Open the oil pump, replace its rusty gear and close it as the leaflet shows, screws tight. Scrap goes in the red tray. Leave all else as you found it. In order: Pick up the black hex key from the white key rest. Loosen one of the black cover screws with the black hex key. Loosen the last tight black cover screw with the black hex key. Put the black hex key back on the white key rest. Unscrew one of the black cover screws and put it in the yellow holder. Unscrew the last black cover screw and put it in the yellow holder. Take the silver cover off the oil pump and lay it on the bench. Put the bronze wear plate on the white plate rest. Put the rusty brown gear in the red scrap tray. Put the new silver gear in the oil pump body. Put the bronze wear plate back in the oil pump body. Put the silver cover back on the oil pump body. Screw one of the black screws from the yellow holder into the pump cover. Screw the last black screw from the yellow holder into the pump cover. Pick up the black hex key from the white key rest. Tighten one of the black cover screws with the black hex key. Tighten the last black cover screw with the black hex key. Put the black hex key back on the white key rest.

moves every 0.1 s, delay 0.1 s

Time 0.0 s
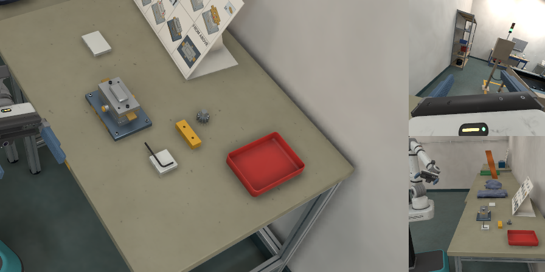C553 R456701373560507420427464442110e342647427

hold
B504500496
B513500484
B525499467
R502501501 B535499451
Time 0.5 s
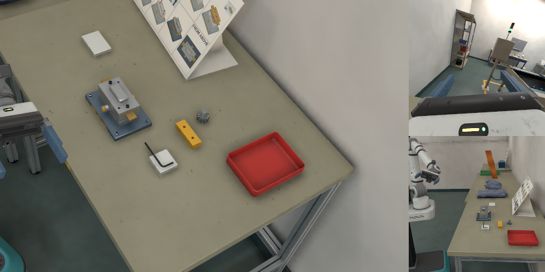C553 R457701373559507419426464443110e343647429

B542499440
B544498430
R500500499 B543498427
B536498430
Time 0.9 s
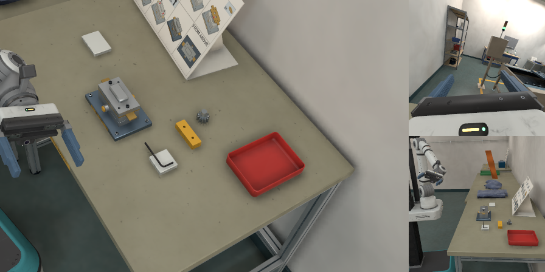C553 R464701373549507413420464452110e356647440

B526497442
B512496462
R499500499
R498499499
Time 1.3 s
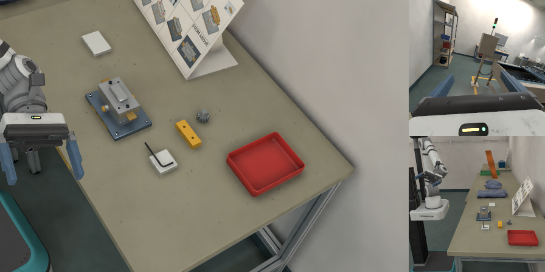C553 R463701367539507408415464461110e364647447

R500500501
hold
R501500501
hold
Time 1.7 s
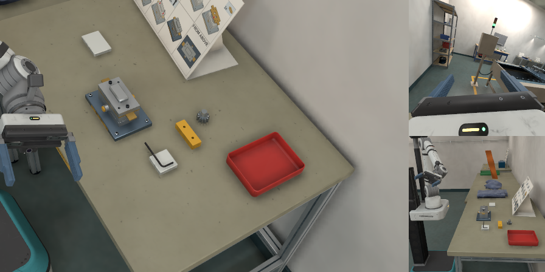C553 R462701367539507408415464461110e365647447

hold
hold
R500501500 B500500500
R500505500e500505500
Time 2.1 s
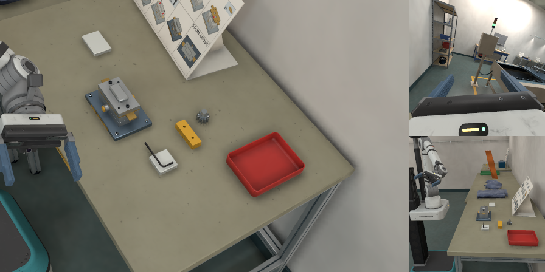C553 R462701367539507408415464461110e365647447

R500512500e500512500
R500518500e500519500
R500523500e501521500
R500526500e503522499
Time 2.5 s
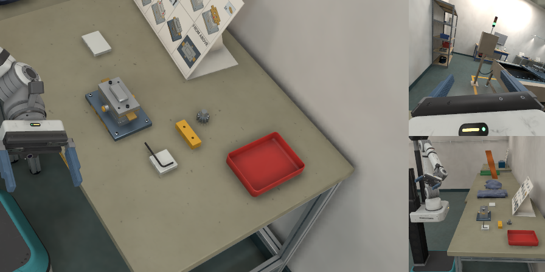C553 R462707367539507408415464461110e365652447

R500524500e502521499
R500521500e500521500
R500520500e499521500
R500520500e500521500
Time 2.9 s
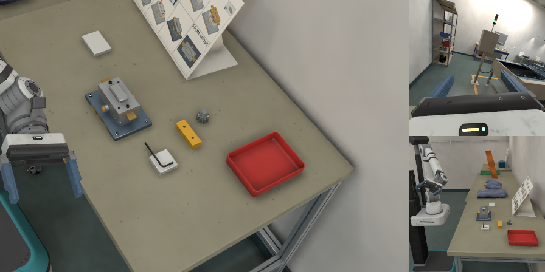C553 R462717367539507408415464461110e366661446

R500520500e500521500
R500520500e500521500
R500521500e500521500
R500521500e500521500
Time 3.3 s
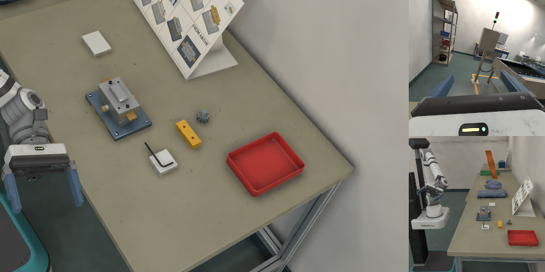C553 R462726367539507408415464461110e366670446

R500521500e500521500
R500521500e500521500
R500518500e498521501
R500512500e496519502
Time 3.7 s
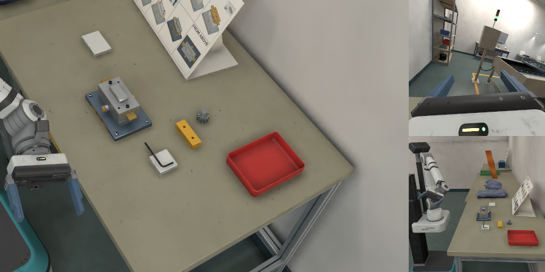C553 R462735367539507408415464461110e366678446

hold
hold
hold
hold
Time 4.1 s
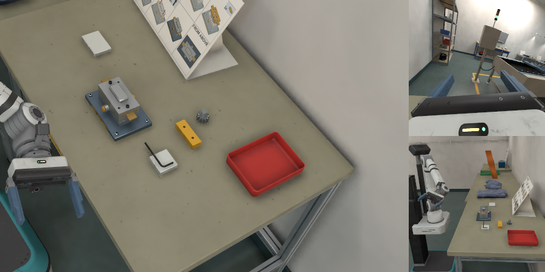C553 R462736367539507408415464461110e364683447

R500501500
R501501502501500500460
R507503512503499500460
R513505524507497499460
R518508532512494499460
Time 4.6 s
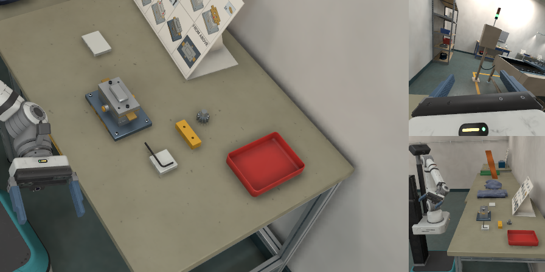C553 R463737369539509409415465460103e364683447

R519511535517493499460
R519512535519492499460
R519513535520492499460
R518513535520493499460
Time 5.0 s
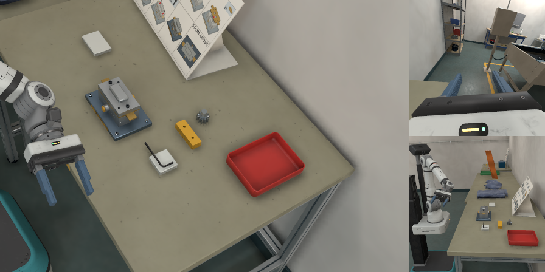C553 R470741383548527416419476446067e361683447

R518514535521494499460
R518514535521494500500
R518514535521494500500
R518515536520494500500
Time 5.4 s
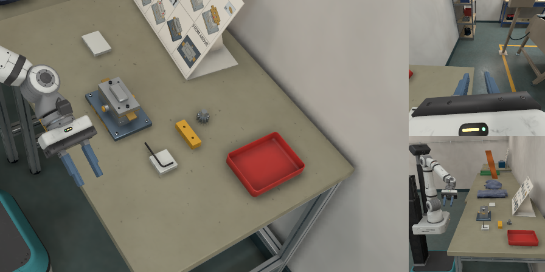C553 R477747398555550432425494435031e359683447

R517516536520495501500
R517517535521496502500
R517517535521496502500
R516517535521496503500
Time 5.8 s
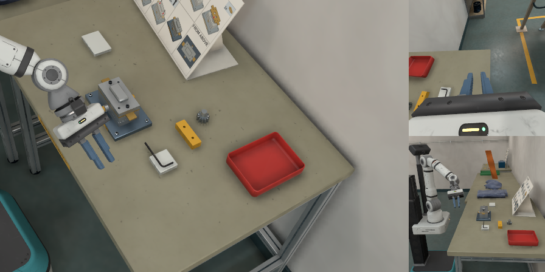C553 R484753413558567454429513431018e363683447

R515518535521496503500
R516519534521496503500
R515521534521497504500
R515521533521497505500
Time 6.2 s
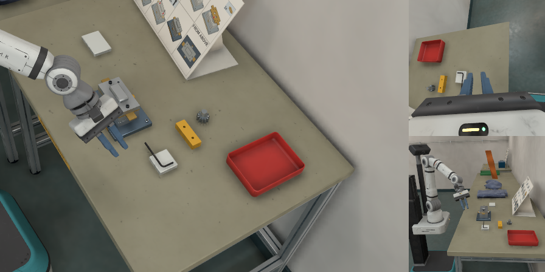C553 R491761428556580479432530433018e370683446

R514522532521497505500
R513523530521497506500
R512525530520497506500
R513530529519497506500
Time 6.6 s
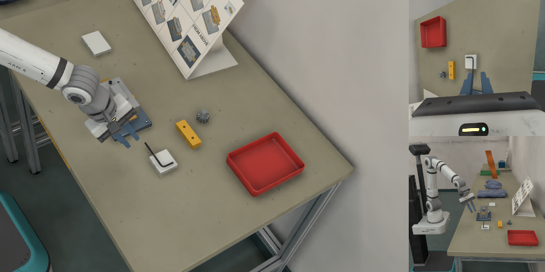C553 R497770442550587506431543442018e381685445

R513534526517498506500
R511533519512499505500
R508527512
R504516506
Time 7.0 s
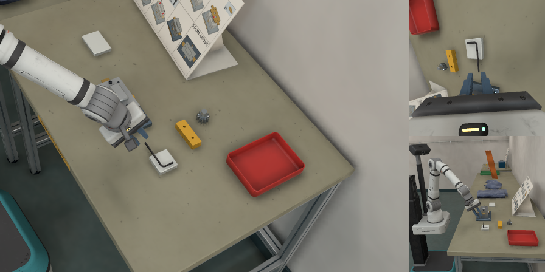C553 R502783453542587527429549450018e396688444

hold
hold
hold
hold
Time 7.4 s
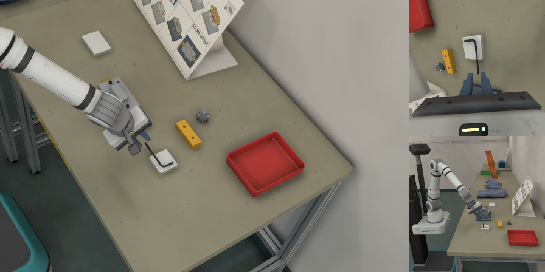C553 R503787454541587528428550451018e399689444

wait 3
R504503494501499500500
R508506488
R507505490
hold
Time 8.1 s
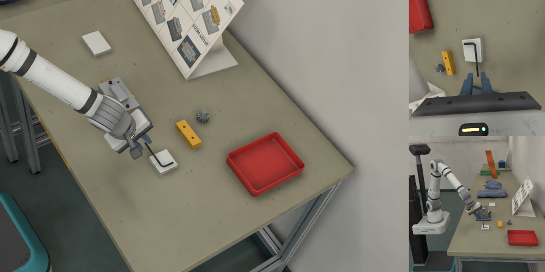C553 R505788452541587529429550451018e401690443

hold
R500500500
hold
hold
hold
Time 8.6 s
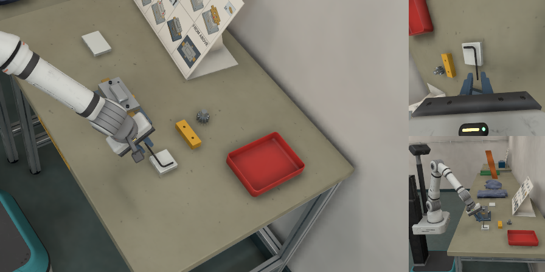C553 R505789451541587529429550451018e402690443

hold
R504508502
R507516505
R509518506
R507514505
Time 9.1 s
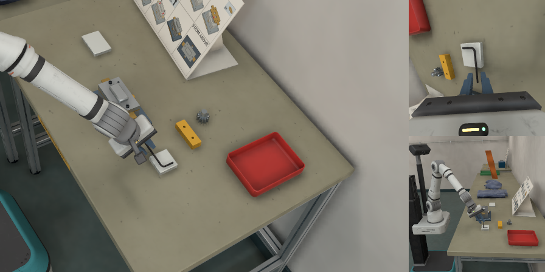C553 R507793452541587529429550451018e405691443

R505509502
R503506501
R501503501
hold
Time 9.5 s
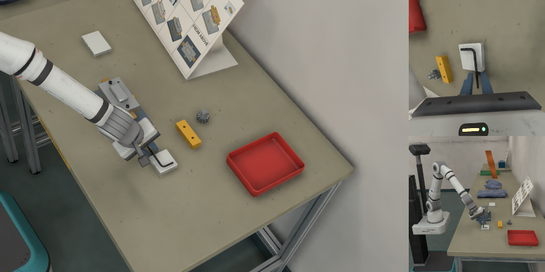C553 R509796453541587529429550451018e409693443

hold
R500499500500500500482
hold
hold
hold
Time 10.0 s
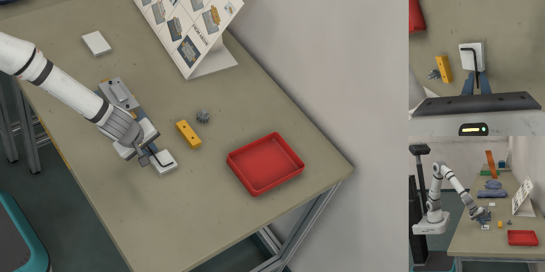C553 R509797454541587529429550451009e409693443

hold
hold
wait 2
R499487501502503500500
R498473503506508502500
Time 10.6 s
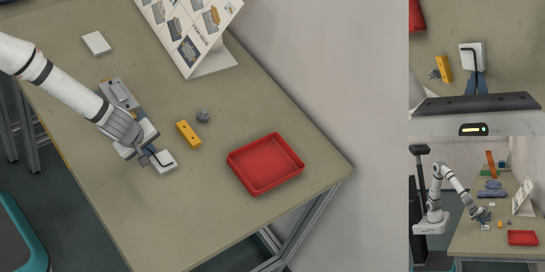C553 R509796454541587529429550451004e409693443

R497464507516519507500
R496464511526531512500
R495465515531537516500
R493466518532537518500
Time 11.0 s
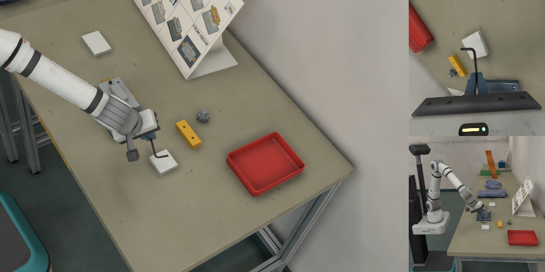C553 R508782457542583538413548492004e402690443

R492469520532536520500
R491471522532535522500
R490473525532533524500
R489475527532532526500
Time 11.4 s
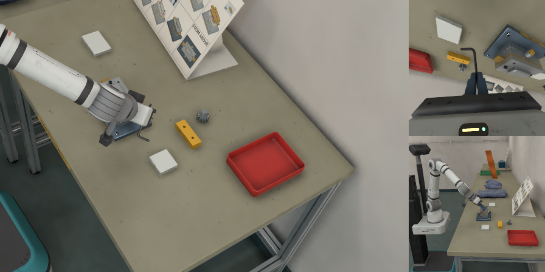C553 R504769466541575552416509554004e396688444

R487479528532531528500
R486482529532530529500
R486487531532529530500
R486492533532527532500
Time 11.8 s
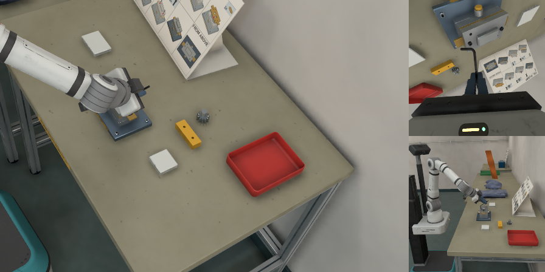C553 R498761478540564566456450575004e390686445

R486501532531525534500
R487511529529522533500
R490519521520515524500
R494522511511508513500
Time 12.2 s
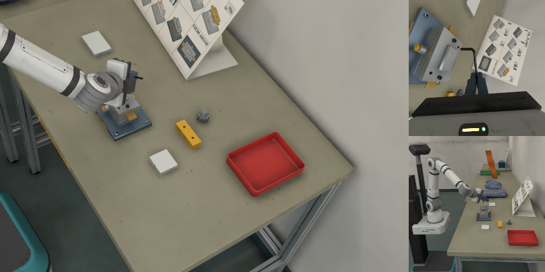C553 R492763491537552577513415551004e389686446

R497515504504503505500
R499505501501501501500
hold
R500500500500500500500
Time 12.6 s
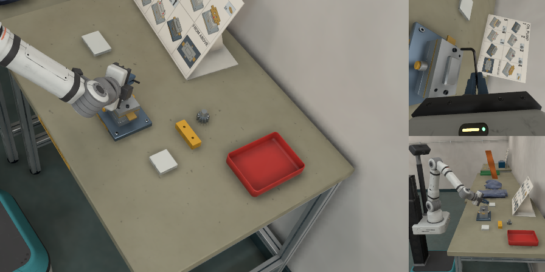C553 R491768493537550578521414545004e392687447

hold
hold
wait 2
R501506499500501499500
R502513499
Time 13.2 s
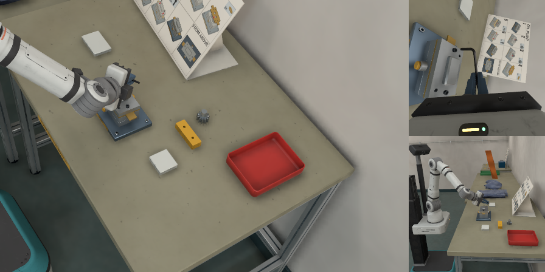C553 R491768493537550578522414545004e392687447

R502512500
R501506500
R499503500
R499503500
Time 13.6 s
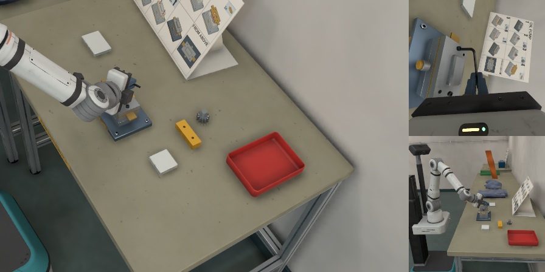C553 R492772492538550578521413545004e394688447

R500503500
R500503500
hold
hold
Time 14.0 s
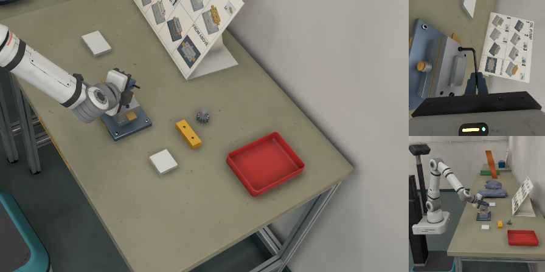C553 R491773493538550578522413545004e395688447

hold
hold
R501500504500492499500
R502500508500485499500
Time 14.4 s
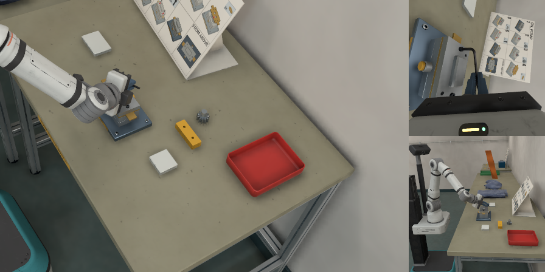C553 R491773493537550578521413545004e395688447

R503501510500481500500
R502500510500481500500
R501500511500481499500
R500500511500481499500
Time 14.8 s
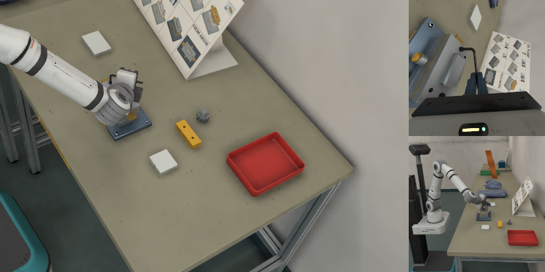C553 R492773497514550585508413549004e405691447

R499500511500481499500
R499500511501481499500
R498500511501481499500
R497500510500482499500
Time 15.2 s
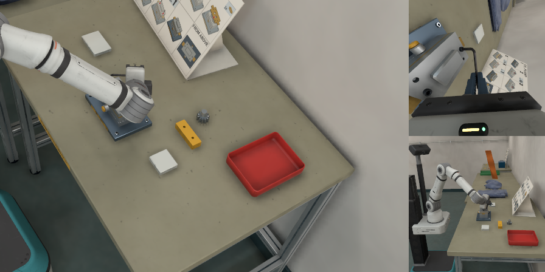C553 R492773501490550586494413549004e416697448

R498500506500489499500
hold
hold
R501500497500506500500
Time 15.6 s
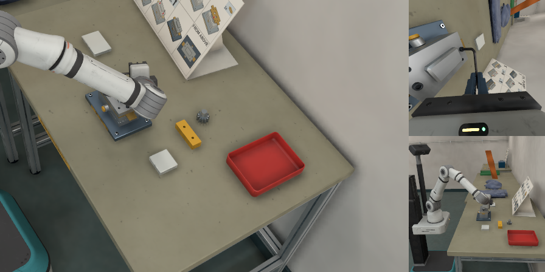C553 R491773503479550584487413548004e422701450

R502500494500512500500
R501500494500510499500
hold
hold
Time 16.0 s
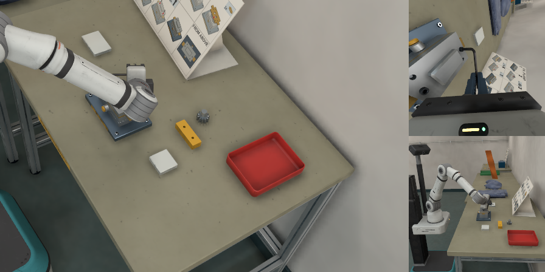C553 R492773502489549586493413549004e418698449

hold
R502487496499502500500
R505475490499505500500
R509472479499512500500
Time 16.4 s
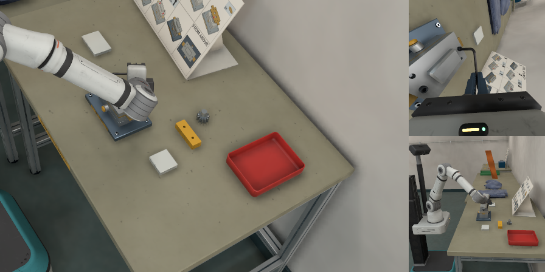C553 R493770501491550586494413550004e417697449

R513479470499519500500
R516486463499523500500
R517493460499523500500
R518502459500523500500
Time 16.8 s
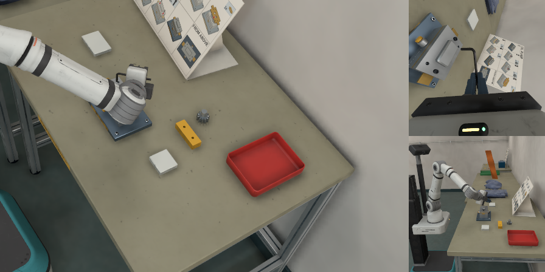C553 R498762488514551585508414551004e407692445

R516509461501522499500
R512515471501516499500
R507519482501510500500
R504515491500505500500
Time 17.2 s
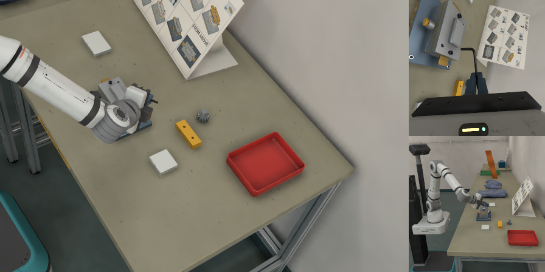C553 R505766474537550579520413545004e403691441

hold
hold
hold
hold
hold
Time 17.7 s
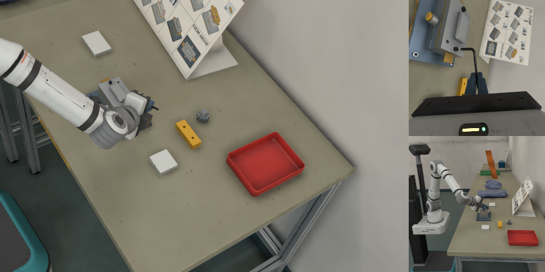C553 R505769472539550577521413545004e404691440

hold
R500504500500499501500
R500508500
R501508500499499501500
R500504500
R500503501
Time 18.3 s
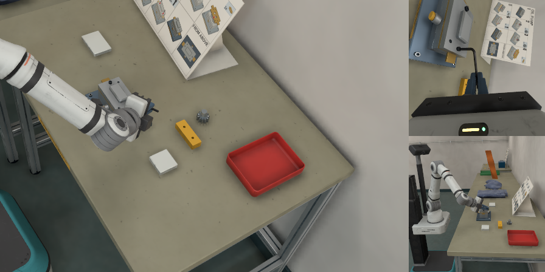C553 R505772472538551578522414546004e406692440

R500503500
R500503500
R499503500
hold
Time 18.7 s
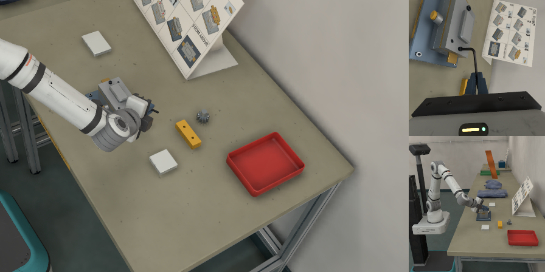C553 R505773472537551578522414546004e406692440

hold
hold
R501499504500492500500
R503499508500484500500
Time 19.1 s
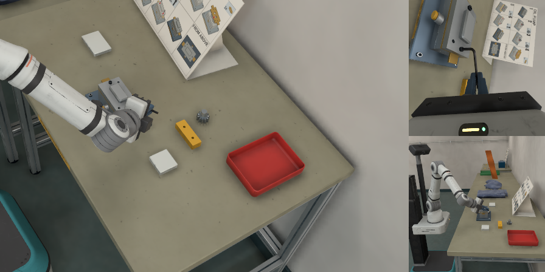C553 R505773472537551577522414546004e406692440

R503500510501481500500
R502500510501481499500
R501500511500481499500
R500500511500481500500
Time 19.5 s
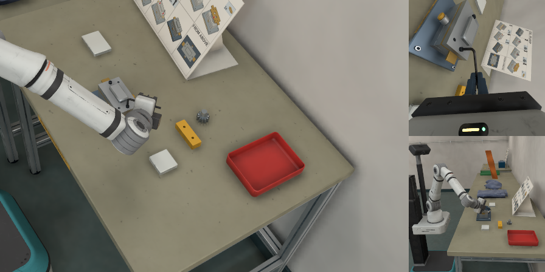C553 R506773476517551585510414550004e416697439

R500500511500481499500
R499500511501481499500
R498500510501481499500
R498500509500483499500
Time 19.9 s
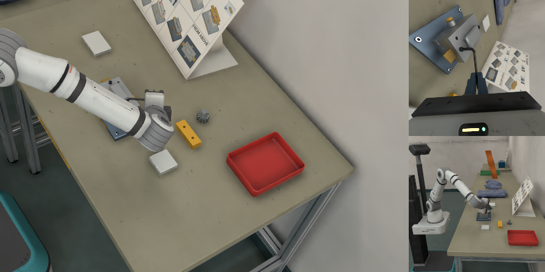C553 R506773481492551586496414551004e427704440

R498500506500489499500
hold
hold
R501500496500507500500
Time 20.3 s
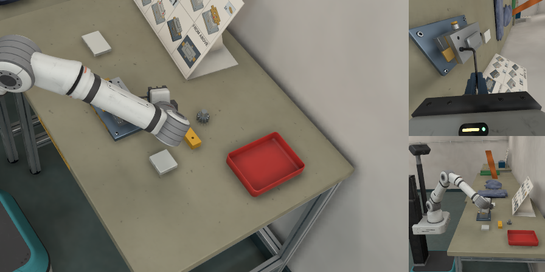C553 R505773483478551583487414549004e432709442

R502500494500513500500
R501499494500510499500
hold
hold
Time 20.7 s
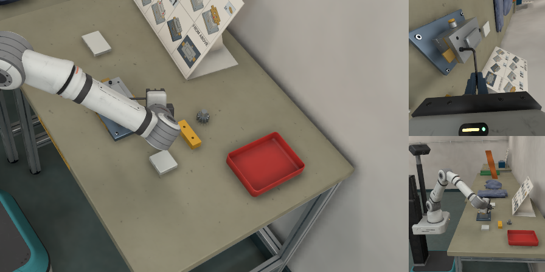C553 R505773481489550586492414550004e428705441

R501491498499499498500
R501482494498497492500
R501484485494492477500
R501494478490486463500
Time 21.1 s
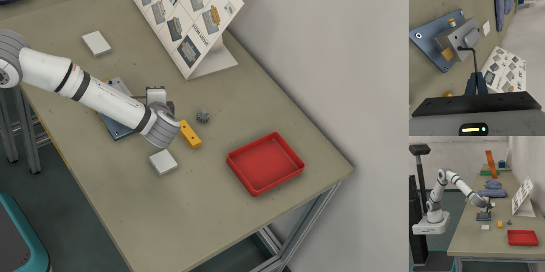C553 R506770480489552585488415551004e426704440

R501503475487481456500
R502510474485479456500
R502515476482477457500
R502517478480475459500
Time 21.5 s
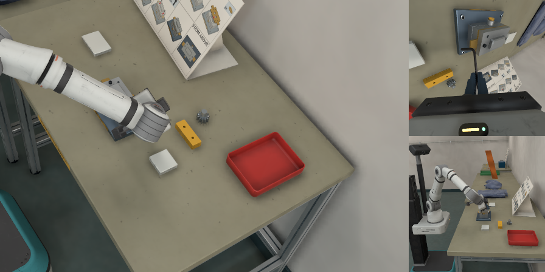C553 R507770470504567574432447551004e418698440

R502519479478473461500
R502521480476472463500
R502522482474471466500
R502522484472470468500
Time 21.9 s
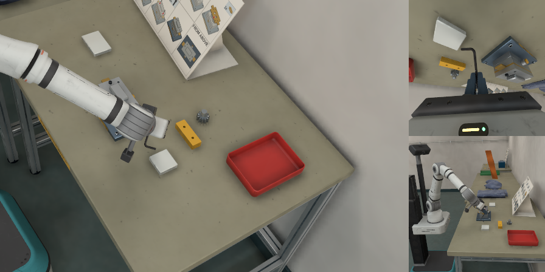C553 R508778461522579557403509524004e411694440

R502524486470469471500
R501524488470470474500
R501523491476476481500
R501523494484484488500
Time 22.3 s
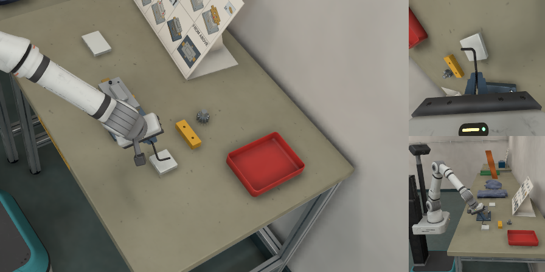C553 R509788455537586536418548469004e406692443

R501520497492493495500
R500514499497498498500
R499507499
hold
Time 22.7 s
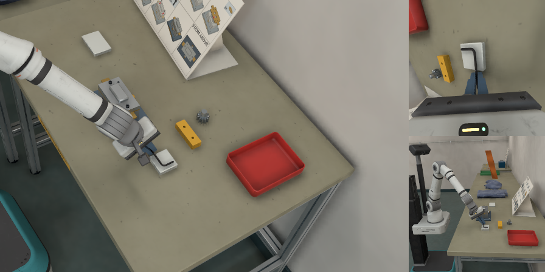C553 R509796454542586529430551450004e408693443

R500501500
hold
R500501500501500501514
R500501500501500501512
hold
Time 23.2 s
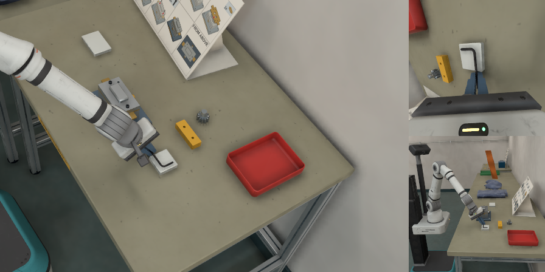C553 R509796453542586529430551450004e408693443

hold
hold
hold
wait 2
R494487497500501500500
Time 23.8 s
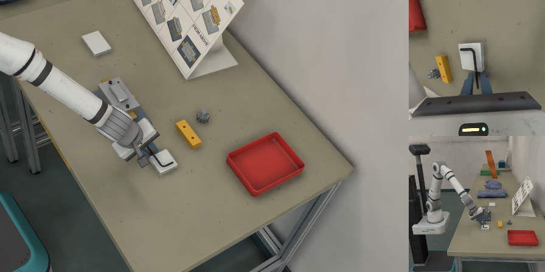C553 R509797453542586529430551450016e408693443

R489475494501503501503
R488472496505515507500
R491478501510527513500
R494483505512535516496
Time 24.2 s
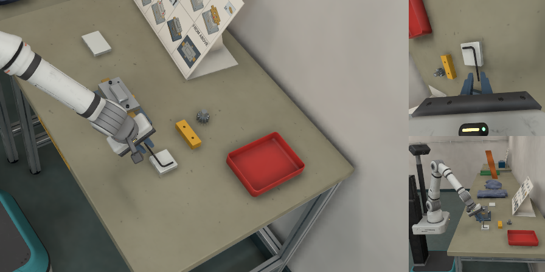C553 R505789452541587528424550459019e402690443

R493486506513539516500
R494488507513541516500
R494488508512541517500
R494488508511542516500
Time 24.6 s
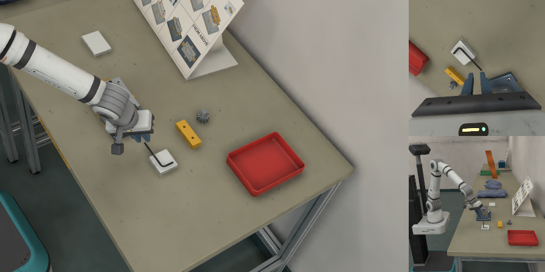C553 R503783454535591523406532514015e399689445

R493489509510543515500
R493490510510544515500
R493490511509545515500
R494491512508546514500
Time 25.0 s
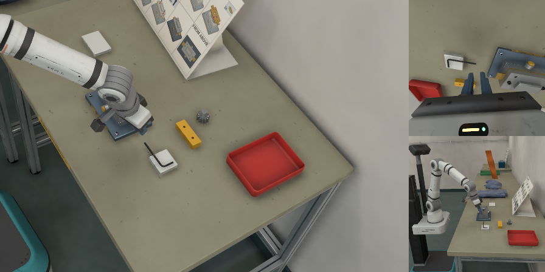C553 R500778458527595518430506571015e397689447

R493491513507547513500
R493492513506548513500
R493493513505548513500
R493493514504549512500
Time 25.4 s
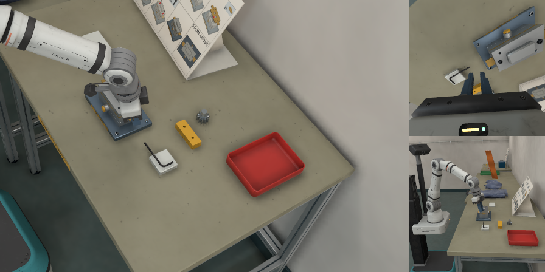C553 R497774463519597512491489599015e398689449

R493494515503550511500
R493495515502550510500
R493497515500551510500
R493498516499551509500
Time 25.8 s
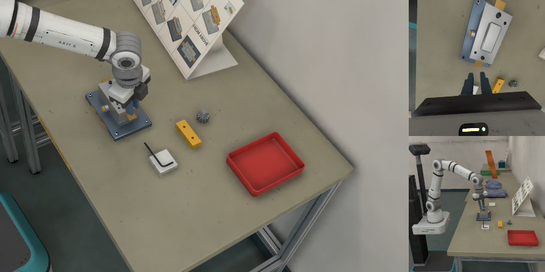C553 R494772469510599506560489579015e399689452

R493501516498550508500
R493508515498540506500
R494513513498527503500
R497511508499514501500
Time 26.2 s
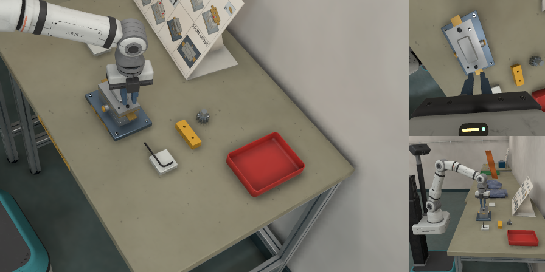C553 R491772476501600500597499523015e402691455

hold
hold
hold
hold
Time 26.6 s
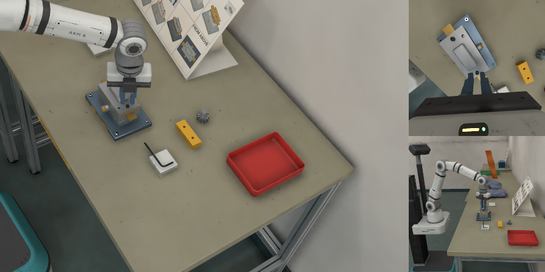C553 R490775478500600500599500511015e403691456

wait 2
R500505500
R500510499
R500511499
R501508500
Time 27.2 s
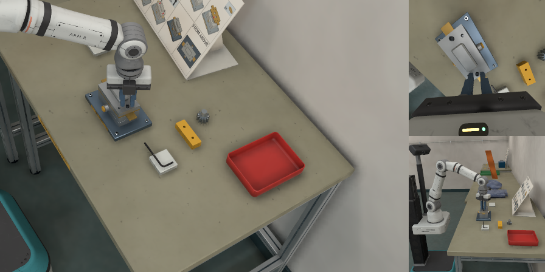C553 R490778477500600500599500511015e404691457

R500505500
R500503500
hold
R500501500500500500485
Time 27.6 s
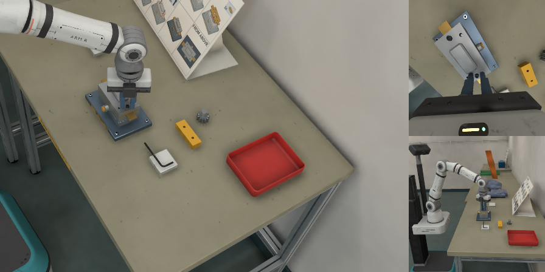C553 R490780477500600500599500511015e404692457

hold
hold
hold
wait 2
R500499500501476500500
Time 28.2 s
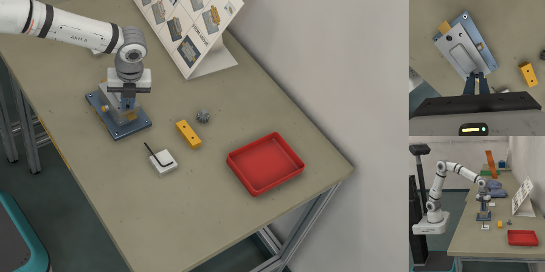C553 R490780477500600500599500511009e405692457

R500499500501451500500
R500499500501440500500
R500499500500439500500
R500499500500439500500
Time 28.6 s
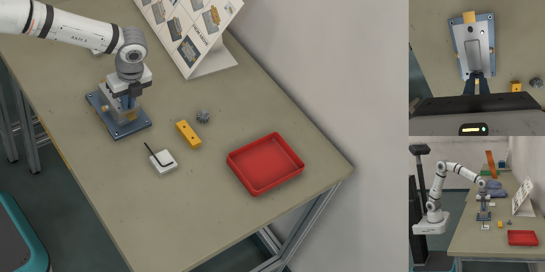C553 R490780477500600500578500563009e405692457

R500499500501439500500
R500499500501439500500
R500499500501439500500
R499499500501439499500
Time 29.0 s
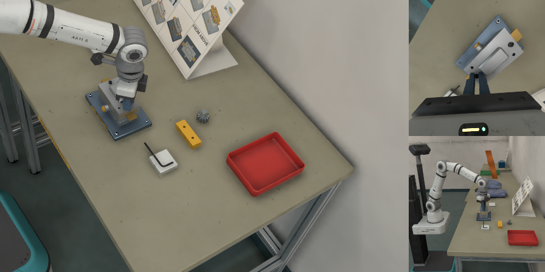C553 R490780478500600500500500600009e405692457

R500499500501439499500
R500499500501439500500
R500499500500438500500
R500499500501439500500
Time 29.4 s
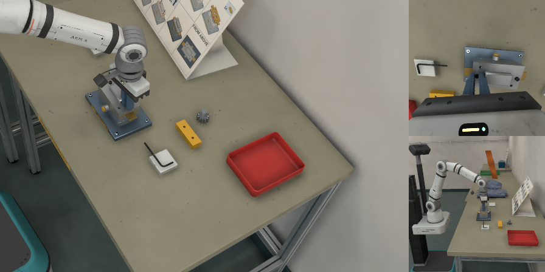C553 R490780478500600500422500563009e405692457

R500499499501439500500
R500499499501439499500
R500499499501439499500
R500499499500439499500
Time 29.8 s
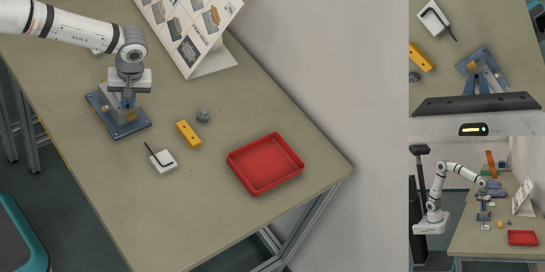C553 R490780478500600500402500479009e405692457

R500499499500443499514
R500499500500463500504
R500499500500486500500
R500500500
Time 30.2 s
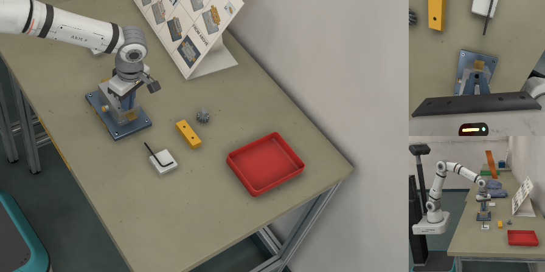C553 R490780478500600500443500418014e405692457

hold
hold
hold
hold
R500498500500524500500
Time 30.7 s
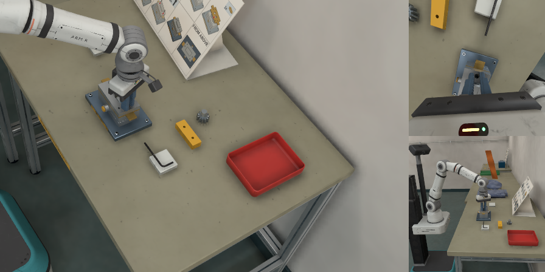C553 R490780478500600500445500417013e405692457

R500496500500548500500
R500495499500559500500
R500496499499559500500
R501497499499559501500
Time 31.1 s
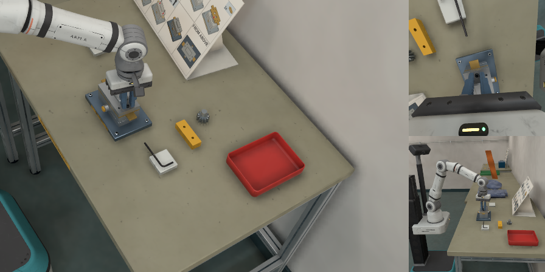C553 R490779477500600500405500469013e404692456

R501499499499559501500
R501500499500560500500
R500500500499560500500
R500499500499559500500
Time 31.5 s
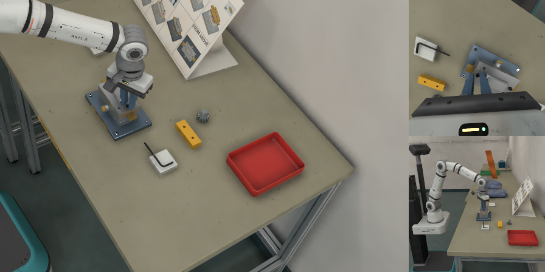C553 R491778477500600500415500552013e404692456

R500500500499559500500
R500500500500560500500
R500500500500560500500
R500500500500559500500
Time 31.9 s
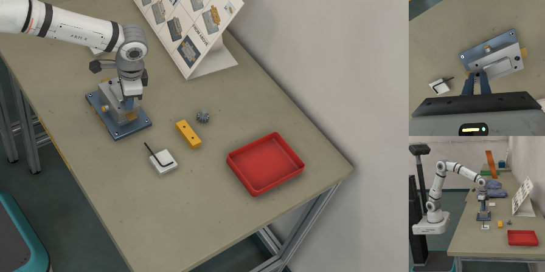C553 R491778477500600500485500599013e404692456

R499500500499559500500
R499499500499560501500
R500500500500560501500
R501500500500559500500
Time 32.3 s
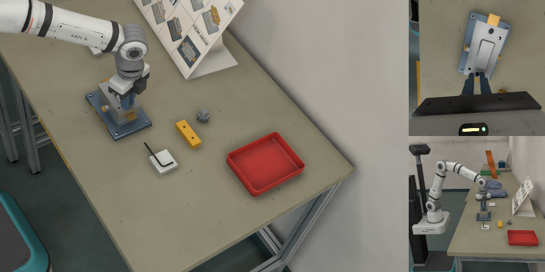C553 R490778477499600500566501576013e404692457

R500500500499559500500
R499500501499559500500
R499500501500560500500
R499501501500560500500
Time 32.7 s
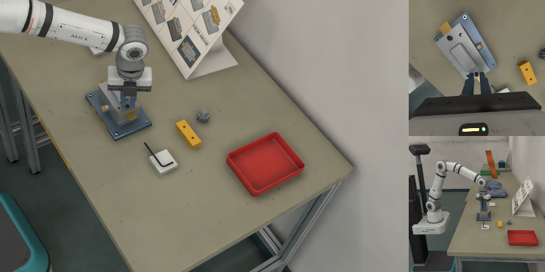C553 R490778477500600500600500499013e404692457

R500503500499559500500
R500505501499559500500
R500505501499555500487
R499502500500536500500
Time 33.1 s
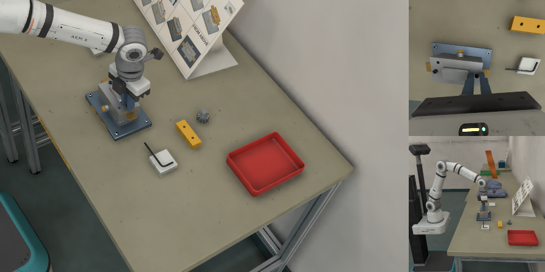C553 R490780478500600500564500424013e405692457

hold
R500500500500502500500
hold
hold
hold
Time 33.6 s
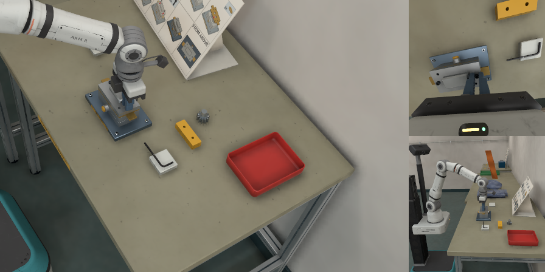C553 R490780478500600500547500412009e405692457

hold
R500500500500475500500
R500500500500451500500
R500500500501440500500
R500500500501439500500
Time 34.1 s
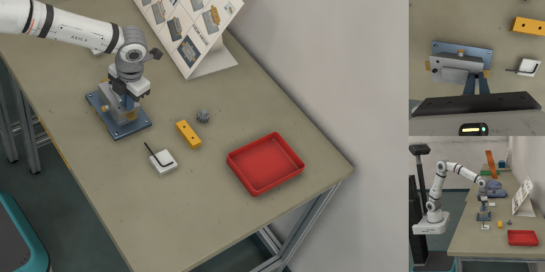C553 R490780478500600500581500441009e405692457

R500500500501439500500
R500500500501439500500
R500500500501439500500
R500500500501439500500
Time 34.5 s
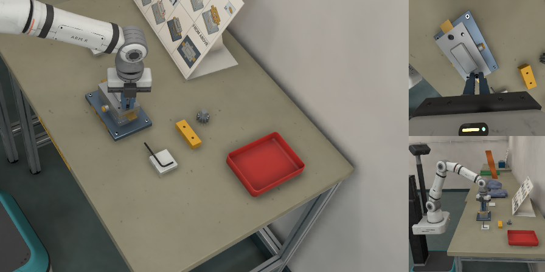C553 R490780478500600500597500526009e405692457

R500500500501439500500
R500500500501439499500
R500500500501439499500
R500500500501439500500
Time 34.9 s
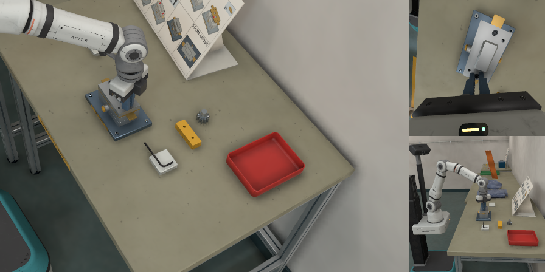C553 R490780478500600500540500591009e405692457

R500500500500439500500
R500500500501439500500
R500500500501439500500
R500500500501439500500
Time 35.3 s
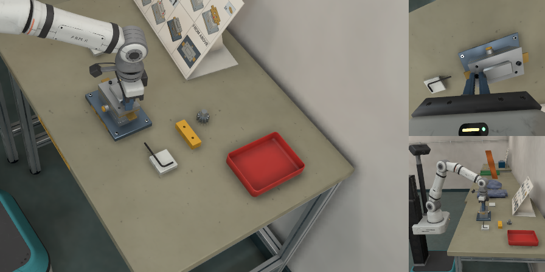C553 R490780478500600500454500589009e405692457

R500500500501438499500
R500500500501439499500
R500500500501439500500
R500500500500439500500
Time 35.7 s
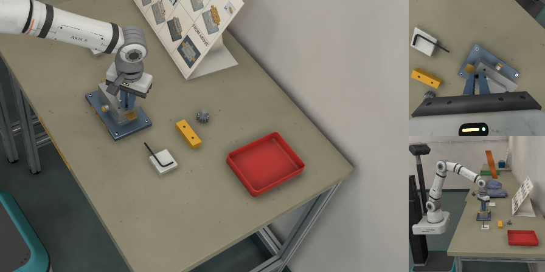C553 R490780478500600500402500520009e405692457

R500500500501439500500
R500500500501439499500
R500500500501439499500
R500500500501439499500
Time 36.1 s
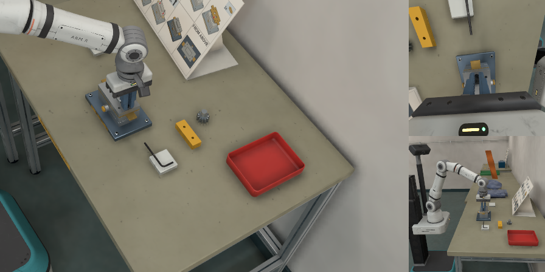C553 R490780478500600500423500436009e405692457

R500500500501439500500
R500500500501443500515
R500500500501463500504
hold
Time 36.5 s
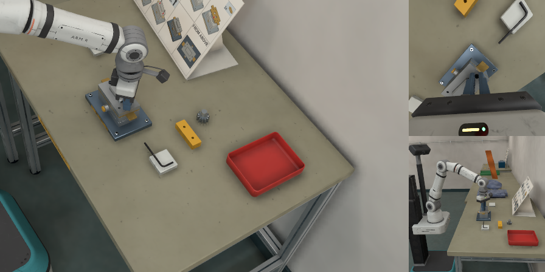C553 R490780478500600500495500400009e405692457

R500500500500498500500
hold
hold
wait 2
R500498500500525500500
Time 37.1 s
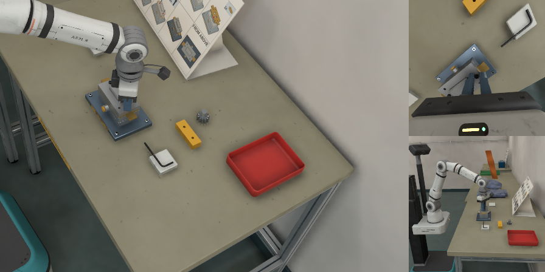C553 R490780477499600500500500400012e405692457

R500496500500549500500
R500495500499560500500
R500496499499561500500
R501497499499561500500
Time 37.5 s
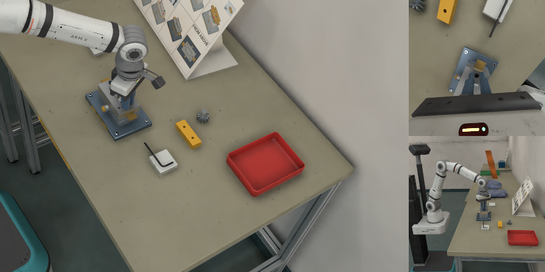C553 R490779477500600500447500415013e404692457

R501498499499561500500
R501500499499561500500
R500500500500561500500
R500500500500561500500
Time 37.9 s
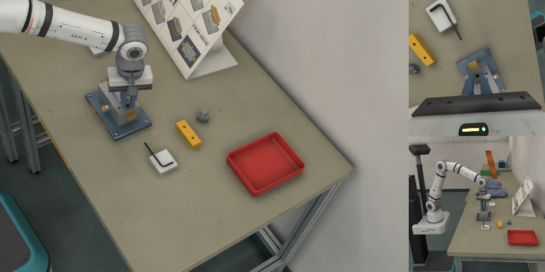C553 R491778477500600500401500488013e404692457

R500500500499562500500
R500500500499562501500
R500500500500561501500
R500500500500561500500
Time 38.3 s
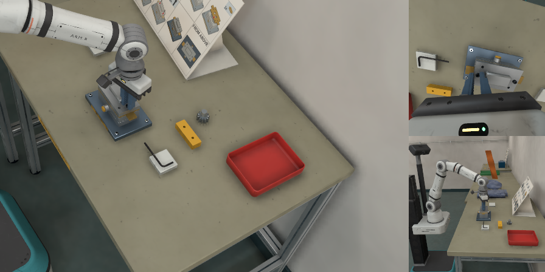C553 R491778477500600500429500570013e404692457

R500500500499561500500
R499499500499561500500
R500500500500561500500
R500500500500561500500
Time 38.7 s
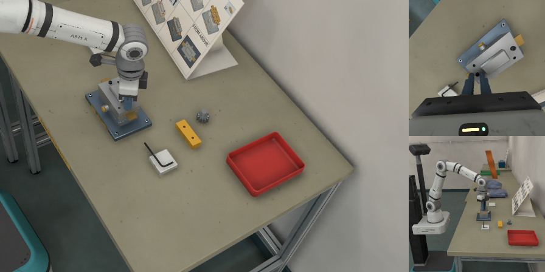C553 R491778477500600500510500599013e404692457

R500500500500561501500
R500500500499561501500
R500500500499561500500
R500500500499561500500
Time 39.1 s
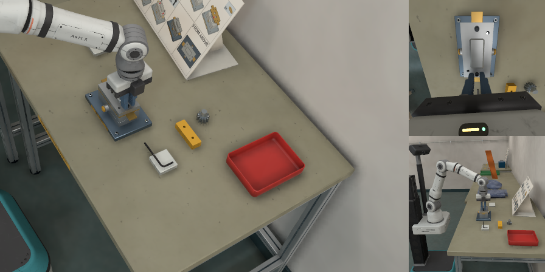C553 R491778477499600500584500555013e405692456

R499500500500561500500
R499501501500561500500
R499503501499561500500
R499504501499561500500
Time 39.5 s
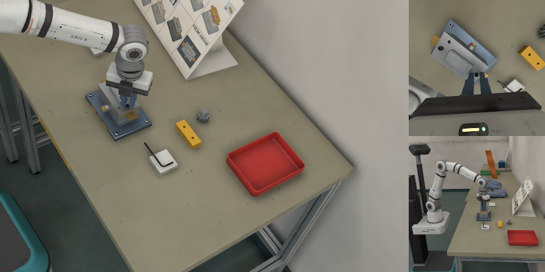C553 R490778477500600500595500469013e404692456

R500505501499557500487
R500503500500537500500
hold
hold
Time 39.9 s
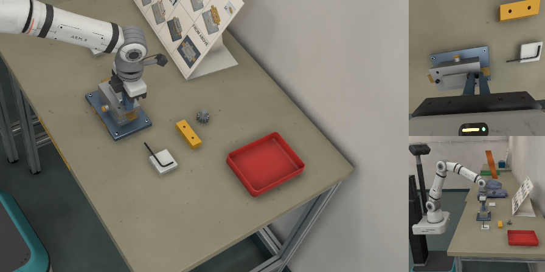C553 R490780478500600500548500413009e405692457

hold
hold
R500501500500475500500
R500500500500450500500
R500500500501439500500
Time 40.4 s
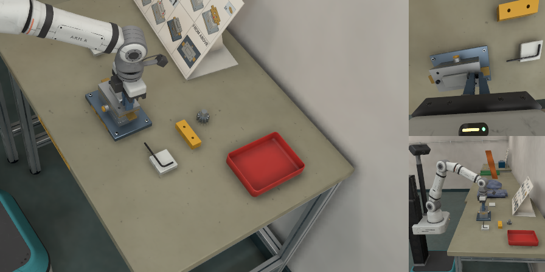C553 R490780478500600500557500418008e405692457

R500501500501439500500
R500501500501439500500
R500500500500439500500
R500500500501439500500
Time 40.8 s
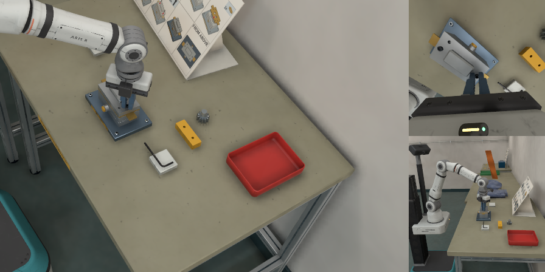C553 R490780478500600500600500493008e405692457

R500500500501439500500
R500500500501439500500
R500501500501439499500
R500501500501439499500
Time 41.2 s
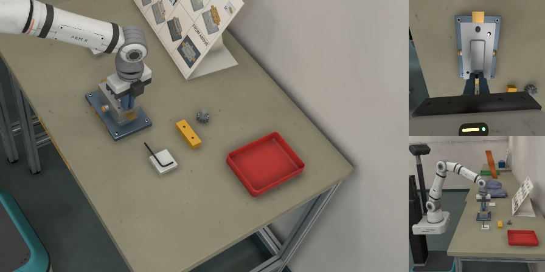C553 R490780478500600500568500573008e405692457

R500500500500438500500
R500500500500438500500
R500500500501439500500
R500500500501439500500
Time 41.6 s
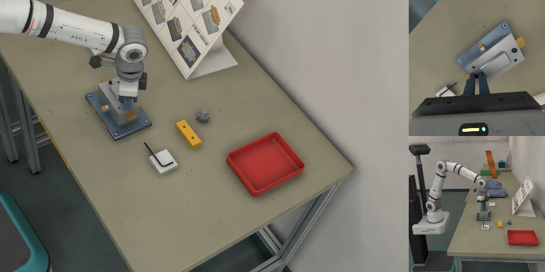C553 R490780478500600500485500599008e405692457

R500500500501439500500
R500500500501439499500
R500500500501439499500
R500500500501439500500
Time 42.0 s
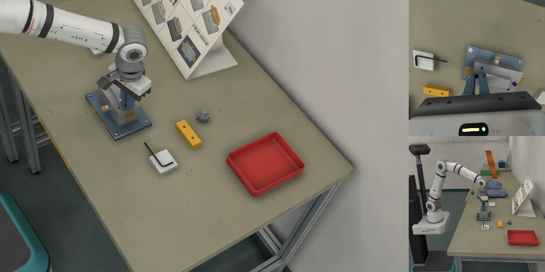C553 R490780478500600500414500551008e405692457

R500500500500439500500
R500500500501439500500
R500500500501439500500
R500500500501439499500
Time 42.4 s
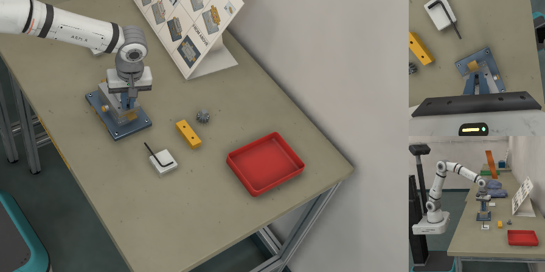C553 R490780478499600500406499465008e405692457

R500500500501439499500
R500500500501439499500
R500500500501443500515
R500500500500463500504
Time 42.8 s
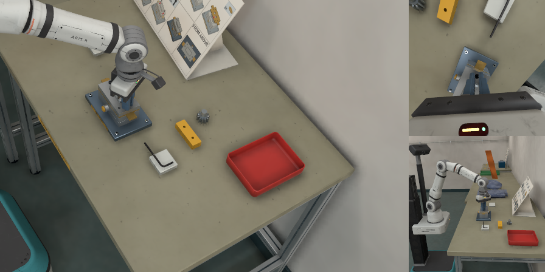C553 R490780478500600500468500405008e405692457

hold
R499500500501498500500
hold
hold
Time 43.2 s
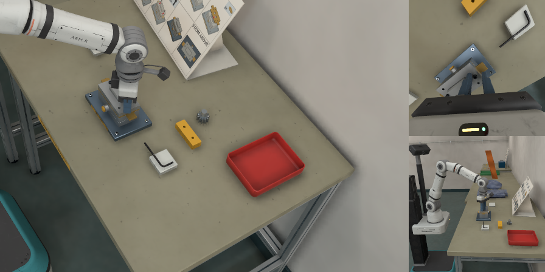C553 R490780477500600499501499400022e405692457

hold
R500500501
hold
hold
R500498500500525500500
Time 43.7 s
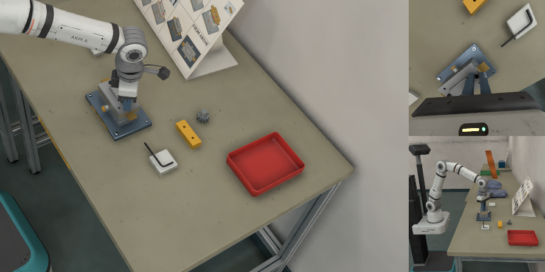C553 R490780477500600500501500400012e405692457

R500496500499550500500
R500495500499560500500
R501496499499561500500
R501497499499561500500
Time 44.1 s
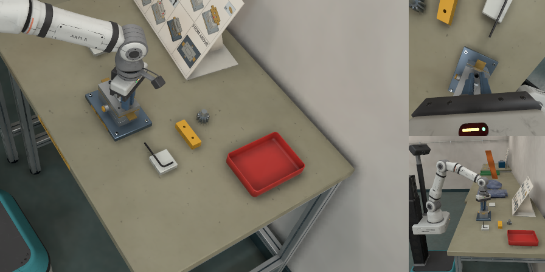C553 R490779477500600500447500415012e404692457

R501499499499561500500
R500500500500561500500
R500500500500561500500
R500500499500561500500
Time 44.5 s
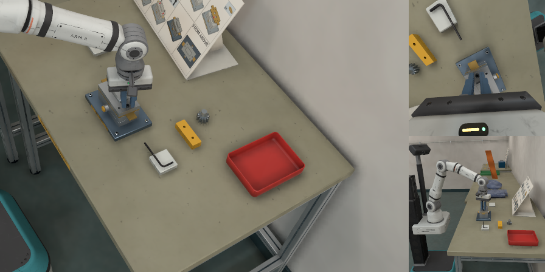C553 R491778477500600500401500488012e404692456

R500500500499561501500
R500500500499562501500
R500500500499562500500
R500500500500561500500
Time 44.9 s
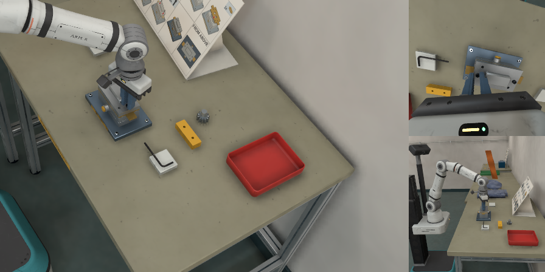C553 R491778477500600500429500570012e404692457

R500499500500561500500
R500500500499561500500
R500500500499561500500
R500500500500561500500
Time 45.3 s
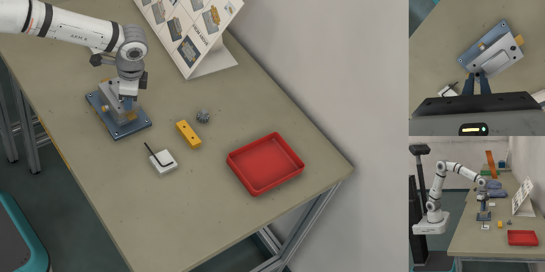C553 R491778477500600500510500599012e404692456

R500500500500561500500
R500500500500561501500
R500499500500561501500
R500500500499561500500
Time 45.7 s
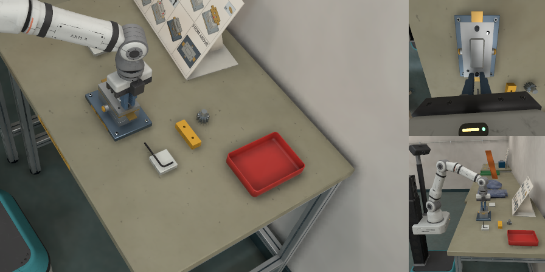C553 R491778477500600500584500555012e404692456

R499500501499561500500
R499502501499562500500
R499503501500562500500
R499504501500561500500
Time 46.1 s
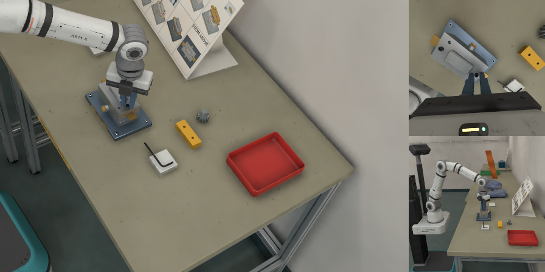C553 R490778477500600500595500469012e404692457

R500504500499557500488
R500503500499536500500
R500501500500514500500
hold
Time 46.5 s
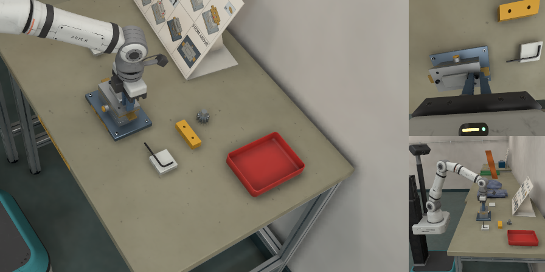C553 R490780478500600500548500412010e405692457

hold
hold
R499500500500475500500
R499500500500450500500
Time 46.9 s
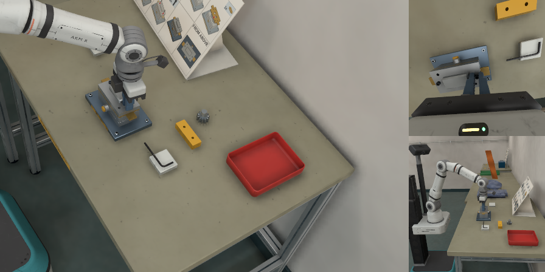C553 R490780478500600500549500413009e405692457

R499500499501439500500
R499500499501439500500
R500500499501439500500
R500500499500439500500
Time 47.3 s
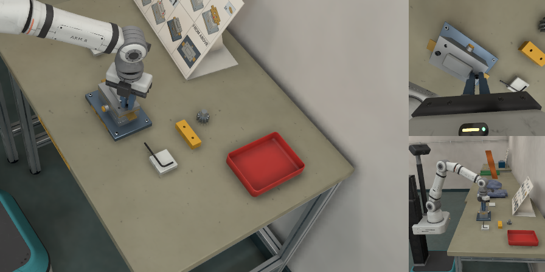C553 R490780478500600500598500482009e405692457

R500500499500439500500
R500500499500439500500
R500500499501439500500
R500500499501439500500
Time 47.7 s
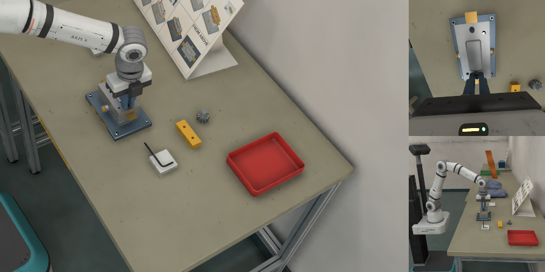C553 R490780478500600500576500565009e405692457

R500500499501439499500
R500500499500439499500
R500500500500439499500
R501500500500438500500
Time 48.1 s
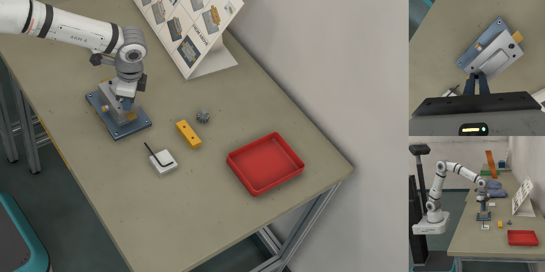C553 R490780478500600500497500600009e404692457

R501500500501438500500
R500500500501439500500
R500499500501439499500
R500499500501439499500
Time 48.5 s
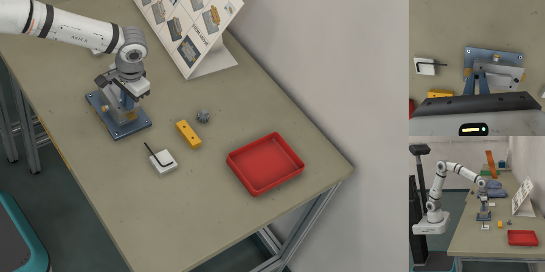C553 R490780477500600500420500560009e405692457

R500500500501439500500
R500500500500439500500
R500500500501439500500
R500500500501439500500
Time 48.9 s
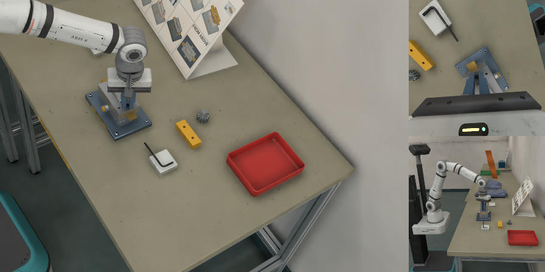C553 R490780477500600500403500476009e405692457

R500499500501439499500
R500499500501438499500
R500499500501438500500
R499499500501443500514
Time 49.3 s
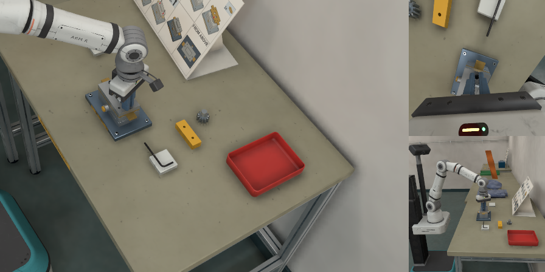C553 R490780477500600500459500409009e405692457

R499500500501464499504
R499500500500486500500
hold
hold
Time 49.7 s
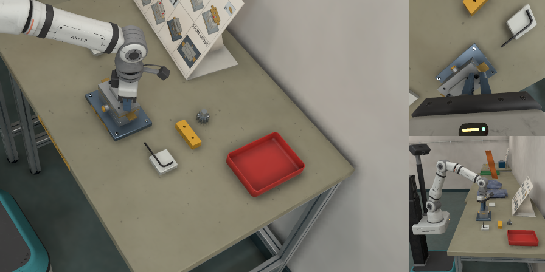C553 R490780477500600500501500400012e405692457

hold
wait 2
R500498500500525500500
R500496500500550500500
R501495500499561500500
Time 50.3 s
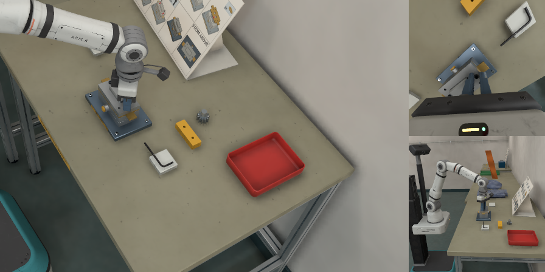C553 R490780477499600500488500401013e405692457

R501495499499561500500
R501497499499561500500
R500498499500561500500
R500500499500561500500
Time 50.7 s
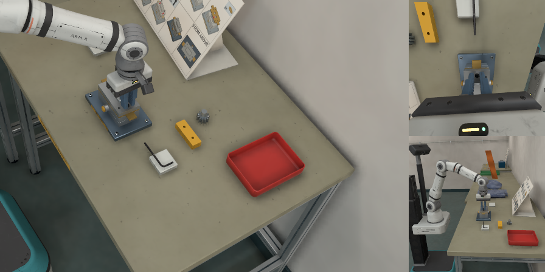C553 R491778477500600500415500447013e404692457

R500500500499561500500
R500500500499561501500
R500500500499561501500
R500500500499561500500
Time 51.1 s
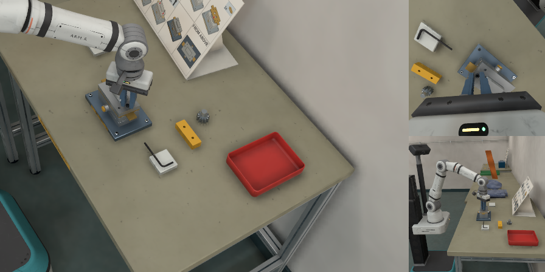C553 R491778477500600500405500532013e404692456

R500499500499561500500
R500499500500562500500
R500500500500562500500
R500500500500561500500
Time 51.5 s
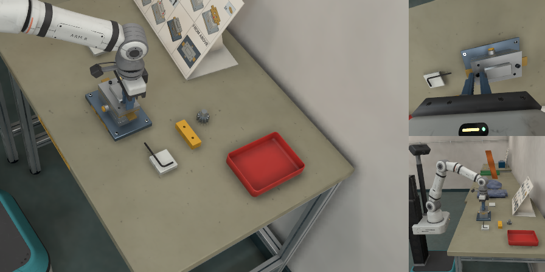C553 R491778477500600500466500594013e404692456

R500500500499561500500
R500500500499561501500
R500500500500561501500
R500500500500561500500
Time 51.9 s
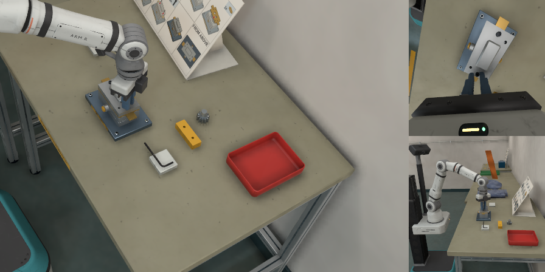C553 R491778477500600499552501585013e404692457

R500500500499561500500
R499499501499561500500
R499500501499561500500
R499501500500561500500
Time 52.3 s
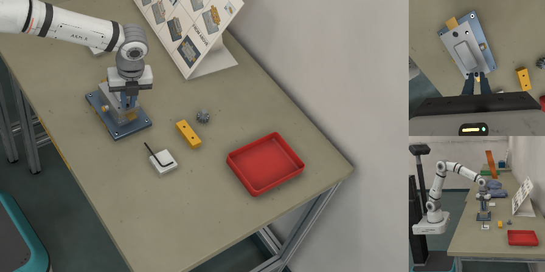C553 R491778477500600500599500513013e404692457

R500504501500561500500
R500504500499562500500
R499504500499557500487
R500503500500536500500
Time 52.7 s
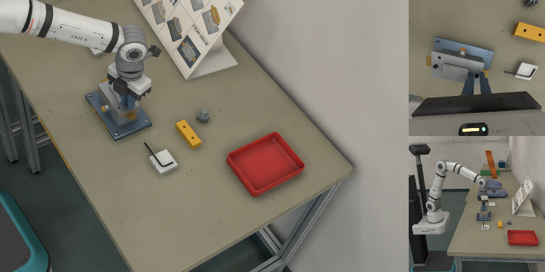C553 R490779477500600500572500431013e404692457

R500501500500514500500
hold
hold
hold
R500501500500475500500
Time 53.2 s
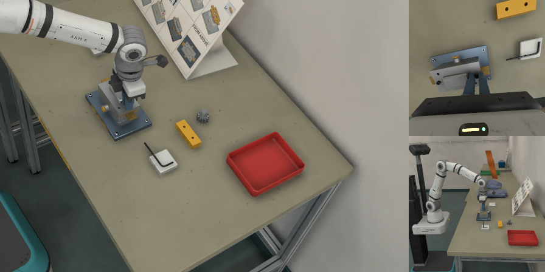C553 R490780478500600500546500411009e404692457

R500501500500450500500
R500500500501439500500
R500500500501439500500
R500501500501439500500
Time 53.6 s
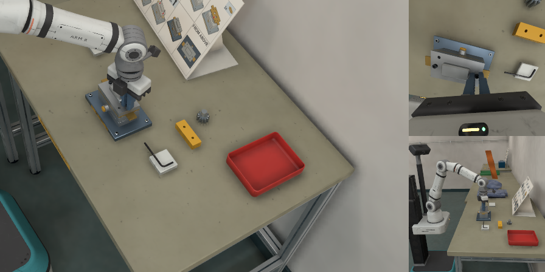C553 R490780478500600500587500450009e405692457

R500501500501439500500
R500501500501438500500
R500501500501438500500
R500501500501439500500
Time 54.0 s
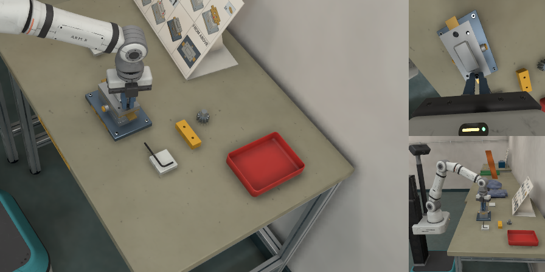C553 R490780478500600500593500537009e405692457

R500500500501439500500
R500500500501439499500
R500500500501439499500
R500500500500439500500
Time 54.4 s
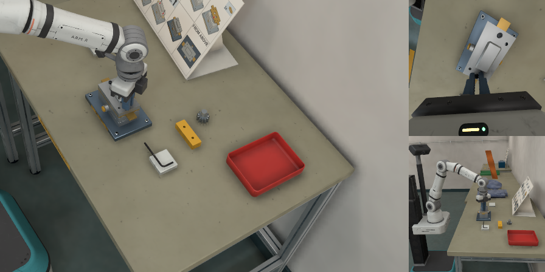C553 R490780478500600500530500595008e405692457

R500501500500439500500
R500500500501439500500
R500500500501439500500
R500500500501439500500
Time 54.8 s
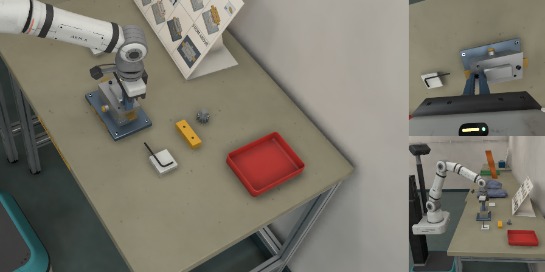C553 R490779478500600500445500583008e405692457

R500500500501439499500
R500500500501439499500
R500501500501438500500
R500500500500438500500
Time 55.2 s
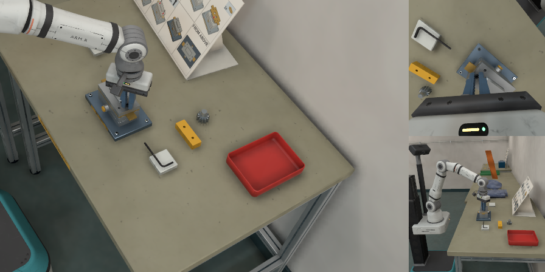C553 R490779478500600500400500509008e405692457

R500500500501439499500
R500500500501439499500
R500500500501439499500
R500500500500439500500
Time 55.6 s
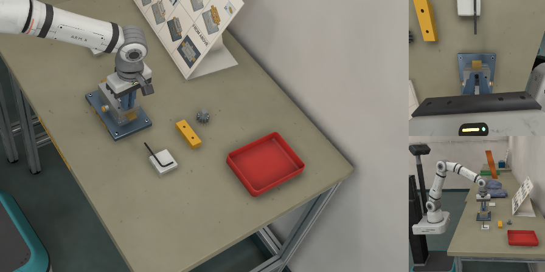C553 R490779478500600500431500428008e405692457

R500500500501443500514
R500500500501463500504
hold
hold
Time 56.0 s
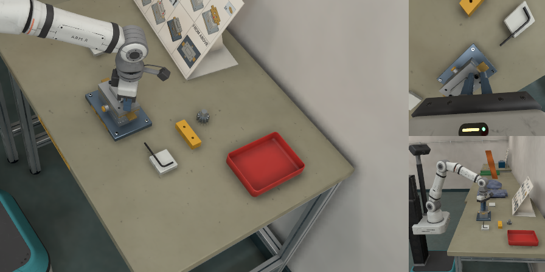C553 R491779477500600500499500400019e405692457

hold
hold
hold
R500500500500500500500
hold
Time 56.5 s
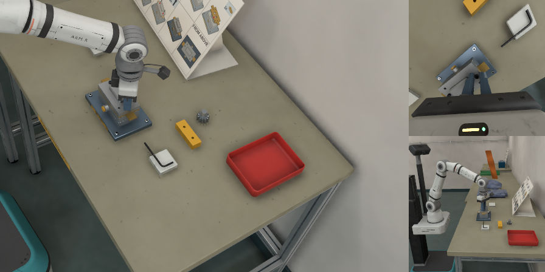C553 R490779477500600500501500400012e405692457

hold
R500498500500523500500
R500497500500547500500
R500495500499557500500
R500495499499557500500
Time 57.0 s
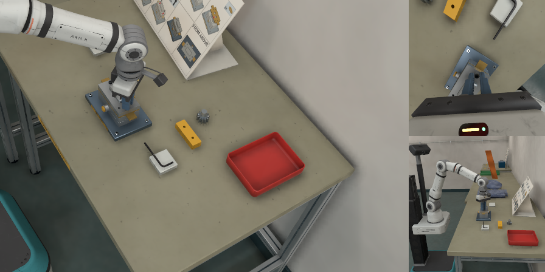C553 R490779478500600500459500409012e404692457

R501497499499557500500
R501499499500558500500
R501500499500558500500
R500500500499557501500
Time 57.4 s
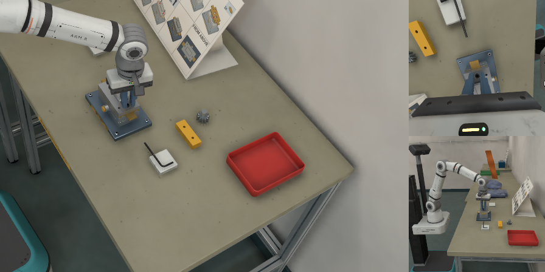C553 R491778477500600500405500470012e404692456

R500500500499557501500
R500500500499558500500
R499499500500558500500
R499499500500557500500
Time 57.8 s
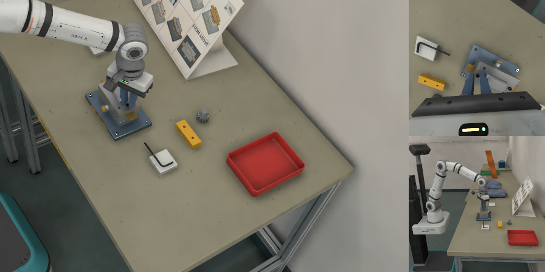C553 R491778477500600500414500551012e404692456

R500500500499557500500
R500500500499558500500
R500500500500558500500
R500500500500557500500
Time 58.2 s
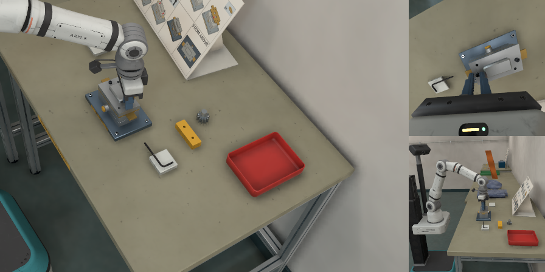C553 R491778477500600499480501598012e404692457

R500500500500557501500
R500500500500558501500
R500500499499558500500
R500499500499557500500
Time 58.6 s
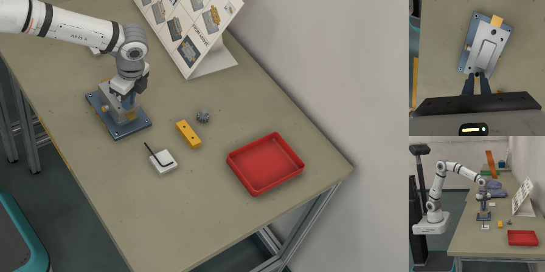C553 R491778477500600500560500580012e404692456

R500499501500557500500
R500500501500558500500
R499502501499558500500
R499504501499557500500
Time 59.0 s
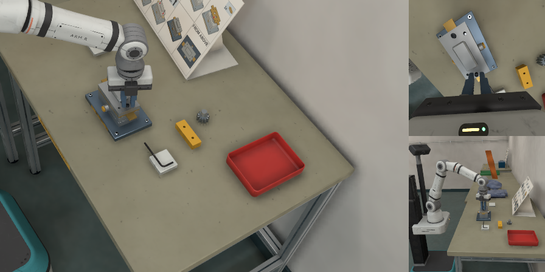C553 R491778477500600500600500509012e404692456

R499504500500557500500
R500504500500554500487
R500503500500534500500
R500501500500513500500
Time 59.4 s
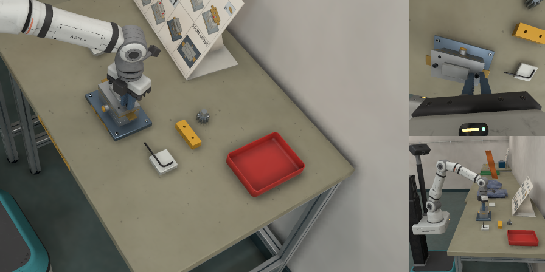C553 R490779478500600500577500436012e404692457

hold
hold
hold
R500500500500476500500
R500500500500453500500
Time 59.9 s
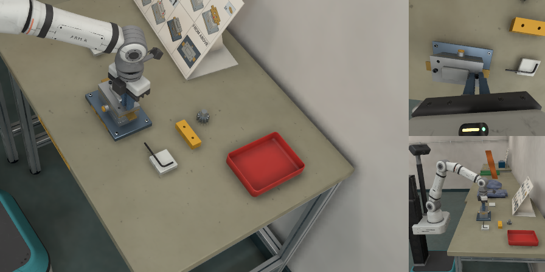C553 R490780478500600500574500432008e404692457

R500500500500443500500
R500500499500443500500
R500500499501443500500
R500500499501443500500
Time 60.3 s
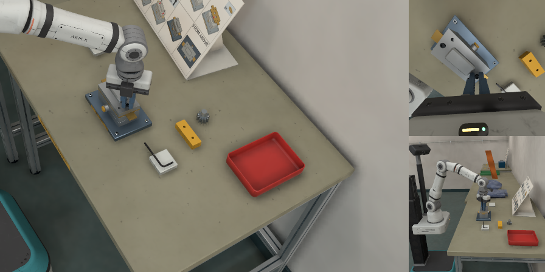C553 R490780478500600500600500501008e405692457

R500500499501443500500
R500500499500442499500
R500500500501442499500
R500500500501443500500
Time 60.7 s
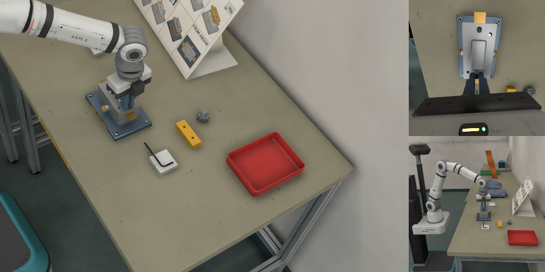C553 R490780478500600500566500575008e405692457

R500500500500443500500
R500500500500442500500
R500500500501442500500
R500500500501443500500
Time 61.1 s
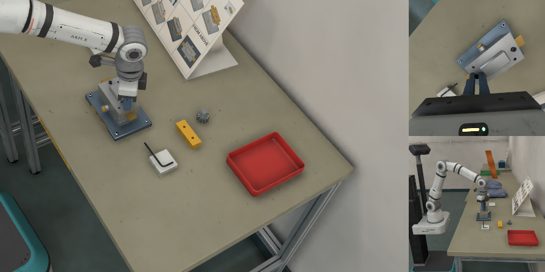C553 R490780478500600500489500599008e405692457

R500500500501443500500
R500500500501443500500
R500500500501443500500
R500500500501442500500
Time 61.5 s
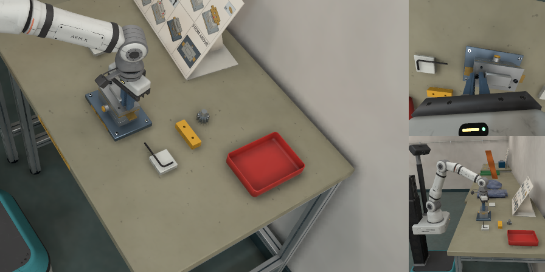C553 R490779477500600500419500558008e405692457

R500500500501442499500
R500500500501443499500
R500500500501443500500
R500500500501442500500
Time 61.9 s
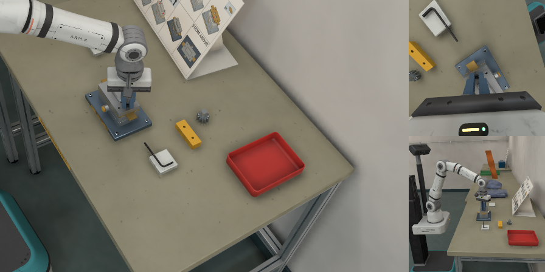C553 R490779477500600500402500478008e404692457

R500500500501442500500
R500500500500443499500
R500500500500443499500
R500499500501446500500
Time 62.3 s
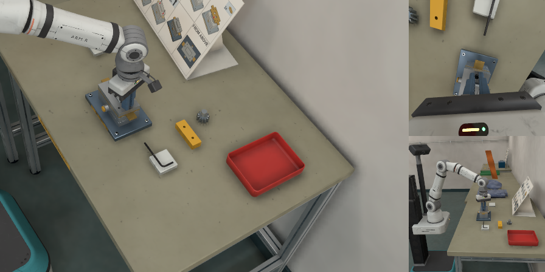C553 R490779477500600500451500413008e405692457

R500498500501466500500
R500496500500487500500
hold
hold
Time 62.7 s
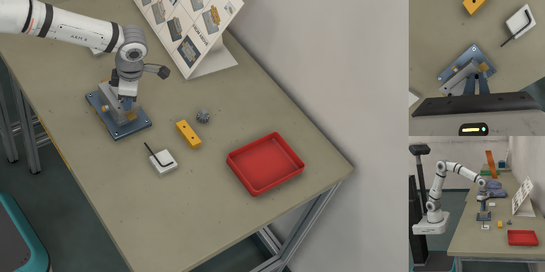C553 R490779477500600500500500400008e404692457

hold
R500491500
R502483499500502500500
R512479497500514500500
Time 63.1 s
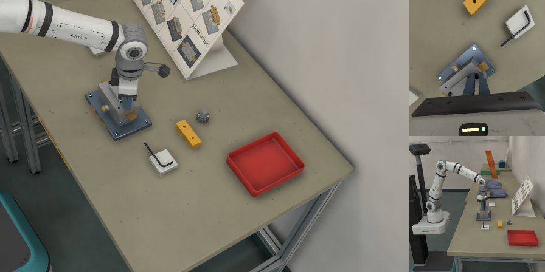C553 R490777478500600500500500400008e404692457

R525481494500528500500
R534487491500541500500
R537493490500550500500
R538498490499554500500
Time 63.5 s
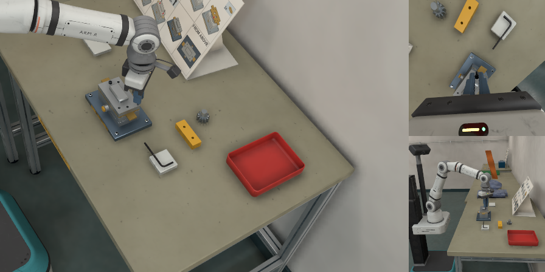C553 R499769475500600500464500407008e410694457

R539502490499555500500
R539505490499555500500
R538508490500556500500
R537511491500556500500
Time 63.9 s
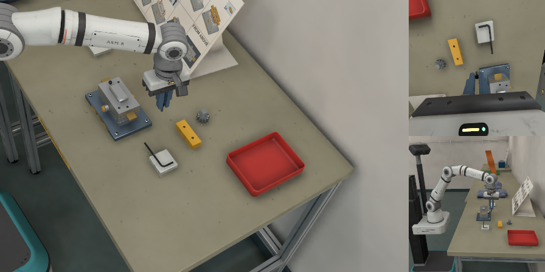C553 R516770472500600500408500460008e424703457

R536514490499555500500
R534519491499555500500
R531524492499552500500
R522526494500536500500
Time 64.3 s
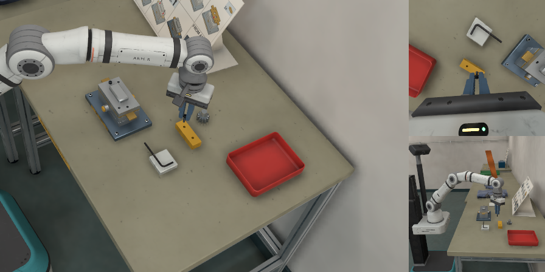C553 R531776468500600500408500539008e439716457

R513526497500518499500
R505516499500507499500
hold
hold
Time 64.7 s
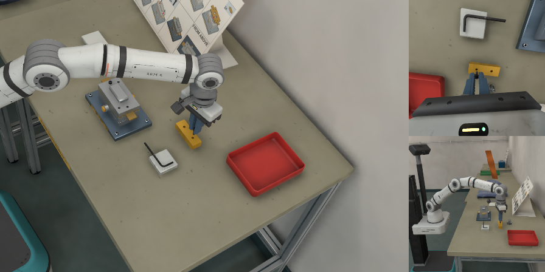C553 R538786466500600500427500569008e445724457

hold
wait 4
R499503499
R499506499
R499507499
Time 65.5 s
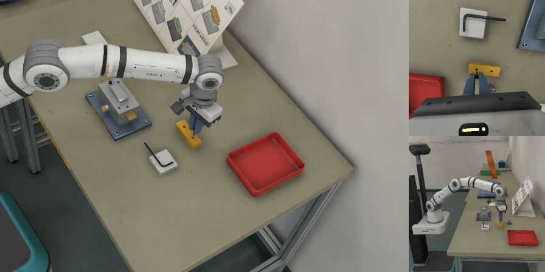C553 R537786466500600500427500569008e445723457

R500507499
R500506500
R500507500
R500507500
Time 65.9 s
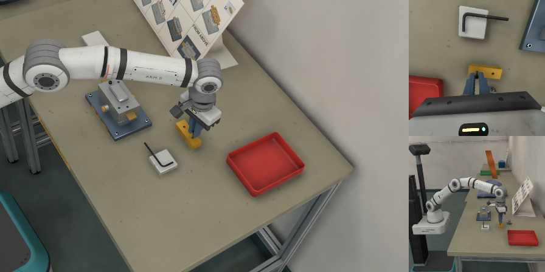C553 R537789466500600500427500569008e445723456

R500508500
R500506500
R500504500
R500502500
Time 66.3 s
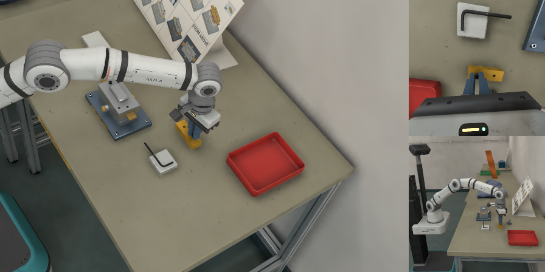C553 R537792466500600500427500569008e445724456

hold
hold
R499500500500500500514
R499500500500500500507
R500500500
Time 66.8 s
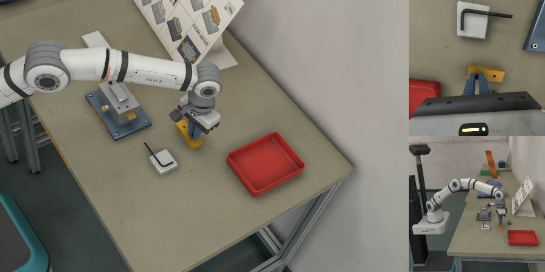C553 R537793466500600500427500569010e445724456

hold
hold
hold
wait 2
R497486501500501500500
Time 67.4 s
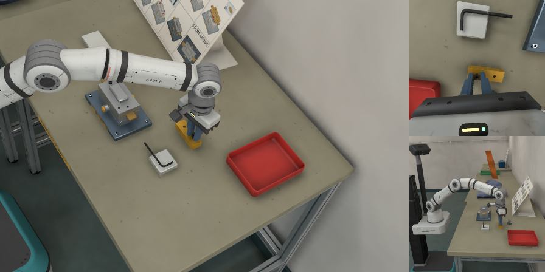C553 R537793466500600500427500569015e445724456

R492473504500506500500
R479465511500522500500
R468466518500538500500
R460470522499548501500
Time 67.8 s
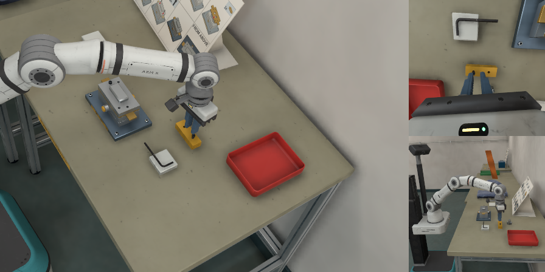C553 R533784468500600500438500578015e441719457

R457476523499551501500
R456482524500552501500
R455485524500552500500
R455488524500552501500
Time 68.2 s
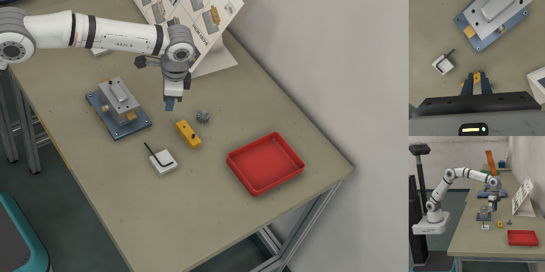C553 R516773478500600500505500600015e425704459

R455491524500552501500
R455493524500551501500
R454496524500551501500
R455501525499549501500
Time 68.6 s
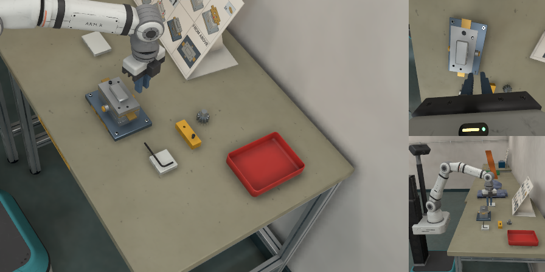C553 R496769487500600500572500570015e409694461

R457506523499545501500
R467512518500531500500
R479516511500515500500
R490512505500505501500
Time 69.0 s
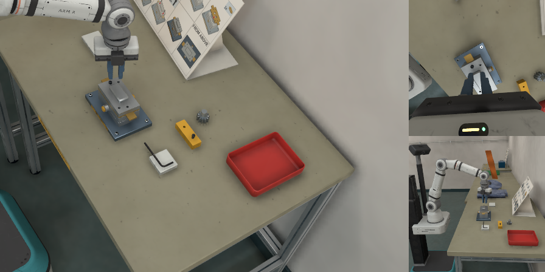C553 R479772496500600500599500516015e396689461

hold
hold
hold
hold
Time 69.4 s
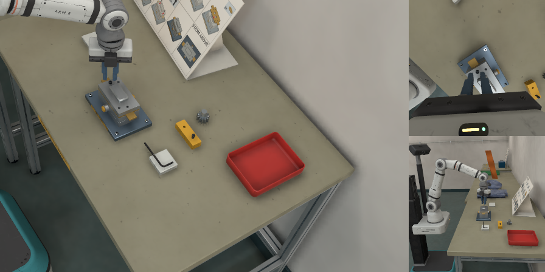C553 R476775498500600500599500511015e396689461

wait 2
R501506501
R501512501
R501513501
R500509500
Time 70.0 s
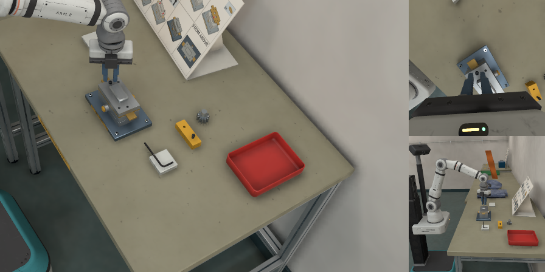C553 R477777498499600500599501511015e397689461

R500506500
R500504500
hold
hold
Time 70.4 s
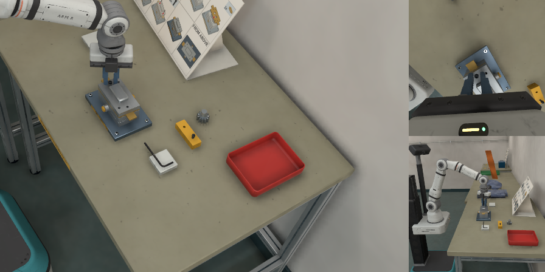C553 R477780498499600500599501511015e398690462

R500500500500500500485
hold
hold
hold
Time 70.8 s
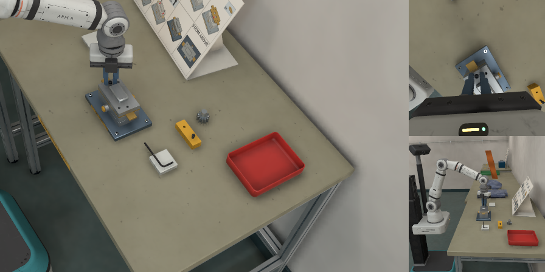C553 R477780498499600500599501511010e398690462

hold
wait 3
R501500500501476499500
R501499500501452499500
R501499500501441500500
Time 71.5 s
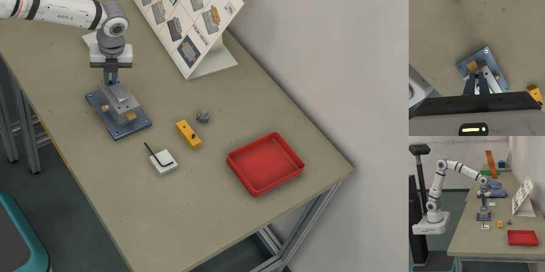C553 R477780498500600500597500523009e397690462

R501499500501440500500
R501499500501440500500
R501500500501440499500
R501499500501439499500
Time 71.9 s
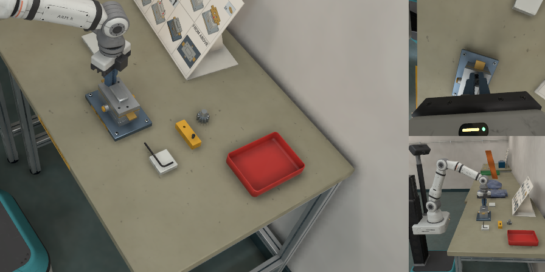C553 R477780498499600500546501589009e398690462

R501499500501439499500
R500499500501440500500
R500499500501440500500
R501499500501440500500
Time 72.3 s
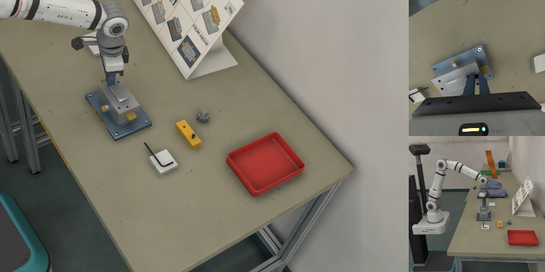C553 R477780498500600500461500592009e397690462

R501500500501441499500
R501500500501441499500
R501500500501440500500
R501500500501440500500
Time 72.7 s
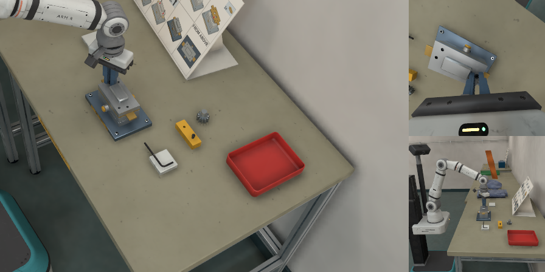C553 R477780498500600500404500530009e397690462

R501499500501440499500
R501500500501440499500
R501500500501441499500
R501500500501441499500
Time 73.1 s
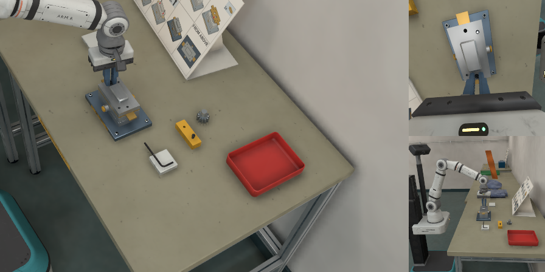C553 R477780498500600500416500445009e397690462

R501500500501440499500
R501500500501440500500
R501500500501444500515
R501500500501465499504
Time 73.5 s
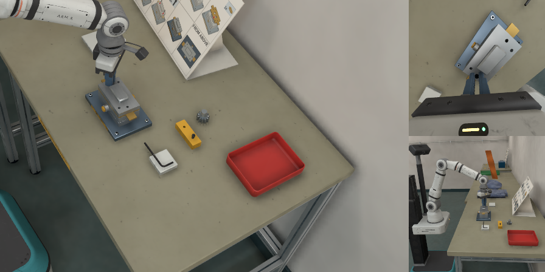C553 R477780498499600500488500401009e398690462

R501500500501487499500
hold
R500500500500500500500
hold
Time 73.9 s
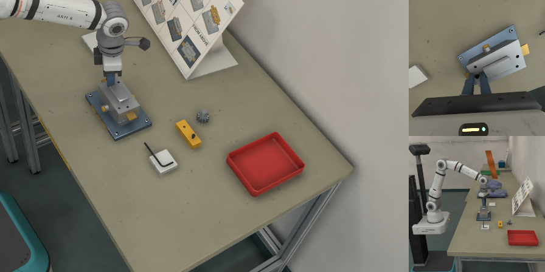C553 R477780498500600500519500402013e397690462

hold
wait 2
R500498499500525500500
R500496499499550500500
R500495499499560500500
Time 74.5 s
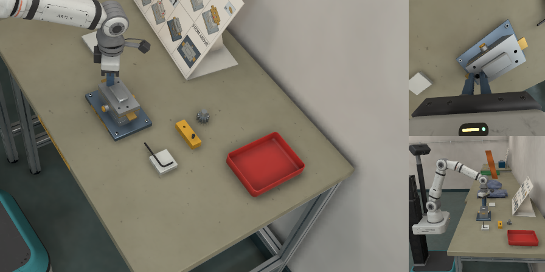C553 R477780498500600500496500400012e397690462

R500495501499561500500
R499497502499561500500
R499499501499561500500
R499500500500561500500
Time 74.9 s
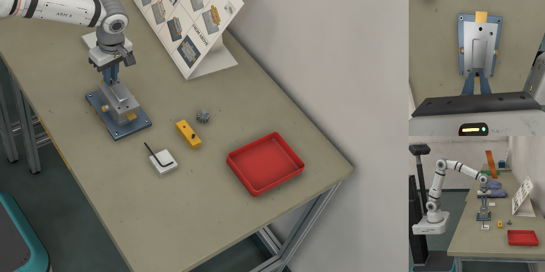C553 R477778498500600499420500440013e397689462

R500500500500562500500
R500500500500562500500
R500500500499561501500
R500500500499561501500
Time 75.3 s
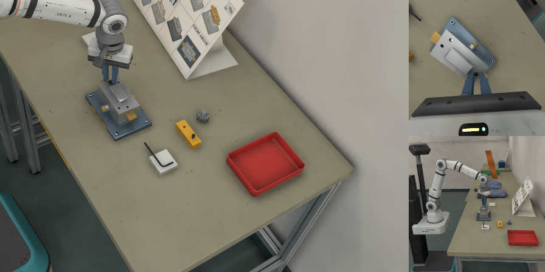C553 R476778498500600500403500525013e396689461

R500500500499561500500
R500500500499561500500
R500499500500561500500
R500500500500561500500
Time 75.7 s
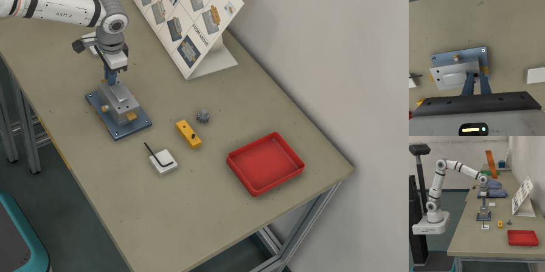C553 R477778498500600500459500591013e397689462

R500500500499561500500
R500500500499561500500
R500500500500561500500
R499500499500561500500
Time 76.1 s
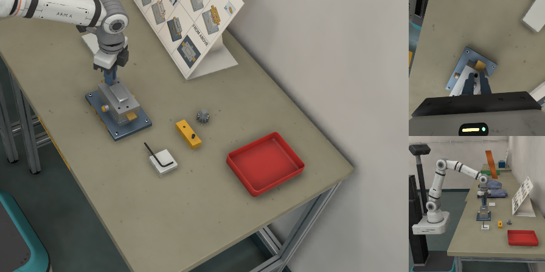C553 R477778499500600500545500589013e397690462

R500500500499562500500
R501500500499562500500
R501500499500561500500
R500501498500561500500
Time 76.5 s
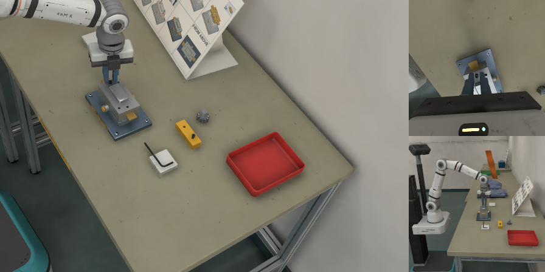C553 R477778498500600500598500520013e397690462

R500503499499561500500
R500504500499561500500
R500505499500557500487
R500503499500536500500
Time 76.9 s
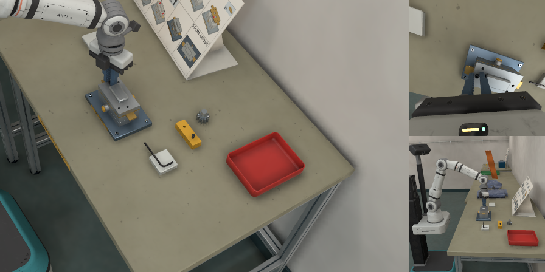C553 R477780498500600500578500437013e397690462

R500501500500514500500
hold
hold
hold
R500500500500475500500
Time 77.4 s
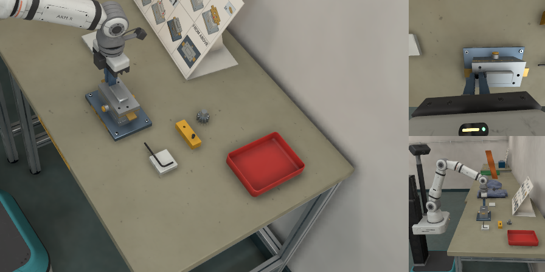C553 R477780498500600500562500422008e397690462

R500500500500450500500
R500500500500440500500
R500500500501439500500
R500500500501439500500
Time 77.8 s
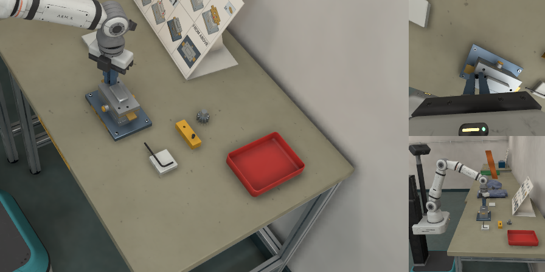C553 R477780498500600500595500467008e397690462

R500500500501439500500
R501500500501439500500
R501500500501439500500
R501500500501439500500
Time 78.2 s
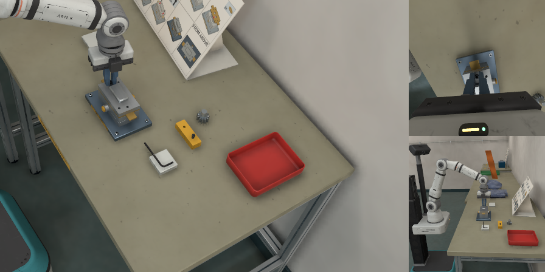C553 R477780498500600500585500553008e397690462

R501500500501439499500
R501500500501439499500
R501500500501439500500
R501500500501439500500
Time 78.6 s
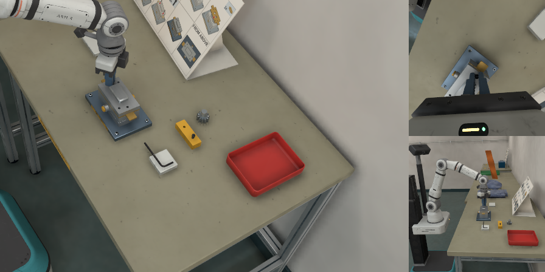C553 R477780498500600500512500599008e397690462

R501500500501439500500
R501500500501438499500
R501500500501438499500
R501500500501439500500
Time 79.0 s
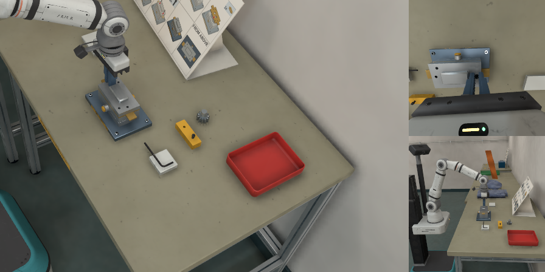C553 R477780498500600500430500571008e397690462

R501500500501439500500
R501500500501439500500
R501500500501439499500
R501500500501439499500
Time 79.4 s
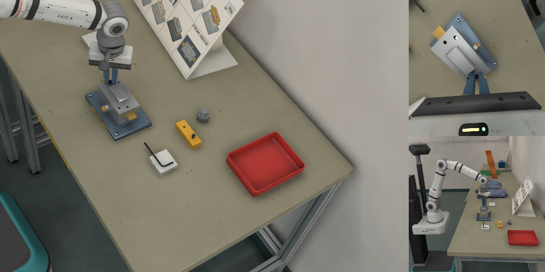C553 R477780498499600500400499490008e397690462

R500500500501439500500
R500500500501439500500
R500500500501439500500
R500500500501439499500
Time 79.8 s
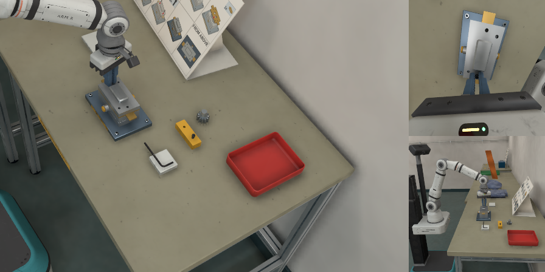C553 R477780498499600500445499416008e397690462

R500500500501443499515
R500500500501463500504
hold
hold
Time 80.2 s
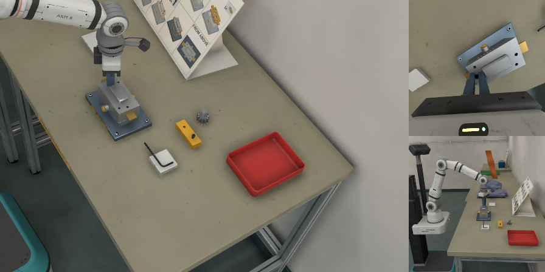C553 R477780498500600500517500402008e397690462

hold
R500500500500500500500
hold
hold
R500498500500525500500
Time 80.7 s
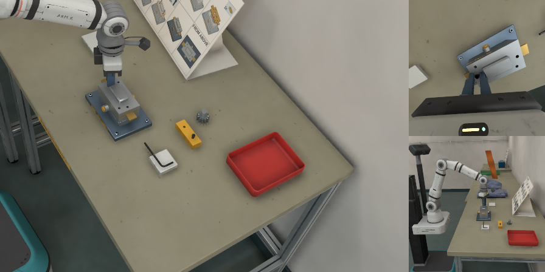C553 R477780498500600500519500402012e397690462

R500496500500550500500
R500495500499561500500
R500496500499561500500
R500498501499561500500
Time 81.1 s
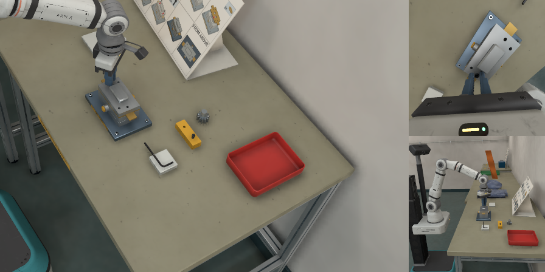C553 R477779498500600500463500407012e397690461

R499499501499561500500
R499499501499561500500
R500500500500561500500
R500500500500561500500
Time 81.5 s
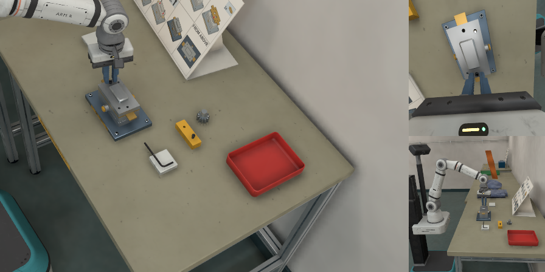C553 R477778499500600500405500470012e397689462

R500500500499561501500
R500500500499561501500
R500500500499561500500
R499500500499561500500
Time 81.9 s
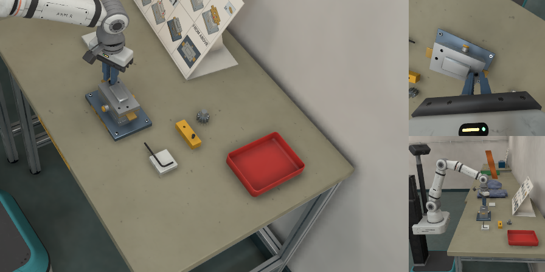C553 R477778499500600500417500555012e397690462

R500500500500561500500
R500500500500561500500
R500499499499562500500
R500499500499561500500
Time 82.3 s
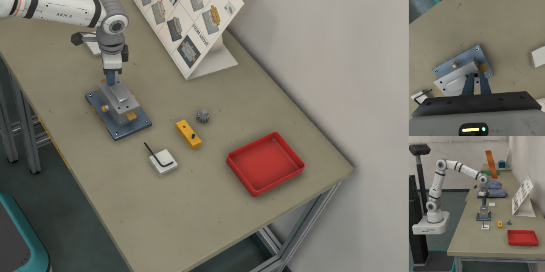C553 R477778498500600500491500600012e397689462

R500500500500561500500
R500500500500561500500
R500500500499561500500
R500500500499561500500
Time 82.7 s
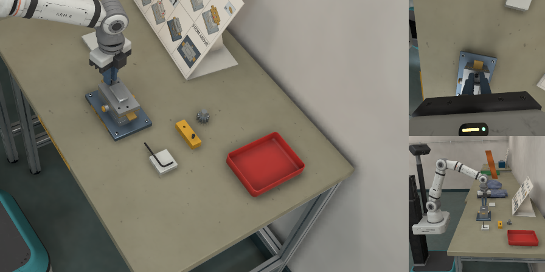C553 R477778498500600500572500569012e397689461

R500500499500561500500
R500502498500561500500
R501504499499561500500
R501504500499561500500
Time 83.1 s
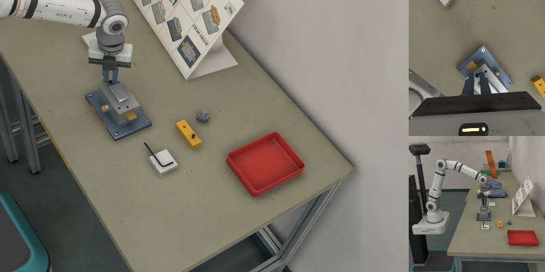C553 R477779498500600500599500488012e397689461

R500504499500557500488
R500503499500537500500
hold
hold
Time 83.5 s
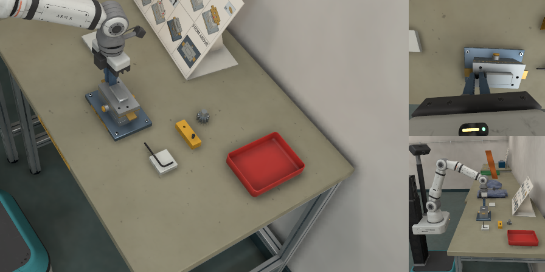C553 R477780498500600500564500423009e397690462

R500501500500500500500
hold
hold
R500501500500475500500
R500501500500450500500
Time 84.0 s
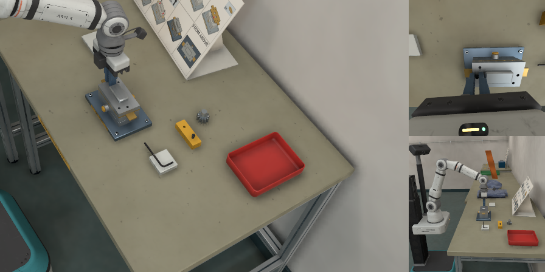C553 R477780498500600500564500423009e397690462

R500501499500438500500
R500501499501437500500
R500501499501438500500
R500501499501438500500
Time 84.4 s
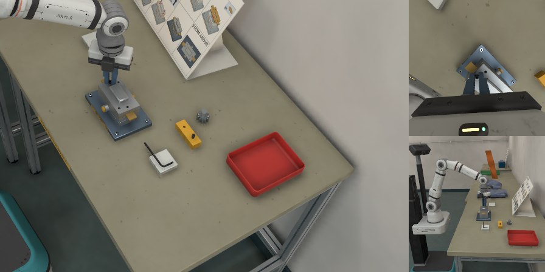C553 R477780498500600500600500500009e397690462

R501501499500437500500
R501501499500437500500
R501501499501438500500
R501501499501438499500
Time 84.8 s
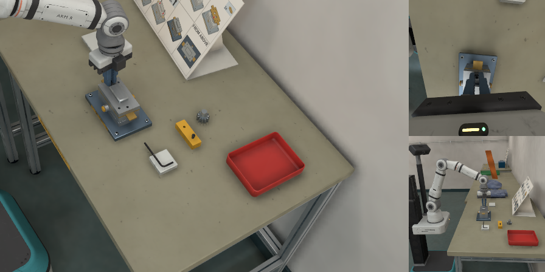C553 R476780498499600500563501578009e397690462

R501501500501437499500
R501501500500437499500
R501501500500438500500
R501501500501438500500
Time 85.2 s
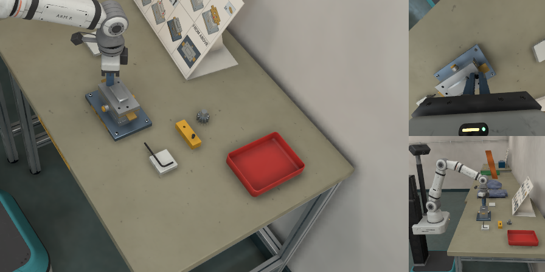C553 R476780498500600500479500598009e397690462

R501501500501437500500
R501501501501437499500
R501501501501438499500
R501501501501438500500
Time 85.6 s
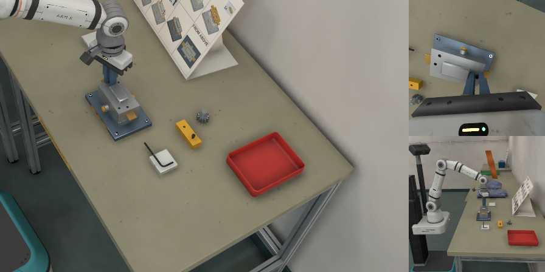C553 R477780498500600500411500545009e397690462

R501501501501438500500
R501501501501437500500
R501501501501437500500
R500501501501438500500
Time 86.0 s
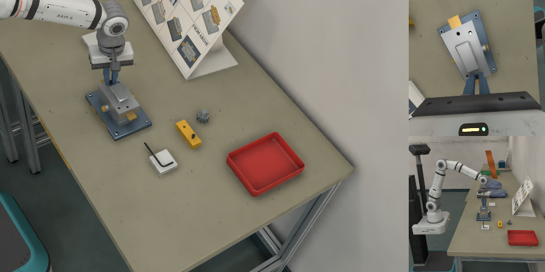C553 R477780498500600499409499458009e397690462

R500501501501438500500
R500501501501437500500
R500501501501437500500
R500501500502442500515
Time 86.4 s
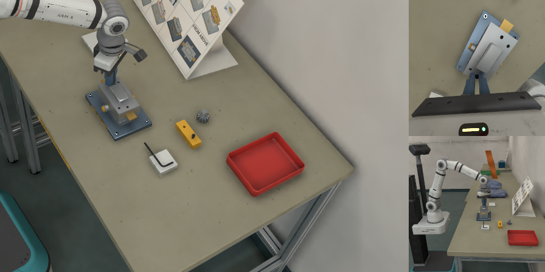C553 R477780498500600499475499403009e397690462

R500501500501463500504
R500501500501485500500
hold
hold
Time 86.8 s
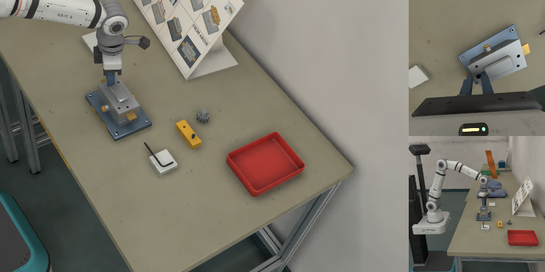C553 R477780498500600500519500402014e397690462

hold
hold
hold
R500499500499524500500
R500497500499549500500
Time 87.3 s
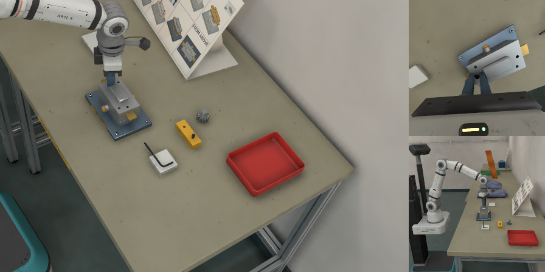C553 R477780498500600500519500402012e397690462

R499495499499560500500
R498494500499562500500
R498495501499562500500
R500499501500562500500
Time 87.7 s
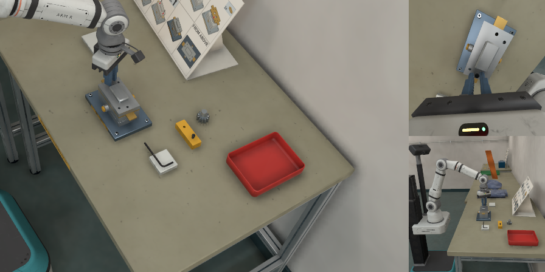C553 R477778498500600500444500417013e397689462

R499500500500562500500
R499499500499561500500
R500500501499561501500
R501500501500561500500
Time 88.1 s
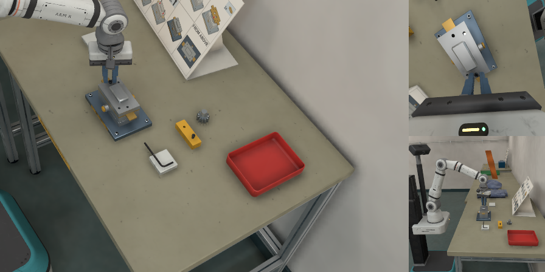C553 R476778498500600500400500492013e396689461

R500500499500561500500
R500500499499561500500
R500500500499561501500
R500500501500561500500
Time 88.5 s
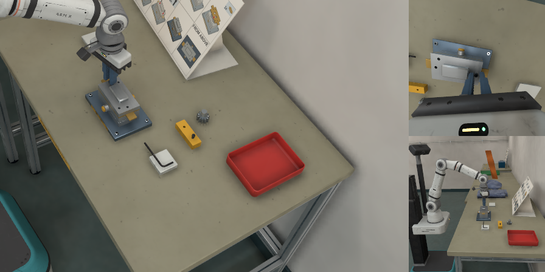C553 R477778498500600500431500572013e397689461

R500500500500561500500
R499500500499561500500
R500500500499562501500
R500500500500562500500
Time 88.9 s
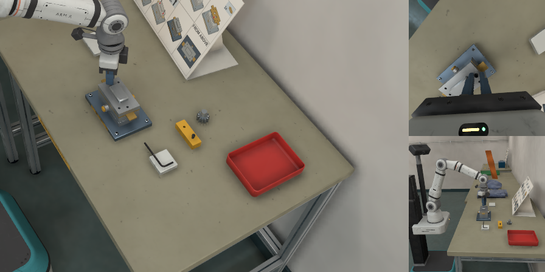C553 R477778498500600500513500599013e397689462

R500500500500561500500
R500499500499561500500
R500499500499561500500
R500500499500561500500
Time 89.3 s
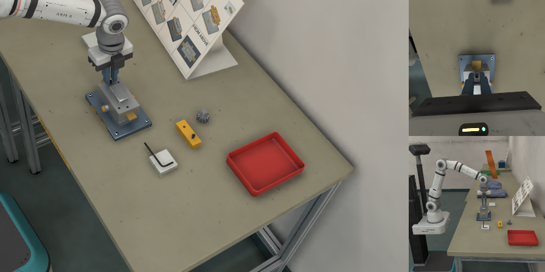C553 R477778498500600500586500552013e397689462

R500502499500561500500
R501504499499561500500
R501505500499561500500
R500504499499557500487
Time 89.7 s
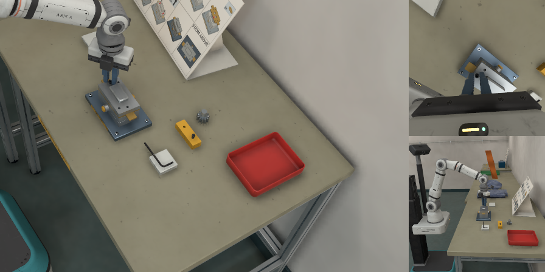C553 R477779498500600500594500466013e397690462

R500502499500537500500
hold
R500500500500502500500
hold
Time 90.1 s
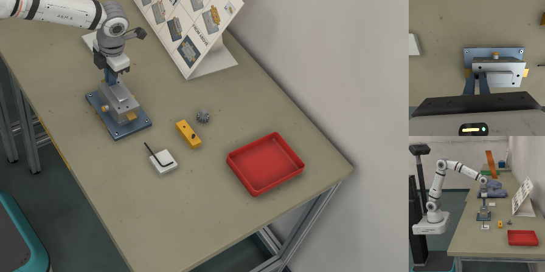C553 R477780498500600500562500422009e397690462

hold
R500500500500475500500
R500500500500450500500
R500500500501440500500
R500500500501439500500
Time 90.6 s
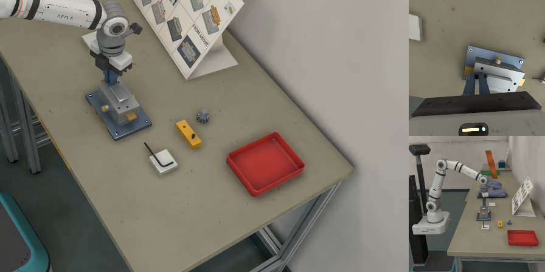C553 R477780498500600500585500448008e397690462

R500500499501439500500
R500500499501439500500
R501500499501439500500
R501500499501439500500
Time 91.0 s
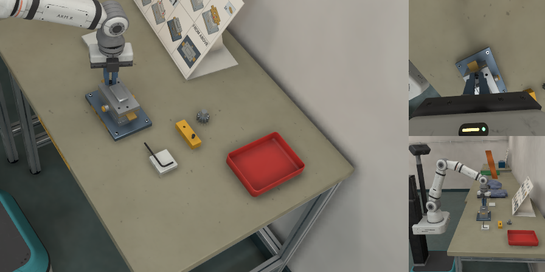C553 R477780498500600500594500534008e397690462

R501500500501439499500
R501500500501439499500
R501500500501439499500
R501500500501439500500
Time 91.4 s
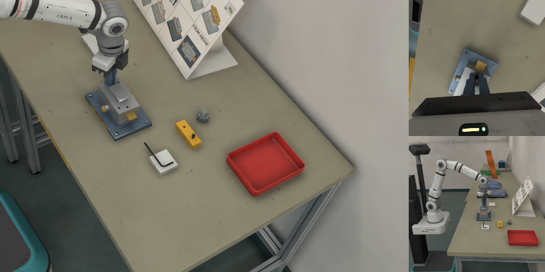C553 R476780498500600500533500594008e397690462

R501500500501439500500
R501500500501439500500
R501500500501439499500
R501500500501439499500
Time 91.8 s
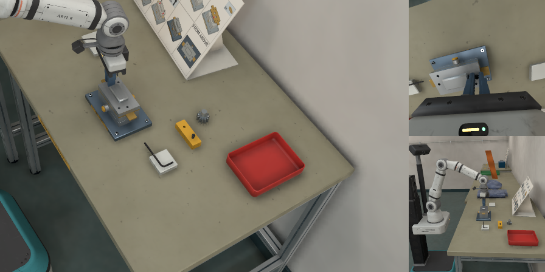C553 R477780498499600500447500585008e397690462

R501500501501439500500
R501500501501439500500
R501500501501438500500
R501500501501438499500
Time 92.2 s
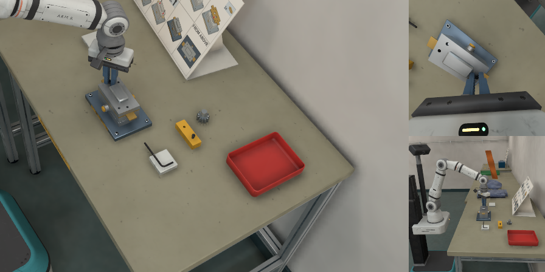C553 R477780498499600500401499513008e397690462

R500500501501439499500
R500500501501439500500
R500500501501439500500
R500500501501439500500
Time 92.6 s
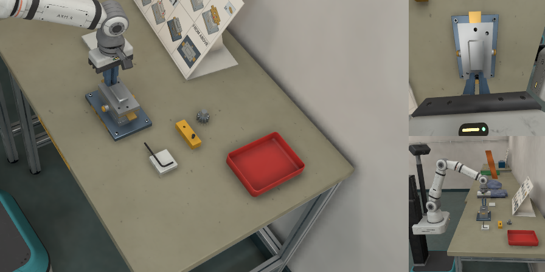C553 R477780498500600499428499430008e397690462

R500500501501439500500
R500500500501443500515
R500500500501464500504
R500500500501486500500
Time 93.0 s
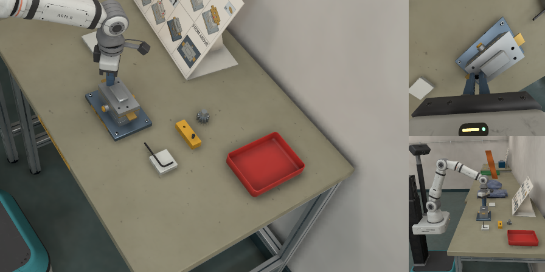C553 R477780498500600499507499400008e397690462

hold
hold
hold
hold
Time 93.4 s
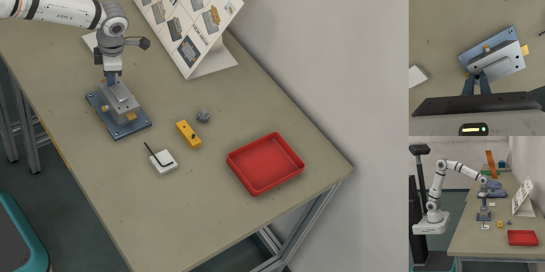C553 R477780498500600500520500402012e397690462

hold
R500498499500525500500
R500496500500550501500
R499495499499561501500
R498493500499562500500
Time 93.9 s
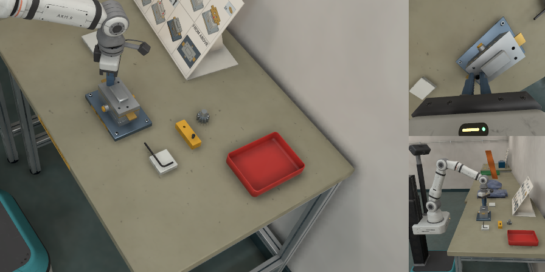C553 R477780498500600500486500401012e397690462

R499496501499562500500
R500499501499561500500
R500500500499561500500
R499500501499561500500
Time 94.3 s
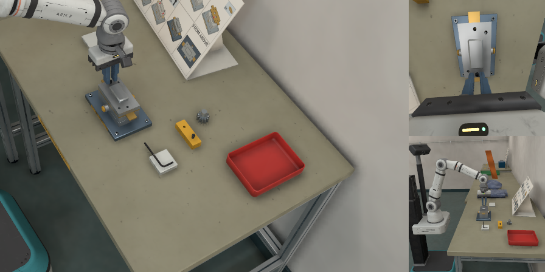C553 R477778498500600500414500450012e397689461

R500500500500561500500
R500500500500561500500
R500500500500562500500
R500500500499561501500
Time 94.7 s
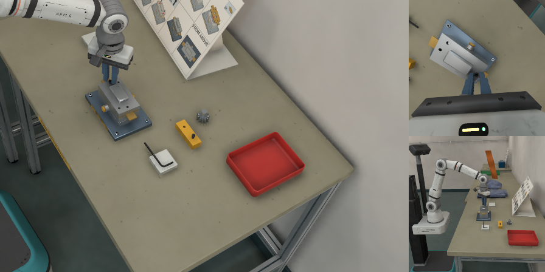C553 R477778498500600500406500535012e396689461

R500500500499561501500
R500500500499561500500
R499500500500561500500
R499500500500561500500
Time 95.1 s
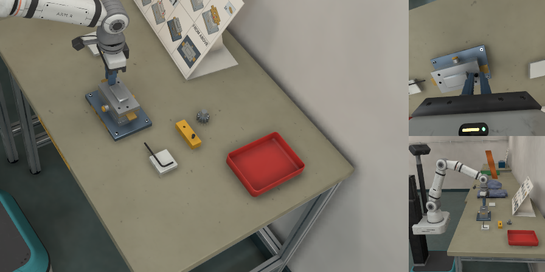C553 R477778498500600499469501595013e397690462

R500499500500561500500
R500499500499561500500
R500500500499562500500
R500500500500562500500
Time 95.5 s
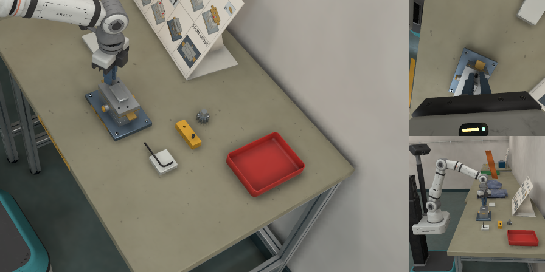C553 R477778498500600500555500584012e397689461

R500500500500561500500
R501500499499561500500
R501502499499561500500
R501503499500561500500
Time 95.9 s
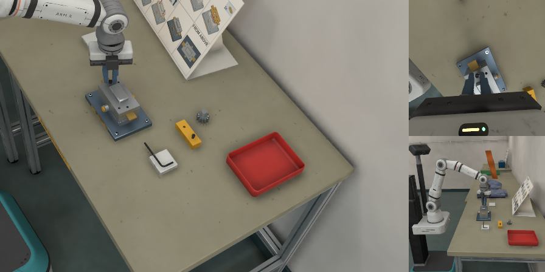C553 R477778498500600500600500510012e397689462

R500504499500561500500
R500504499499557500488
R500503499499537500500
hold
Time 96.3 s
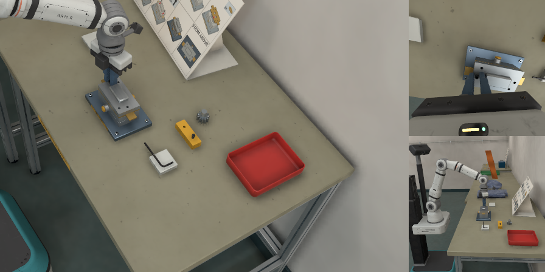C553 R477780498500600500572500430012e397690462

hold
hold
R500500500500500500500
hold
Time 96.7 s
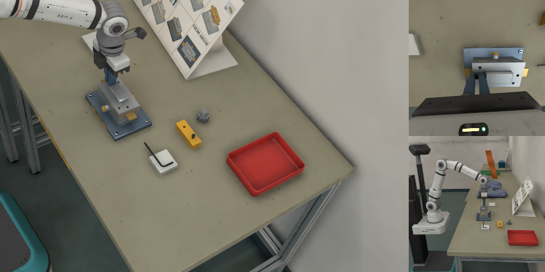C553 R477780498500600500562500422008e397690462

hold
R500500500500475500500
R500500500501450500500
R500500500501440500500
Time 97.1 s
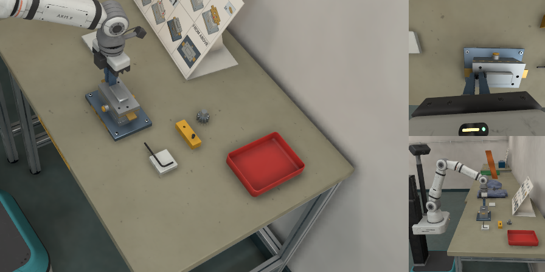C553 R477780498500600500572500431008e397690462

R500500499501440500500
R500500499501439500500
R500500499501439500500
R501500499501439500500
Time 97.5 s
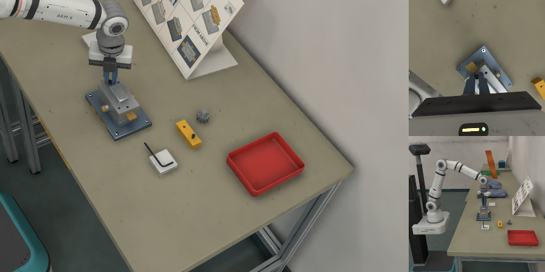C553 R477780498500600500599500511008e397690462

R501500499500439500500
R501500499500439499500
R501500500501439499500
R501500500501439500500
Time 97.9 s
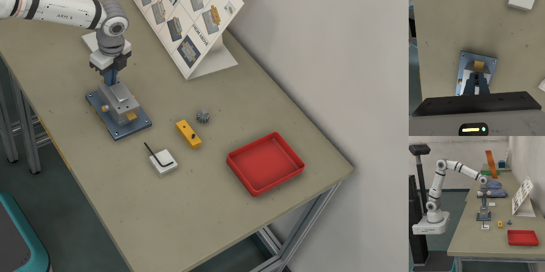C553 R476780498500600500554500584008e397690462

R501500500501438500500
R501500500501438500500
R501500500501439499500
R501500500501439499500
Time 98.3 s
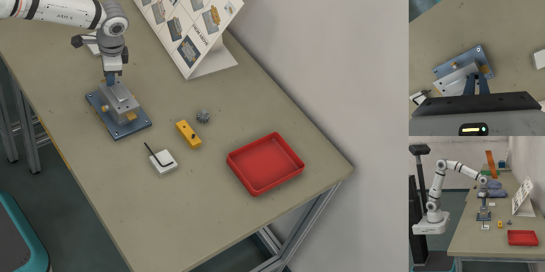C553 R476780498499600500467500594008e397690462

R501500501501439500500
R501500501501439500500
R501500501501439500500
R501500501501439500500
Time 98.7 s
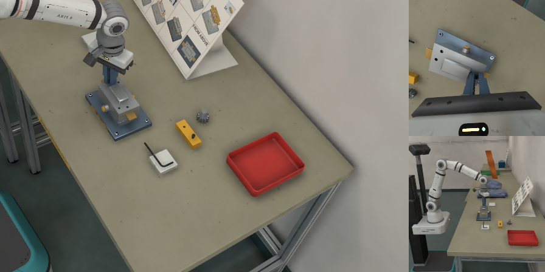C553 R477780498499600499406500534008e397690462

R501500501501439500500
R500500501502439500500
R500500501502439500500
R500500501501439500500
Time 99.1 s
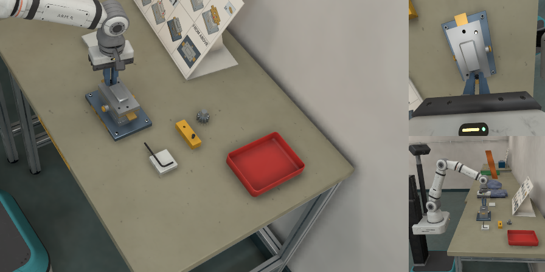C553 R477780498500600499414499448008e397690462

R500500501501439500500
R500500501501439500500
R500500500501443500514
R500500500501463500504
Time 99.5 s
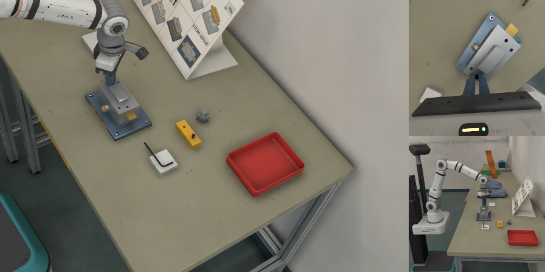C553 R477780498500600499486499401008e397690462

R500500500501486500500
hold
hold
hold
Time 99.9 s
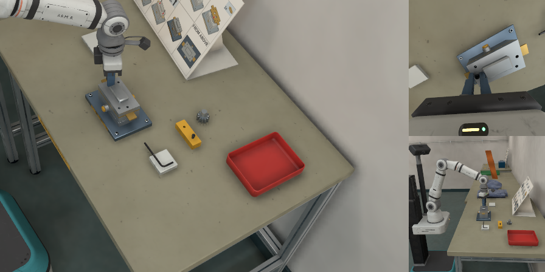C553 R477780498500600500519500402012e397690462

R500498500500524500500
R500496500500548500500
R500495499499558500500
R499495500499559500500
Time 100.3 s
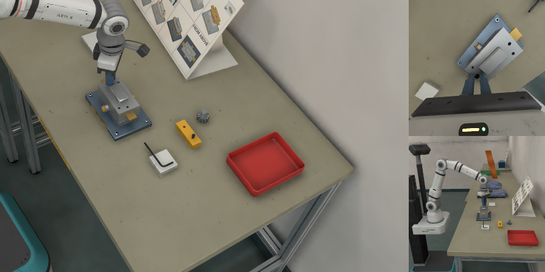C553 R477779498500600500475500403012e397690462

R499497501499559500500
R499499501499559500500
R500500501499559500500
R500500501499559500500
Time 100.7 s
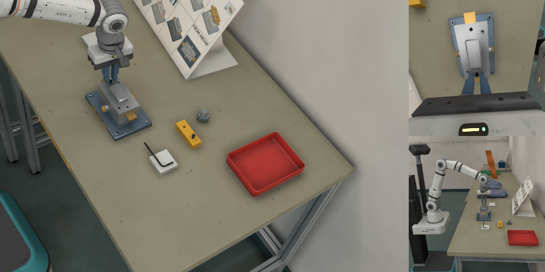C553 R477778498500600500410500455012e396689461

R500500500500559500500
R500500500500559500500
R500500499500559501500
R500500500499558501500
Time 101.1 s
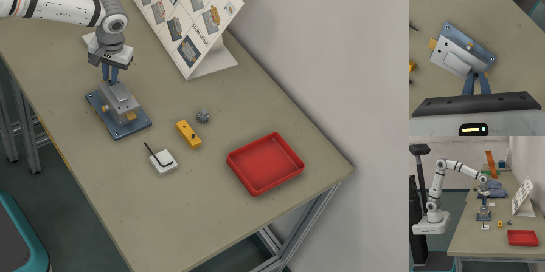C553 R477778498500600500408500539012e396689461

R500500500499558500500
R499500500499559500500
R499499500500559500500
R500499500500559500500
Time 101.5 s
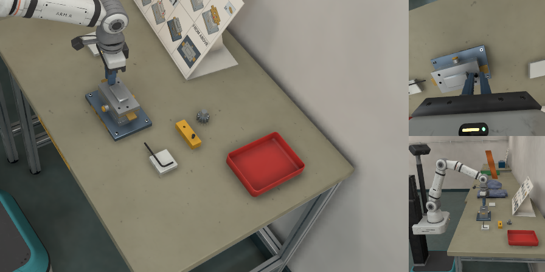C553 R476778498500600500469500595012e397689462

R500500500500559500500
R500500499499559500500
R501502499499559501500
R501504499500559500500
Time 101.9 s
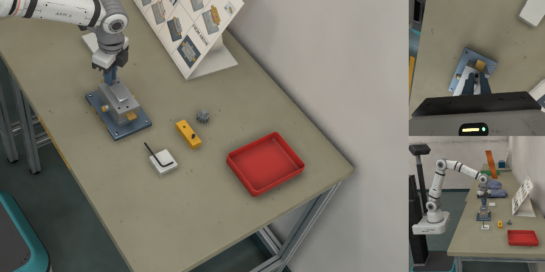C553 R477778498500600499552500585012e396689461

R500505499500559500500
R499503500499555500488
R500502500499535500500
R501501500500513500500
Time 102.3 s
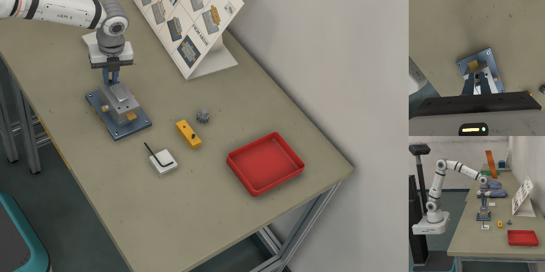C553 R477780498500600499598500522011e397690462

hold
hold
hold
R501500500500476500500
R501500500501452500500
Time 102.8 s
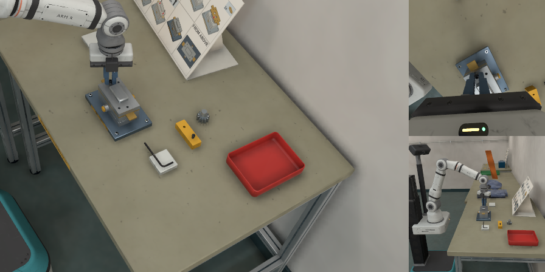C553 R477780498500600500599500517009e397690462

R501500500501441499500
R501500500501440499500
R501500500501440499500
R501500500501441500500
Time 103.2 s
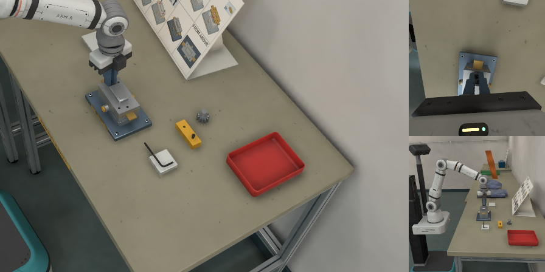C553 R477780498500600500560500580009e397690462

R501500500501441500500
R501500500501440499500
R501500500501440499500
R501500500501440499500
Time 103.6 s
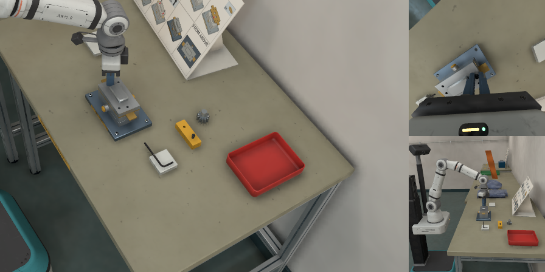C553 R477780498500600500478500598009e397690462

R501500500500441500500
R501500500501441500500
R501500500501441500500
R501500500501440499500
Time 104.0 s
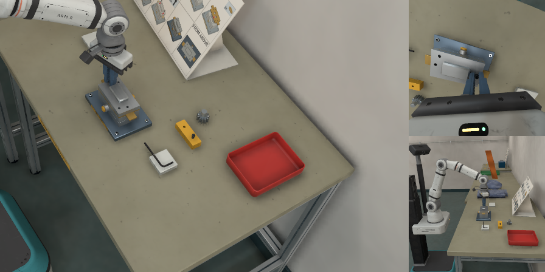C553 R477779498499600500412500547009e397690462

R501500500501440499500
R501500500501441500500
R501500500501441500500
R500500500501441499500
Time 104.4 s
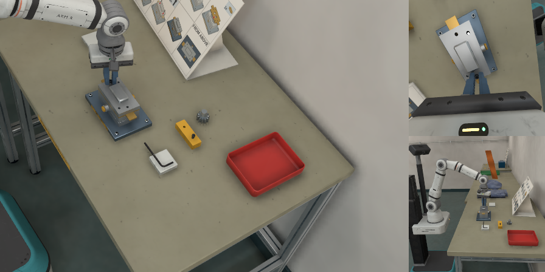C553 R477779498499600500407499463009e397690462

R500500500501441499500
R500500500501441500500
R500500500501441500500
R500500500501445500500
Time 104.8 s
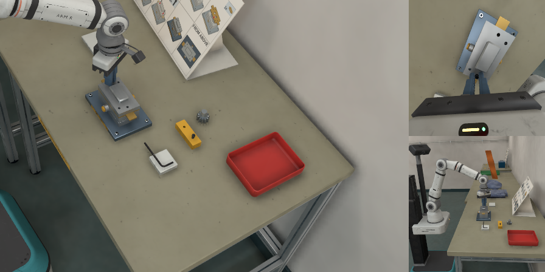C553 R477779498500600500467500405009e397690462

R500498500500465499500
R500497500
R500497500500498500500
hold
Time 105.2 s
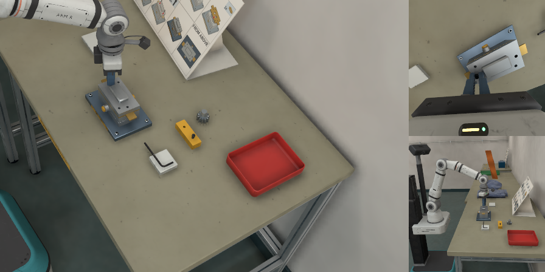C553 R477779498500600500519500402009e397689461

hold
hold
R500492500
R501483500500502500500
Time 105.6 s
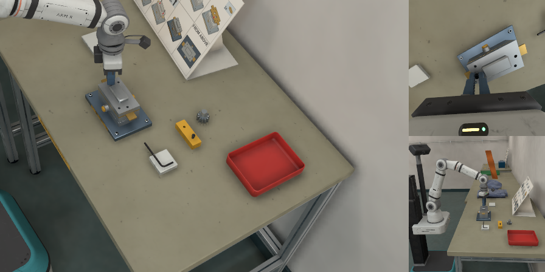C553 R477779498500600500519500402009e397690461

R507474497500509500500
R516470493500518500500
R527472488500533500500
R535477484499546500500
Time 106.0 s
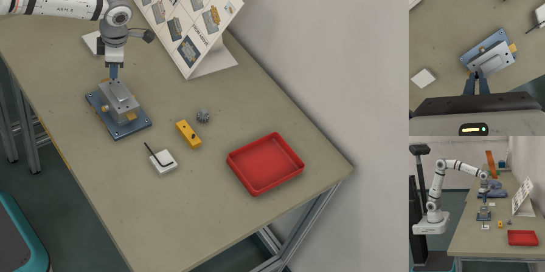C553 R480769497500600500506500400009e397689461

R541485482499551500500
R543492481499552500500
R543499480500553500500
R543504480500553500500
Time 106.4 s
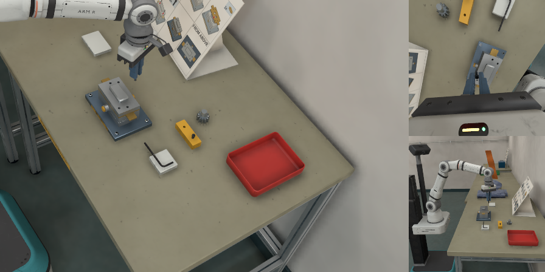C553 R496762490500600500440500420009e409694461

R543509481499553500500
R542513482499553500500
R540519482499553500500
R537523483499552500500
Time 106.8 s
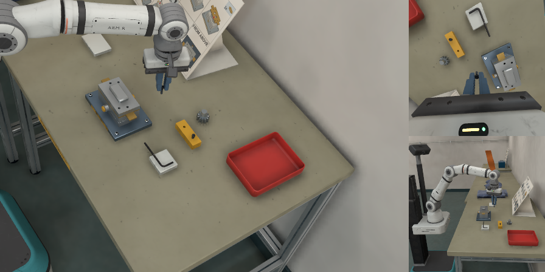C553 R515765482499600500401499486009e424704461

R532531485499550500500
R527536488500545499500
R517534492500530499500
R509528496500514500500
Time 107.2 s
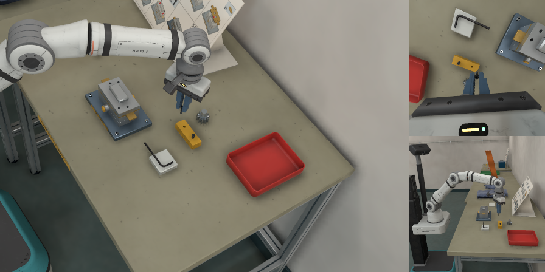C553 R529777476499600500416500555009e437715460

R502516499
hold
hold
R500500500
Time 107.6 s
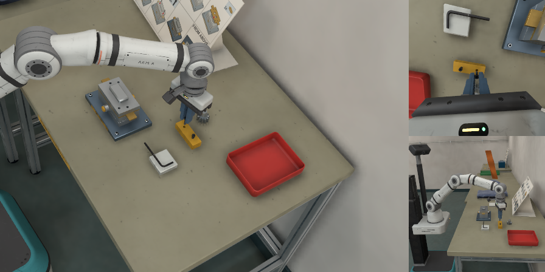C553 R531785475500600500424500565009e440718460

hold
hold
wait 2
R500503500
R501506501
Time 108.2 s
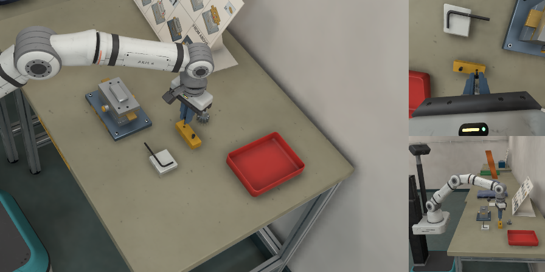C553 R531785475500600500423500564009e440718460

R501508501
R500507500
R499506499
R500506500
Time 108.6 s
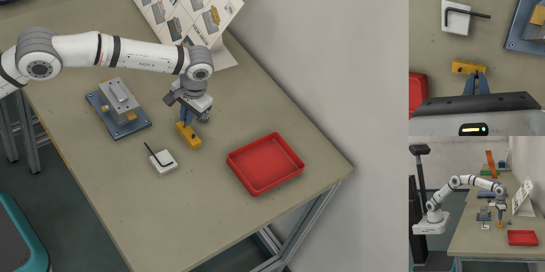C553 R531788475499600500423500564009e440718460

R500507500
R500508500
R500506500
R500505500
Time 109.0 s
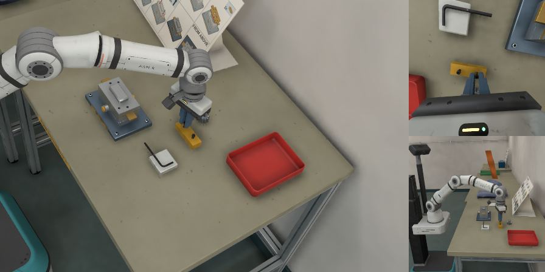C553 R531791475500600500423500564009e441719460

hold
hold
hold
R500499500500500500515
R500499500500500500507
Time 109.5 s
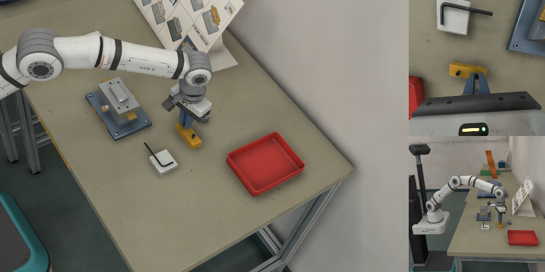C553 R531793475500600500423500564009e441719460

hold
hold
hold
hold
R497488500500500499500
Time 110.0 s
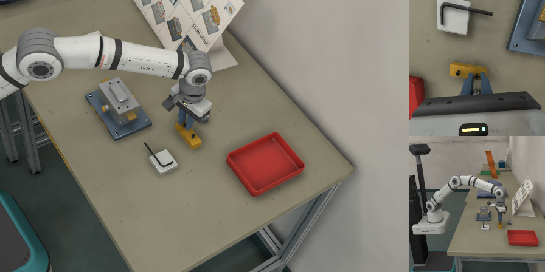C553 R531792475499600500423500564016e441719460

R493475501501501498540
R482465503504503494540
R472465505507505491540
R462467506509507488540
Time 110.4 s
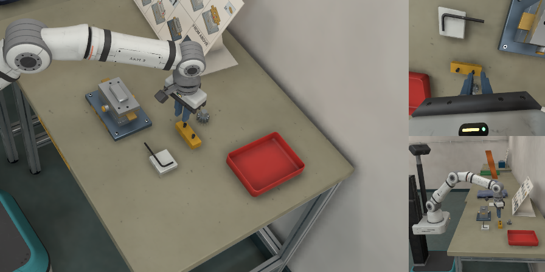C553 R527782476505600504425502566021e435712459

R457473507510508487540
R453479508510507487540
R452483509511507487536
R451487509512507487500
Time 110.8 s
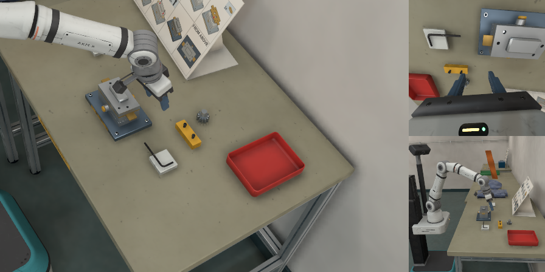C553 R508771479525595517433505574057e408693454

R450490510512507488500
R451495511511506489500
R456501512510505490500
R470509511507504494500
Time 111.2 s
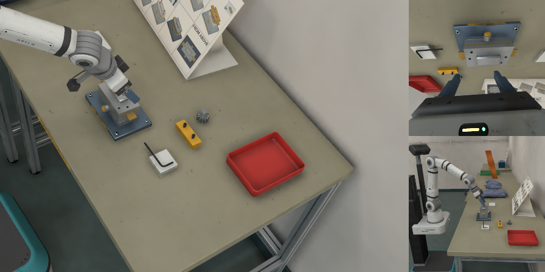C553 R487768483544585529441502581079e380684449

R484514510504502498500
R495511507
R499504502
hold
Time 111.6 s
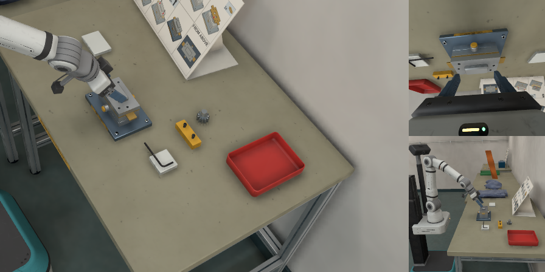C553 R481772486548582533444500583079e372683448

hold
hold
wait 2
R503506502499500499500
R507512504
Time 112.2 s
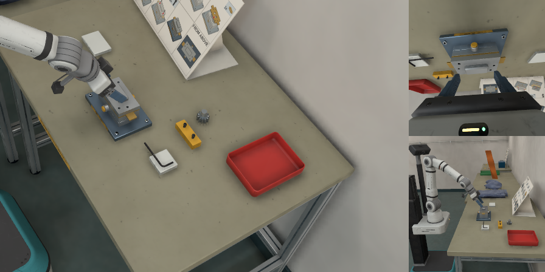C553 R481772486547582533444500583079e372683448

R508514505
R507511504
R504508503
R503505502
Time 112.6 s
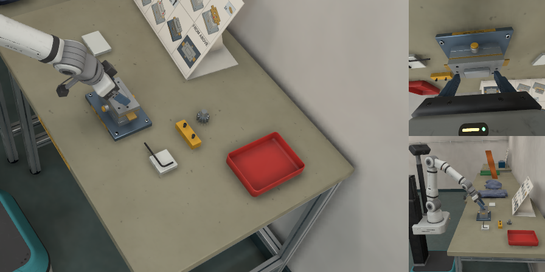C553 R484777488548582532444501583079e377684450

R502502501
hold
hold
R499500500500500500470
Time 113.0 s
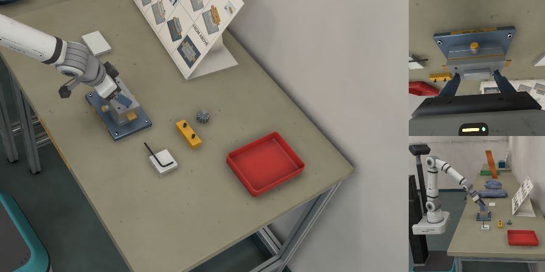C553 R485779489548582532444501583079e378684450

hold
hold
hold
hold
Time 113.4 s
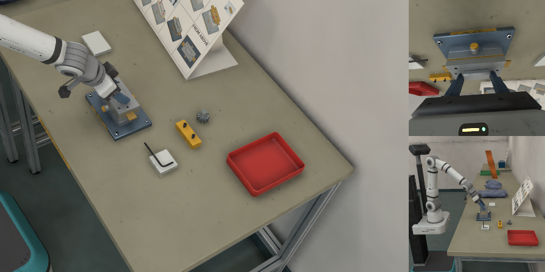C553 R485779489548582532444501583062e378684450

hold
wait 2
R500492500
R500484499
R496474494
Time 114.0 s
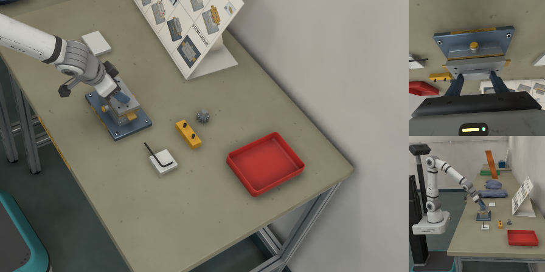C553 R485777489548582532444501583061e378684450

R490471486
R481478474
R474491464
R471510461
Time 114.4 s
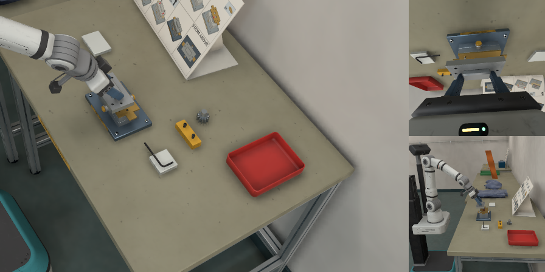C553 R479768481548582532443501583061e369683447

R473524463500500501500
R477537469
R482542475
R488542483500500500500
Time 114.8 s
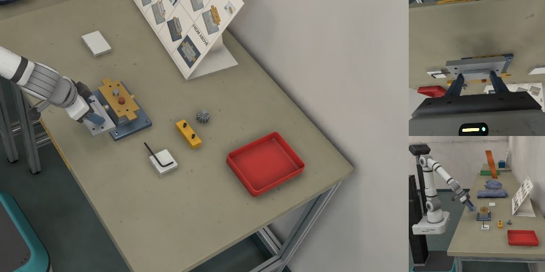C553 R469779466547582532443500582061e361683446

R493535490
R496526495
R498517499
R500508500
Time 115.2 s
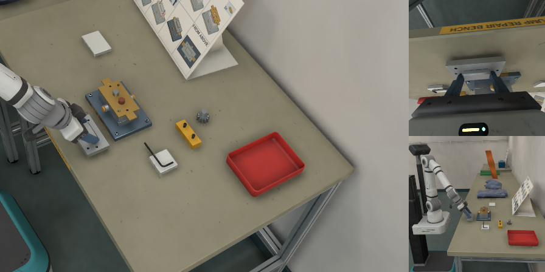C553 R466793462547582532443500582061e368683446

hold
hold
R500500500500500500514
R500500500500500500513
hold
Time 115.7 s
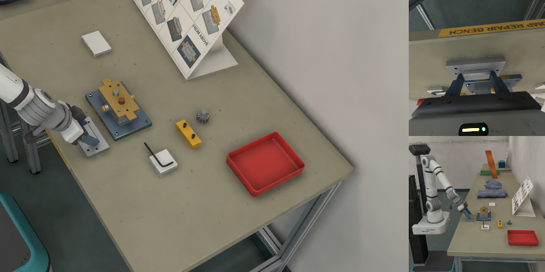C553 R467794462547582532443501582061e370683446

hold
hold
hold
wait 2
R496487498500501501500
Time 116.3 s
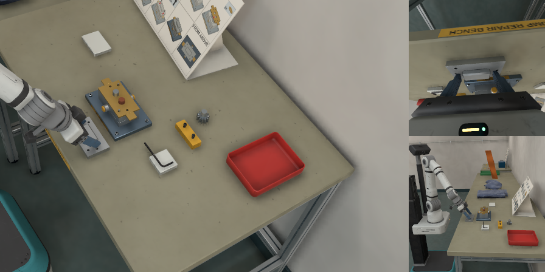C553 R467794462547582532443500582074e370683446

R494474497501502502507
R496471500502508506500
R502476505504515511500
R506482510505519514500
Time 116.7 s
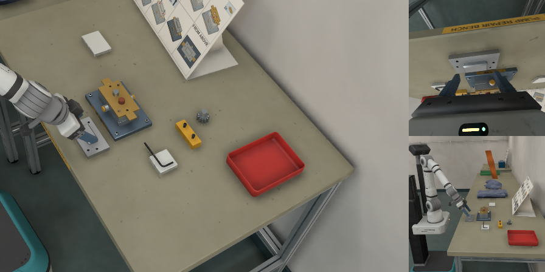C553 R465786462546583531448497585081e362683447

R507484511505522515500
R510486513505525516500
R512487516504528517500
R513489518503530517500
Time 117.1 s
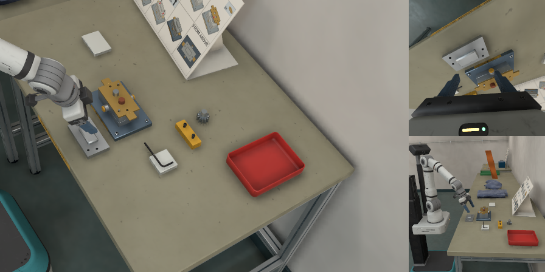C553 R468779466536590524478483596081e364683446

R515490520502533517500
R517492522501537518500
R519494524500540518500
R521498526498542517500
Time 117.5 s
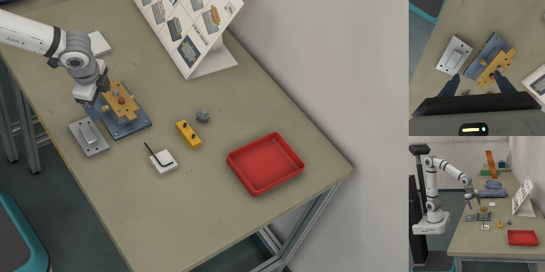C553 R474774475521597512530482594081e377684449

R521502527496542516500
R517510523496532511500
R512516516497520506500
R505511507499509502500
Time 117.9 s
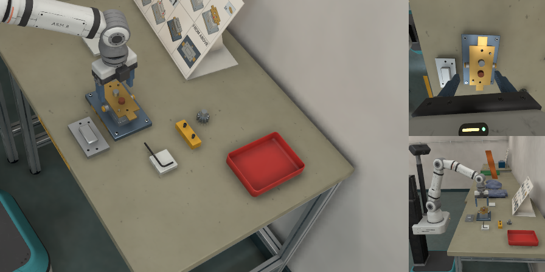C553 R482776486503600500577497563081e396689457

hold
R500499500500500500500
R500499500
hold
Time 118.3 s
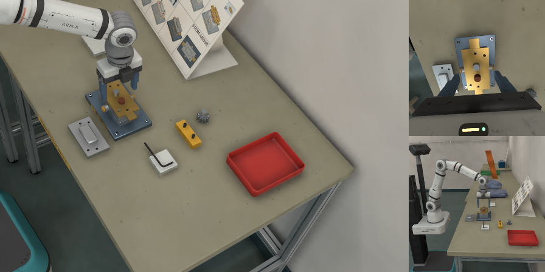C553 R484778487501600499582500557081e400690459

hold
hold
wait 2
R499507500501500500500
R499513500
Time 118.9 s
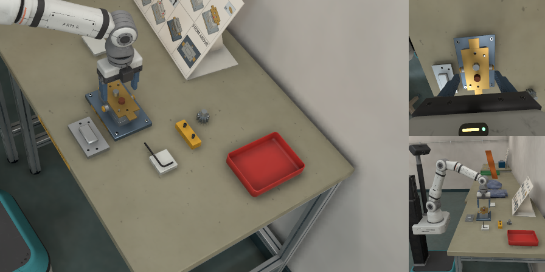C553 R484778488501600499582500557081e400690459

R500515500
R500512500
R500508500
R500504500
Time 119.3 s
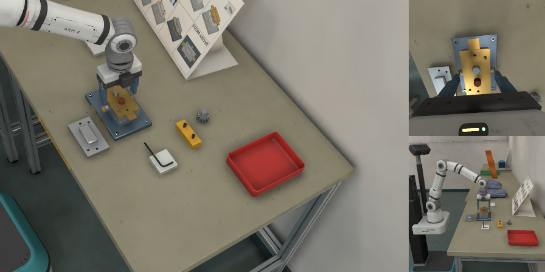C553 R484784488501600500582499557081e401691460

hold
hold
R500500500501500500471
hold
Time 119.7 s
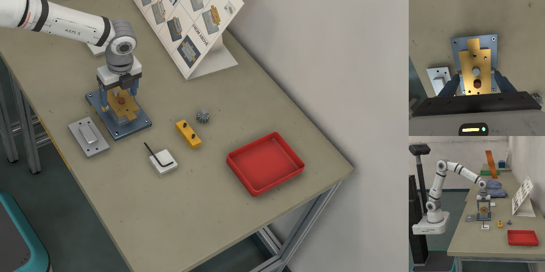C553 R484785488501600500582500557081e402691460

hold
hold
hold
hold
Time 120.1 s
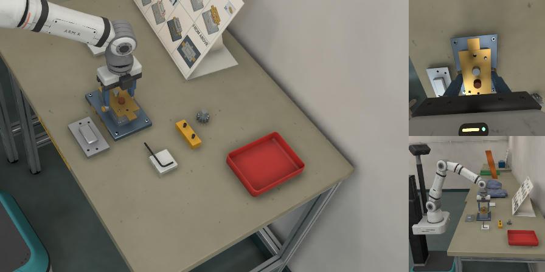C553 R484785488501600501582499557066e402691459

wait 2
R500493500
R499485500
R498480504
R496481512
R491484527
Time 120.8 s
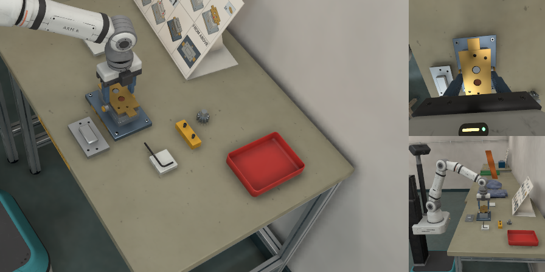C553 R483780488501600501582499557066e400690459

R486487539
R483490547
R482496550500500501500
R482501552
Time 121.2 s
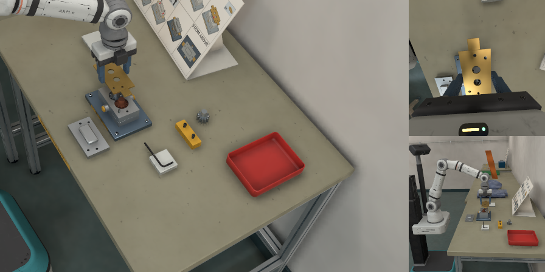C553 R478775503501600500582499557066e397690463

R482504552
R482507551500500500500
R482509551
R482513551
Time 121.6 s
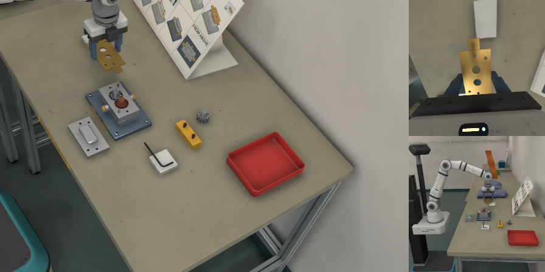C553 R470777525500600500582500557066e398692471

R483516549
R484522545
R486525540
R490526528
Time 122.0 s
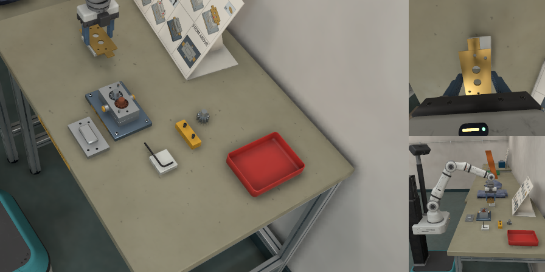C553 R462784545500600500582500557066e400696482

R494522516
R497513506
hold
hold
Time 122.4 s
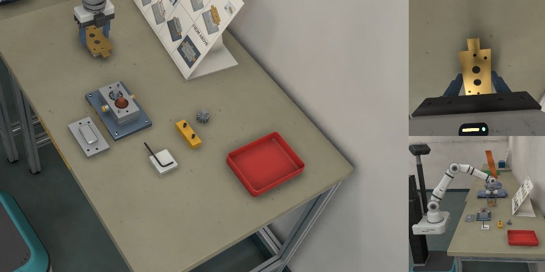C553 R459794554500600500582500557066e402700489

hold
hold
R500501499
R500504500
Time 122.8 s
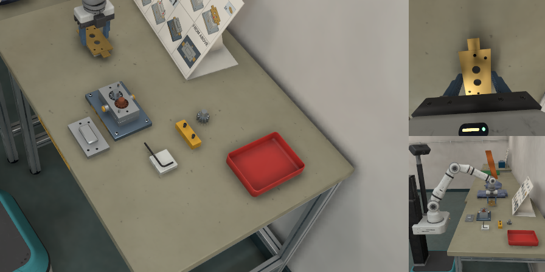C553 R459794554500600500582500557066e402700489

R500505500
R500504500
hold
R500501499499500501500
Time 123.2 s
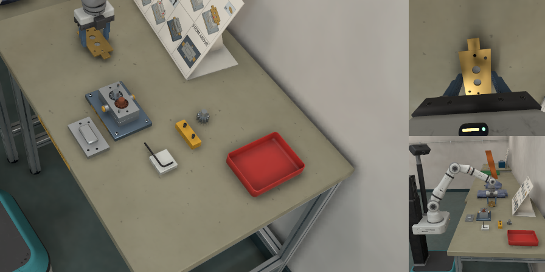C553 R459796554501600501582499557066e402700489

hold
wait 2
R500501499499500501514
R500501499499500501512
hold
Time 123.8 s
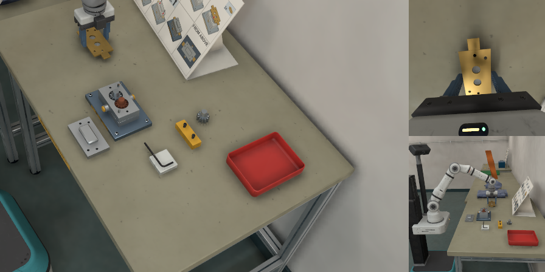C553 R459795554500600500582500557066e402701489

R500500500500500500500
hold
hold
hold
R501488497500501500500
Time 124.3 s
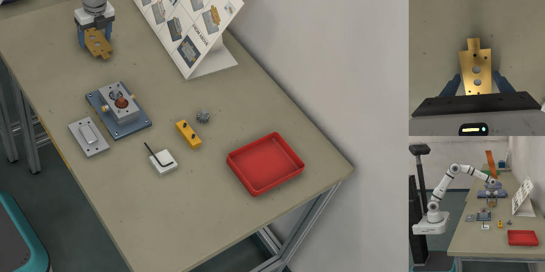C553 R459796554500600500582500557078e402701490

R502475492501502500460
R506468479505505500460
R510470467509508500460
R514474458513511500500
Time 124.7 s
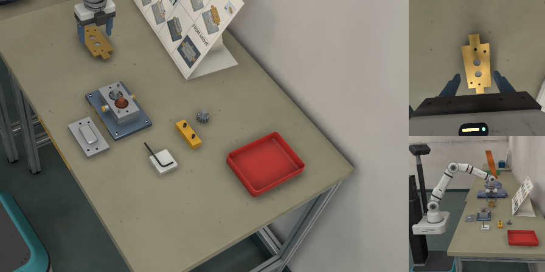C553 R460788550500600503584499554077e400697484

R514479455514513500460
R515483453514513501466
R515485453515513502500
R516487452515513503500
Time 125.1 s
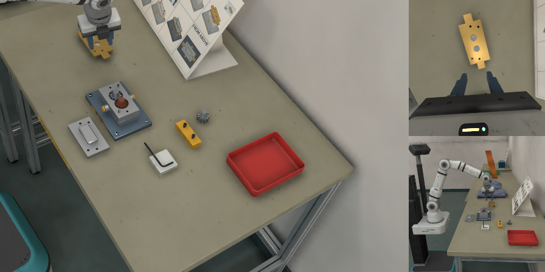C553 R467778531501597522592490537041e394690468

R516489452515513503500
R516491452515512504500
R516493452515512504500
R517495451514512505500
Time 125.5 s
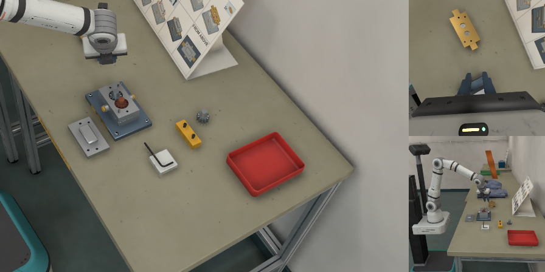C553 R474773511502590543598489517025e391687456

R517496451514511506500
R517500452514510506500
R517504456512509505500
R513510469507506504500
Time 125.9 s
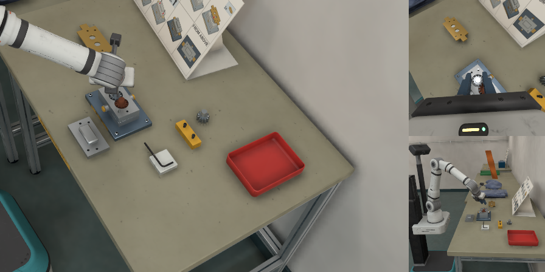C553 R481772490504579561600496499025e394688449

R509514483503502502500
R504510494
hold
R500500500
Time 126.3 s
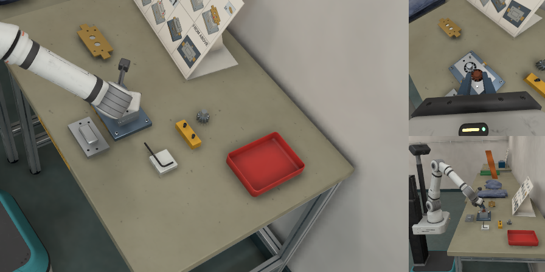C553 R486776481504575566600500494025e401690446

hold
hold
hold
hold
hold
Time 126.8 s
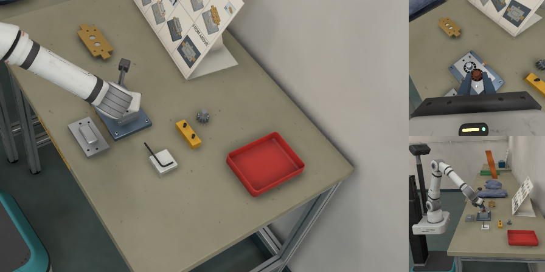C553 R486776481504575566600500494025e401690446

R499505501
R499509502
R499510504
R500508506
R500508507
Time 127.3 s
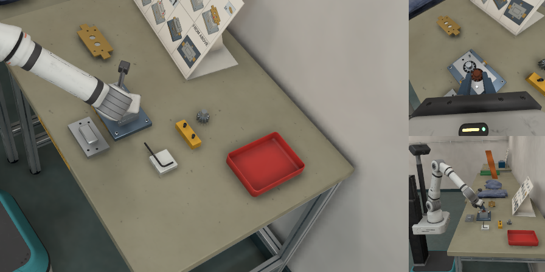C553 R485779482504575566600500494025e402690446

R501508507
R500506505
R500503503
R500501502
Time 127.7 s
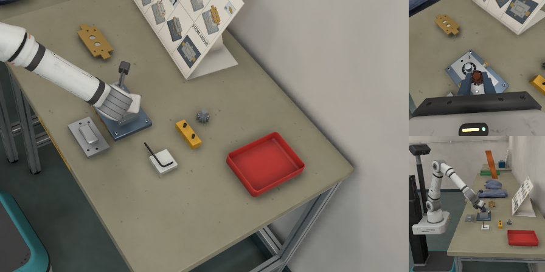C553 R486783485504575566600500494025e403691447

hold
R500500500
R500500499500500500483
hold
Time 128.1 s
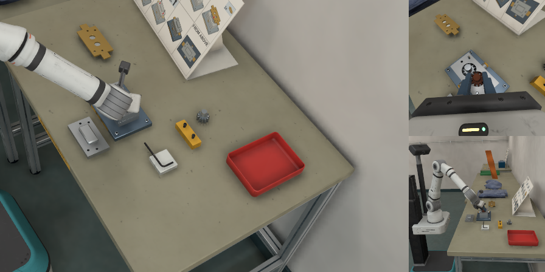C553 R486783485504575566600500494025e404691447

hold
hold
hold
hold
R500493500
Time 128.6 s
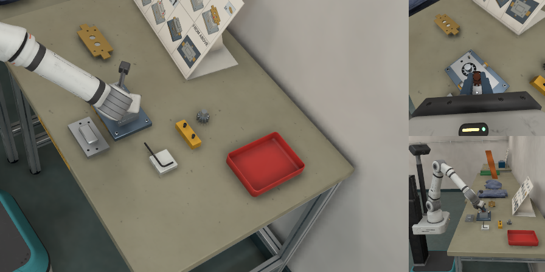C553 R486783485504575566600500494017e404691447

R500485500
R500478500
R502476499500501500500
R516476494500503500500
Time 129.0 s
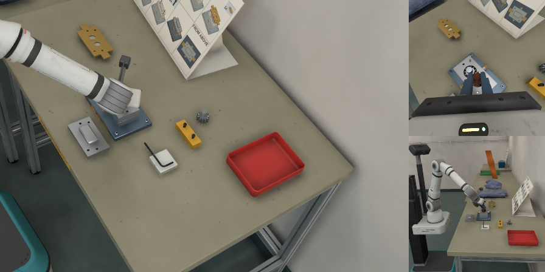C553 R486776485504575566600500494017e401690447

R532479487499506500500
R545485482498512501500
R551491480497517501500
R553495478497519501500
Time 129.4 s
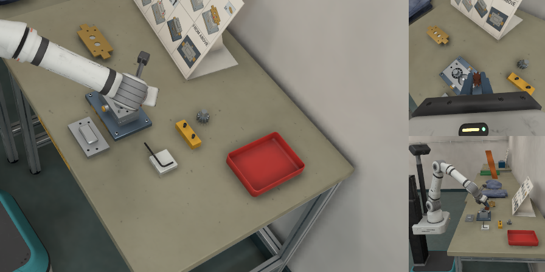C553 R500769480511577563598501481017e405691446

R555497478497520501500
R555499478497521500500
R554501478498521500500
R554502477499521499500
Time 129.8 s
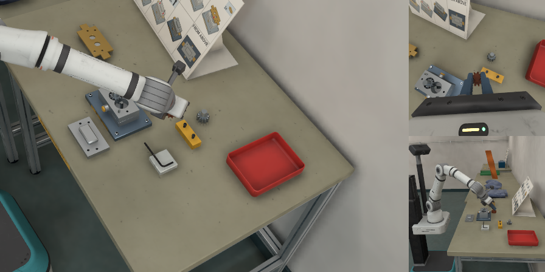C553 R523768471527580554589501454017e416697444

R555503477500521499500
R555505477500521498500
R554507477501521498500
R553508477501521497500
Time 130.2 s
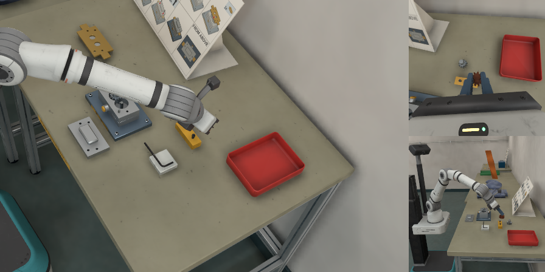C553 R546770462543579544571500430017e428705443

R553510478501520497500
R551513479502518497500
R547517481502516497500
R535519485502511497500
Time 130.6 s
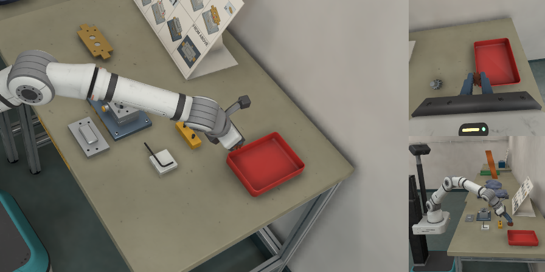C553 R568775453556577532550500413017e441718442

R521518491
R509511496500502499500
R503504499
hold
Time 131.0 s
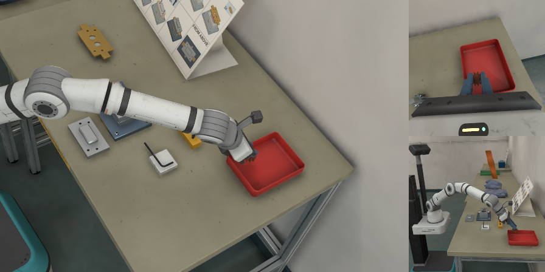C553 R576781450559575529543500410017e449728441

hold
hold
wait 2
R500506500
R500513500
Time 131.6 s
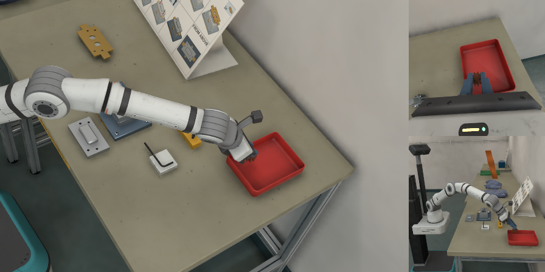C553 R576781450559575529543500410017e449728441

R500518500
R499517500
R499513500500500499500
R499509500
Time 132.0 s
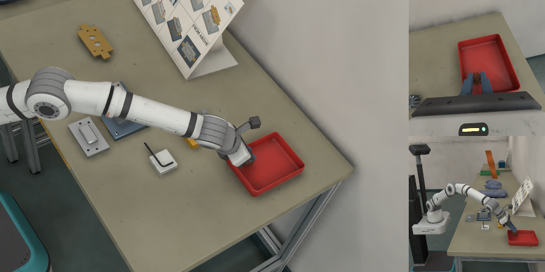C553 R576787450559575529543500410017e450729441

R500506500
R500505500
hold
R499503500
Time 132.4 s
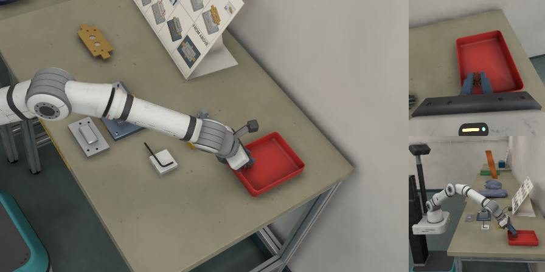C553 R576790450560575529543500410017e450730441

hold
hold
R499502500
R500501500500500501515
R500500500500500501511
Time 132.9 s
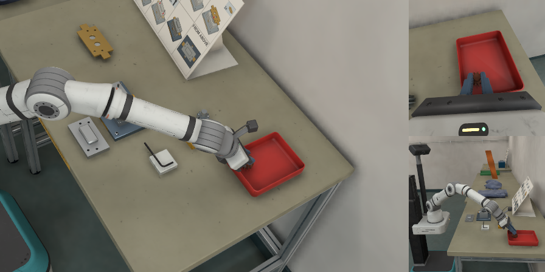C553 R576790450560574529543500410017e450729441

hold
hold
hold
hold
R495486498
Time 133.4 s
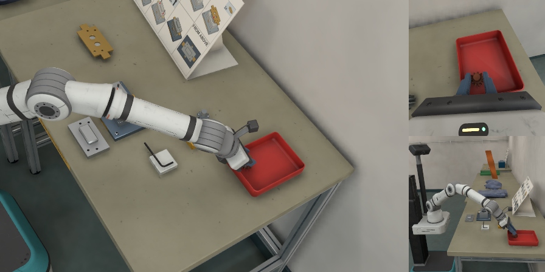C553 R576790450560575529543500410028e450730441

R489473498
R478465507500498500500
R470468519500496501504
R464477532500494501500
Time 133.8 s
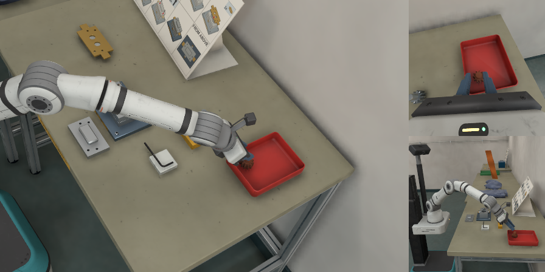C553 R572782451560575529544500410028e445723441

R460488540499493501500
R460498544499492501500
R462502546500492501500
R466509546500492501500
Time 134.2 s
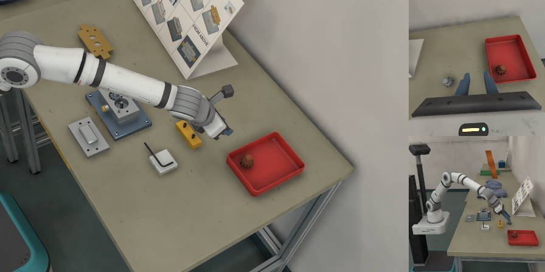C553 R555775466556576534552499415032e432709447

R471515544500492501500
R481520534
R492520522500497500500
R499513511
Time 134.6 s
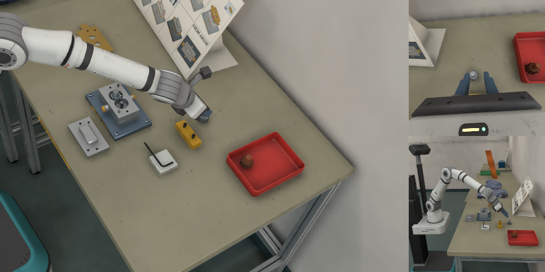C553 R543781483552576539560500420032e426704453

R501505503
hold
hold
hold
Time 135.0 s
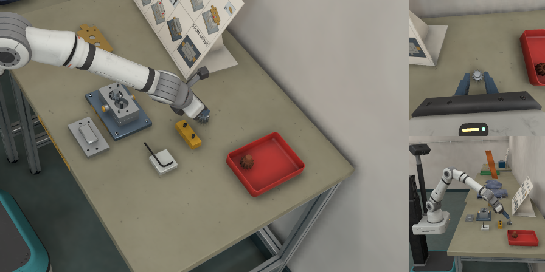C553 R543784486551576540562500421032e427705454

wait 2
R500506499
R500511499
R502512501
R504509503
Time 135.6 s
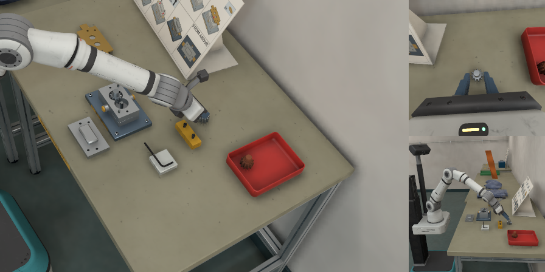C553 R543787486551576540562500421032e428705454

R506509505
R506509505
R504507504
R502504502
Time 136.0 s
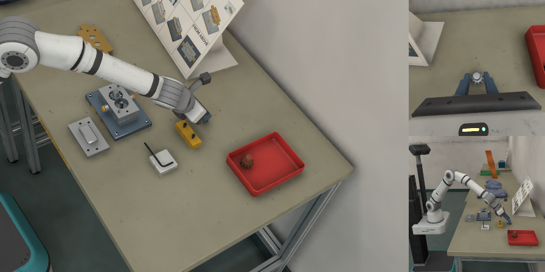C553 R545791488551576540562500421032e430708455

hold
hold
R500499500500500500476
hold
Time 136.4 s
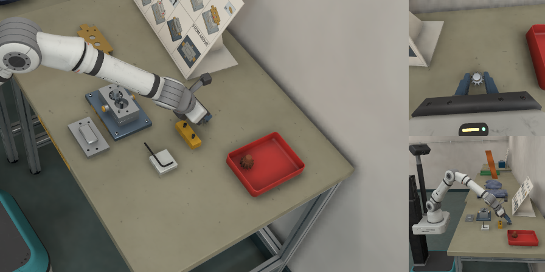C553 R545792488551576540562500421032e431708455

hold
hold
hold
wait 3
R496487500500499501500
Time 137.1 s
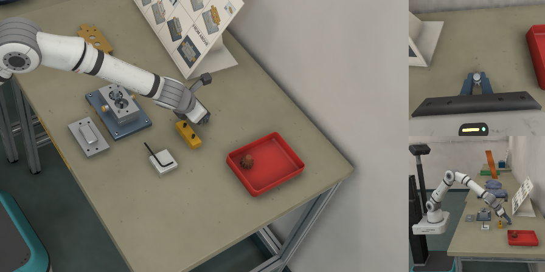C553 R546792488551576540562500421017e431708455

R490475500500497501500
R477465499499491501500
R463464499498484501500
R453467499499480501500
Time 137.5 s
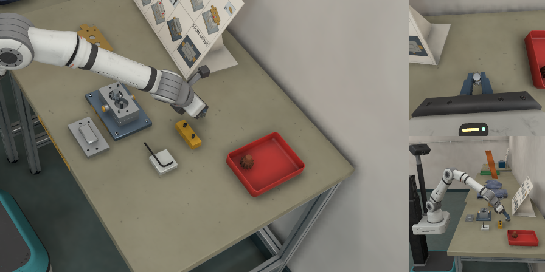C553 R541783488548577542566500425017e426704454

R448473499500479501500
R446480498500479501500
R444483498500478501500
R442488498501478501500
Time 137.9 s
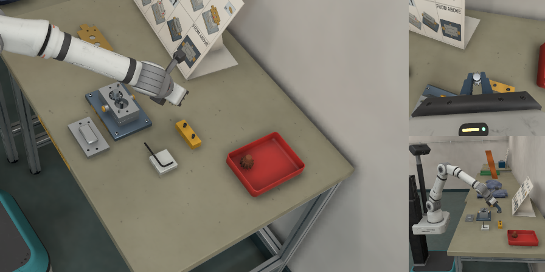C553 R520772487533578553585500447017e413695450

R441493498502479500500
R443500498502480500500
R448507498502483500500
R465517499502489500500
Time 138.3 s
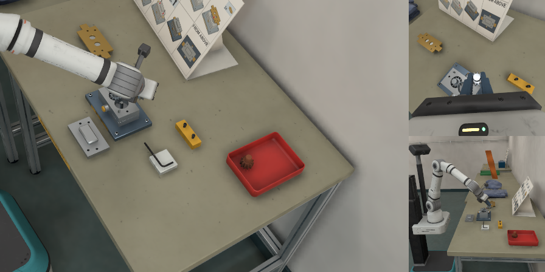C553 R496769486516577561597500475017e400689448

R482521500
R494515499
hold
hold
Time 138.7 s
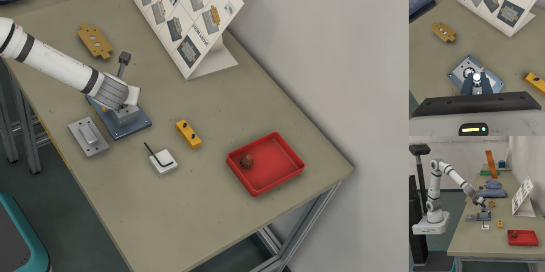C553 R486776485510576564599501484017e397689447

R500500500
hold
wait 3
R499502500
R499504500500500499500
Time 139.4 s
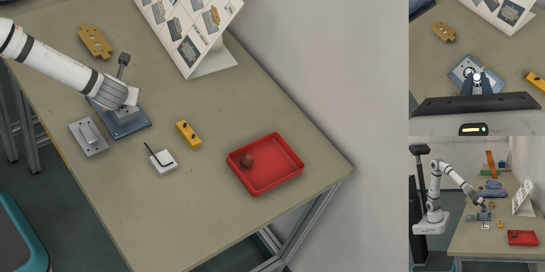C553 R486776485510576564599500484017e397689447

R499505500
R499505500
R500506500
R500507500
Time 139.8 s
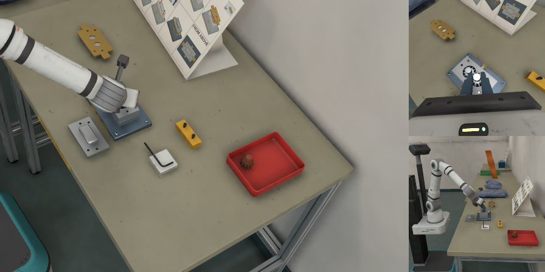C553 R486779485511576564599500484017e398689447

R500507500
R500507500
R500507500
R500507500
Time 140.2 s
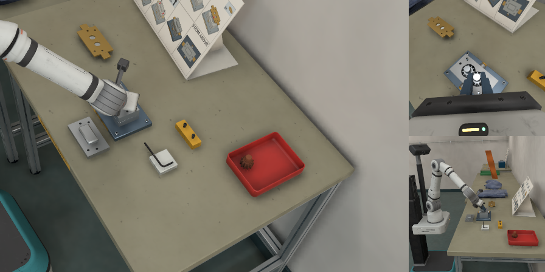C553 R486782485511576564599500484017e400689447

R500504500
hold
hold
R500501500500500500514
R500501500500500500507
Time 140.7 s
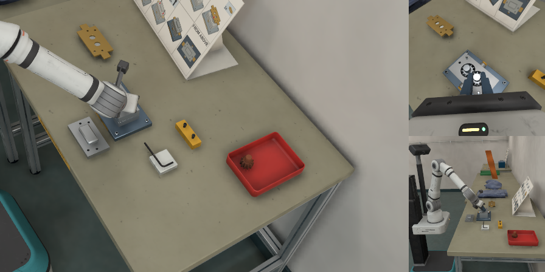C553 R486783485511576564599500484017e400690447

hold
hold
hold
hold
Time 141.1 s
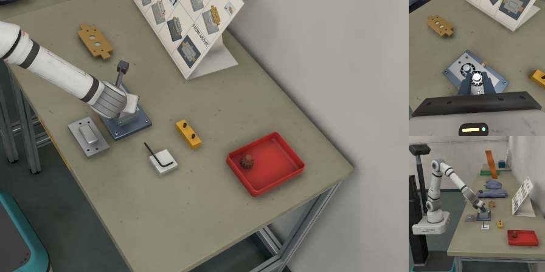C553 R486783485511576564599500484024e400690447

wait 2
R499488494
R497478491499499500540
R490475508496497498540
R484482531492494497540
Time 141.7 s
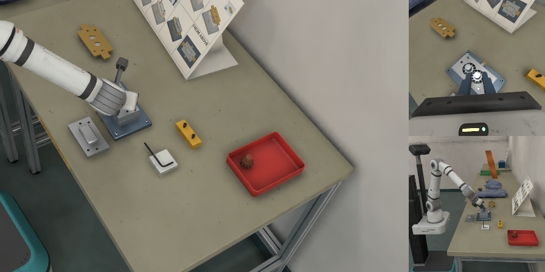C553 R485778483510577563599499485029e398689447

R481489545488491496540
R482495548486488495539
R483500549484486495500
R483502549484486495500
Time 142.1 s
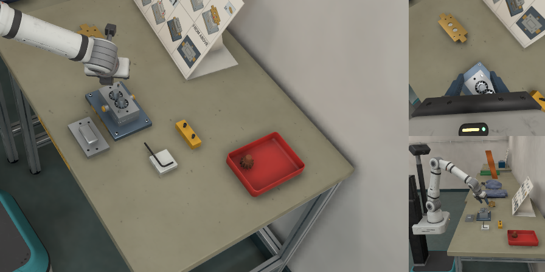C553 R477774502508586550600491500065e390686452

R484504548484486496500
R484505548485485497500
R484507548485485498500
R484508548485484499500
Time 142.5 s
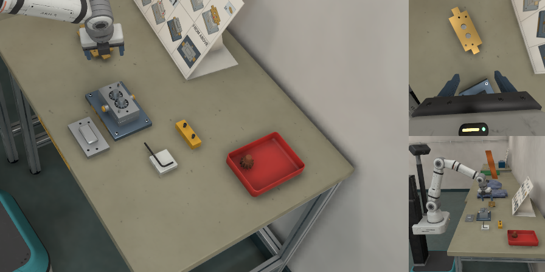C553 R470775522505595530596487524082e390687460

R484510548485484500500
R485514547486484500500
R486517545487486501500
R487520540489488501500
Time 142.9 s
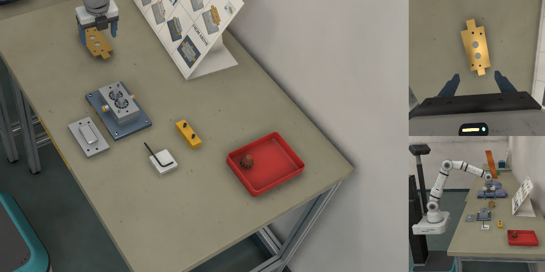C553 R463780542502600509588494548082e396692475

R490522530493492501500
R494520518497496501500
R497512507
hold
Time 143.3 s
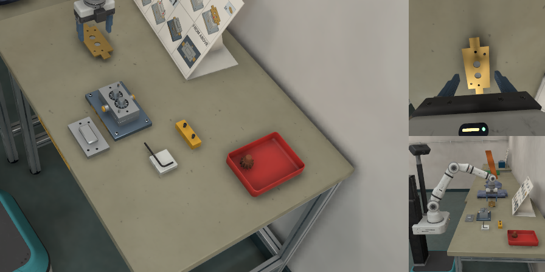C553 R459789553500600499583501556082e401699487

hold
hold
R501500500
hold
R500500500
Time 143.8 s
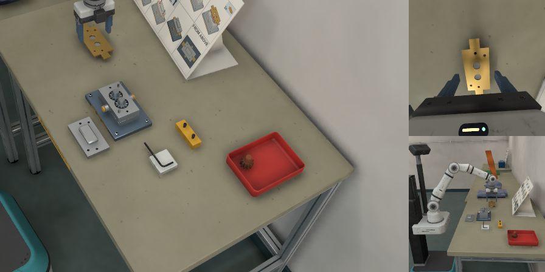C553 R459789554500600500583500556082e401699488

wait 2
R500507500500499499500
R500513501500499498500
R500514501
R500511500
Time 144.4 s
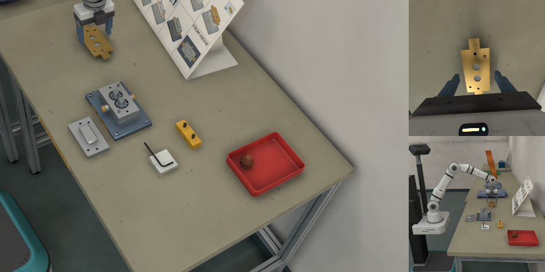C553 R459792554501600500582499557082e401700489

R500508499
R500505500
hold
hold
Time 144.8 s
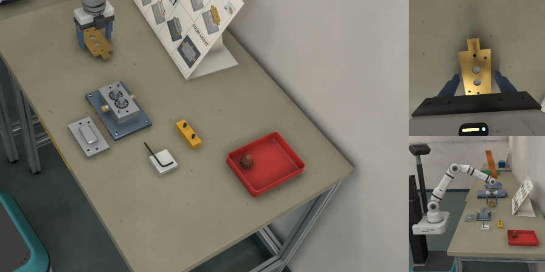C553 R459796554501600500582499557082e402701489

R500499500500500500471
hold
hold
hold
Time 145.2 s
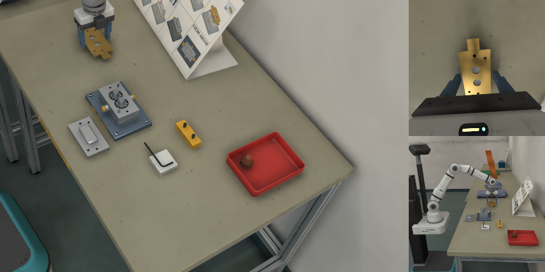C553 R459796554501600500582499557071e402701489

hold
hold
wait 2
R501488495
R503476489
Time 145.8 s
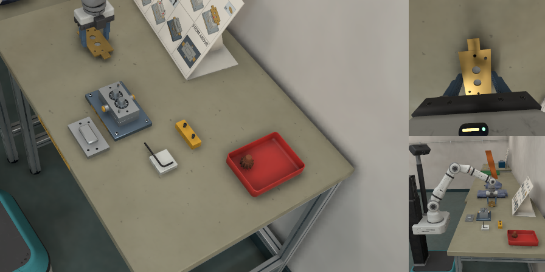C553 R459796554501600500582499557066e402701490

R508467477500500500500
R512467466
R515471458
R515475453
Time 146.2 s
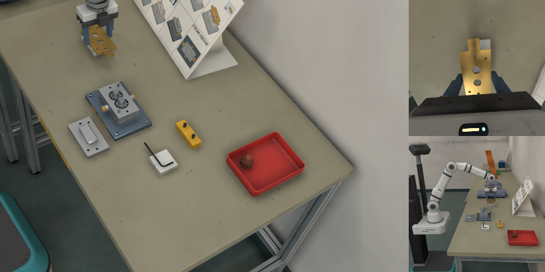C553 R463783543501600500582499557066e400696482

R516480451
R517484450
R517488450500500501500
R517490449
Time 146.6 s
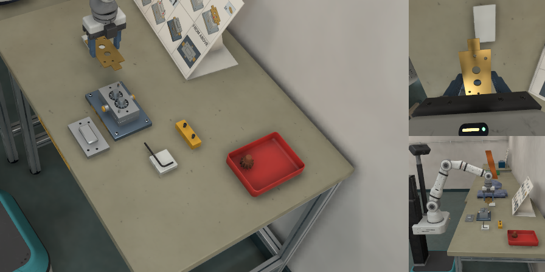C553 R471776522501600500582499557066e398692471

R517493449
R517496449
R517500450500501500500
R516505453
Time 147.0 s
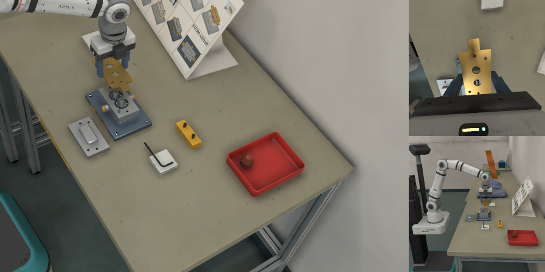C553 R478774501500600500582500557066e397690463

R512512465
R507515479
R503510491
hold
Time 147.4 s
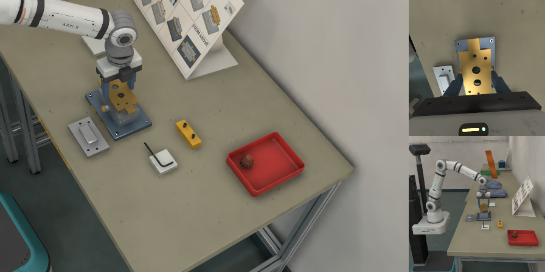C553 R483779488500600500583500556066e400690459

R500499500
hold
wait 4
R500499500
R501500501499499499500
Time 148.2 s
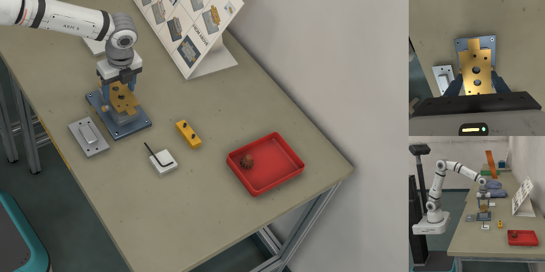C553 R483779488500600500583500556066e400690459

R501502501
R500503500
R500504499
R499504499
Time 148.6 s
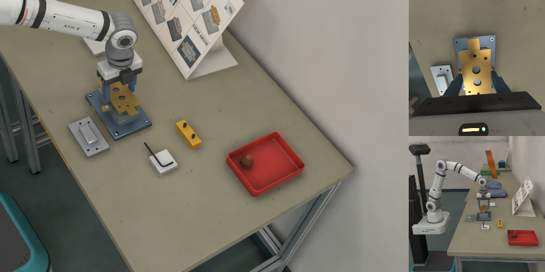C553 R484781488501600499582500557066e401690459

R499505500
R500505500
R500506500
R500506500
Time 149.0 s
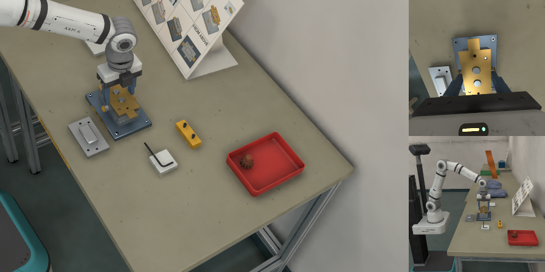C553 R484783488501600499582500557066e401691460

hold
R500500500
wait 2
R500500500500500500514
R500500500500500500512
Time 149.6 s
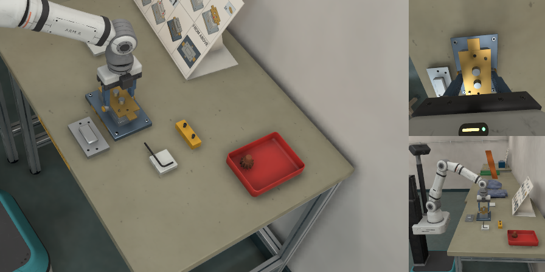C553 R484785488501600499582500557066e402691460

hold
hold
hold
hold
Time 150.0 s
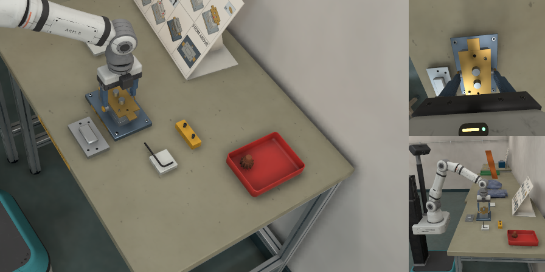C553 R484785488501600499582500557078e402691460

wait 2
R498487498
R496475495501496499505
R488474486504481493500
R480483477506466488500
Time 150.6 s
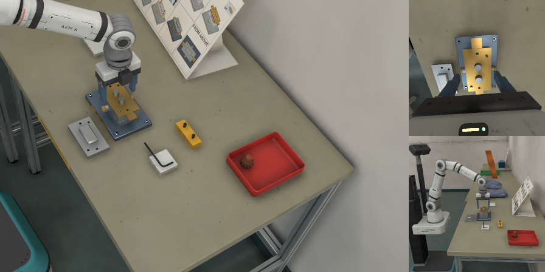C553 R483779486502600500579498561083e399690459

R476491472505460484497
R478497474503459483500
R480501476500461483500
R481503477499464483500
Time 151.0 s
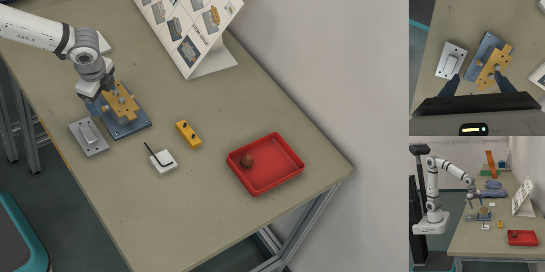C553 R473776475521597514530480593080e379684450

R483505479498467483500
R484506480497470483500
R486507482496472483500
R487508484495474484500
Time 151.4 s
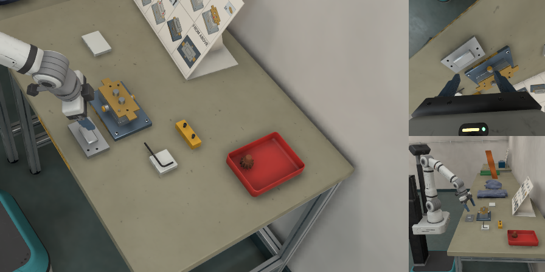C553 R466778466536590524480482596080e364683446

R490510486494477484500
R492513487494480485500
R496517491495485489500
R500520496497490494500
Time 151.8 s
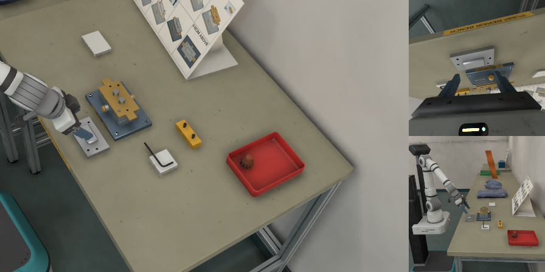C553 R462783460546583531449496586080e357684447

R502514499499495497500
hold
hold
hold
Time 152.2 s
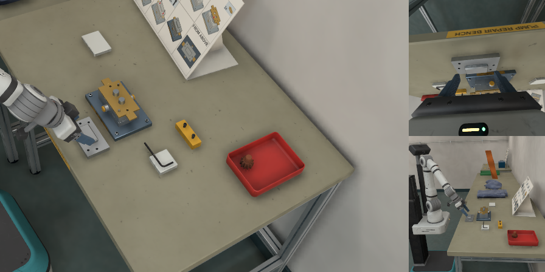C553 R463787460547582533443500582080e361683447

hold
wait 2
R504507502499500500500
R507514505498500500500
R509516506
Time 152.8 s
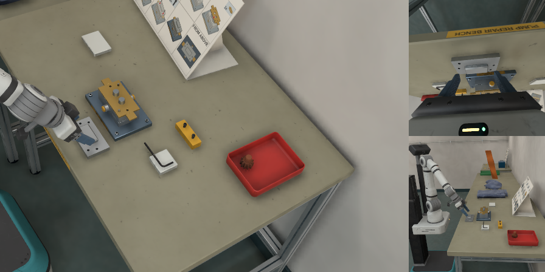C553 R463788460547582532443500582080e362683447

R507512505
R505508502
R503505501
R501502501
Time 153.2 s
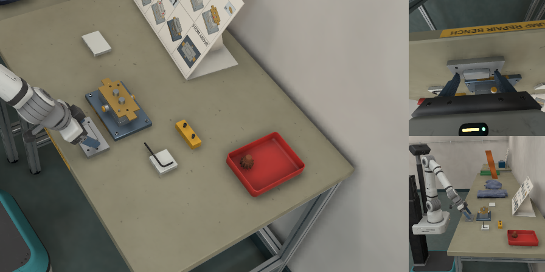C553 R466794462547582531443501582080e369683446

hold
hold
R500500500500500500469
hold
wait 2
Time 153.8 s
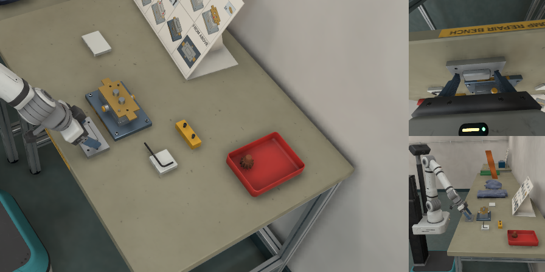C553 R467794462547582531443501582079e370683446

hold
hold
hold
hold
R501488501
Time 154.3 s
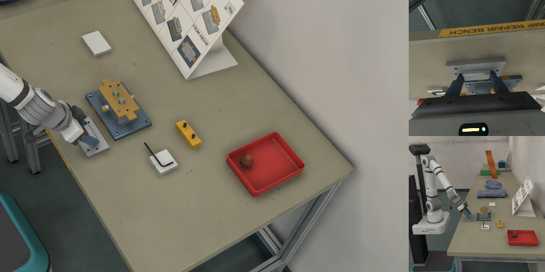C553 R467794462547582531443501582062e370683446

R502474503
R505461507
R509454513
R514454520
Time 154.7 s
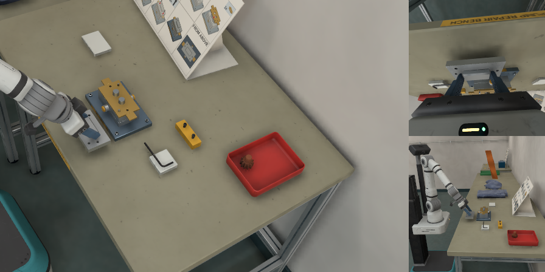C553 R467785464547582531443501582061e364683447

R518458525501500500500
R523466531
R526476535
R526492537
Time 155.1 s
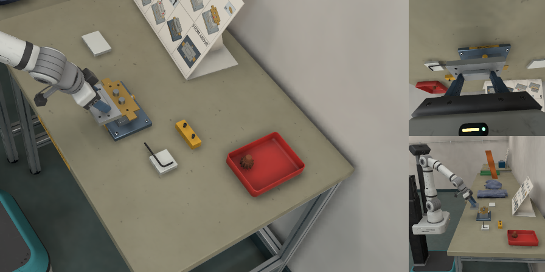C553 R475768474547583531443501582061e362683446

R524508534
R517518523
R508521511501500500500
R501513503
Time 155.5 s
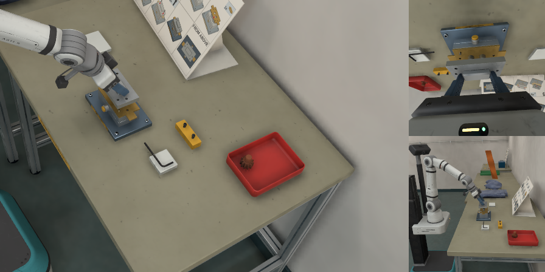C553 R484770488547582532443501582061e374684449

hold
R499500499
hold
hold
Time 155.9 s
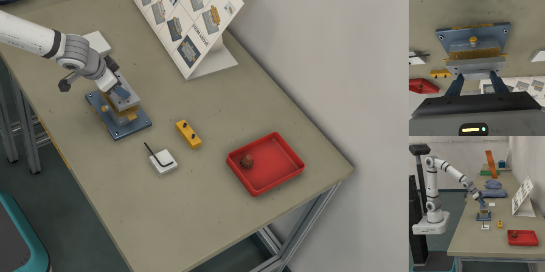C553 R485773489547582532443500582061e376684449

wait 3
R500502500
R500506500
R500508500
R500506500
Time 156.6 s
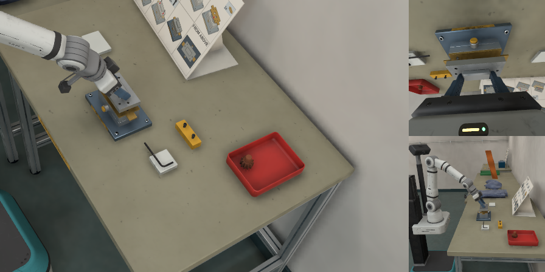C553 R485775489547582532443500582061e377684450

R500505500
R500505500
R500504500
R500505500
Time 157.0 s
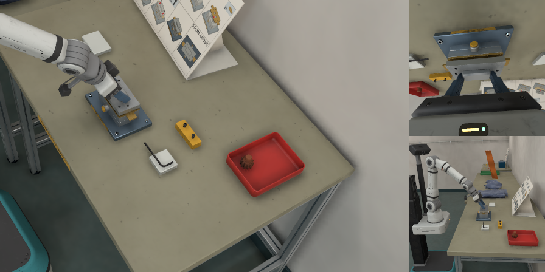C553 R485777489547582532444500583061e378684450

hold
hold
R500500500501499500500
hold
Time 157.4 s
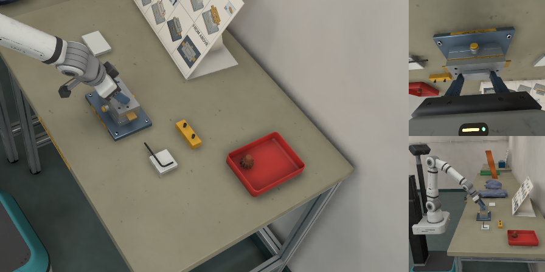C553 R485779489548582532443501582061e379684450

hold
R501501500500500500515
R501501500500500500513
hold
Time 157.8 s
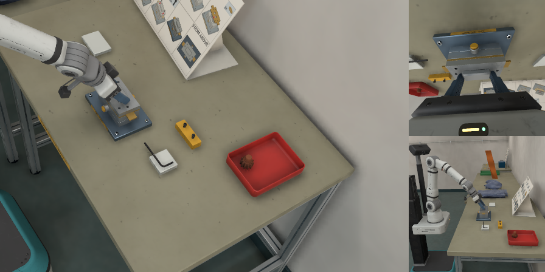C553 R485779489547582532443501582061e379684450

hold
hold
hold
R497489498
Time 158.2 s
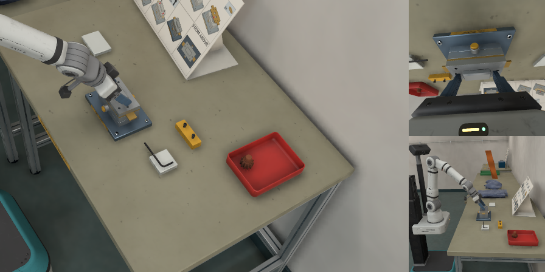C553 R485779489547582532443501582074e379684450

R497478495499499501460
R512475490494493502460
R531482487488486504460
R545492486483480506462
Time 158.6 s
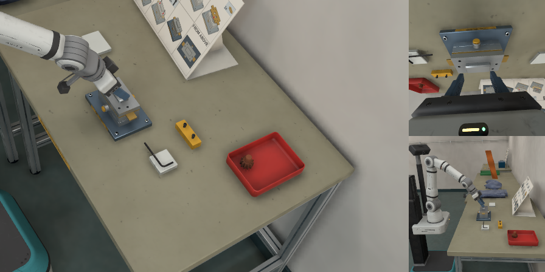C553 R486772486545583531440503580057e377684449

R547498486481476507500
R548505487481474509500
R548510488482474510500
R547513489484473510500
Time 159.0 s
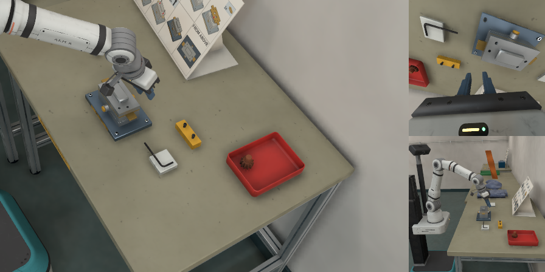C553 R505770481527594520416513553021e401690453

R545516489486473510500
R541521490488474511500
R535526492491477510500
R524526494494485507500
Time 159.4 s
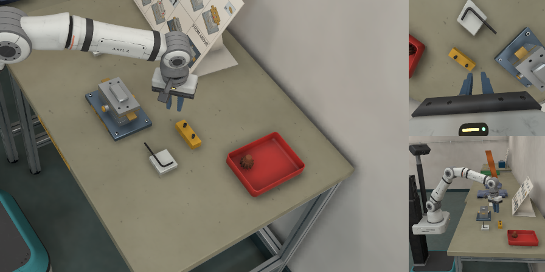C553 R524777477507600505401506515019e429707458

R514522497497493503500
R505512499
R501505500
hold
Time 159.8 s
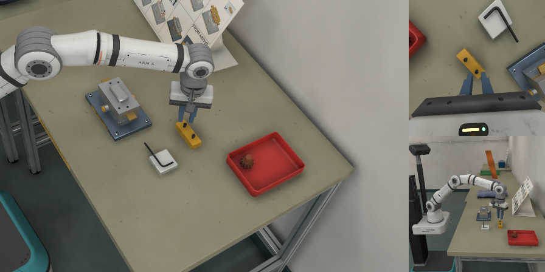C553 R531786475499600500400499500019e440718460

hold
hold
R500499500
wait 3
R500506500
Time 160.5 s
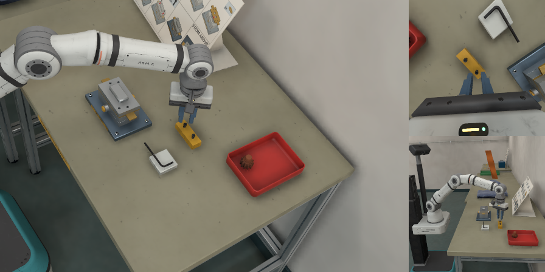C553 R531787475500600500400500500019e440718460

R501512500
R501513500
R500511500
R499507500
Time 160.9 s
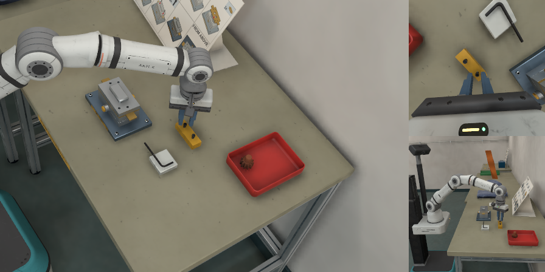C553 R532790475500600500400500500019e441719460

R500504500
hold
hold
R500499500500500500481
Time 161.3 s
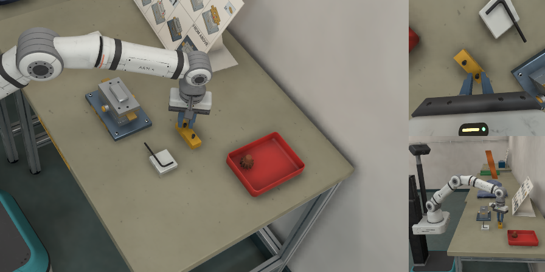C553 R531793475500600500400500500019e441719460

hold
hold
hold
hold
hold
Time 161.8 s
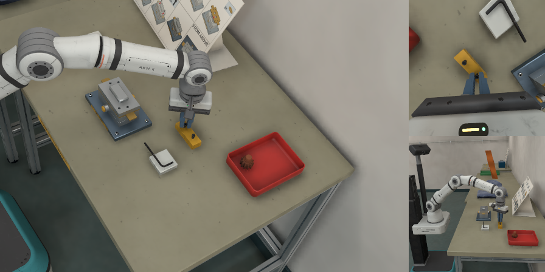C553 R531792475500600500400500500009e441719460

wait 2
R500493500
R499484500500499500500
R494475503500495500500
R487470506500489500500
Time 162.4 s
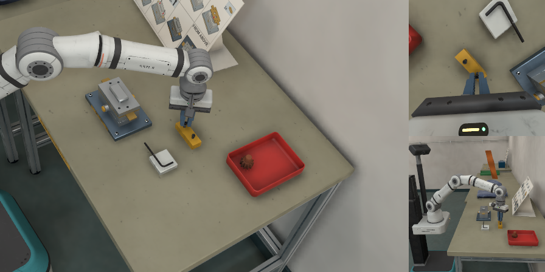C553 R531789475500600500400500500008e440718460

R476466511500475500500
R465466515501462500500
R458470518501455500500
R455476519500454500500
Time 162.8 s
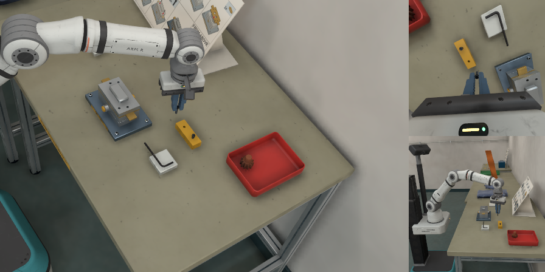C553 R522776479500600500406500466008e431709461

R453481520500454500500
R451485521500454501500
R450489521501455501500
R451493522501455501500
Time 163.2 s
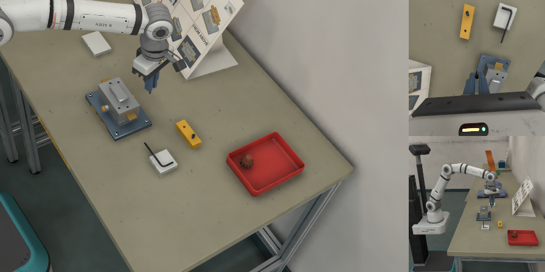C553 R502768487500600500448500415008e413697461

R452499521501457500500
R455505520500462500500
R467512514500475500500
R481517508500489501500
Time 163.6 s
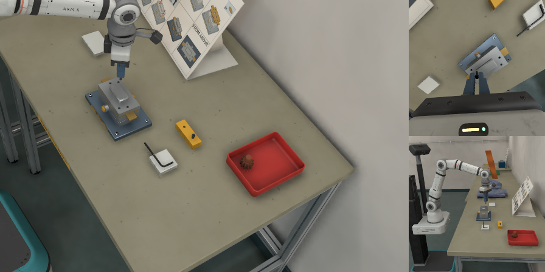C553 R482767496501600500507500400008e398690461

R493513503
hold
hold
hold
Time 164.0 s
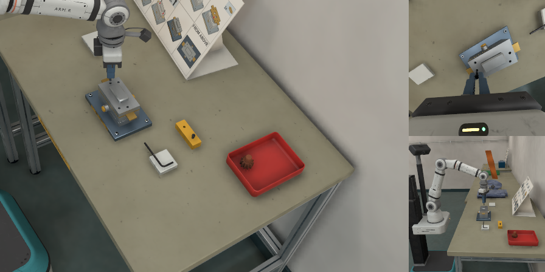C553 R477772498500600500517500401008e395689461

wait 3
R499503500
R499507500
R500509500
R500508500
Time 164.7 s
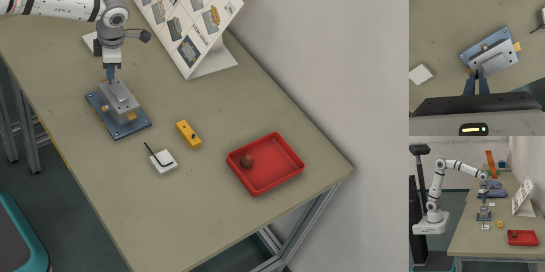C553 R477773498500600500516500401008e395689461

R500508500
R500509500
R500510500
R500510499
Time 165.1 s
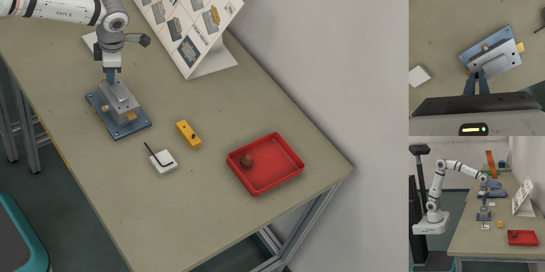C553 R477777498500600500516500401008e397689461

R500506499
hold
hold
R500502499500524500500
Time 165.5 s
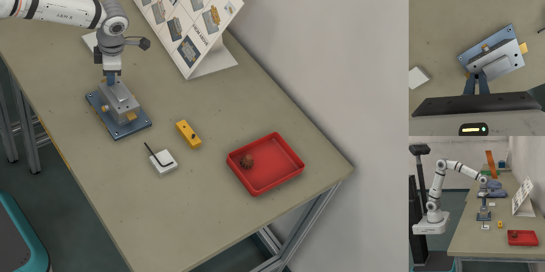C553 R477779498500600500516500401008e397690462

R500502499499549500500
R500502499499560500500
R500502499499561500500
R500502499499562501500
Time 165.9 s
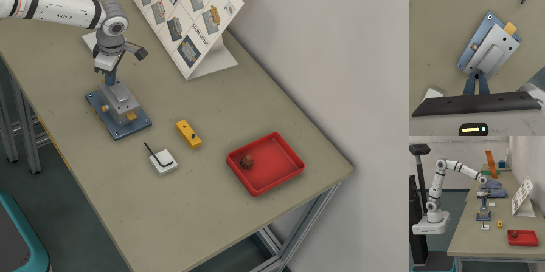C553 R477779498500600500462500407008e397689461

R500502499499562501500
R500502499499561501500
R500502499499561500500
R500502499499561501500
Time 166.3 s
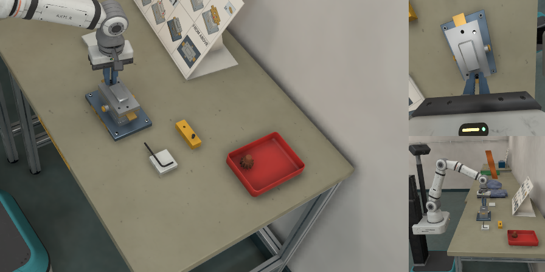C553 R477779498500600501404500471008e397689461

R500502499499562501500
R500502499499562501500
R500502499499561501500
R501502499499561501500
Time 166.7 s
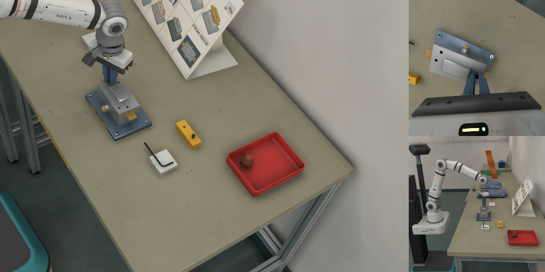C553 R477779498500600500417500556008e397689461

R501502499499562501500
R501502499499562500500
R501502499499561500500
R501502499499561500500
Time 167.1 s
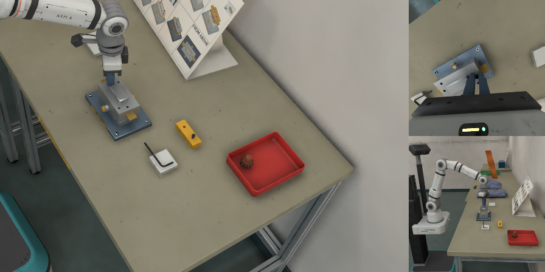C553 R477779498500600500492500600008e397689461

R501502499499562501500
R501502499499562501500
R501502499499561500500
R501502499499561500500
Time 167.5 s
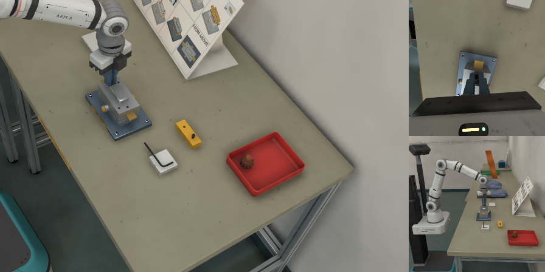C553 R477779498500600501572500569008e397690461

R500502499499562500500
R500502499499562500500
R500502499499561501500
R500502499499561501500
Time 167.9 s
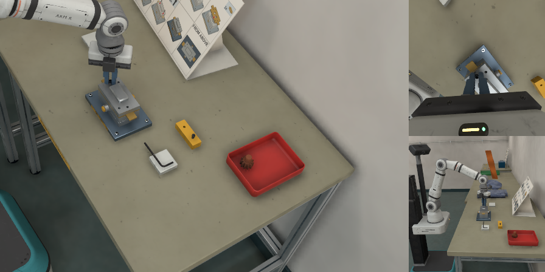C553 R477779498500600501599500488008e397689461

R500502499499558501514
R500502499499537501504
R500501499499514500500
hold
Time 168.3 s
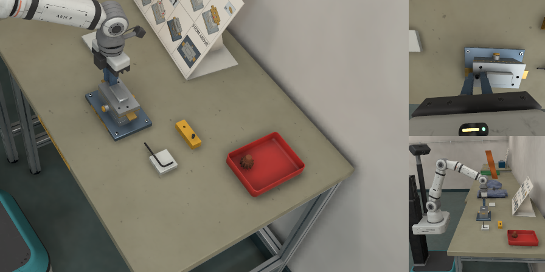C553 R476780498500600501564501423020e397690462

R500499499500500500500
hold
hold
hold
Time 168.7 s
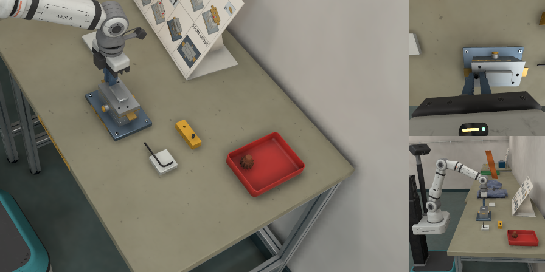C553 R477780498500600500563500422012e397690461

R500498500500475500500
R500496500500451500500
R501495501501440499500
R502495501501438499500
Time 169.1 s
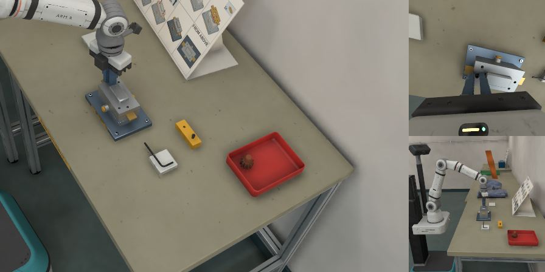C553 R476779498500600500585500447012e397690461

R502495502501438499500
R500496501501438500500
R499499500501438500500
R500500500500439500500
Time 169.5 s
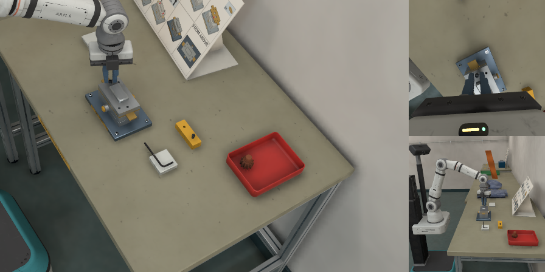C553 R477778498500600500594500533012e396689461

R500500500500439500500
R500500500501439500500
R500500500501439500500
R500500500501439500500
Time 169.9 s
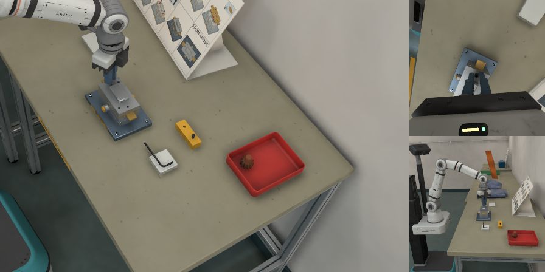C553 R477778498500600500533500594012e396689461

R500500500500439500500
R500500500500439500500
R499500500501439500500
R500500500501439500500
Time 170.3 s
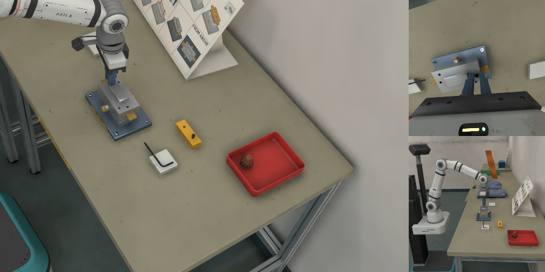C553 R477778498500600500448500585012e397689461

R500500500501439500500
R500500500500439499500
R500500500500439499500
R500499500501439500500
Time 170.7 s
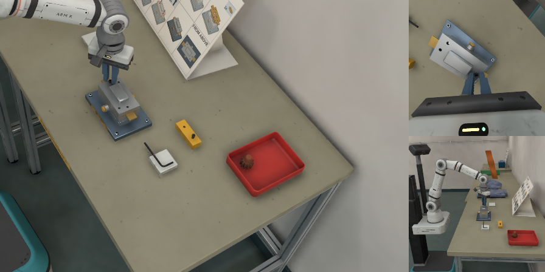C553 R477778498500600500401500513012e397689461

R500499500501439500500
R500500499501439500500
R500502498500438500500
R501503499500439500500
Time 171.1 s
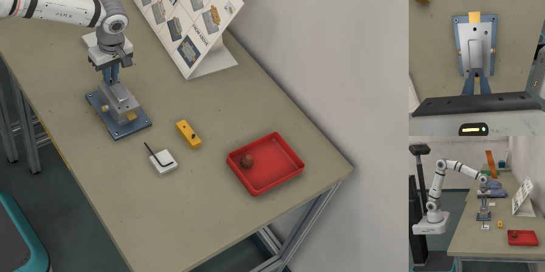C553 R476778498500600500428500431012e397689461

R501504500501439500500
R500504500501443500488
R500503499501463499500
hold
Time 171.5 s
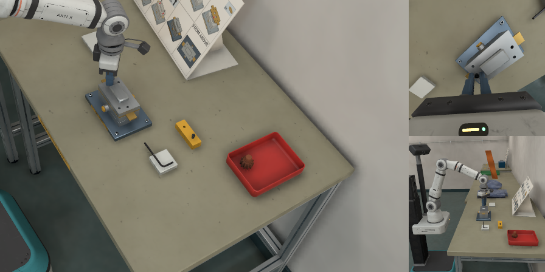C553 R476779498499600500506500400012e397690462

R501501499500498500500
hold
hold
R501501499500526500500
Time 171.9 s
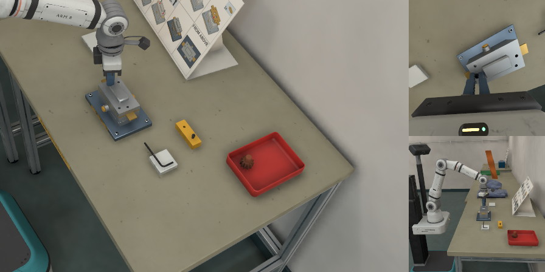C553 R476779498500600500520500402008e397690461

R501501499499550500500
R501501499499561500500
R501501499499562500500
R501501499499563500500
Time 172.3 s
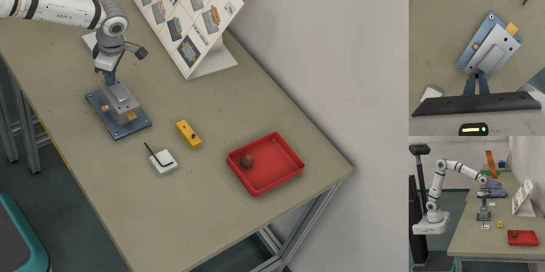C553 R477779498500600500464500407008e397690461

R501501499499563500500
R501501499499562501500
R501501499499562501500
R501501499499563501500
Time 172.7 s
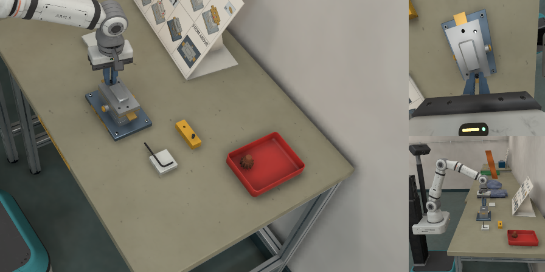C553 R477779498500600501405500469008e397689461

R500501499498563500500
R500501499498562501500
R500501499499562501500
R500501499500562500500
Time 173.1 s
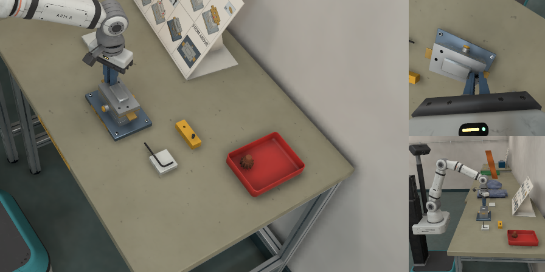C553 R477780498500600500416500555008e397690462

R500501499499563500500
R500501499499562500500
R500501499499562500500
R500501499499562500500
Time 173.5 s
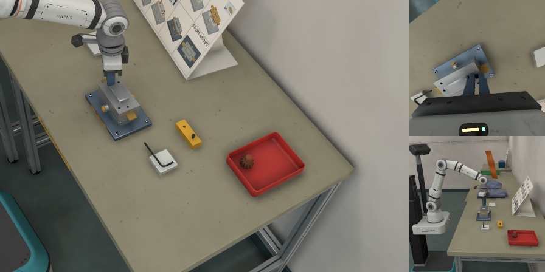C553 R477780498500600500491500600008e397690462

R500501499499562501500
R500501499500561501500
R500501500499561500500
R500501500499562500500
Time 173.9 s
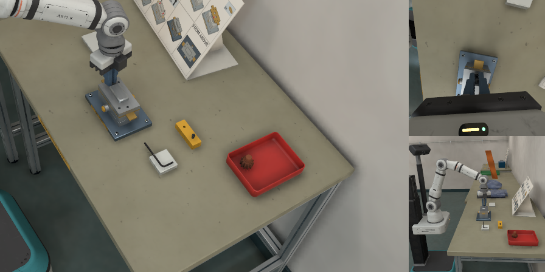C553 R477780498500600500572500569008e397690461

R500501500499562500500
R500501500499561500500
R500501500499561500500
R500501500499562500500
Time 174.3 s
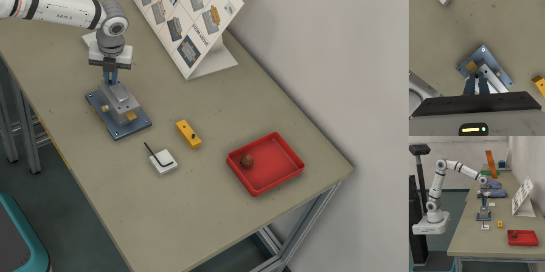C553 R477780498500600500599500487008e397690462

R501501500500558500514
R501501500500537500504
hold
hold
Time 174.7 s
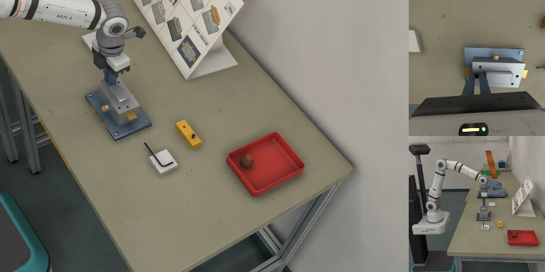C553 R477780498500600500563500423015e397690461

hold
hold
hold
hold
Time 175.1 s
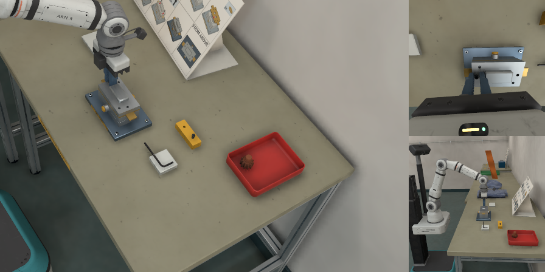C553 R477780498500600500562500422012e397690462

R499498500500476500500
R499496500500451500500
R500495500501440500500
R501495500501438500500
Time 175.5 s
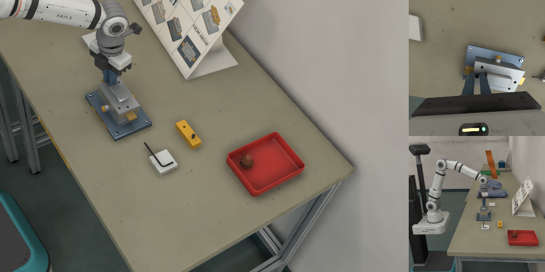C553 R476779498500600500585500447012e397690462

R501497501501438499500
R499498501501439499500
R499499501500439500500
R500500500500439500500
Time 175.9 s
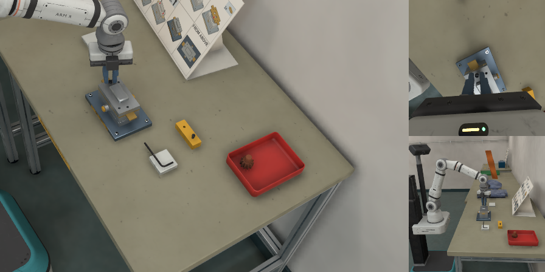C553 R476778498500600500594500533012e396689461

R500501500501439500500
R500500500501439500500
R500499500500439500500
R500500500500439500500
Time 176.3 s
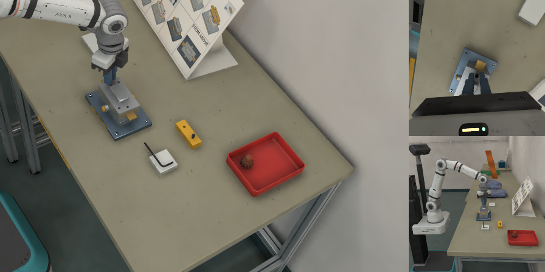C553 R476778498500600500534500594012e396689461

R500500500501439500500
R500500500501439500500
R500500500500439500500
R500500500500439500500
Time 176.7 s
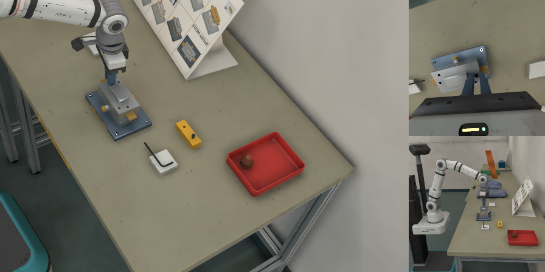C553 R477778498500600500448500586012e397689461

R500500500501438500500
R500500500501438500500
R500500499501439500500
R500499500500439499500
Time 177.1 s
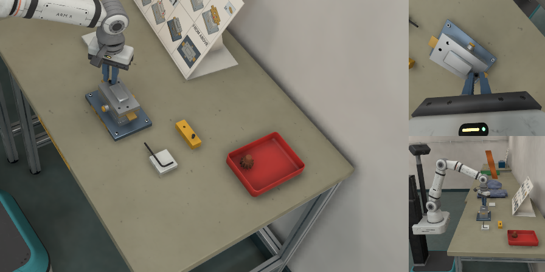C553 R477778498500600500401500513012e397689461

R500499499500439499500
R500500499501439500500
R501502499501439500500
R501504499501439500500
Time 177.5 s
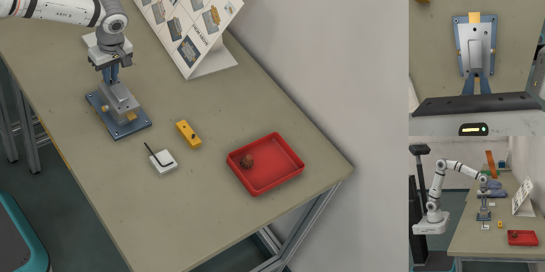C553 R477778498500600500428500431012e397689461

R500504500500439500500
R500504500501443500488
R501503500501463499500
hold
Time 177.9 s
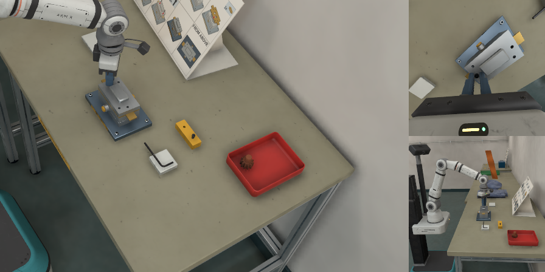C553 R476780498499600500506500400012e397690462

R501500499500498500500
hold
hold
R501500499499525500500
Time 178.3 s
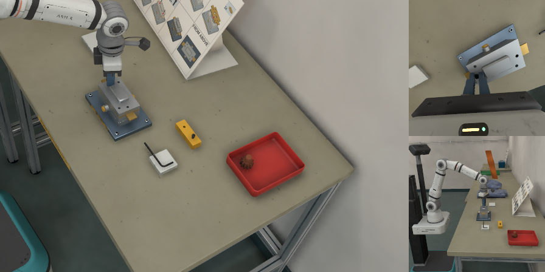C553 R477780498500600500519500402009e397690462

R501500499499550500500
R501500499499561500500
R501500499499562500500
R501500499499562500500
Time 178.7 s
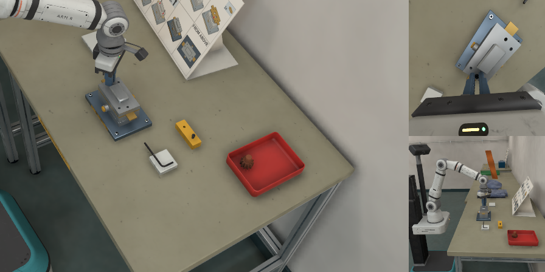C553 R477780498500600500464500407009e397690462

R501500499498562500500
R501500499498562500500
R500500499499562500500
R500500499499562500500
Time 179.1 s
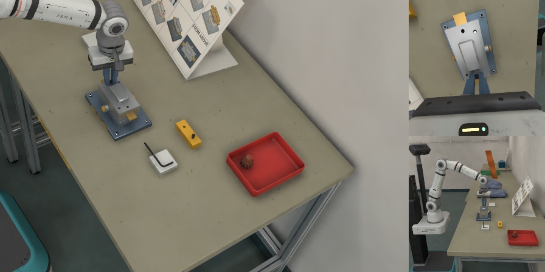C553 R477780498500600500405500470009e397690462

R500500499499562501500
R500500499499562501500
R500500499499562500500
R500500499499562500500
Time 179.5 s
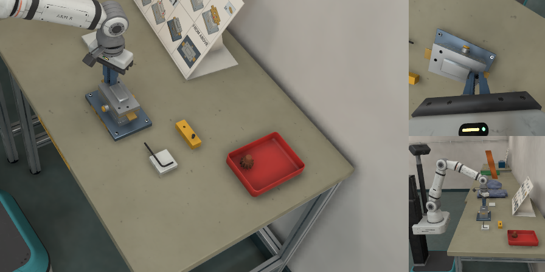C553 R477780498500600500417500555009e397690462

R500500499499562500500
R500500499499561500500
R500500499499561500500
R500500499499561501500
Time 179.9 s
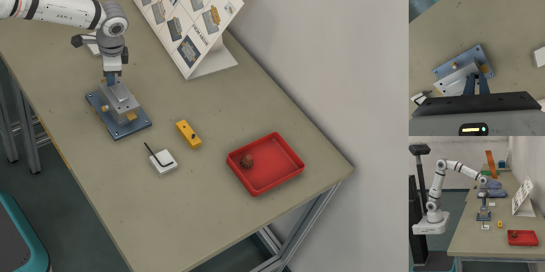C553 R477780498500600500492500600009e397690462

R500500499499561501500
R500500499499561500500
R500500499499561500500
R500500499499561500500
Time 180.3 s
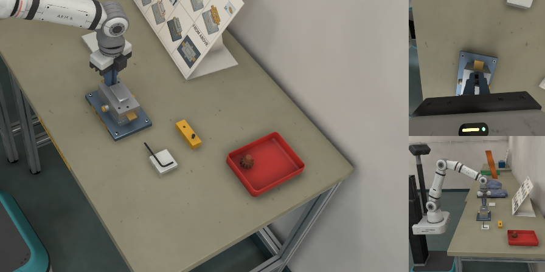C553 R477780498500600500572500569009e397690462

R500500499499561500500
R500500499499561500500
R500500499499561500500
R500500499499561500500
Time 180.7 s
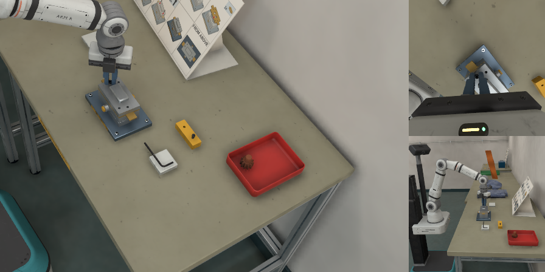C553 R477780498500600500599500487009e397690461

R500500499499557500514
R500500499499537500504
hold
hold
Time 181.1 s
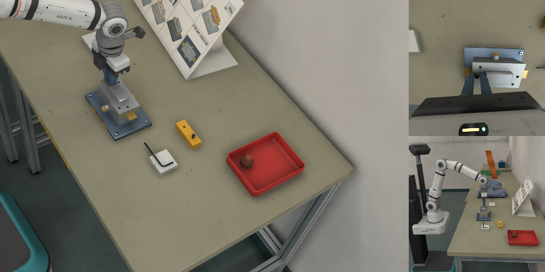C553 R477780498500600500563500423018e397689461

hold
R500500500
R500500500500500500500
hold
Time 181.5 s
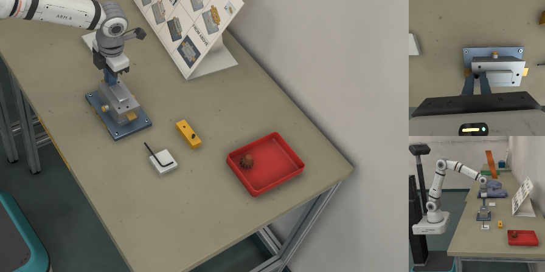C553 R477780498500600500562500422013e397690461

hold
R500498500500475500500
R500496500500450500500
R501495501501439500500
R502495501501438500500
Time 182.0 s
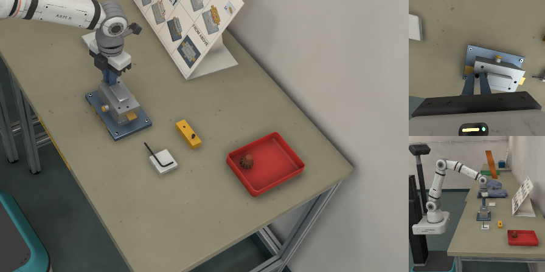C553 R476780498500600500585500447012e397689461

R502495502501438499500
R502495503501437499500
R500498501501438500500
R500500501501439500500
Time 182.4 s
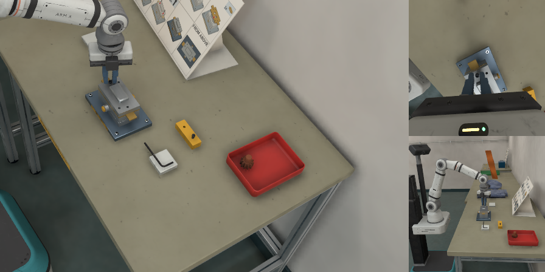C553 R476778498500600499595500533013e397689461

R500500500501439500500
R500499500501438500500
R500499500501438500500
R500500500500439500500
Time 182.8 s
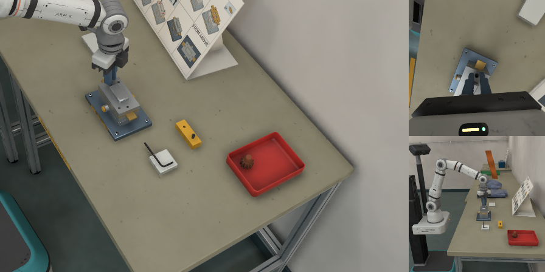C553 R477778498500600500534500594013e397689461

R500500499500439500500
R500500500501439500500
R500500500501439500500
R500500500501439499500
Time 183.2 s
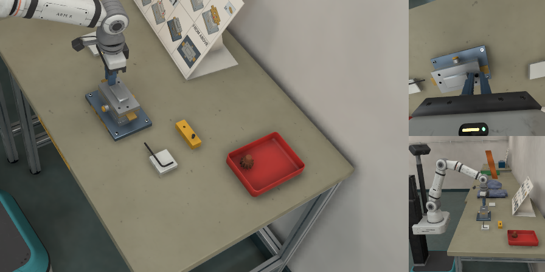C553 R477778498500600500448500585013e397689461

R500500500500439499500
R499499500500439500500
R500499500500438500500
R500500500501439500500
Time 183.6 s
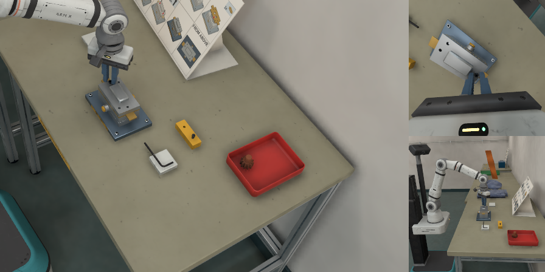C553 R476778498500600500401500513013e397689461

R500500499501439500500
R500500499501439500500
R501501499501439500500
R501503499501439500500
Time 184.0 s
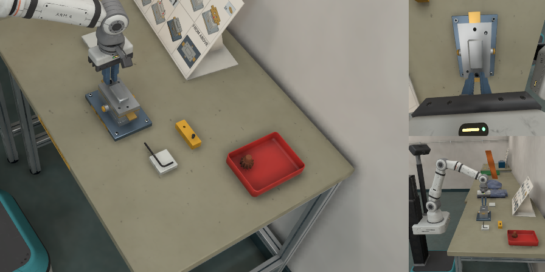C553 R477778498500600500428500431013e397689461

R500504499500439499500
R500504500500443499487
R502503500501463500500
R502502500501486500500
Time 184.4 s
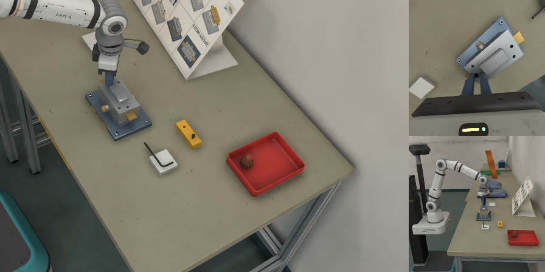C553 R476779498500600499506499400013e397689462

hold
hold
hold
R501501499499525500500
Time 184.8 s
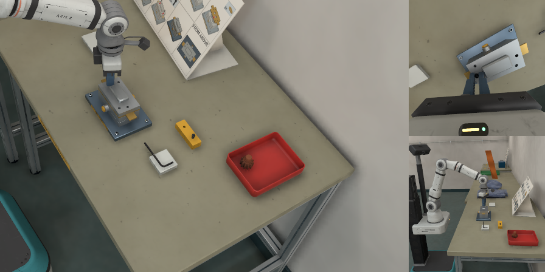C553 R476780498500600500519500402009e397690461

R501501499499550500500
R501501499499561500500
R501501499499562500500
R501501499499562500500
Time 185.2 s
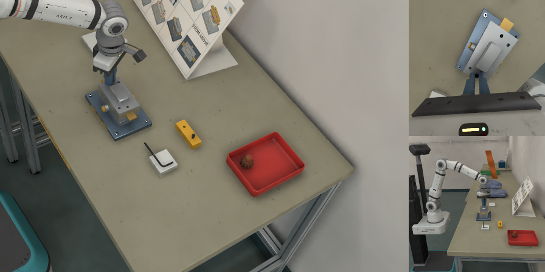C553 R476780498500600501454500411009e397690461

R501501499498562500500
R501501498498563501500
R501501498499563501500
R501501498499563500500
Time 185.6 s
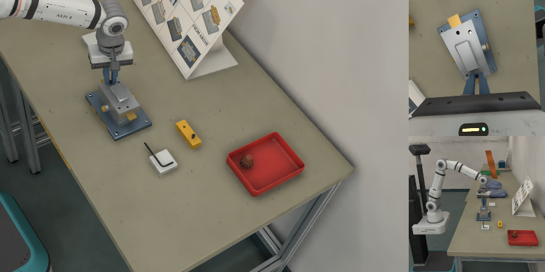C553 R477780498500600500402500480009e397690462

R500501498499562500500
R500501498499562501500
R500501498499563501500
R500501498499563501500
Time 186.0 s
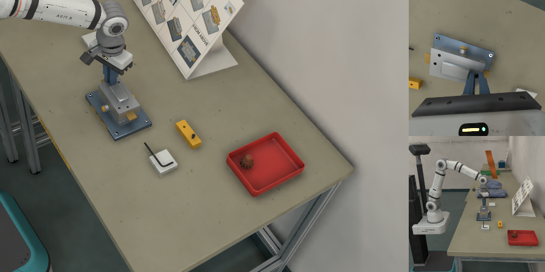C553 R477780498500600501423500564009e397690461

R500501499499562501500
R500501499499562501500
R500501499499562500500
R499501499499562500500
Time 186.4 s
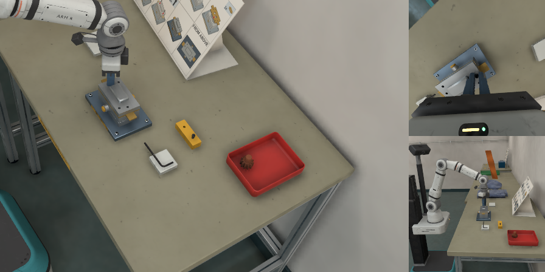C553 R477780498500600501502499600009e397690461

R499501499499562501500
R500501499499562501500
R500501500499561501500
R500501500499561500500
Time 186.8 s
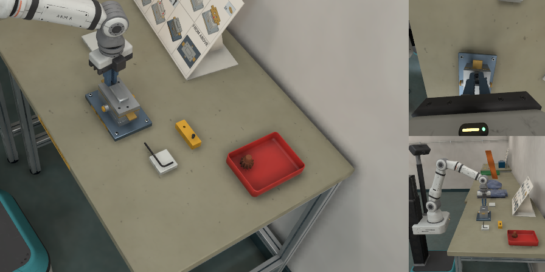C553 R477780498500600500580500561009e397690461

R500501500499561500500
R500501500499561500500
R500501500499561500500
R501501500499561500500
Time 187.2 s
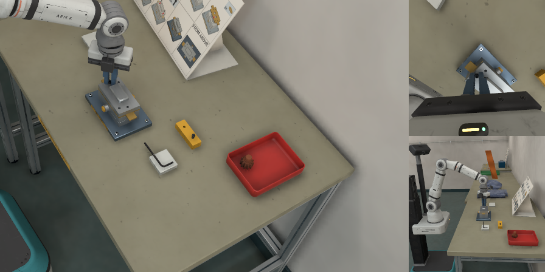C553 R477780498500600500597500476009e397690461

R501501500500557500514
R501501500500537500504
hold
hold
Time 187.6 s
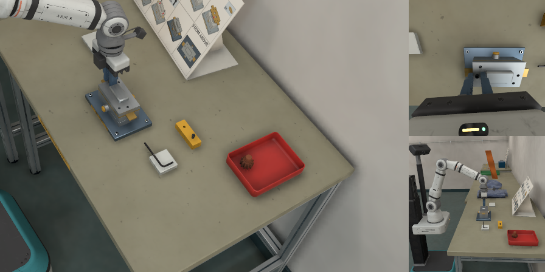C553 R476780498500600500562500422021e397690462

hold
hold
R500500500500500500500
hold
hold
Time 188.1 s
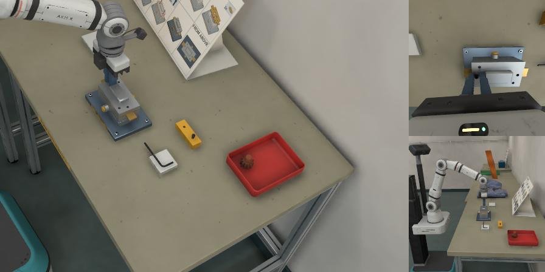C553 R477780498500600500562500422013e397690462

R500498500500475500500
R500496500500450500500
R501495500501439499500
R501495500501439499500
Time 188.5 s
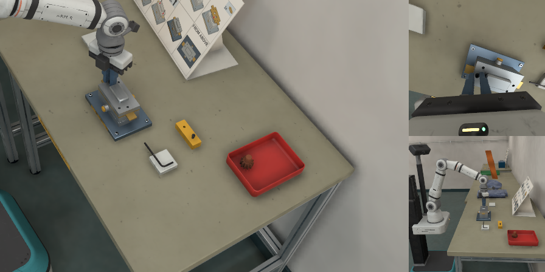C553 R476779498499600500590500457012e397690462

R500496501501438499500
R500498501500438500500
R500499501500439500500
R500500500501439500500
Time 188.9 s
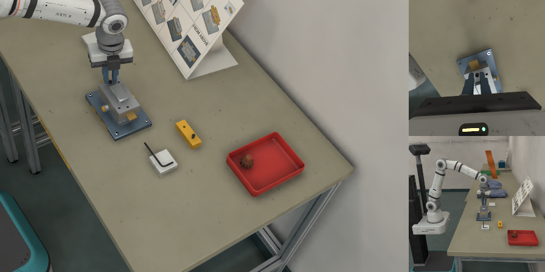C553 R477778498500600499590500543013e396689461

R499500500501439500500
R500500500501439500500
R500500500500439500500
R500500500500439500500
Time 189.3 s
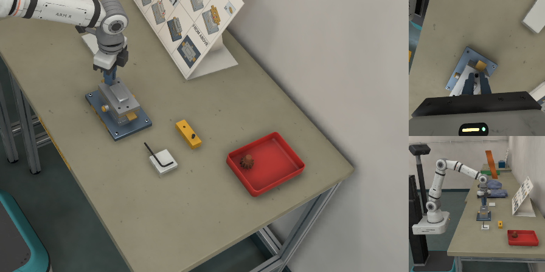C553 R477778498500600500523500597013e396689461

R500499500501439500500
R500499500501439500500
R500500499500439500500
R500500500500439500500
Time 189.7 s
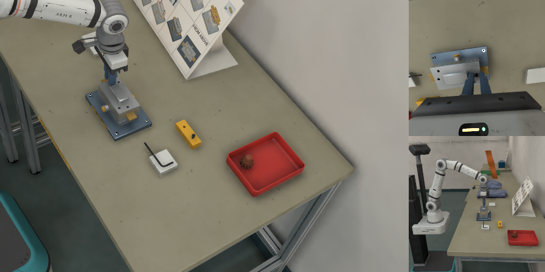C553 R477778498500600500439500579013e397689461

R500500500501439500500
R500500500501439500500
R499500500501439500500
R500500500500438499500
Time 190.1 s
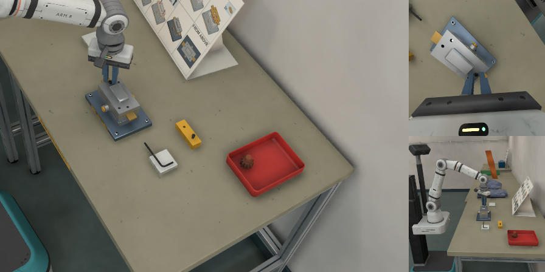C553 R477778498500600500400500502013e397689461

R500500499501438499500
R500499499501439500500
R501501499501439500500
R501503499500439500500
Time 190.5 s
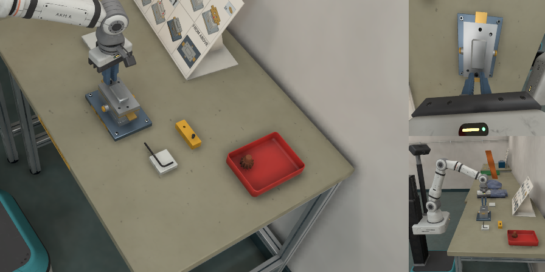C553 R477778498500600500436500423013e397689461

R500504499500439500500
R500504500501443500487
R502503500501464499500
R502502499500486499500
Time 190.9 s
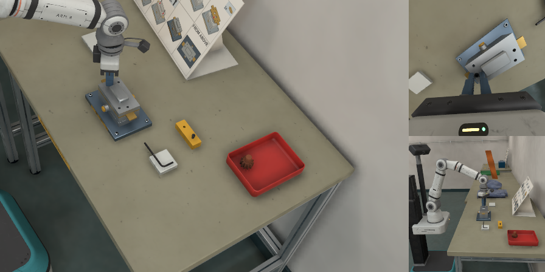C553 R476779498499600500514500401012e397690462

hold
R501501499500500500500
hold
hold
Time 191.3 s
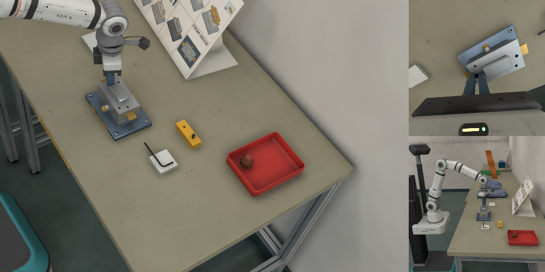C553 R477780498500600500519500402008e397690461

hold
R501502499500526500500
R501502499499550500500
R501502499499561500500
R501502499499562500500
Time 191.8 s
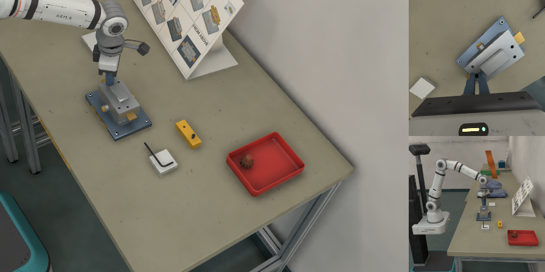C553 R477780498500600500485500401008e397690461

R501502499499563500500
R501502499499563501500
R501502499499562501500
R501502499499562500500
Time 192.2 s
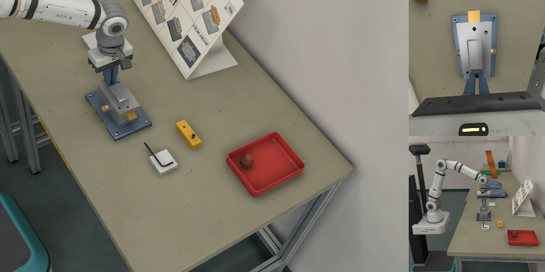C553 R477780498500600500414500449008e397690461

R500502499499563500500
R500502499499563501500
R500502499499562501500
R500502499499562501500
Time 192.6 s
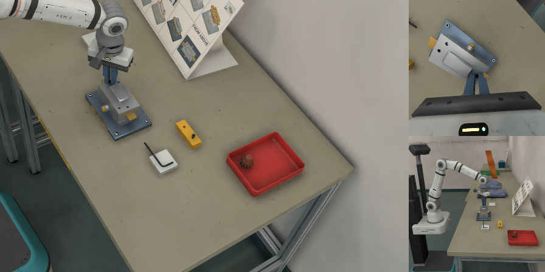C553 R477780498500600501406500535008e397689461

R500502499499563501500
R500502499499563501500
R500502499499562501500
R500502499499562501500
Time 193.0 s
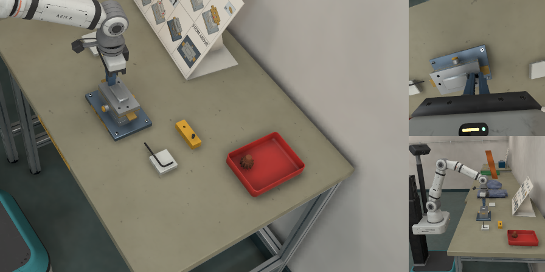C553 R477780498500600500469500595008e397690461

R500502499499563501500
R500502499499563500500
R500502499499562500500
R500502499499562500500
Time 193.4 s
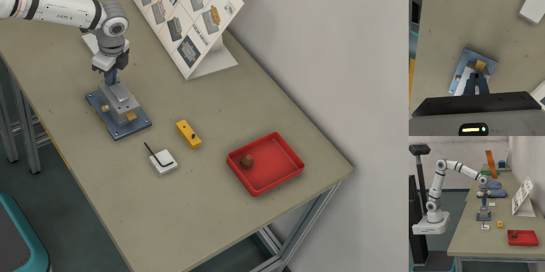C553 R477780498500600500555500584008e397690461

R500502500499563501500
R500502500499563501500
R500502500499562500500
R500502500499562500500
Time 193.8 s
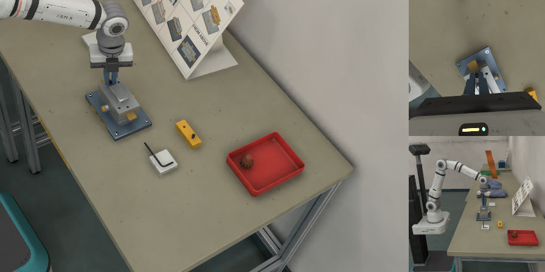C553 R477780498500600500599500510008e397690462

R500502500499563500500
R501502500499559500514
R501502500499538500505
R501502500500515500500
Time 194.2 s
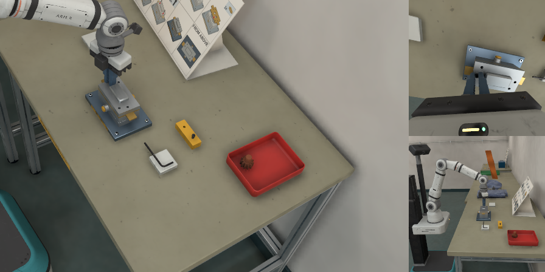C553 R477780498500600500572500430008e397690462

hold
hold
hold
hold
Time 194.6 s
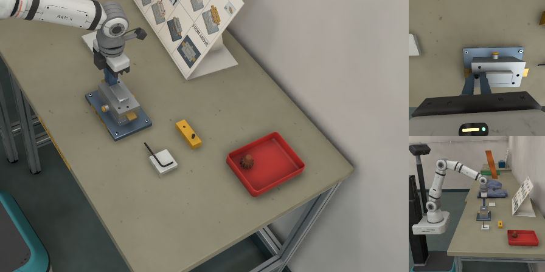C553 R477780498500600500562500422013e397690462

R499498500500477500500
R499496500500454500500
R500495500500444500500
R501495500501444500500
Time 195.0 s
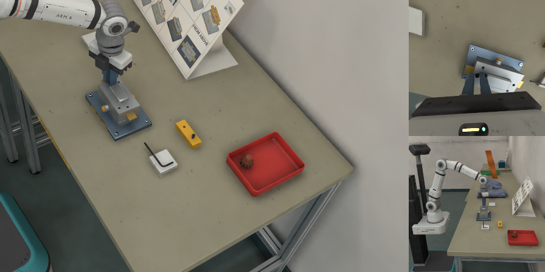C553 R476779498500600500589500454012e397690462

R501496501501444500500
R500498501501443500500
R499500501500443500500
R499500500501443500500
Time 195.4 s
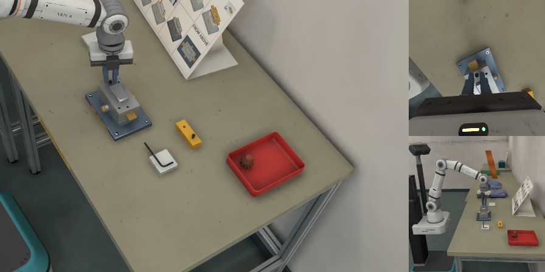C553 R477778498500600500594500534013e397689461

R500500500501443500500
R500499499501444500500
R500500500500444500500
R500500500500443500500
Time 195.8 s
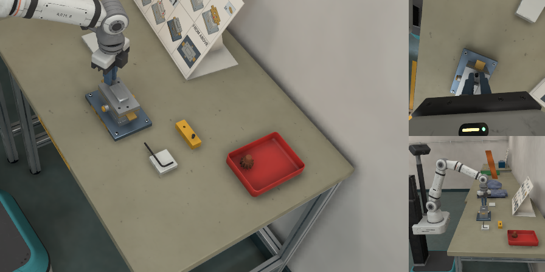C553 R476778498500600500539500592013e397689461

R500500500501443500500
R500500500501443500500
R500499499501444500500
R500500500501444500500
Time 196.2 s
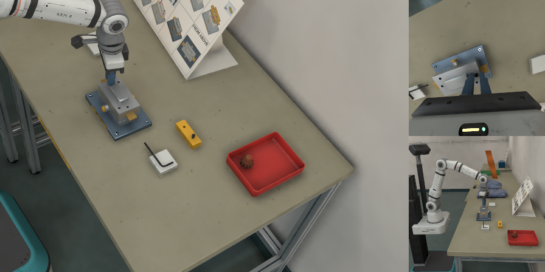C553 R476778498500600500458500591013e397689461

R500500499501443500500
R500500499500443499500
R501501499500443499500
R501503499501443500500
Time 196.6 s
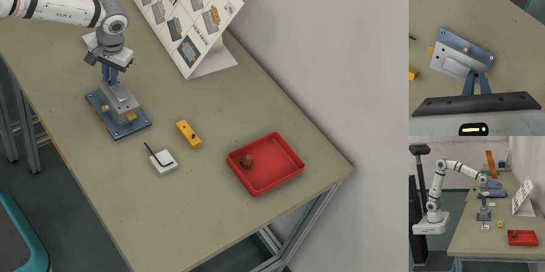C553 R476778498500600500405500531012e397689461

R501505499501444500500
R500504500501448500487
R500502500500466499500
hold
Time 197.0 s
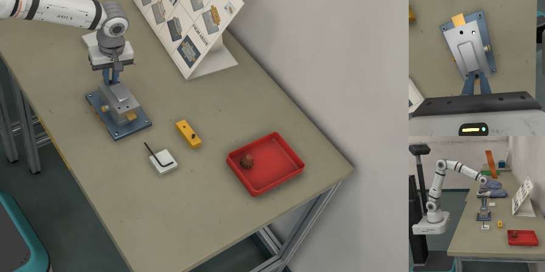C553 R477780498499600500410500456013e397690461

R500500500500498500500
hold
hold
R500500500500523500500
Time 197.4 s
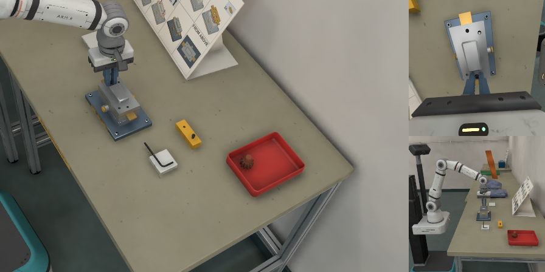C553 R477780498500600500413500452009e397690462

R500500500499546500500
R500500500499556500500
R500500500499556500500
R500500500500557500500
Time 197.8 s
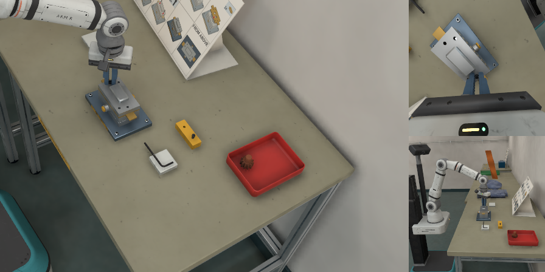C553 R477780498500600500401500512009e397690462

R501500500500557500500
R501500500499556500500
R501500500499556500500
R501500500499557500500
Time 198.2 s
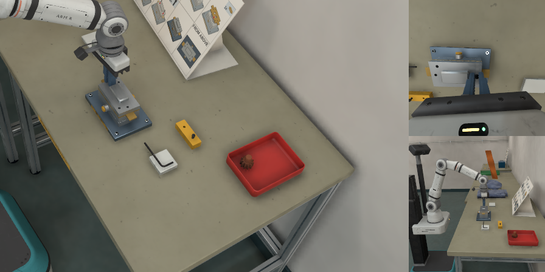C553 R476780498500600500442500581009e397690462

R501500500500557500500
R501500499500557500500
R502500499499556500500
R502500499499556500500
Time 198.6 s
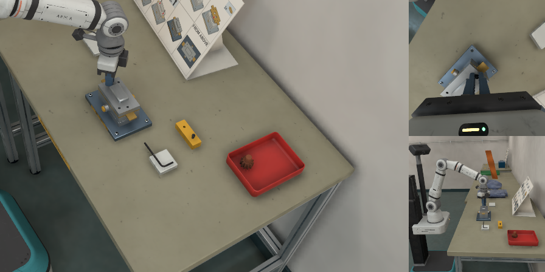C553 R476780498500600500521500598009e397690462

R501500499499557500500
R501500499499557499500
R501500498499557500500
R501500498499556500500
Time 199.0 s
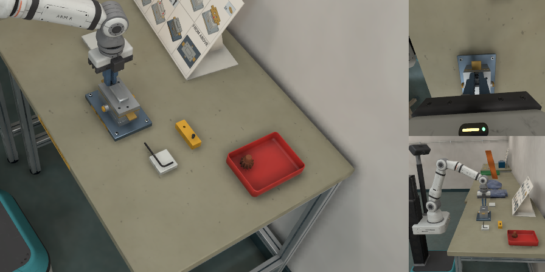C553 R477780498500600500586500551009e397690462

R501500498499556500500
R501500498498557500500
R500500498498557501500
R500500498499557500500
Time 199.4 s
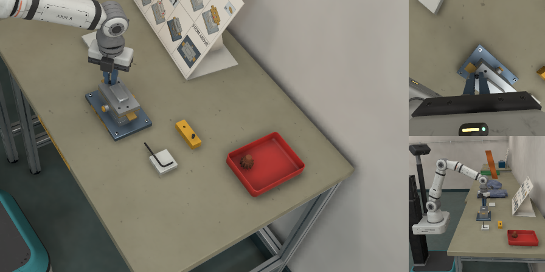C553 R477780498500600500596500471009e397690462

R500500498499553500515
R500500499499534500504
hold
hold
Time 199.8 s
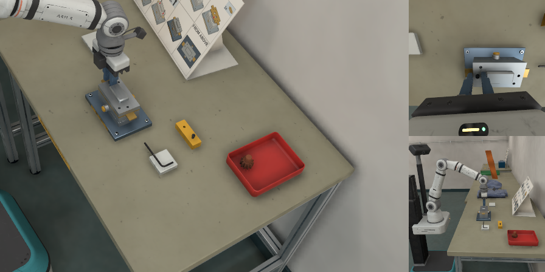C553 R477780498500600500562500422015e397690462

R500500499500500500500
hold
hold
hold
hold
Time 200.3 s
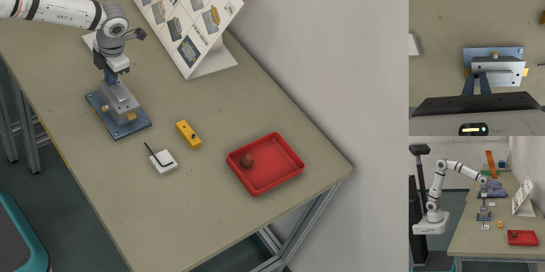C553 R477780498500600500562500422012e397690462

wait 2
R504488498500499500500
R510477495500495500506
R523475487500480499500
R538477477500464498500
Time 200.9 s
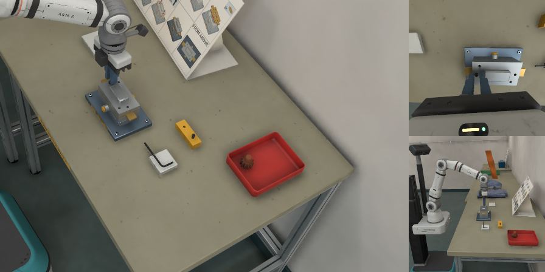C553 R478777498498600500566502425015e398690461

R543488475500455499500
R540497480500451499500
R538499479500450499500
R538500478500450499500
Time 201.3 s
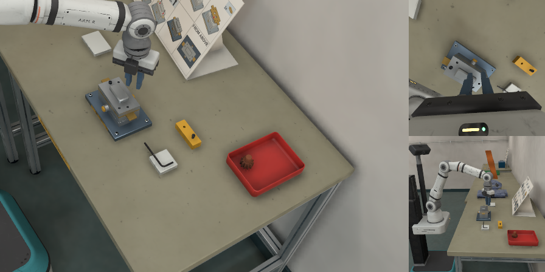C553 R495771488500600500598500481018e407693461

R538503480500450499500
R538504479501450500500
R539506478501449500500
R538508479501449499500
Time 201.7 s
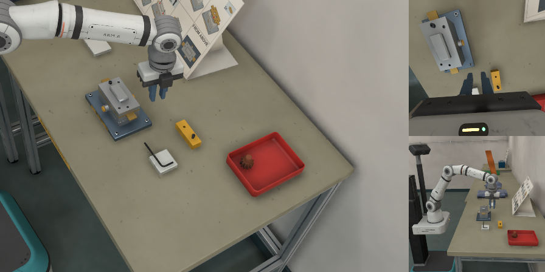C553 R512772480499600500586501552018e420701460

R537510479500449499500
R537513479500449499500
R537517480500450499500
R534521481500454499500
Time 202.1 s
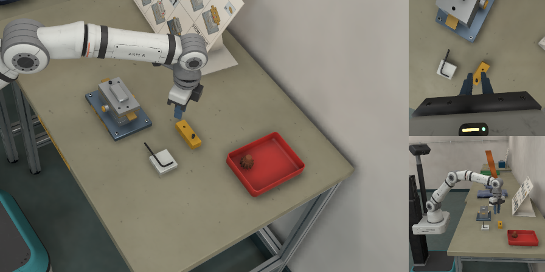C553 R528777471500600500528500596018e434712458

R525523487500468500500
R515522492500484500500
R507514496
R502505499500499499500
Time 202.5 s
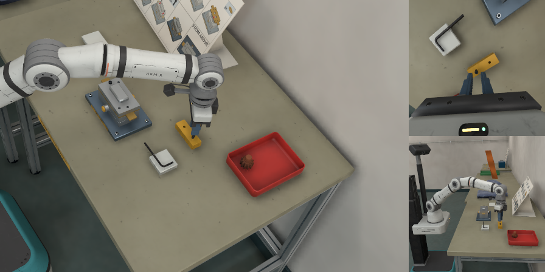C553 R537786466499600500489500599018e445723457

R500500500
hold
hold
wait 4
R500507500
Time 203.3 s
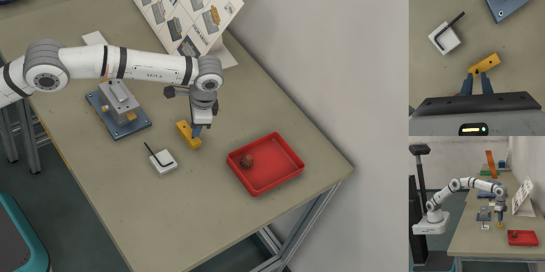C553 R538786466500600500489500599018e445724456

R499513500
R500515500
R500510500
R500507500
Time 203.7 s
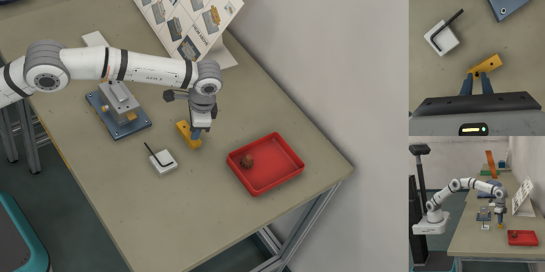C553 R537791466500600500489500599018e445724456

R500503500
R500501500
R500500500500500500482
hold
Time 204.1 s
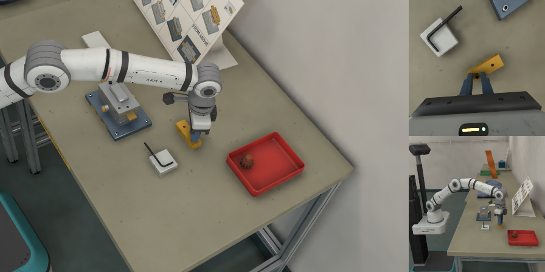C553 R538793466500600500489500599018e446724456

hold
hold
hold
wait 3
R499492500
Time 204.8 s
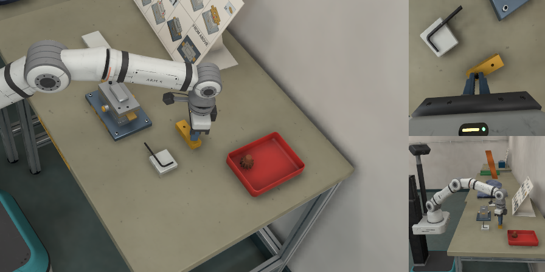C553 R538793466500600500489500599009e446724456

R499483500500498500500
R494474501500488500500
R489470503500476500500
R484470505501463500500
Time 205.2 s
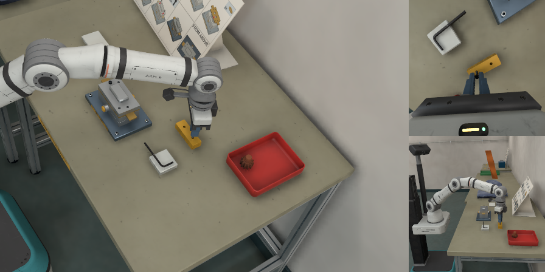C553 R537787466500600500482500598009e444722456

R481474505501453500500
R478479506500448500500
R475481506500447500500
R474483507500447500500
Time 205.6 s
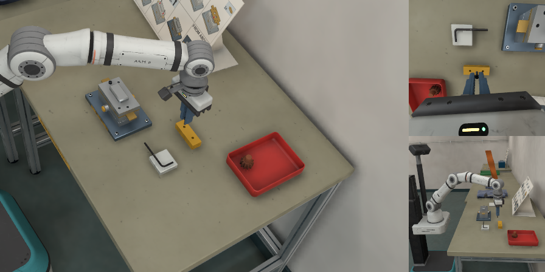C553 R529776468500600500427500568009e437714457

R473485507501447500500
R472487508501447500500
R471488507500447500500
R471490507500446500500
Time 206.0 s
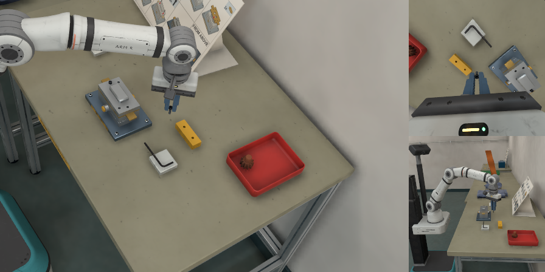C553 R518769471500600500400500498009e426704457

R471492508501446500500
R470494508501447500500
R469497508500447500500
R469500508500447500500
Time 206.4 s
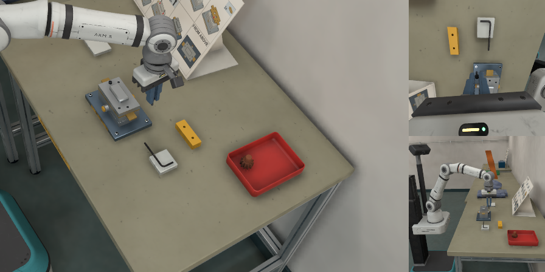C553 R505766474500600500431500428009e414697457

R470505508501450500500
R476512507501465500500
R483517504500481500500
R492513502500492500500
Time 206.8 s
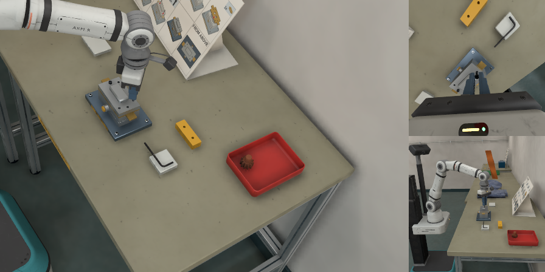C553 R493768477500600500491500400009e404691456

hold
R499500500
R500500500
hold
hold
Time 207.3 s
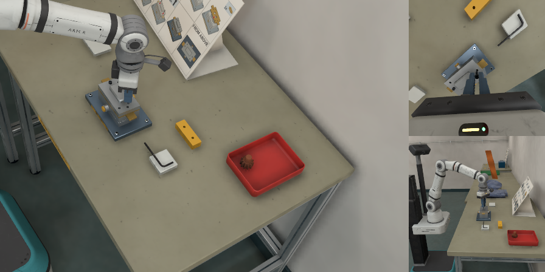C553 R491771478500600500498500400009e403691456

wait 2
R499505500
R499509499
R499510499
R500508500
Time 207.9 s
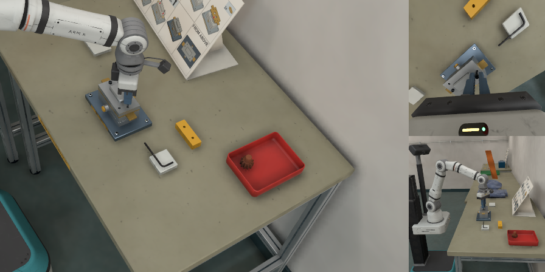C553 R490774477500600500498500400009e403691456

R500508500
R500509500
R500510500
R500509500
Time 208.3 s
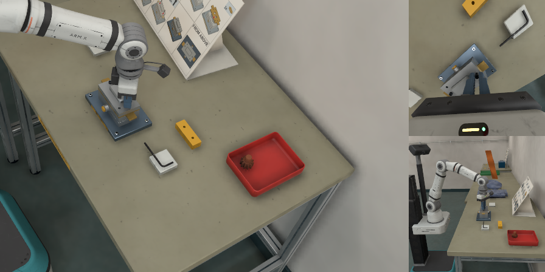C553 R490778477500600500498500400009e404691456

R500506500
hold
hold
R500501500500525500500
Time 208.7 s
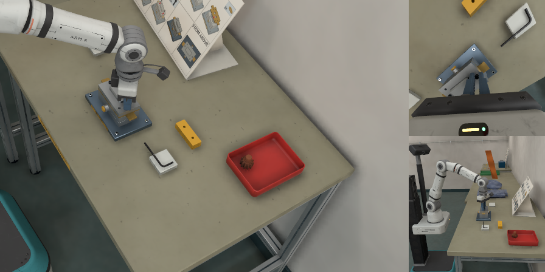C553 R490780478500600500498500400008e405692457

R500501500499549501500
R500501500499560501500
R500501500499561500500
R500501500500562500500
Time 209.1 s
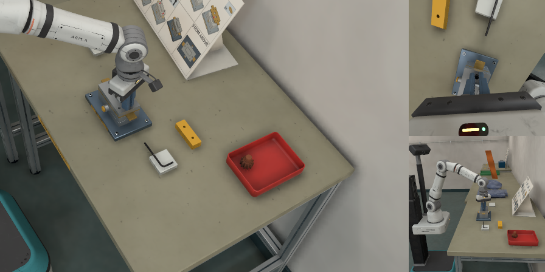C553 R490780477500600500436500423008e405692457

R500501500500561500500
R500501500499561501500
R500501500499561501500
R501501500499561501500
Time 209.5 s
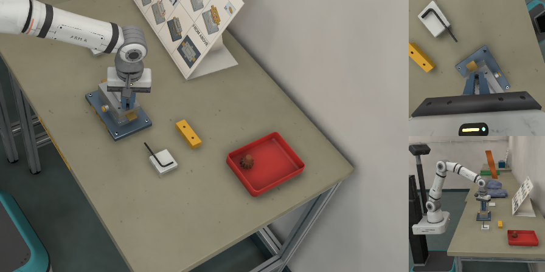C553 R490780477500600500400500502008e405692457

R501501500500561500500
R501501500499561500500
R501501500499561500500
R501501500499561500500
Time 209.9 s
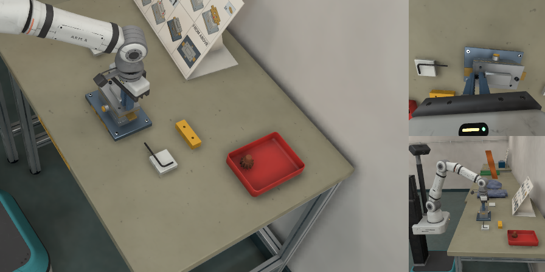C553 R490780477500600500438500579008e405692457

R501501500500561500500
R501501500500561500500
R501501500499561500500
R501501499499560500500
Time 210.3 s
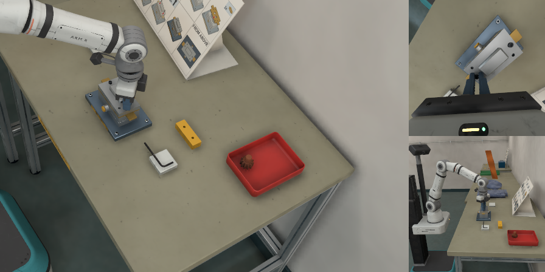C553 R490780478500600500522500597008e405692457

R501501499499560500500
R501501499499561500500
R501501499499561500500
R501501499499561500500
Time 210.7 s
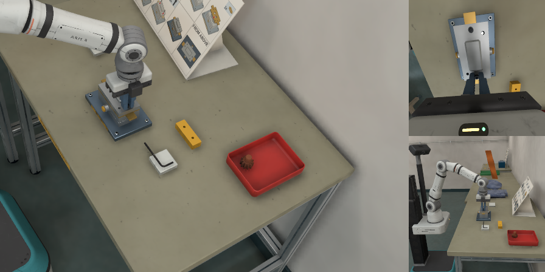C553 R490780478500600500590500544008e405692457

R501501499499561500500
R501501499499561500500
R501501499499561500500
R500501499499561500500
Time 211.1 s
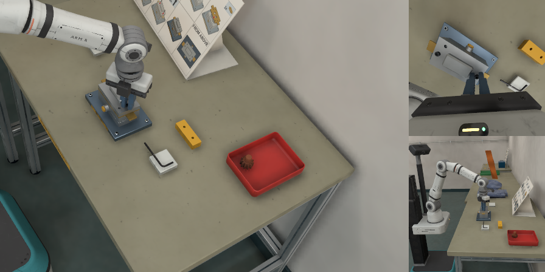C553 R490780478500600500591500458008e405692457

R500501499499557500514
R500501499500536500504
R500501499500514500500
hold
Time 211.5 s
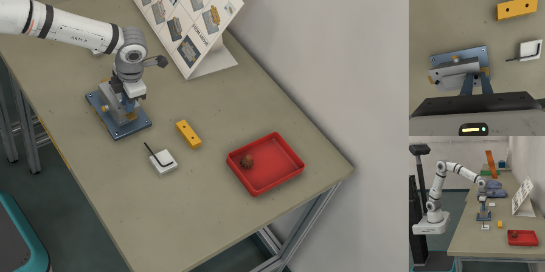C553 R491780477500600500547500412021e405692457

hold
hold
hold
hold
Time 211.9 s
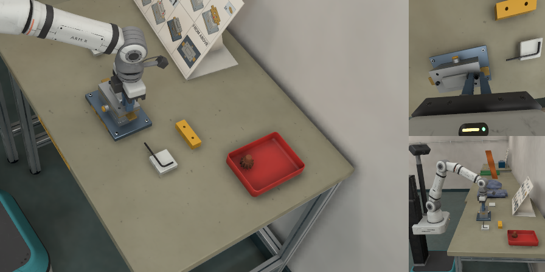C553 R490780477500600500546500411012e405692457

R500498500500475500500
R500496500500450500500
R500495500501440500500
R501495499501439500500
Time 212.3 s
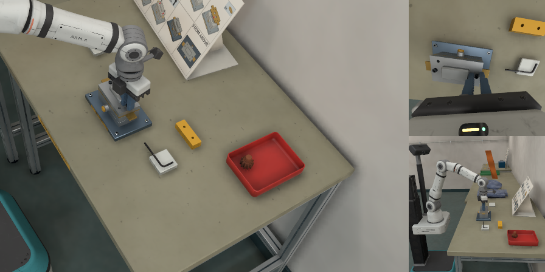C553 R491779477500600500581500441012e404692457

R500497499501439500500
R501498499500439500500
R501500499500439500500
R500500500501438500500
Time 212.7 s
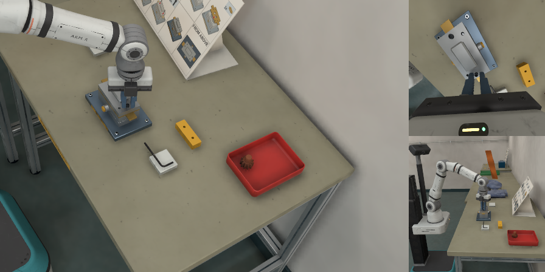C553 R491778477500600500597500526012e405692456

R500500500501439500500
R500499500501439499500
R500500500501439499500
R500500500500439500500
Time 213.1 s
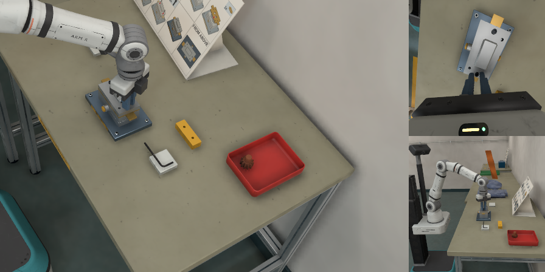C553 R491778477500600500540500591012e404692456

R500500500500439500500
R500500500500439500500
R499499499501439500500
R500499499501439500500
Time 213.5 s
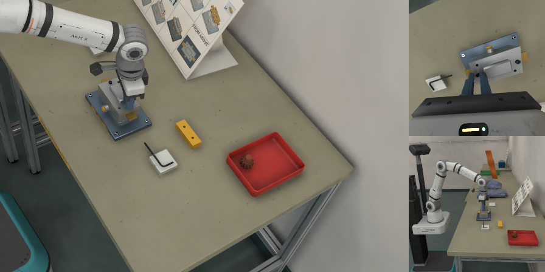C553 R491778477500600500454500589013e404692457

R501500499500439499500
R500500499500438499500
R500500499500438500500
R501500500501439500500
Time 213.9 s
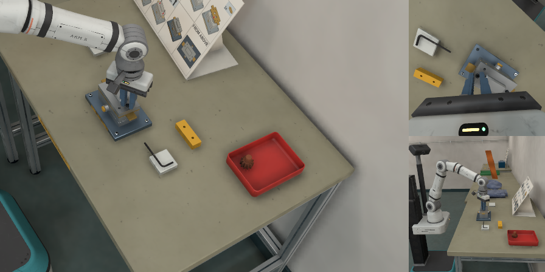C553 R491778477500600500402500520013e404692456

R500500501501439499500
R499500501500439499500
R499501501500439499500
R500503501501439500500
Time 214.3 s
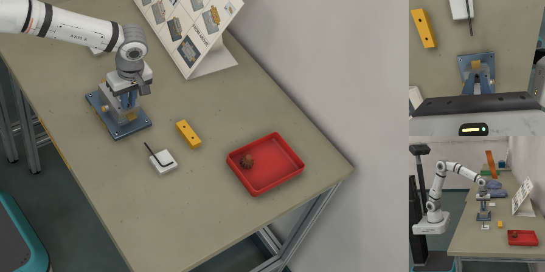C553 R491778477500600500423500436012e404692456

R500504500501439500500
R500504500500443500487
R499503500500463500500
hold
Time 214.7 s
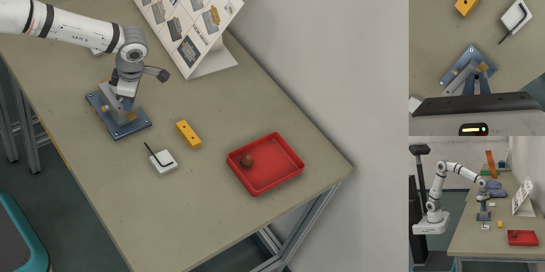C553 R491780478500600499495499400009e405692457

hold
hold
hold
R499501500500525500500
R499501500500550500500
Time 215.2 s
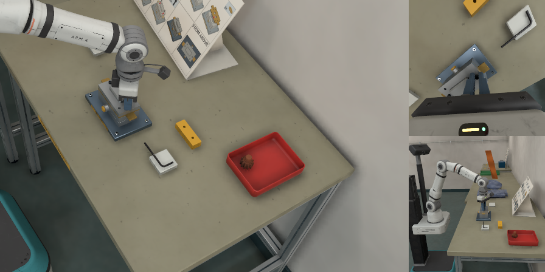C553 R491780478500600500498500400008e405692457

R499501500500561500500
R499501500500562501500
R499501500500562501500
R500501500499562501500
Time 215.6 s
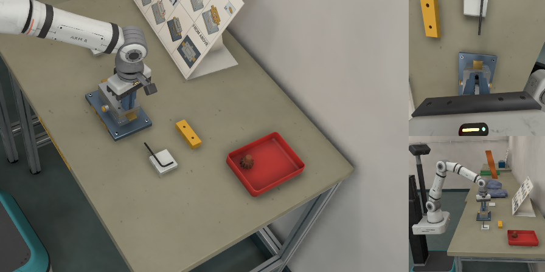C553 R491780477500600500422500437008e405692457

R500501501499562501500
R500501501499562501500
R500501501500562500500
R501501501500561500500
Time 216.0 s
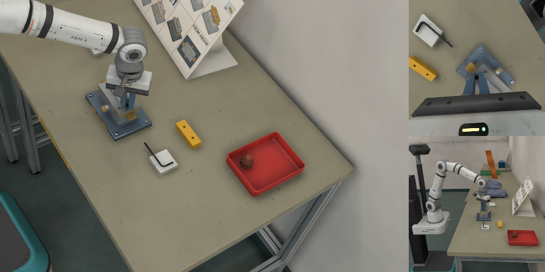C553 R490780477500600500402500522008e405692457

R501501501500561500500
R501501501499562500500
R502501500499562500500
R502501500500561500500
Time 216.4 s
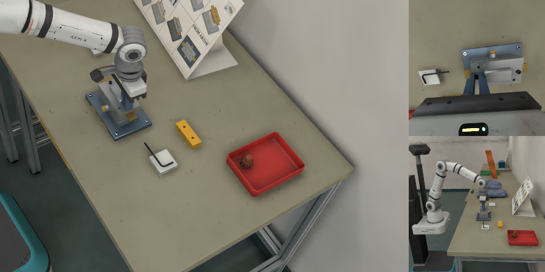C553 R490780477500600500456500590008e404692457

R502501500500561500500
R502501500499562500500
R502501499499563500500
R502501499499562500500
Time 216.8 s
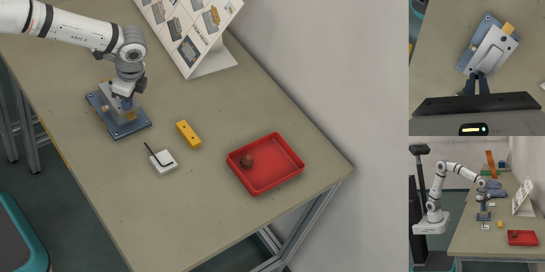C553 R490780478500600500542500591008e405692457

R502501499499561500500
R502501499499561500500
R501501498499562500500
R501501498499562500500
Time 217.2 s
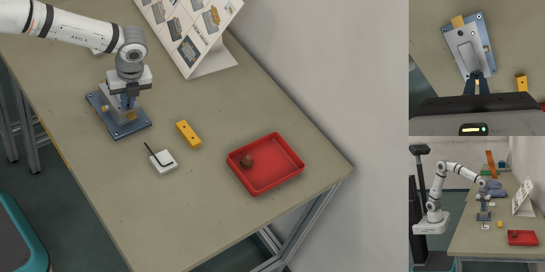C553 R490780478500600500597500525008e405692457

R501501498499562500500
R500501498499562500500
R500501498499562501500
R500501498499557501515
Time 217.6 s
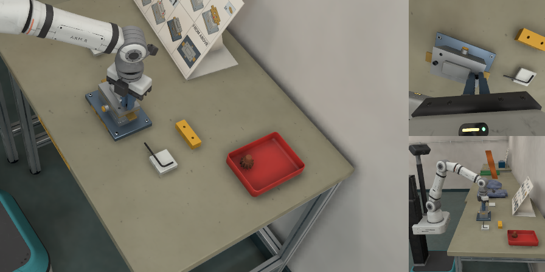C553 R491780478500600501580500440008e405692457

R500501499499537501504
hold
hold
hold
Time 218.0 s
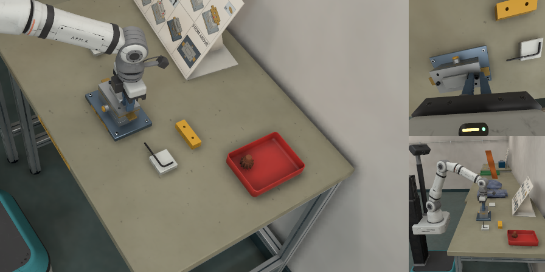C553 R491780478500600500546500411012e405692457

hold
R500498500500475500500
R500496499500451499500
R500495499501440499500
R500496499501439500500
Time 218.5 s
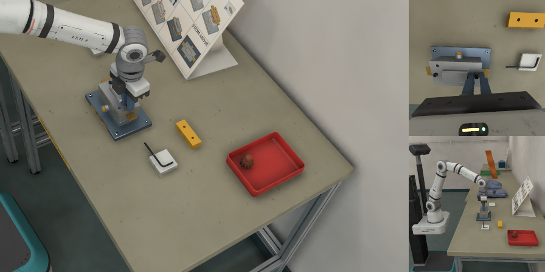C553 R491780477500600500574500432012e405692457

R500497499500439500500
R501499499500439500500
R501499500501439500500
R501500500501439500500
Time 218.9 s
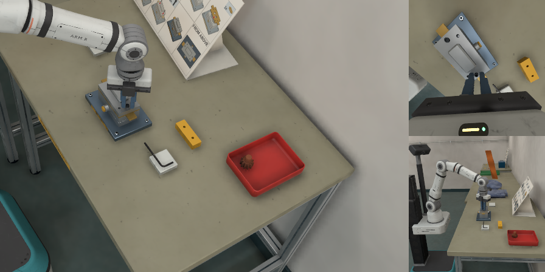C553 R491778477500600500599500515012e404692457

R500500500501439500500
R499500500501438500500
R500500500501438499500
R500499500500439499500
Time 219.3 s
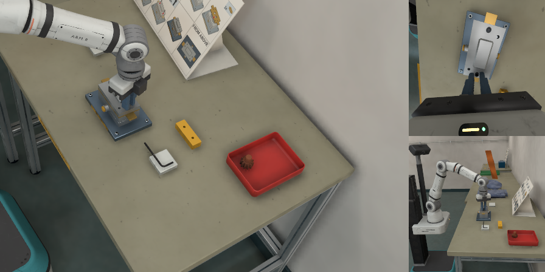C553 R491778477499600500550500586012e405692456

R500499499500439500500
R500500500500439500500
R500500499501439500500
R500500499501439500500
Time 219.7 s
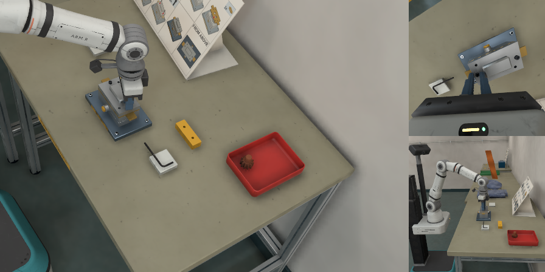C553 R491778477500600500464500593013e405692457

R500500499500439499500
R500500499500439499500
R501499499500439499500
R501500500501439500500
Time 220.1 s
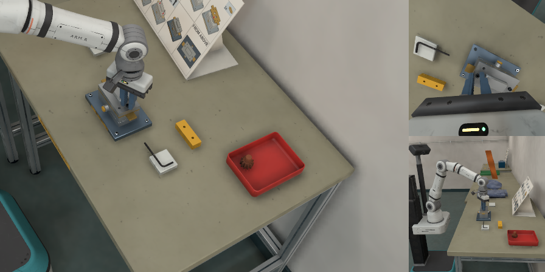C553 R491778477500600500405500531012e404692456

R500500501501439500500
R499500501500439499500
R499501501500439499500
R499503501501439500500
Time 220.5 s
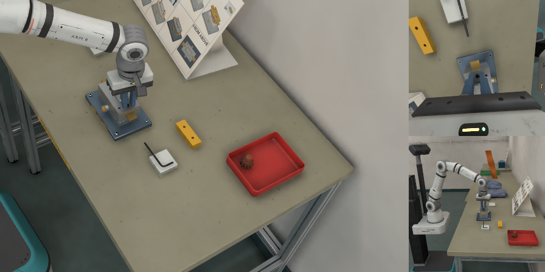C553 R491778477500600500416500446012e404692457

R500505500501439500500
R500504500501443500488
R500502500500463500500
R500501500
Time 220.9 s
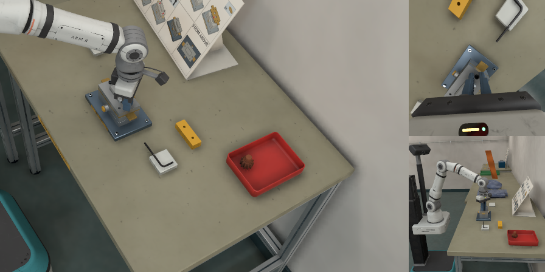C553 R491780477500600500487500401012e405692457

hold
R500501500500500500500
hold
hold
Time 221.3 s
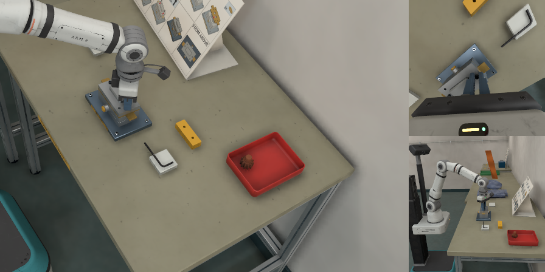C553 R491780478500600500500500400009e405692457

R500501500500525500500
R500501500500550500500
R500501500499561500500
R500501500499562500500
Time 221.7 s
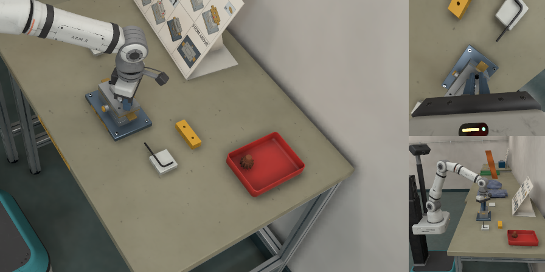C553 R491780477500600500467500406009e405692457

R500501500499562500500
R500501500499562500500
R500501500499562501500
R500501500500562501500
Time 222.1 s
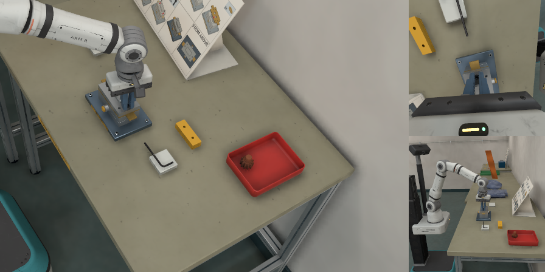C553 R490780477500600500406500467009e405692457

R501501500500561500500
R501501500499561500500
R501501500499562500500
R501501500499562500500
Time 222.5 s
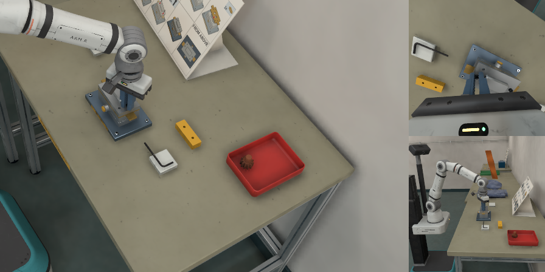C553 R490780477500600500415500552009e405692457

R501501500500561500500
R501501500500561500500
R501501500499562500500
R501501500499562500500
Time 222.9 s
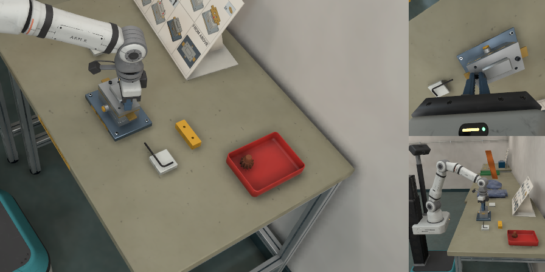C553 R490780478500600500488500599009e405692457

R501501499499562500500
R501501499500561500500
R501501499500561500500
R501501499499561500500
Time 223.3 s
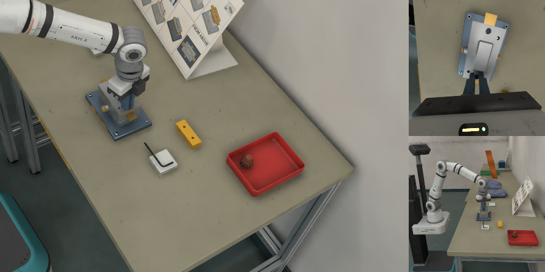C553 R490780478500600500570500572009e405692457

R501501499499562501500
R501501499499562501500
R501501499499561500500
R501501499499561500500
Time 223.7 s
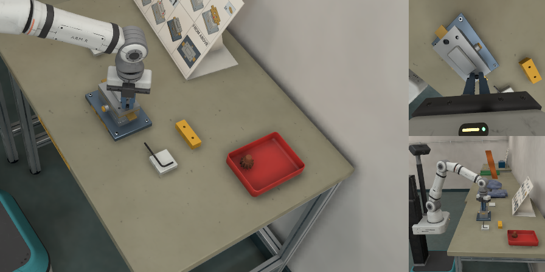C553 R490780478500600500600500491008e405692457

R500501499499562500500
R500501499499557500514
R500501499499536500504
R500501499499514500500
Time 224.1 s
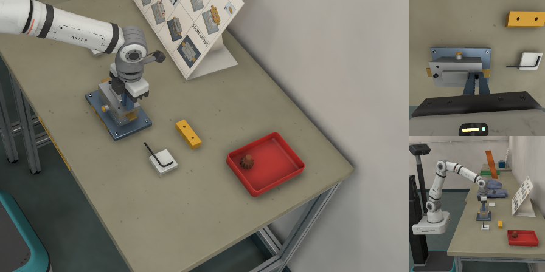C553 R490780478500600500557500418008e405692457

hold
hold
hold
hold
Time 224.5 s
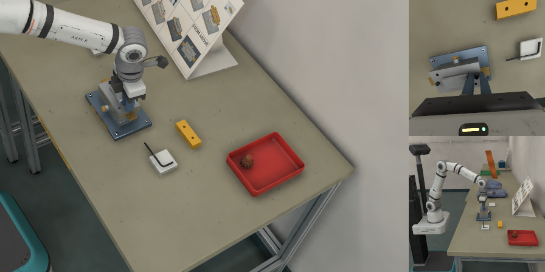C553 R490780477500600499546499411012e405692457

hold
hold
R500498500501475500500
R500496500501450500500
R500495499501440500500
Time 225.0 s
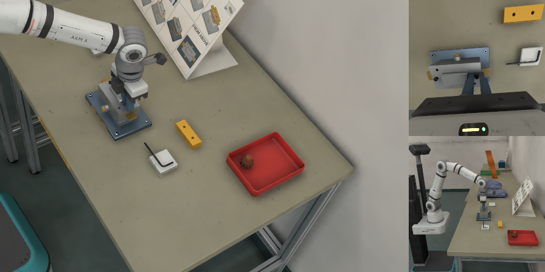C553 R491780477500600500566500425012e405692457

R500496499500439500500
R500497499500439500500
R501498500501439500500
R501499500501439500500
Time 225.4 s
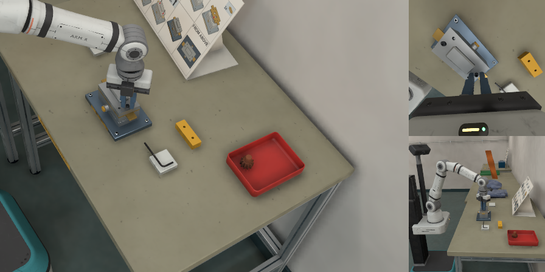C553 R491778477500600500600500504012e404692457

R500500499501439500500
R500500500501439500500
R500500500501439499500
R500500500500438499500
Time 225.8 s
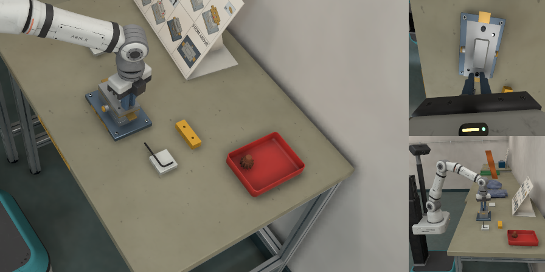C553 R491778477500600500560500580012e405692456

R500499499500438500500
R500500500500439500500
R500500500501439500500
R499500500501439500500
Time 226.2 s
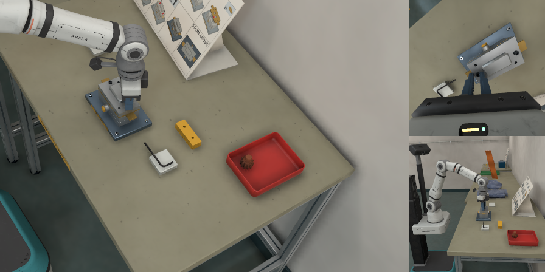C553 R491778477500600500475500597012e405692456

R500500500500439500500
R500500500500439499500
R500500500501439500500
R500500500501439500500
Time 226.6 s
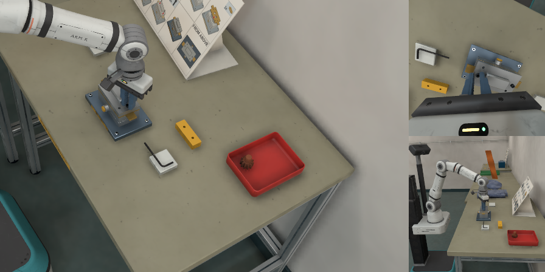C553 R491778477500600500409500541012e404692456

R500500500500439500500
R499500500500438499500
R500500500501438499500
R500501501501439500500
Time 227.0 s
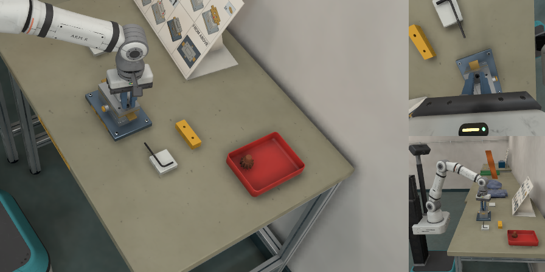C553 R491778477500600500411500454012e405692457

R499503501500439500500
R499504501500439500500
R500504500501443500487
R500503500501464500500
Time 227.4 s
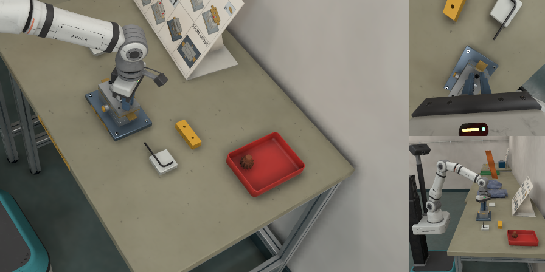C553 R490780477500600499479499402012e405692457

R500501500501486500500
hold
hold
hold
R499501500500525500500
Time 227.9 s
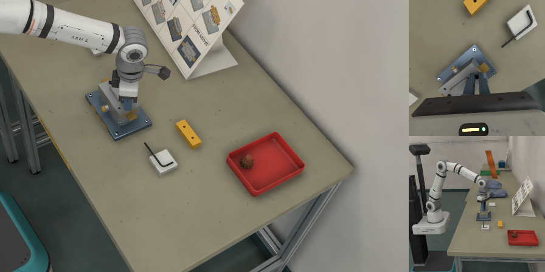C553 R491780478500600500501500400009e405692457

R499501500499550500500
R499501500499561500500
R499501500499562501500
R500501500500562501500
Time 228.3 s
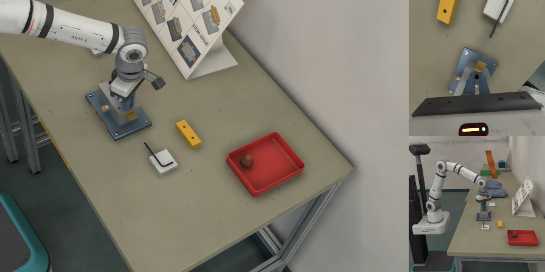C553 R491780477500600500447500415009e405692457

R500501500499562501500
R500501501499562500500
R500501501499561500500
R501501501500561500500
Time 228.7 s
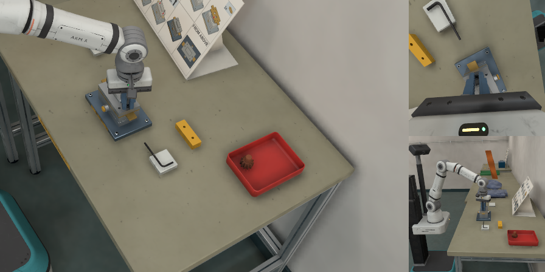C553 R490780477500600500401500489009e405692457

R501501501500562500500
R501501501500562500500
R501501501500561500500
R502501500500561500500
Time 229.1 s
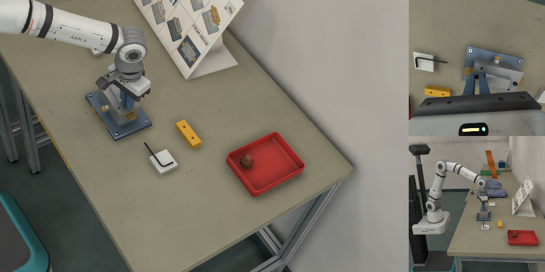C553 R490780477500600500429500570009e405692457

R502501500499562500500
R502501500499562500500
R502501500499562500500
R502501499499562500500
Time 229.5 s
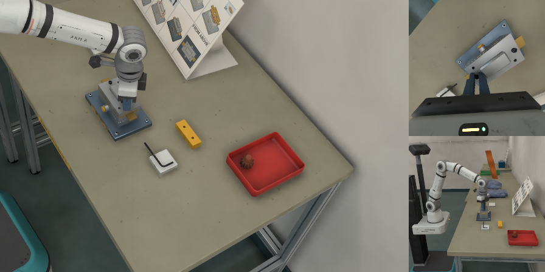C553 R490780478500600500509500600009e405692457

R502501499499562500500
R502501499499562500500
R502501499499562500500
R501501498499561500500
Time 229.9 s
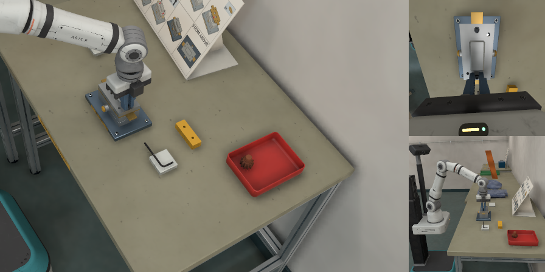C553 R490780478500600500584500554009e405692457

R501501498499561500500
R501501498499562500500
R501501498499562500500
R500501499499562500500
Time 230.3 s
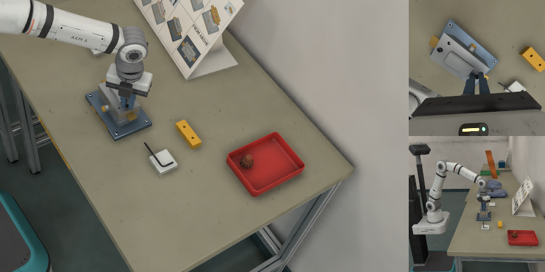C553 R490780478500600500595500469009e405692457

R500501499499558501515
R500501499499537501504
R500501499499514500500
hold
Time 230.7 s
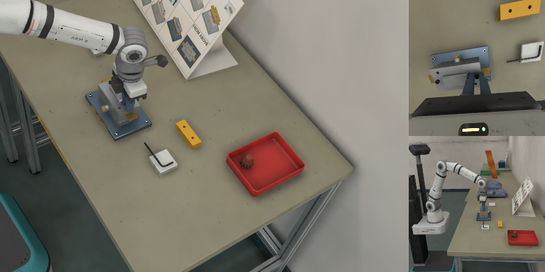C553 R491780477500600500548500412015e405692457

R500500500500500500500
R500500500
hold
hold
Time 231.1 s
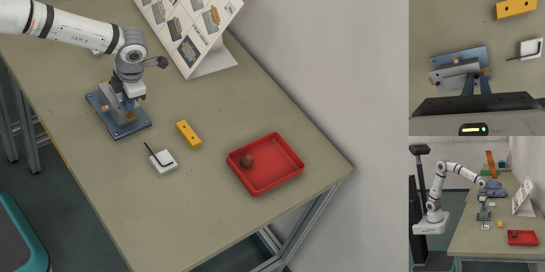C553 R491780477500600500546500411013e405692457

hold
R500498500500475500500
R500496500500451500500
R500495500501440500500
R500496499501439500500
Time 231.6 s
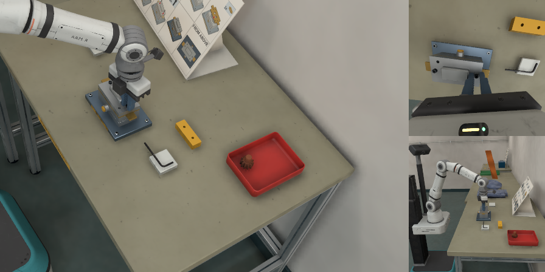C553 R491779477500600500580500440012e405692457

R500497499501439500500
R501498499501439499500
R501499499501439499500
R500500500500438500500
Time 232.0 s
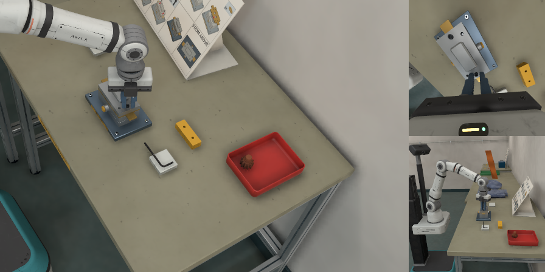C553 R491778477500600500597500525013e404692456

R500500500500438500500
R500500500501439500500
R500499500501439500500
R500499500500439500500
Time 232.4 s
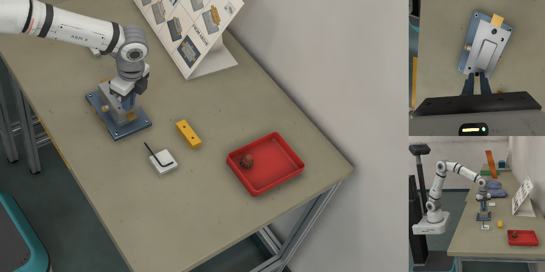C553 R491778477500600500541500591013e405692456

R500500500500439499500
R500500500501439500500
R500500500501439500500
R500500500500439500500
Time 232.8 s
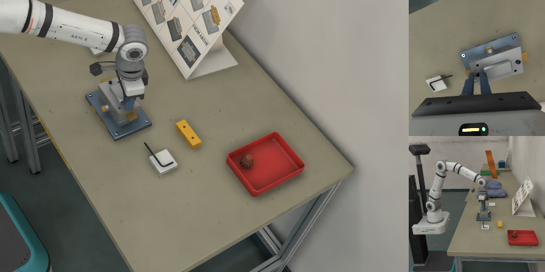C553 R491778477500600500455500589013e404692456

R499500500500439499500
R500499500501439500500
R500500500501439500500
R500500500501439500500
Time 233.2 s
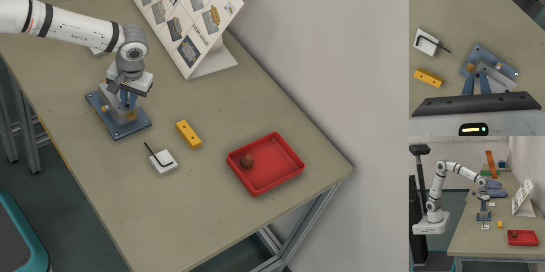C553 R491778477500600500402500521013e405692456

R499500500500438499500
R500500500500438499500
R499501501501439500500
R499503501501439500500
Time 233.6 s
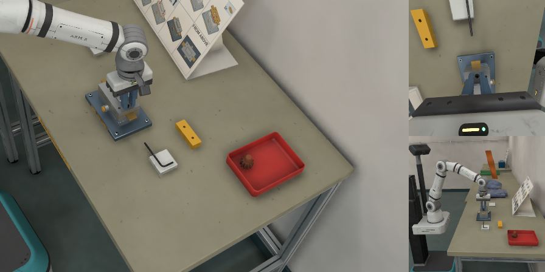C553 R491778477500600500423500436013e404692457

R500504501501439500500
R500504500500443499487
R500503500500464500500
R499501500500486500500
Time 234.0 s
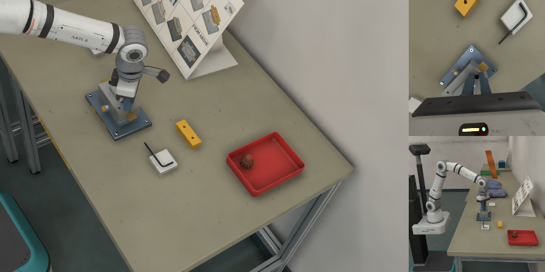C553 R491780477500600500495500400010e405692457

hold
hold
hold
R499500500500525500500
R499500500500550500500
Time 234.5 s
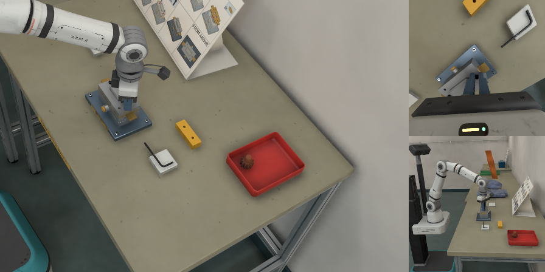C553 R491780478500600500500500400008e405692457

R499500500500561501500
R499500500500561501500
R500500500499562501500
R500500500499562501500
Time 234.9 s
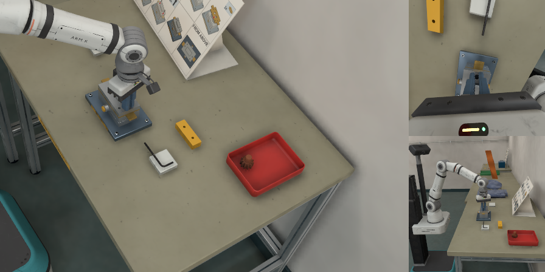C553 R491780477500600500429500429008e405692457

R500500501499561500500
R500500501499561500500
R500500501500561500500
R501500501500561500500
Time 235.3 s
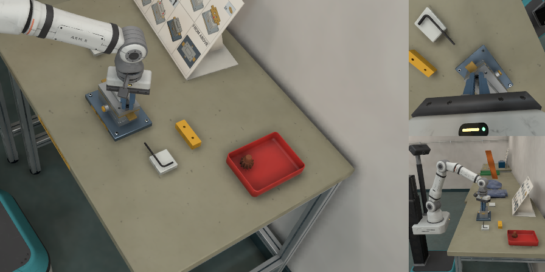C553 R490780477500600499401500511008e405692457

R501500501500561500500
R501500501500561500500
R501500500500561500500
R502500500499561500500
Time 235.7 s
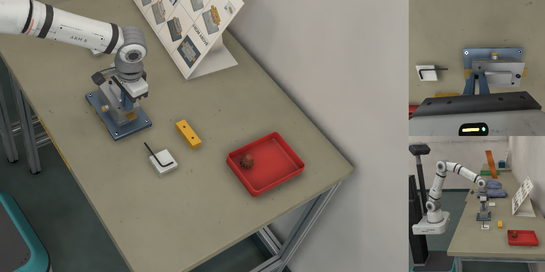C553 R490780477500600500446500584008e405692457

R502500500499561500500
R502500500499561500500
R502500499499562500500
R502500499499561500500
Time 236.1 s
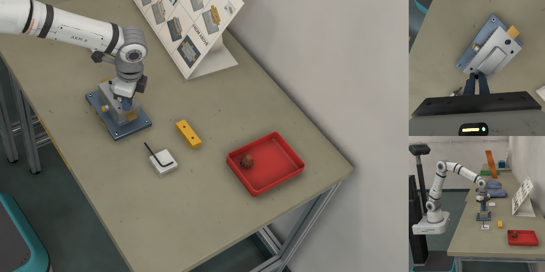C553 R490780478499600500532500595008e405692457

R502500499499561499500
R501500499499561499500
R501500498499561500500
R501500498499561500500
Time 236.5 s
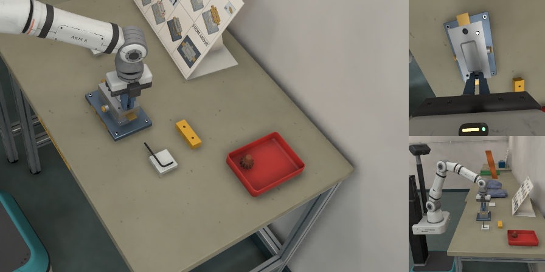C553 R490780478500600500594500535008e405692457

R501500498499561500500
R500500498499561500500
R500500498499562501500
R500500499499558501514
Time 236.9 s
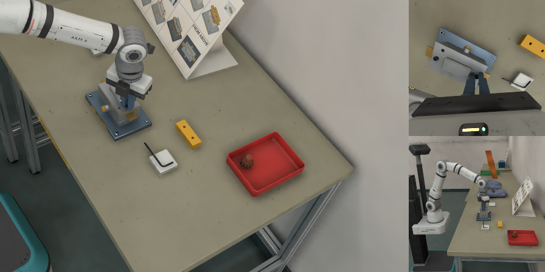C553 R490780478500600500586500449008e405692457

R500500499499536501504
R500500499499514500500
hold
hold
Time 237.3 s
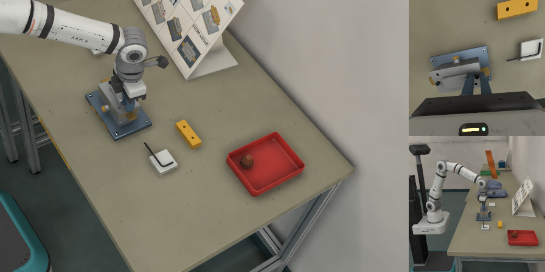C553 R491780477500600500546500411012e405692457

hold
R500498500500475500500
R500496500501450500500
R500495500501440500500
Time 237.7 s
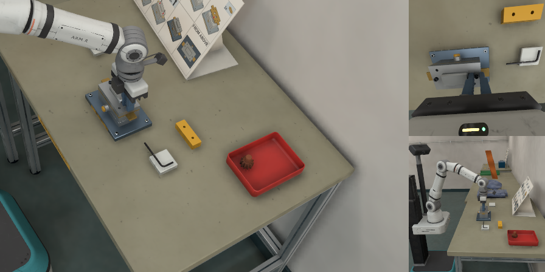C553 R491780477500600500566500425012e405692457

R500496499501440500500
R500497498500439500500
R499497497500439499500
R500497498501439499500
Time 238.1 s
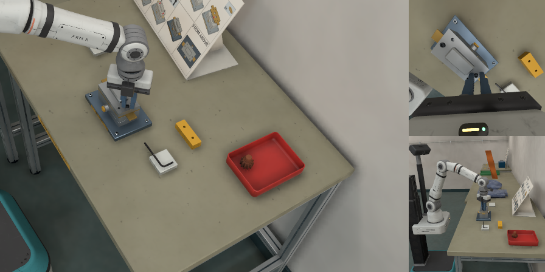C553 R491779477500600500600500503012e405692457

R500500500501439500500
R500500500500439500500
R500500500500439500500
R500500500500440500500
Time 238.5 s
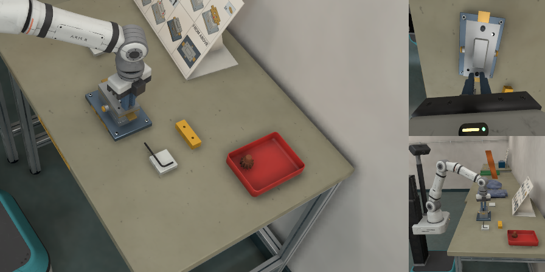C553 R491778477500600500561500579012e404692456

R500500500501440500500
R500499500501439500500
R500500501501439500500
R499502501500440500500
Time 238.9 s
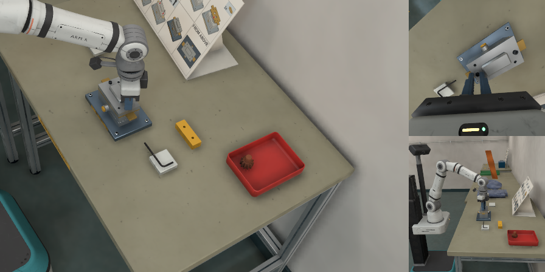C553 R491778477500600500477500597012e404692456

R499503501500440499500
R500504500501439499500
R500504500501443500488
R500503500500464500500
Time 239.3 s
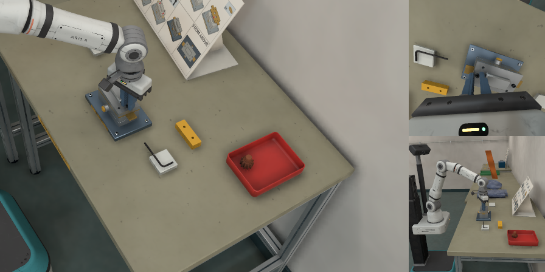C553 R491780477500600500411500545012e405692457

R499501500500486500500
hold
hold
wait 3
R501500499499525500500
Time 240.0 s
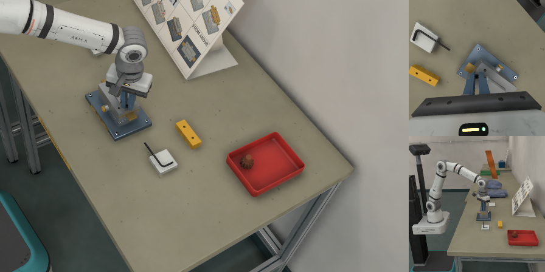C553 R490780478500600500403500524008e405692457

R501500499499550500500
R501500499499560500500
R501500499499561500500
R500500499499561500500
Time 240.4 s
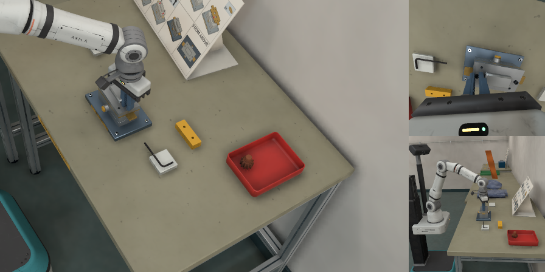C553 R490780478500600500431500572008e405692457

R500500499499561500500
R500500499499562500500
R500500500499562500500
R500500500499561501500
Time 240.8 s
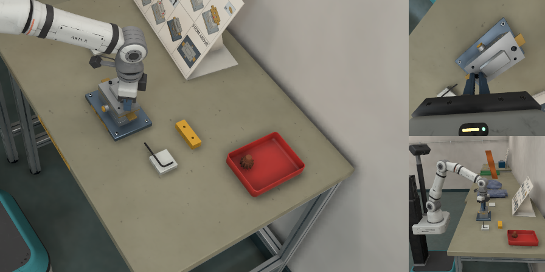C553 R490780478500600500512500599008e405692457

R500500500500561501500
R500500500500561500500
R501500500499561500500
R501500500499561500500
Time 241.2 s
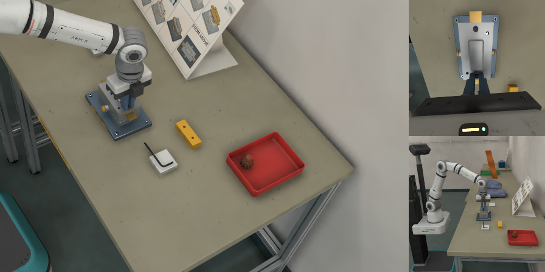C553 R490780478500600500585500553008e405692457

R501500500499561500500
R501500500499560500500
R501500500499560500500
R501500499500561500500
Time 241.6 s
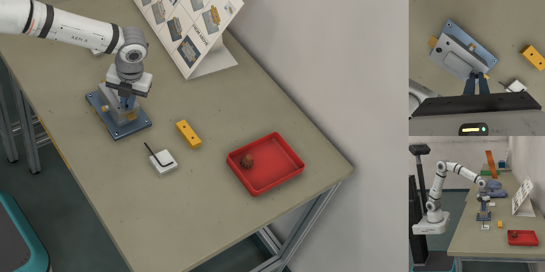C553 R490780478500600500595500468008e405692457

R501500499500557500514
R501500499499537500504
R501500500499515500500
hold
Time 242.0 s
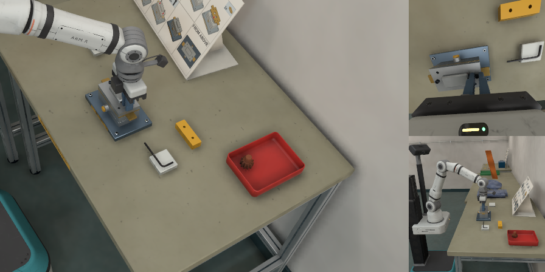C553 R490780478500600500548500412009e405692457

hold
hold
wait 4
R500489497501495499500
R501479494501488499506
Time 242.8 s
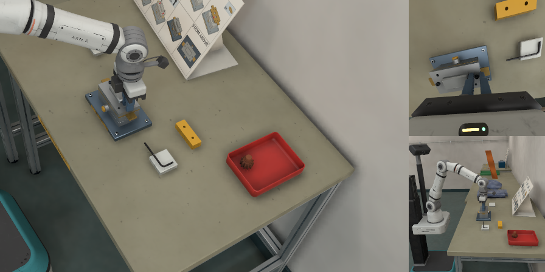C553 R491780478500600500546500411012e405692457

R503480490501473497500
R505489488502459495500
R505497488501451494500
R504498489501449493500
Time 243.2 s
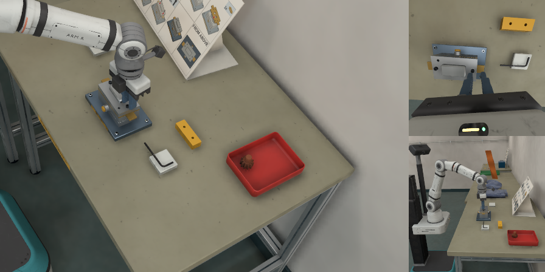C553 R492774474503600502575499433018e402690455

R504499489500449493500
R504500488499449493500
R505501489498450492500
R504502490497450491500
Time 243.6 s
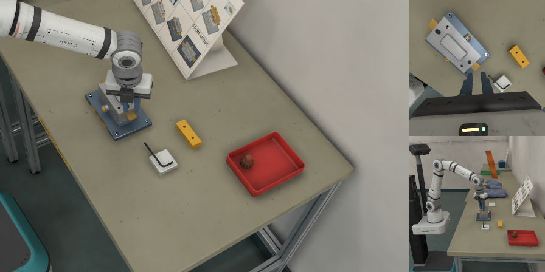C553 R494773469510599507600490501018e400689452

R504502489496450490500
R504502489496451490500
R504503490495451490500
R504503490494451489500
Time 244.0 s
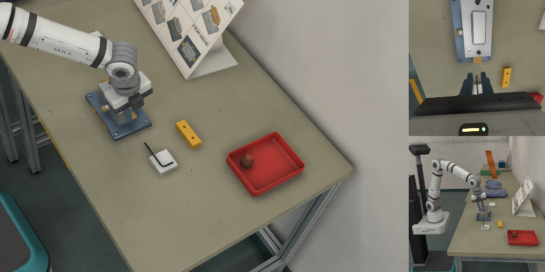C553 R496774465517598511571480567018e398689450

R504503490493452489500
R504504490492453488500
R505504490491453488500
R504504491491454488500
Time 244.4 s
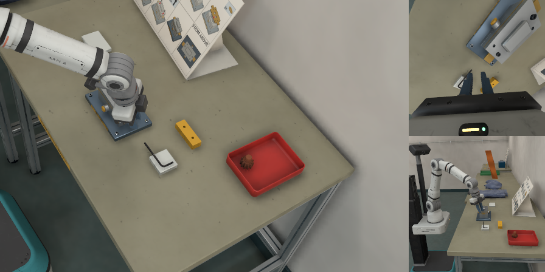C553 R497776461523596516508482598018e396688448

R504505491491454487500
R504505491490455486500
R504505491489456486500
R505505492488456486500
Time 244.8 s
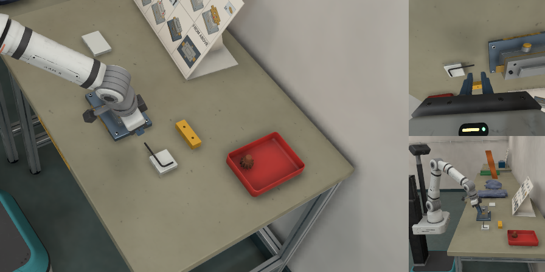C553 R499778457529594520443500582018e396688446

R505506492487456485500
R504507493487457485500
R504507494487458485500
R505507494486459485500
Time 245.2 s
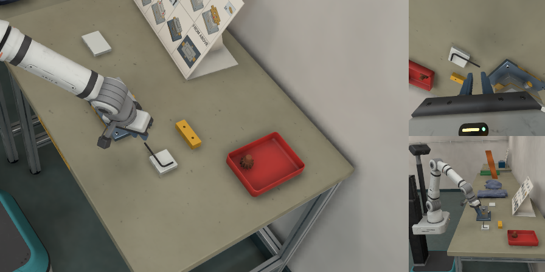C553 R501781454534591524409527530018e397688445

R505508494485459484500
R505510495486461484500
R506514497489469487500
R507517499492479491500
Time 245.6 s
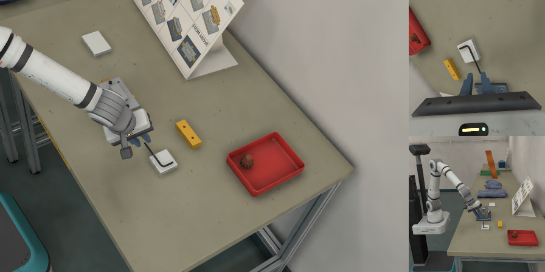C553 R503784451539588527417547469018e399689444

R505512500495489495500
hold
hold
hold
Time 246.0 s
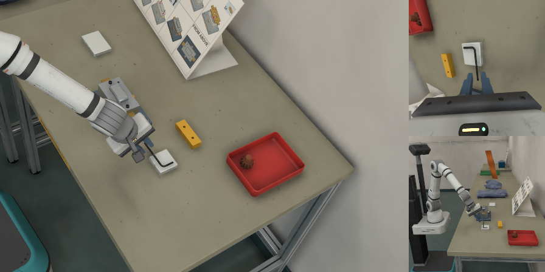C553 R505789451541587529429550450018e402690443

hold
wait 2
R503507503
R506514505500499500500
R508517505
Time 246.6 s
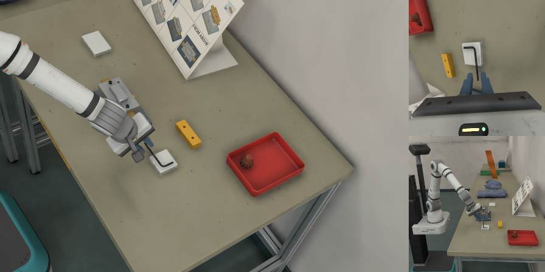C553 R506790451541586529429550450018e403690443

R507514504
R505510503
R503506502
R501502501
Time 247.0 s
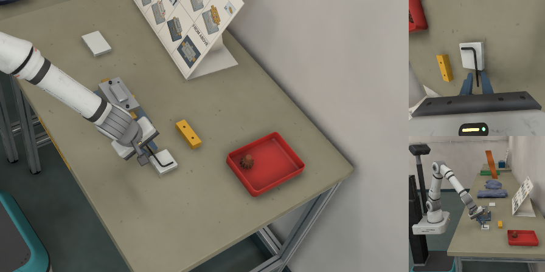C553 R509796453541587529430550450018e408693443

hold
R500500500500500500481
hold
hold
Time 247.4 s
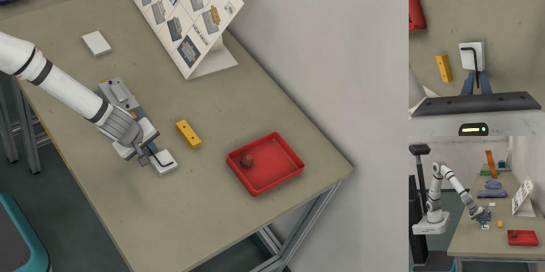C553 R509796454541586529430550450010e408693443

hold
hold
hold
R498486502501501502500
R497472506504503505500
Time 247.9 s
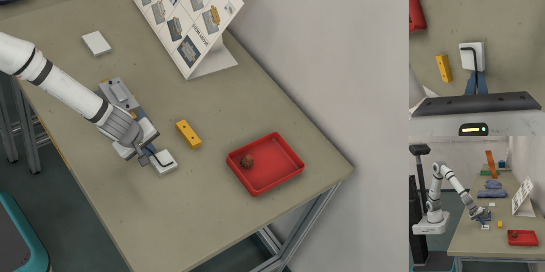C553 R509796454541587529429550450004e408693443

R495463512509507513500
R493464518513512521500
R491467523515514525500
R489470526514515527500
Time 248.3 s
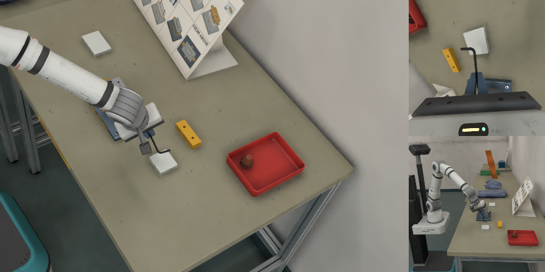C553 R506781459526589536414539466004e406692444

R489473528512515528500
R489476530511515529500
R488478533509514530500
R487480534507514531500
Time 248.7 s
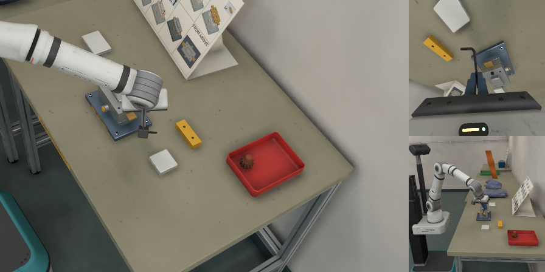C553 R501770471499588548400504491004e411694445

R487483535505513531500
R487485535504513531500
R487487536502512532500
R487489537500511532500
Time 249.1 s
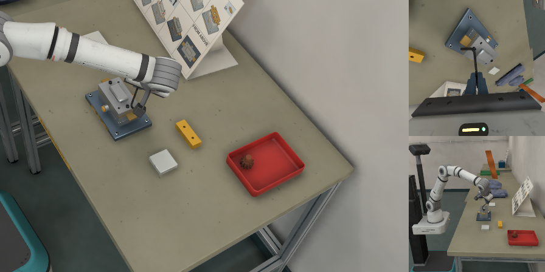C553 R495763486472578555409460510004e420699449

R487493537498510532500
R487497536496509532500
R487504536495508532500
R488511534494507530500
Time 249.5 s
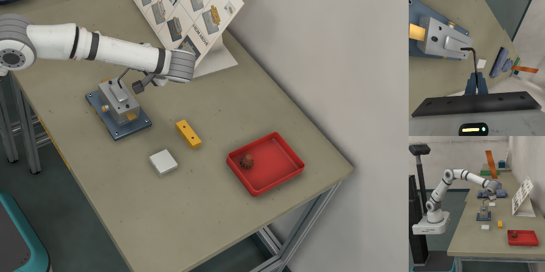C553 R490761501447563557439425525004e429706455

R491518525495504522500
R494521516497502512500
R497515507
hold
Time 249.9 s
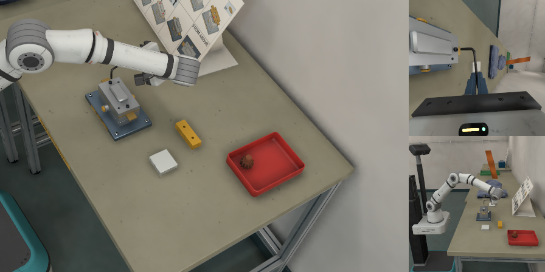C553 R486769511435550557463413533004e436714461

hold
R500499500500500500500
hold
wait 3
R500504500501500500500
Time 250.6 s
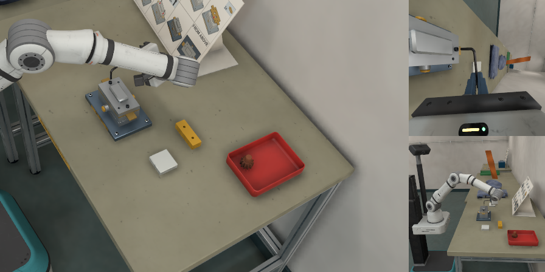C553 R486769511435550557463413533004e436714461

R500508501
R500508501
R499505500
R499503500
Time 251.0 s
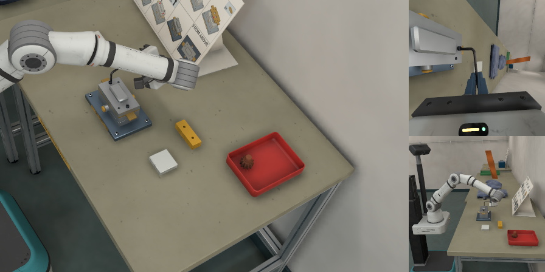C553 R486772511435550557463413533004e437715461

R500503500
R500503500
hold
hold
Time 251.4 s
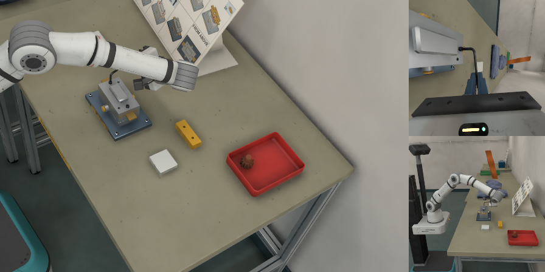C553 R486773511435549557463413533004e437715461

R500500500
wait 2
R504500497500509500500
R507500494500517500500
R508500492500520499500
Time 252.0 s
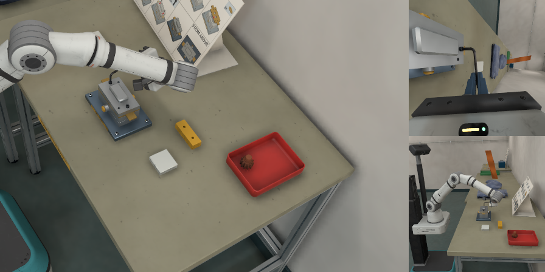C553 R486773511437550560465413535004e436714460

R507500492500519499500
R507500491499519500500
R507500490499520500500
R506500489499519500500
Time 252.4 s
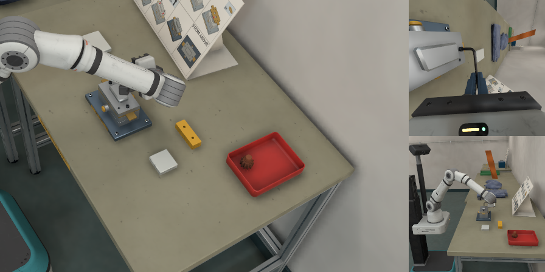C553 R489773508458549576475413543004e429707454

R506500489499520501500
R505500488499520501500
R504500487499520501500
R503500487499519501500
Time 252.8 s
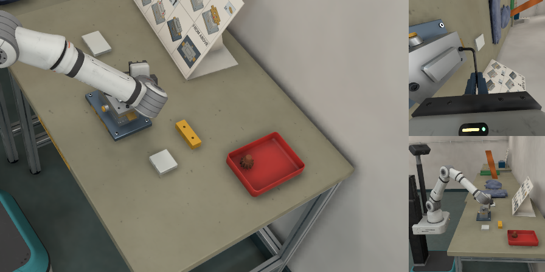C553 R491773504481549585488413548004e421700450

R502500487499518501500
R501500491499512501500
hold
R500500497
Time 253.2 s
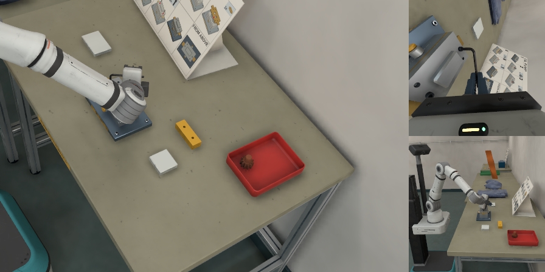C553 R492773500502549587499413549004e412695448

hold
R500500497500499501500
R500500501500493501500
R499500504499488501500
R499500503499490501500
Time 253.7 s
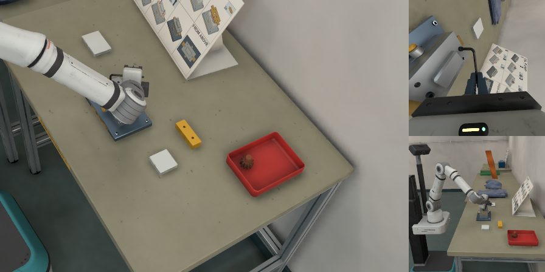C553 R492773500499549587498413549004e414696448

R499499501
hold
hold
R502487496500500500500
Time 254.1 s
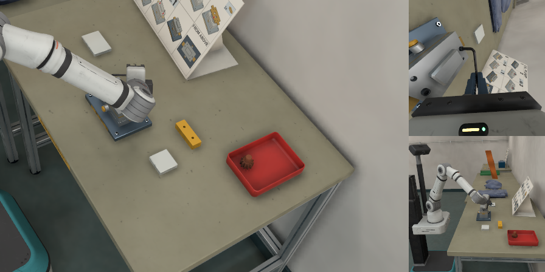C553 R492773501492550586495413550004e416697449

R505475490500502500500
R513472476500505500500
R521479464500509500500
R526491455501511500500
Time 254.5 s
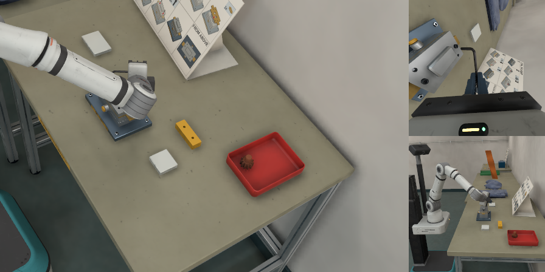C553 R495766497495550586496414550004e414696447

R525503456501510500500
R519514468500508500500
R511519481500505500500
R504513492
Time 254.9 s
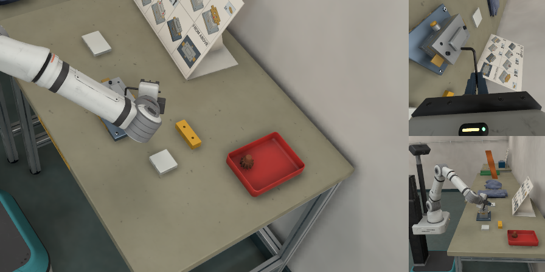C553 R505766480507550587503413549004e417698440

hold
R500500500499500500500
hold
hold
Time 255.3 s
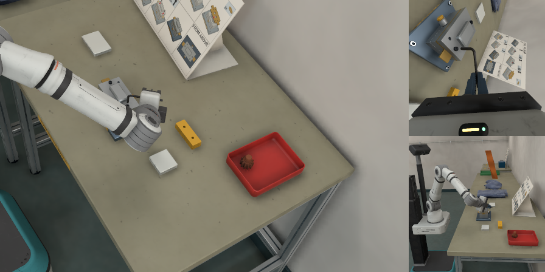C553 R506769478509550586504413550004e419699439

hold
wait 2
R500504501
R500508501499499501500
R500508500
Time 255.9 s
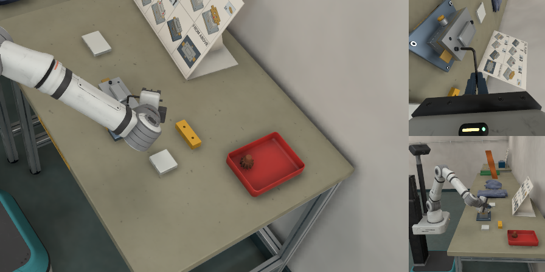C553 R506770478508550586504414550004e419699439

R500505500
R500503500
R500503500
R500503500
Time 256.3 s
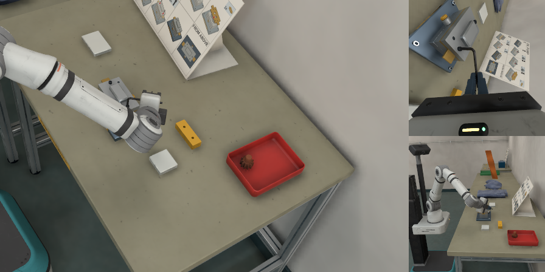C553 R506772478507551586505414551004e420700439

R499503500
hold
hold
hold
R499501495499508500500
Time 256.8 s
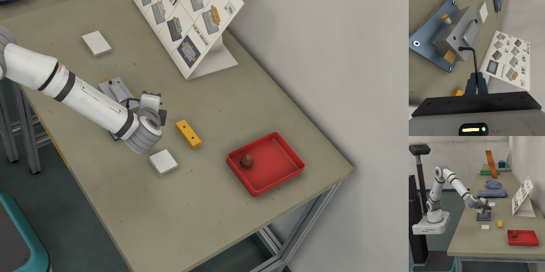C553 R506773478508551586505414550004e420700439

R499501491499516500500
R497499489499520499500
R497500489500519500500
R496500489500519501500
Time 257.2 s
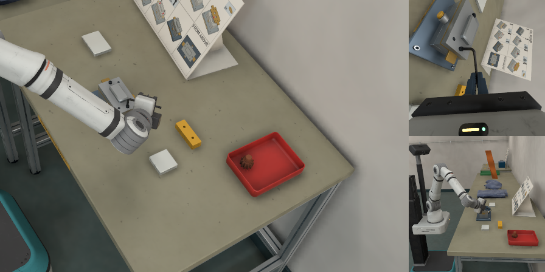C553 R506773475524551583513414549004e413696440

R495500488500519501500
R494500488500520501500
R493500489500519502500
R492500489500519502500
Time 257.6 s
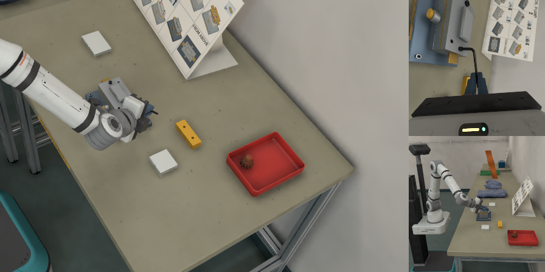C553 R505773471547550573526414543004e402690441

R491500490500519502500
R491500490500519502500
R490500491501518502500
R492500494501512502500
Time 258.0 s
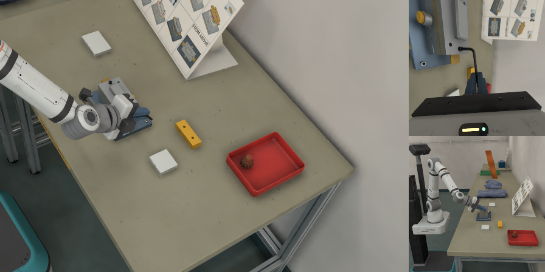C553 R503773467565551556537414534004e391687444

hold
hold
R500500502501493501500
R502500504501487501500
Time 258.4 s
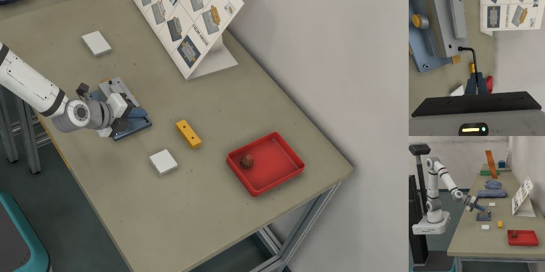C553 R501773466571551549541414530004e387686445

R502500504501489501500
hold
hold
hold
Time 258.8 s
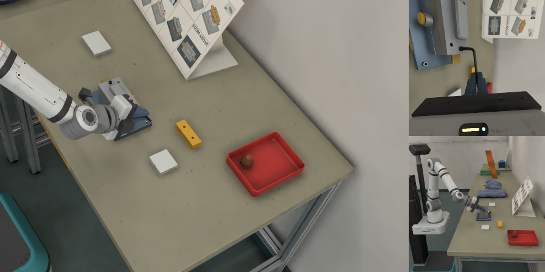C553 R502774467564551557538414534004e392687443

R499489499496496498500
R500480497490492494500
R503482493478484487500
R507492489467477481500
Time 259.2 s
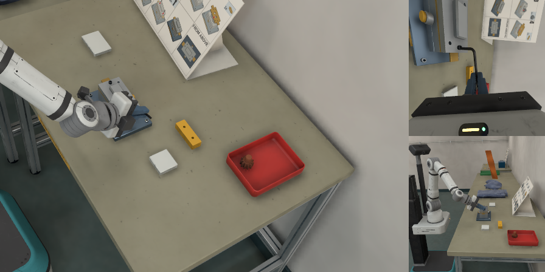C553 R502770466563552557532415542004e389686443

R509503488462472479500
R508509488461470479500
R507514489462468479500
R505516490463467480500
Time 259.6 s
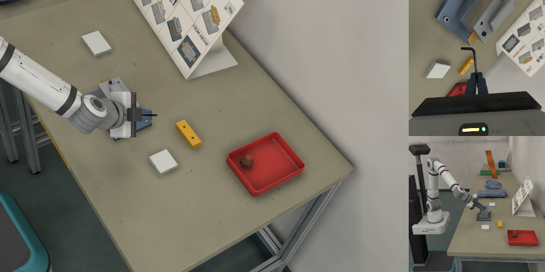C553 R505769462559562552485445582004e391687443

R504517491464466481500
R504517492464464482500
R503518493465463483500
R502518494466462483500
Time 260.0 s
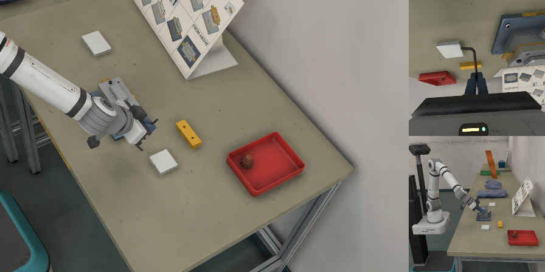C553 R508776458554572545434502575004e396688443

R501518495467461484500
R501518495467460486500
R501518495468459487500
R500519496470459488500
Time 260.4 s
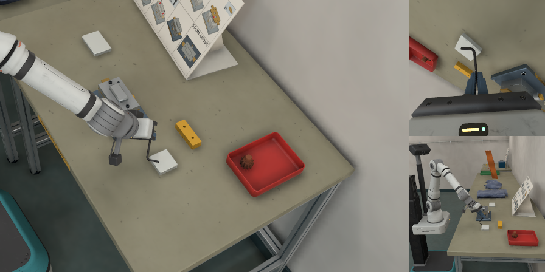C553 R508784455548580537412545517004e401690443

R500520497475464491500
R500521498482472494500
R500519498490485496500
R500515499496495498500
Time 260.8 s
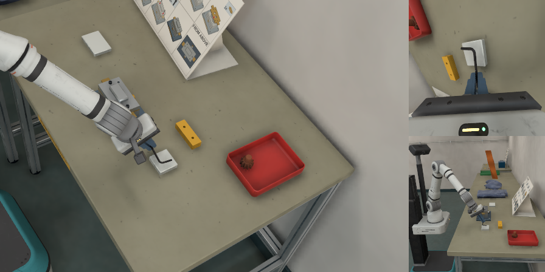C553 R509792454542586530427551455004e406692443

R499508500
hold
hold
R500500500500500500514
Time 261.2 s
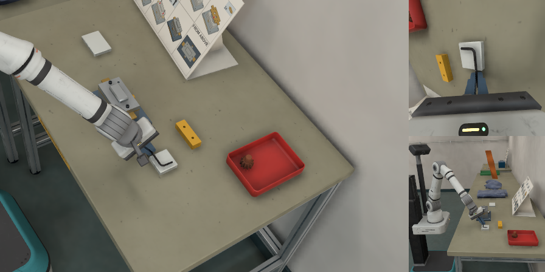C553 R509796454542586529430551450004e408693443

R500500500500500500512
hold
hold
hold
hold
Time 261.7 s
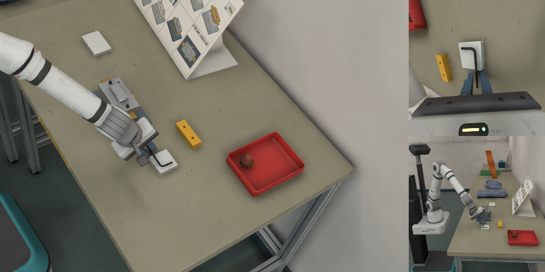C553 R509797454542586529430551450016e408693443

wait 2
R495489496
R490476493500500500540
R487461492501500500540
R487453494500500500540
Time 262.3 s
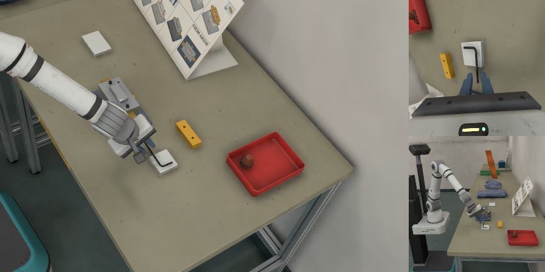C553 R506790452542586529430551450024e404691443

R486448496500500500540
R484447498500499501540
R482450498500499501540
R480455499500500500540
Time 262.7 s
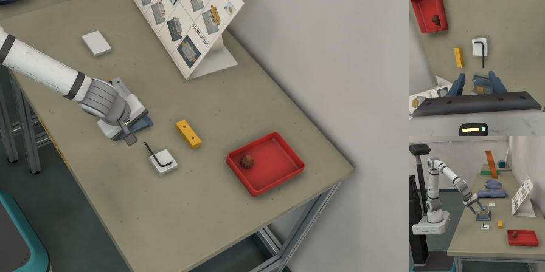C553 R500768450542586530430551450060e390686444

R479469499500500500540
R480485500500500500536
R488496500
hold
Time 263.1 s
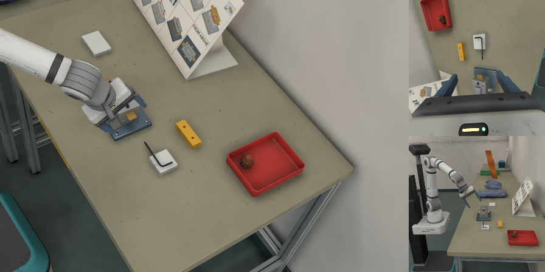C553 R491757450542586529430551450096e378684445

hold
hold
hold
hold
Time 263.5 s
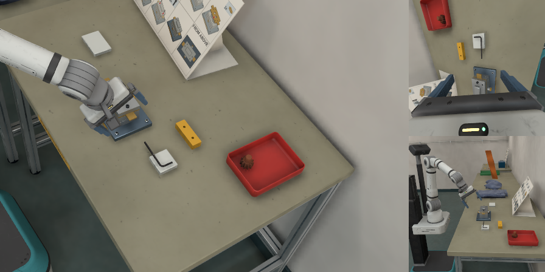C553 R491757450542586529430551450109e377684445

hold
hold
hold
hold
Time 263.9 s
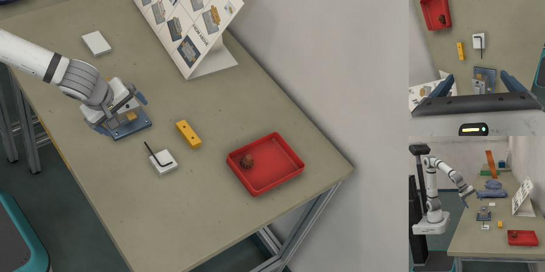C553 R491757450542586529430551450109e377684445

hold
hold
hold
hold
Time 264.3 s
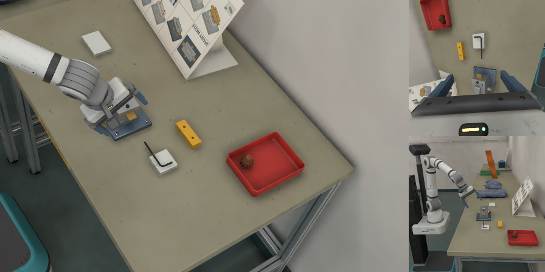C553 R491757450542586529430551450109e377684445

done
